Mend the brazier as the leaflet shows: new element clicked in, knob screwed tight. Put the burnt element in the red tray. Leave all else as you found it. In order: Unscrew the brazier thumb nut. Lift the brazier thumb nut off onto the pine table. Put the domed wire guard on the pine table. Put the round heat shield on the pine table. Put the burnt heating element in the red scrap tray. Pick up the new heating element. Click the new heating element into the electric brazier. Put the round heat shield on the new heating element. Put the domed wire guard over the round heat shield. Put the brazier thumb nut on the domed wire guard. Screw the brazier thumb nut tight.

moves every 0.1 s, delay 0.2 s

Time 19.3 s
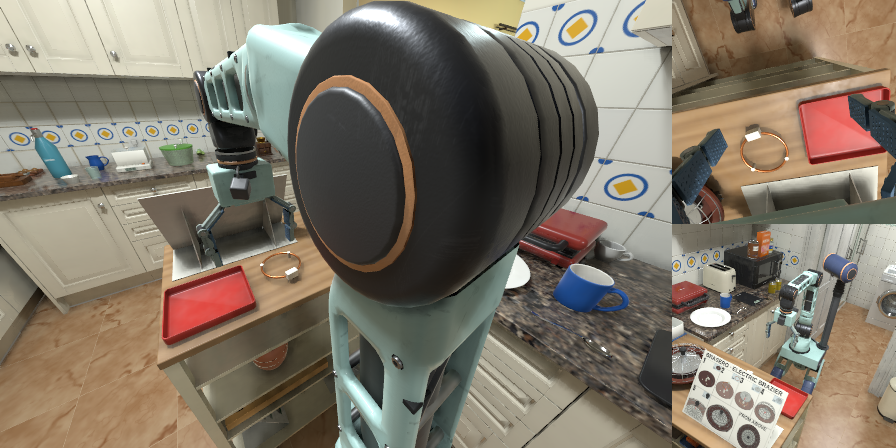C530 R457573345500600499418500442138e508508274

hold
R500498500
R500494500e500494500
R500488500e500487500
R500483500e500481500
R500479500e500479500
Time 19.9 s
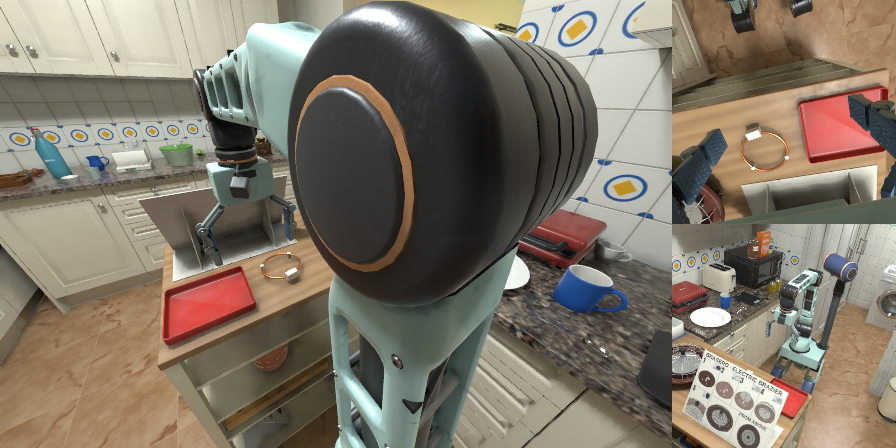C530 R457573345501600499418500442138e508509274

R500474500e500479500
R500474500e500479500
R500478500e500479500
R500480500e500479500
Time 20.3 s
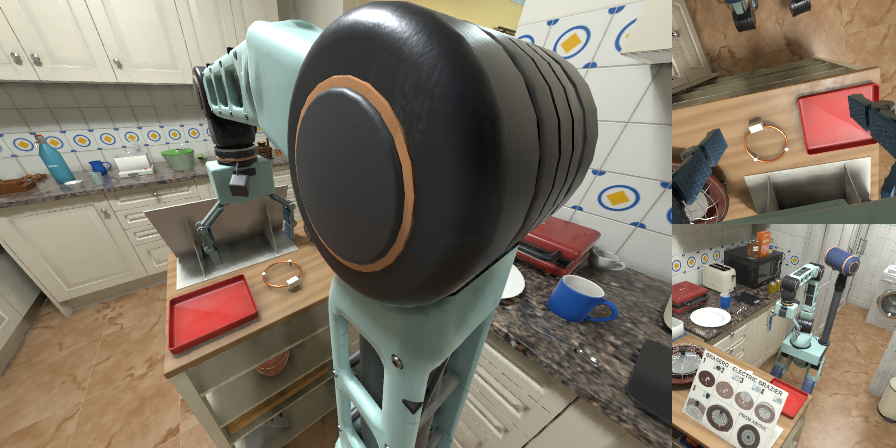C530 R457571345500600499418500442138e508509274

R500479500e500479500
R500479500e500479500
R500479500e500479500
R500479500e500479500
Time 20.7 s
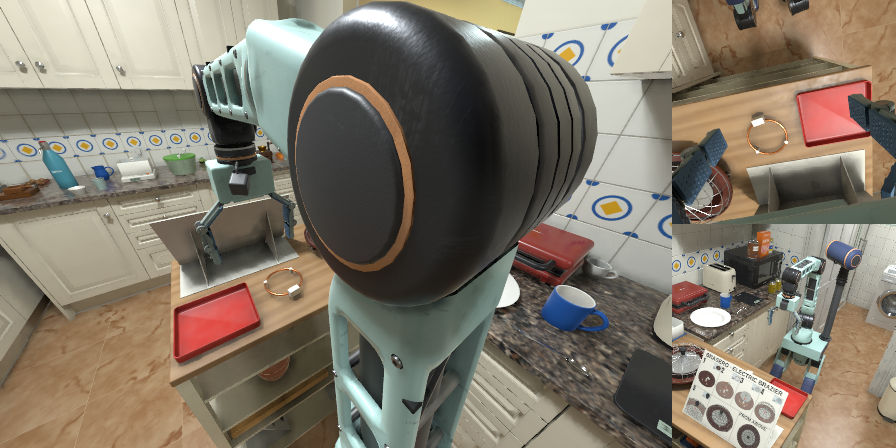C530 R457571345500600499418500442138e508509274

R500480500e500479500
R500481500e500479500
R500480500e500479500
R500479500e500479500
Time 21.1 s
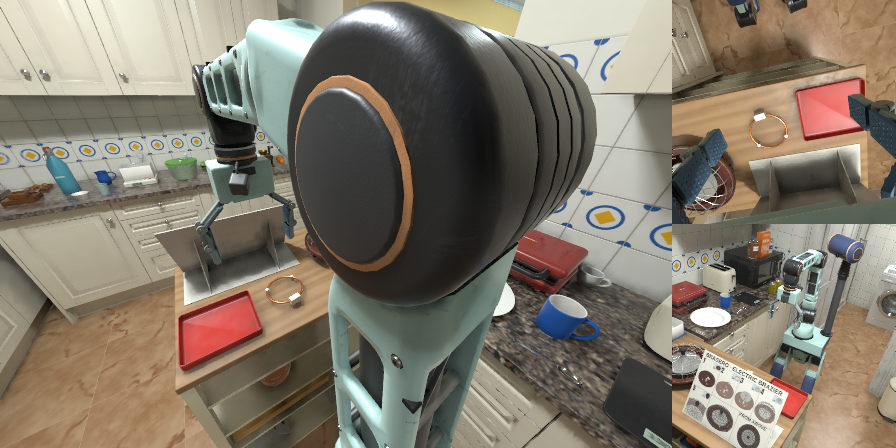C530 R457571345500600499418500442138e508509274

R500478500e500479500
R500479500e500479500
R500482500e500479500
R500486500e500480500
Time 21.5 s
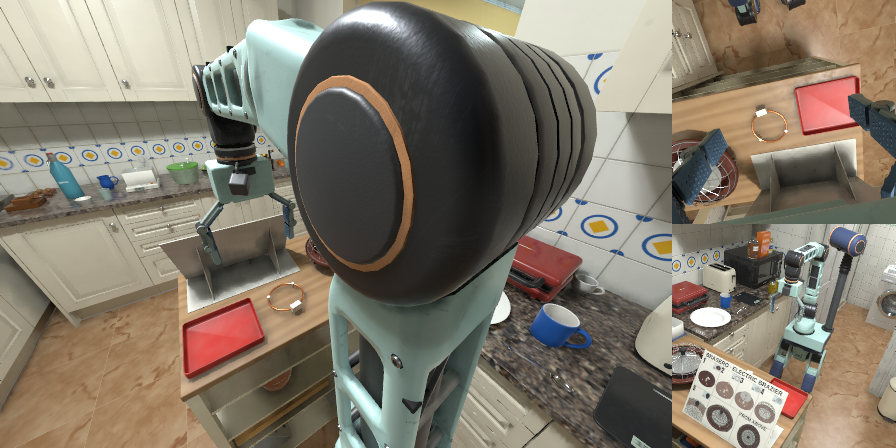C530 R457571345500600499418500442138e508509274

R500492500e500487500
R500497500
hold
hold
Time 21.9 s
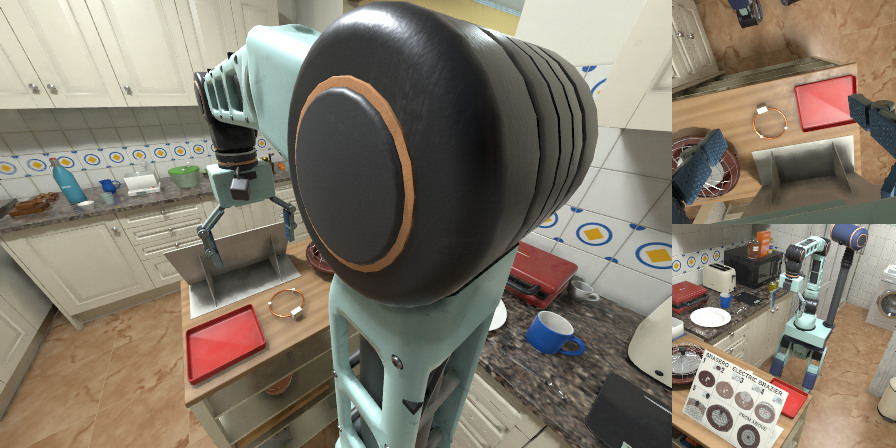C530 R457573345501600499418500442138e508508274

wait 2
B501499500
B504494500
B509486500
B514479500
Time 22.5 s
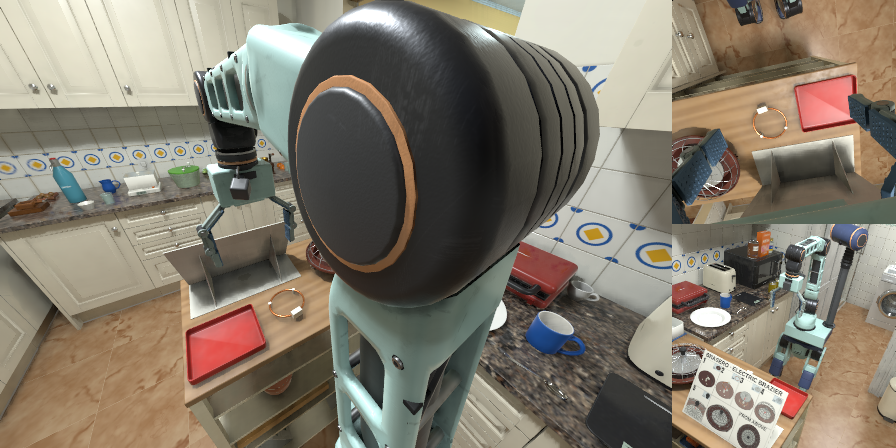C530 R457573345500600499418500442138e508508274

B518473500
B521470500
B522469499
B521470499
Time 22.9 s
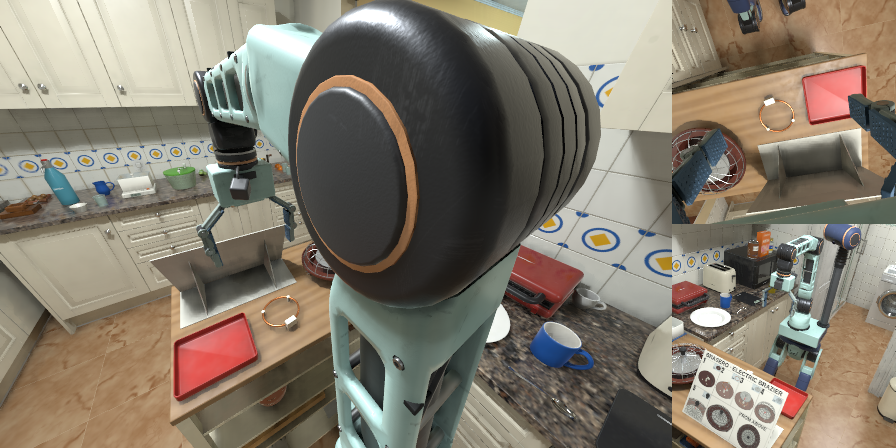C530 R457573345501600500418500442138e507508272

B518473500
B514478500
B509485500
B504494500
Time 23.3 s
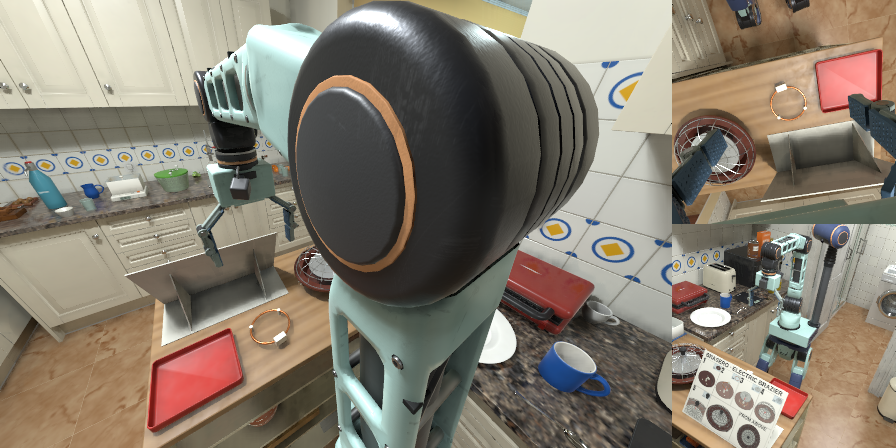C530 R457573345500600499418500442138e507508272

hold
hold
hold
hold
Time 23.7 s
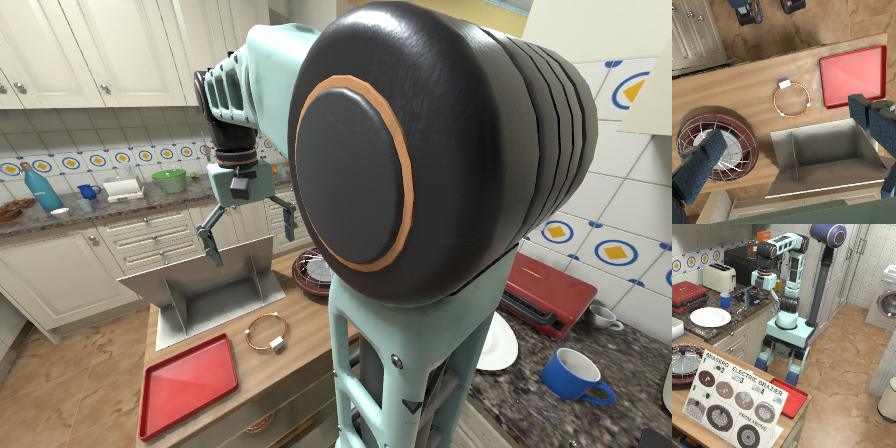C530 R457573345500600499418500442138e508508274

hold
hold
R496502505500508500496
R492504511500517500490
R487507516499524500500
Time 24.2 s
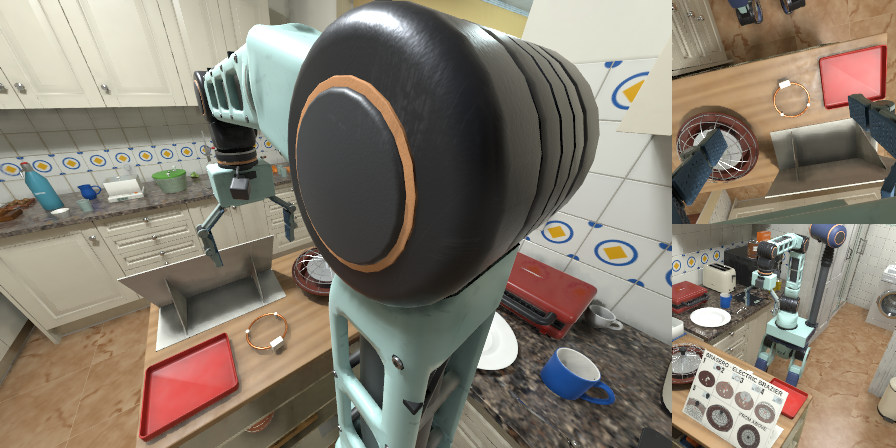C530 R457573345500600499418500442138e508508274

R484508519499530500492
R484508520499532500500
R484508521500533500492
R484509521500533500500
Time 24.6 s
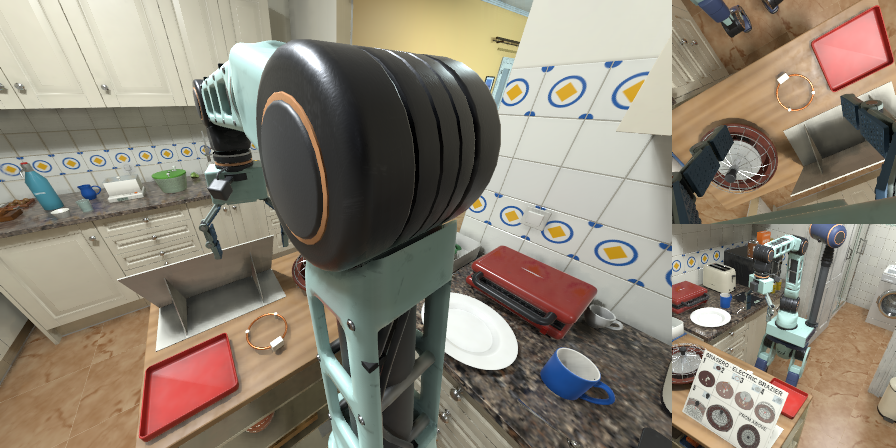C530 R452575351501600498404500473123e502509280

R483509520500533501493
R483508520500532501500
R483508520500532501492
R483509520500532501500
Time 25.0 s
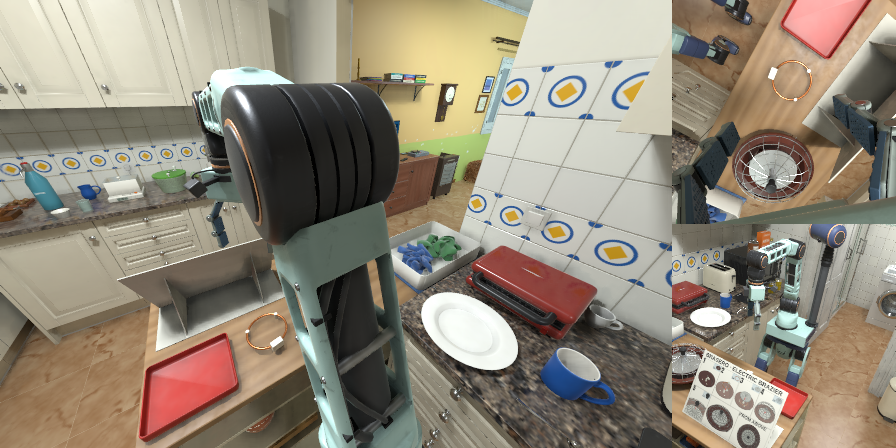C530 R445579360500600497403501523109e494512289

R483508520500532501492
R484508521500532501500
R484508521500533501493
R484508520500533501500
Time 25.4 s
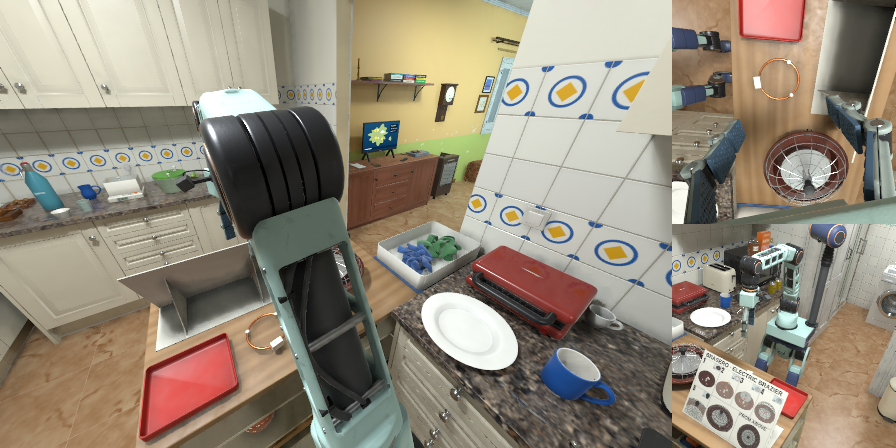C530 R438583369498600497425501567096e485516297

R483508520500532502493
R483509521501533501500
R484509520501532501492
R483508520501532501500
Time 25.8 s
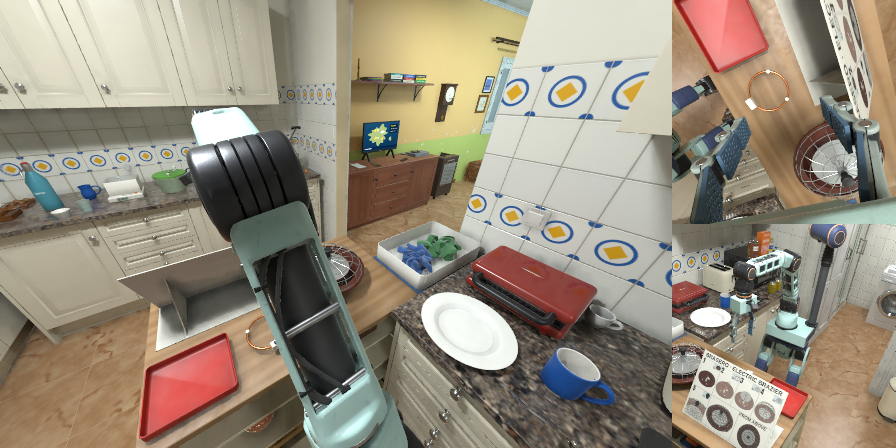C530 R430586378496600498467501594084e478522304

R483508520501533502492
R483509520501533502500
R484508521501532501493
R483508521500532501500
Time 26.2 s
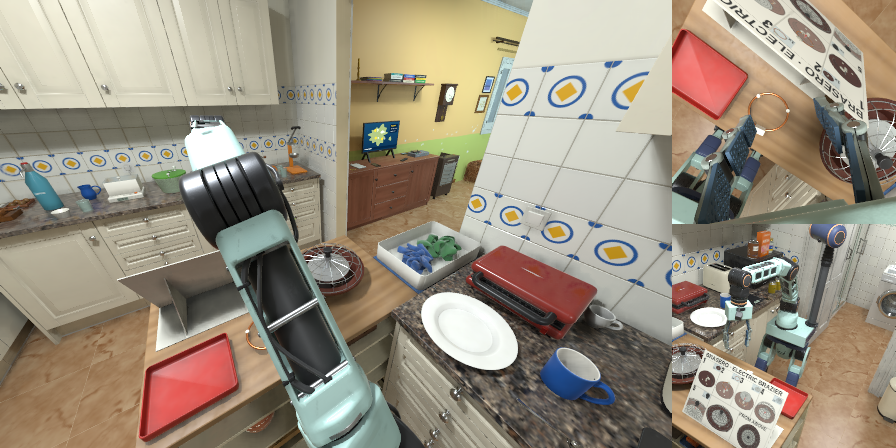C530 R423590387495600501516500599070e470529311

R484509520500531501496
R487507516501526501500
R491505511501519501500
R495502506501511501500
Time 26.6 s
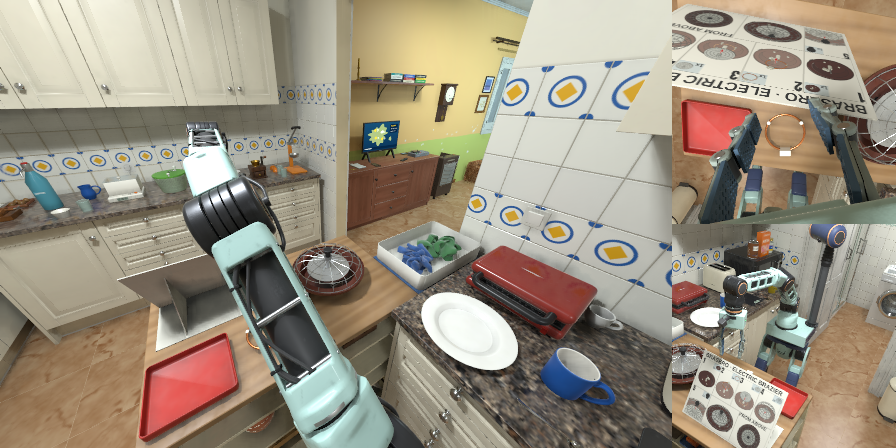C530 R416594396495600503560500580060e463540319

hold
hold
hold
R509498493500502500500
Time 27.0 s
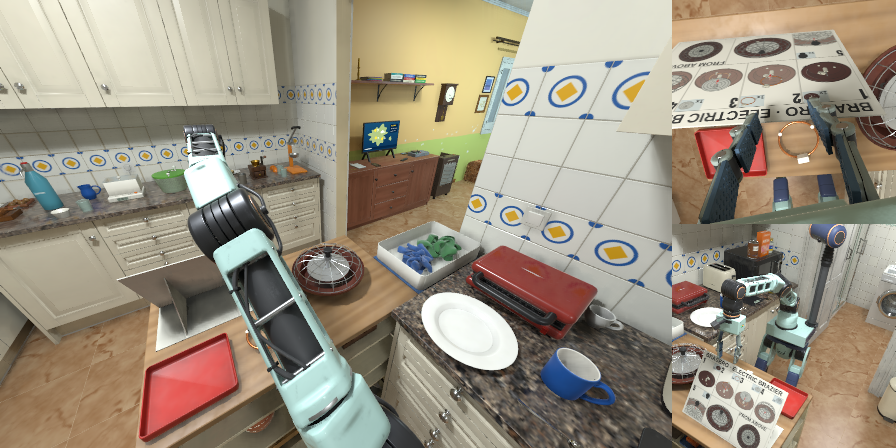C530 R413595399495600505574500567060e461544322

R521497488499505500500
R536499490499507500500
R546506498499509499500
R550513507499510499500
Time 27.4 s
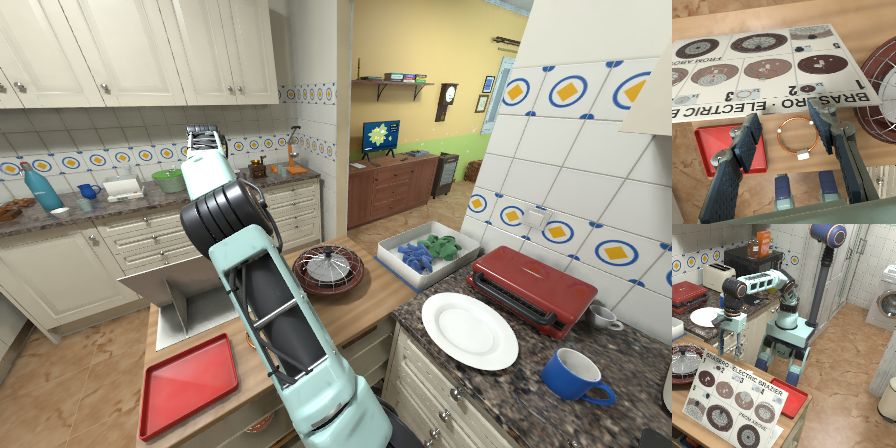C530 R418594396495600505576500564060e463538317

R549515513499510499500
R548517518499510499500
R546518521499510499500
R544519523499510499500
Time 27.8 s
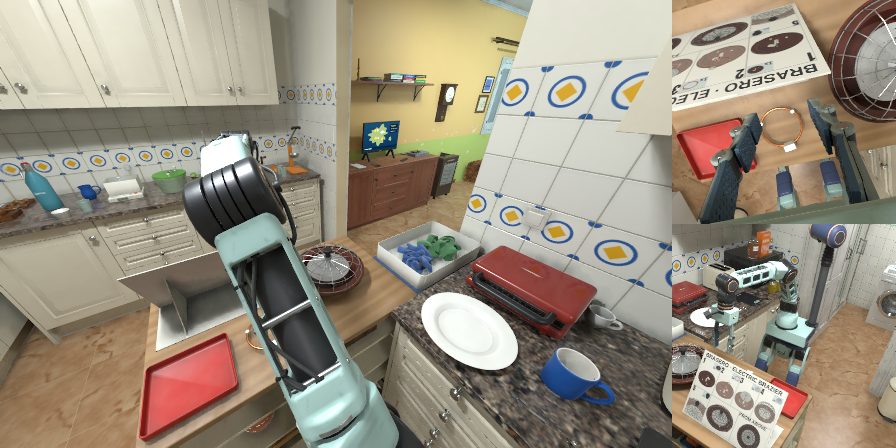C530 R438599398497600504585501553060e470530313

R544520523499510499500
R543520524499510499500
R543520525499510499500
R541520526499509499500
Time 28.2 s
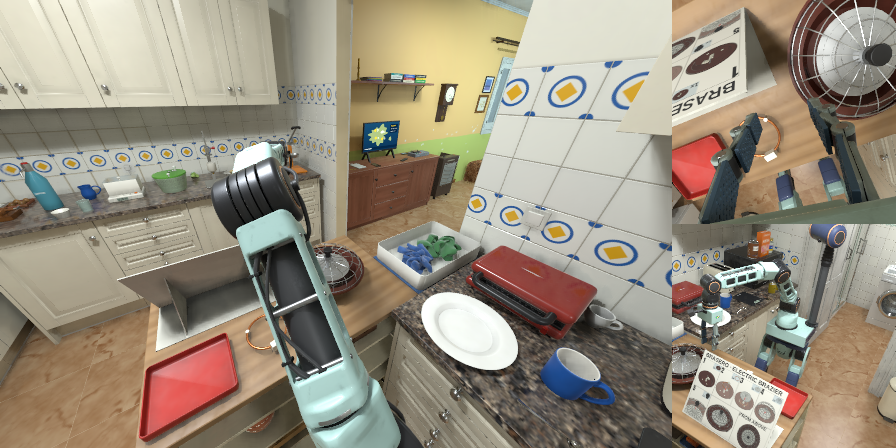C530 R458607408498600503592501539060e475532320

R541520527500510499500
R541521527500510499500
R539520526500509500500
R532517522500508500500
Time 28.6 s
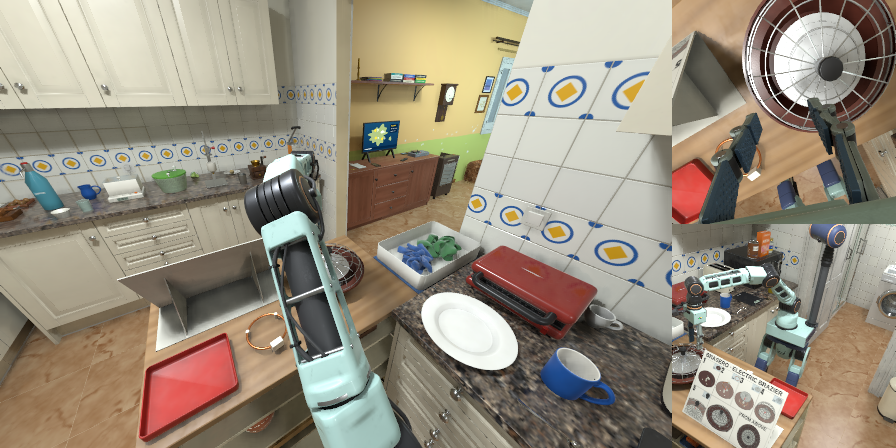C530 R476616419500600501597500525060e480540331

R522512516500506500500
R510506508
hold
R500500500
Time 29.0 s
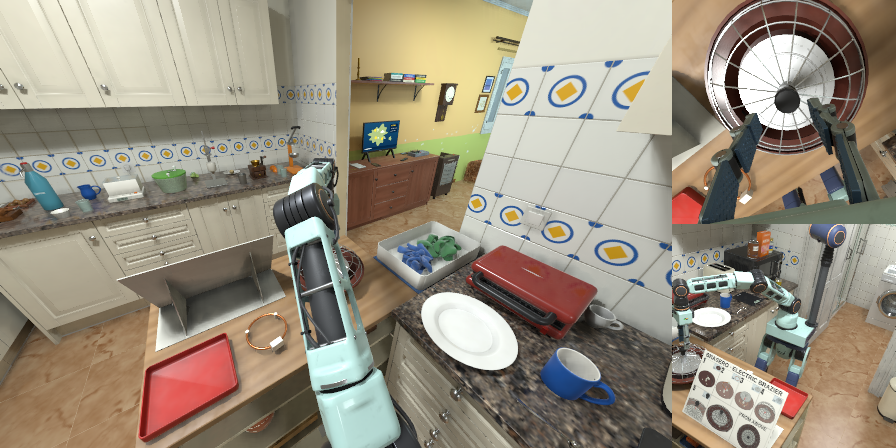C530 R490623429499600500599501513060e486549341

hold
R500501500500500500492
R500509501500498500500
R499517502500497500500
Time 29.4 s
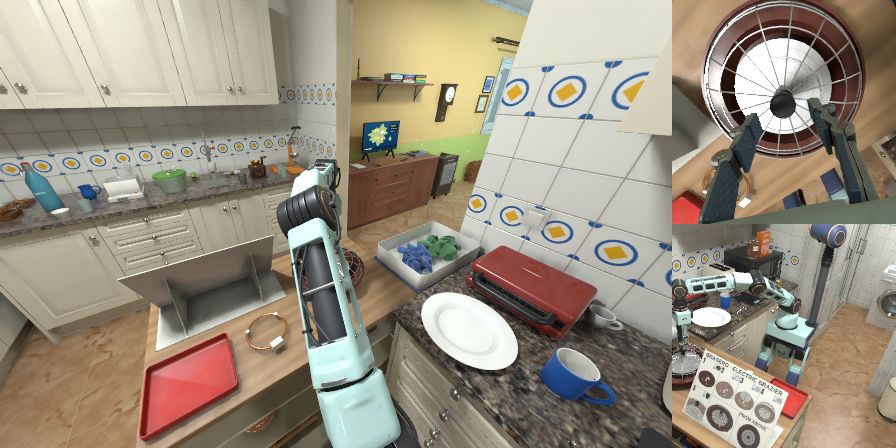C530 R491624429500600500599500513060e487550342

R499522502
R499521501500499500500
R500515500
R500509500
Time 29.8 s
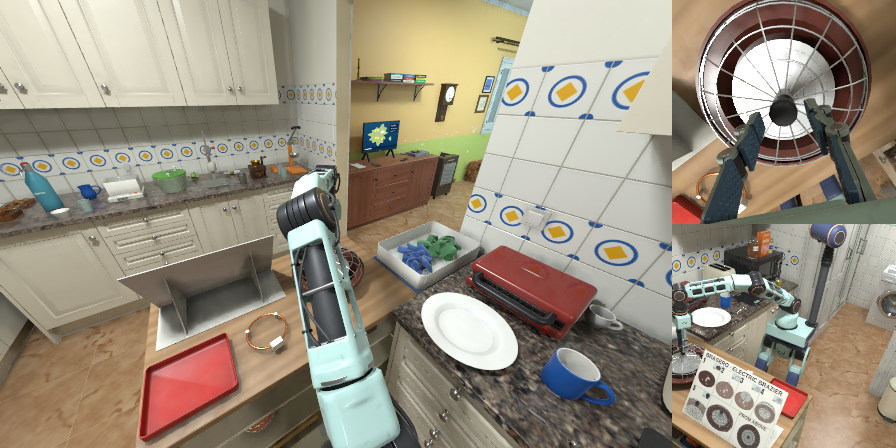C530 R491630430500600500599500516052e486551343

hold
hold
hold
R500500500500500500460
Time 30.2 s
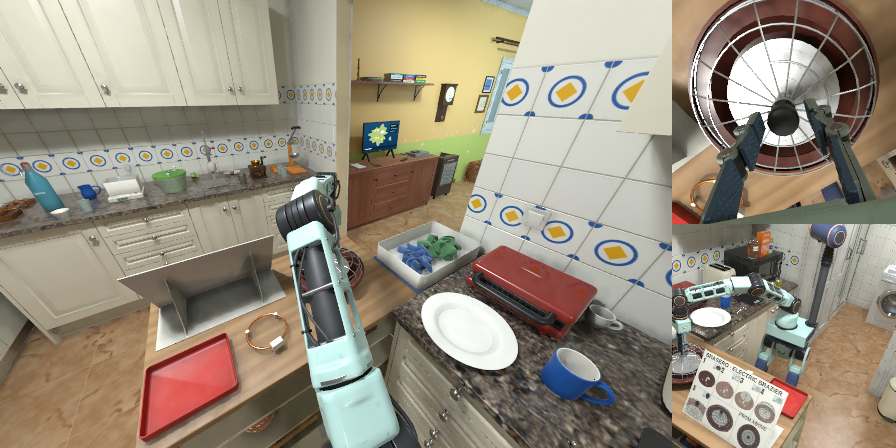C530 R491635430500600500599500516052e486552343

R500500500500500500460
R500500500500500500460
R500500500500500500460
R500500500500500500490
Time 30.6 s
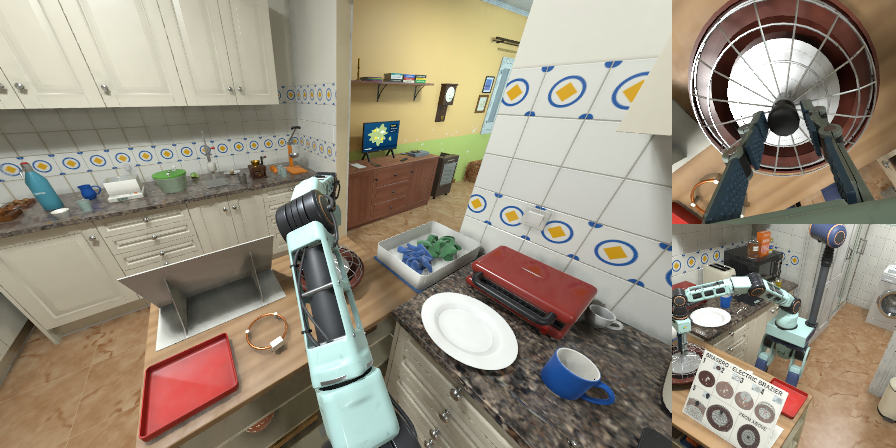C530 R491635430500600500599500516037e486552343

R500500500500500499490
R500500500500494499490
R500500500500483500500
R500500500500468499500
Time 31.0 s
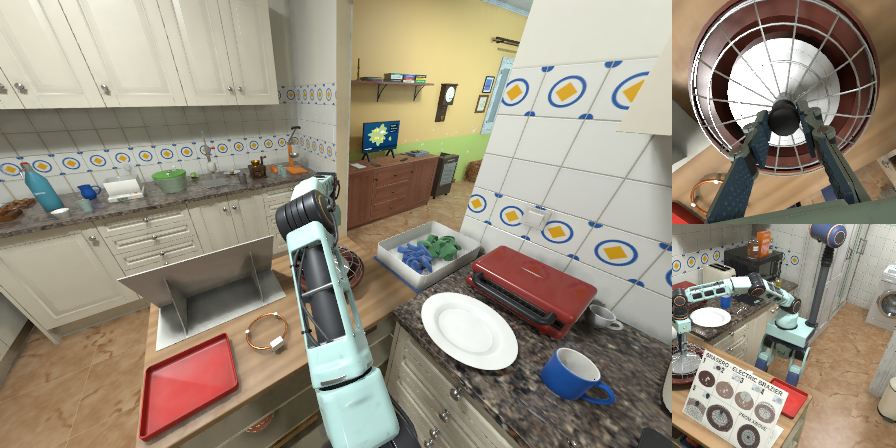C530 R490635430500600500599500517033e486552343

R501500500500455499500
R501500500500449499500
R501500500500446499500
R501500500500446499500
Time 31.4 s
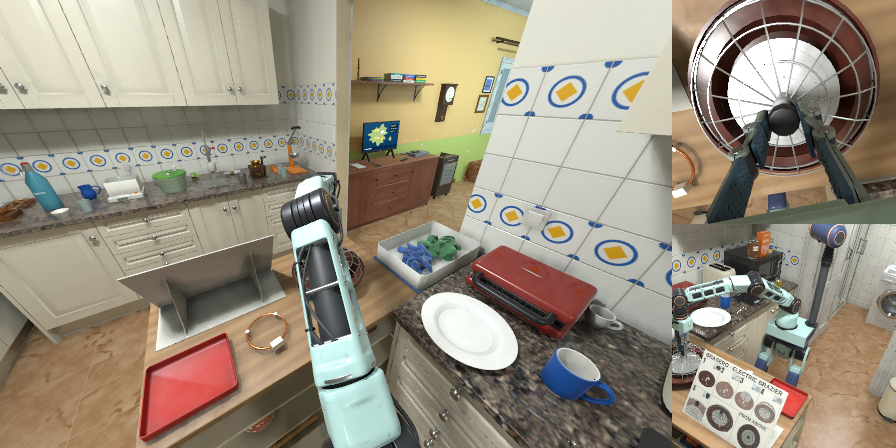C530 R490635430499600500576501565033e488552343

R501500500500446499500
R501500500500446499500
R501500500500446500500
R501500500500446500500
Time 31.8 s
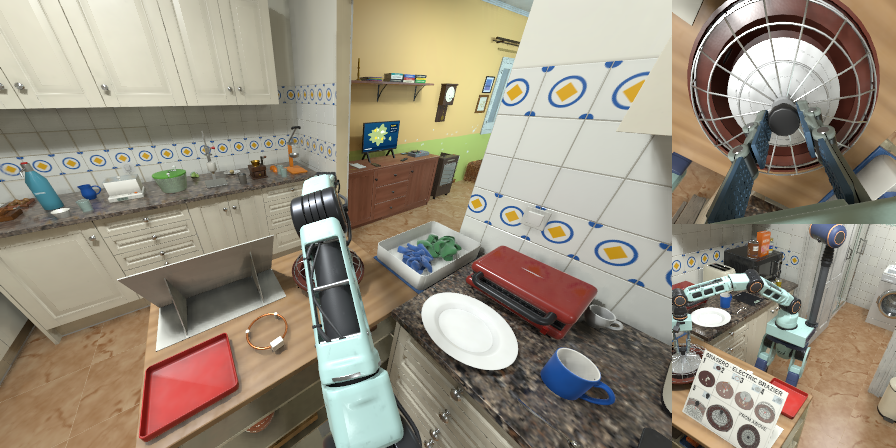C530 R490635430500600499504501600033e492550344

R501500500500446500500
R501500500500446500500
R501500500500446500500
R501500500500446499500
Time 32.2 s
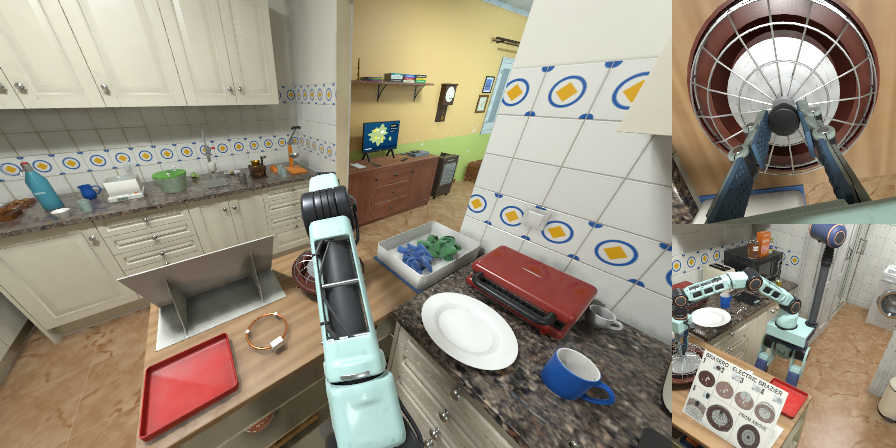C530 R490635430500600500430500571033e496549344

R501500500500447499500
R501500500500446499500
R502500500500446499500
R502500500500446499500
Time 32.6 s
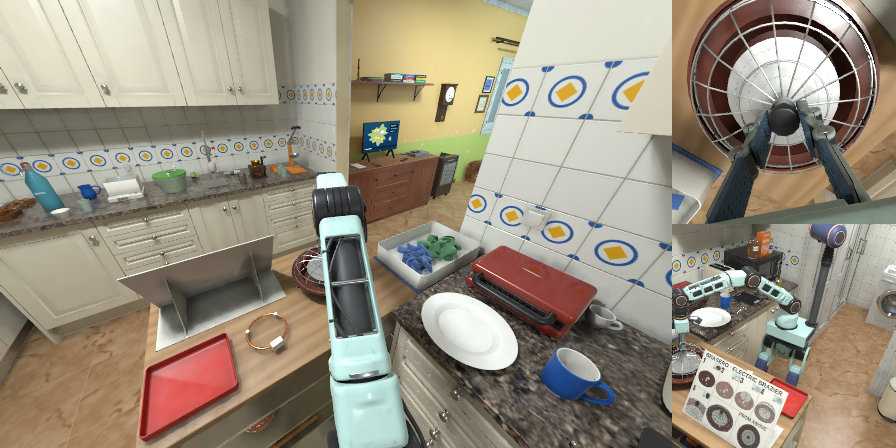C530 R490635430499600500400499497033e500548344

R502500500500446498500
R502500500500445498500
R502500500500446498500
R502500500501446499500
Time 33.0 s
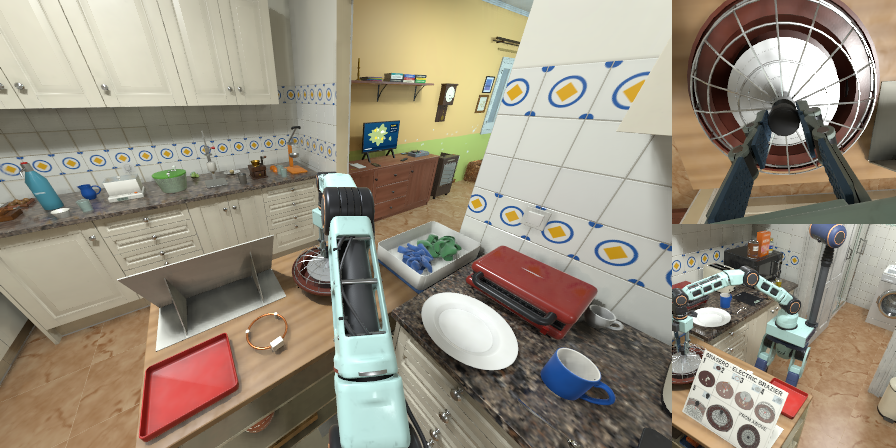C530 R490634430499600499434499425033e504549344

R502500500501446499500
R502500500501446499500
R502500500501446499500
R502501500501445500500
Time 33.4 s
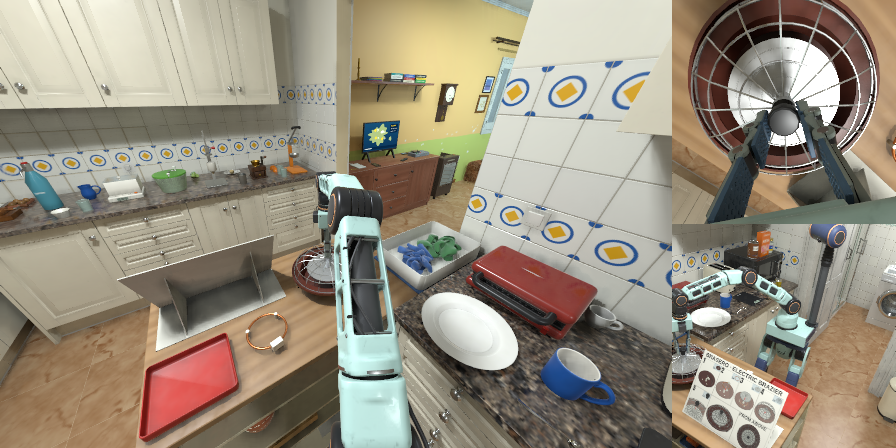C530 R490634430500600499510499401033e508550345

R502501500501446500500
R502501500501447500500
R502501500500446500500
R502501500500453500500
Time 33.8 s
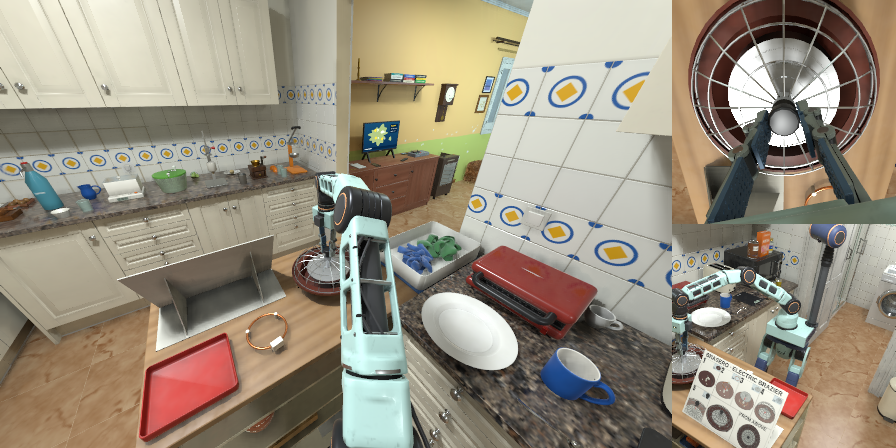C530 R490634430500600500580500440033e511550346

R502501500500465500500
R502501500500473500500
R502501500500476500500
R502502499500478500500e513506503
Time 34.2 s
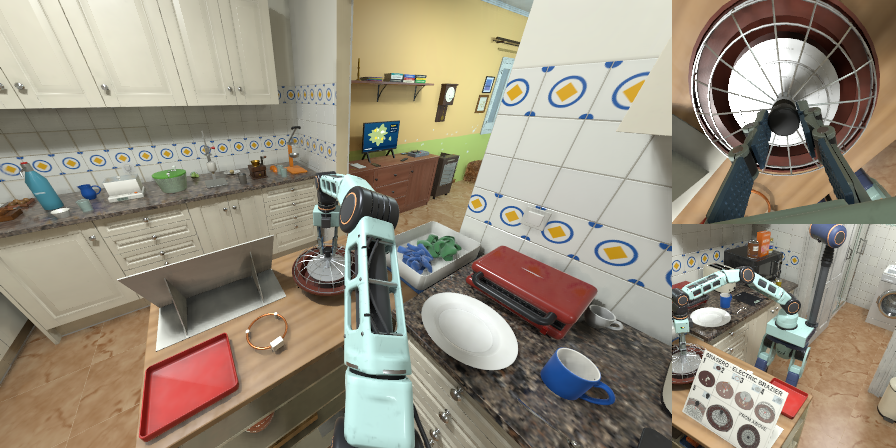C530 R490634430500600500600500499033e515551346

R502501500500486500500
Re508504502
hold
hold
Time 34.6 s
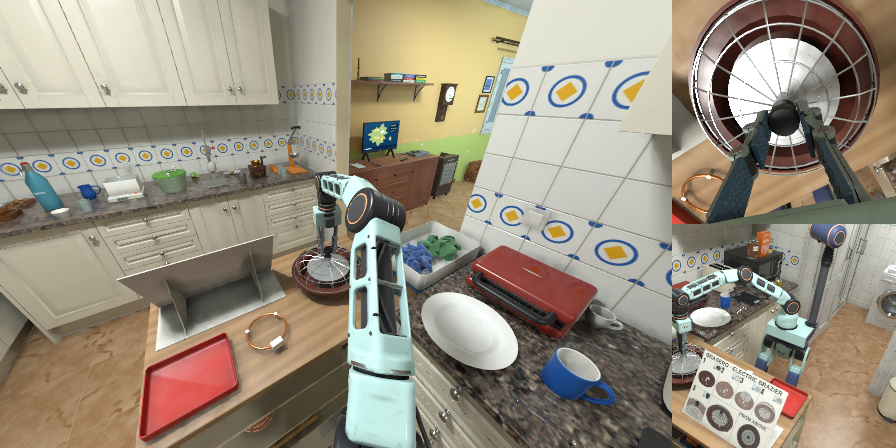C530 R490634430500600500597500525033e518553347

R502501500500501500512
hold
hold
hold
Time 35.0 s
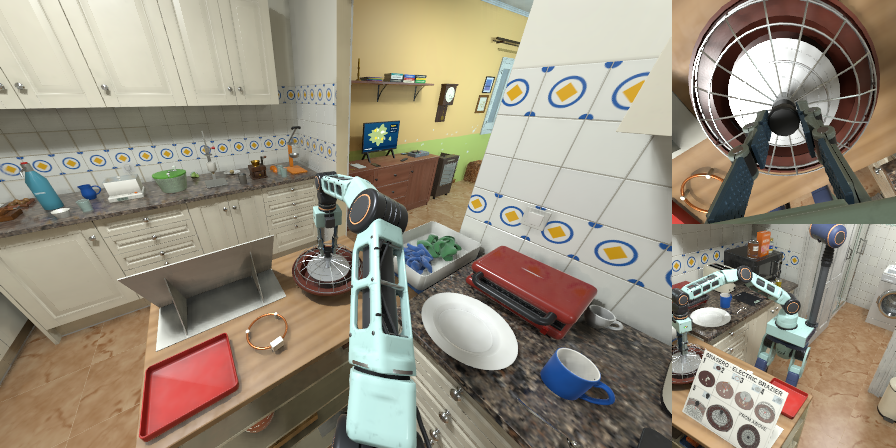C530 R490634430500600500597500525036e519553347

R499500499500502500500
R499500500500520500500
R500500500500541500500
R499500500500550500500
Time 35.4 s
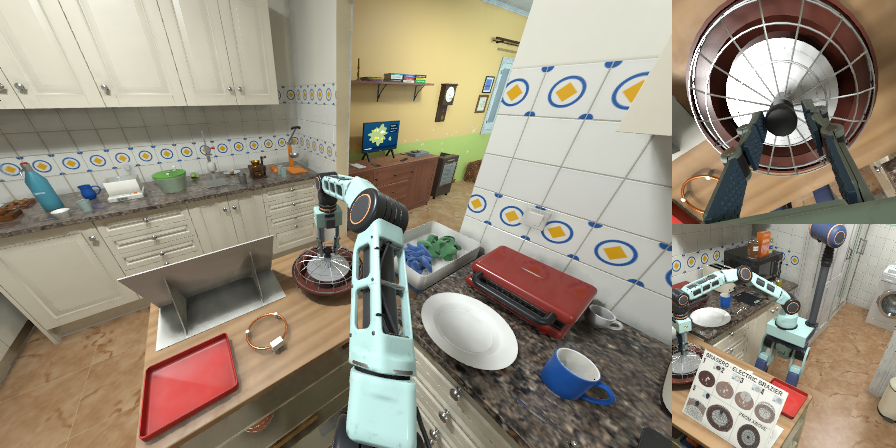C530 R491634430500600500598500520046e519553347

R500500500500552500500
R500500500500552500500
R500499500500552500500
R500499500500552500500
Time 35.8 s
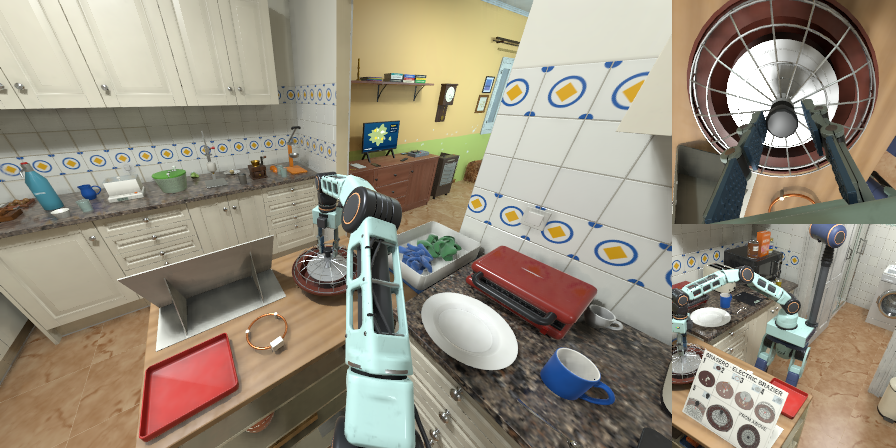C530 R491635430500600500585500447046e516552346

R500500500500553500500
R500500500500553500500
R500500500501552500500
R499500500501552500500
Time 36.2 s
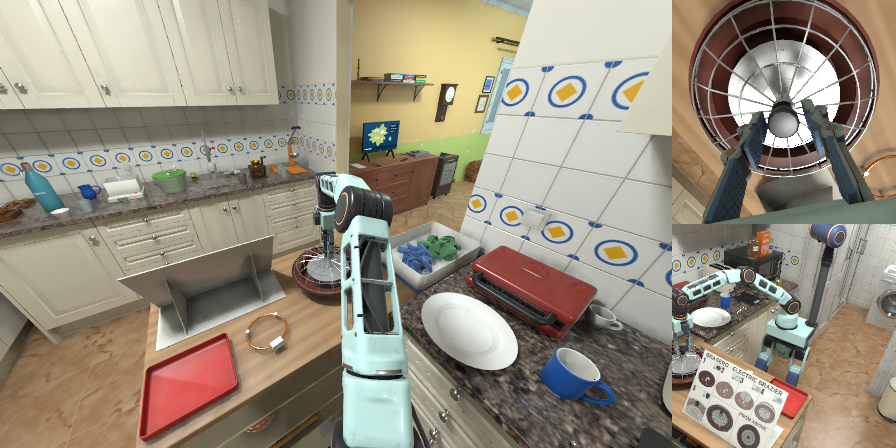C530 R491634430500600500522500402046e512550346

R500500500500553501500
R500500501500553501500
R501500500500553500500
R499499500500552500500
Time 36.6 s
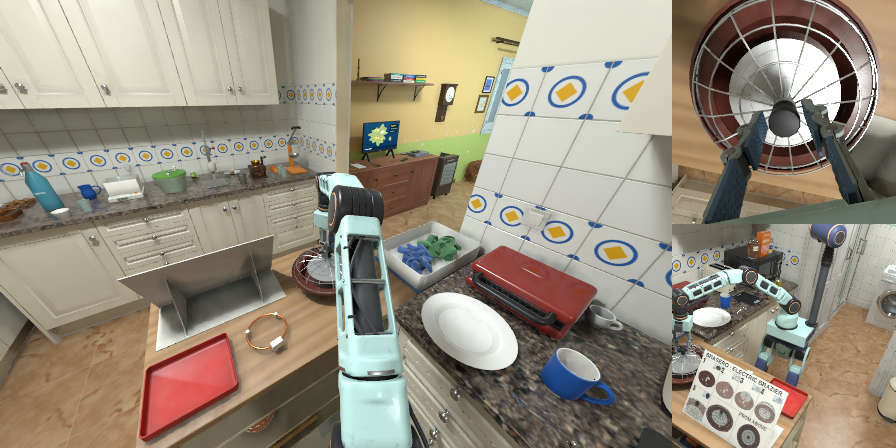C530 R491634430500600500445500416046e508549345

R499500500500552500500
R500501500500552500500
R500500500500553501500
R500499500501552501500
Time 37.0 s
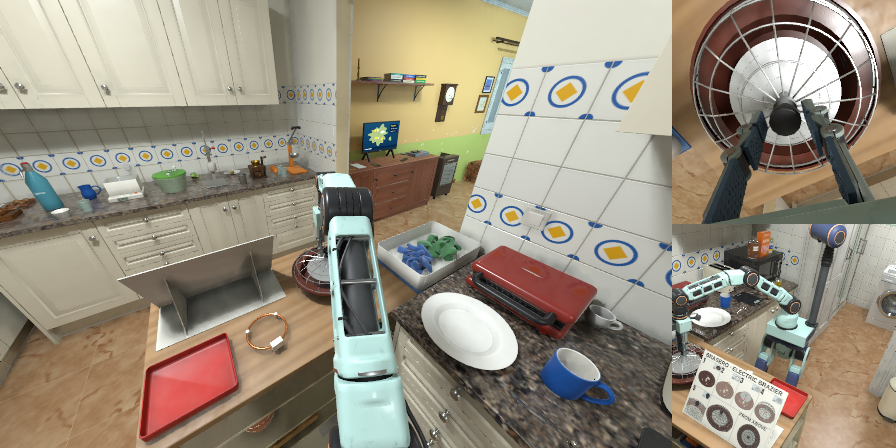C530 R491634430500600500402500480046e504549345

R500500500500552500500
R500500499500552500500
R500501500500552500500
R500500500500553500500e495501498
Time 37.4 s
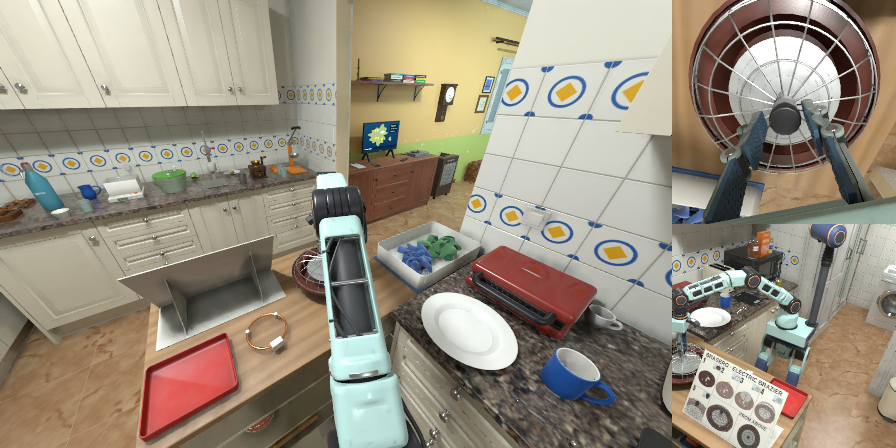C530 R491634430500600500417500556046e500549344

R500500500500552500500
R500500500501553501500
R499500500501553501500
R500499500500552500500
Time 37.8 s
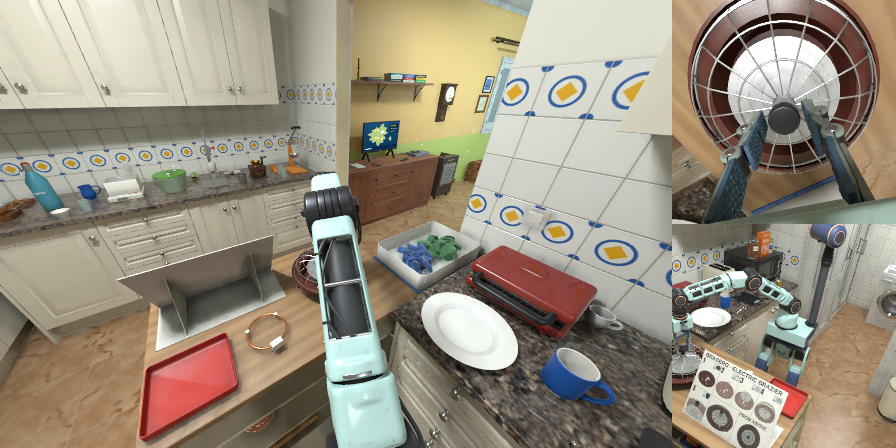C530 R491634430500600500482500598046e497549344

R500500500500552500500
R500500500500552500500
R500500500500552500500
R500500500500553500500
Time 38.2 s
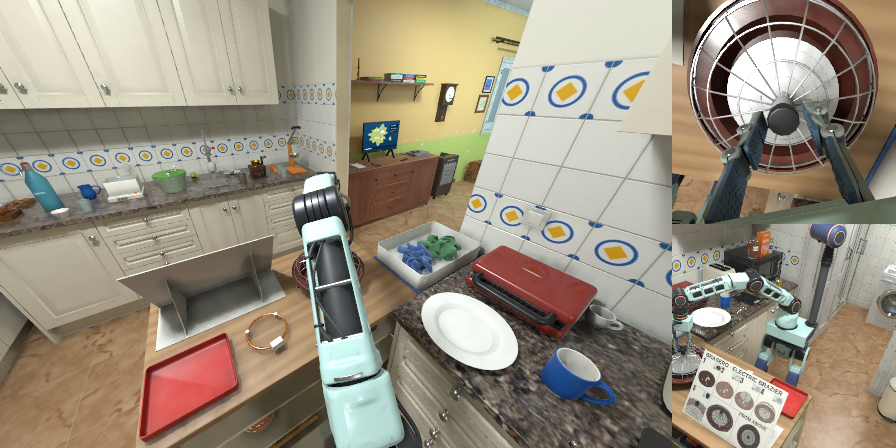C530 R491634430500600500558500582046e493550343

R500500500501550501500
R500500500501532500500
R500500500500512500500
hold
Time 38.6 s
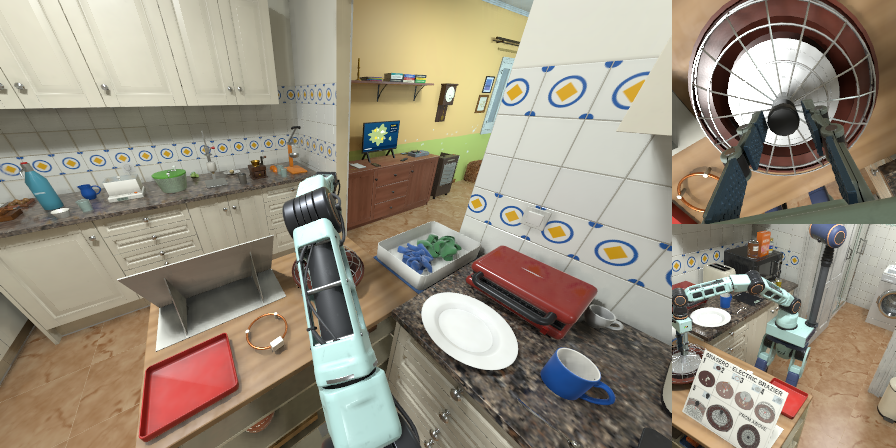C530 R491634430500600500598500521046e489551343

hold
R500500500500500500460
R500500500500500500460
R500500500500500500460
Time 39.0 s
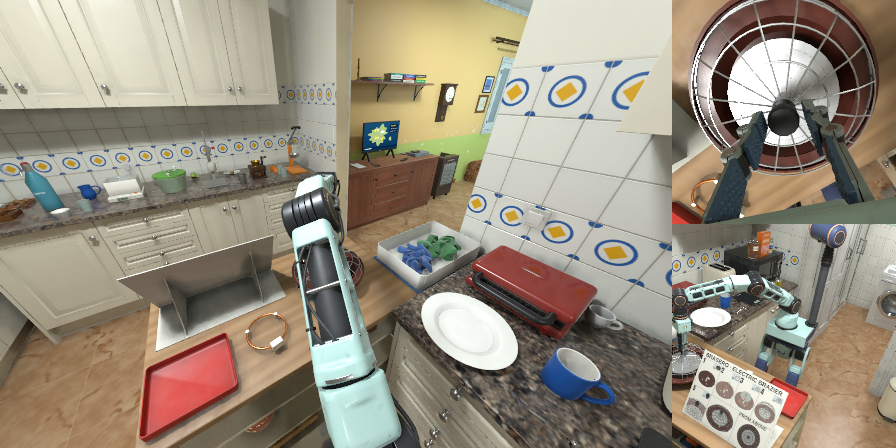C530 R490634430500600500599500516045e488551343

R500499500500499500490
R500499500500497500490
R501499500500480500490
R501499500500460499500
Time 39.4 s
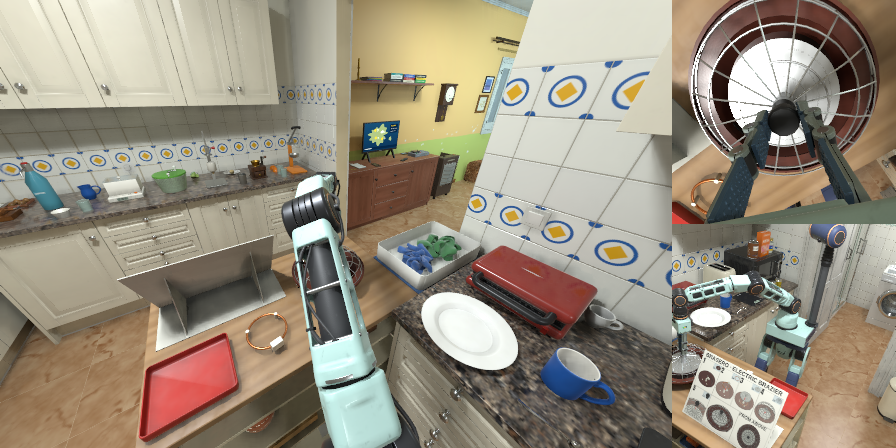C530 R490634430500600500599500517033e488551343

R500499500500450499500
R500499500500448499500
R500499500500447499500
R500500500500447499500
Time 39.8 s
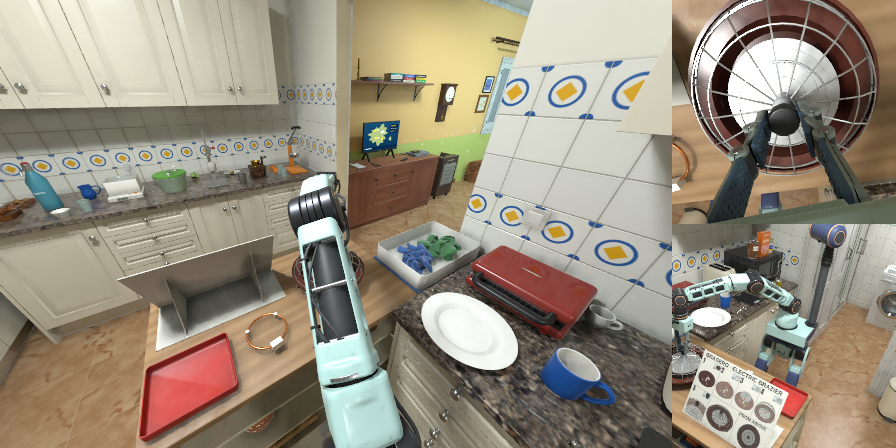C530 R490634430499600500572501569033e491550343

R500500500500448499500
R500500500500448499500
R500500500500447500500
R500500500500447500500
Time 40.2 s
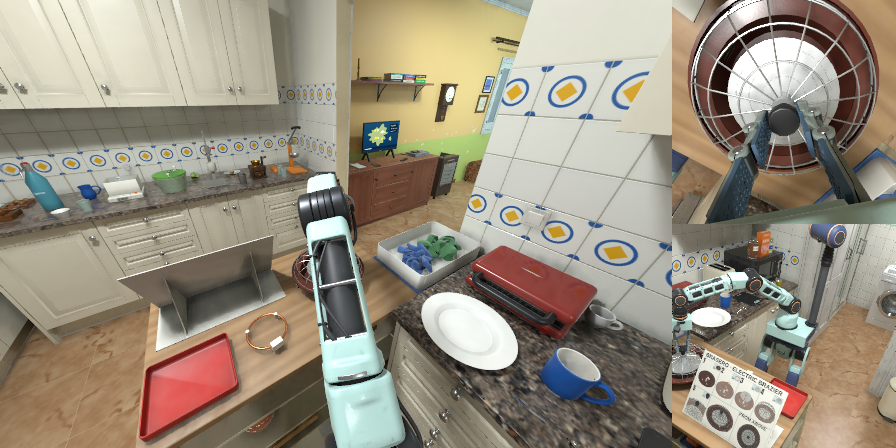C530 R490634430500600500501500600033e494550344

R500500500500448500500
R500500500500448500500
R500500500500447499500
R500500500500447499500
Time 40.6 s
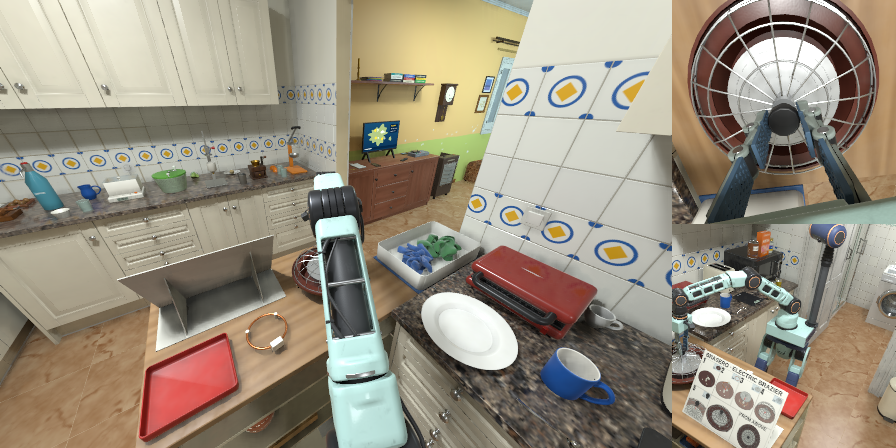C530 R490634430500600500429500571033e498549344

R501500500500448499500
R501500500499448499500
R501500500499448499500
R501500500500447499500
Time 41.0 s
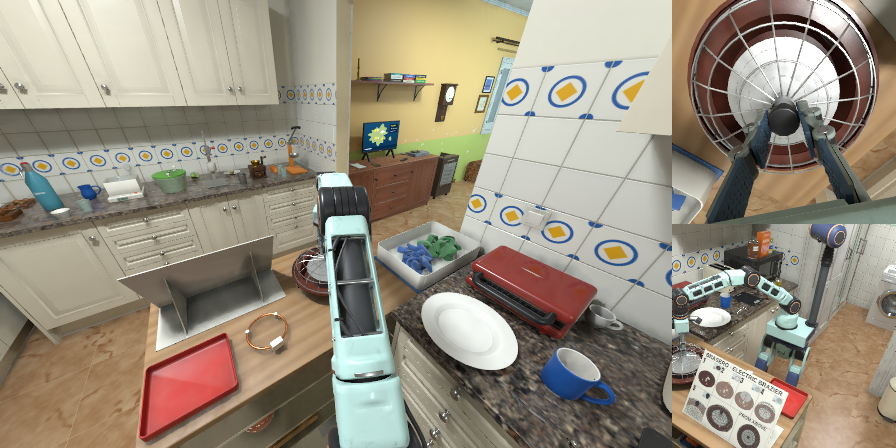C530 R490634430499600500400499499033e502548344

R501500500500447499500
R501500500500447499500
R501500500501447499500
R501500500501448499500e511500501
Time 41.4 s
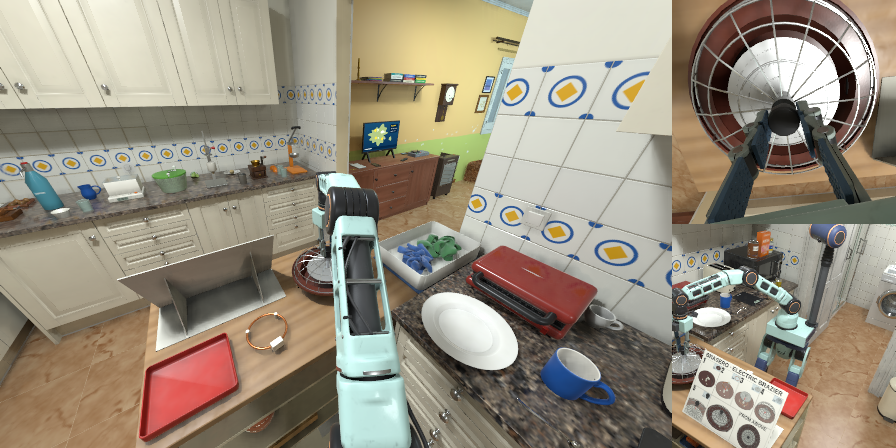C530 R490634430499600499431499428033e506549345

R501500500501448499500
R501500500501448499500
R501500500501447499500
R501500500501447499500
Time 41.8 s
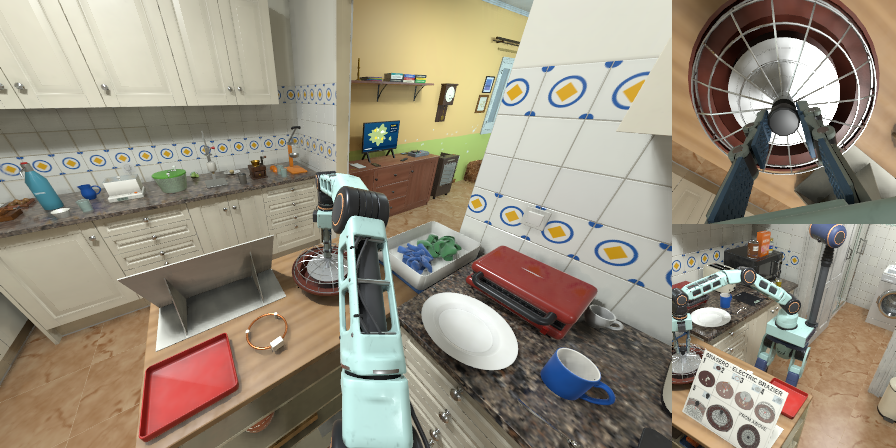C530 R490634430500600499503499400033e510550346

R501500500501448500500
R501500500500448500500
R501500500500448500500
R501501500500447500500
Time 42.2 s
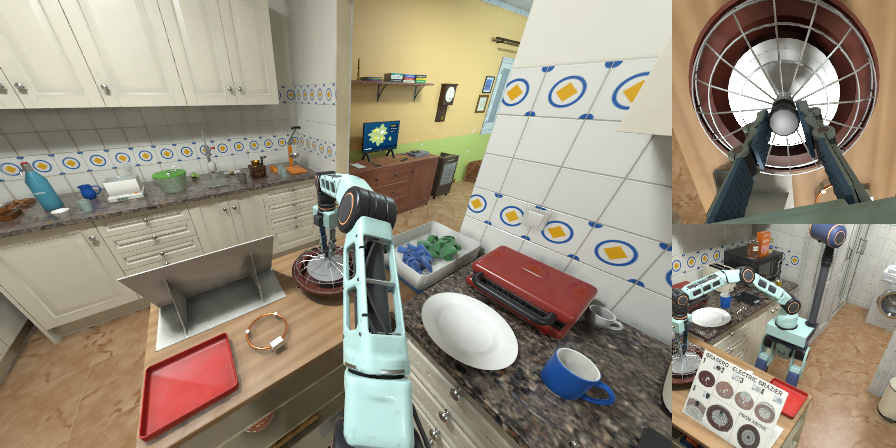C530 R490634430500600500574500433033e514551346

R500501500500448500500
R500501500500450500500
R500501500500467500500
R500501500500487500500
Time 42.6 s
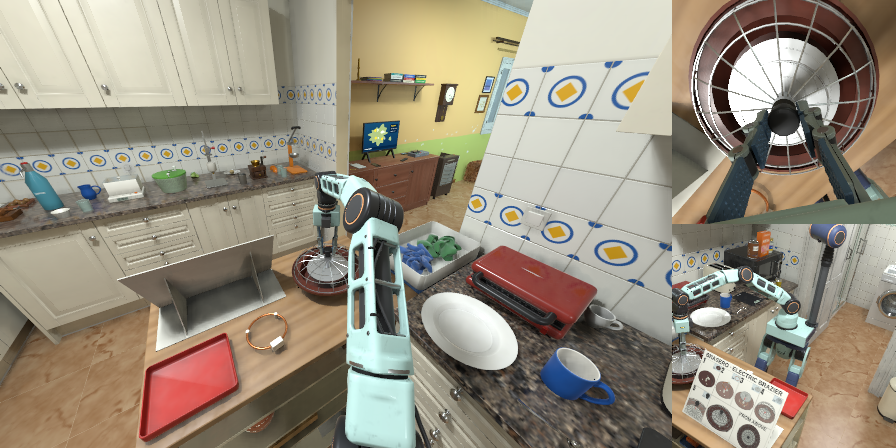C530 R490634430500600500600500505033e517553347

hold
hold
R500501500500500500512
hold
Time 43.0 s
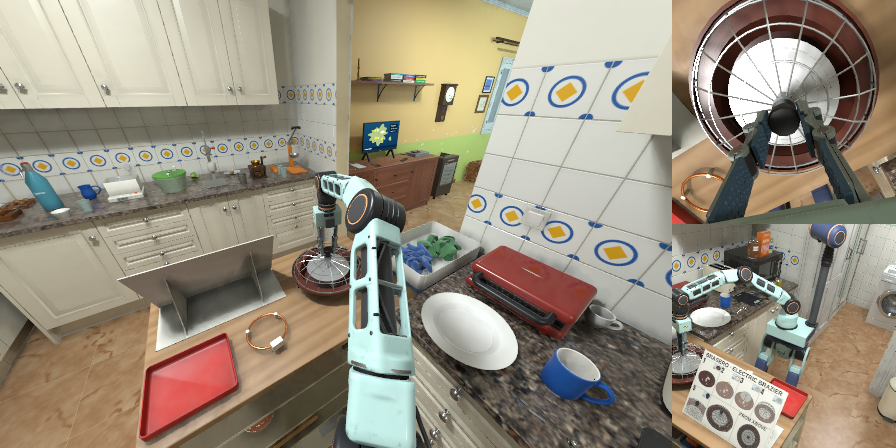C530 R490634430500600500597500525033e518553347

hold
hold
R500499500500511500500
R500499500500531500500
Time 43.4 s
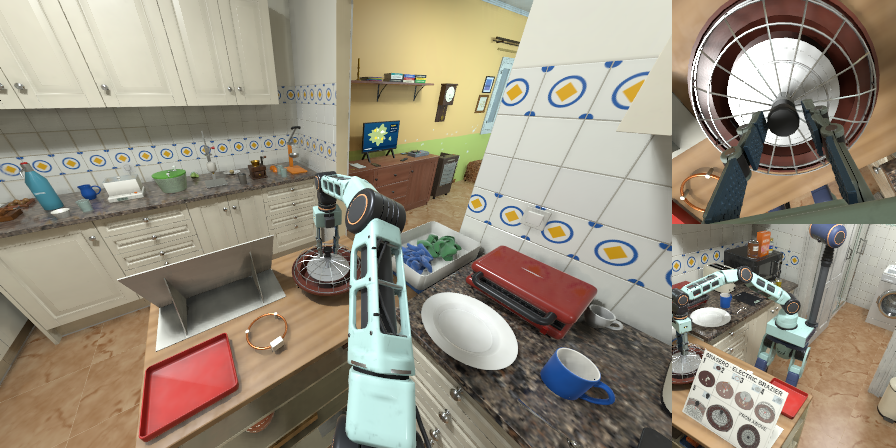C530 R490634430500600500597500525046e518553347

R499499500500546500500
R500500500500552500500e495497499
R500500500500552500500
R501500500500553500500
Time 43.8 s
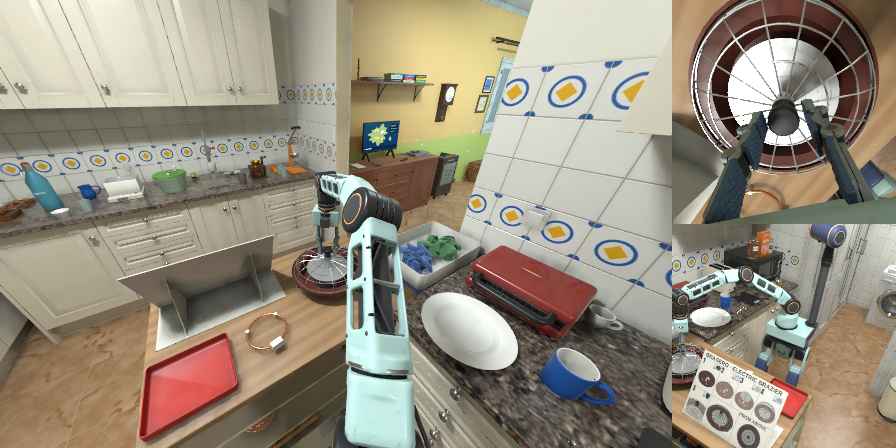C530 R490634430500600500597500475046e516552347

R499500500501553500500
R499500500501552500500
R500500500500552500500
R500500500500553501500
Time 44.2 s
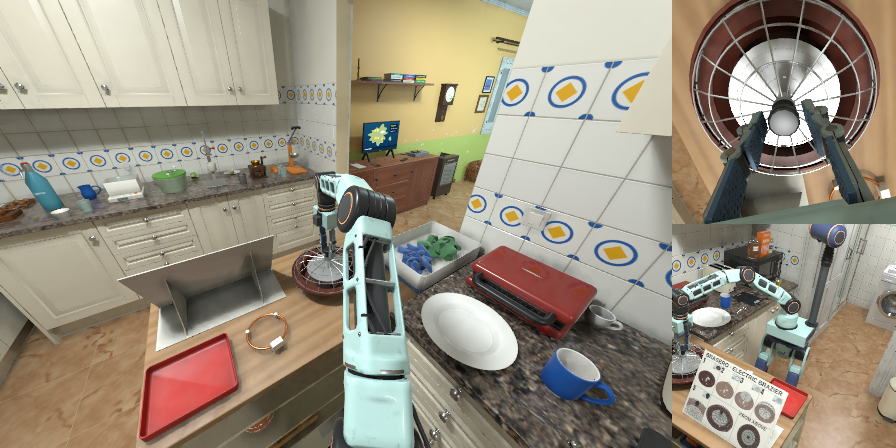C530 R490634430500600500550500413046e513551346

R500499500500552501500
R501499500500552500500
R500500501500552500500
R499500500500552500500
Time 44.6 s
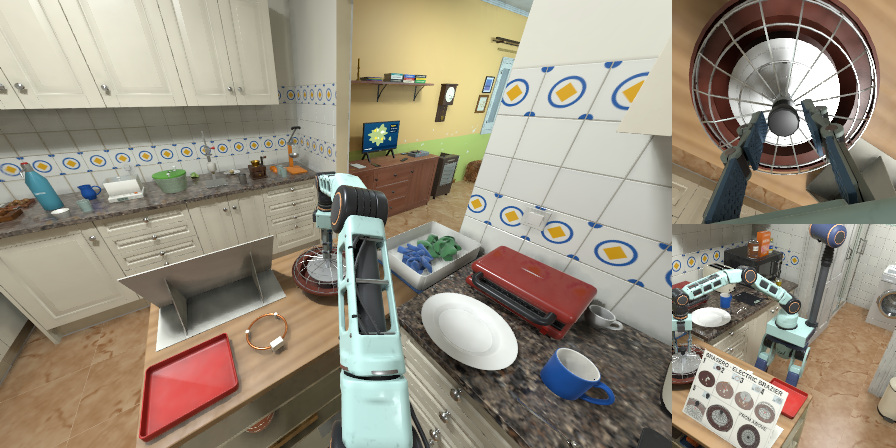C530 R490634430500600500473500404046e509549345

R500500500500552500500
R501500500500552501500
R500500500500552501500
R500500500500553500500
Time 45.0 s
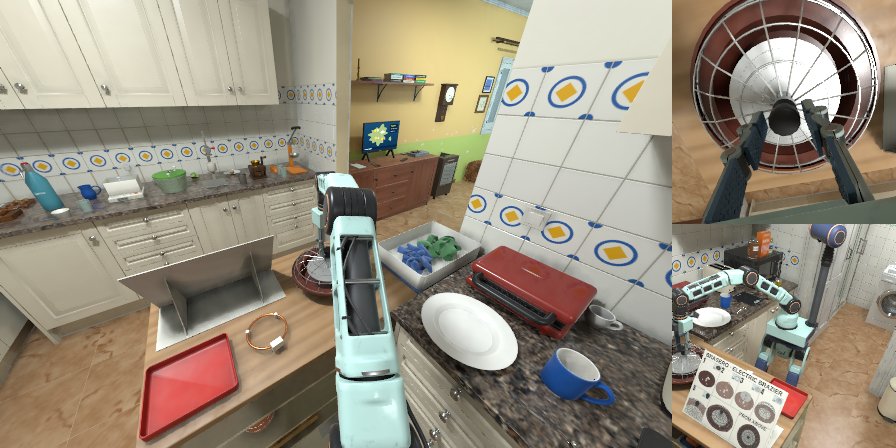C530 R490634430500600500412500452046e505549345

R499500500500553500500
R500500500500552500500
R500500500501552500500
R500500500501552500500
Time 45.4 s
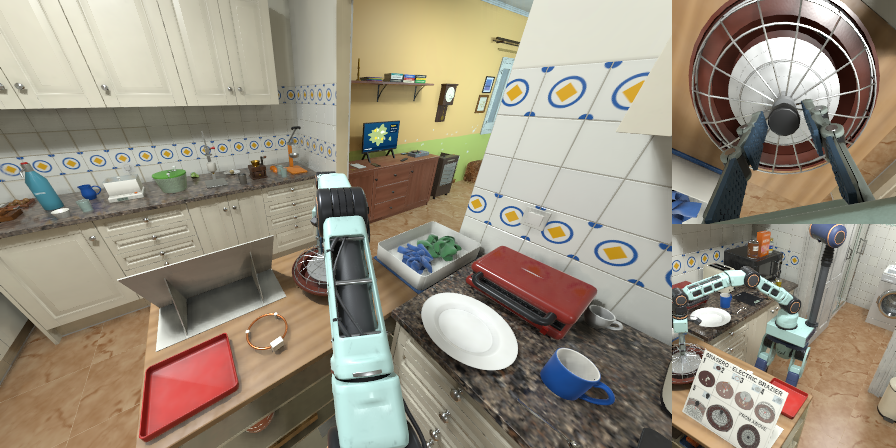C530 R490634430500600499404500529046e501549344

R500500500500552501500
R500500500500553501500
R500500500500553500500
R499500499500552500500
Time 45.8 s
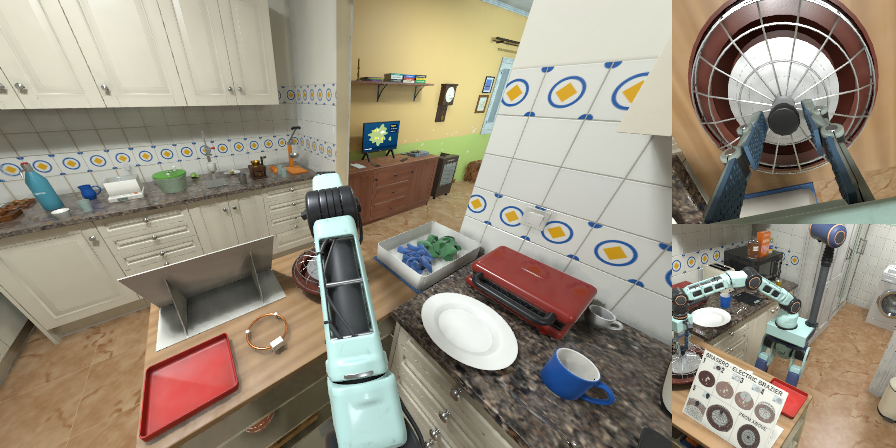C530 R490634430500600500454500589046e497549344

R500500500500552500500
R500500500501553501500
R500500500501553501500
R500499499500552500500
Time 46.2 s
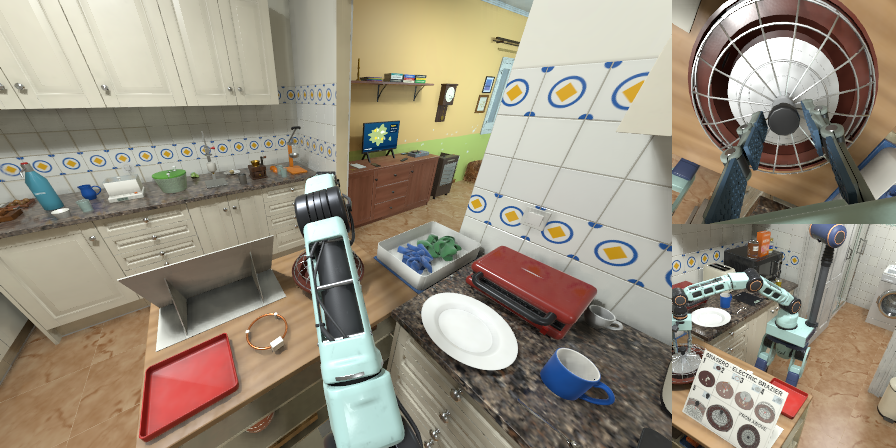C530 R490634430500600500531500595046e493550344

R500500500500552500500
R500500500500553500500
R500500500500542500500
R500500500500521500500
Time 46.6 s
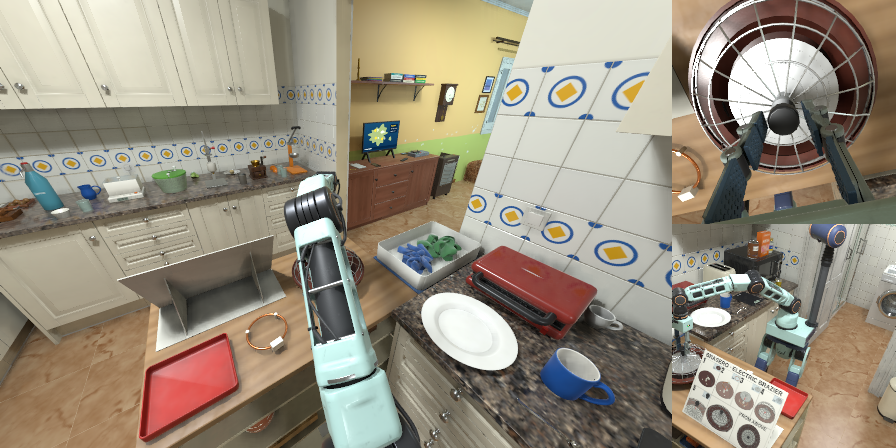C530 R491634430500600500590500544046e489550343

R500500500500506500500
R500500500
hold
R500500500500499500460
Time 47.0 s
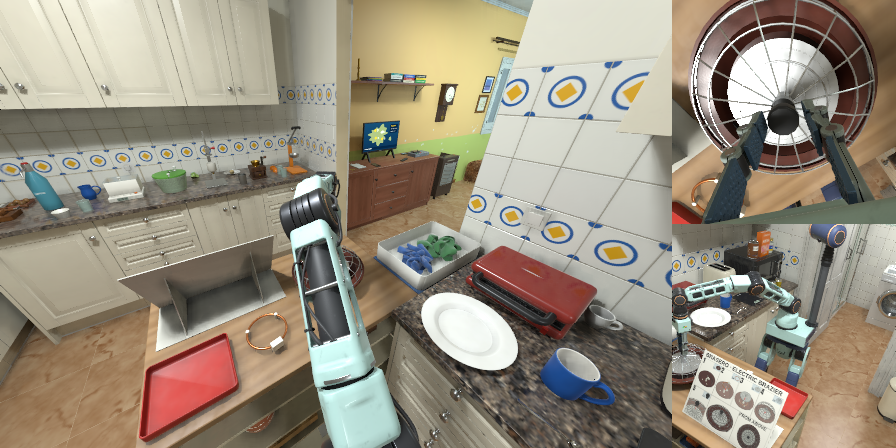C530 R491634430500600500599500516046e487551343

R500500500500499500460
R500500500500500500460
R500500500500500500461
hold
hold
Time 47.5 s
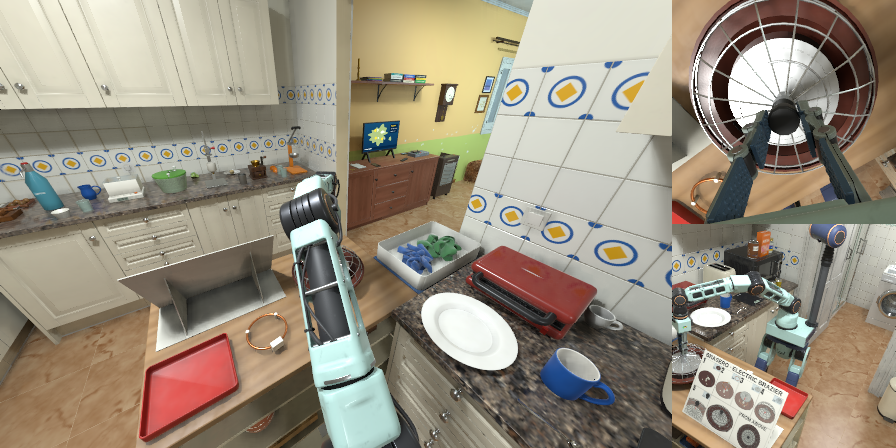C530 R490634430500600500599500516034e487551343

R500500500500490500500
R500500500500470500500
R501500500500454500500e512496500
R501500500500448500500
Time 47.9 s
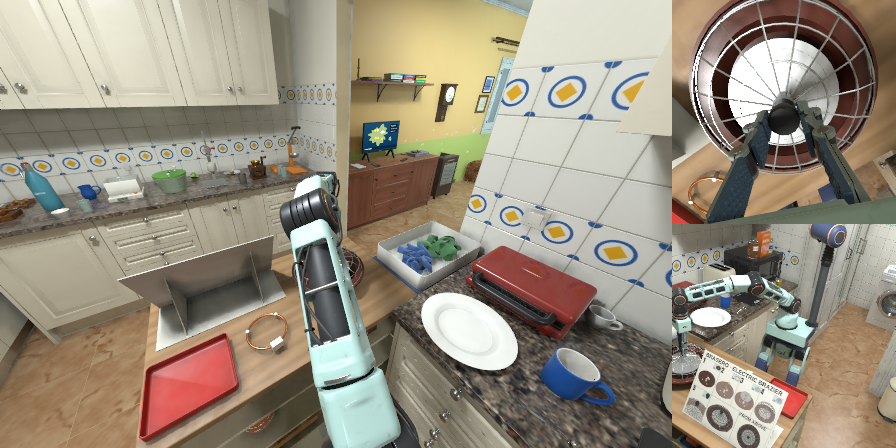C530 R490634430500600500597500522033e488551343

R500500500500447499500
R500500500500447499500
R500500500500447499500
R500500500500447499500
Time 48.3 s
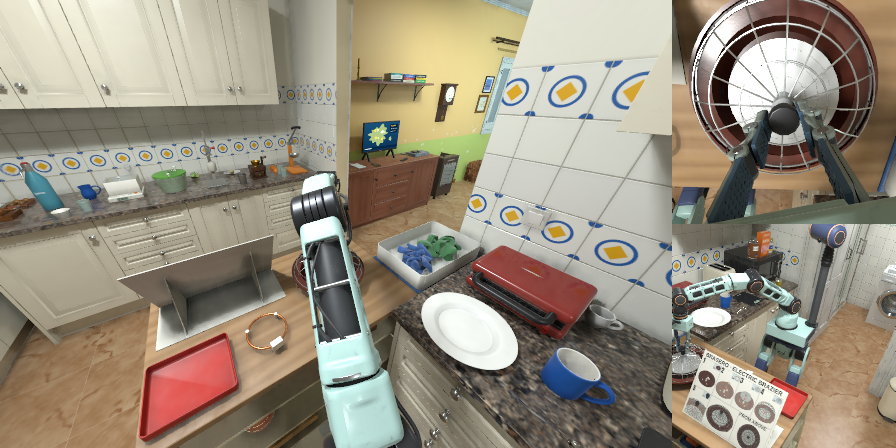C530 R490634430500600500557500582033e492550343

R500500500500448500500
R500500500500447500500
R500500500500448500500
R500500500500448500500
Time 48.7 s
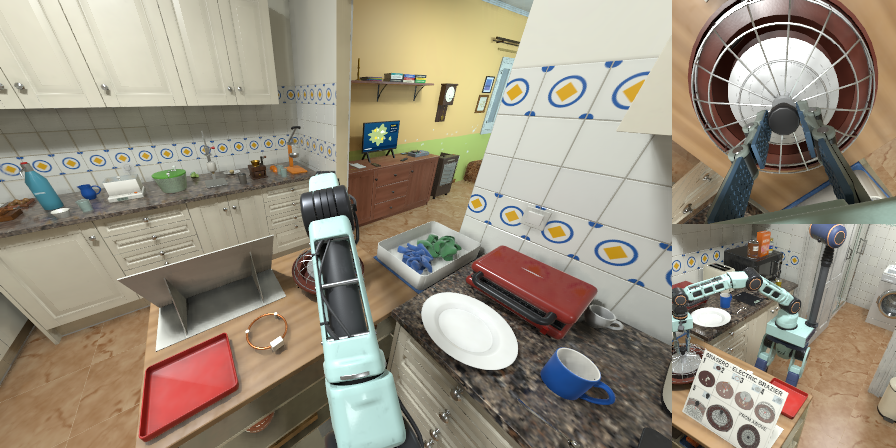C530 R490634430500600500481500598033e496549344

R500500500500447499500
R500500500500447499500
R500500500499448499500
R500500500499448499500
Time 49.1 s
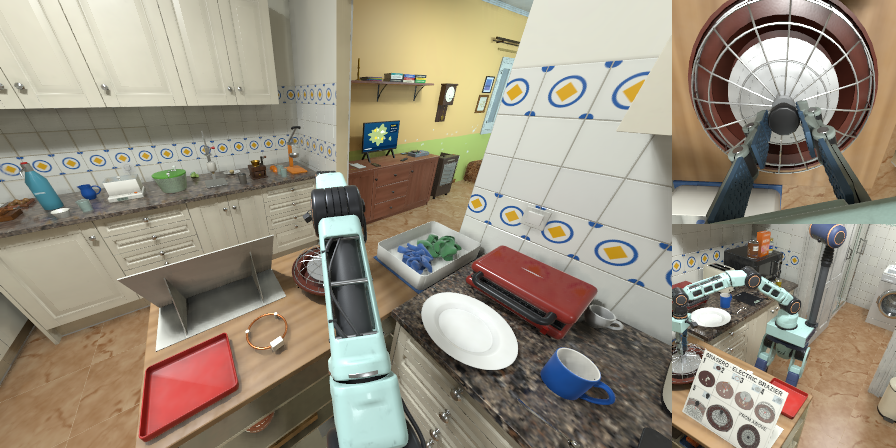C530 R490634430500600500416500555033e500548344

R501500499500448499500
R501500499500448499500
R501500500500448498500
R501501500500447498500
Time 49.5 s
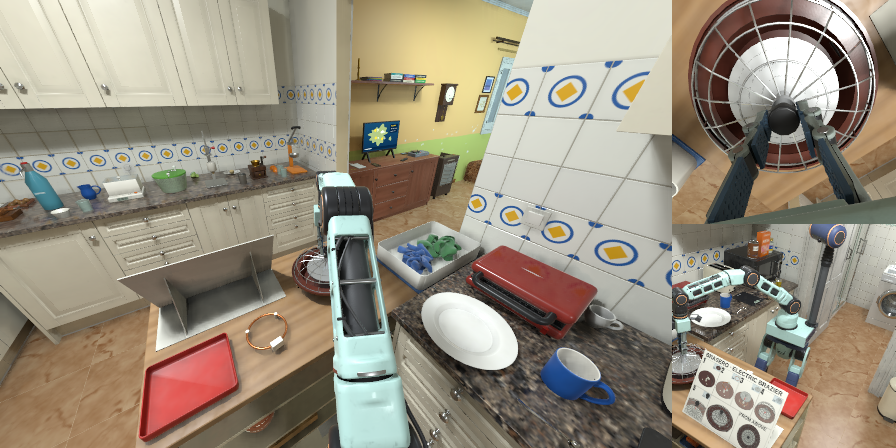C530 R490634430499600500402499479033e504548344

R501501500500448498500
R501501500500447498500
R501501500501447499500
R501501500501447499500e512500500
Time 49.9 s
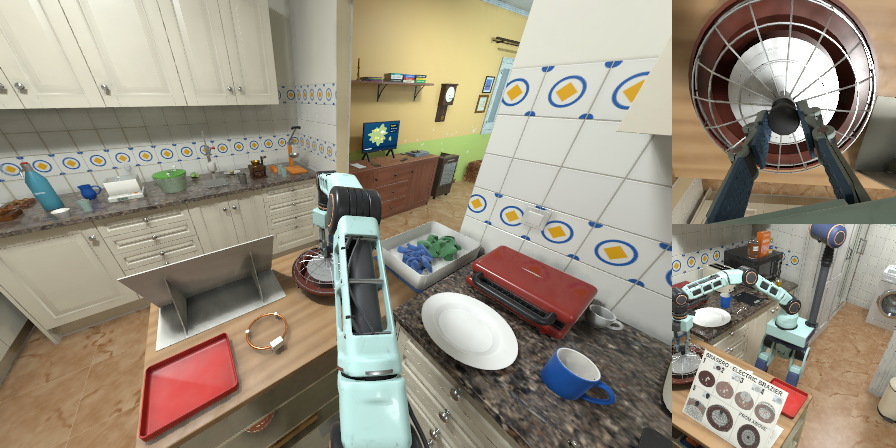C530 R490633430499600499446499416033e507549345

R501501500501447499500
R501501500501447500500
R501501500501448500500
R501501500501447500500
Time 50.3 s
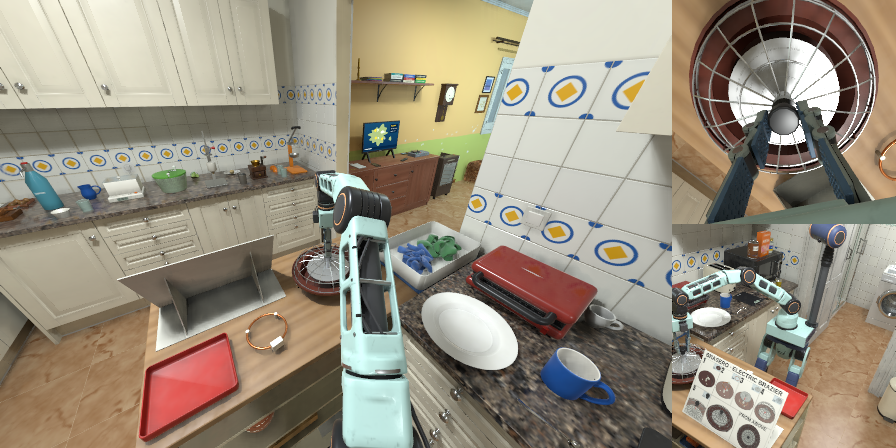C530 R490633430500600499524499403033e512551346

R501501500500447500500
R501501500500448500500
R501501500500448500500
R501501500500448500500
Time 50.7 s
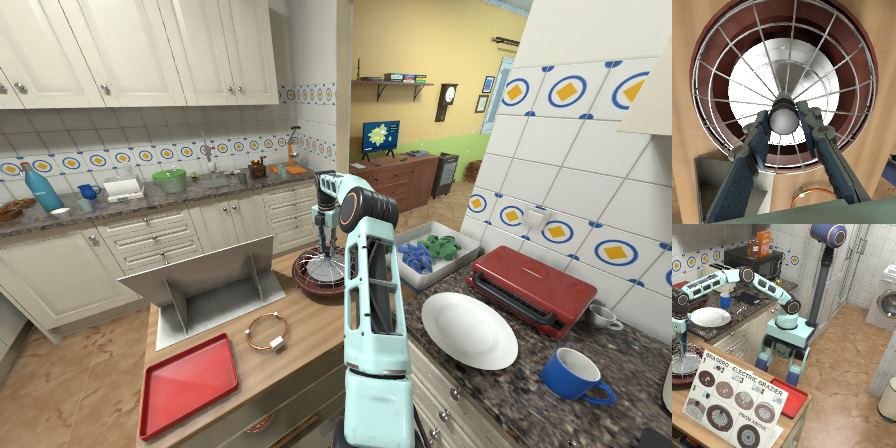C530 R490633430500600500586500449033e515552347

R500501500500457500500
R500501500500478500500
R500501500500494500500
hold
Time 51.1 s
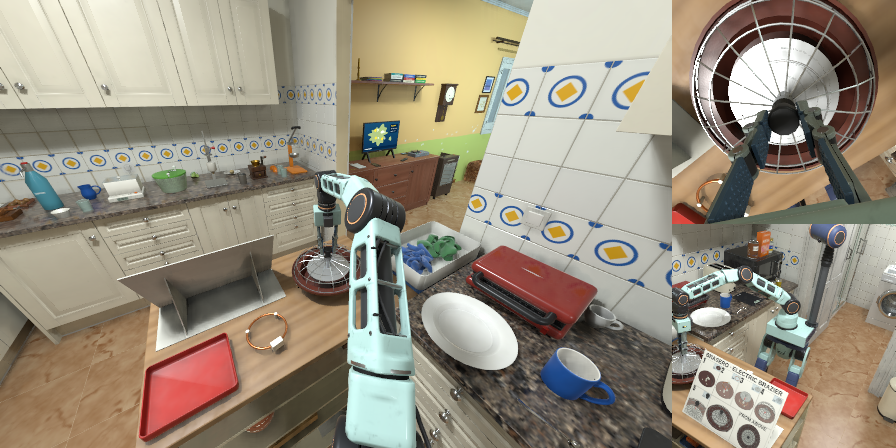C530 R490633430500600500598500520033e518553347

hold
R500501500500500500512
hold
hold
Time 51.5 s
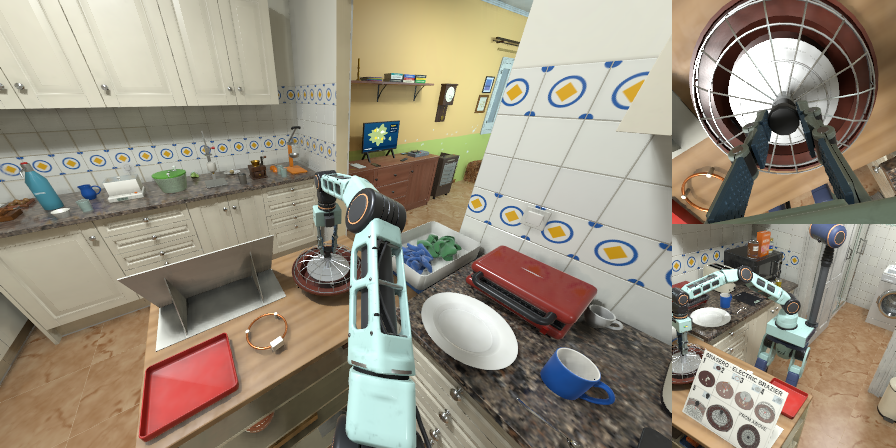C530 R490633430500600500597500525033e518553347

hold
R500500500500510500500
R500500500500531500500
R500500500500547500500
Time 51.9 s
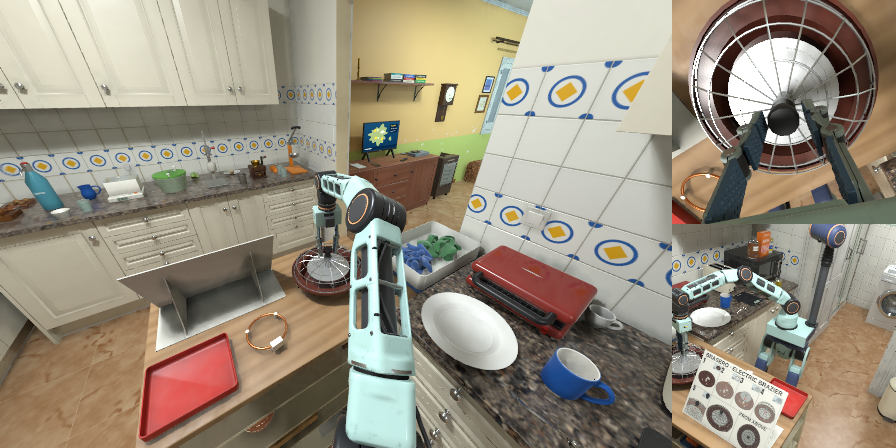C530 R490633430500600500597500525046e518553347

R500499501500552500500
R499500501500553500500
R500500500501553500500
R500499500501552500500
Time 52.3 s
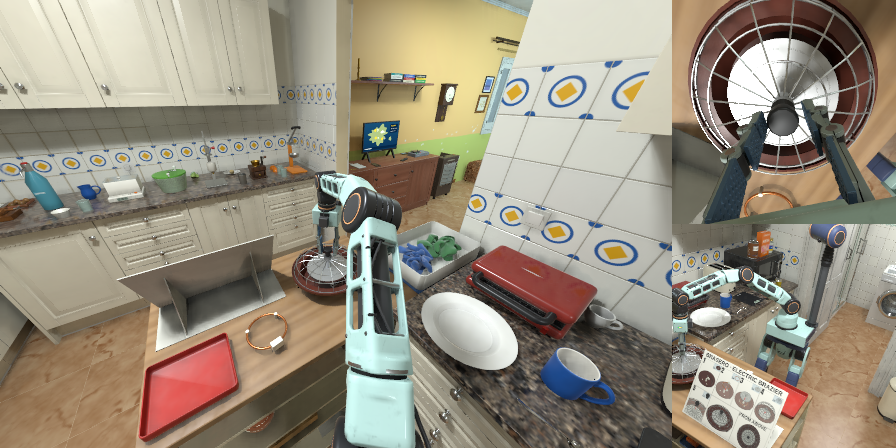C530 R490634430500600500594500465046e515552347

R501499500500552500500
R500500500500552501500e495498499
R500500500500552500500
R500500499500553500500
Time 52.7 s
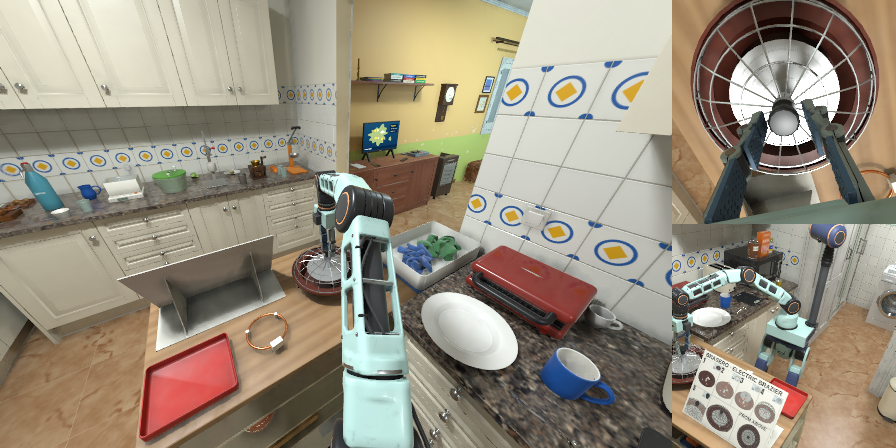C530 R490633430500600500541500409046e511550346

R499500500500552500500
R500500500500552500500
R500500500500552501500
R500500500501552501500
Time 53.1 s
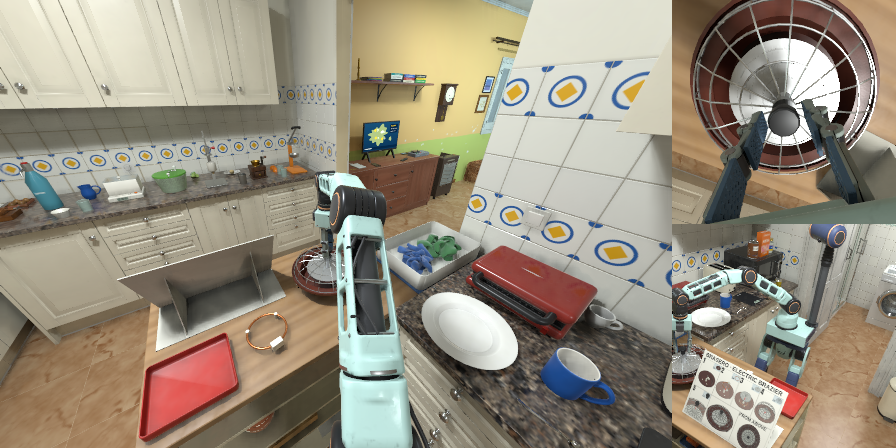C530 R490634430500600500463500407046e508549345

R501499500500553500500
R500500500500553500500
R500501500500553500500
R500500500500552500500
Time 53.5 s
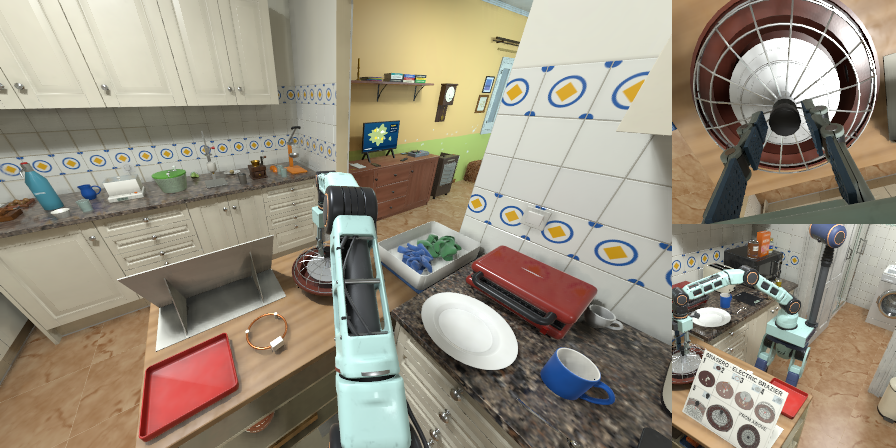C530 R490633430500600500408500461046e504549345

R500499500500552500500
R499500500501552501500
R500500500501553501500
R501500500500552500500
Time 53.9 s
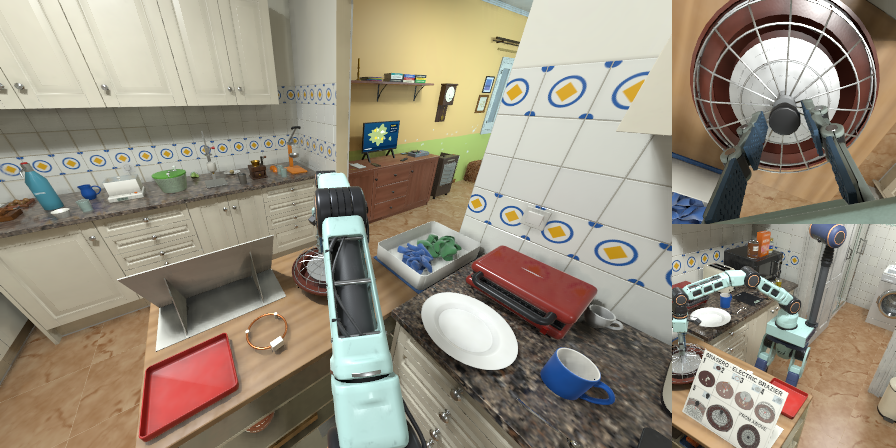C530 R490633430500600499408500538046e500549344

R500500500500553500500
R499500500500552500500
R500500500500552501500
R501500500500552501500
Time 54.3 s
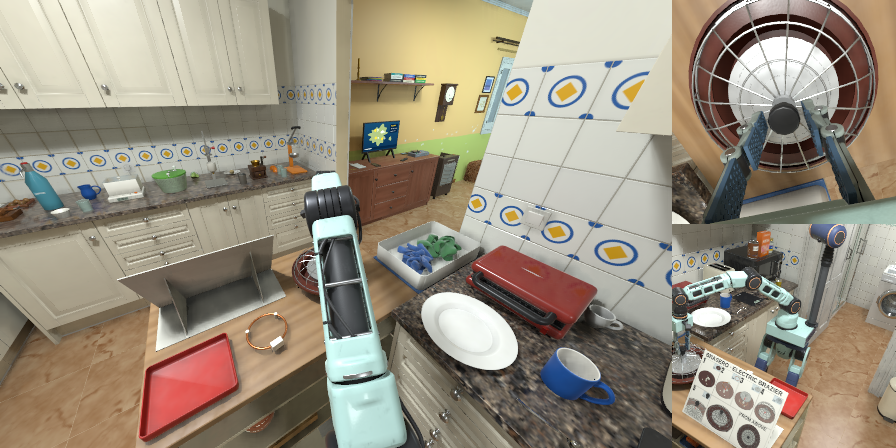C530 R491634430500600500463500593046e496549343

R500500500500552500500
R499500500501553500500
R499500500501553500500
R501499500500552500500
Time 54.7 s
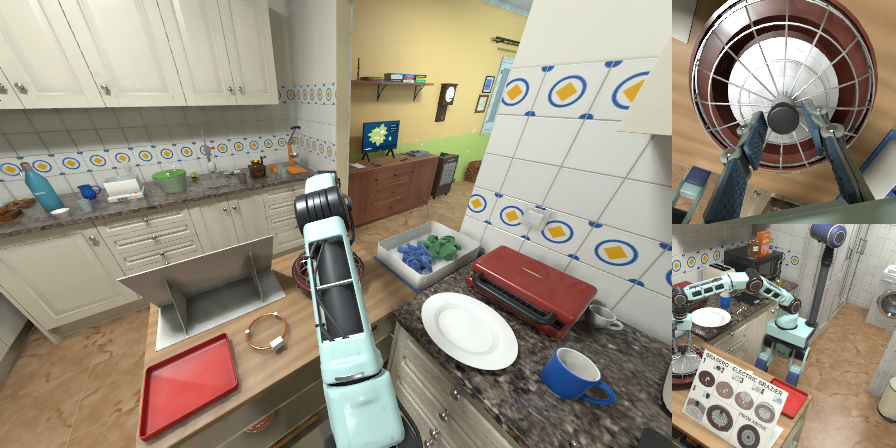C530 R491633430500600499540501592046e493550343

R500500500500552501500
R500501500500542500500
R500500499500522500500
R500500500
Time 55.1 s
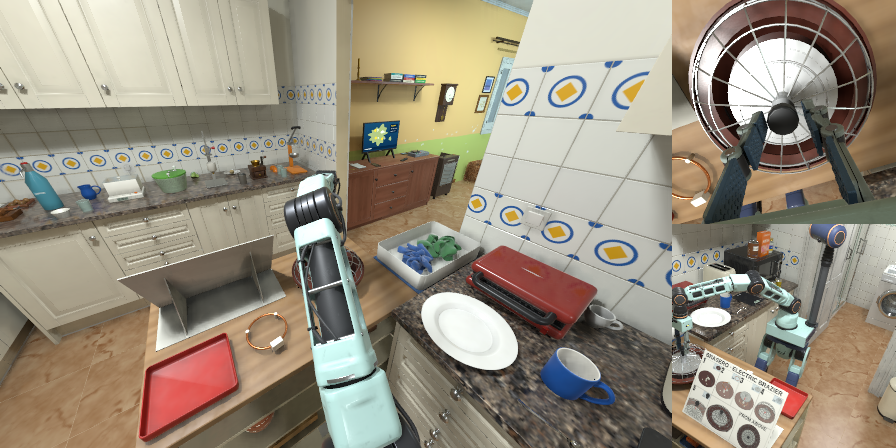C530 R491633430500600500594500535046e489551343

hold
hold
R500500500500500500460
R500500500500500500460
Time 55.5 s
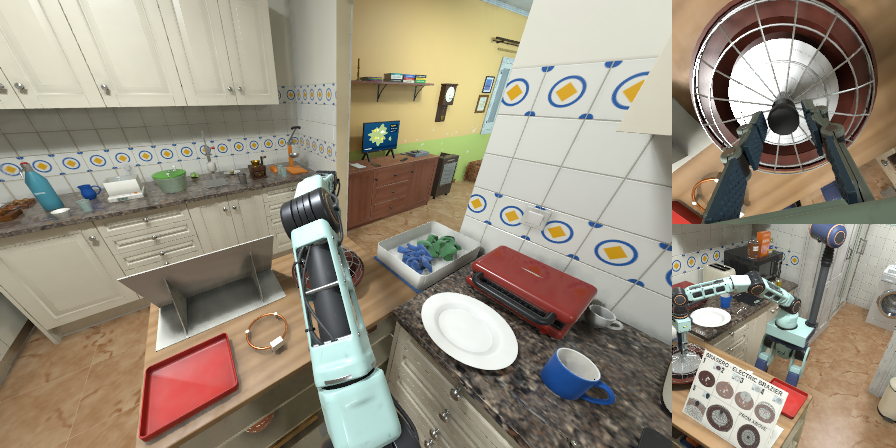C530 R491633430500600500599500516046e488551343

R500500500500500500460
R500500500500500500465
hold
hold
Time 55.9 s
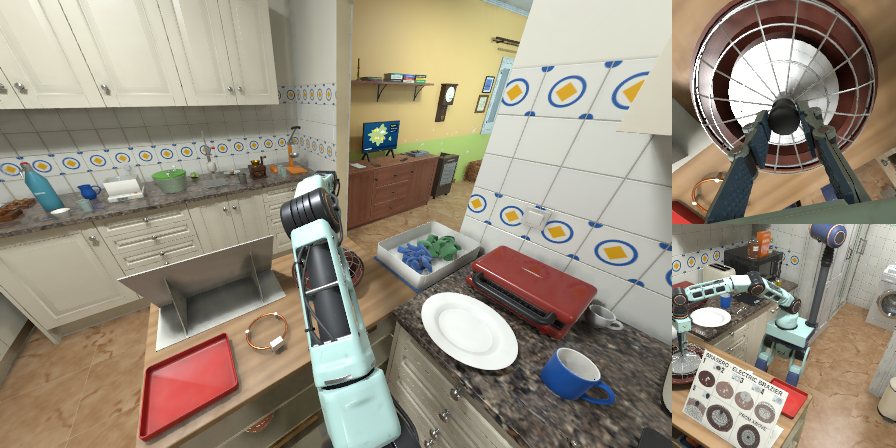C530 R490633430500600500599500516034e488551343

R501500500500490500500
R501500500500469500500
R501500500500453499500
R500500500500448499500
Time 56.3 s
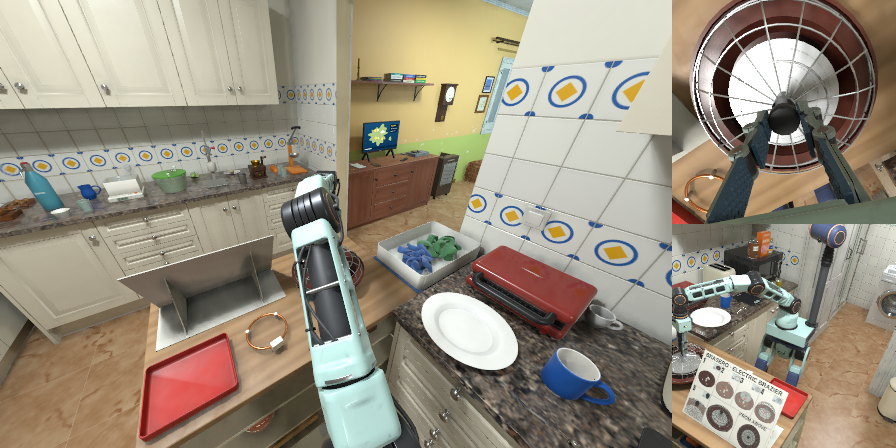C530 R491633430500600500596500528033e488551343

R500500500500448499500e512496501
R500500500500448499500
R500500500500448499500
R500500500500447500500
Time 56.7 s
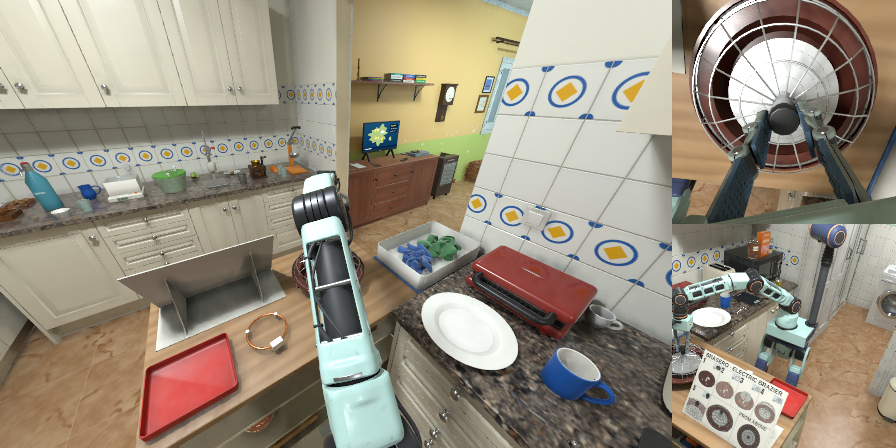C530 R490633430500600500549500587033e492550343

R500500500500448500500
R500500500500447500500
R500500500500447500500
R500500500500447500500
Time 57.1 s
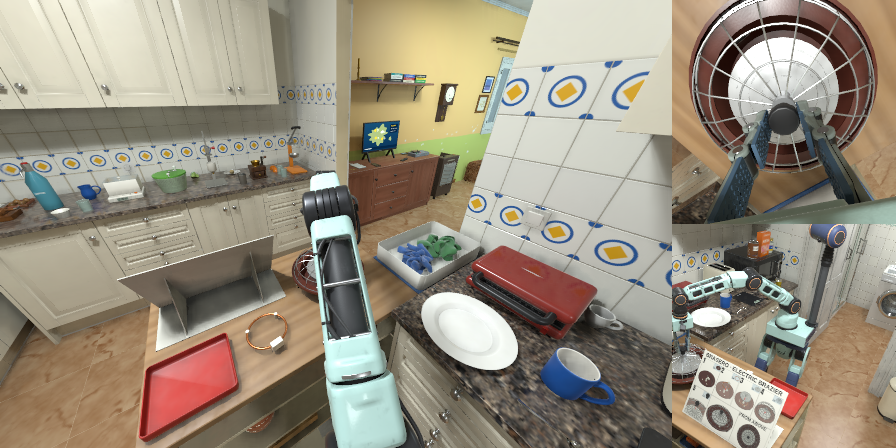C530 R490633430500600500472500596033e496549344

R500500500500447499500
R500500500500447499500
R501500500499448499500
R501500500499448499500
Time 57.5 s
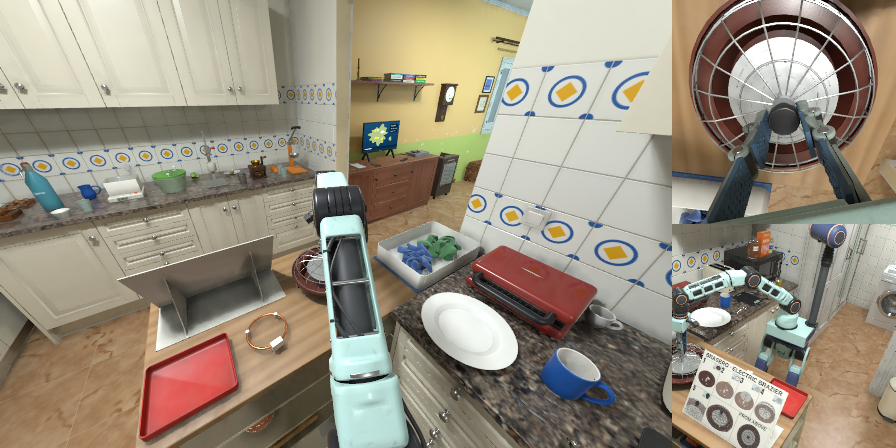C530 R490633430500600500411500546033e500548344

R501500500500448499500
R501500500500448499500
R500500500500448499500
R501500500500447498500
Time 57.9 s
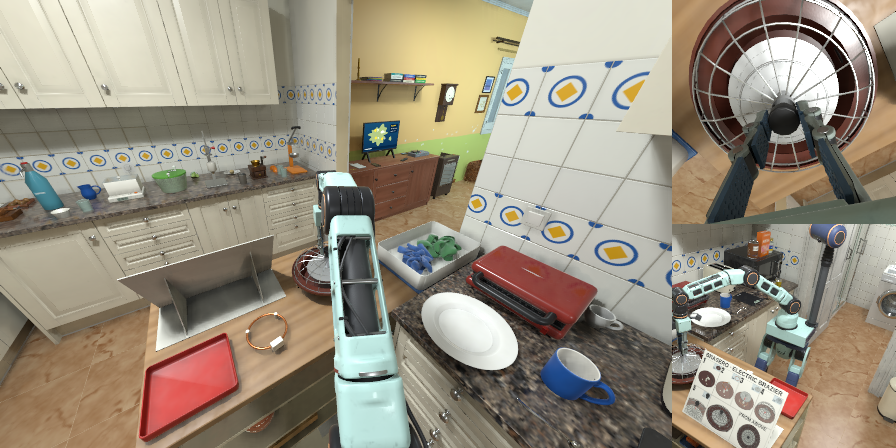C530 R490633430499600500405499470033e504548344

R501500500500447498500
R501501500501448499500
R501501500501448499500
R501501500501447499500
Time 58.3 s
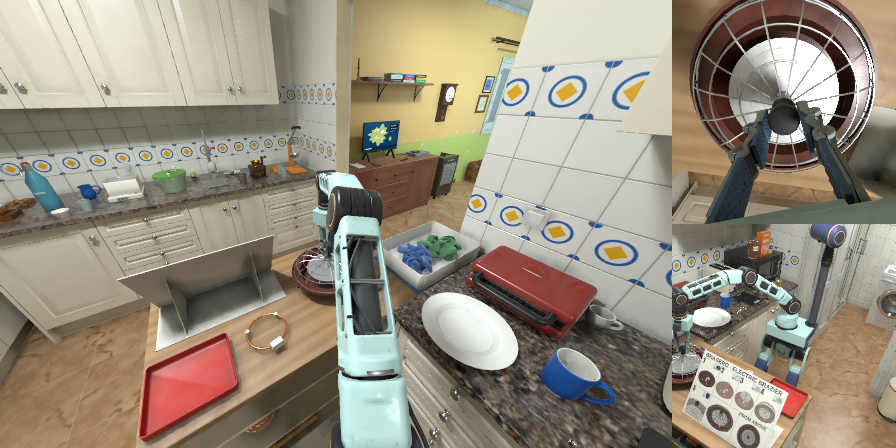C530 R490633430500600499455499411033e508550345

R501501500501447499500
R501501500501447500500
R501501500501447500500
R501500500501448500500e512502501
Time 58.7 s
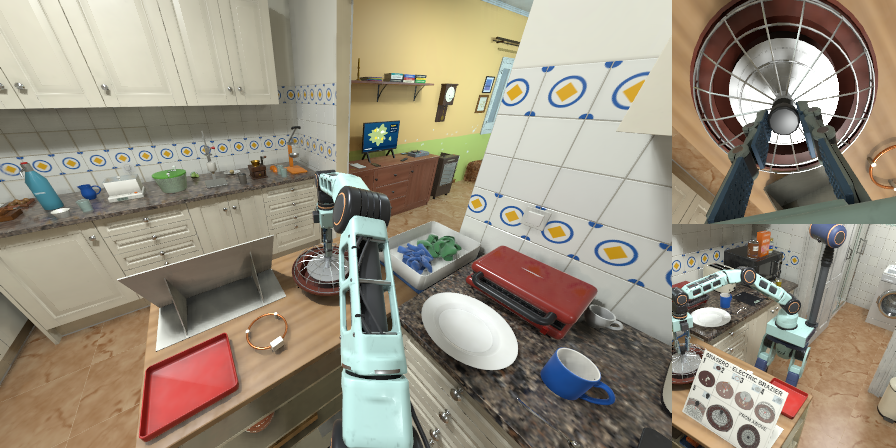C530 R490633430500600499533499405033e511550346

R501500500500448500500
R501499500500447500500
R500498500500447500500
R500498500500448500500
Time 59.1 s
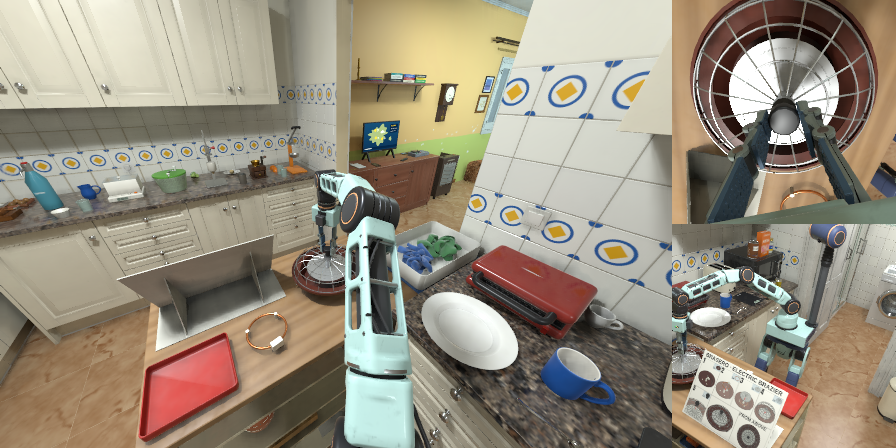C530 R490633430500600500590500457033e515552346

R500498500500457500500
R500499500500478500500
R500500500500494500500
hold
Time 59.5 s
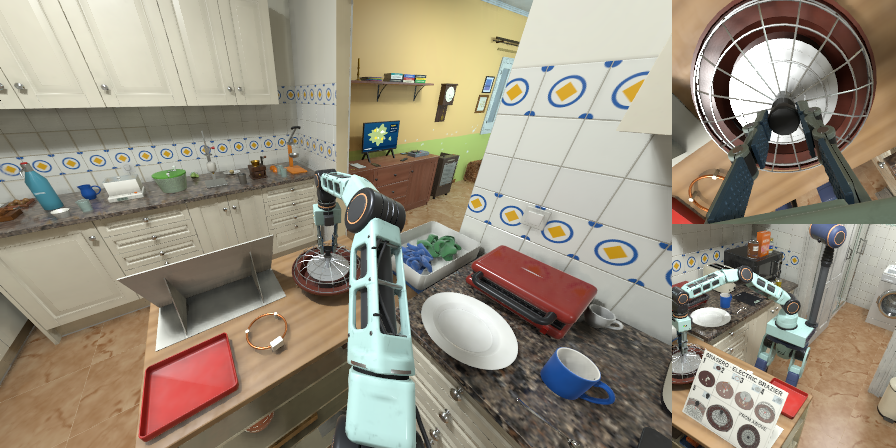C530 R490632430500600500597500523033e518553347

hold
R500494500
R499487500500501500500
R498479498500504500500e500495498
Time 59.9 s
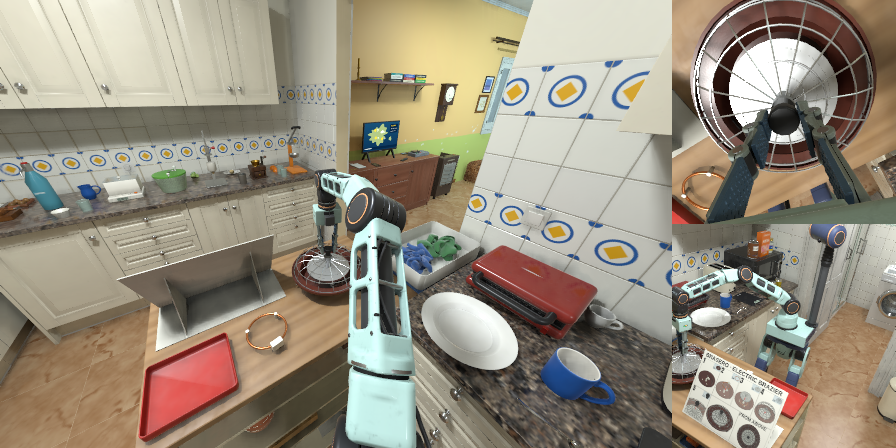C530 R490632430500600500597500525033e518553347

R495476494500509500500
R486481482500516500500
R475490469500522500500
R470502463500524500500
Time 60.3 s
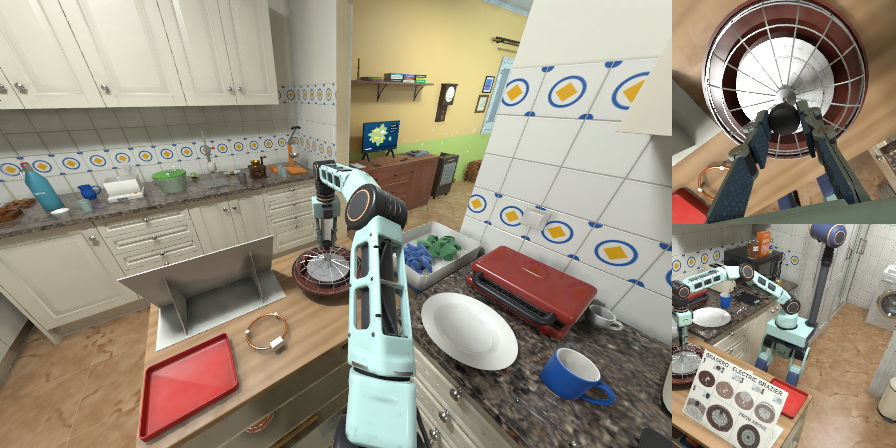C530 R488623428500600500599500515033e518550345

R470512462499525501500
R471521464499525501500
R472525466499526501500
R473529467499526500500
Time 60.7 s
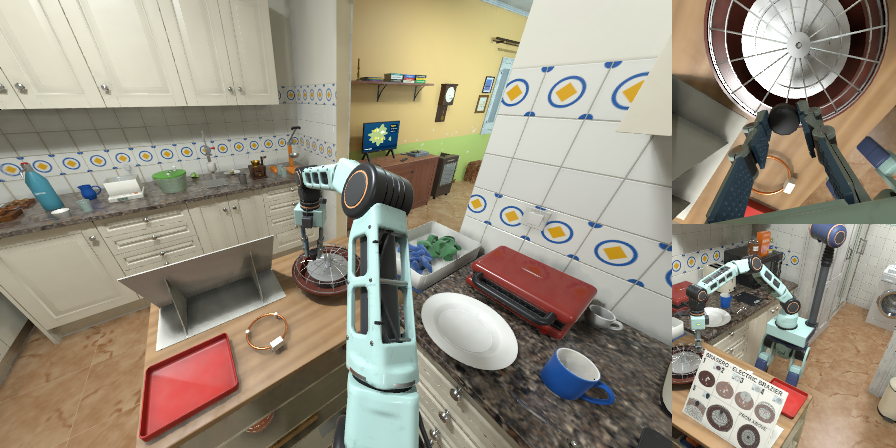C530 R476626412500600501598500479033e516538336

R475531469500525500500
R477535472500525500500
R479538474500525501500
R483542479500525501500
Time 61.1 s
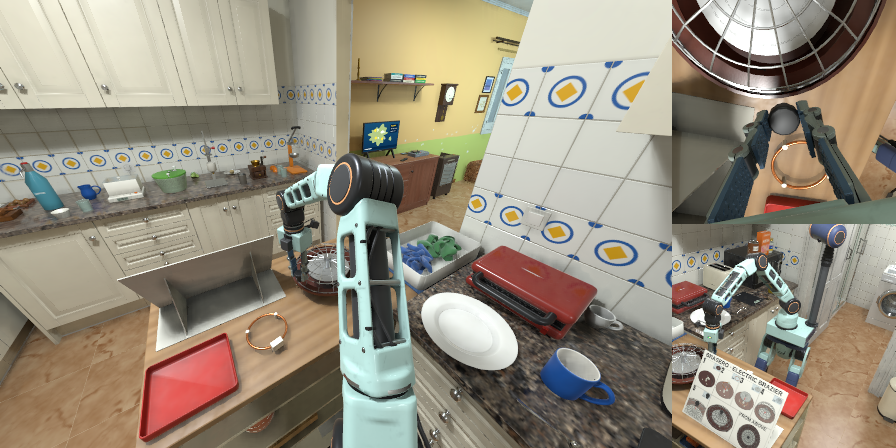C530 R465639398500600500582500443033e510533331

R487543483500524500500
R492538490500519500500
R496530496500512500500
R499520499500506500500
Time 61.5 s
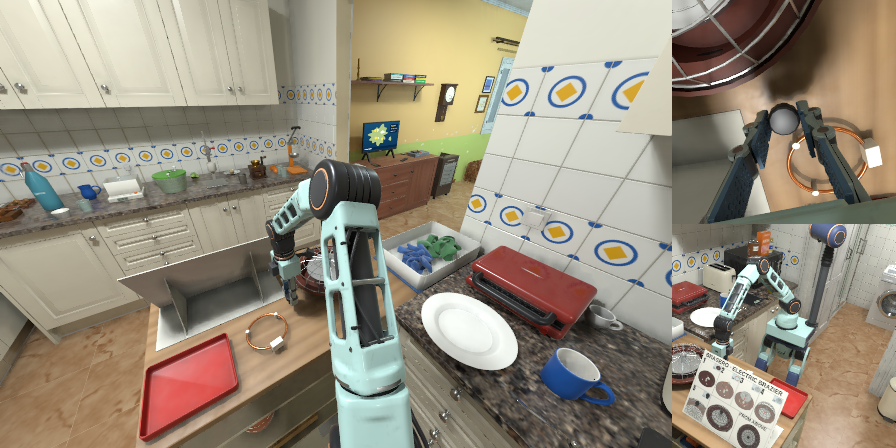C530 R458657389501600500556500417033e502535333

R500512500
hold
hold
R501505500500500500526
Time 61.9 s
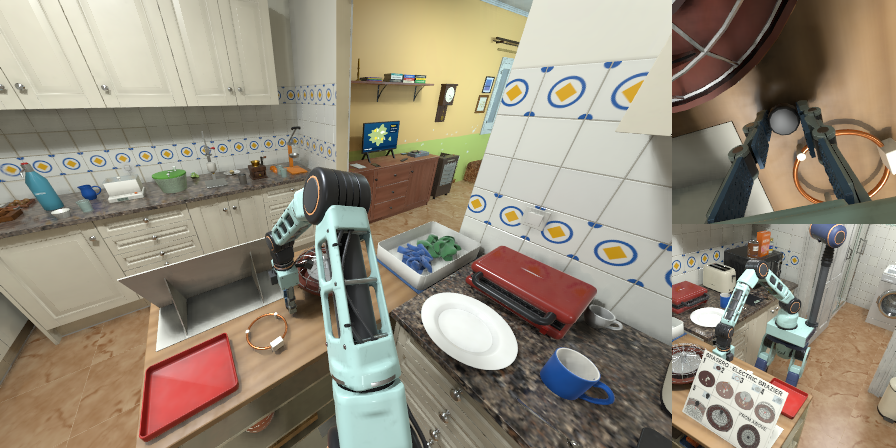C530 R457664389500600500549500413033e499538336

hold
hold
hold
hold
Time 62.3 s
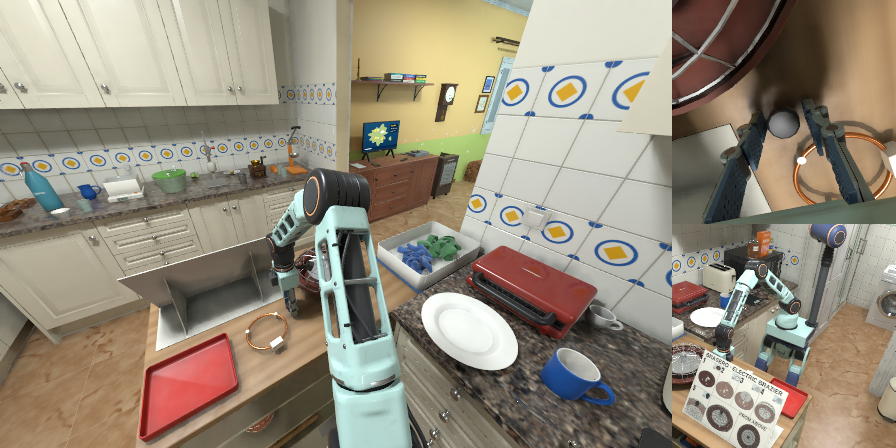C530 R457666388500600500549500413053e499539336

hold
R500497500
R500487500
R500475500500501500500
R500463501500505500500
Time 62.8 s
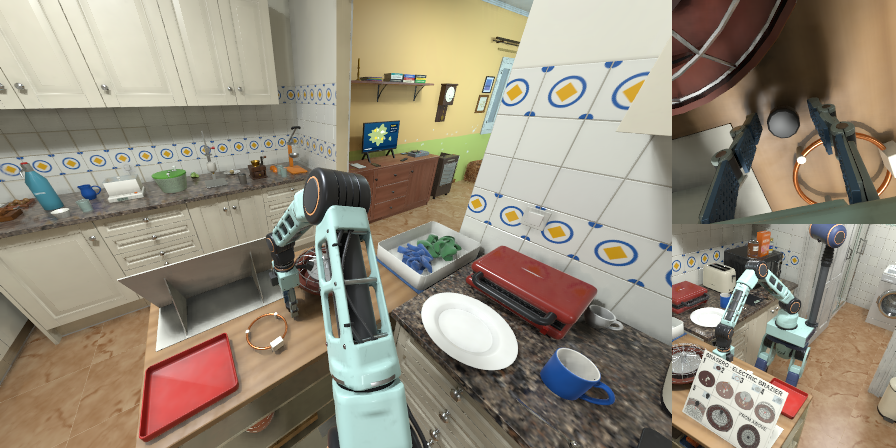C530 R457665388500600500549500413060e499538336

R501458501500511501500
R504460505500521501500
R508465510499528500500
R512471516499532500500
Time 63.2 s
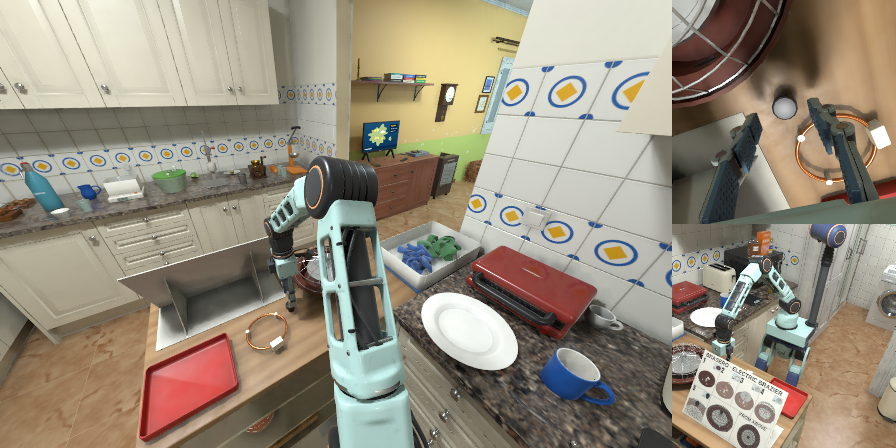C530 R458651389500600501542501409060e501532329

R516476519499532500500
R519480523500532500500
R520483526500532500500
R521487527500532500500
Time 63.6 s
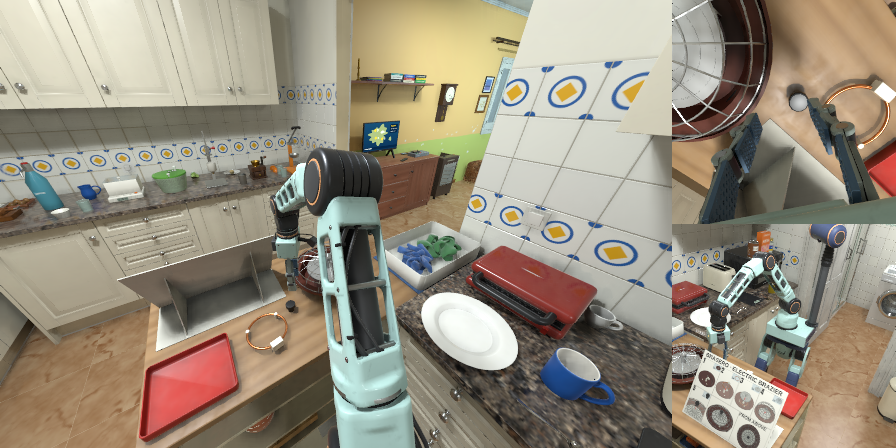C530 R463637395500600500497500400060e501529326

R522490527500532500500
R523492527500532500500
R523494527500532500500
R523495528500532500500
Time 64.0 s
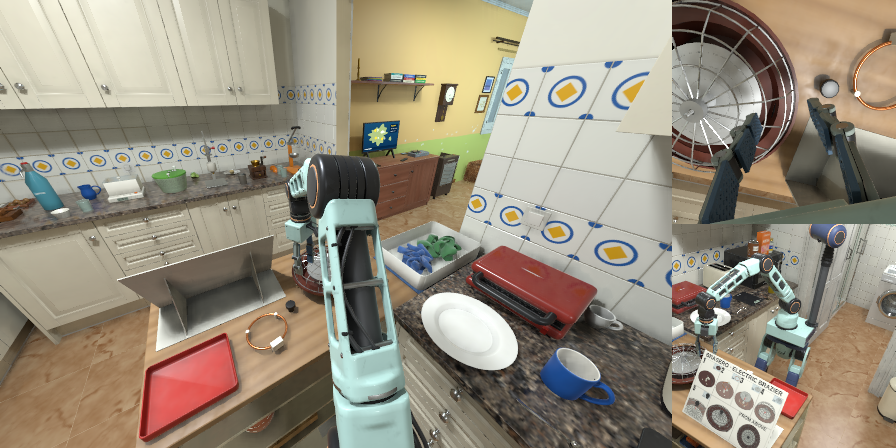C530 R472631407500600500450500413060e501532329

R523496528501531499500
R523498528501531500500
R521499527501530500500
R518500523500525500500
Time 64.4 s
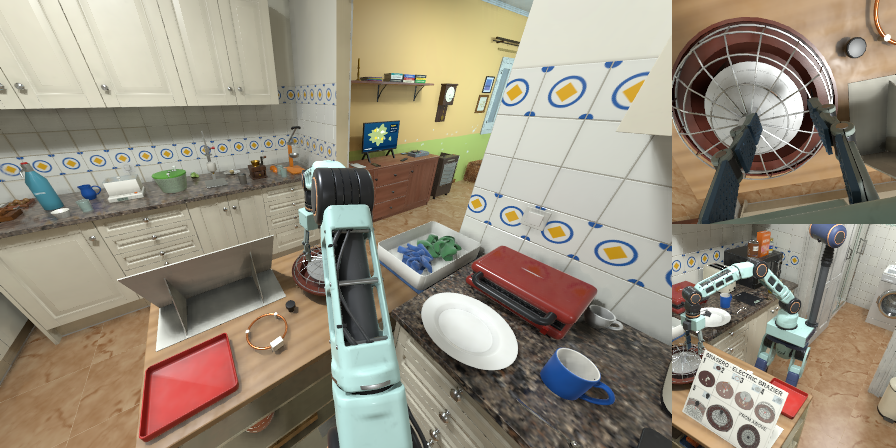C530 R482629419500600500415500447060e501538336

R512501516500518500500
R508501509501510500500
hold
hold
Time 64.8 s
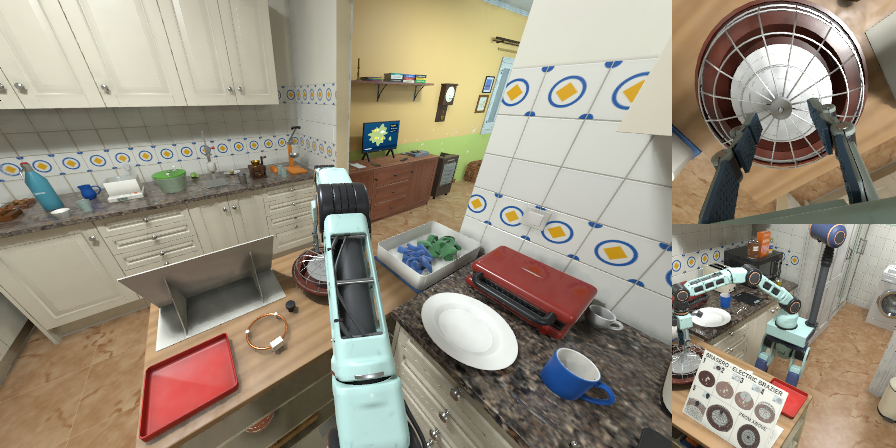C530 R490629429500600499402500483060e502547343

hold
hold
hold
R499509501500500500489
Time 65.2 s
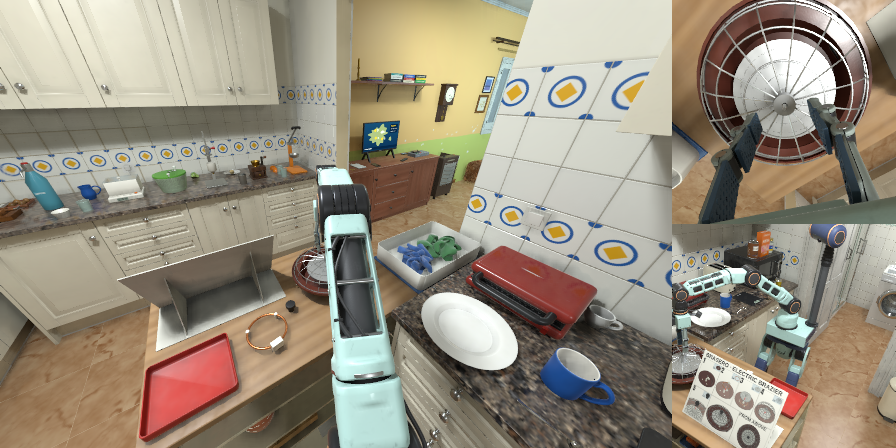C530 R490629430500600500401500485060e502547343

R499519501500500500487
R499524501
R500522501
R500516500
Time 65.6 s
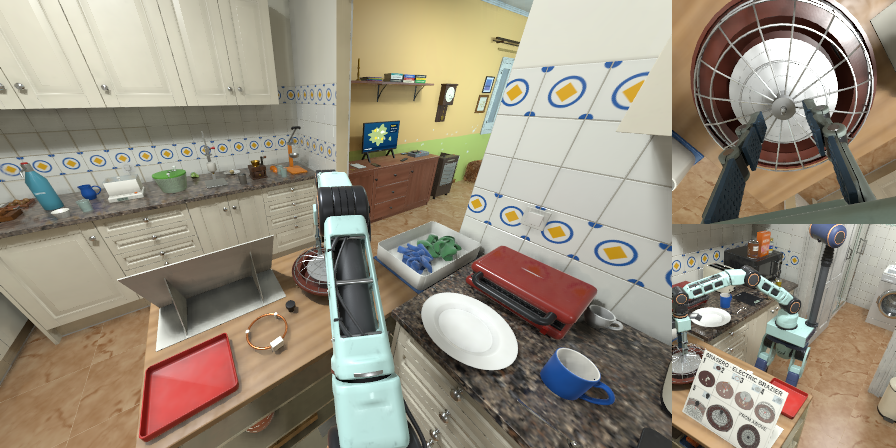C530 R490634430500600500401500485047e502548344

R500508500
R500503500
hold
hold
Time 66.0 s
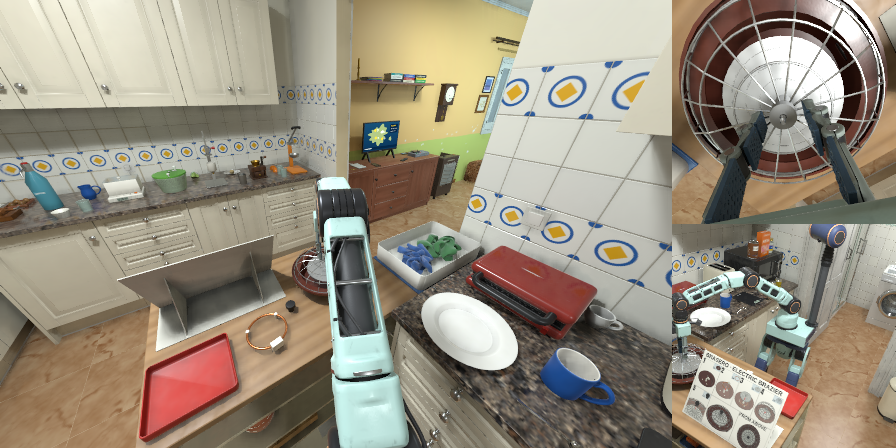C530 R490640430500600500401500485047e501550345

R500499500500500500460
R500499500500500500460
R500500500500500500460
R500500500500500500462
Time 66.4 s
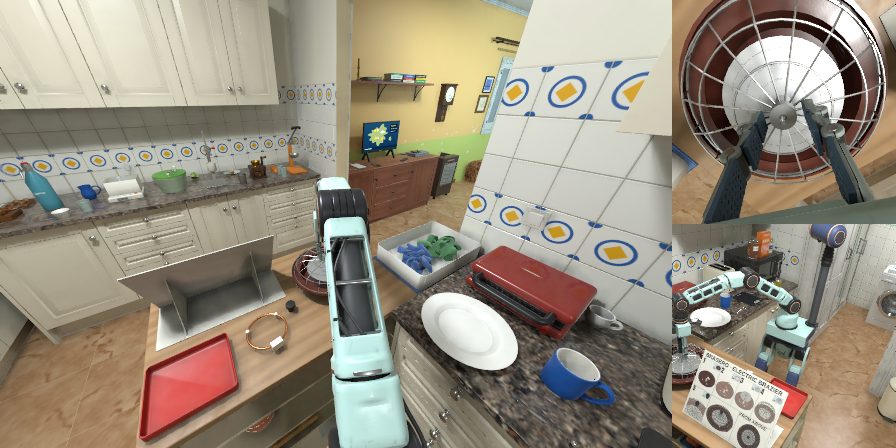C530 R490640430500600500401500485043e501550345

hold
hold
hold
hold
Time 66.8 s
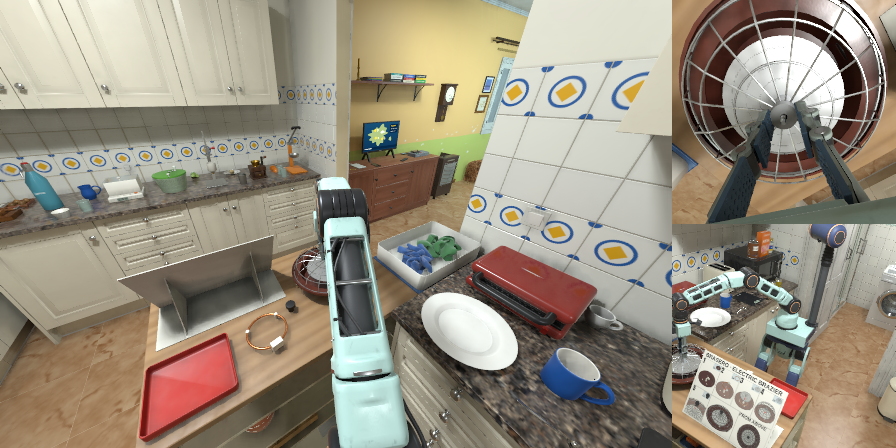C530 R490640430500600500401500485029e501550345

R500492500
R500483500
R500473500
R500469500
R500472500
R500479500
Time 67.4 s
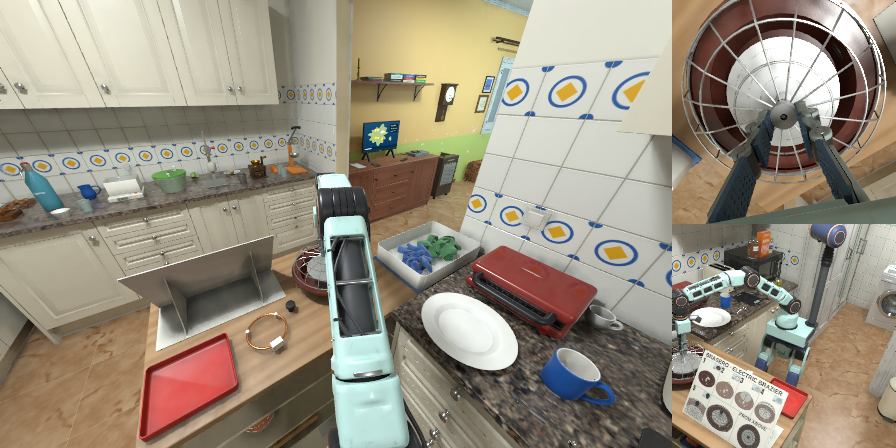C530 R490634430500600500401500485029e502548344

R500489500
hold
hold
R505492490
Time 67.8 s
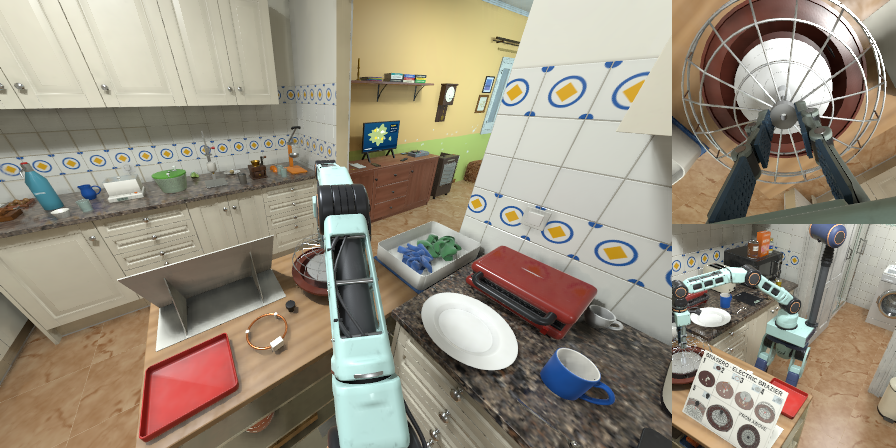C530 R490625430500600500401500485029e502547343

R510484478
R513478464e511462468
R513479455e511459461
R511484449e509460456
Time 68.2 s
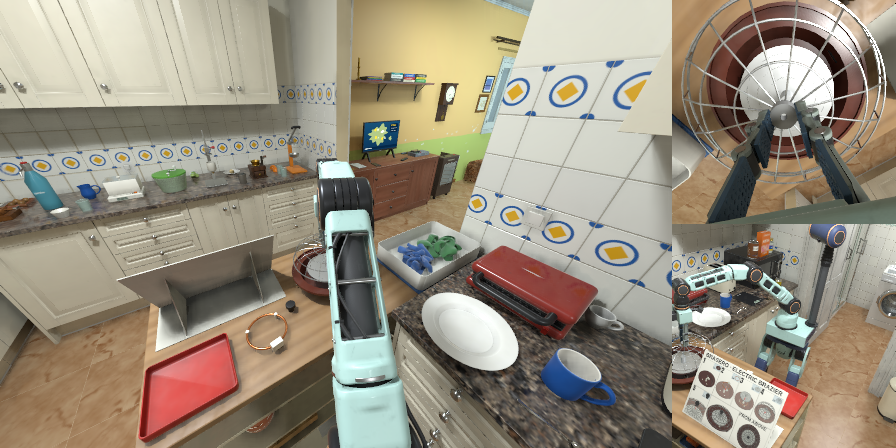C530 R492622425500600500401500485029e503541338

R509488447
R507494445
R505498445498499500500
R503504446
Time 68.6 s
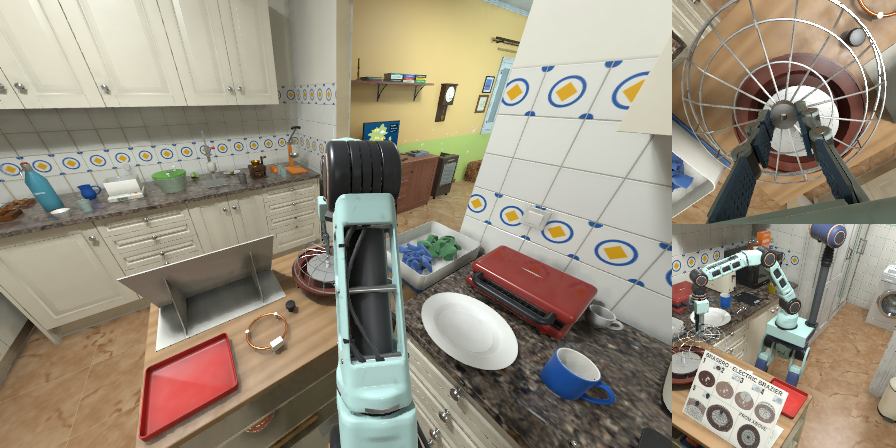C530 R497615404500600501401500485029e507523319

R502508447
R501513447
R500517449499499500500
R499524453
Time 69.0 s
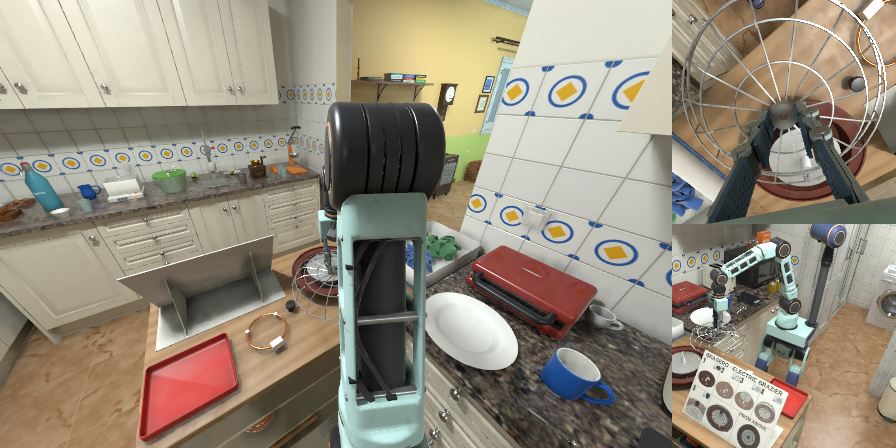C530 R499617381500600501401500484029e508513299

R498531458
R498540468
R499546478
R500546490499499500500
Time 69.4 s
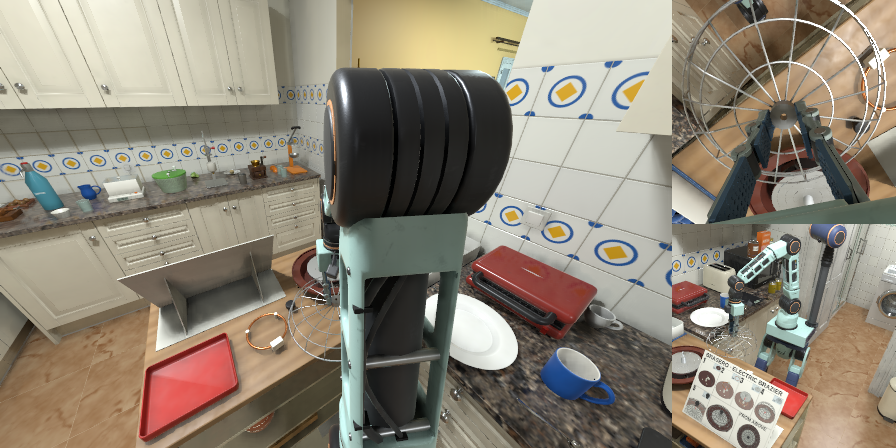C530 R498628360500600501401500483029e509510286

R500539500
R499526509
R498516516
R498510520
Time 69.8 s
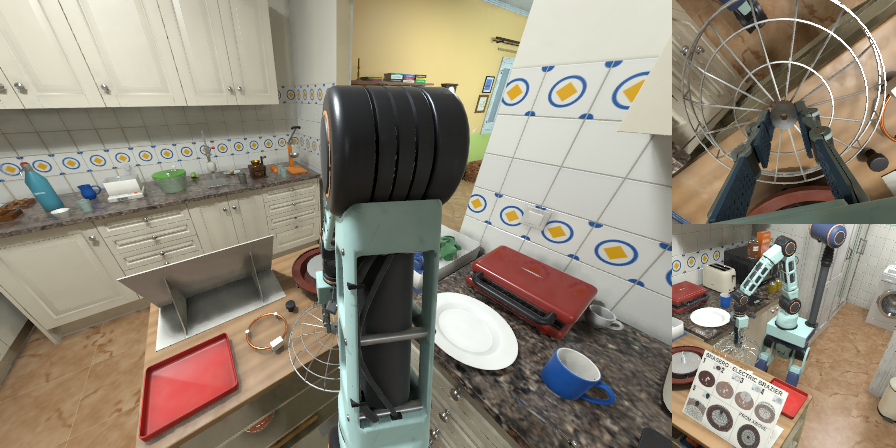C530 R498647354500600500402500482029e508512296

R499509519
R499507513
R499506507
R500503503
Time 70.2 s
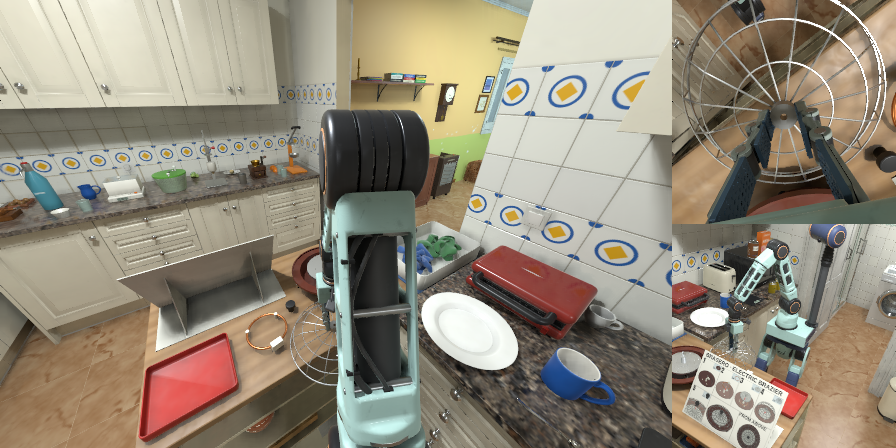C530 R497653362500600499402500482029e507516306

hold
hold
hold
R500504501500500500531
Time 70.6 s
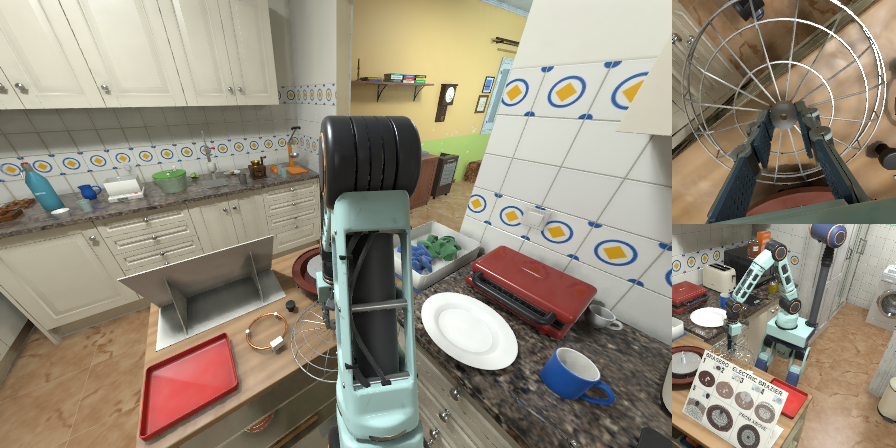C530 R497654364500600500402500482029e506517309

hold
hold
hold
hold
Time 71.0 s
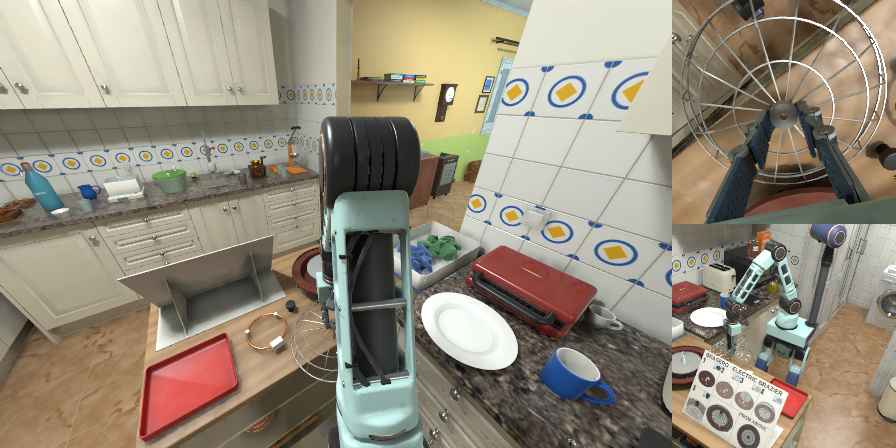C530 R497655364500600500402500482039e506517309

R500501499
R500494499
R500483499
R499472505
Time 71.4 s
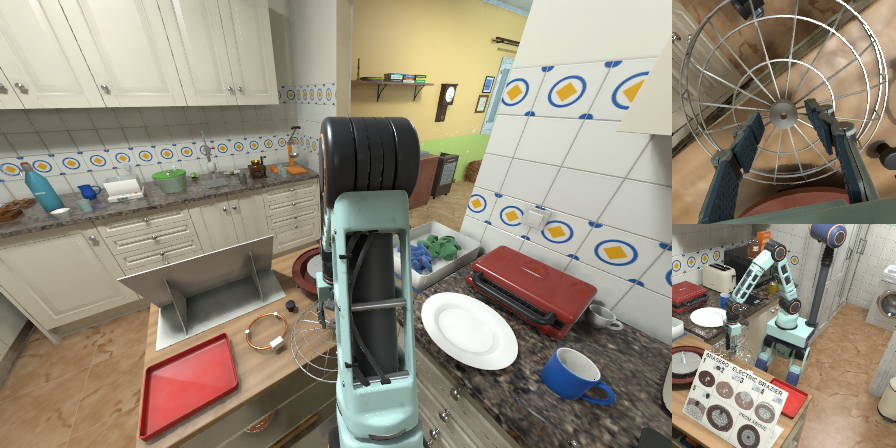C530 R497655364500600500402500482059e506517309

R498464516500501500500
R497465530
R496473540
R495481547
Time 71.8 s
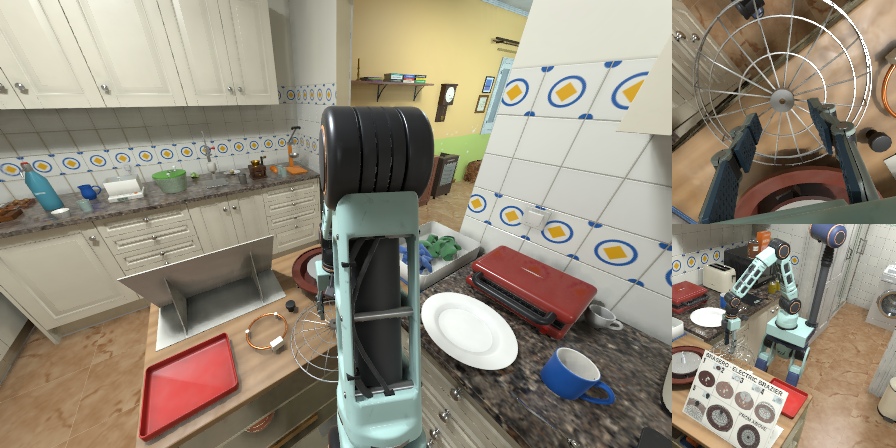C530 R497644367500600500401500483060e507515303

R495486550500501500500
R495489550
R495491550
R495493551
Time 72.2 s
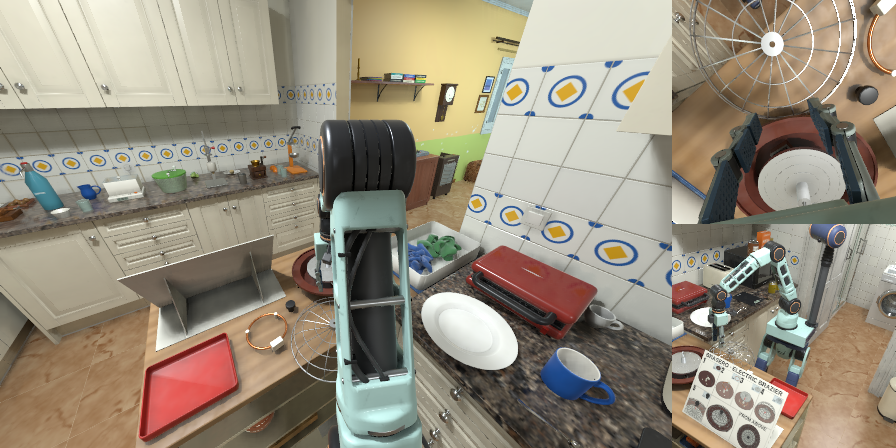C530 R495634386500600499401500484060e506519312

R494495551
R494496551501501500500
R495497550
R495498545
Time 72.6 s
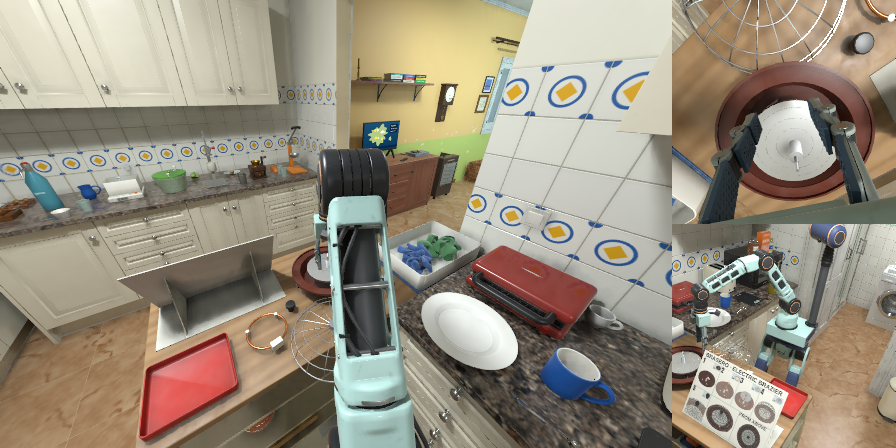C530 R492631409500600499401500484060e504530328

R496499535
R497500522
hold
hold
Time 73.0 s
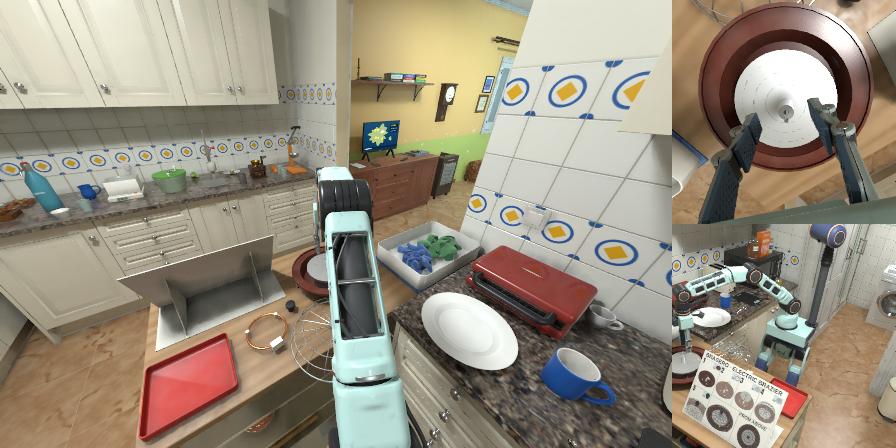C530 R490630427500600499401500485060e502546342

R500499500
hold
hold
R500508500500500500491
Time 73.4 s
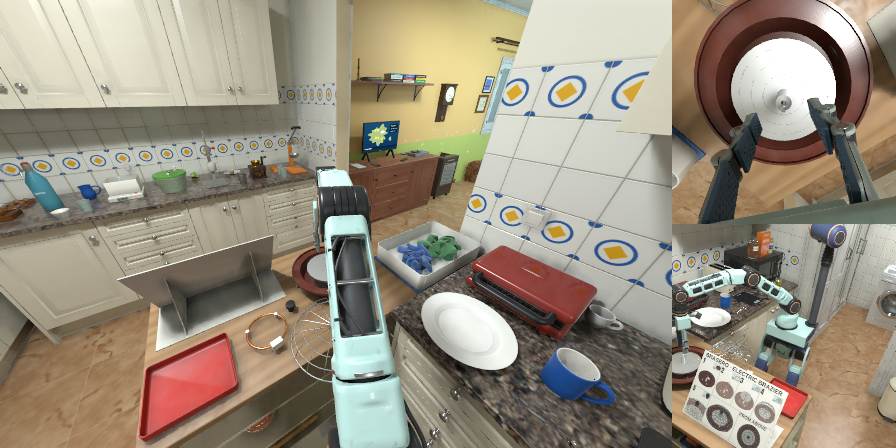C530 R490630430500600500401500485060e502548344

R500518500500500500479
R500527500
R500529500
R500526500
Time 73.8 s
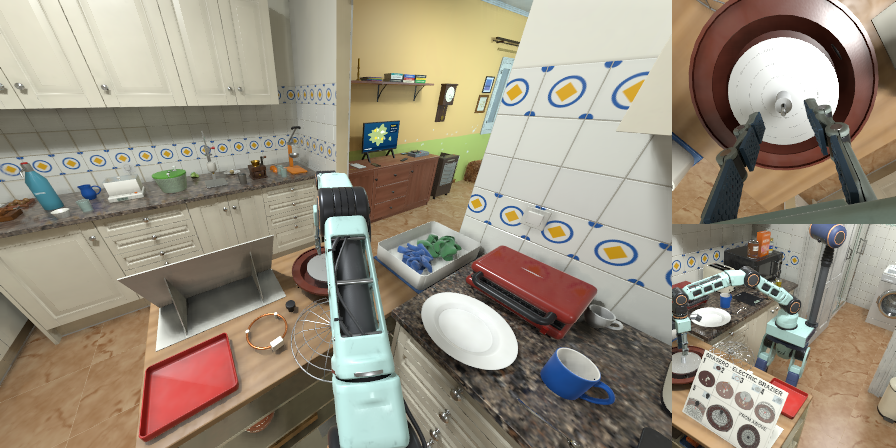C530 R490635430500600500401500485046e502549344

R500520501
R500514500
R500508500
hold
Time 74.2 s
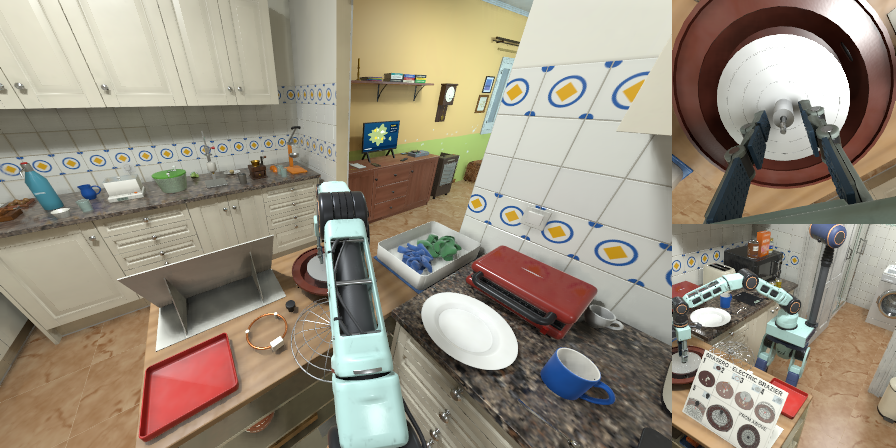C530 R490645430500600499401500485039e502552346

hold
R500500500500500500461
hold
hold
hold
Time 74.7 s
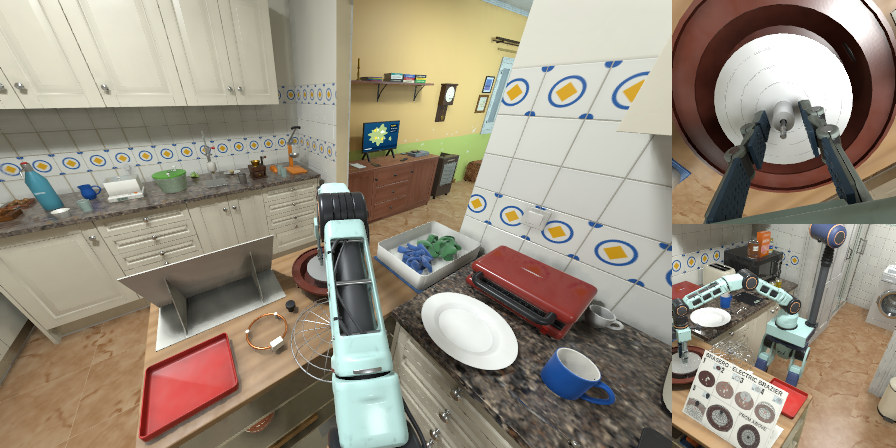C530 R490647430500600500401500485039e502552346

hold
hold
hold
hold
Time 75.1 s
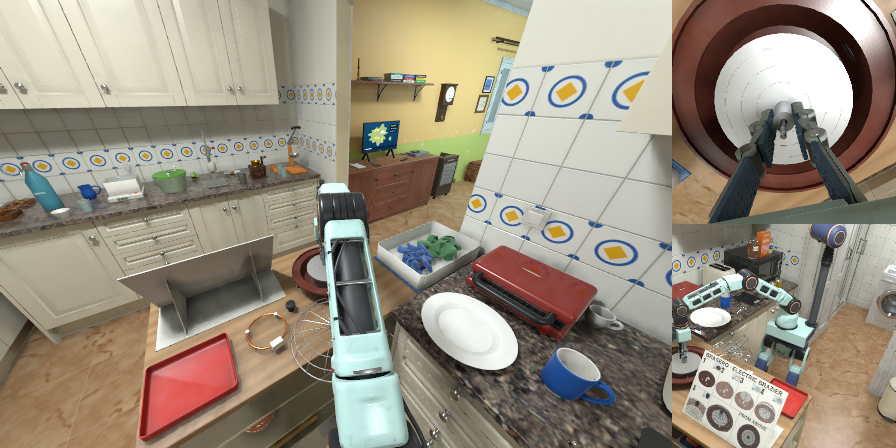C530 R490647430500600500401500485022e502552347

R500487500
R500473500
R500461500
R500458499
R500462500
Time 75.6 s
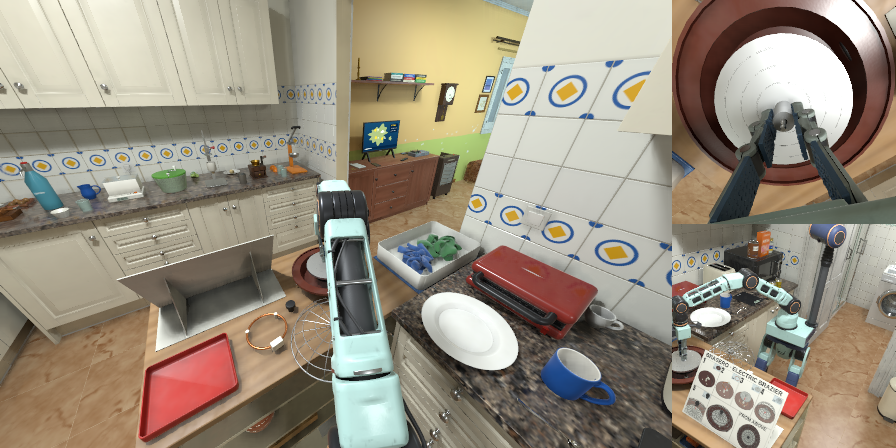C530 R490641430500600500401500485022e502551345

R500471500
R500484500
hold
R500499500
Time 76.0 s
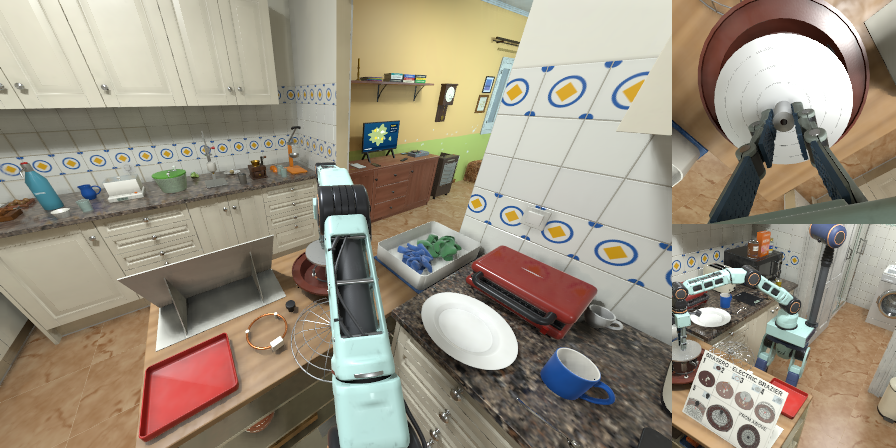C530 R490625430500600500401500485022e502547343

hold
R501498500
R505490498500502500500
R513482496500503500500
R530486490500505500500
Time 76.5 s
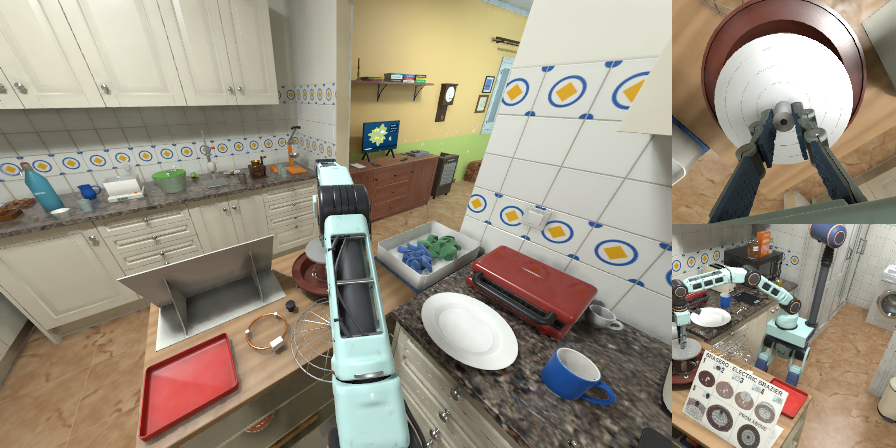C530 R490624430500600500401500485022e502547343

R546497486500507500500e523480486
R552506485500508500500
R551511485500508500500
R551516484499508499500
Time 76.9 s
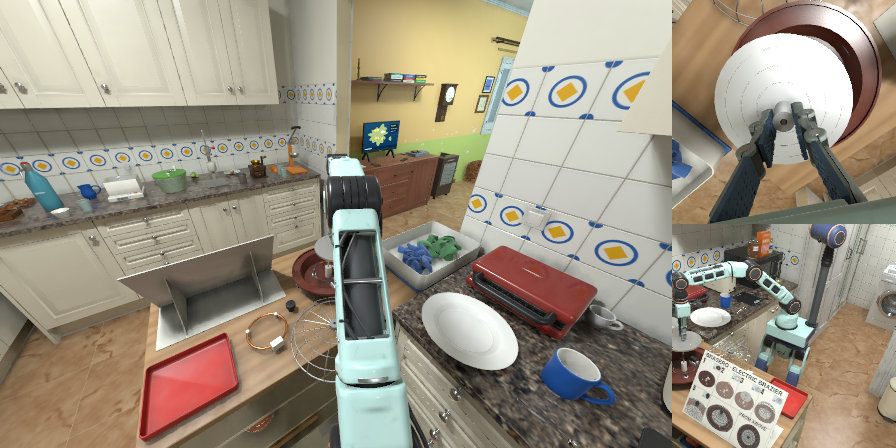C530 R503619426500600500400500493022e508541339

R551517484499508500500
R550520485500508500500
R548522486500508500500
R545525486500508499500
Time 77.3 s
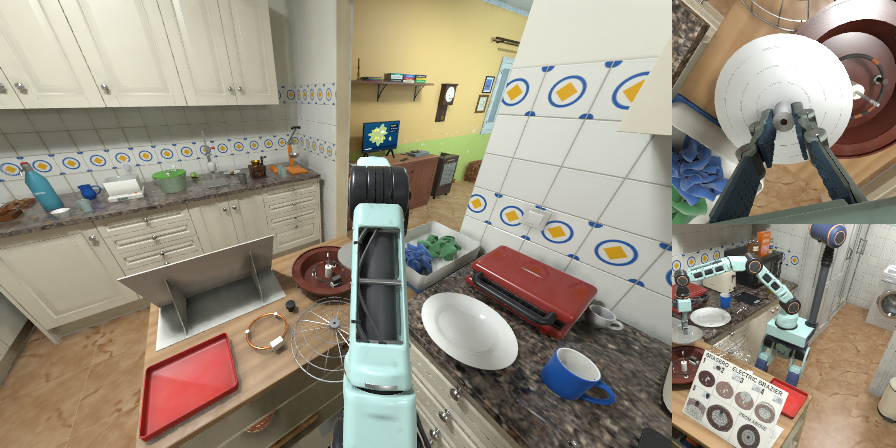C530 R524626420500600500400500505022e517536335

R543528487500507499500
R534532489500506500500
R523535493500506500500
R509535497
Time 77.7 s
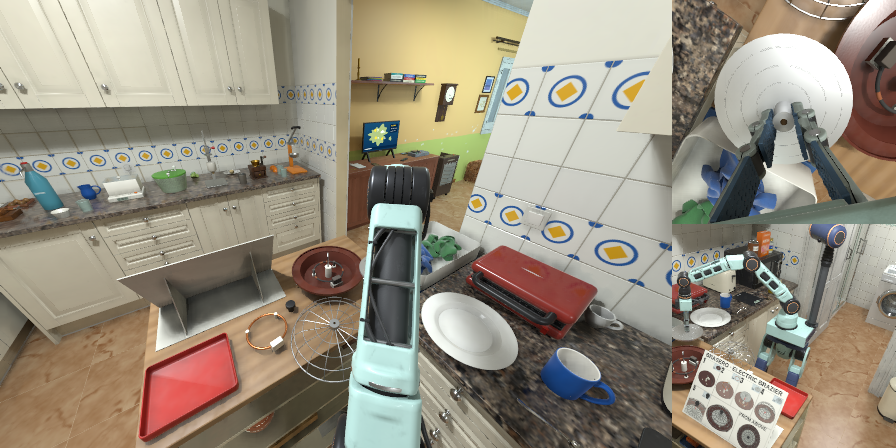C530 R545637414500600500401500516022e525537334

R498533501
R494531502
R494529502
R496521502500500500500
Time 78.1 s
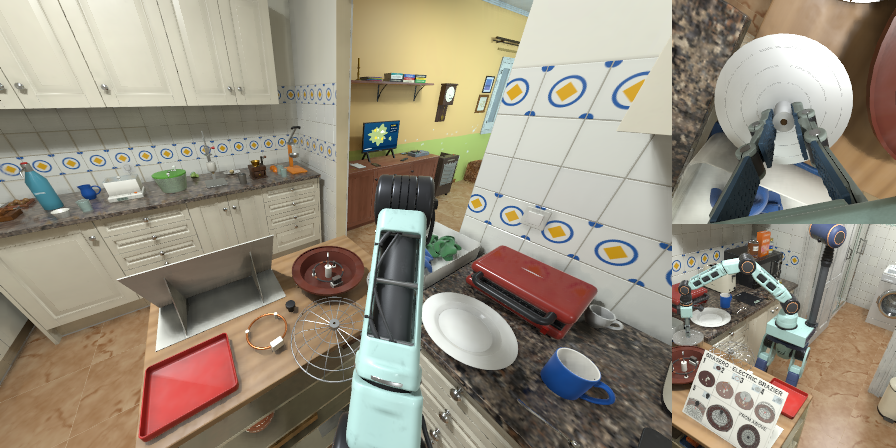C530 R550652412500600500402500522022e528542338

R498512501
R499504500
hold
R500501500
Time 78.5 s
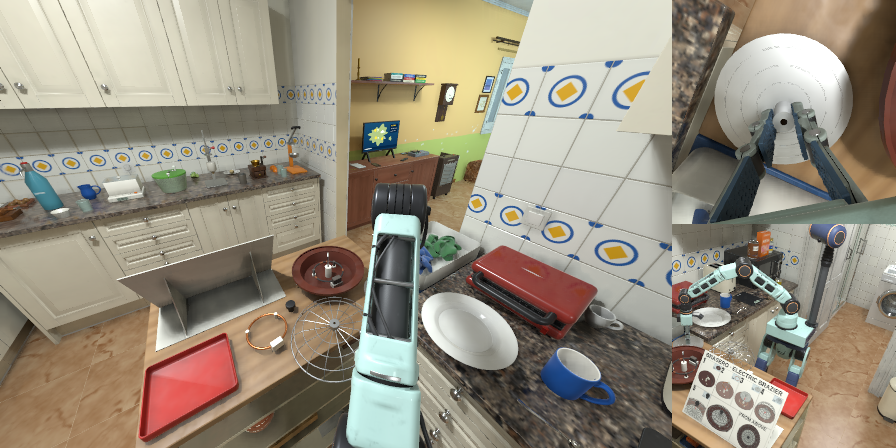C530 R548662413500600500402500522022e527546341

hold
R500501500500500500538
hold
hold
hold
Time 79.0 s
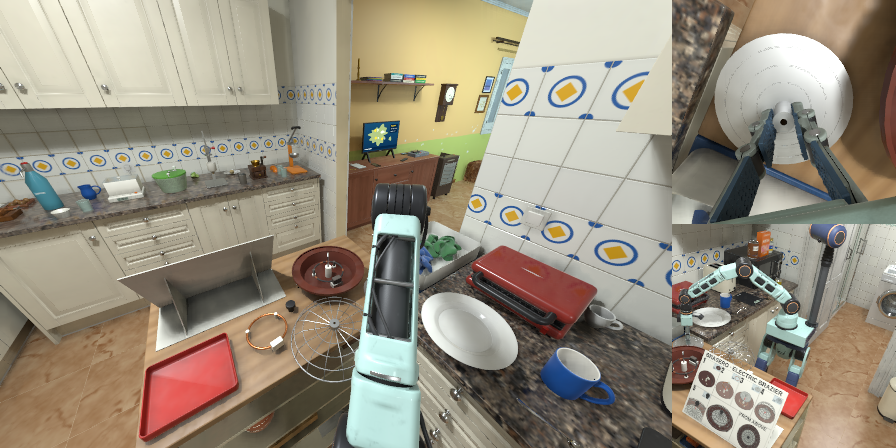C530 R548662413500600500402500522022e527546341

hold
hold
R500498500
R500488500
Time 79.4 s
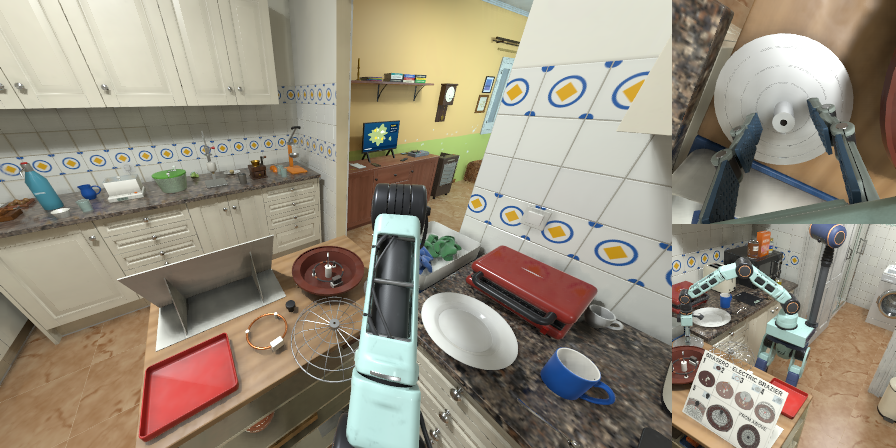C530 R548662413500600500402500522060e527546341

R500477500500502500500
R497471500500509500500
R494472500500518500500
R487478501500525500500
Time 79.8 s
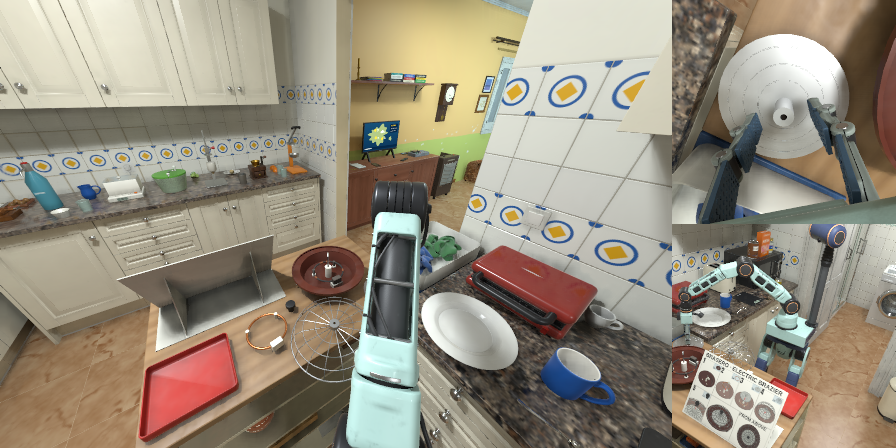C530 R548657413500600500403500523060e527544339

R482484501500529500500
R478489502500531500500
R477492501500531501500
R477494501500531501500
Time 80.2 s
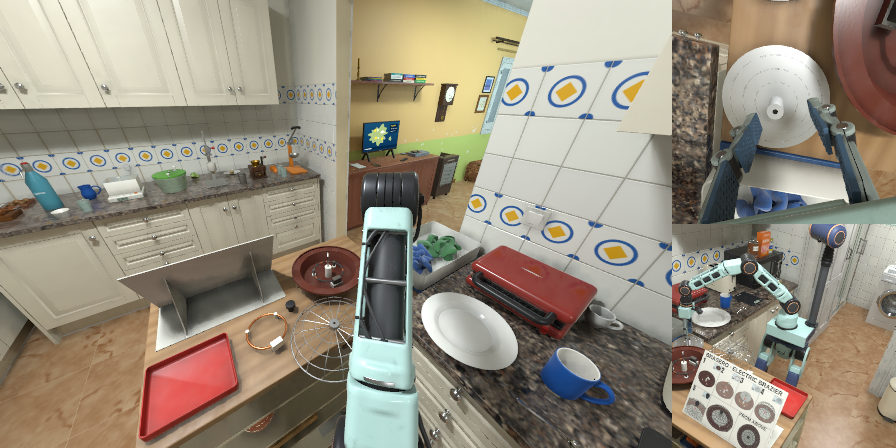C530 R543647413500600500416500555060e521539337

R476494501500532500500
R476495502500531500500
R476496502500531500500
R476498501500531501500
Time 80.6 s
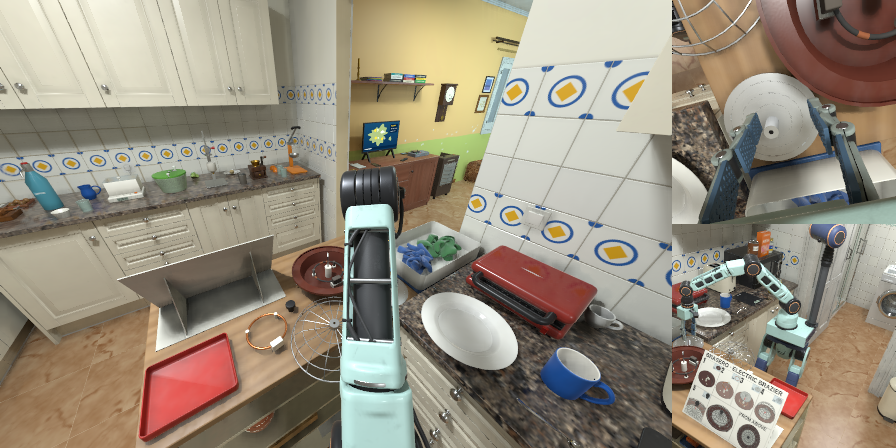C530 R533644414500600500451500587060e512538336

R476498501500531501500
R476498501500531500500
R475498502500531500500
R475499501500531500500
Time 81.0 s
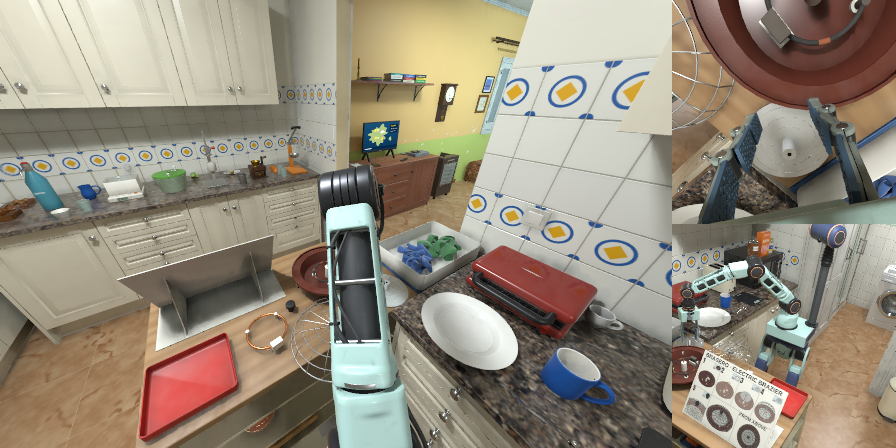C530 R523643414500600500496500600060e504538336

R476499502500531500500
R476499501500531500500
R476499501501531501500
R475500501501532501500
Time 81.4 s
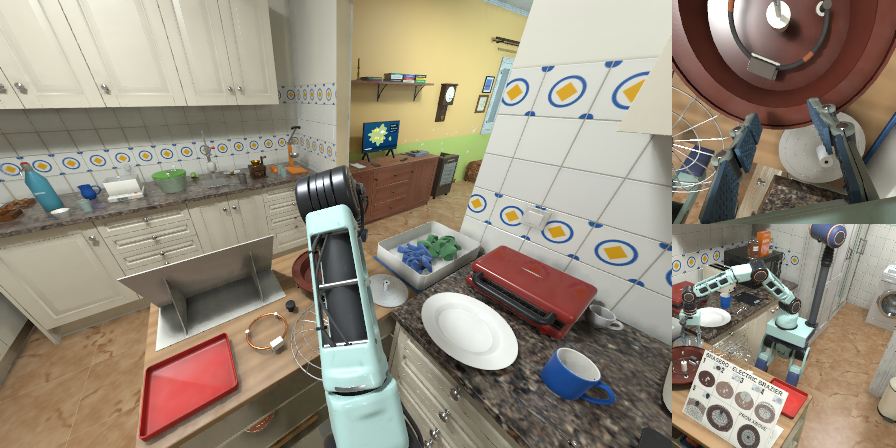C530 R512642415500600500543500590060e495539335

R477500501500530500500
R481500501500524500500
R486500501500518500500
R493500500500510500500
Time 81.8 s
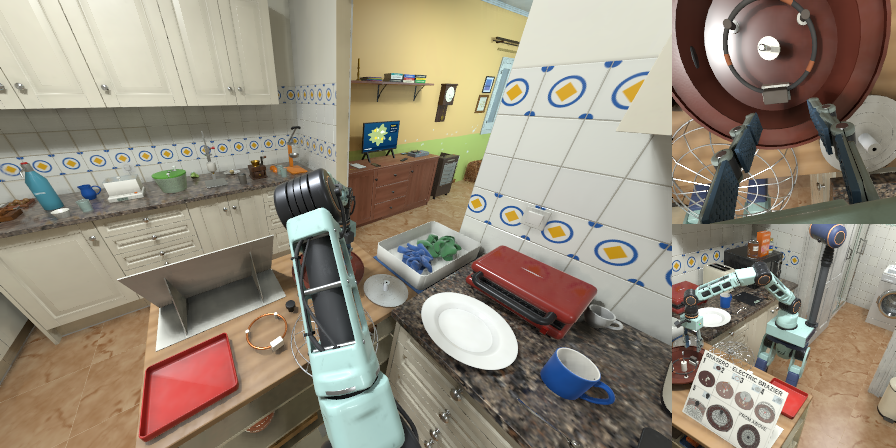C530 R501642415500600500579500561060e487540334

hold
hold
R502512500500497501494e505502504
R503523500500494500492e506506508
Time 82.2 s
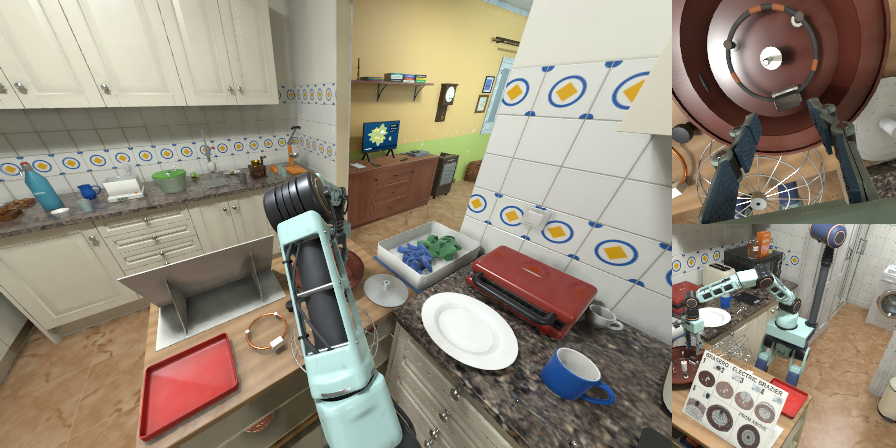C530 R498642415500600500588500547060e484541334

R504529501500495500500e503509509
R502526501500497500500
R501520500
R501511500
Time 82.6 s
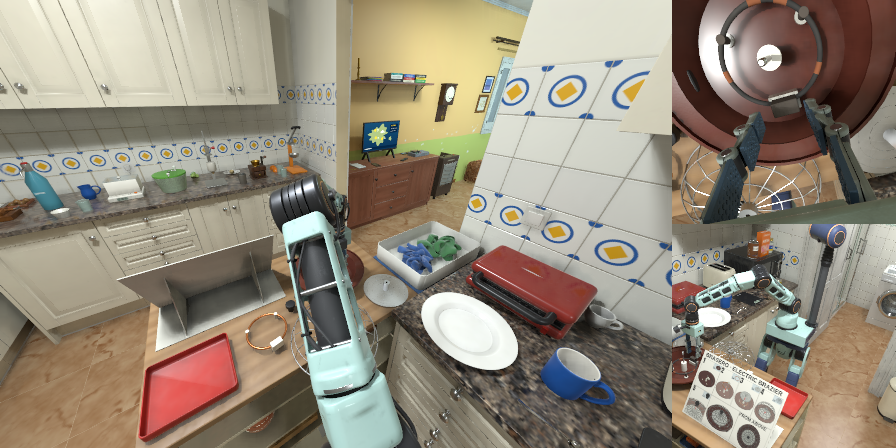C530 R499650415500600500586500552052e486543337

R501504500
R500501500
hold
R500500500500500500460
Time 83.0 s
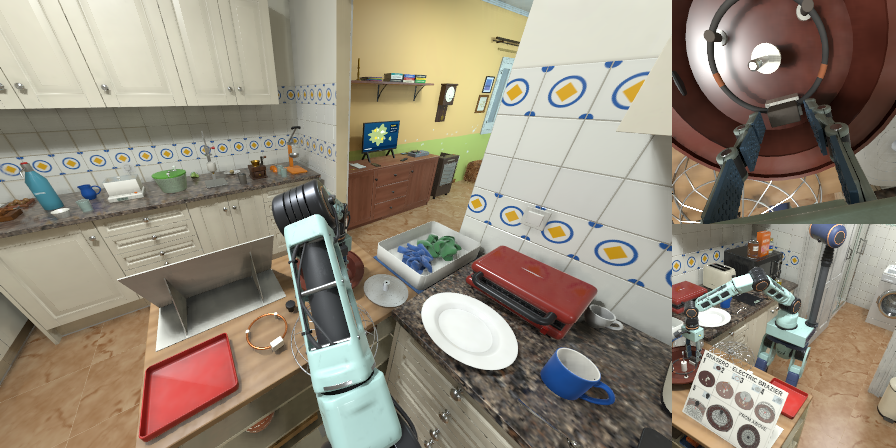C530 R499656415500600500585500553052e486546339

R500500500500500500460
R500500500500500500460
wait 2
R500500500500500500460
R500500500500500500461
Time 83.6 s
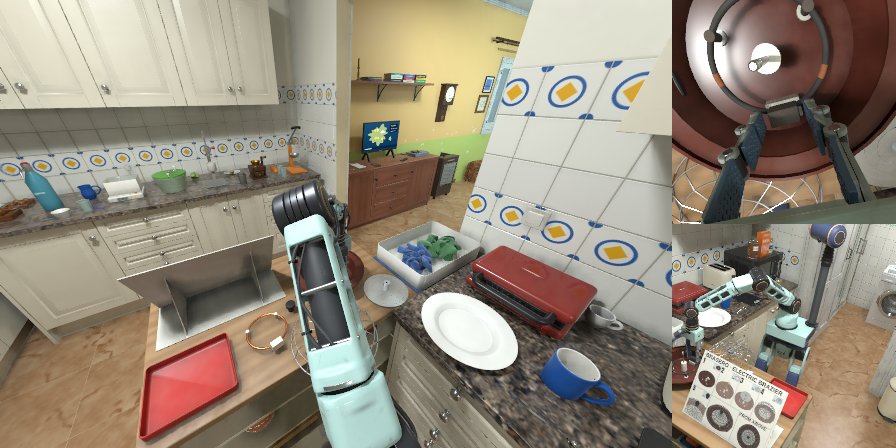C530 R499656415500600500585500553045e486546339

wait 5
R499500499
hold
hold
R499498499
R499497499
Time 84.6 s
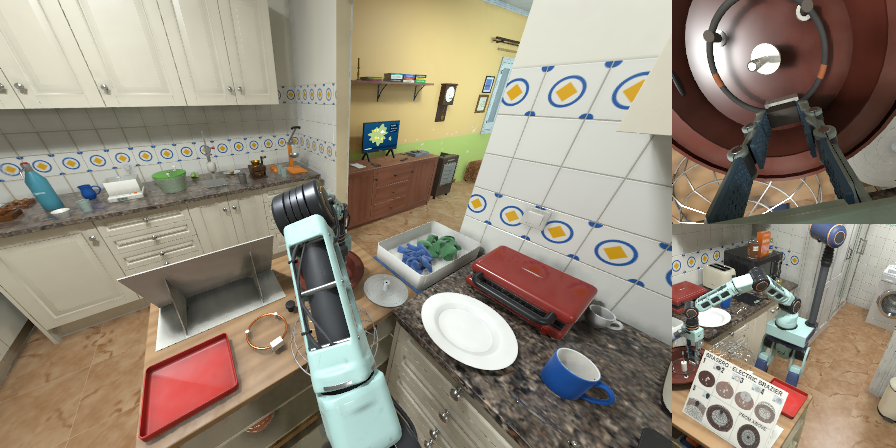C530 R499656415500600500585500553035e486546338

R499495499
R499492499
R500490500
R500492500
R500494500
hold
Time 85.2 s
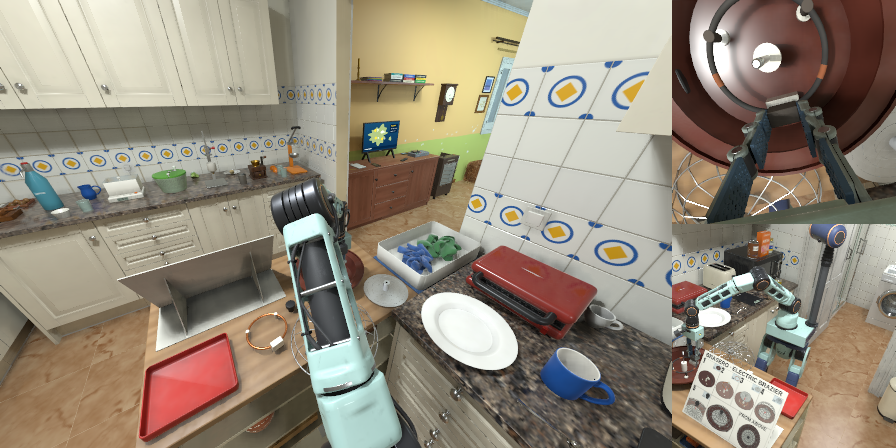C530 R499653415500600500585500553035e486545338

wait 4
R501499500
hold
hold
hold
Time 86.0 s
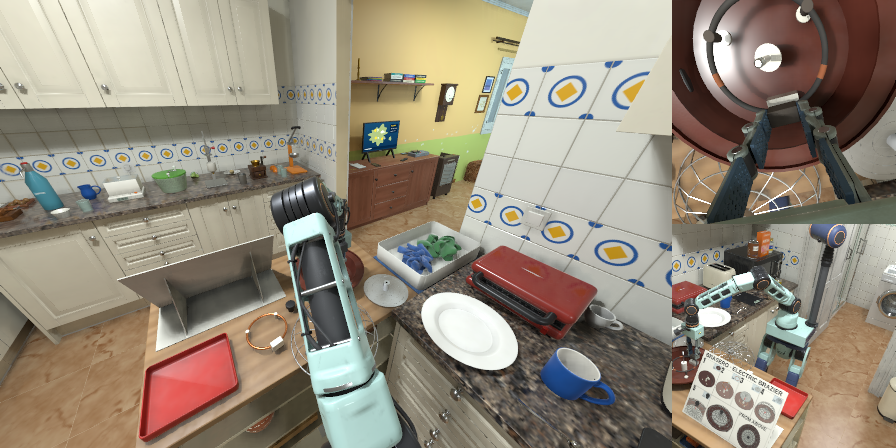C530 R499652415500600500585500553035e486544337

R500487500
R499472500500499500500
R497458497501496500500
R493453492500493500500
R483457482500490500500
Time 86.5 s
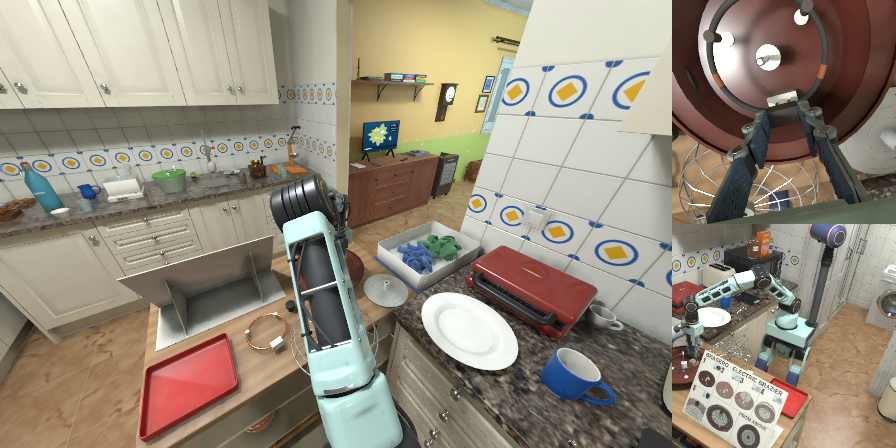C530 R499646415500600500585500553035e486542335

R474466473500488500500
R467477466499487500500
R464485464499487500500
R463492463499487500500
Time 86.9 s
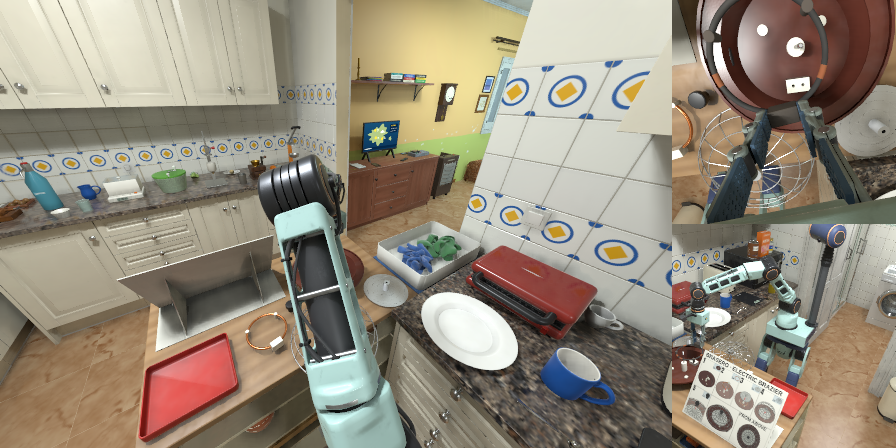C530 R492628408500600501576499565035e486531324

R462496461499487500500
R462500461499488500500
R462503461499488500500
R462505462499487501500
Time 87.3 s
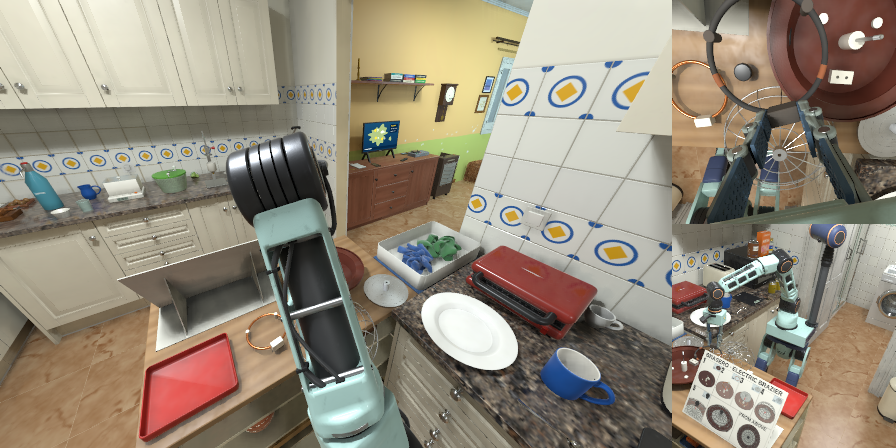C530 R476624392500600501562499579035e484522310

R462506462500487501500
R462508461500487500500
R462509461499487500500
R463511462499487500500
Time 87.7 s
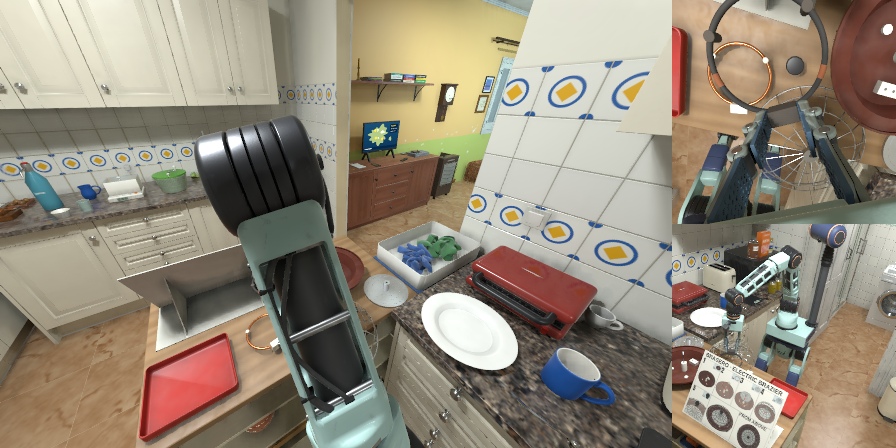C530 R460626375500600501545500589035e483517299

R463512463500487501500
R463513462500487501500
R463514462499487500500
R463517463499487500500
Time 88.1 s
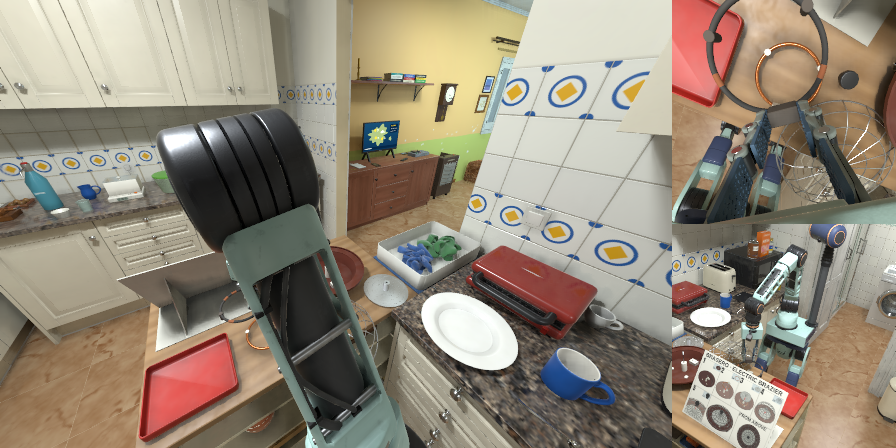C530 R444631358500600501527499596035e481516292

R464519463500487501500
R466521464500488501500
R468523467500488501500
R475523475499490501500
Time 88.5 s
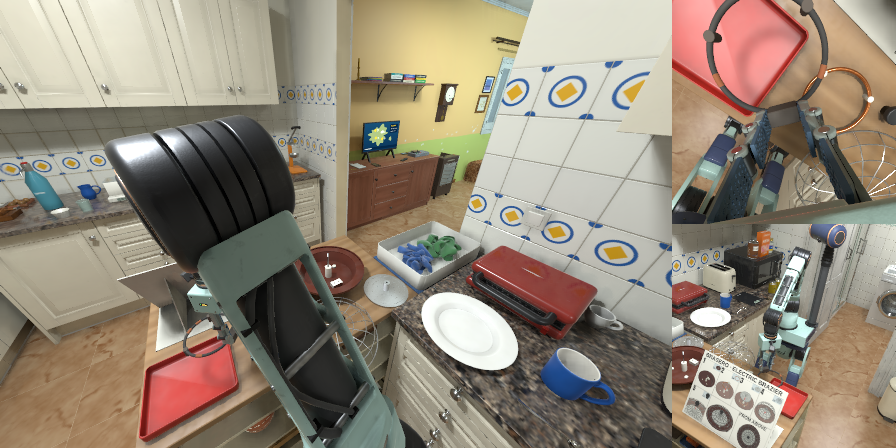C530 R428638341501600500507500600035e476517288

R485520484499493501500
R493511494500496501500
R498503498
hold
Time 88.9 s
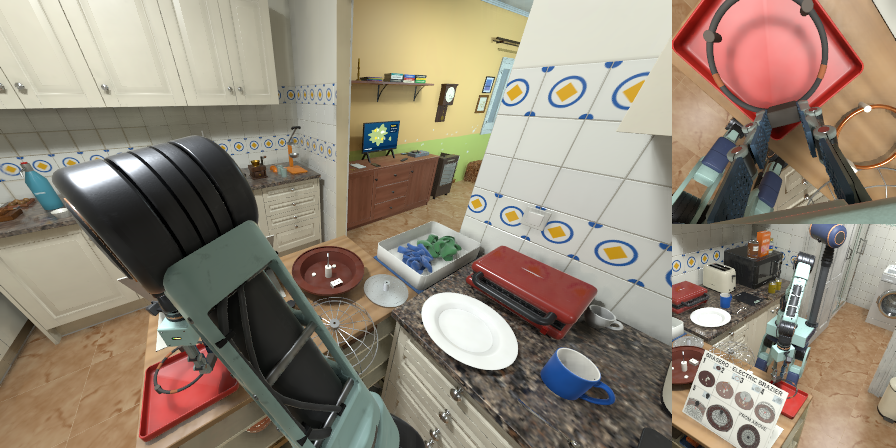C530 R417648330500600500492500600035e468521288

hold
R502509501
R504520501
R503525501
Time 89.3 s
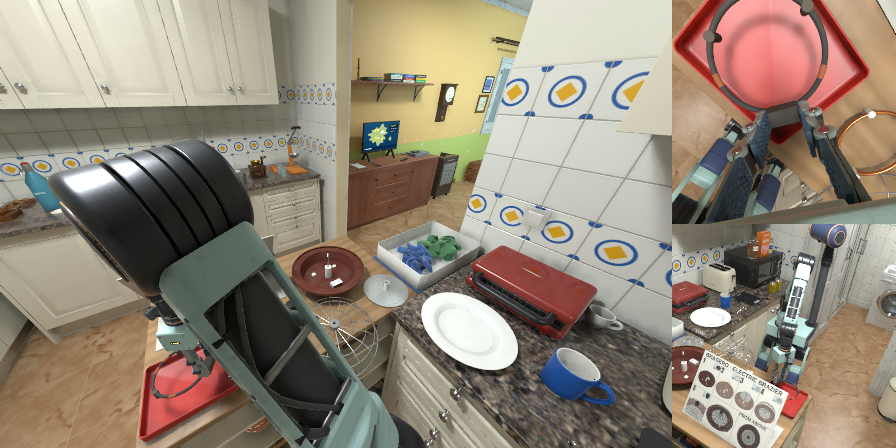C530 R417649330500600500491500600035e468521288

R501522501
R500516500
R500510500
R500504500
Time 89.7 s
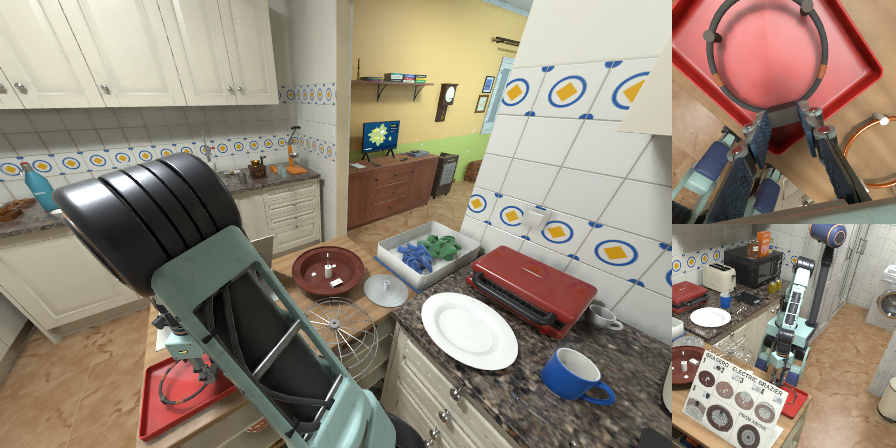C530 R418658330500600500491500600035e463524291

hold
hold
R500501500500500500513
hold
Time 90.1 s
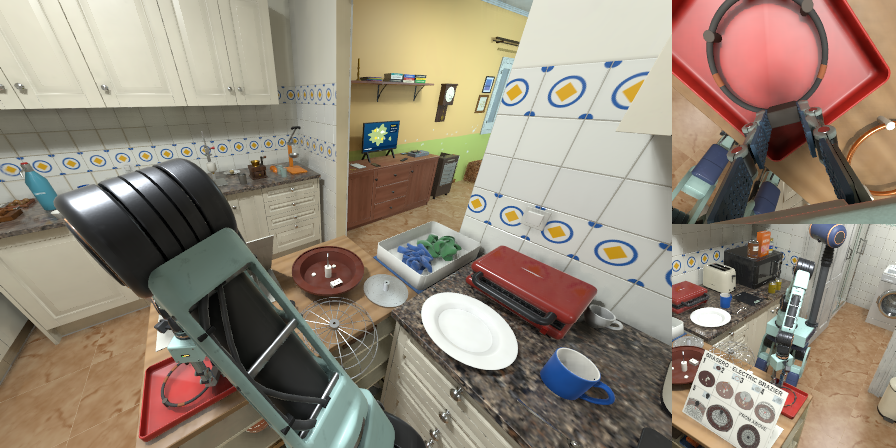C530 R418661330500600500491500600035e462525291

hold
hold
R500500500
hold
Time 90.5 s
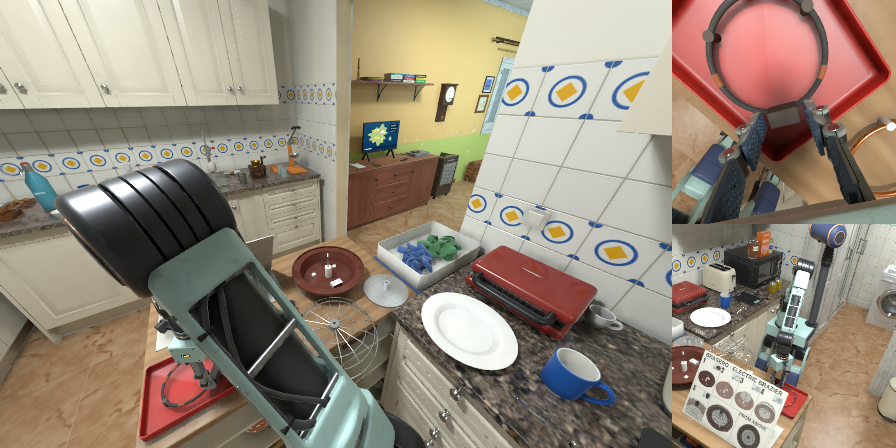C530 R418661330500600500491500600048e462525291

R500493500
R500480500
R503473502500505500500
R510474506500512500500
R517480511500517500503
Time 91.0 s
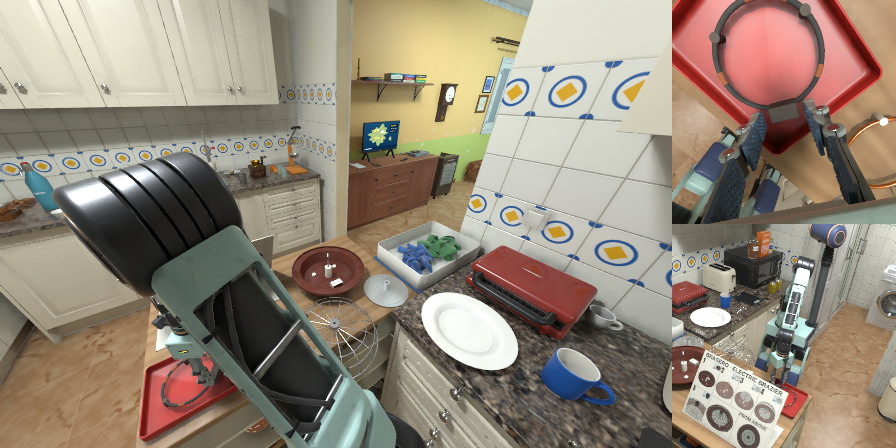C530 R418655330500600500492500600048e464524290

R523486514499519500500
R526491516499519500504
R527494518500519499500
R527497518500519499503
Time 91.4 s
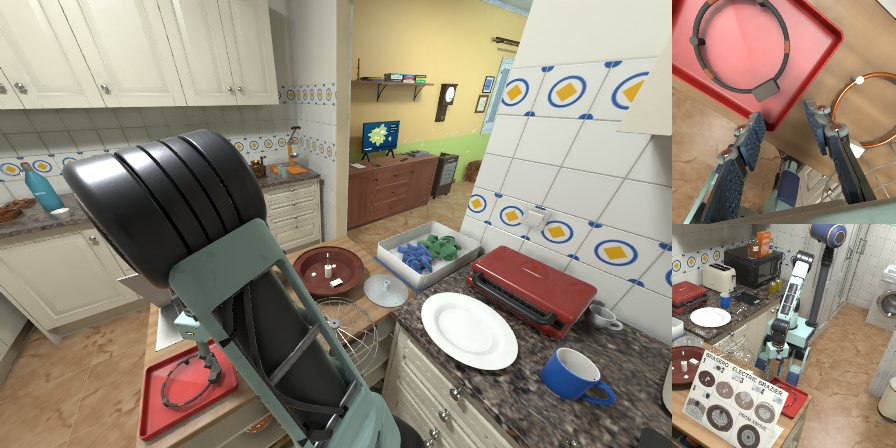C530 R426647335499600500517500598053e471519288

R527499517500518500500
R527499517500518500500
R528500517500519500500
R527501517500519499500
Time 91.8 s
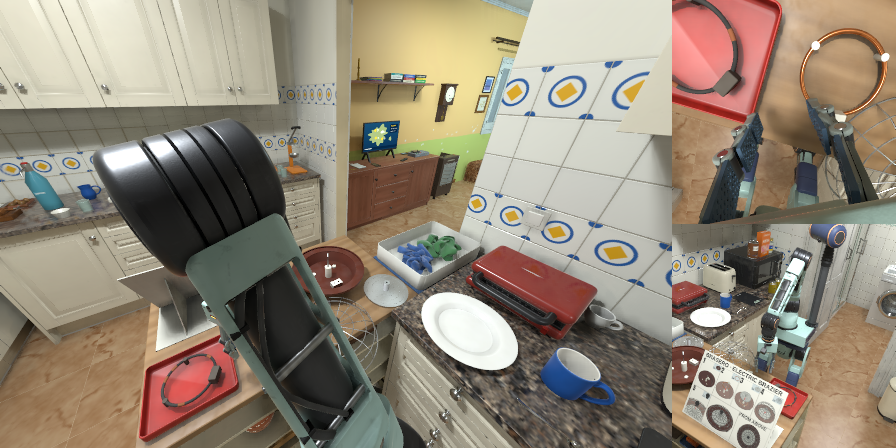C530 R437646343499600500544500590057e475518289

R527502517500518499500
R524502515500516500503
R519502512500513500500
R512501508501508500500
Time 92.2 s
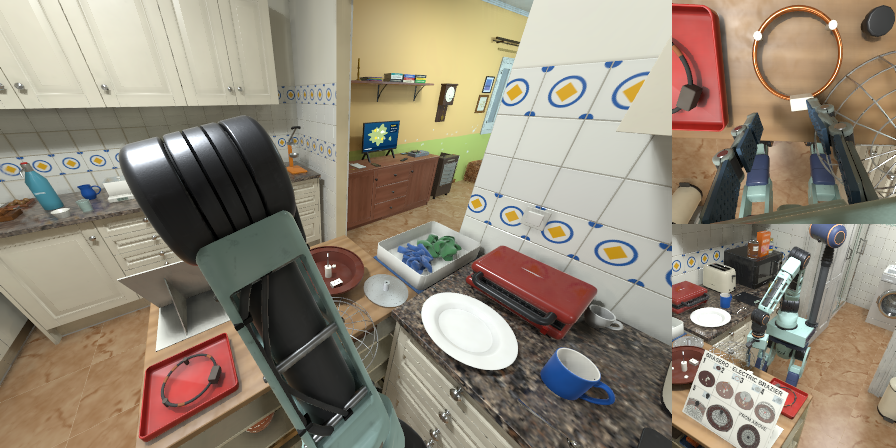C530 R449647350500600500567500574057e477517291

R505501504501504499500
hold
hold
hold
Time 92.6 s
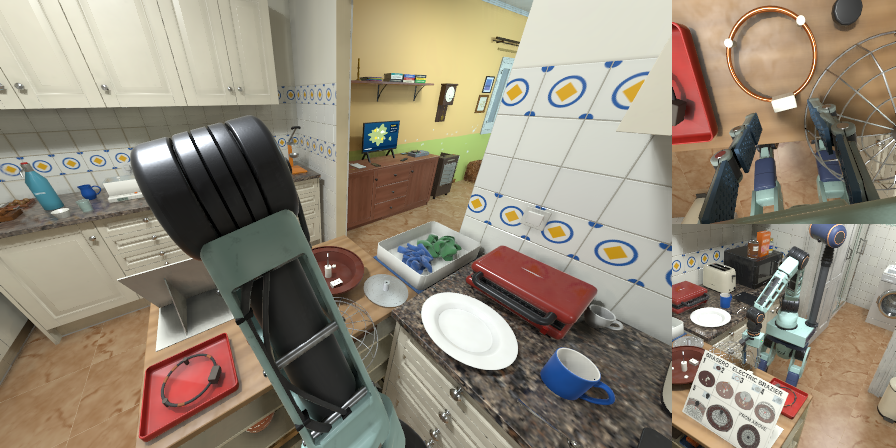C530 R453647353500600500575500566060e477518293

hold
hold
R501512499500500500494e499503507
R502524498500499500491e493507512
R502529498
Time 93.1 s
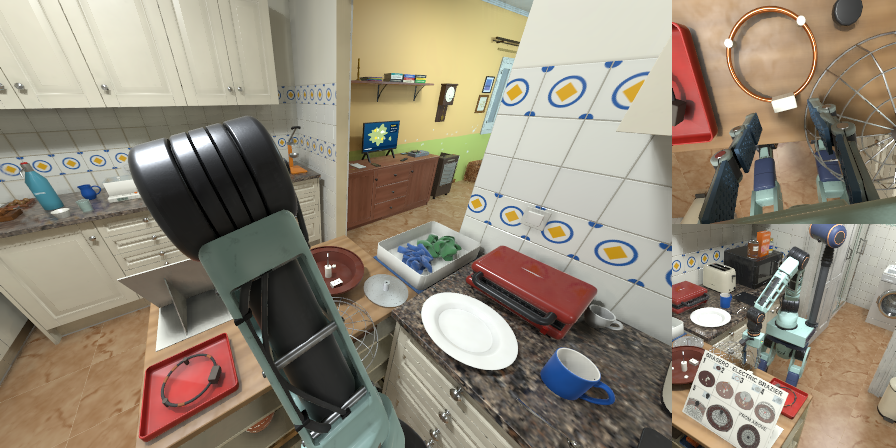C530 R453648353500600500575500566060e477518293

R501528498
R500521499
R500511500
R500504500
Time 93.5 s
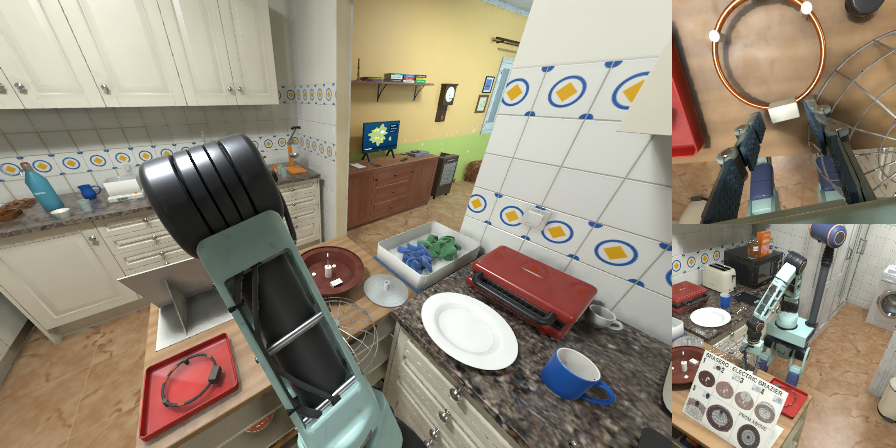C530 R454660352500600500574500567051e473522298

hold
hold
R500500500500500500460
R500500500500500500460
R500500500500500500460
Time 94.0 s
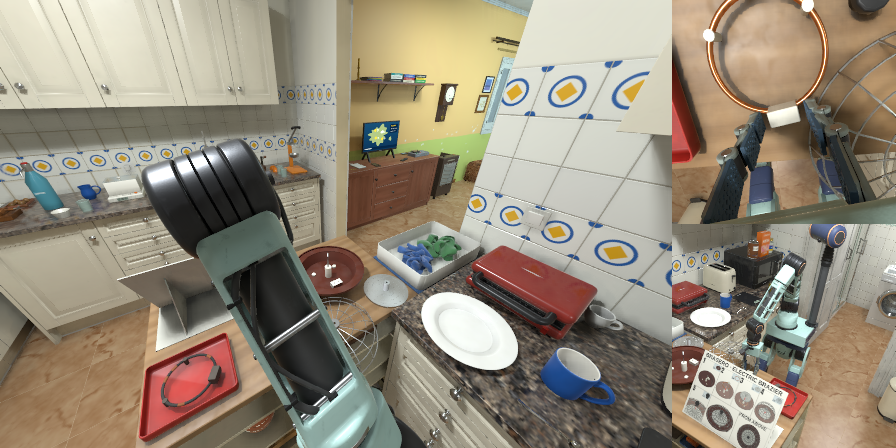C530 R454662352500600500574500567051e471523300

R500500500500500500460
R500500500500500500464
hold
hold
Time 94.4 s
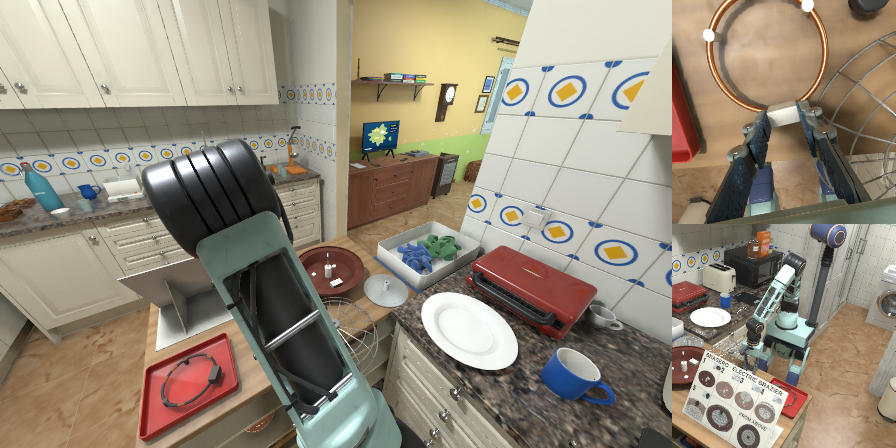C530 R454662352500600500574500567035e471523300

hold
R501488501
R503475504500501500500
R510467514500502500500
R518465525500503500500
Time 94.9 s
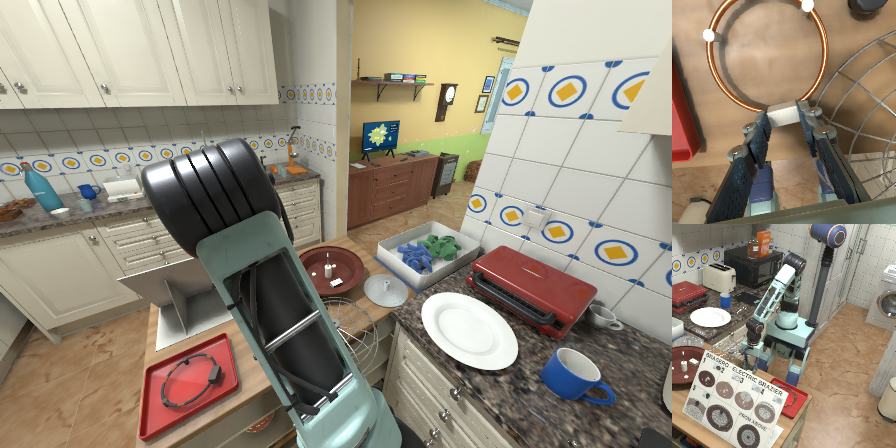C530 R454660352500600500574500567035e472522299

R524467532499503500500
R526469534500503500500
R526472536500502500500
R527474537500502500500
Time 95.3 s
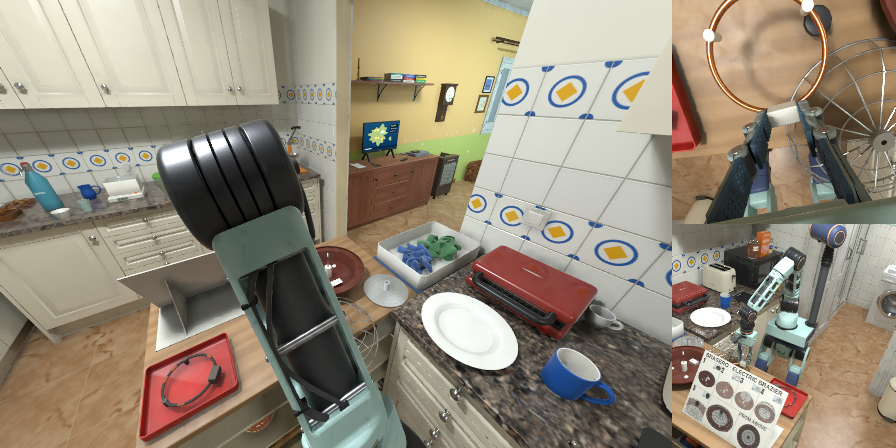C530 R461645362500600500577500564035e479519297

R528477538501503500500
R528480538501503500500
R528482539501503499500
R529484541
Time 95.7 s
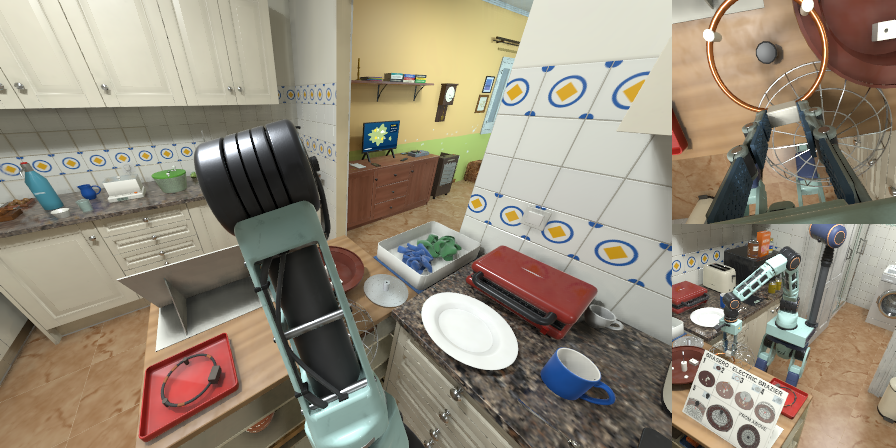C530 R472634378499600500579501561035e482519303

R529488541500502500500
R530493541500503500500
R530501541501503500500
R528510540502503500500
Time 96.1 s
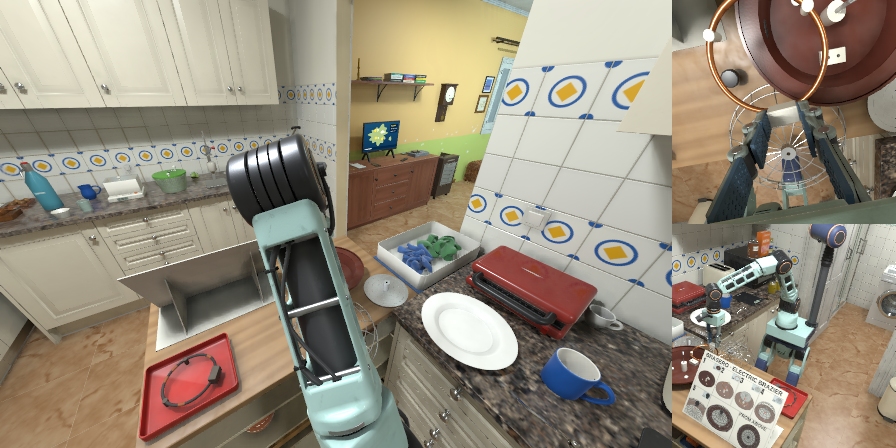C530 R485627395500600499581501558035e483525314

R523525533501502500500
R516536523501502500500
R509536512
R503527504502501500500
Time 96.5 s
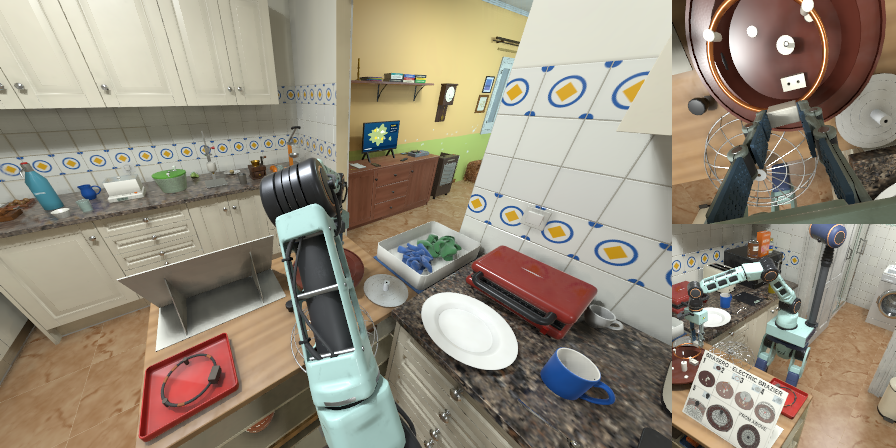C530 R497632412500600499584501555035e486536330

R499515500501501500500
hold
hold
hold
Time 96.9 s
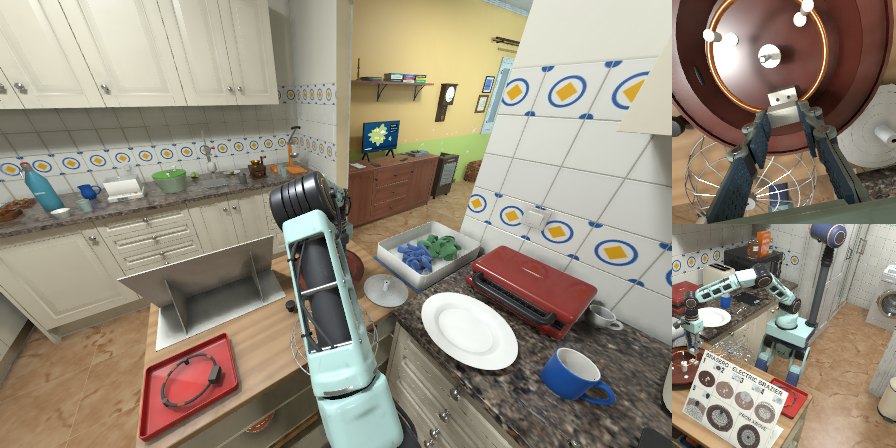C530 R499644415500600500585500553035e486541335

R500507500
R500516500
R500519499
R500516500
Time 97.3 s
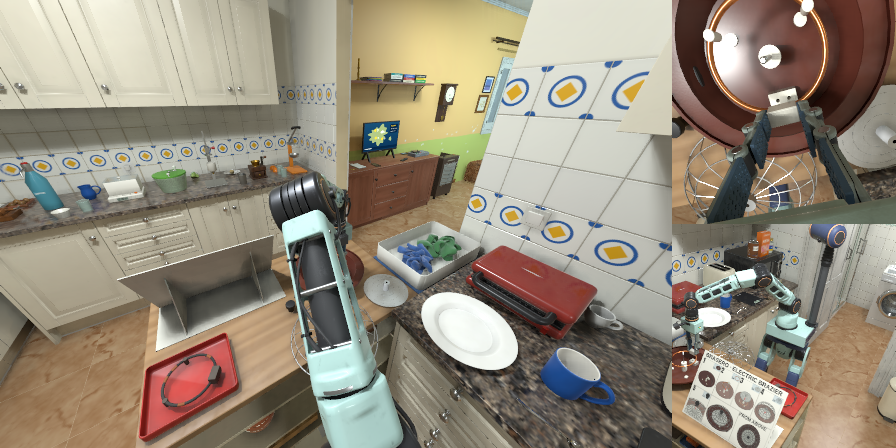C530 R499645415500600500585500553035e486542335

R500512500
R500508500
R500506500
R500506500
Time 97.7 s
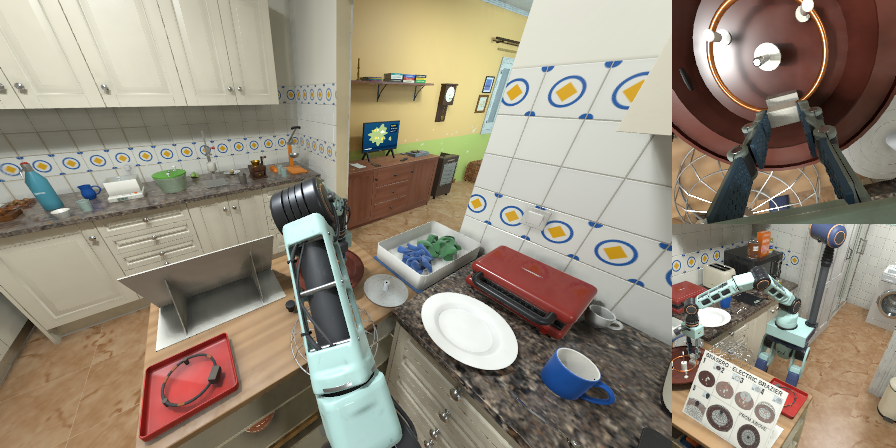C530 R499652415500600500585500553035e486544337

R500506500
R500506500
hold
hold
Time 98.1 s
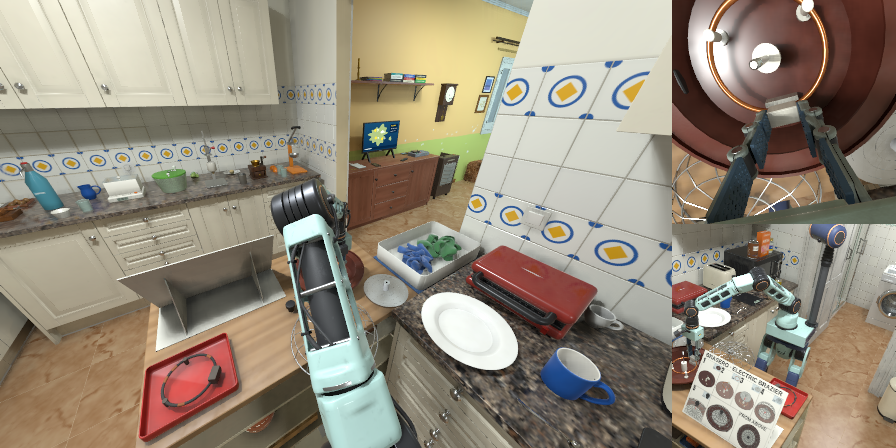C530 R499655415500600500585500553035e486546338

hold
R500504500
R500508500
R500511500
R500514500
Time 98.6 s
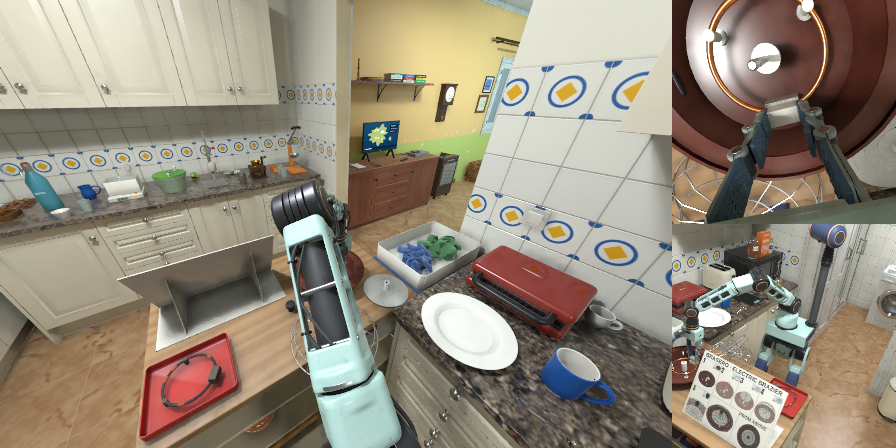C530 R499656415500600500585500553035e485546339

R500516500
R500517500
hold
hold
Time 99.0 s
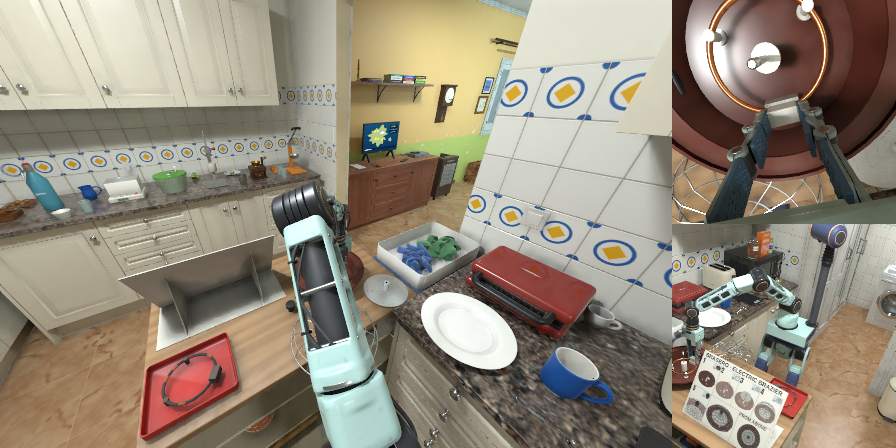C530 R499656416500600501585500553035e485546340

hold
R500511500
R500506500
R500502500
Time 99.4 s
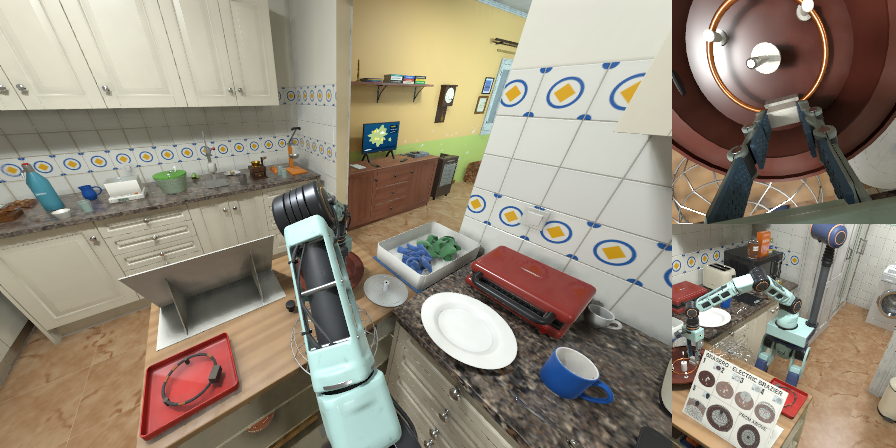C530 R499656416499600501585500553035e486546340

R500500500
R500498500
R500496500
hold
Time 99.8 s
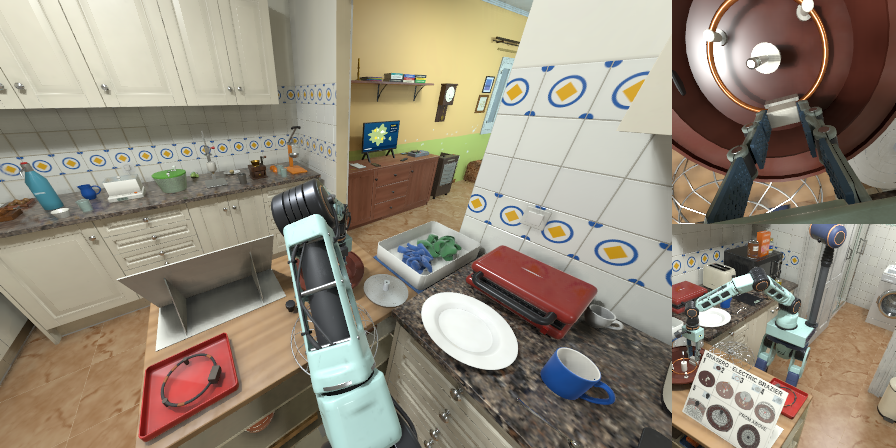C530 R499656415499600501585500553035e486546338

hold
hold
R500497500500500500525
hold
hold
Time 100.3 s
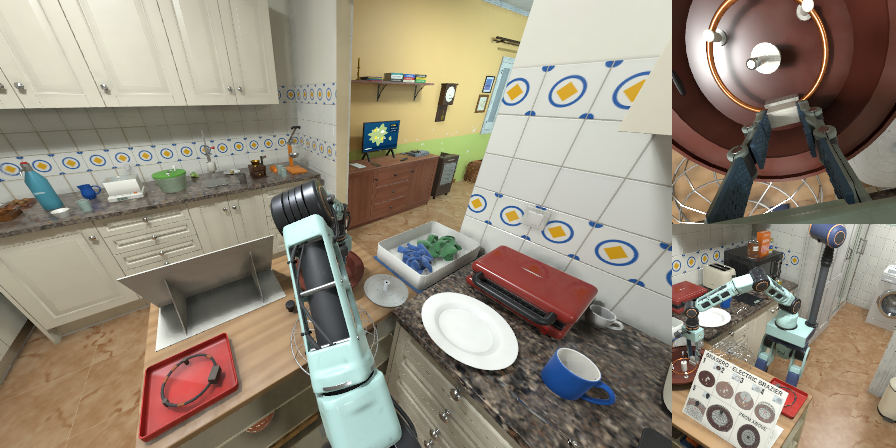C530 R499656415500600500585500553035e485546338

hold
hold
hold
R500498499
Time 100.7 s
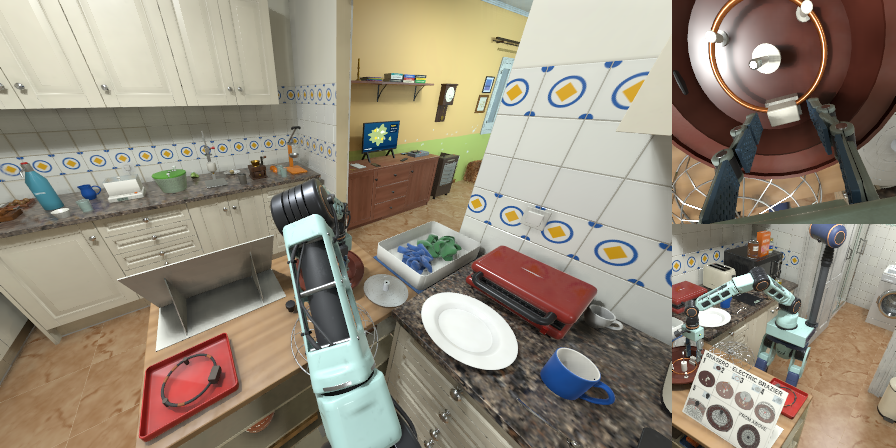C530 R499655415500600500585500553060e485545338

R500488499
R501476500500498500500
R505473500500488500500
R511477499500477500500
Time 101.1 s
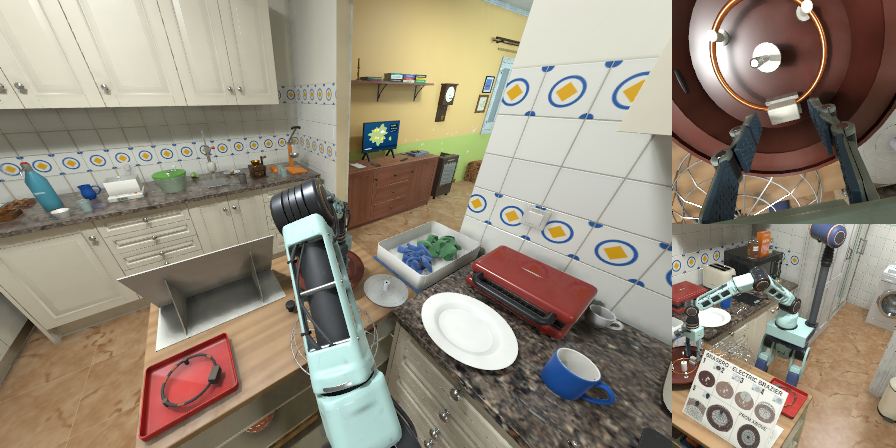C530 R499653415500600500585500553060e486544337

R518484499499470500500
R523490499499467499500
R525496499500467499500
R526499498500467500500
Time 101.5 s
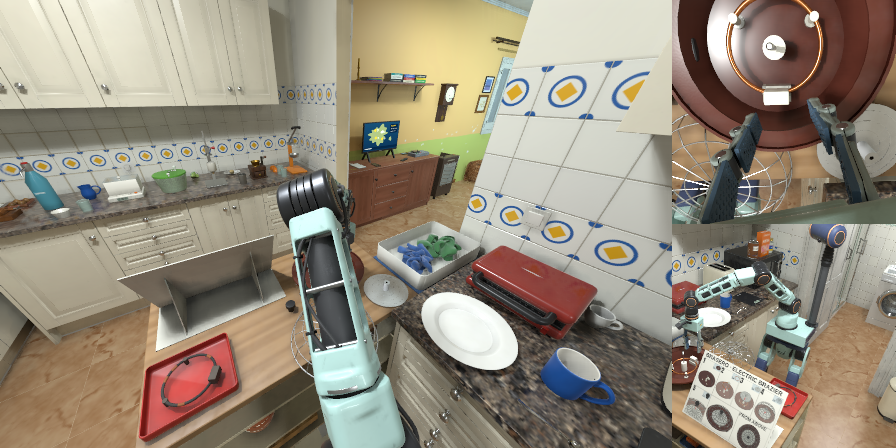C530 R504643415500600500565500576060e490540335

R527500498500467500500
R527501499500467500500
R525503499500468500500
R526504499499467499500
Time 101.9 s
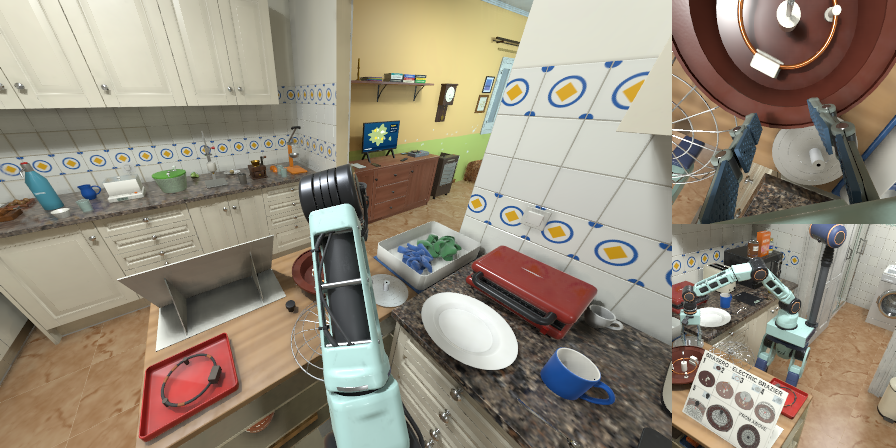C530 R515642414500600500520500598060e499537335

R525504498499467499500
R525504498500467500500
R526505498500467500500
R526506499500467500500
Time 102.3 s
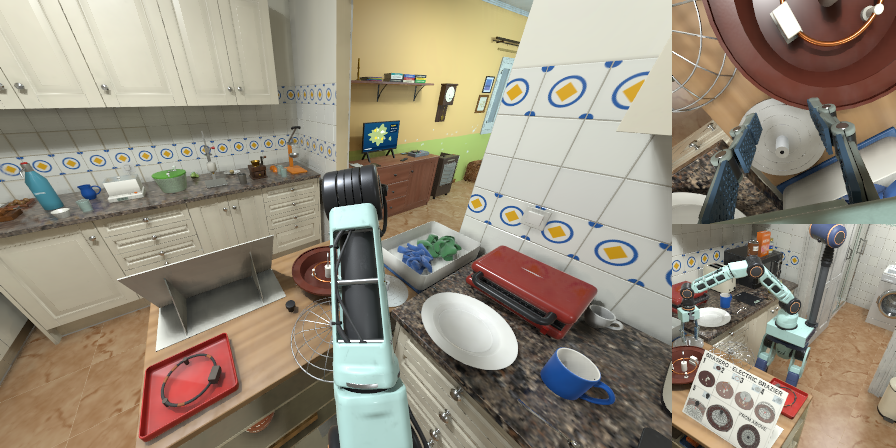C530 R526643414500600500471500596060e507538336

R525507499500468500500
R525507499500467500500e523503501
R524507499500467499500e523504501
R523508499500469499500
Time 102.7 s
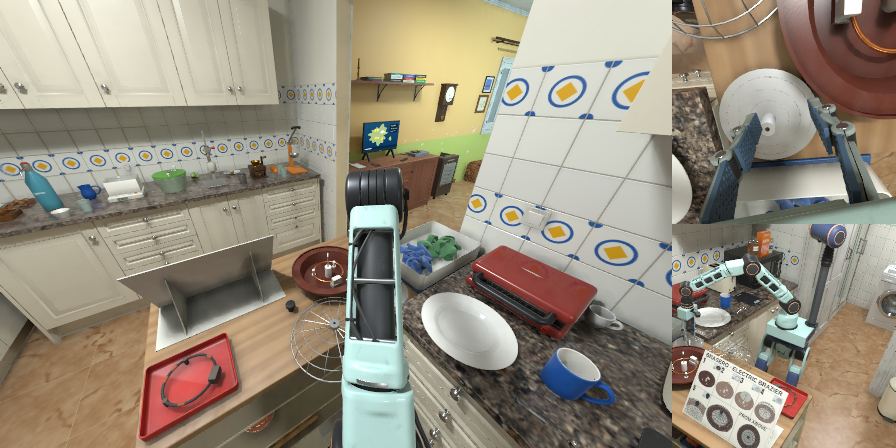C530 R537646413500600500429500570060e517538337

R518509498500474500500
R513508499500480500500
R506505500500489500500
hold
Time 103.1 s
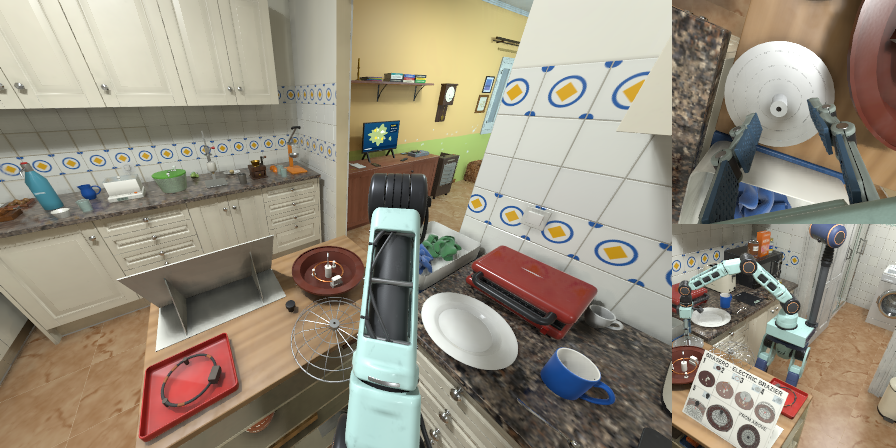C530 R547649413500600500405500531060e526540337

R500500500
hold
R500501500500500500483
R499508500
R499517501500500500480
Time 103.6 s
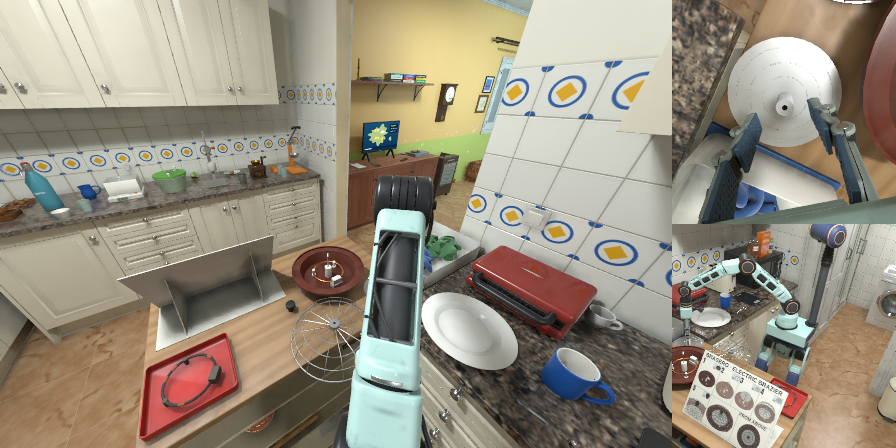C530 R548651413500600500402500522060e527541337

R499523501
R500523500
R500516500
R500509500
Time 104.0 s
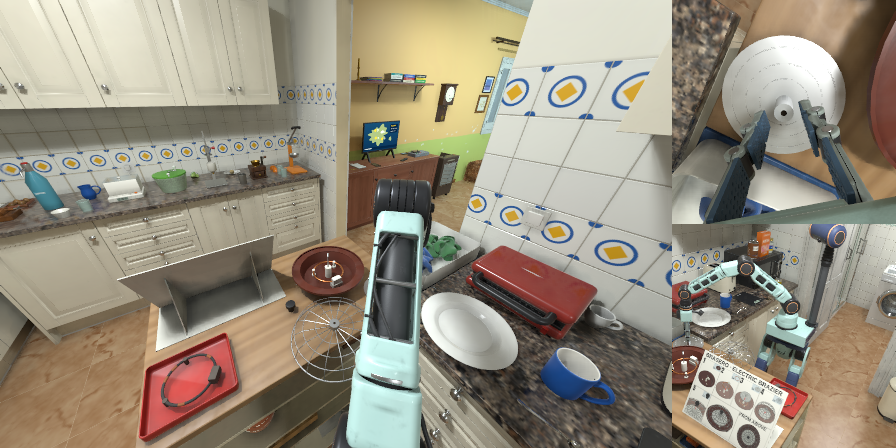C530 R548657413500600500402500521040e528544339

R500504500
hold
hold
R500500500500500500460
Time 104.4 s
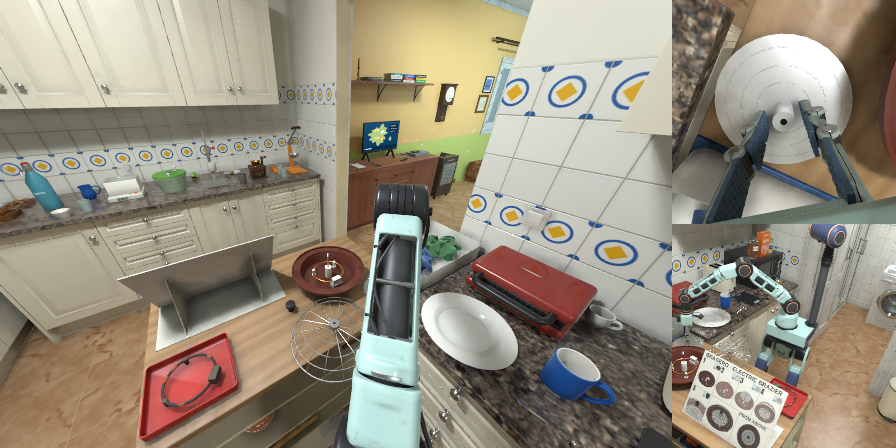C530 R548662413500600500402500521040e528546341

hold
hold
hold
hold
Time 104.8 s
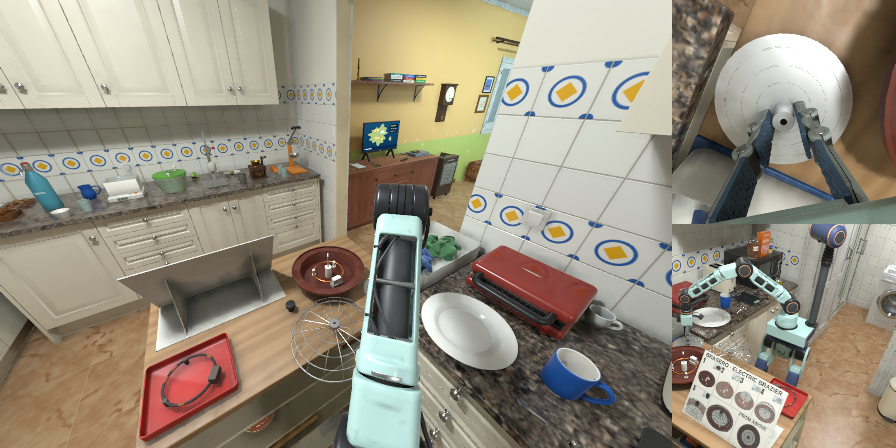C530 R548662413500600500402500521022e528546341

hold
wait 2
R501495499
R502488499
R504477498
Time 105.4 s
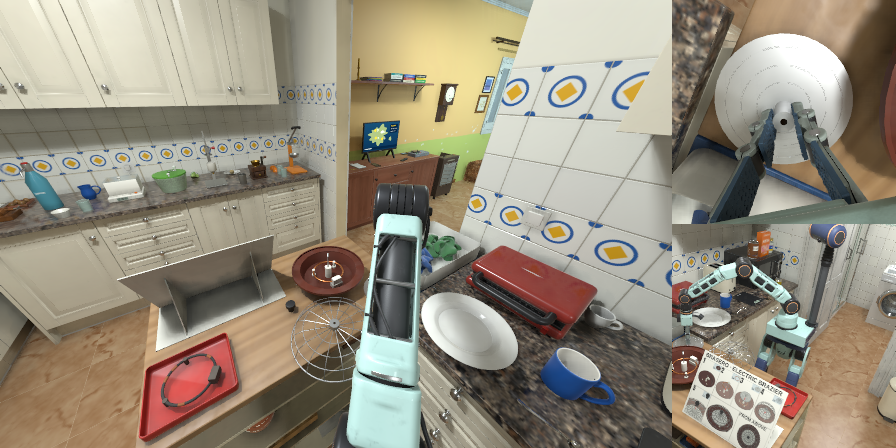C530 R548662413500600500402500521022e528546341

R505468498
R505463498
R503462498
R493460502500497500500
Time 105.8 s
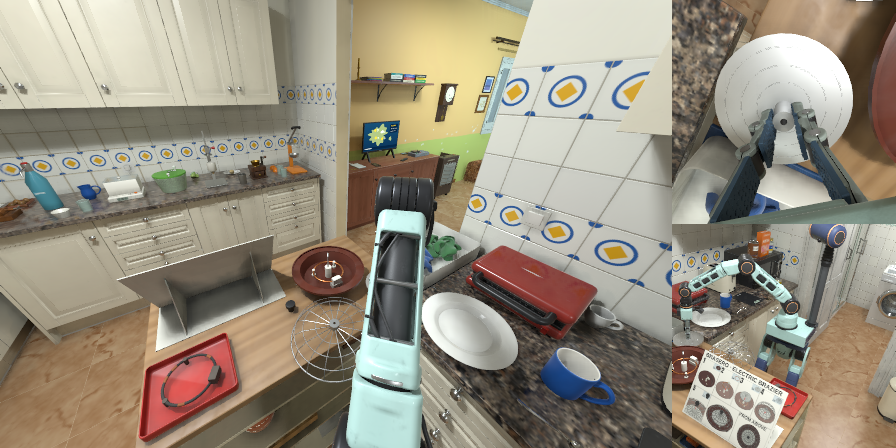C530 R550651412500600500402500521022e528542338

R479459506500494500500
R466463510500493499500
R459469512500492499500
R454474514499492500500
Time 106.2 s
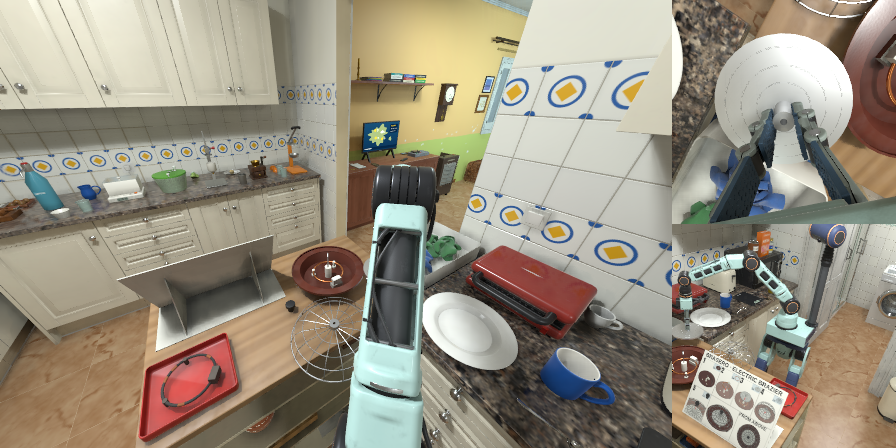C530 R544634414500600500401500516022e525536333

R453477514499493501500
R452482514500493501500
R450485515501492500500
R450488515500492500500
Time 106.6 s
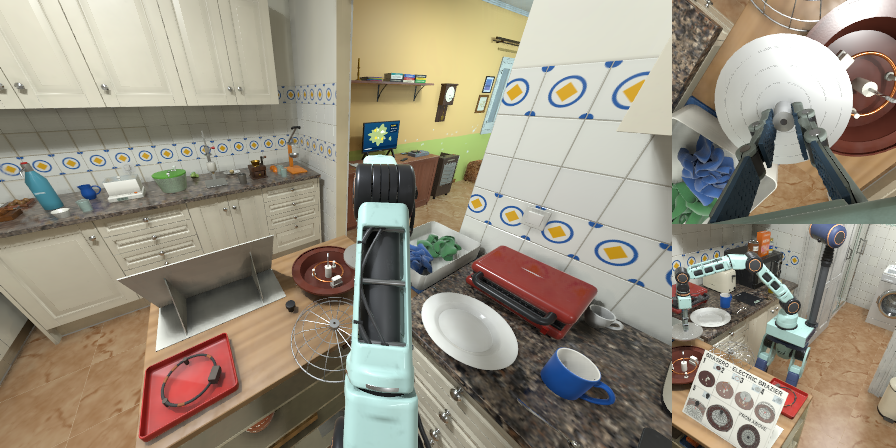C530 R525623419500600499400500505022e518535334

R449490515500492500500
R450497515500493500500
R453503514500493501500
R467513510501495501500
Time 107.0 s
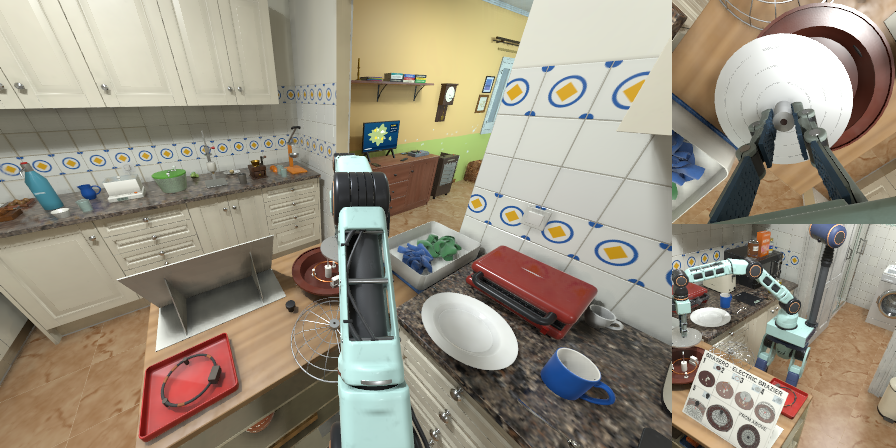C530 R502618426501600499400501492022e509540338

R484518505501497500500
R495512501
R498504500500499501500
R500500500
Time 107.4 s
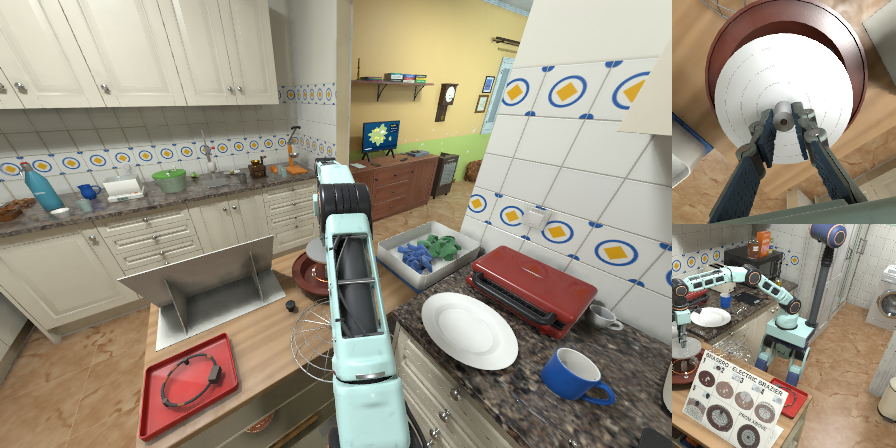C530 R490624429501600500401501486022e502546343

hold
hold
hold
R499505501
R499510502
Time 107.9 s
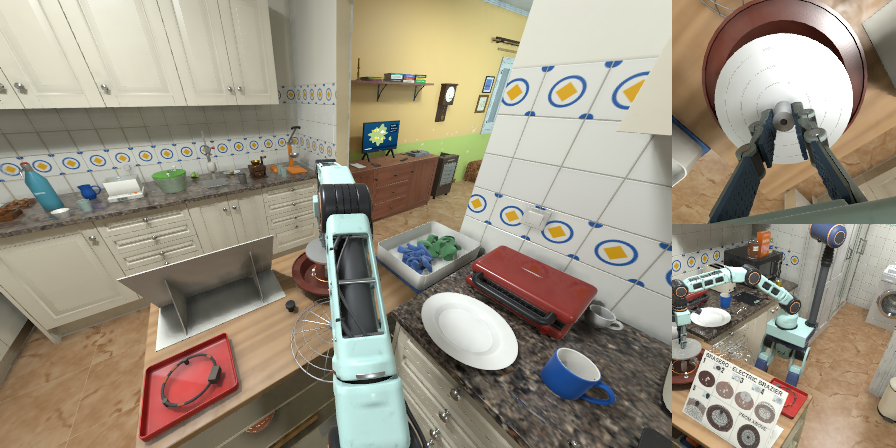C530 R490624429500600500401500485022e503547343

R499510501
R500507500
R500506500
R500506500
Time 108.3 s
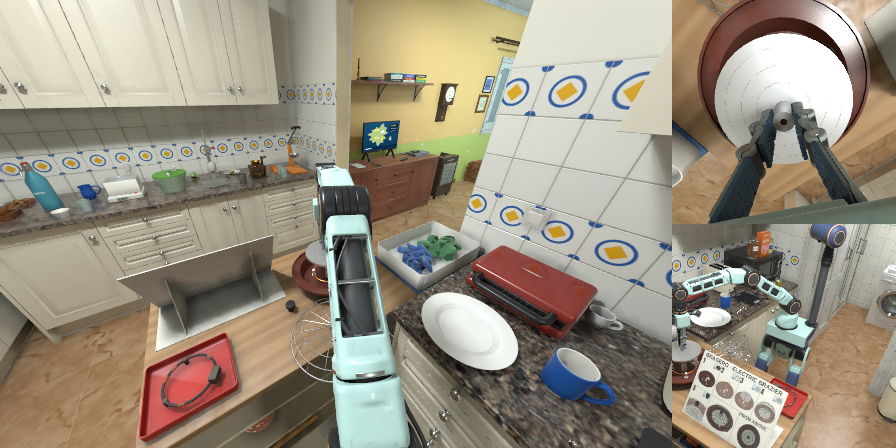C530 R490628430500600500401500485022e502548344

hold
hold
hold
R500509500
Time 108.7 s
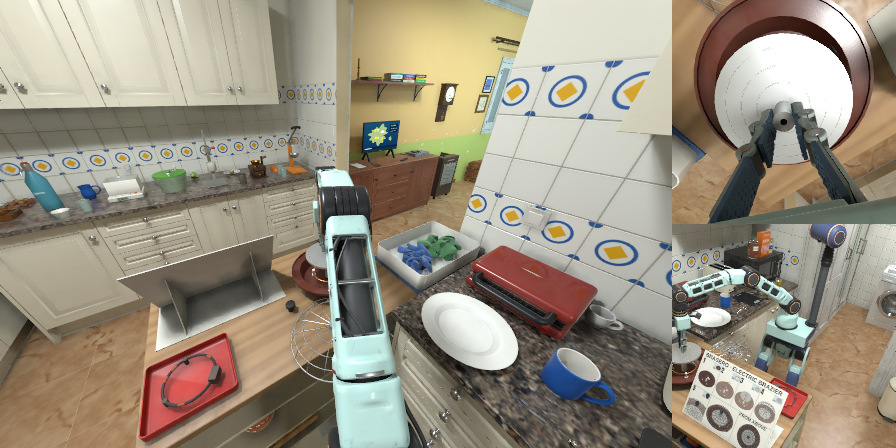C530 R490630430500600500401500485022e502548344

R500519500
R500526500
R500526500
R500524499
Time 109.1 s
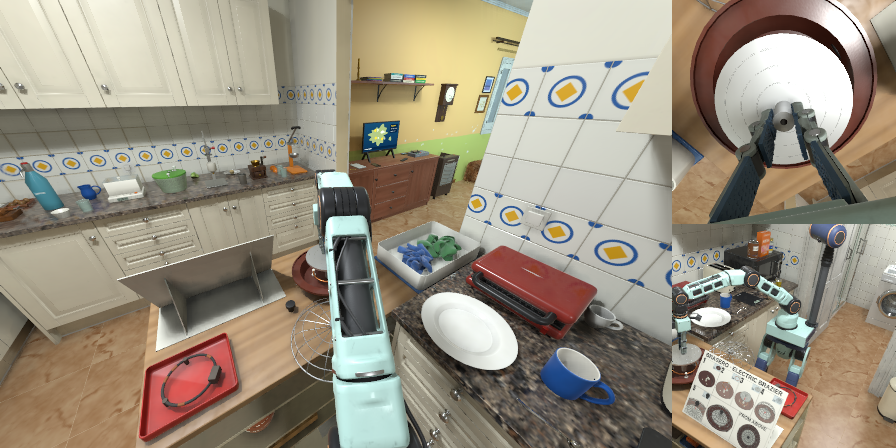C530 R490634430500600500401500485022e502549344

R500520500
R500514500
R500509500
hold
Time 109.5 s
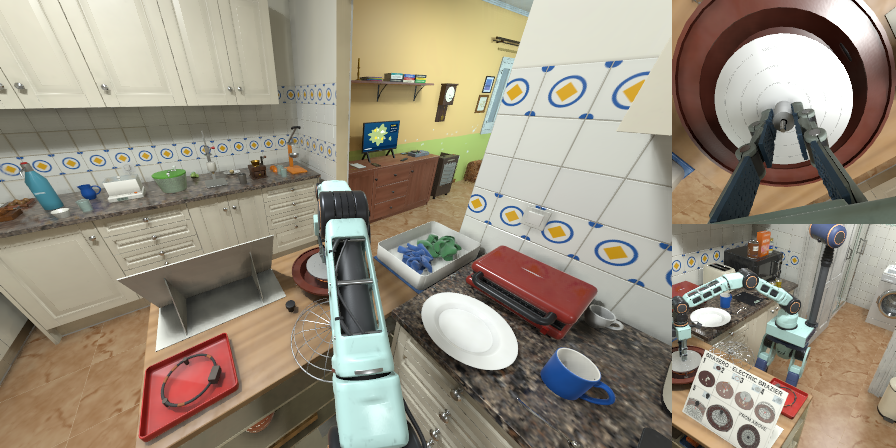C530 R490645430500600500401500485022e502552346

hold
R500502500500500500538
hold
hold
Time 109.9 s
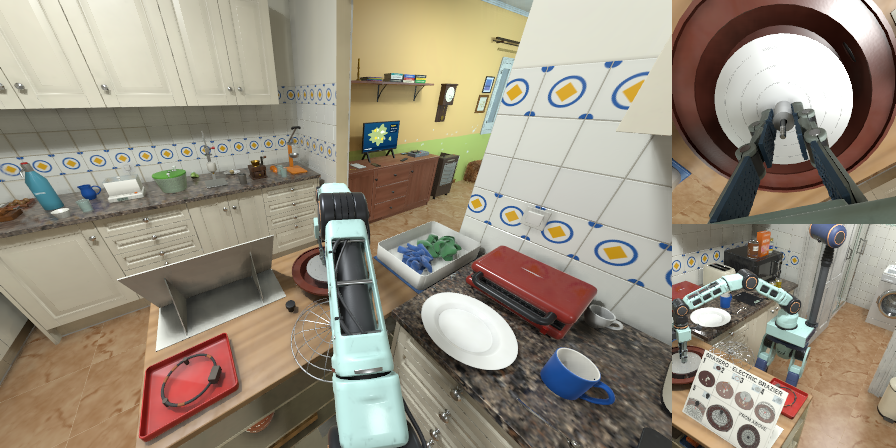C530 R490647430500600500401500485022e502552347

hold
hold
hold
R500498500
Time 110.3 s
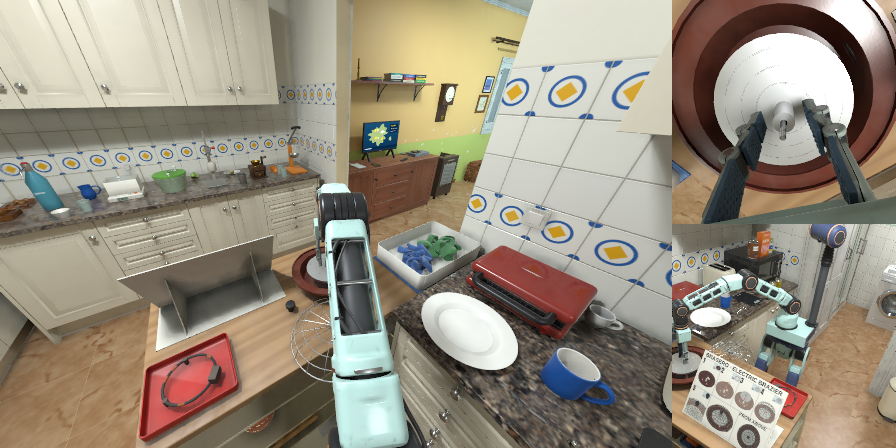C530 R490647430500600500401500485056e502552347

R500488500
R500476500
R500464499
R501458496
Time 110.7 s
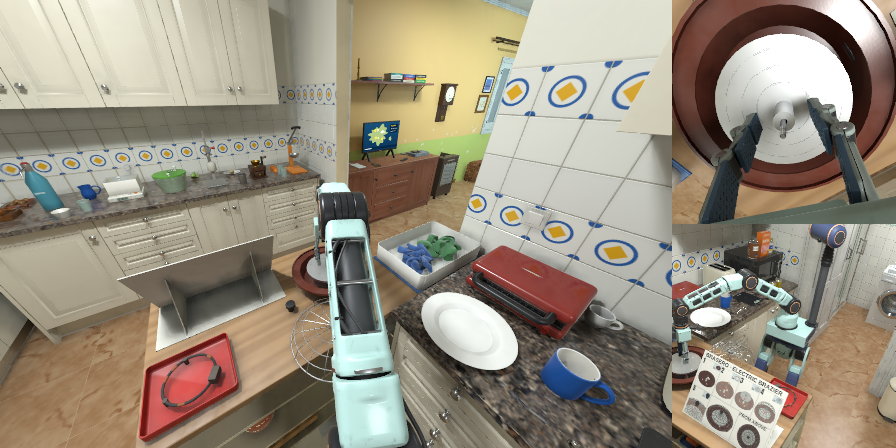C530 R490645430500600500401500485060e502552346

R502465483
R504478467
R505493457
R505503453
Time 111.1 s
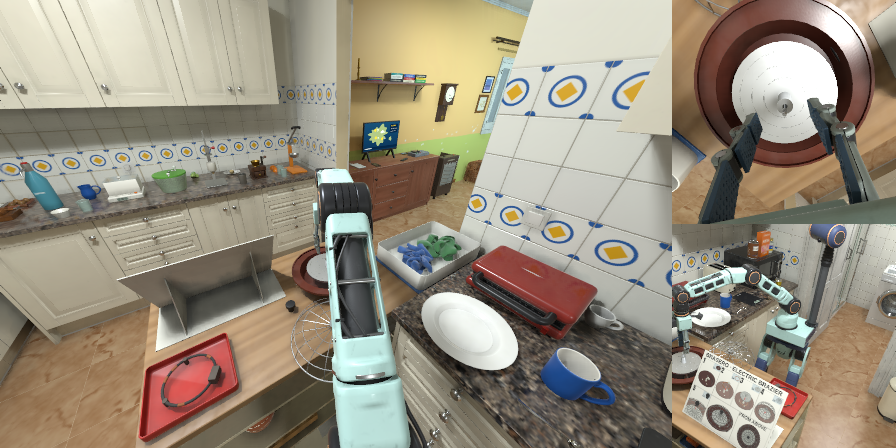C530 R490630427500600500401500485060e503544341

R505510452499499500500
R505512452
R505513452
R505514452
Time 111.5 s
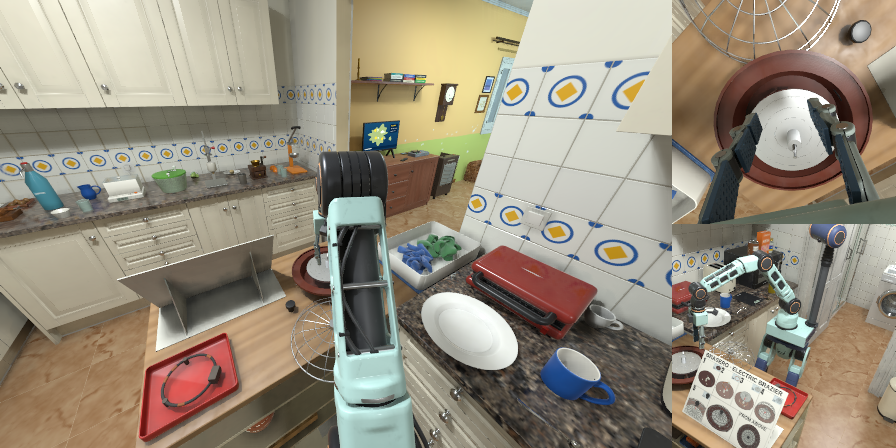C530 R492630407500600501401500485060e504528325

R505515453499499500500
R505515453
R505515454
R505516455
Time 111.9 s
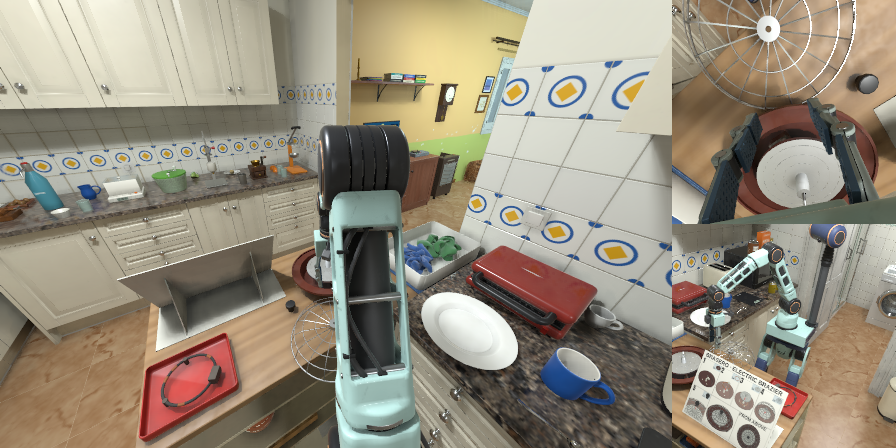C530 R495636386500600501401500484060e506519312

R504513465
R502509475499499500500
R501505487
hold
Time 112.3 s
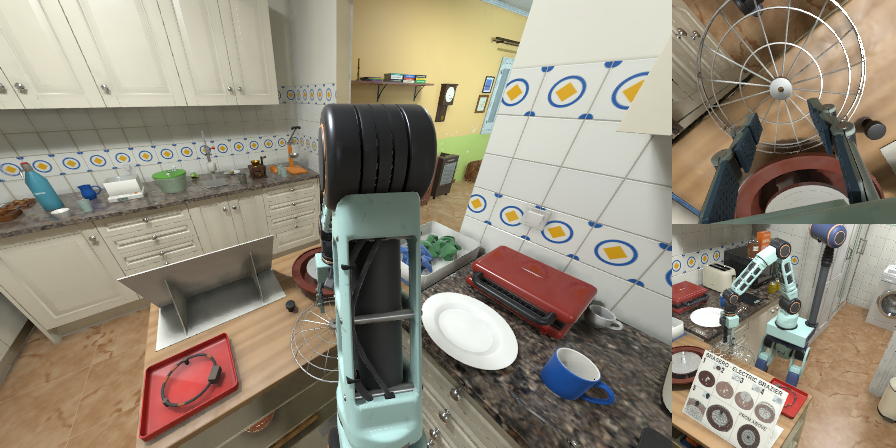C530 R497642367500600501401500483060e507514302

hold
hold
R500509499500500500488
R500518499
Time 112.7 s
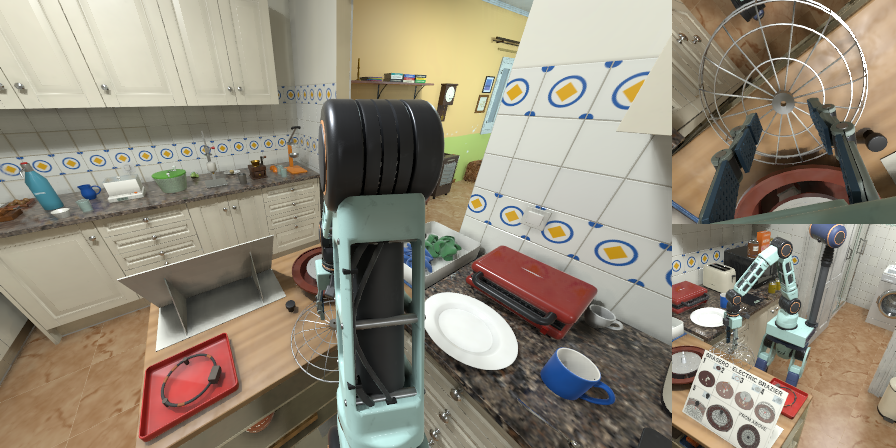C530 R497643364500600500402500482060e507514300

R500523500
R500521500e501507516
R500516499e502505512
R500508500
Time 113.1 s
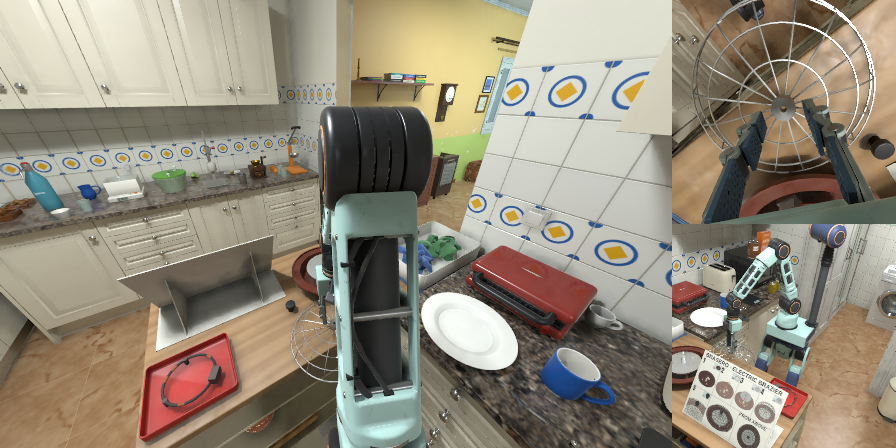C530 R497650364500600500402500482048e506515305

R500503500
hold
hold
R500500500500500500460
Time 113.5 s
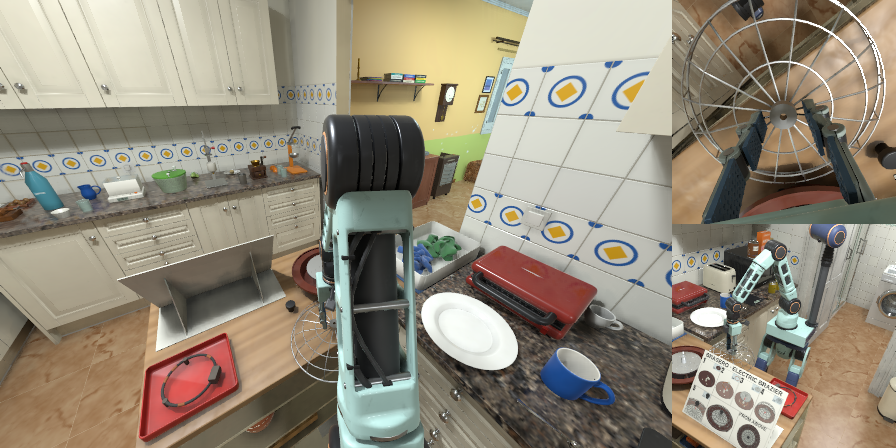C530 R497654364500600500402500482048e507517308

R500500500500500500460
R500500500500500500460
R500500500500500500463
hold
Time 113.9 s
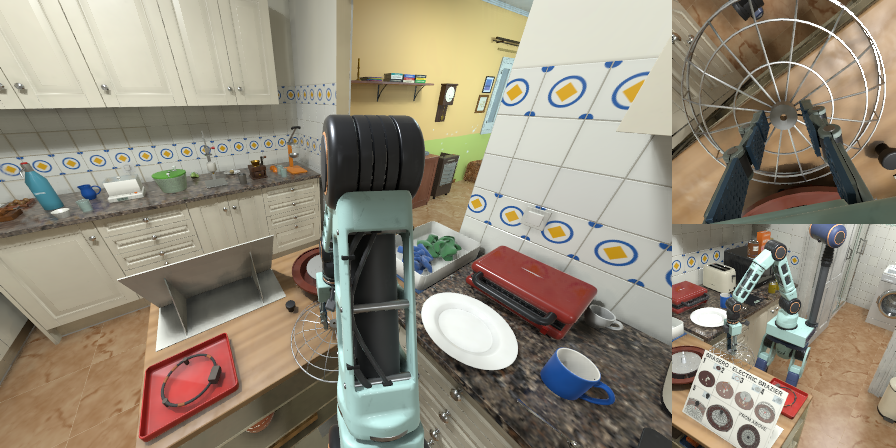C530 R497654363500600500402500482036e507517308

hold
hold
hold
R500497497
R501493493
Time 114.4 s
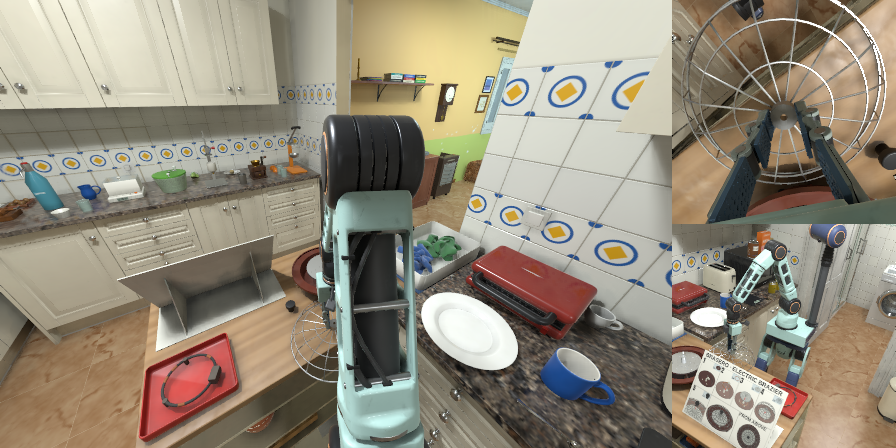C530 R497654363500600500402500482029e507517308

R501490488
R501489484
R502488483
R502485483
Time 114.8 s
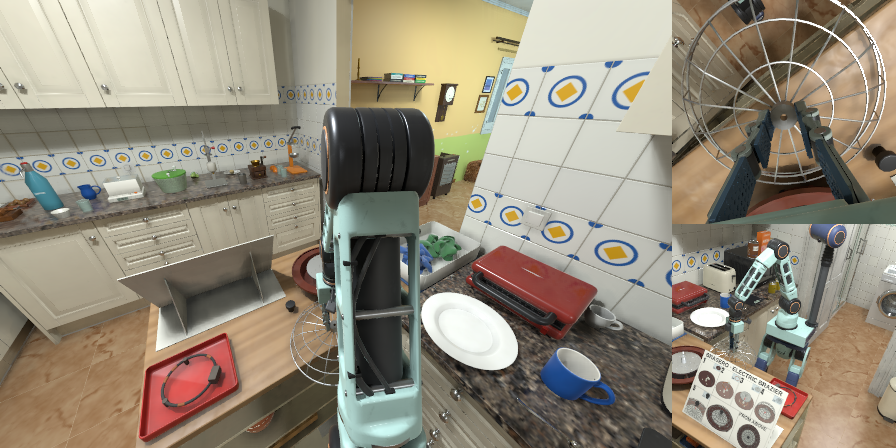C530 R498652360500600500402500482029e507515304

R501477488
R501467495
R502459504
R505455513499501500500
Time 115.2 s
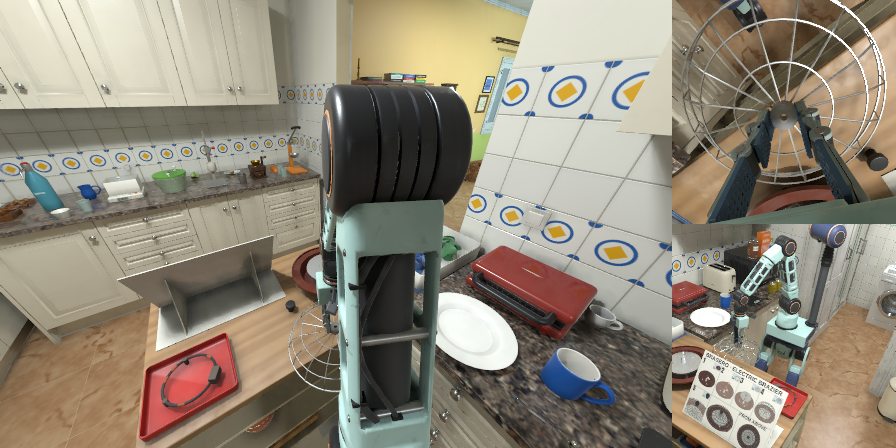C530 R498643354500600500402500482029e508511294

R507457524
R508462533
R508470540
R507476545
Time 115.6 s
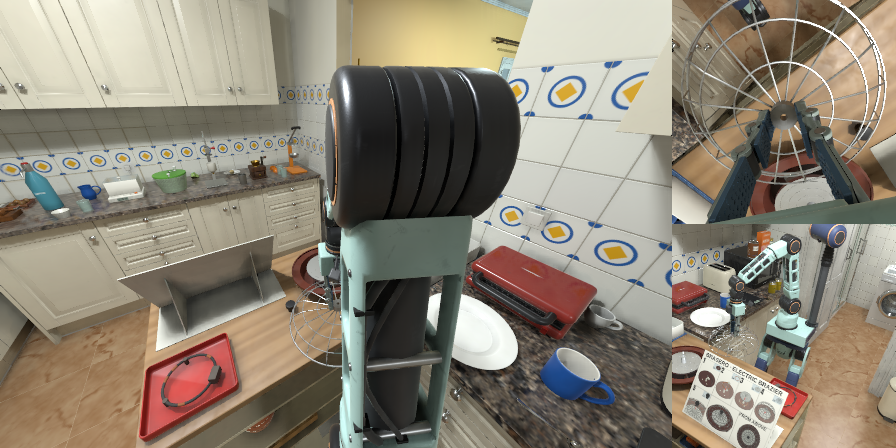C530 R500625361500600499401500483029e509510286

R505482548
R502487550501501499500
R499493550
R495497551
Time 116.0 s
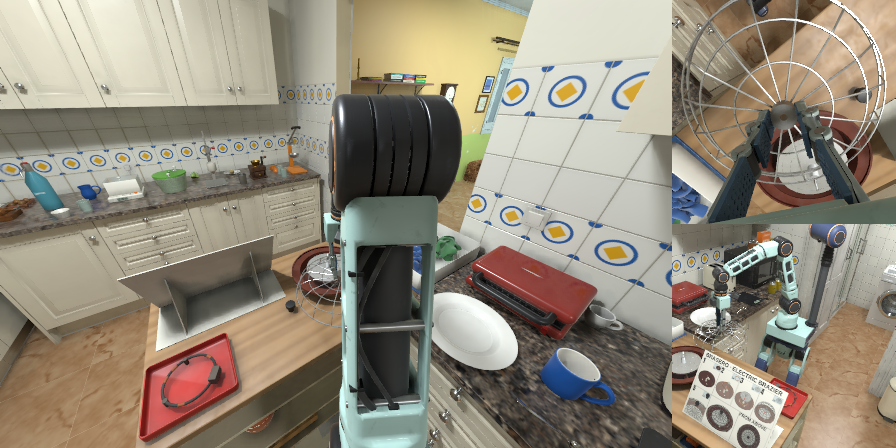C530 R503615381500600498401500483029e509513298

R492503551
R490507550
R487511548
R485515546502501500500
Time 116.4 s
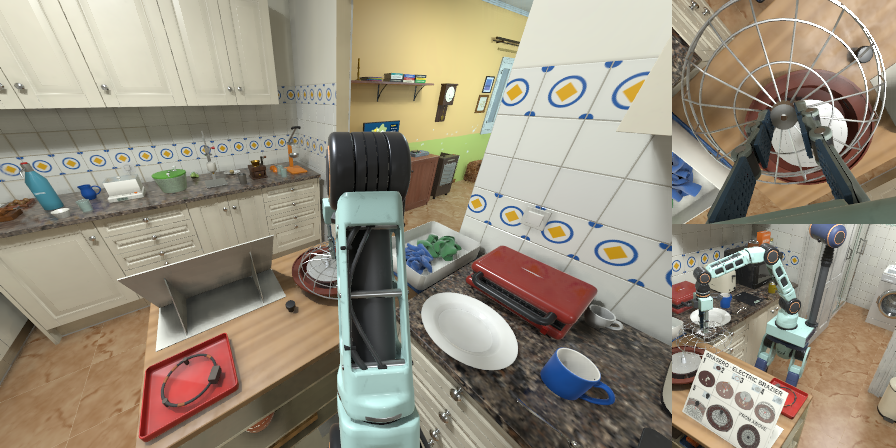C530 R500615403500600498401500484029e508522317

R482518544
R480520541
R484520529
R490517517
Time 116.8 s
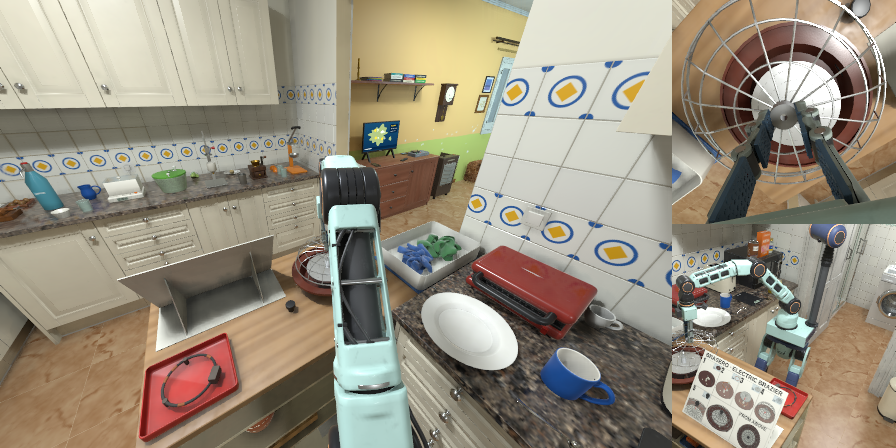C530 R493622423501600499401500485029e504537335

R496508507
hold
R500498500
hold
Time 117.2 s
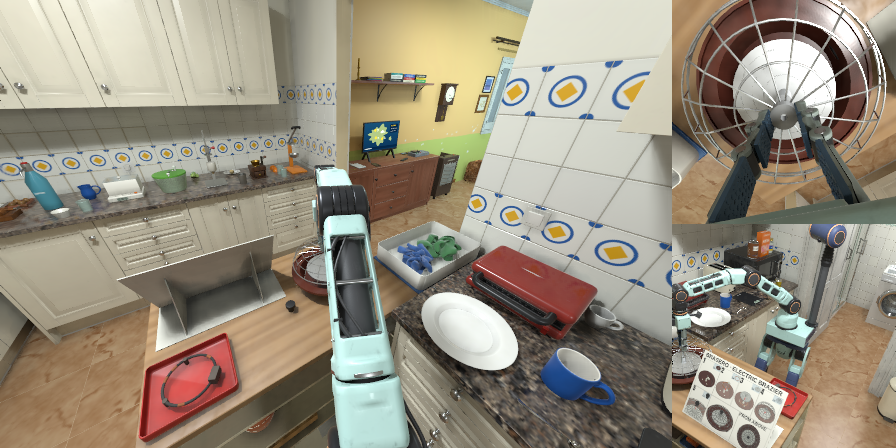C530 R490629430500600500401500485029e501548343

R500500500
R500504500
R501508500
R501509500
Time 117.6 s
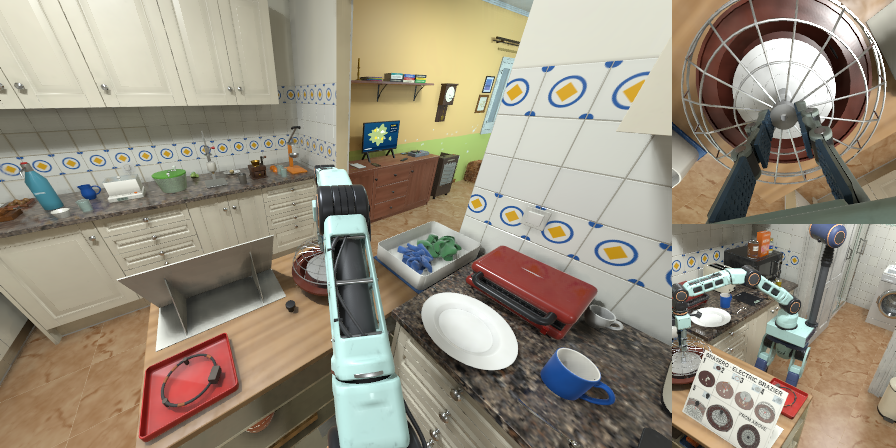C530 R490629430500600500401500485029e502547343

R501507500
R500505500
R500505500
hold
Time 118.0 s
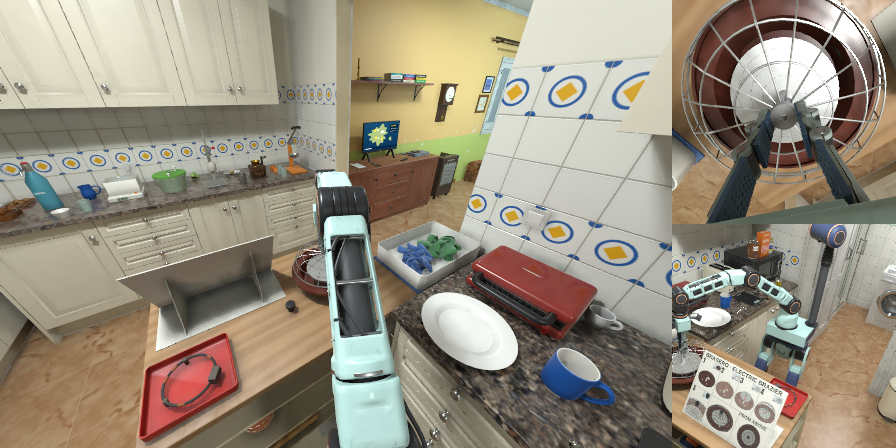C530 R490633430500600500401500485029e502548344

hold
hold
R500507499
R500515499
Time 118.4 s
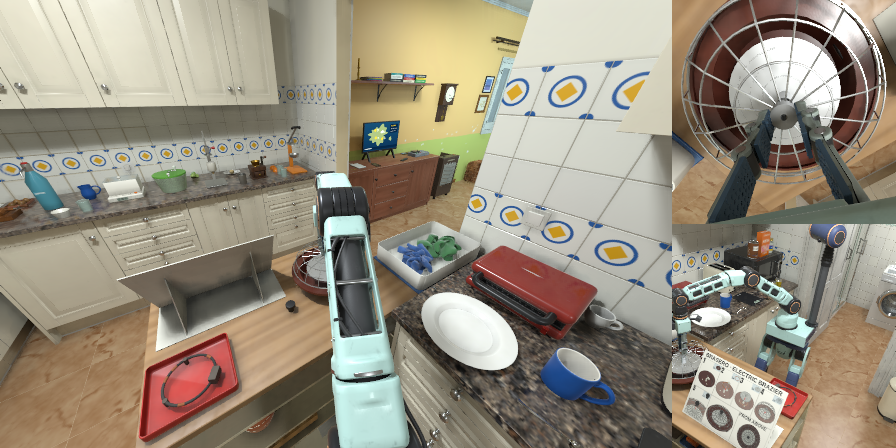C530 R490634430500600500401500485029e502549344

R500515499
R500508500
R500503500
hold
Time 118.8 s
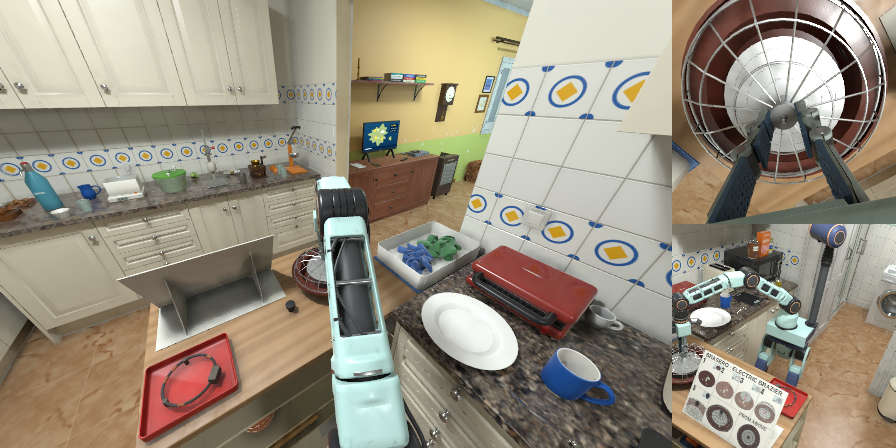C530 R490639429500600500401500485029e501550345

hold
R500501500500500500531
hold
hold
hold
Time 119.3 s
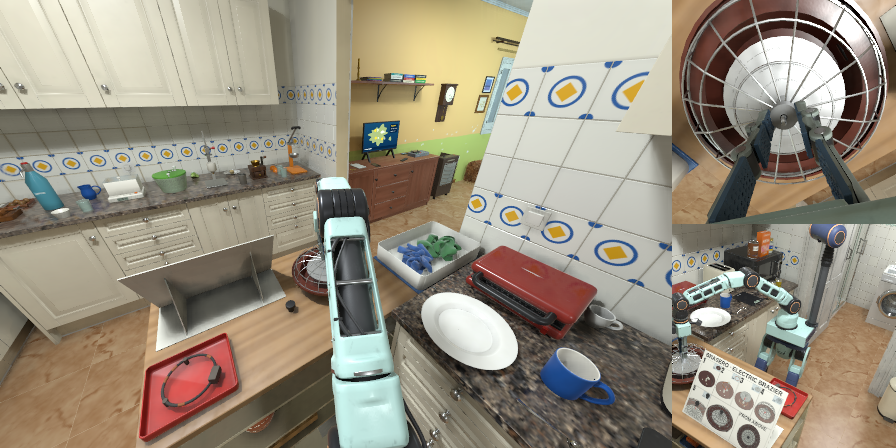C530 R490640430500600500401500485029e502550345

hold
hold
R500494500
R500483500
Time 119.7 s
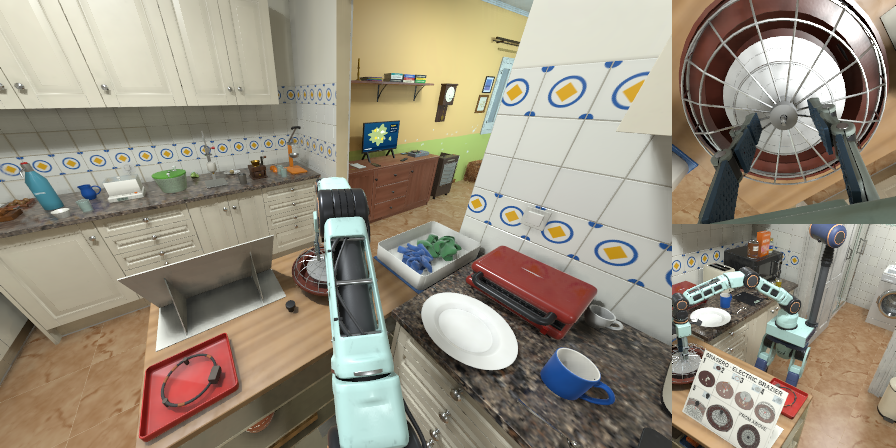C530 R490640430500600500401500485060e502550345

R498471498500496500500
R496464495500487500500
R491468488500479500500
R484480479500473499500
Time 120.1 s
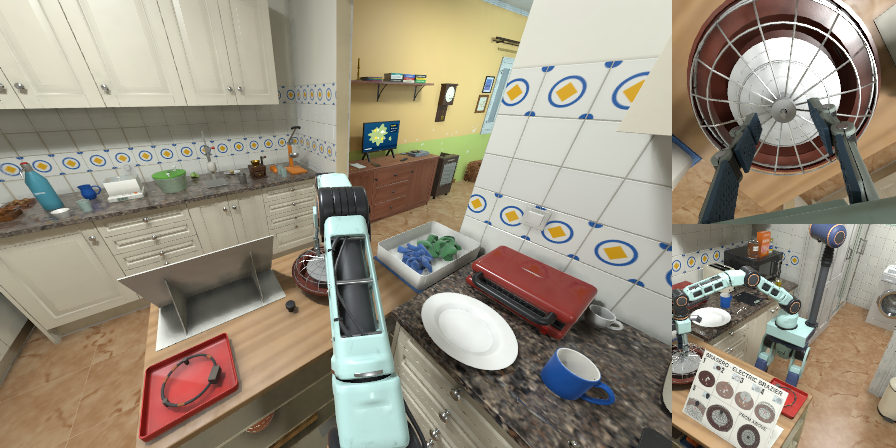C530 R490633429500600500402500483060e502548344

R478492473499470499500
R476501471499469500500
R477507471499469500500e503482483
R477511471500469500500
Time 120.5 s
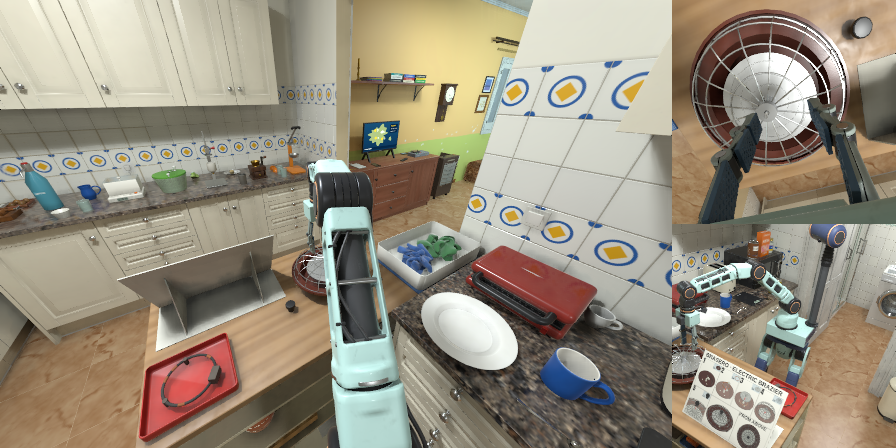C530 R483624421501600500415501447060e501539337

R478514473500469500500
R478516473499469500500
R478518474499469500500
R479520475500469500500
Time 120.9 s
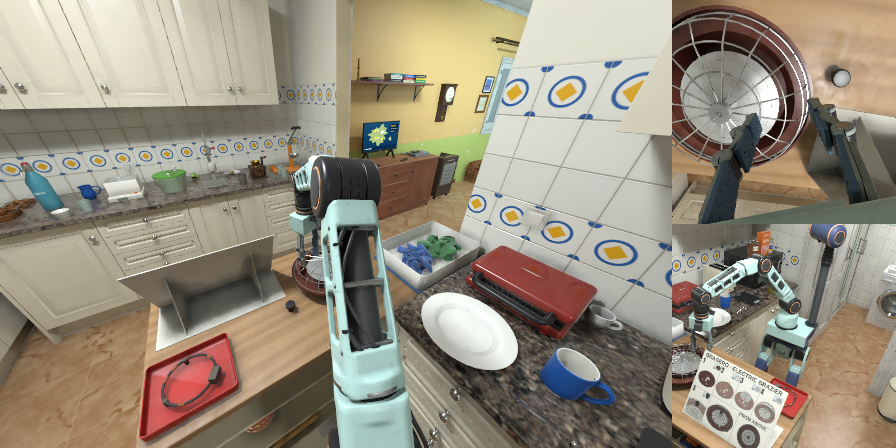C530 R473628409500600501449501414060e502532330

R480522476500469500500
R481525476499469500500
R483527479499470500500
R486530482500470500500
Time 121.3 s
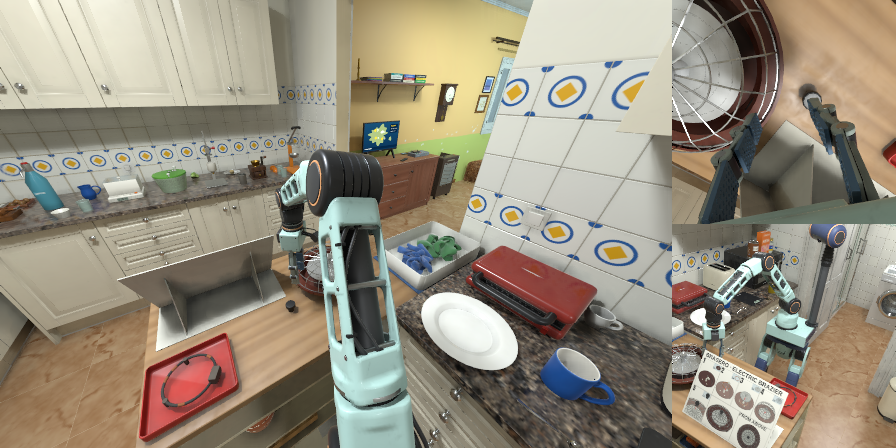C530 R464637398500600501495501400060e501529327

R490528487500473500500
R494524492500479500500
R498516497500487500500
R499506499500494500500
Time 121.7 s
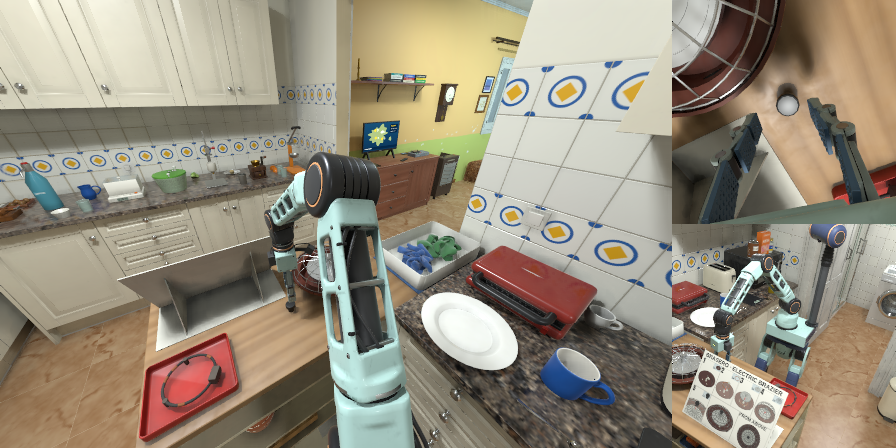C530 R458649390500600500538500408060e501531329

hold
hold
hold
R500510500500501500492
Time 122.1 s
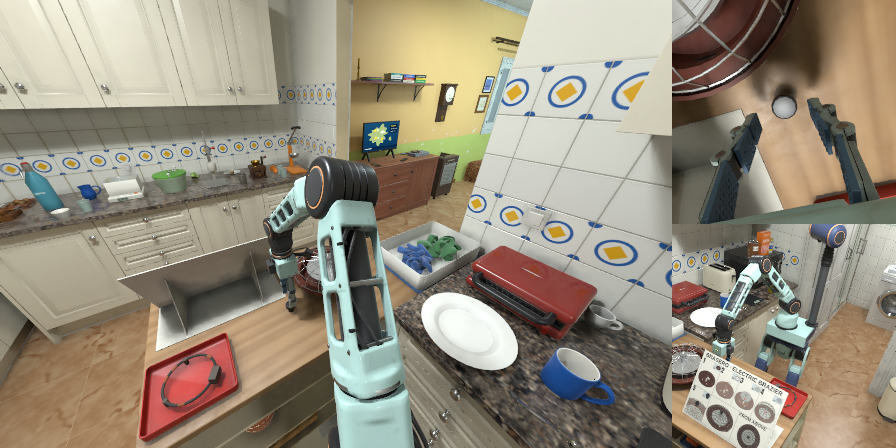C530 R457653389500600500550500413060e501533331

R500520500500501500491
R500525500
R500524499
R500517499
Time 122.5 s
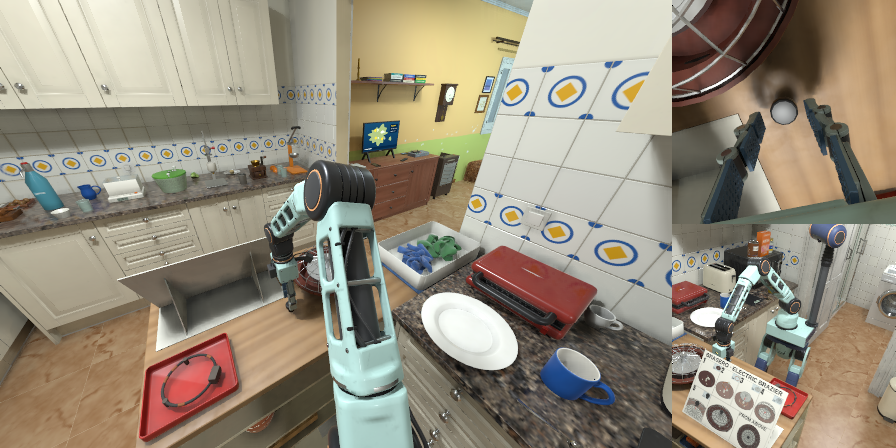C530 R457659389501600500549500413051e500535333

R500509500
R500503501
hold
hold
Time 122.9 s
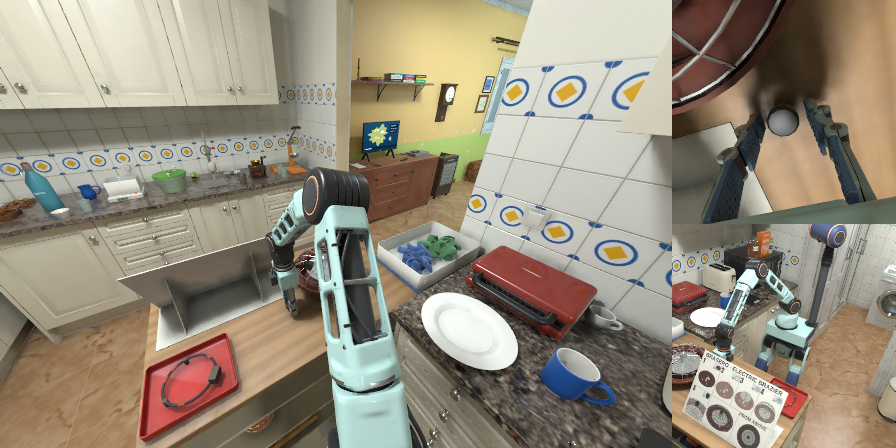C530 R457665388500600500549500413051e499538336

R500500500500499500460
R500500500500499500460
R500500500500500500460
R500499500500500500460
R500500500500500500490
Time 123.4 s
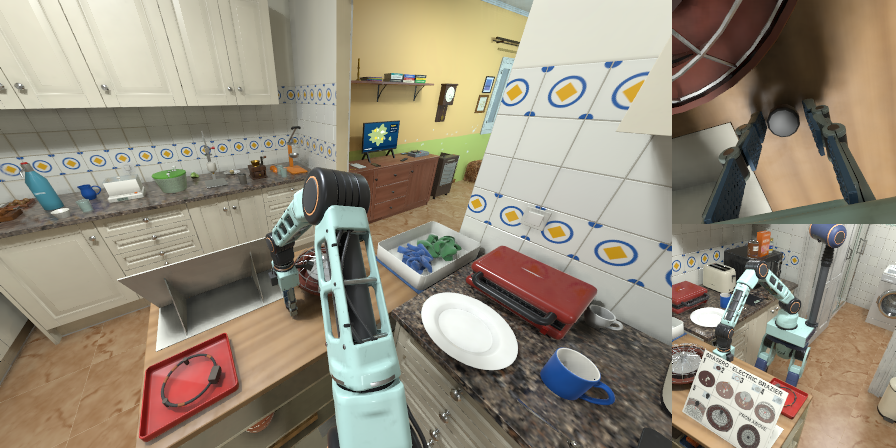C530 R457665388500600500550500413043e499538336

R500500500500500500490
R500500500500500500490
hold
hold
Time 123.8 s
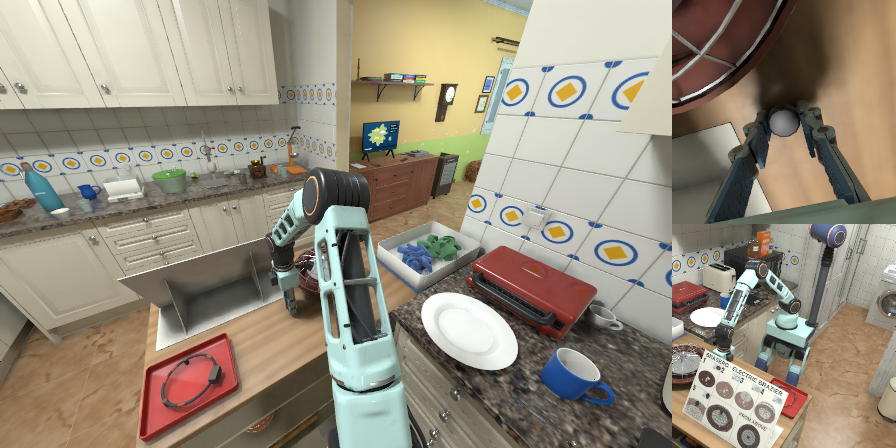C530 R457665388500600500550500413033e499538336

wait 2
R500486500500497500500
R501471501500492500500
R505458505500483500500
R509452511499474500500
R515453519499471500500
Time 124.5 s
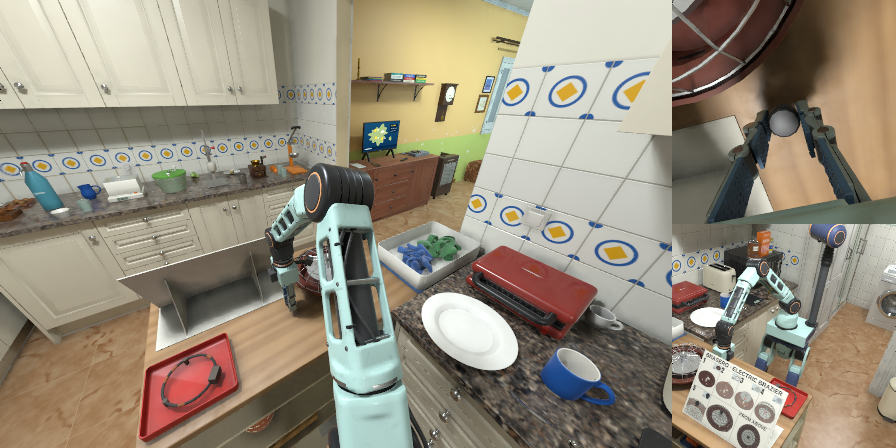C530 R457659389500600501554500416033e500536333

R521458526499470500500
R527466533500470500500
R530473537500470500500
R532479541500470499500
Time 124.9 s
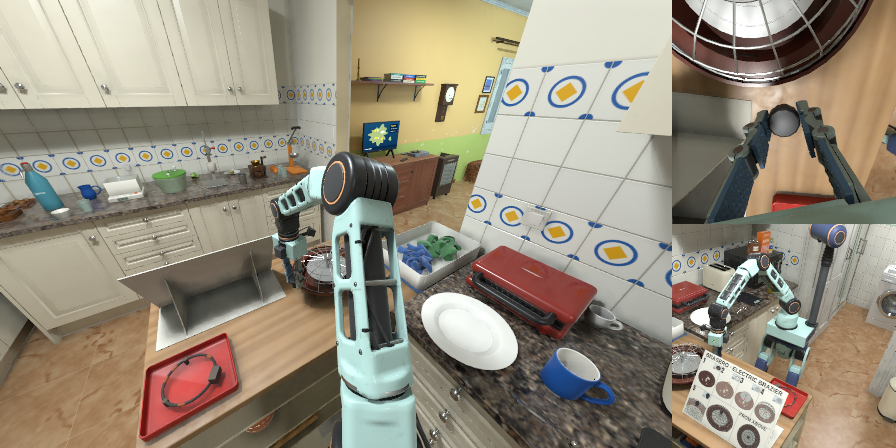C530 R463639396500600500584500446033e509532331

R534485542500470499500
R534491542500470500500
R533494542501471500500
R528497535501476499500
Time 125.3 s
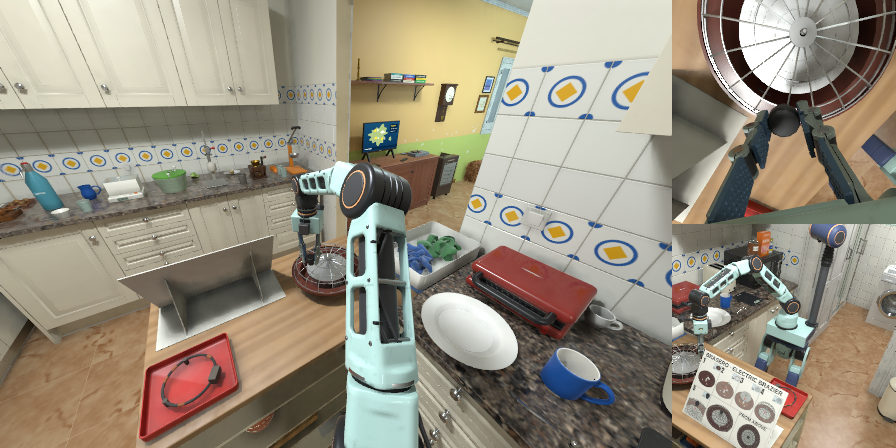C530 R477629413500600500599500488033e516539337

R519500525501483499500e505526516
R510501514501491499500e505517510
R504501505500497500500
hold
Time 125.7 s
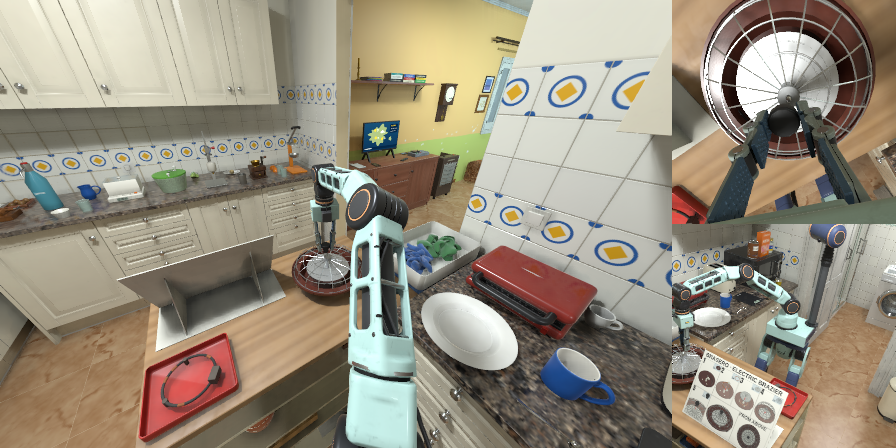C530 R489627428500600500597500524033e519552346

hold
hold
hold
R500505500
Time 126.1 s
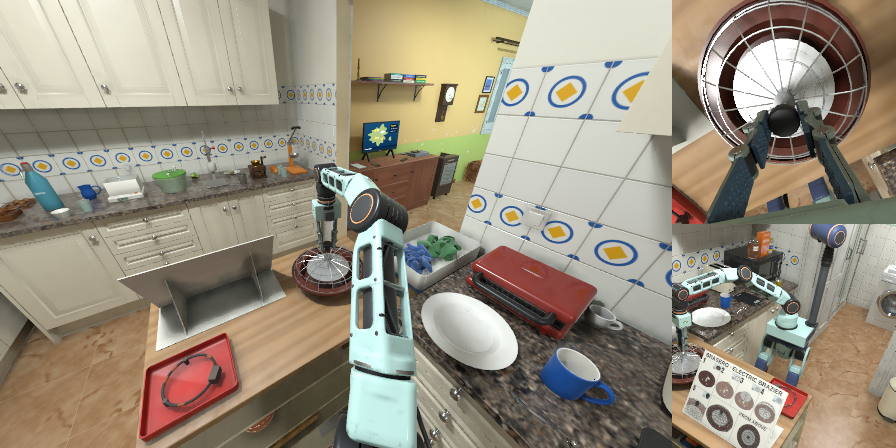C530 R490627430500600500596500527033e519553347

R500509500
R501510500
R501507500
R500507500
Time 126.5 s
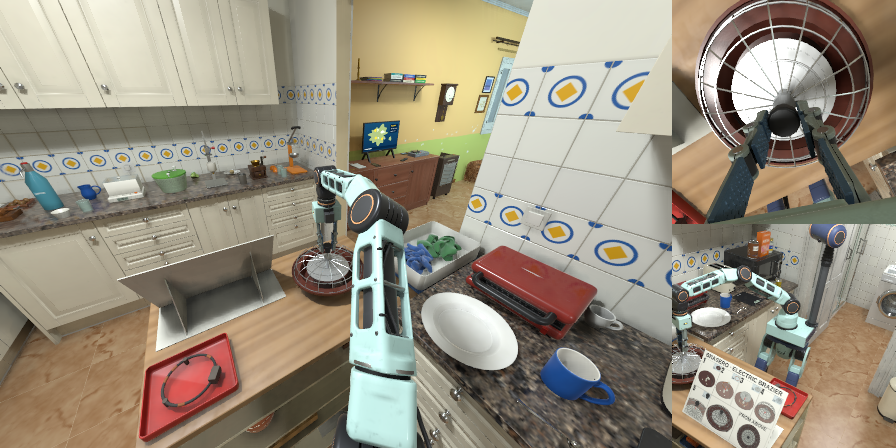C530 R490630430500600500596500526033e520554347

R500507500
R500507500
R500506500
R500504500
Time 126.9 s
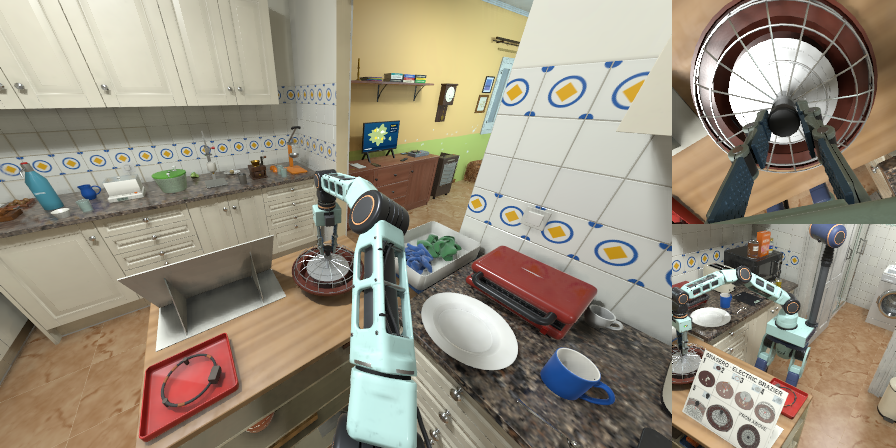C530 R490633430500600500596500526033e520555348

hold
hold
R500501501501523500500
R500501501501545500500
R500501501500553500500
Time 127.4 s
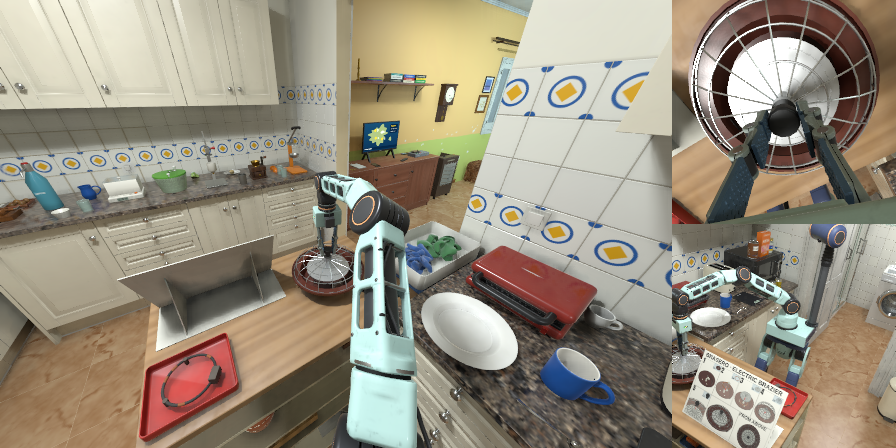C530 R490634430500600500596500526033e520555348

R500501501500554500500
R500501501500554500500
R500501500500554500500
R500501500500553500500
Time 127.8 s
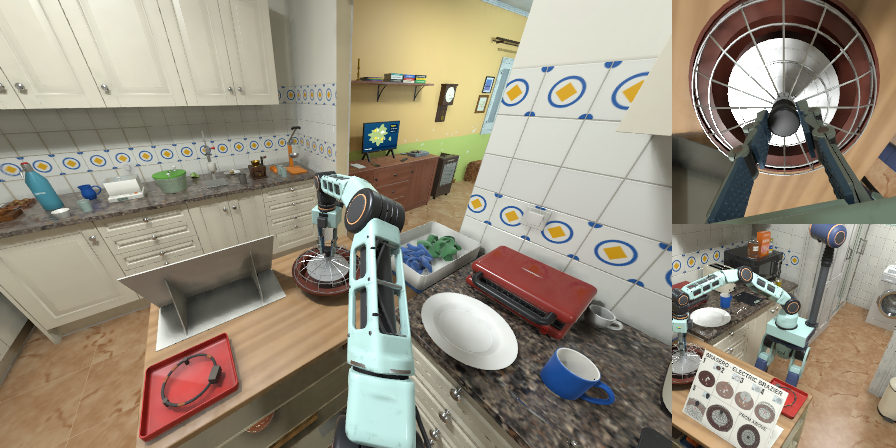C530 R490634430500600500589500455033e517553347

R500501500500554500500
R500501500501554500500
R500500500501554500500
R500500500501554500500
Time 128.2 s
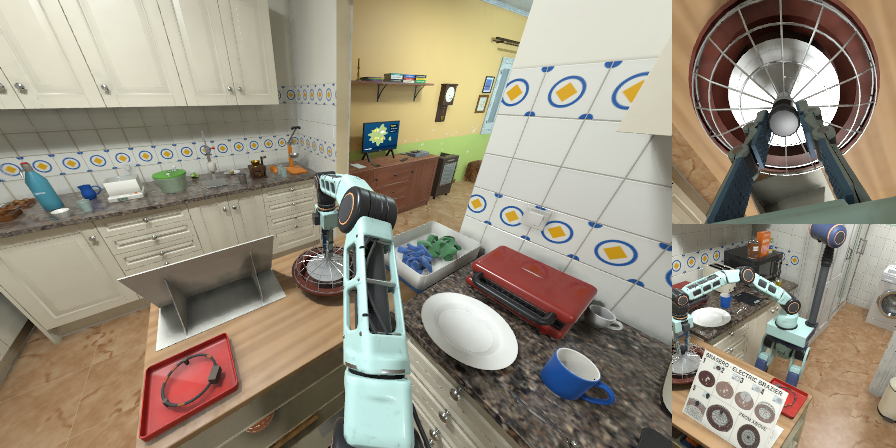C530 R490634430500600500528500404033e513551346

R500500500501554500500e495497498
R500500500501554500500
R500500500501553500500
R500500500501553500500
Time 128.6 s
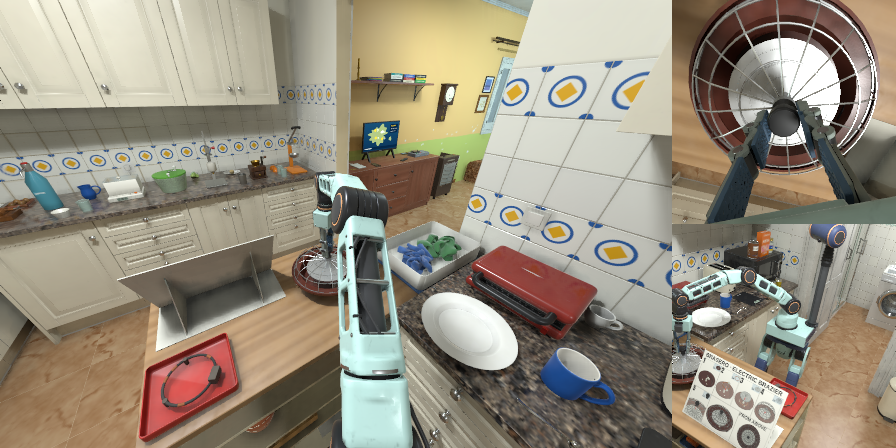C530 R490634430500600499449500414033e510550346

R500500500501554500500
R500500499500554500500
R500500499500554500500
R500500499500553500500
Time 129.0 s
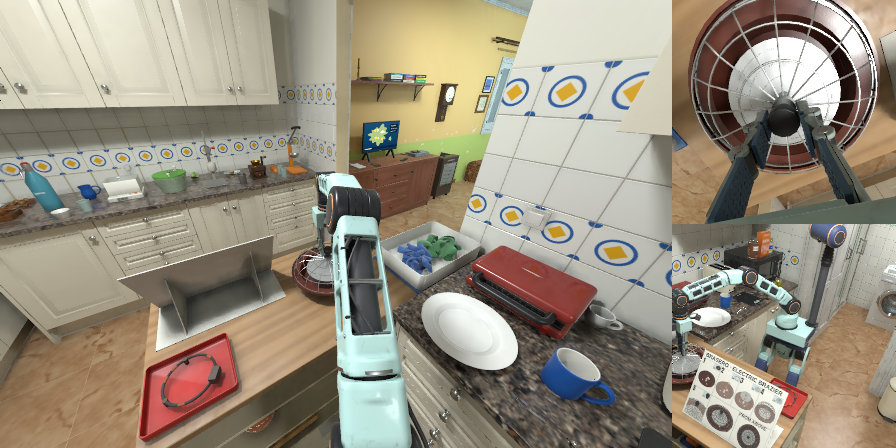C530 R490634430500600500403500477033e506549345

R499499499500554500500
R499499499500553500500
R499499499501554501500
R499499499501553501500
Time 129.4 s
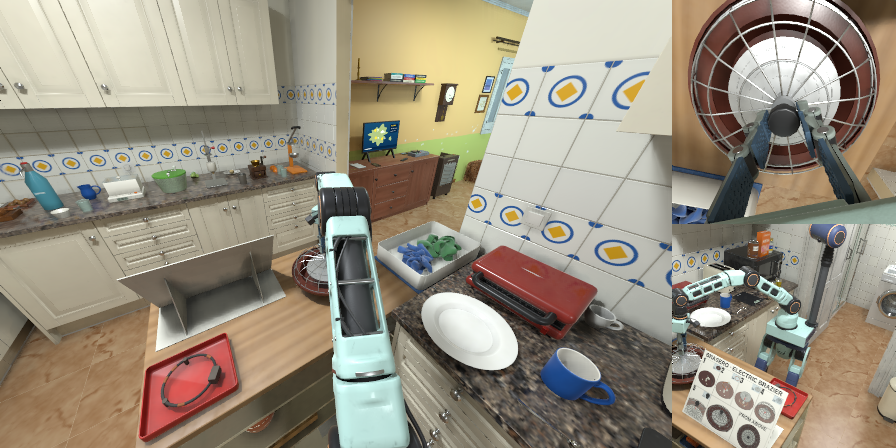C530 R490634430500600500416500555033e502549344

R499499499501554501500
R499499499501553501500
R499499500501553500500
R499499500501553500500
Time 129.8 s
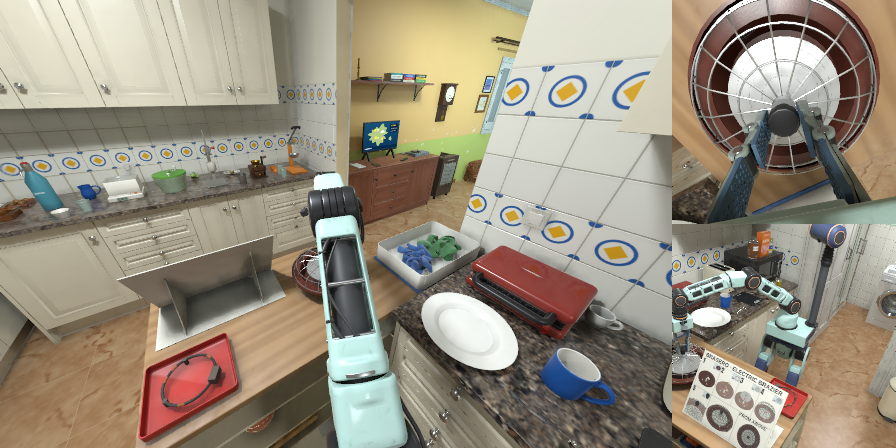C530 R490634429500600499483501599033e498549344

R499499500501554500500
R499499500501554500500
R499499500501551500500
R499499500501540500500
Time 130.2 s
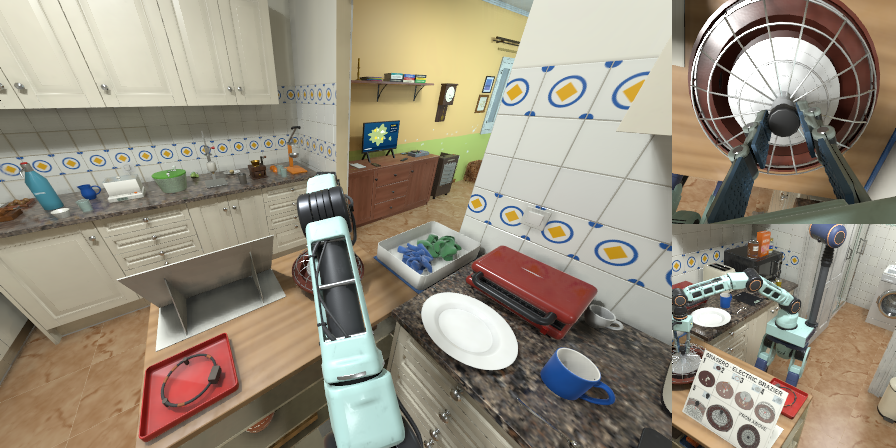C530 R490634430500600499560501580033e494550344

R499499500501530500500
R499499500501524500500
R499499499500522500500
R499499500500519500500e488505499
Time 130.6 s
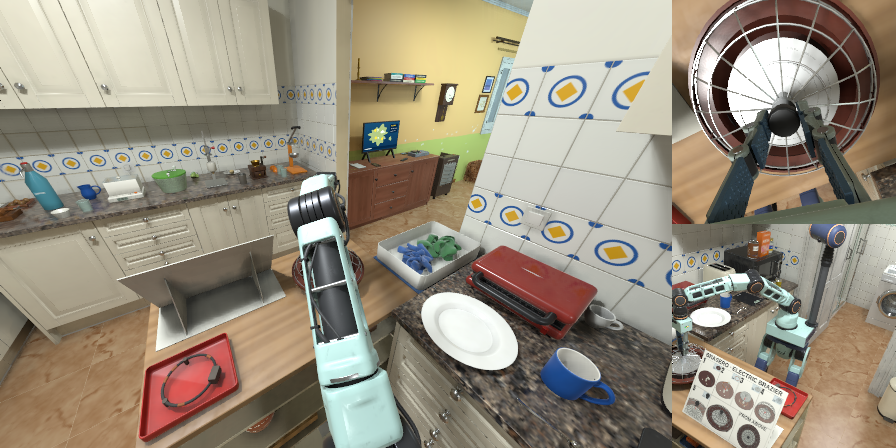C530 R490635430499600500595501530033e490550343

R499498500500510500500
hold
hold
R499498500500500499512
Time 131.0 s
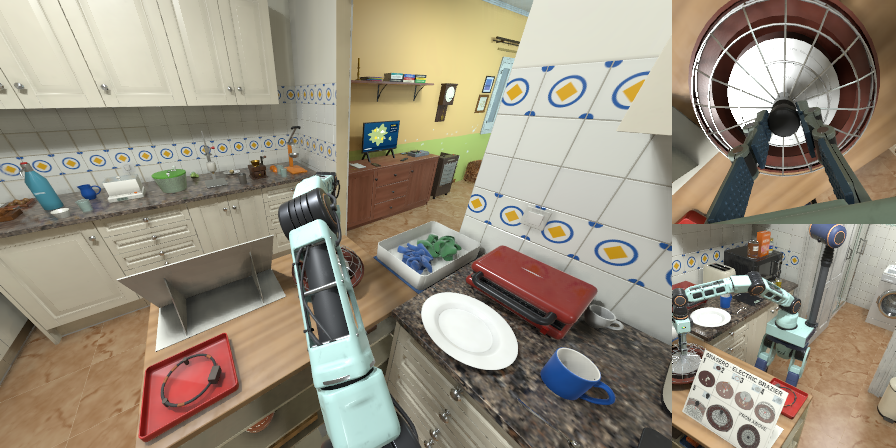C530 R490634430500600500600500504033e487551343

hold
hold
hold
R501501500500491500500
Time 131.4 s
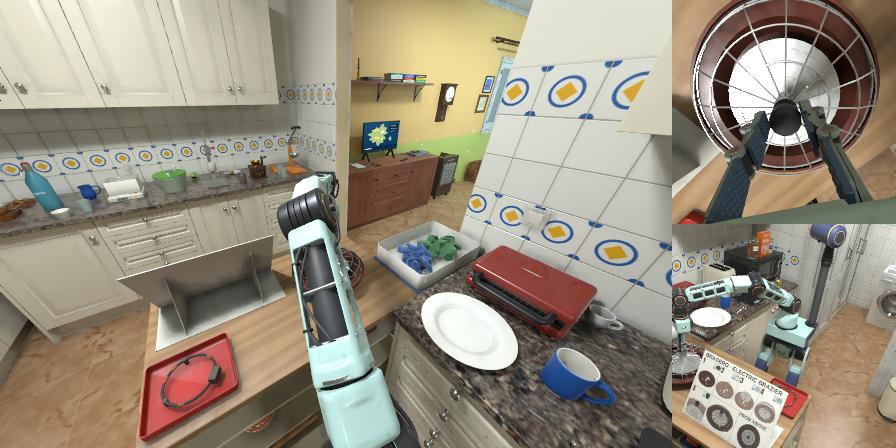C530 R490634430500600500600500504045e487551343

R500501499500470500500
R500500500500453500500
R501500500500448500500
R500500500499447500500
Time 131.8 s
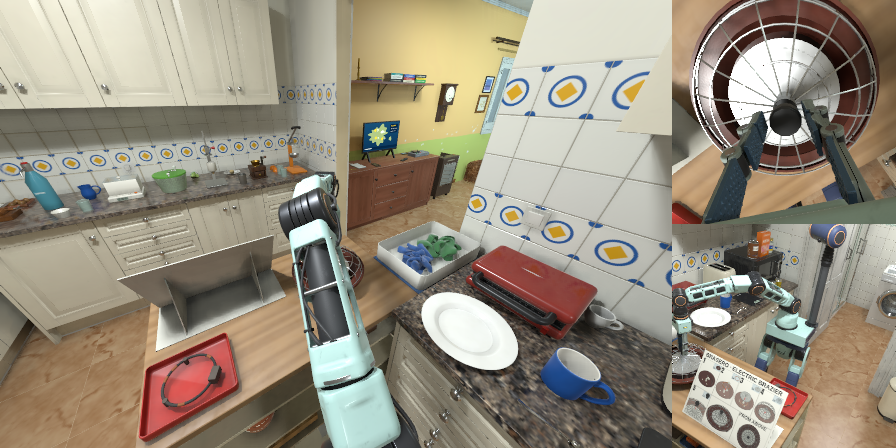C530 R490634429500600500597500524045e487551343

R500500500499446499500
R500500500500446499500
R500500500500447500500
R500500500500446500500
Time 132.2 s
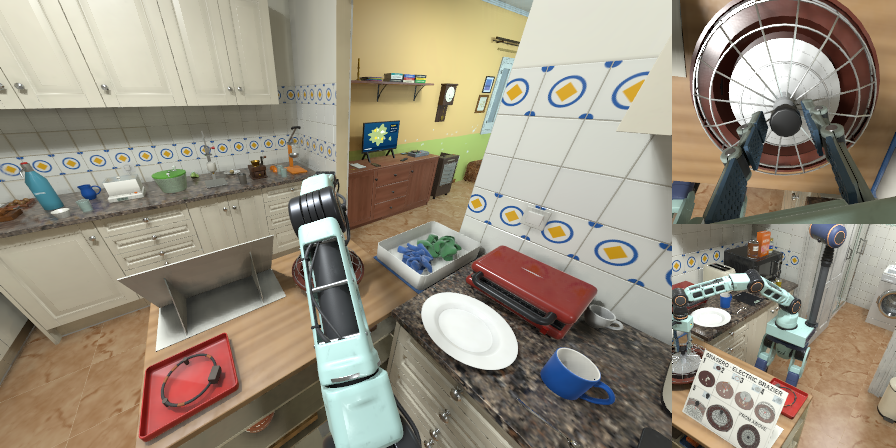C530 R490634430500600500550500586045e491550343

R500500500500446500500
R500500500500446500500
R500500500500447500500
R500500500499447499500
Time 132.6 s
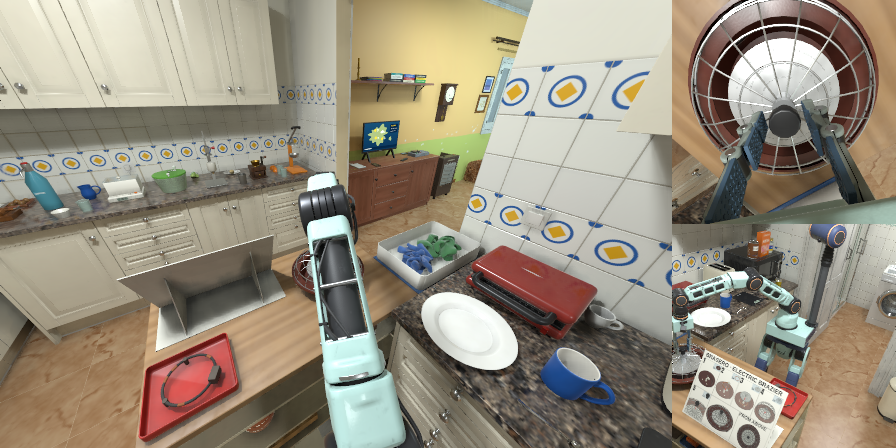C530 R490634429500600500472500596045e495549343

R500500500499447499500
R500500500500446500500
R500500500500446500500
R500500500500447499500
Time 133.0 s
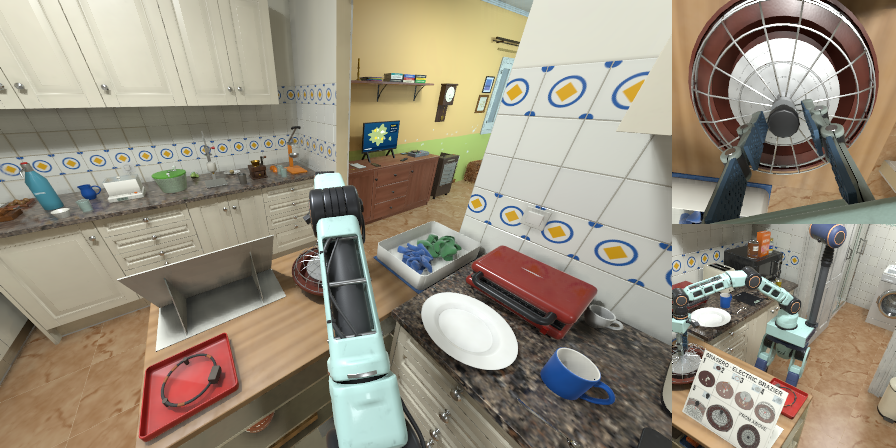C530 R490634430500600500411500546045e499549344

R500500500500447499500
R500500500499446500500
R500500500499446500500
R500501500500447500500
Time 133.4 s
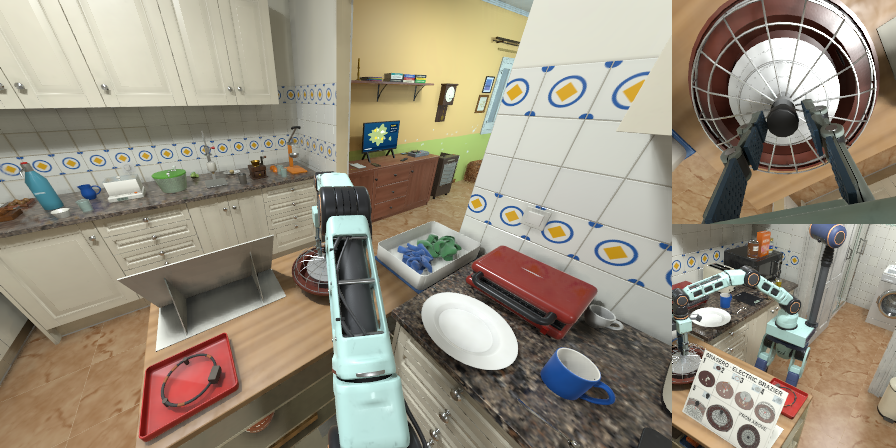C530 R490634430500600500406500467045e503548344

R500500500500447500500
R500499500500446499500
R500500500500447499500
R500501500500446500500
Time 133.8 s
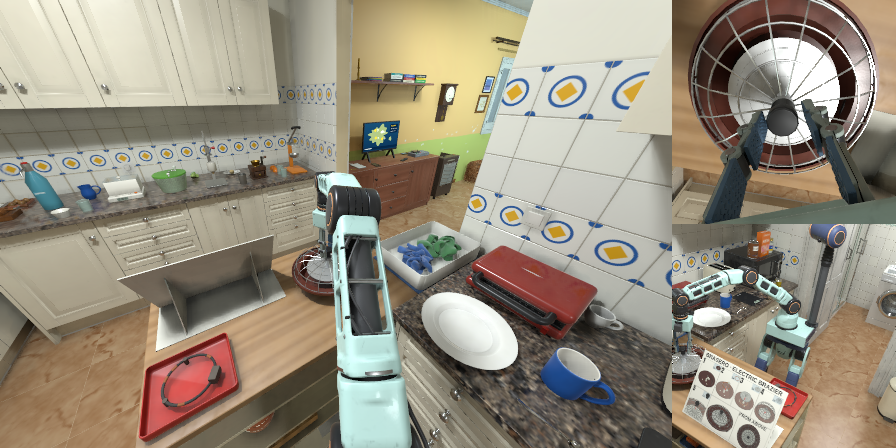C530 R490634430500600500460500408045e507549345

R501500500500446500500
R500500500500446500500
R499500500500447499500
R500500500500447499500
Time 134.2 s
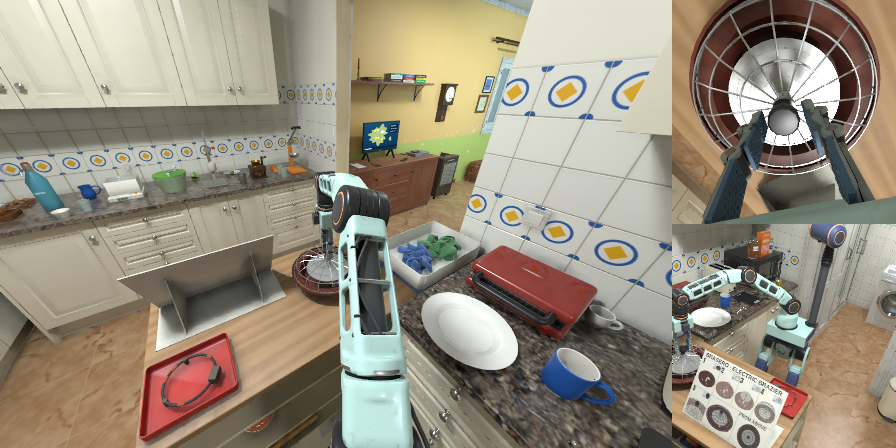C530 R490634430500600500539500408045e511550345

R500500500500447500500
R500500500499448500500
R500500500500455500500
R499501500500460500500e511505502
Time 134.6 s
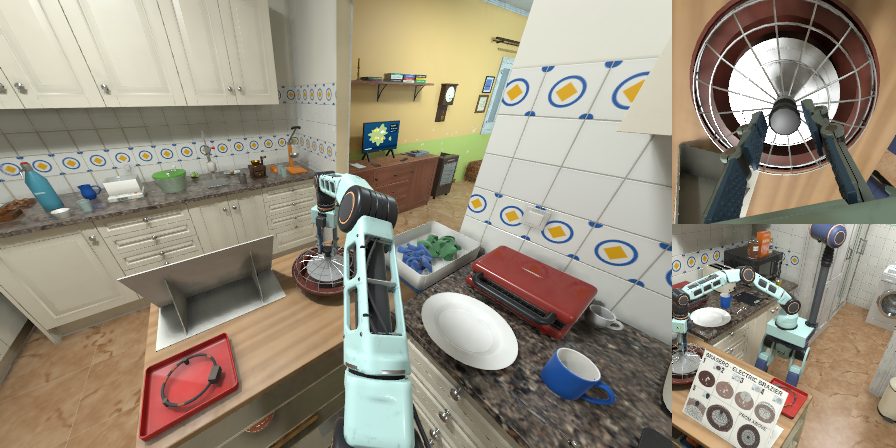C530 R489634430500600500594500465045e514551346

R501500499500470500500e513507504
R501500500500486500500
hold
hold
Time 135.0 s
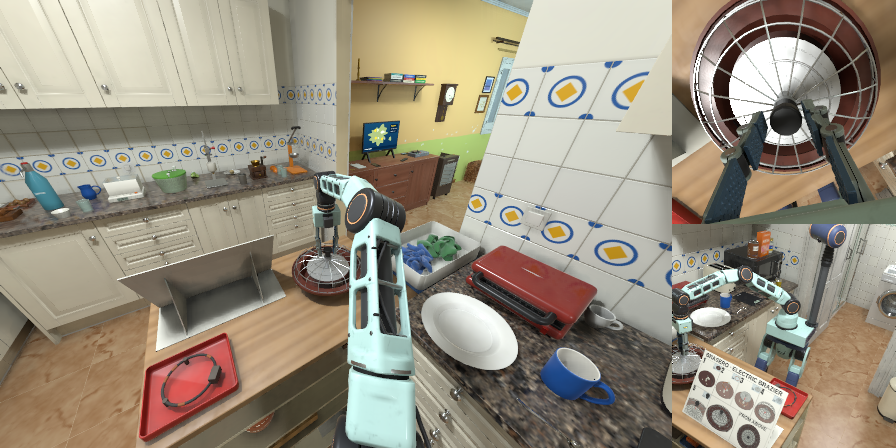C530 R489634430500600500597500524045e519553347

hold
R500500500500501500460
R500500500500500500460
R500500500500500500460
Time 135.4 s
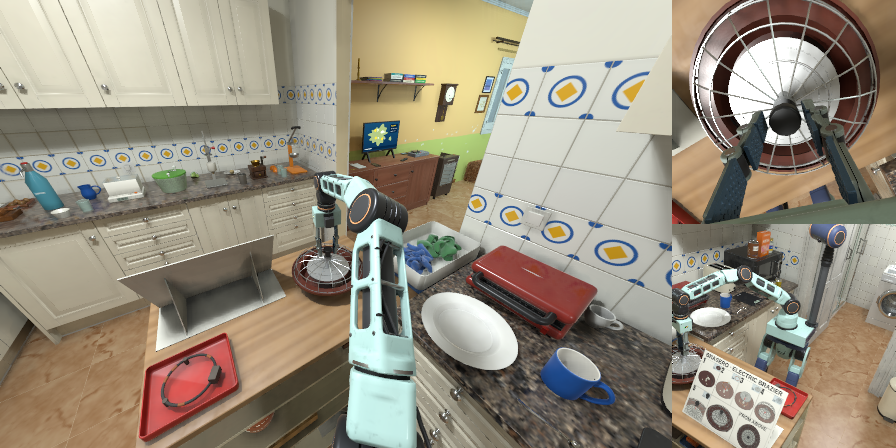C530 R490634430500600500596500527045e519553347

R499500500500500500465
hold
hold
R499500500500512500500
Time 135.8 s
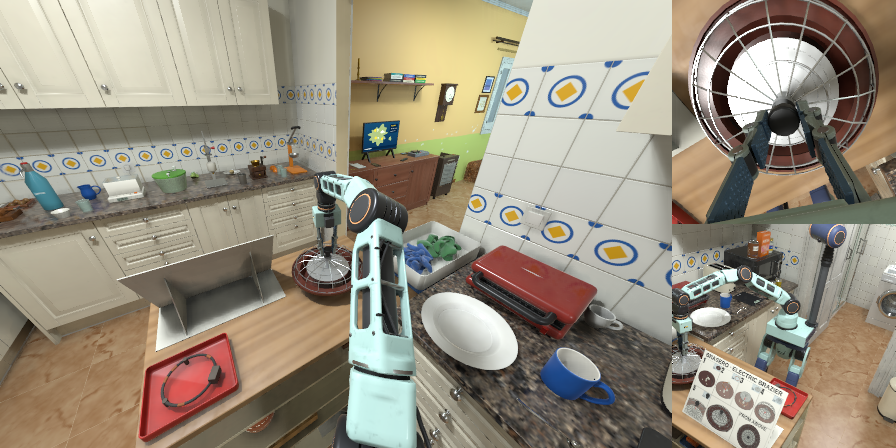C530 R490634430500600500596500526033e519553347

R499500500500534501500
R499500500500549501500
R499500500500553501500
R499500500500554501500
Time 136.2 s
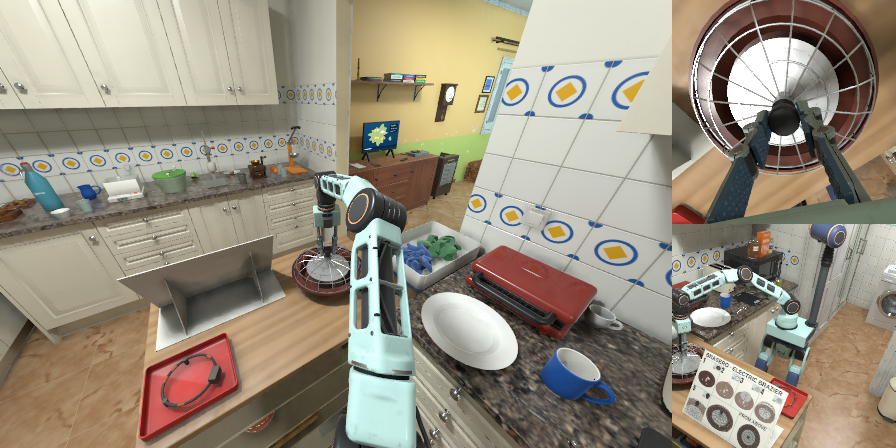C530 R490634430500600500600500503033e518553347

R499500500500554501500
R499500500501554501500
R499500500501554501500
R500500500501553501500e496496498
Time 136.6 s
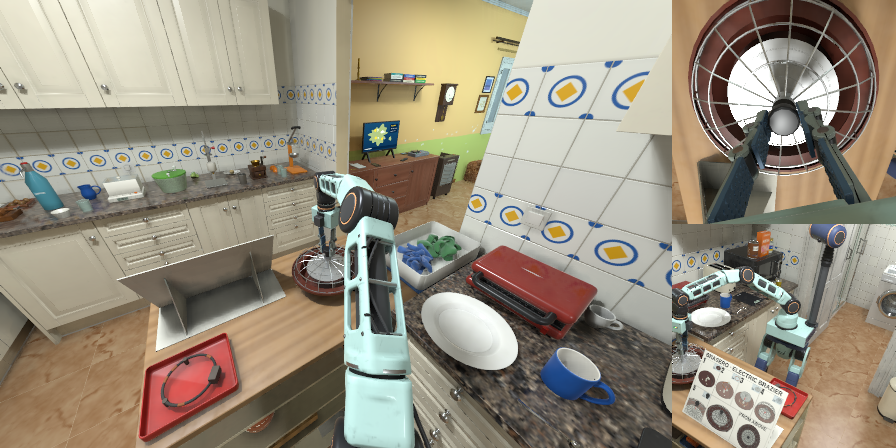C530 R490634430500600500571499430033e514551346

R500500500501553501500
R500500500501554500500
R500500499501554500500
R500500499501554500500
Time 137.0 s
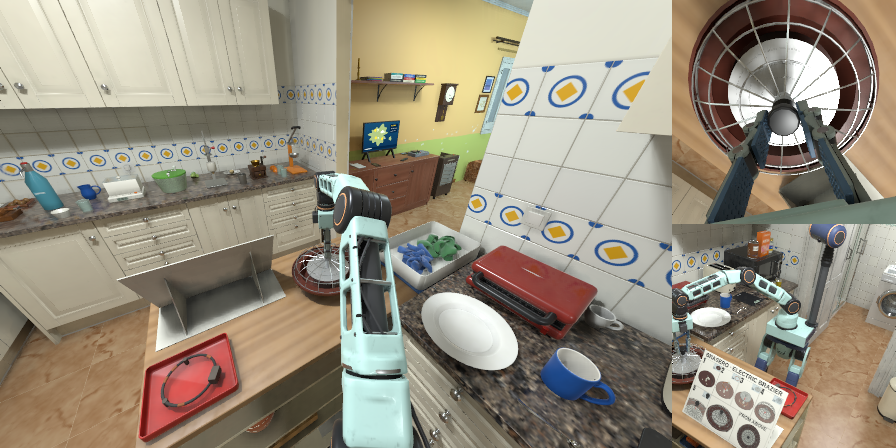C530 R490634430500600499498499400033e511551346

R500499499501554500500
R500499499501554500500
R499499499501554500500
R499499499501554499500
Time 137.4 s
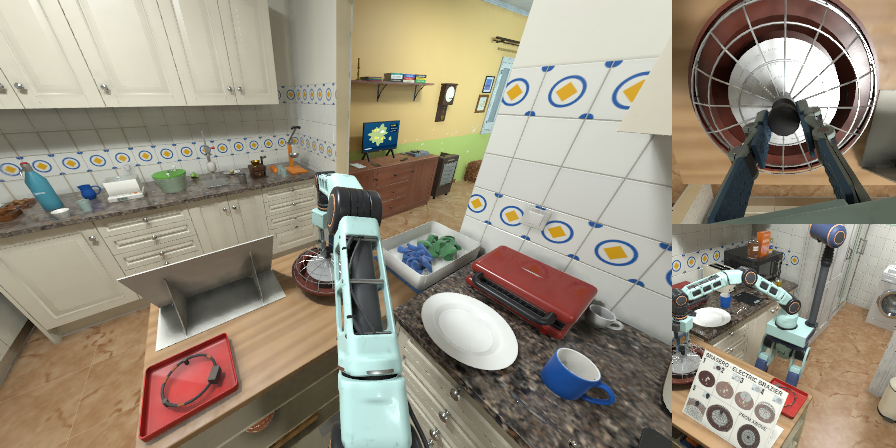C530 R490634430500600499426499433033e507550345

R499499499500554500500
R499499499500554500500
R499499499500554500500
R499499499500554500500
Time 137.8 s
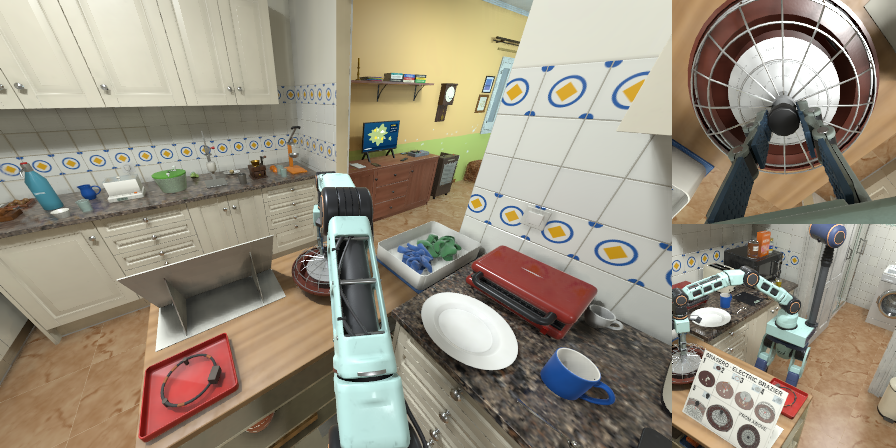C530 R490634430499600500400499509033e503549344

R499499499500554500500
R499499499500554500500
R498499499500554500500
R498499499501553501500
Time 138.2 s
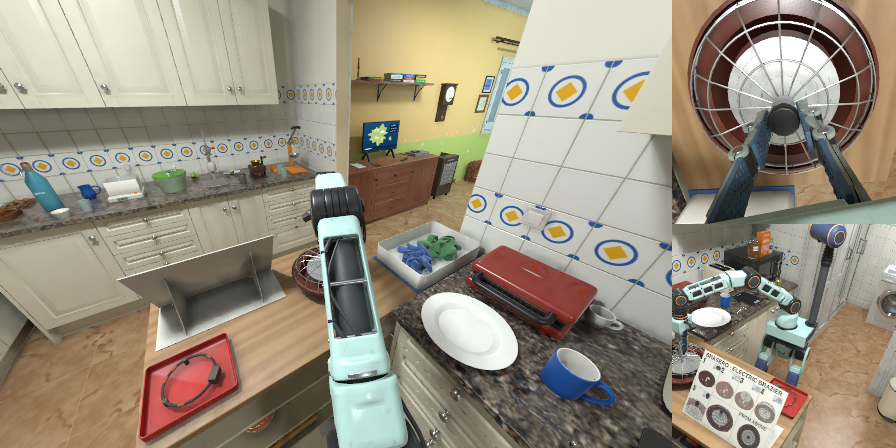C530 R490634430500600500438500578033e498549344

R498499499501553500500
R498499499501554500500
R498499499501554501500
R498499500501554501500e494499498
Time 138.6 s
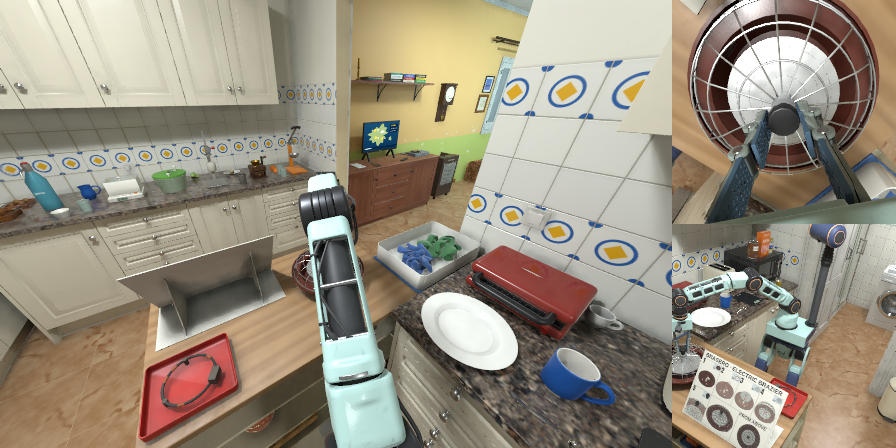C530 R490634430500600499514500599033e494549343

R498499500501554500500
R498499500501547500500
R498499500501535500500
R499499500501526500500
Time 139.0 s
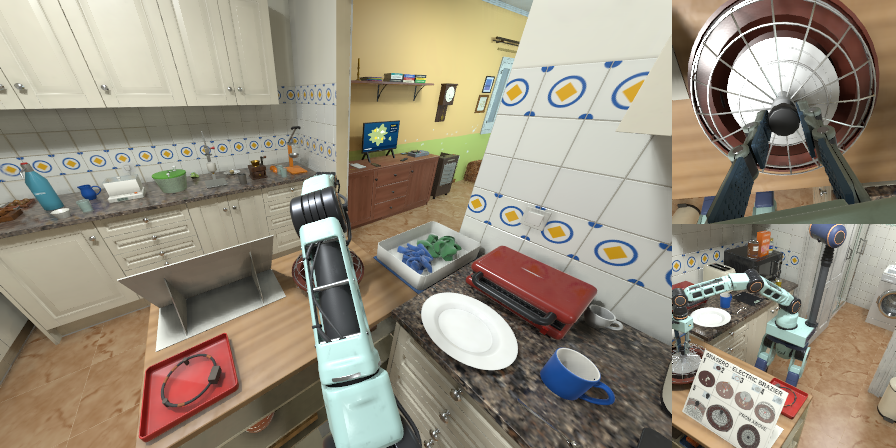C530 R490635430500600499582500557033e491550343

R499499500501524500500
R499499500500522500500e488506499
R498499500500513500500
hold
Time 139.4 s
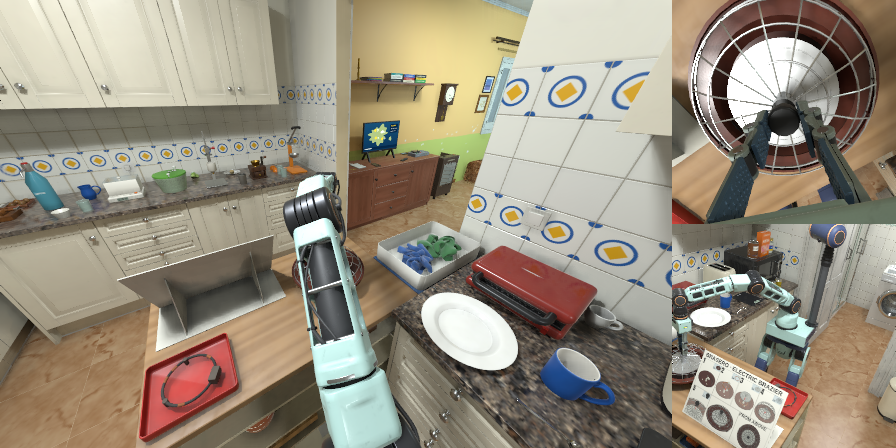C530 R490635429500600500599500514033e489551343

hold
R499499500500500500512
hold
hold
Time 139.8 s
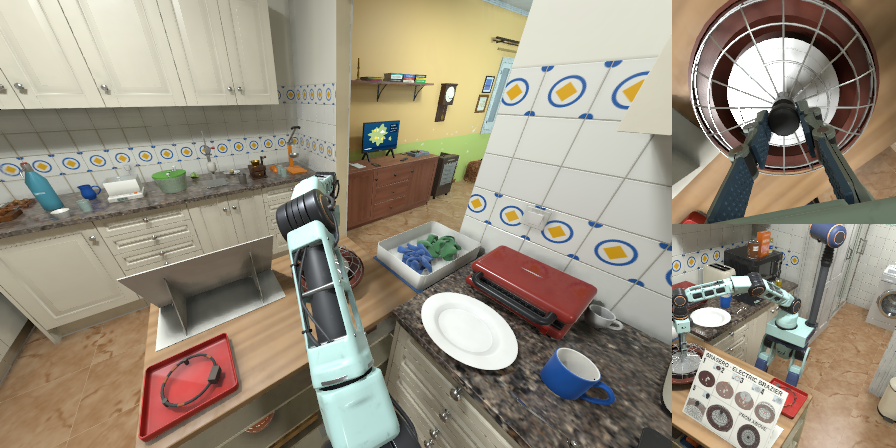C530 R490634429500600500600500502033e486552343

hold
R501501500500496500500
R501500500500477500500
R500500500500457499500
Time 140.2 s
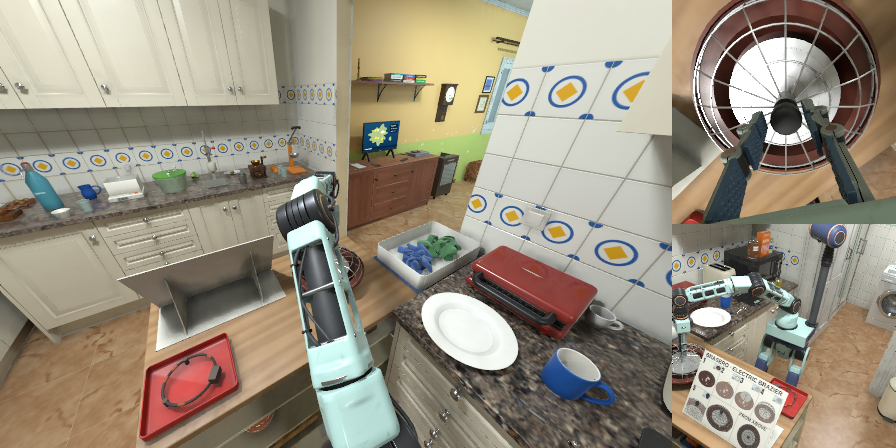C530 R490634430500600500600500502046e486552343

R501500500500448499500
R500500500500446500500
R500499500500446500500
R500500500500446500500
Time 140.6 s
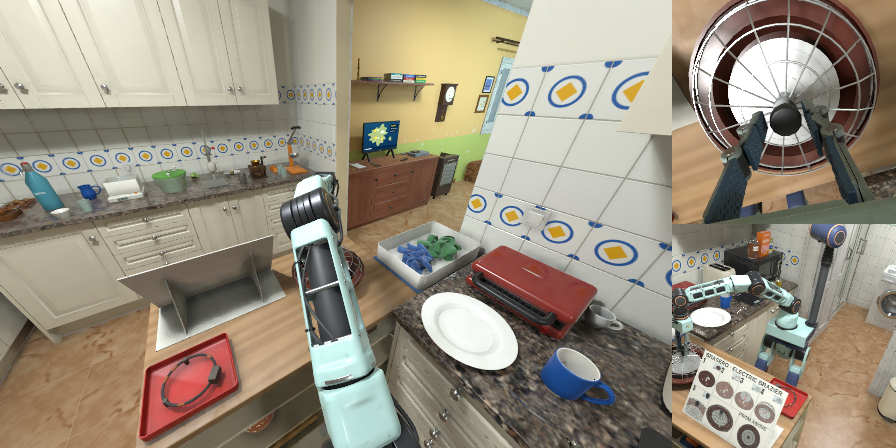C530 R490634430500600500585500553046e488551343

R500500500499447500500
R500500500500446499500
R500500500500446499500
R500499500500446500500
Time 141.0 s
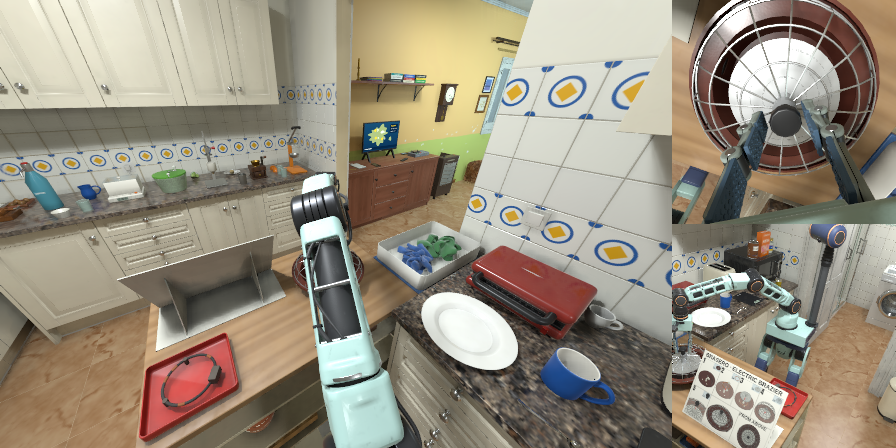C530 R490634430500600500519500598046e492550343

R501500501499447500500
R500500500499447500500
R499501500500446500500
R500500500500446500500
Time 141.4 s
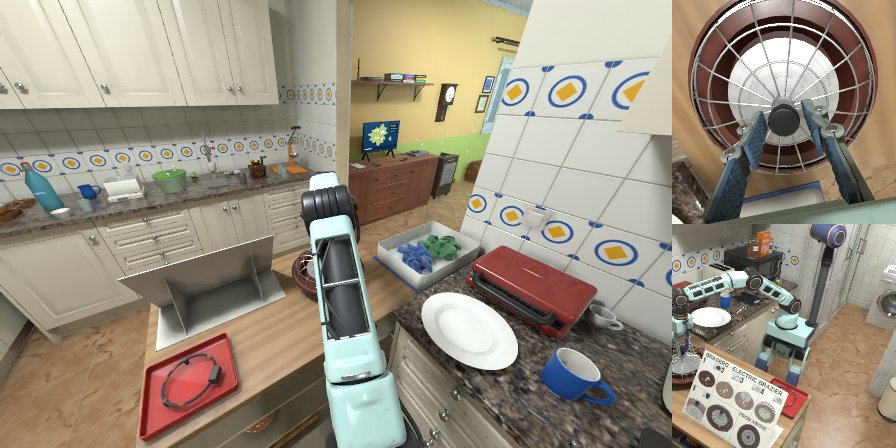C530 R490634430500600500442500581045e496549344

R501500500500446499500
R500500500500446499500
R500500499500447500500
R500500500500447500500
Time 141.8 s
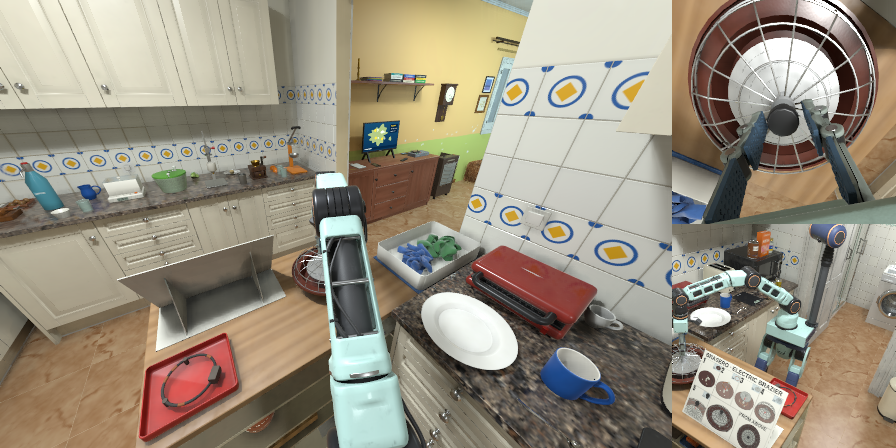C530 R490634430500600500401500513046e500548344

R500500500500447499500
R500500500500446499500
R500500500499446499500
R500500500499446500500
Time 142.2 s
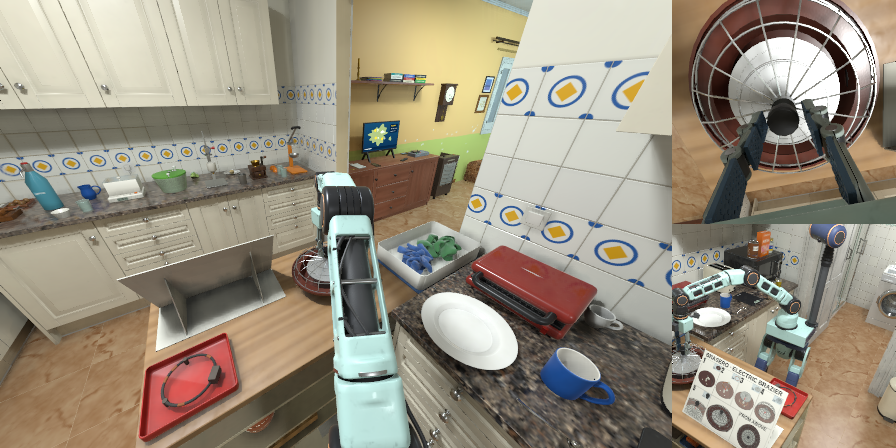C530 R490634430500600500422500437046e504548344

R499500500500447500500
R501500500500447500500
R500500500500447499500
R500501500500447499500
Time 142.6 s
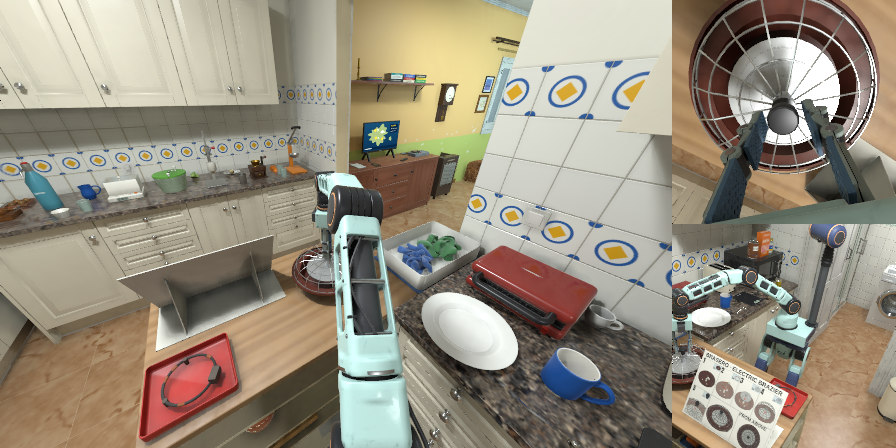C530 R490634430500600500493500400046e508549345

R499500500500446500500
R501500500500446500500
R500500500500446500500
R500500500500448499500
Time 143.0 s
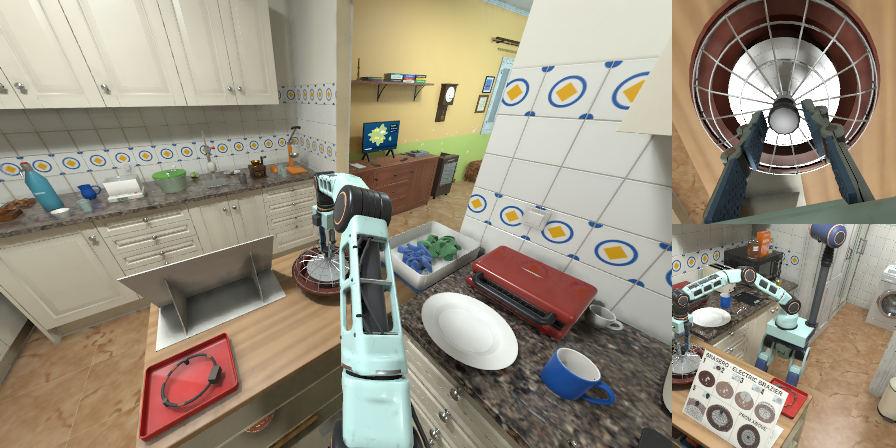C530 R490634430500600500567500426045e512550346

R500500500500457499500
R500500500499469500500
R500500500499474500500
R500501500500476500500e512506503
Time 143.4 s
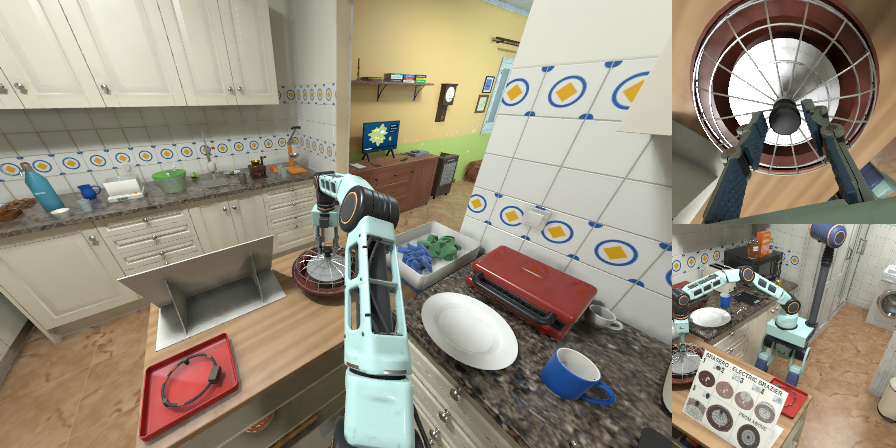C530 R490634430500600500600500492045e515551346

R500501499500484500500
R501500500500494500500e508504502
hold
R500500500500500500500
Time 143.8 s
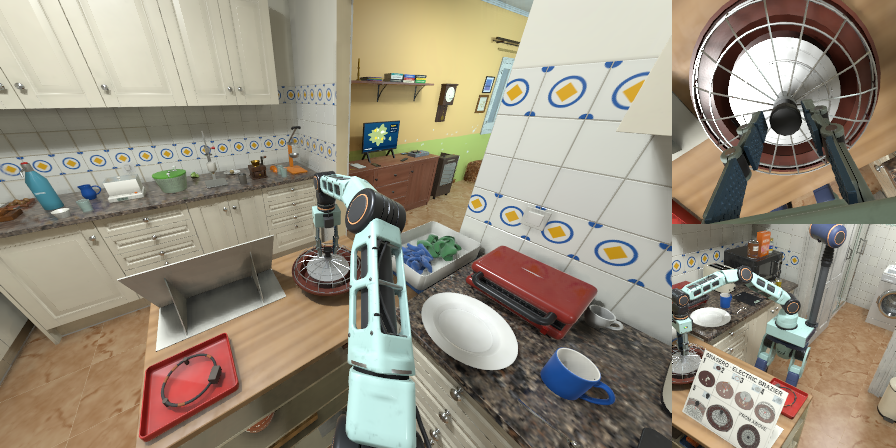C530 R490634430500600500597500525046e518553347

R500500500500500500460
R500500500500500500460
R500500500500500500460
R499500500500500501465
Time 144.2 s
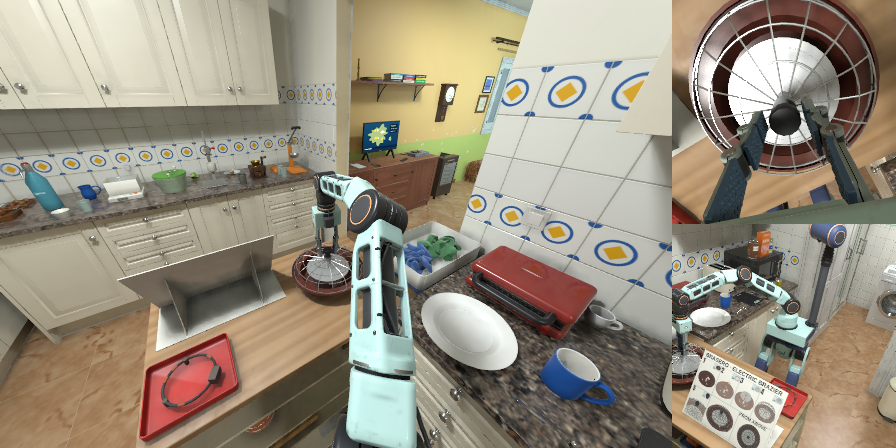C530 R490634430500600500596500526043e519554347

R499500500500502501500
R499500500500518501500
R499500500500539501500
R499500500500551501500
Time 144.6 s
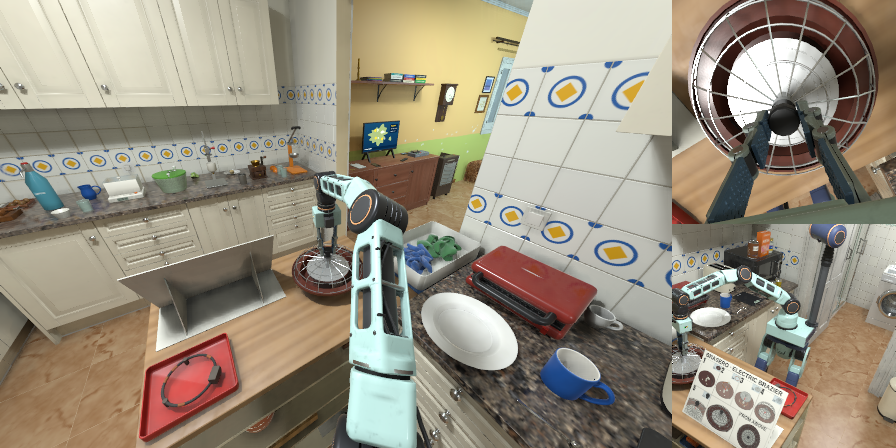C530 R490634430500600500597499525033e519554347

R499500500500554501500
R499500500501554501500
R499500500501554501500
R499500500501554501500
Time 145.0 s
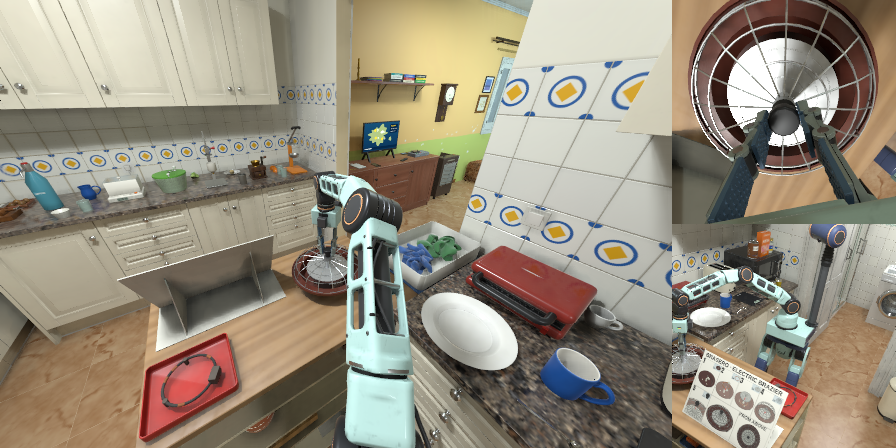C530 R490634430501600500591499458033e516553347

R499500500501554501500
R499500500501554501500
R499500500502554501500
R499500499502554500500
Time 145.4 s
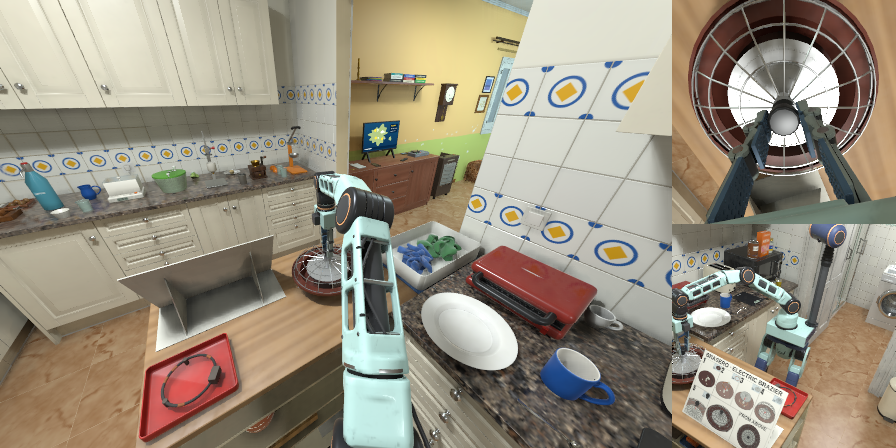C530 R490634430501600499532499405033e512551346

R499500499502553500500
R499500499501554500500
R499499499501555500500
R499499499501554500500
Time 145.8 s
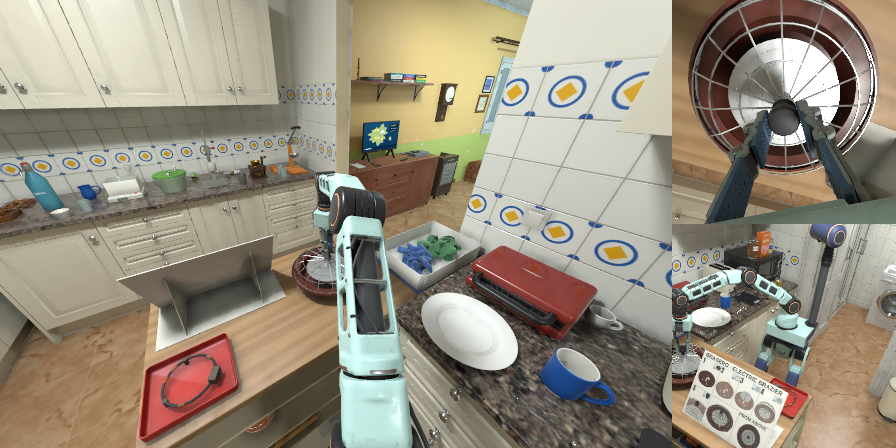C530 R490634430500600499453499412033e508550345

R499499499501554500500
R499499499500553500500
R499499499500554500500
R499499499500554500500
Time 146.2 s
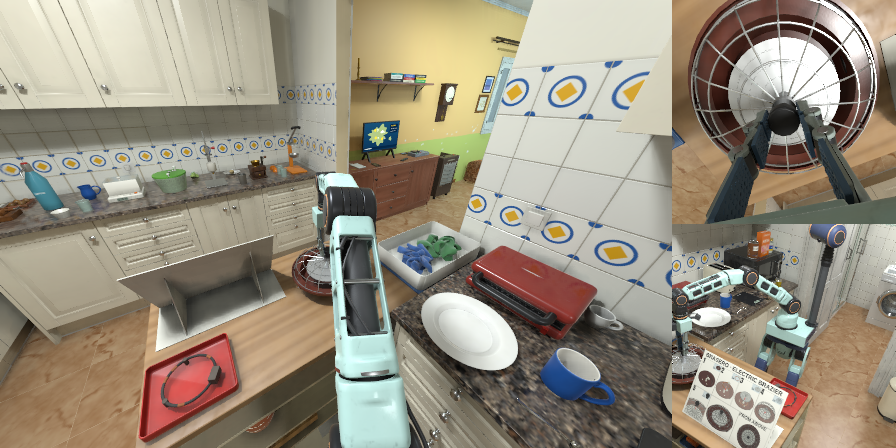C530 R490634430499600500403499474033e504549344

R499499499500553500500e493500499
R499499499500554500500
R499499499500554500500
R499499499500554500500
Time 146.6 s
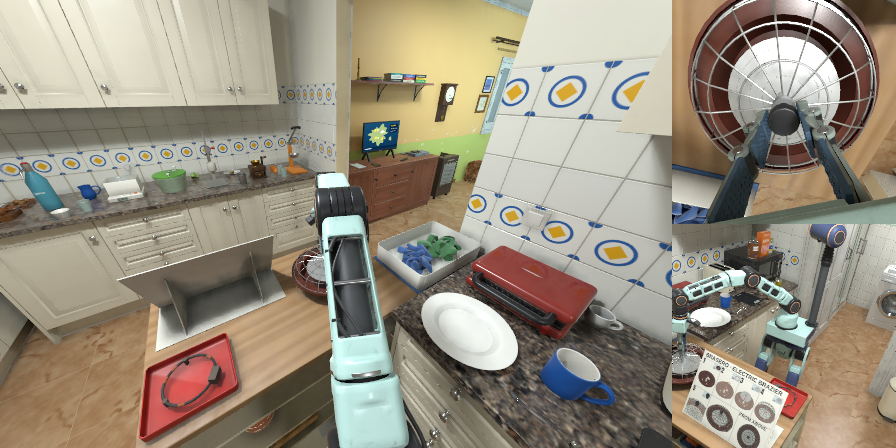C530 R490634430500600500415500552033e501549344

R499499499501554500500
R499499499501554501500
R499499499501554501500
R499499499501554500500
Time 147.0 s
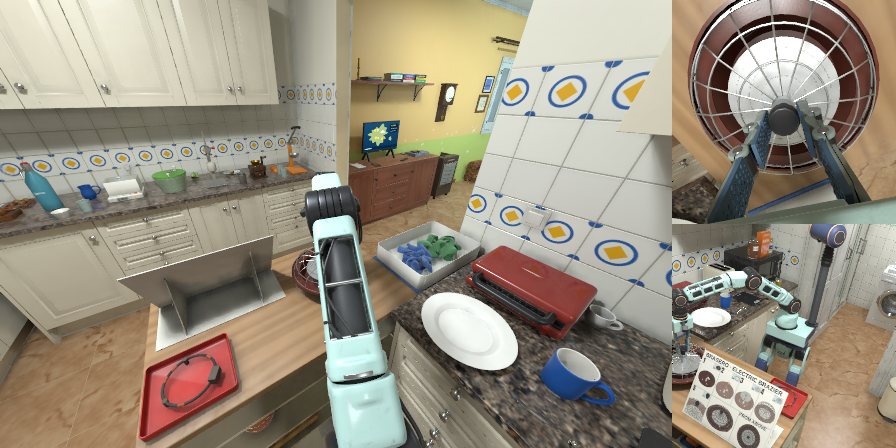C530 R490634430500600500480500598033e496549343

R499499499501553500500
R499499499501553500500
R499499499501553500500
R499499500501545500500
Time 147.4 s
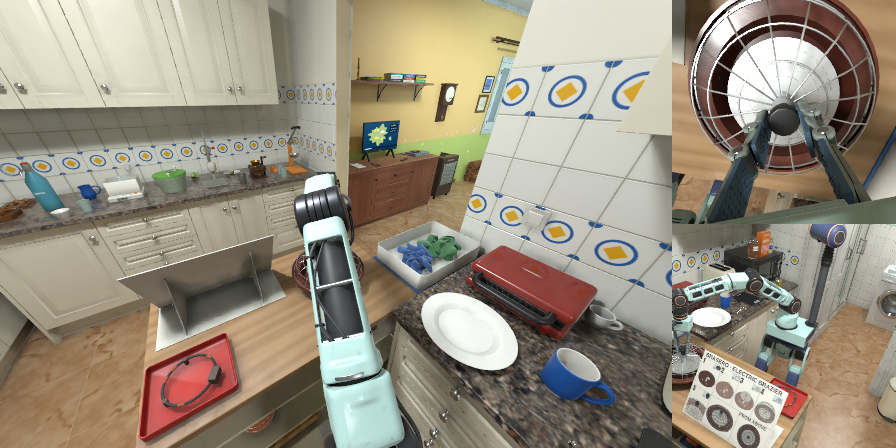C530 R490634429500600500557501582033e492550343

R499499500500532500500
R499499500500525500500
R499499499500524500500
R499499499500520500500e487505499
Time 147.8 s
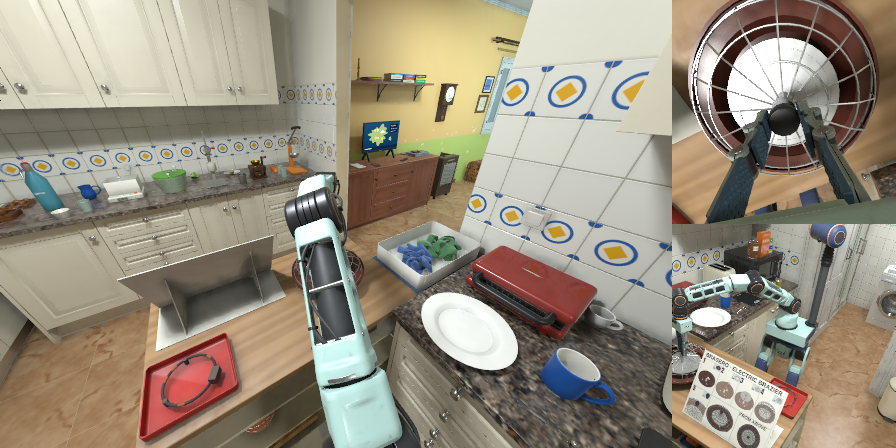C530 R490635430500600500596500529033e489551343

R499499499500510500500
hold
R499499499500500500500
hold
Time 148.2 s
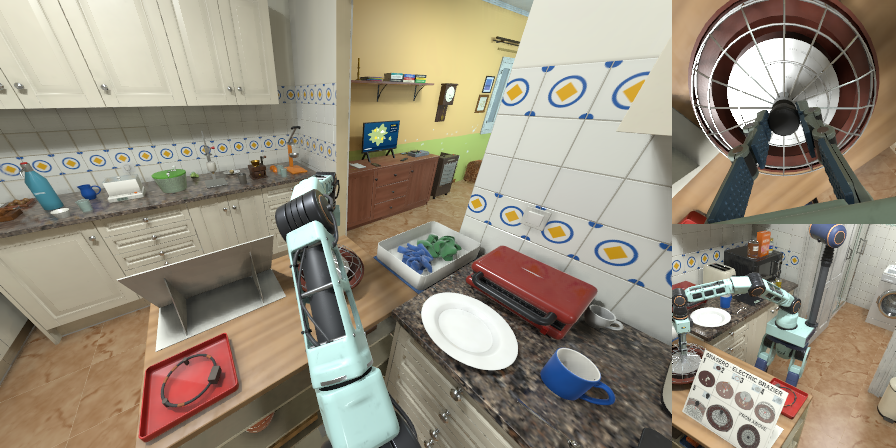C530 R490635429500600500600500503033e486552343

R499499499500500500512
hold
hold
R500500500
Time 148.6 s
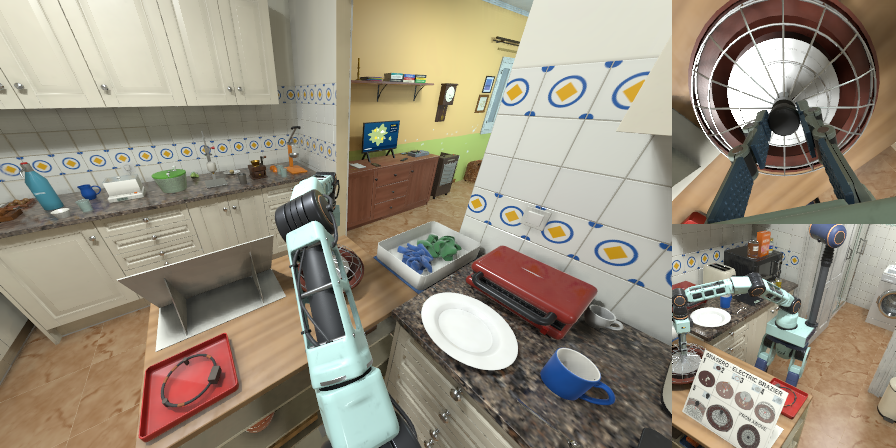C530 R490634430500600500600500502037e485552343

R500500501500491500500
R501500500500470500500
R501500500500453499500
R501500500500447499500
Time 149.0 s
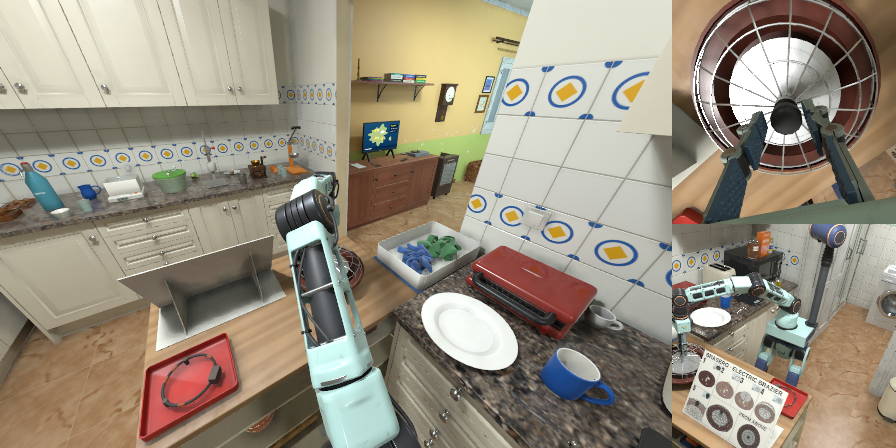C530 R490634430500600500599500513046e486552343

R500500500500447500500
R500500500500446500500
R501500500500446500500
R500500500499446500500
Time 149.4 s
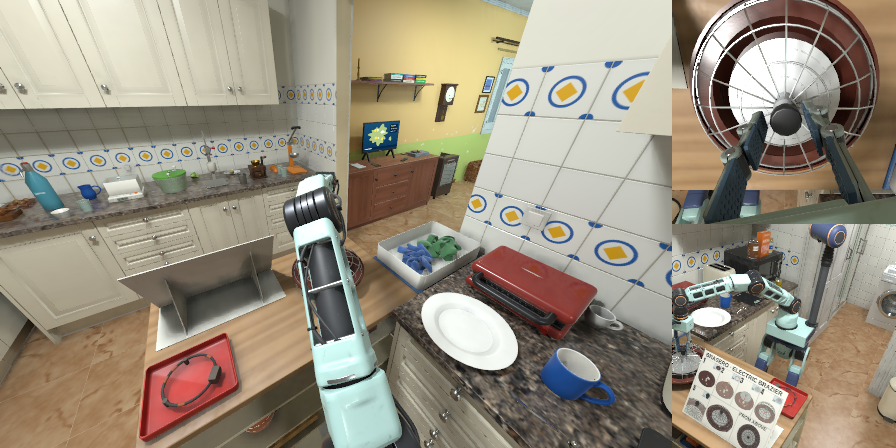C530 R490634430500600500560500580046e489550343

R500499500500447499500
R500500500500447499500
R500500500500446500500
R500500501499446500500
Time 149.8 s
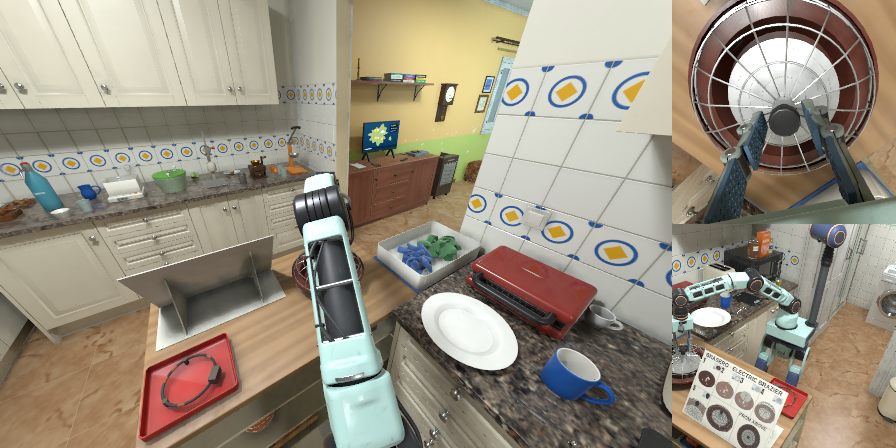C530 R490634429500600500483500599046e493549343

R500500500500446499500
R500500500500446499500
R500500500499447500500
R501500500499447500500
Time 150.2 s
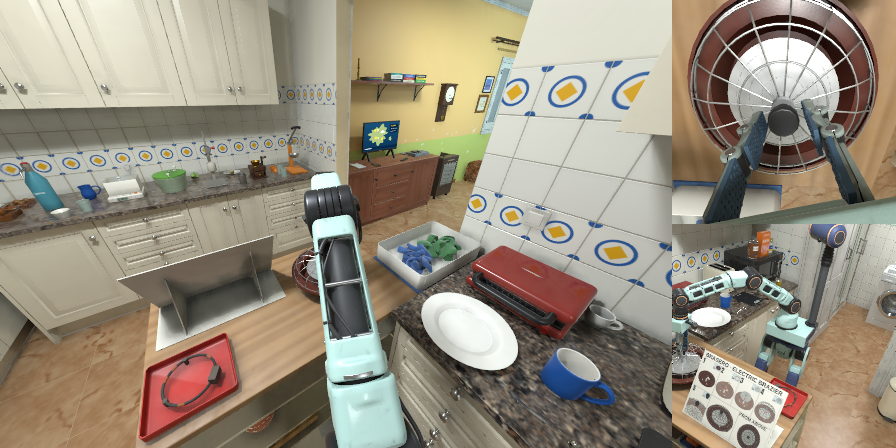C530 R490634430500600500416500555046e497548343

R500501500500446500500
R500500500500446500500
R500500500500446499500
R500500500500446499500
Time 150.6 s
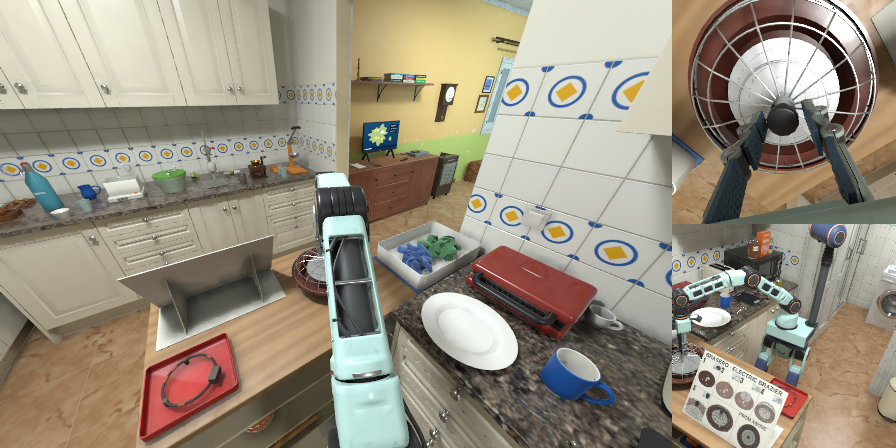C530 R490634430500600500403500477046e501548344

R500500500500446500500
R500500500500447500500
R500500500500447499500
R500500500500446499500
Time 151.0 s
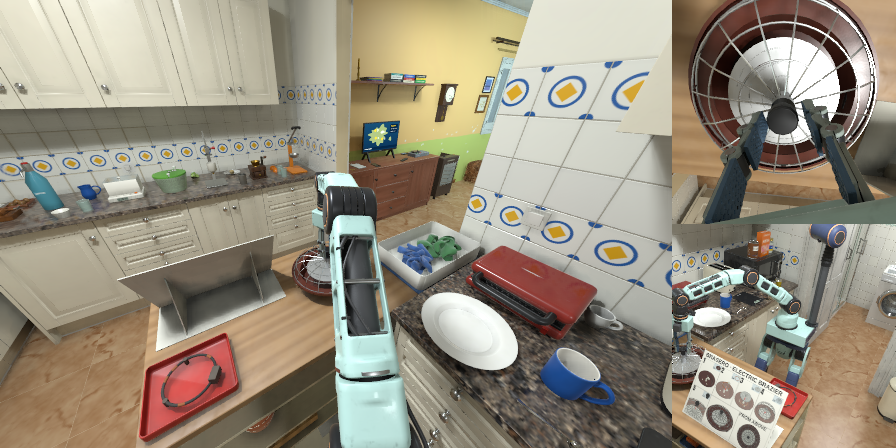C530 R490634430500600500450500413046e505548344

R500500500499446499500
R500500500499446500500
R500500500500447500500
R500500500500447500500
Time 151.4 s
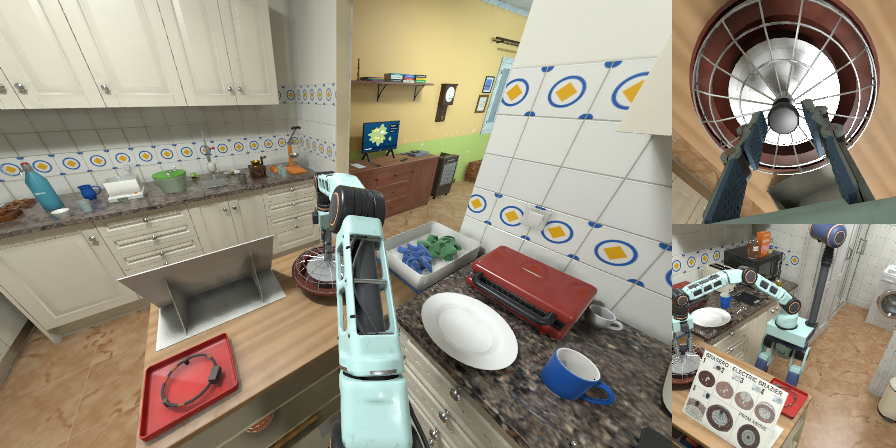C530 R489634430500600500529500404046e508549345

R500500500500446500500
R500501500500446500500
R500500499500451500500
R499500500500461500500
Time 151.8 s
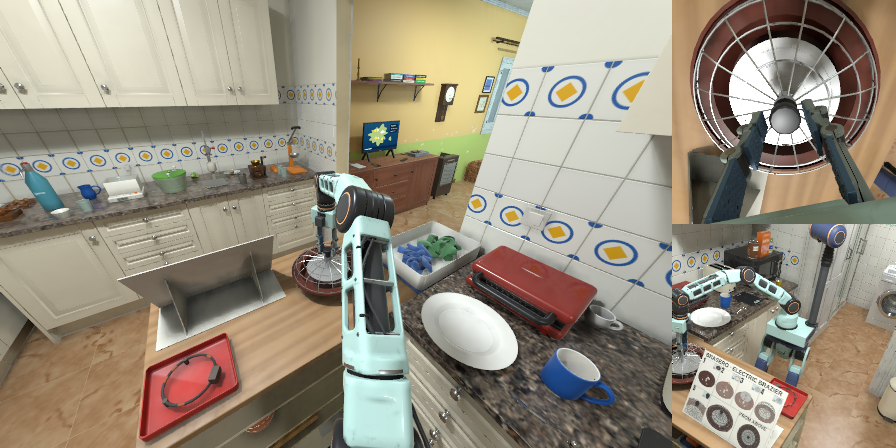C530 R490634430500600500590500455046e512550346

R500500500500471500500
R500500500500474500500
R500500500500478500500e514508504
R500500500500487500500
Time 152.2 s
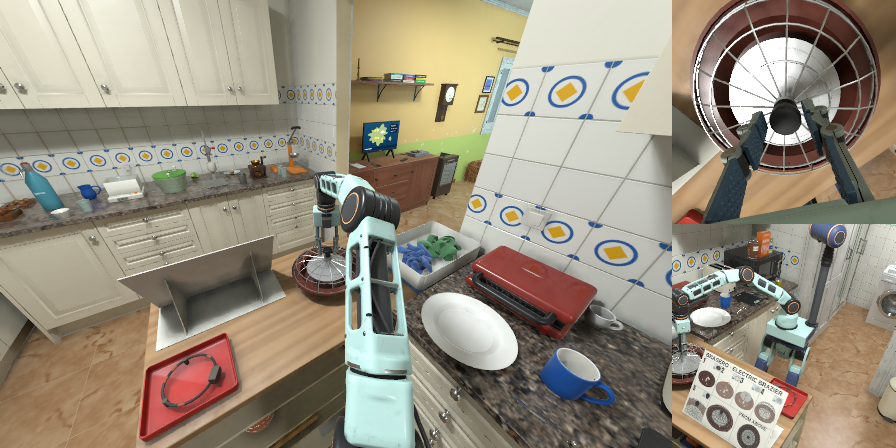C530 R490634430500600500599500510046e515551346

R502501500500496500500
R499500500
hold
R500500500
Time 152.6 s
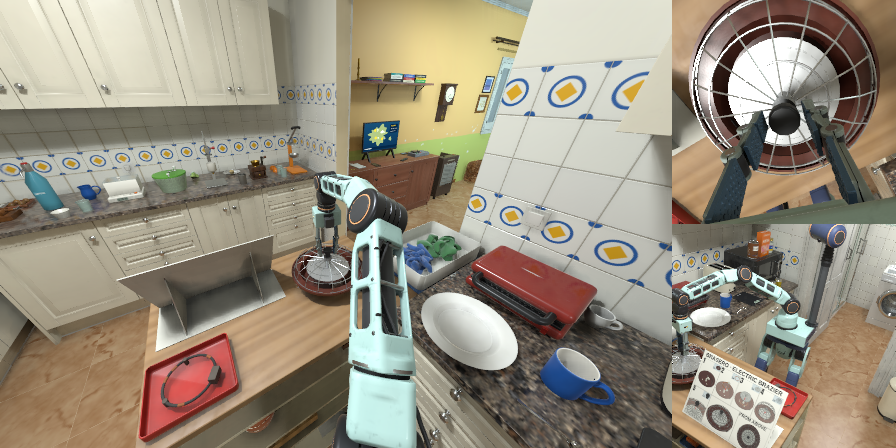C530 R490634430500600500596500527046e519553347

R500500500500500500460
R500500500500500500460
R500500500500500500460
R500500500500500500460
hold
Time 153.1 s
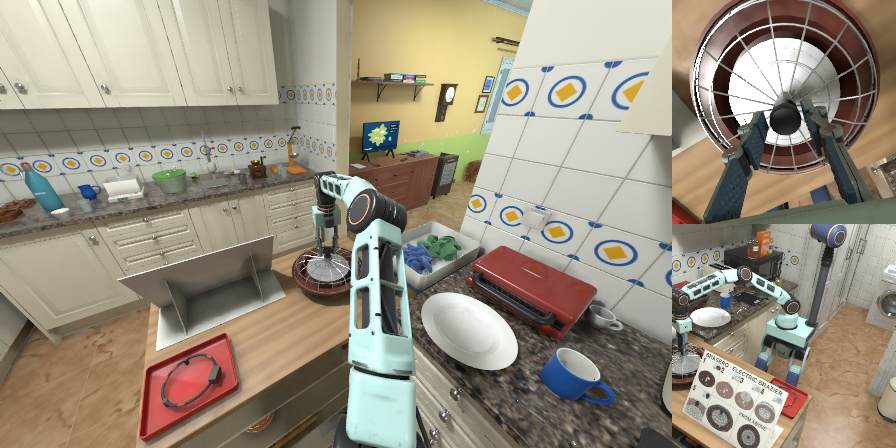C530 R489634430500600500596500527040e519554347

hold
R499500499500505500500
R499500499500524500500
R499500499500543500500
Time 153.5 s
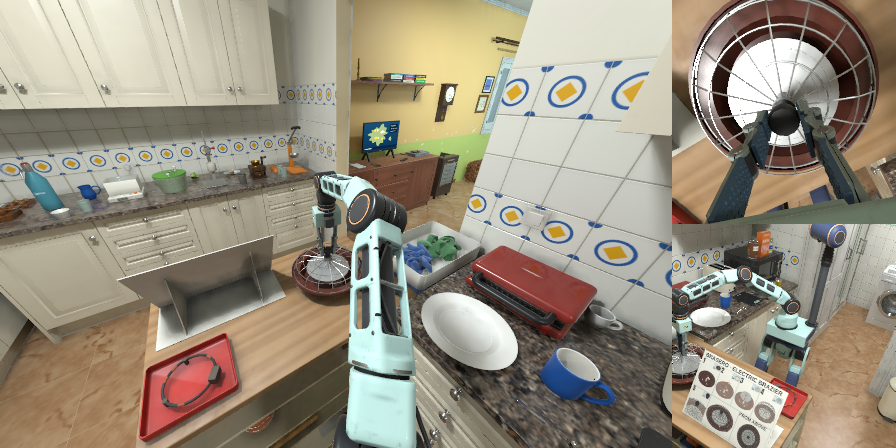C530 R490634430500600500596500526033e519554347

R499501499500552501500
R499501499500553501500e495498499
R499501499500554501500
R499501499500553501500
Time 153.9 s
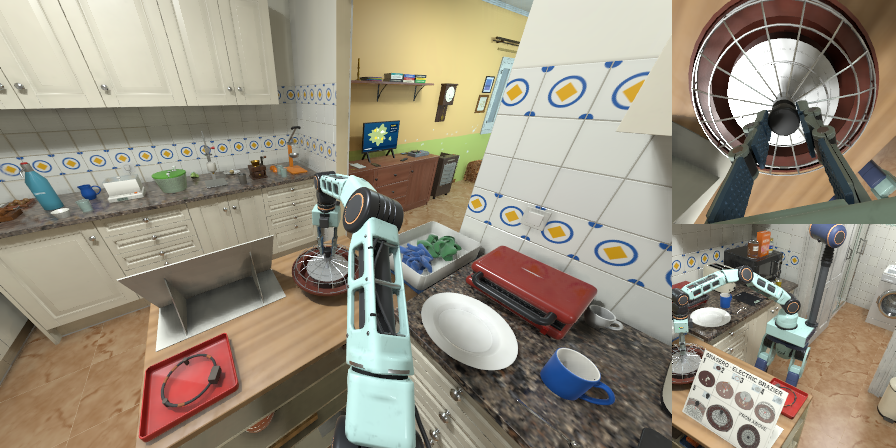C530 R490634430500600500596500473033e516552347

R499501499501553501500
R499501499501553501500
R499501500501553501500
R499501500501553501500
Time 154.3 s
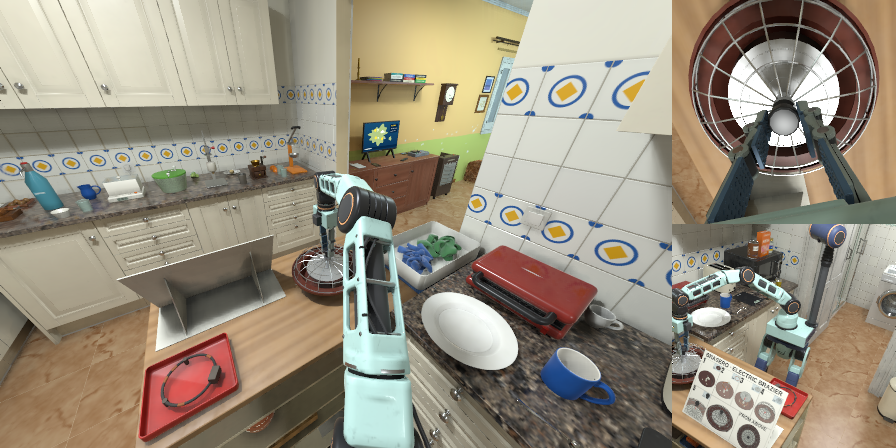C530 R490634430500600500548499412033e513551346

R499502500501553500500
R499502499501553500500
R499502499501554500500
R499502500501553500500
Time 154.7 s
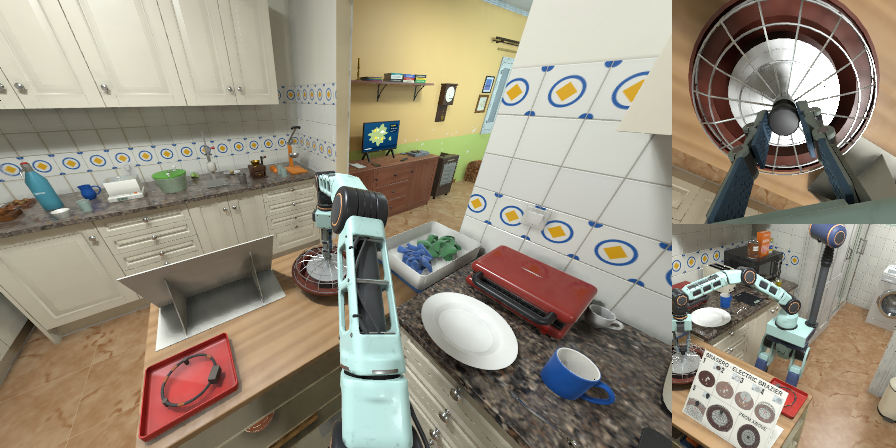C530 R490634430500600499471499404033e509550346

R499502500501553500500
R499502500500554500500
R499503500500553500500
R499503500500552500500
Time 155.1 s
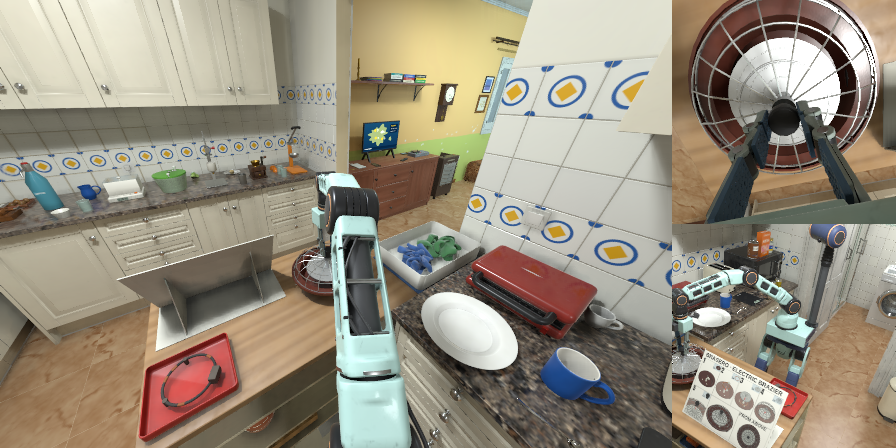C530 R490634430499600500411500455033e505549345

R499503500500553500500
R499503500500553500500e494499499
R499503500500553500500
R499503500500553501500
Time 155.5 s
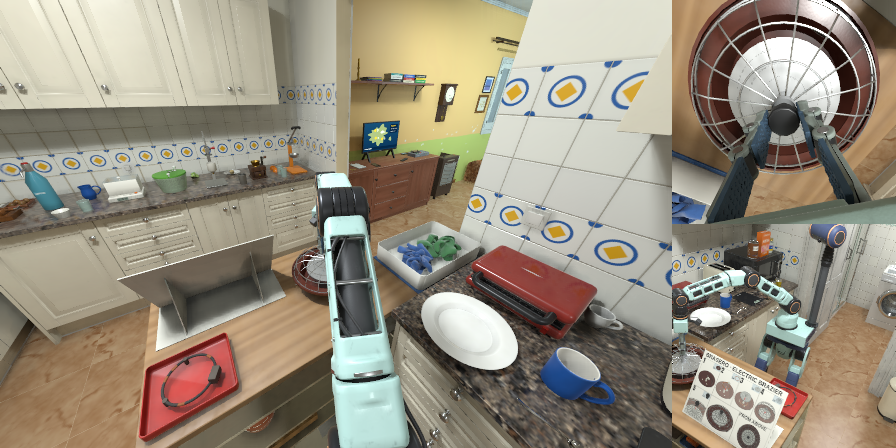C530 R490634430500600500405500532033e501549344

R499504499500552501500
R499504499501553501500
R499504499501554501500
R499504500501553501500
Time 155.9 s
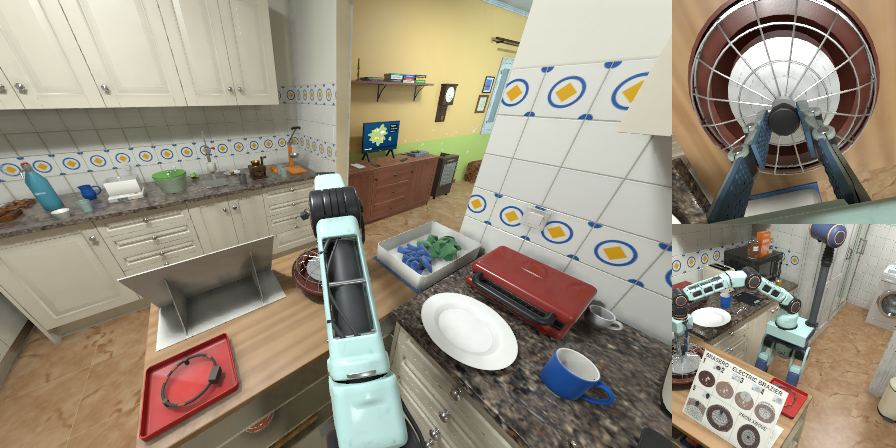C530 R490635430500600499456501590033e498549344

R499504500501553500500
R499504499500553500500
R499505499500552500500
R499505499500551500500
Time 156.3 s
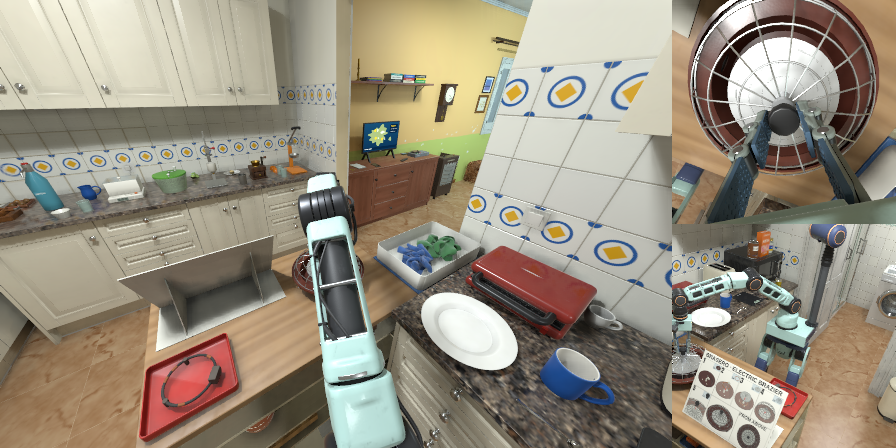C530 R490635430500600500535500594033e494550344

R499505499500547500500
R499505499500540500500
R499505499500532500500
R499505499500527500500
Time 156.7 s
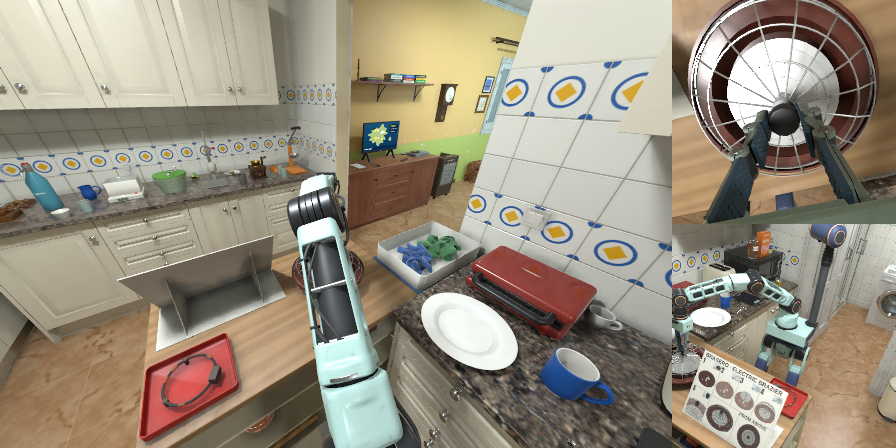C530 R490635430500600500589500546033e490550343

R499505499499520500500
R499505499499514500500e489508501
R499504499499509500500e488508500
hold
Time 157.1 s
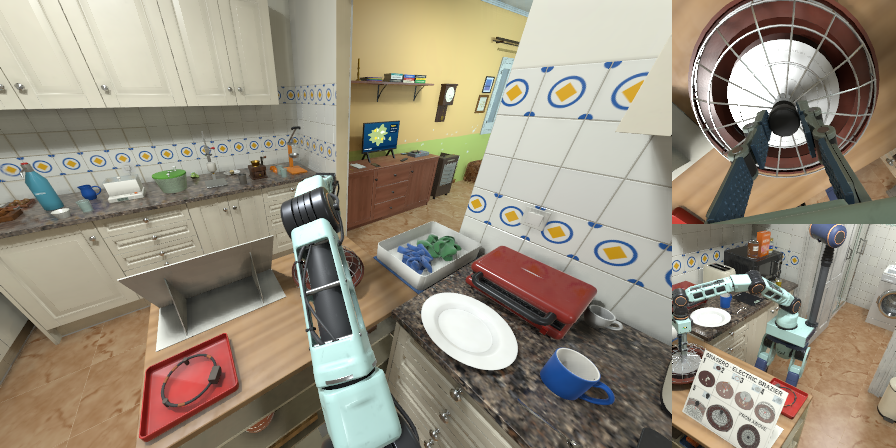C530 R490635430500600501599500510034e488551343

hold
hold
R499502499499501500500
R499500499499500500526
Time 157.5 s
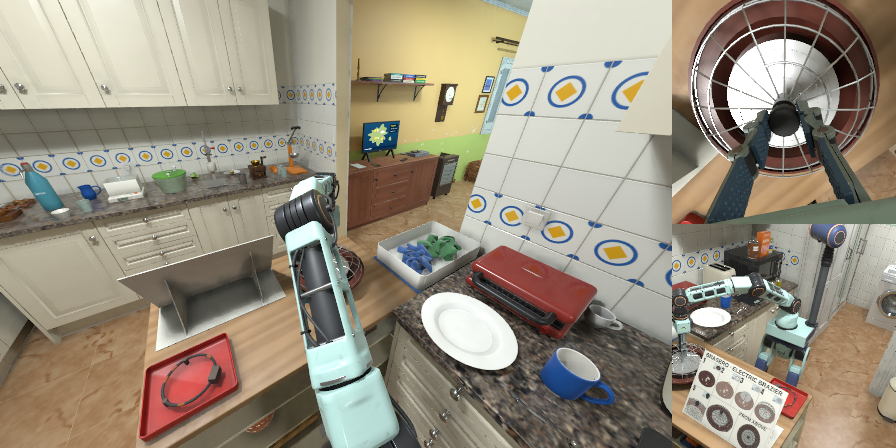C530 R490635430500600501600500504033e485552343

R499499499
hold
hold
hold
hold
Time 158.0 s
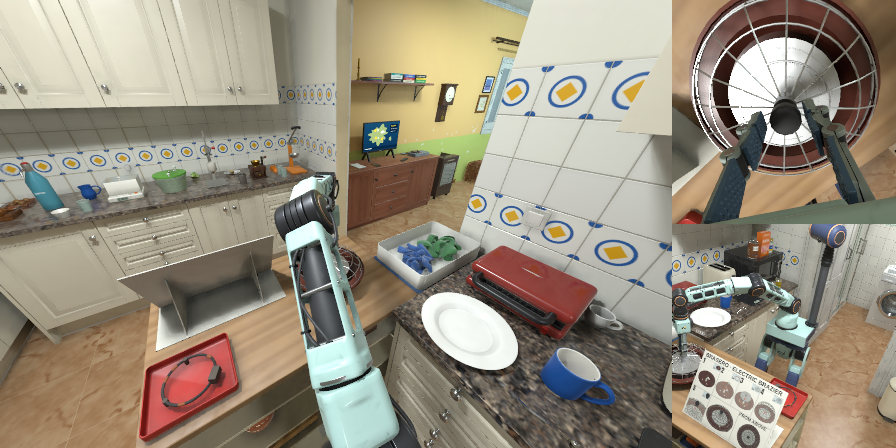C530 R490634430500600500600500504054e485552343

R500498500
R500488500
R500475499
R501462495501496500500
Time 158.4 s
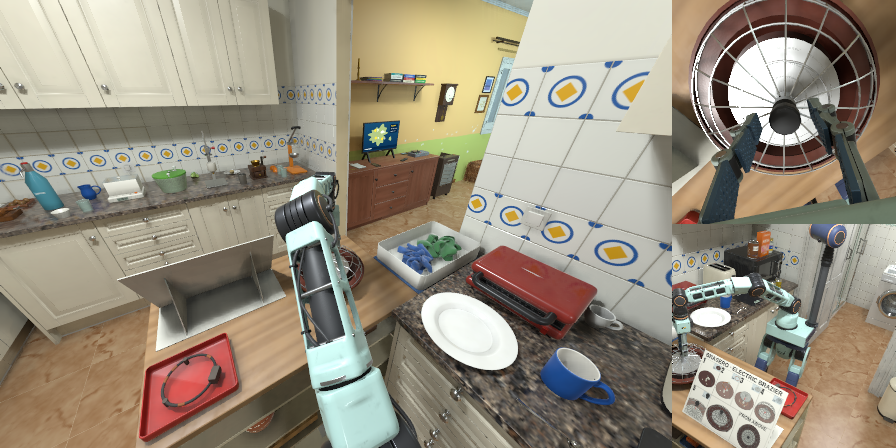C530 R490634430500600500600500504060e485552343

R502455489500491500500
R504457476499486500500
R505464465500483500500
R506471457500483500500
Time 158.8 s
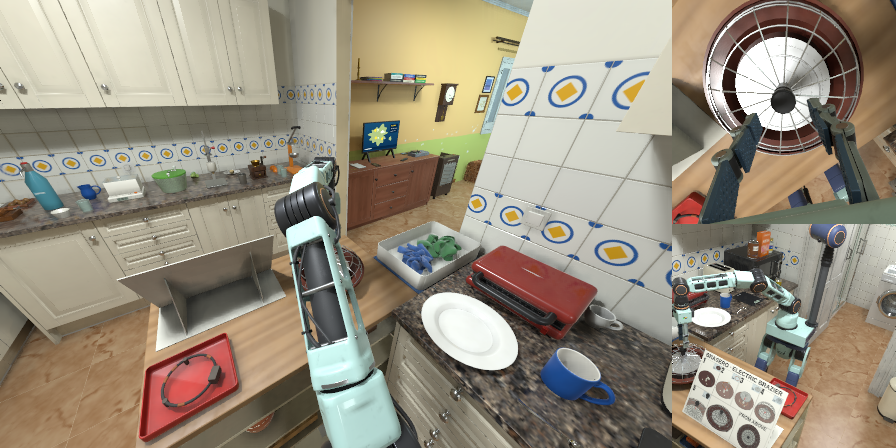C530 R490619427500600500599500510060e487547339

R507477455499484500500
R506485462499486500500
R505491472499490499500
R503495485499495499500
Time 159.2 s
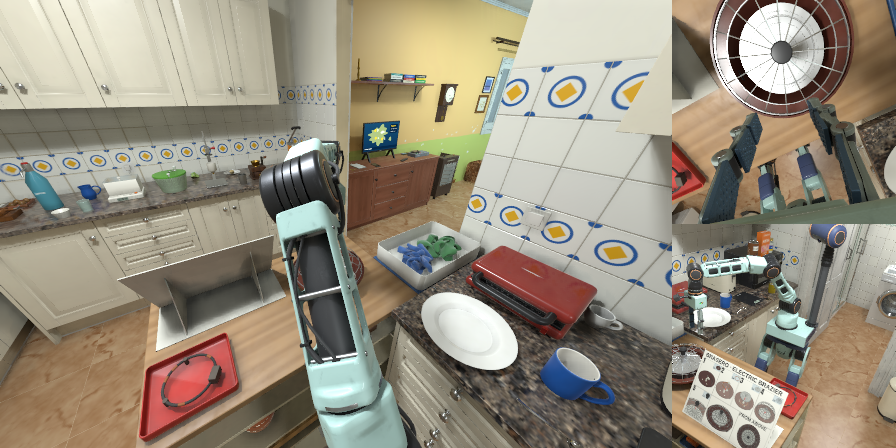C530 R493606410499600501594500535060e488529322

hold
hold
R500501501499500500500
hold
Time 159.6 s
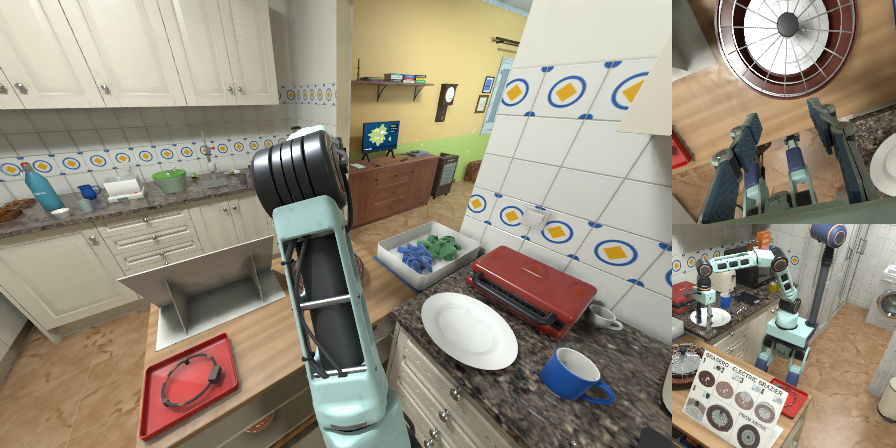C530 R494603402500600501590500544060e489523315

hold
hold
hold
hold
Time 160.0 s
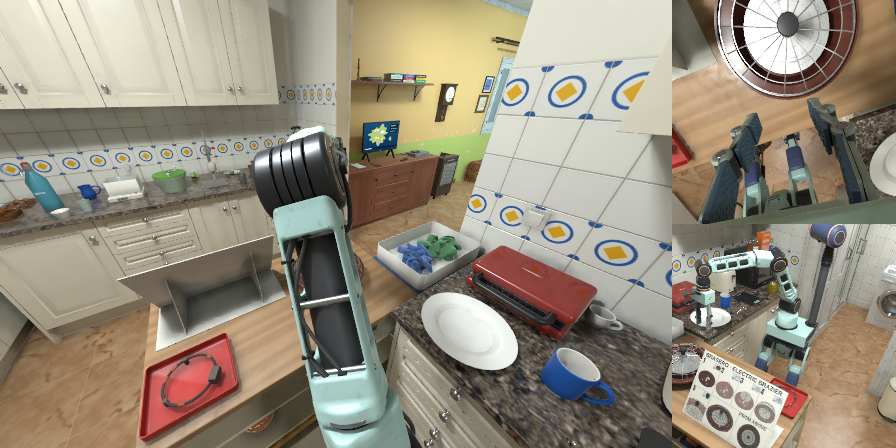C530 R494603402500600500590500544060e489524315

hold
hold
hold
hold
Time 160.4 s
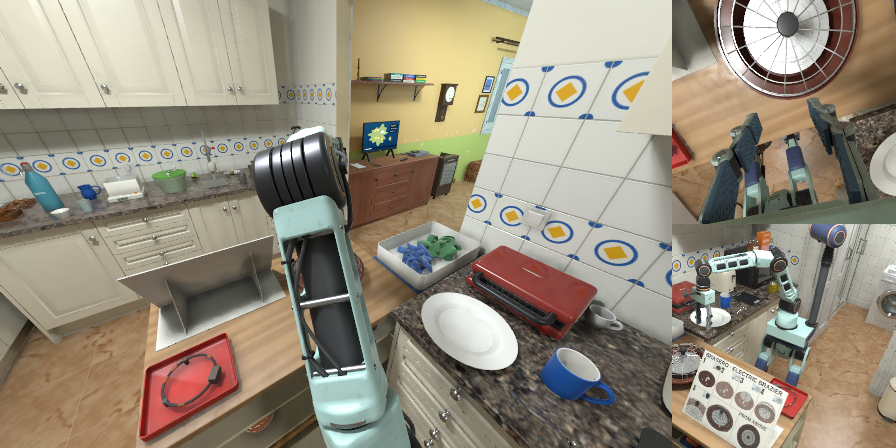C530 R494603402500600500590500544060e489524315

hold
hold
hold
hold
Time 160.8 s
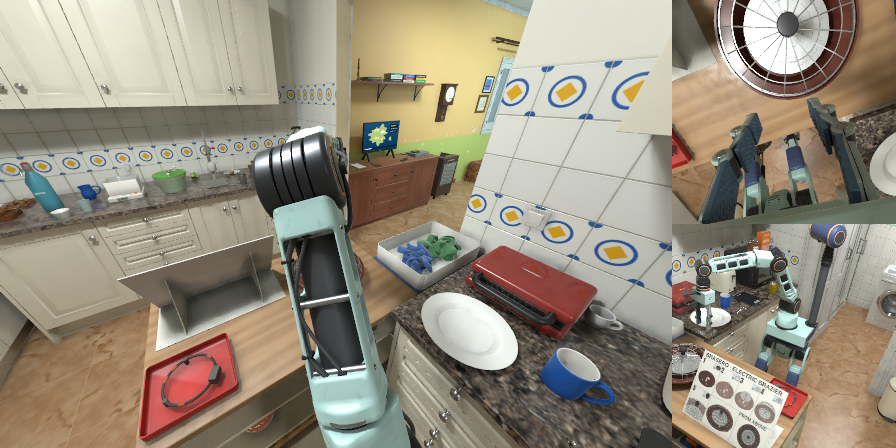C530 R494603402500600500590500544060e489524315

done
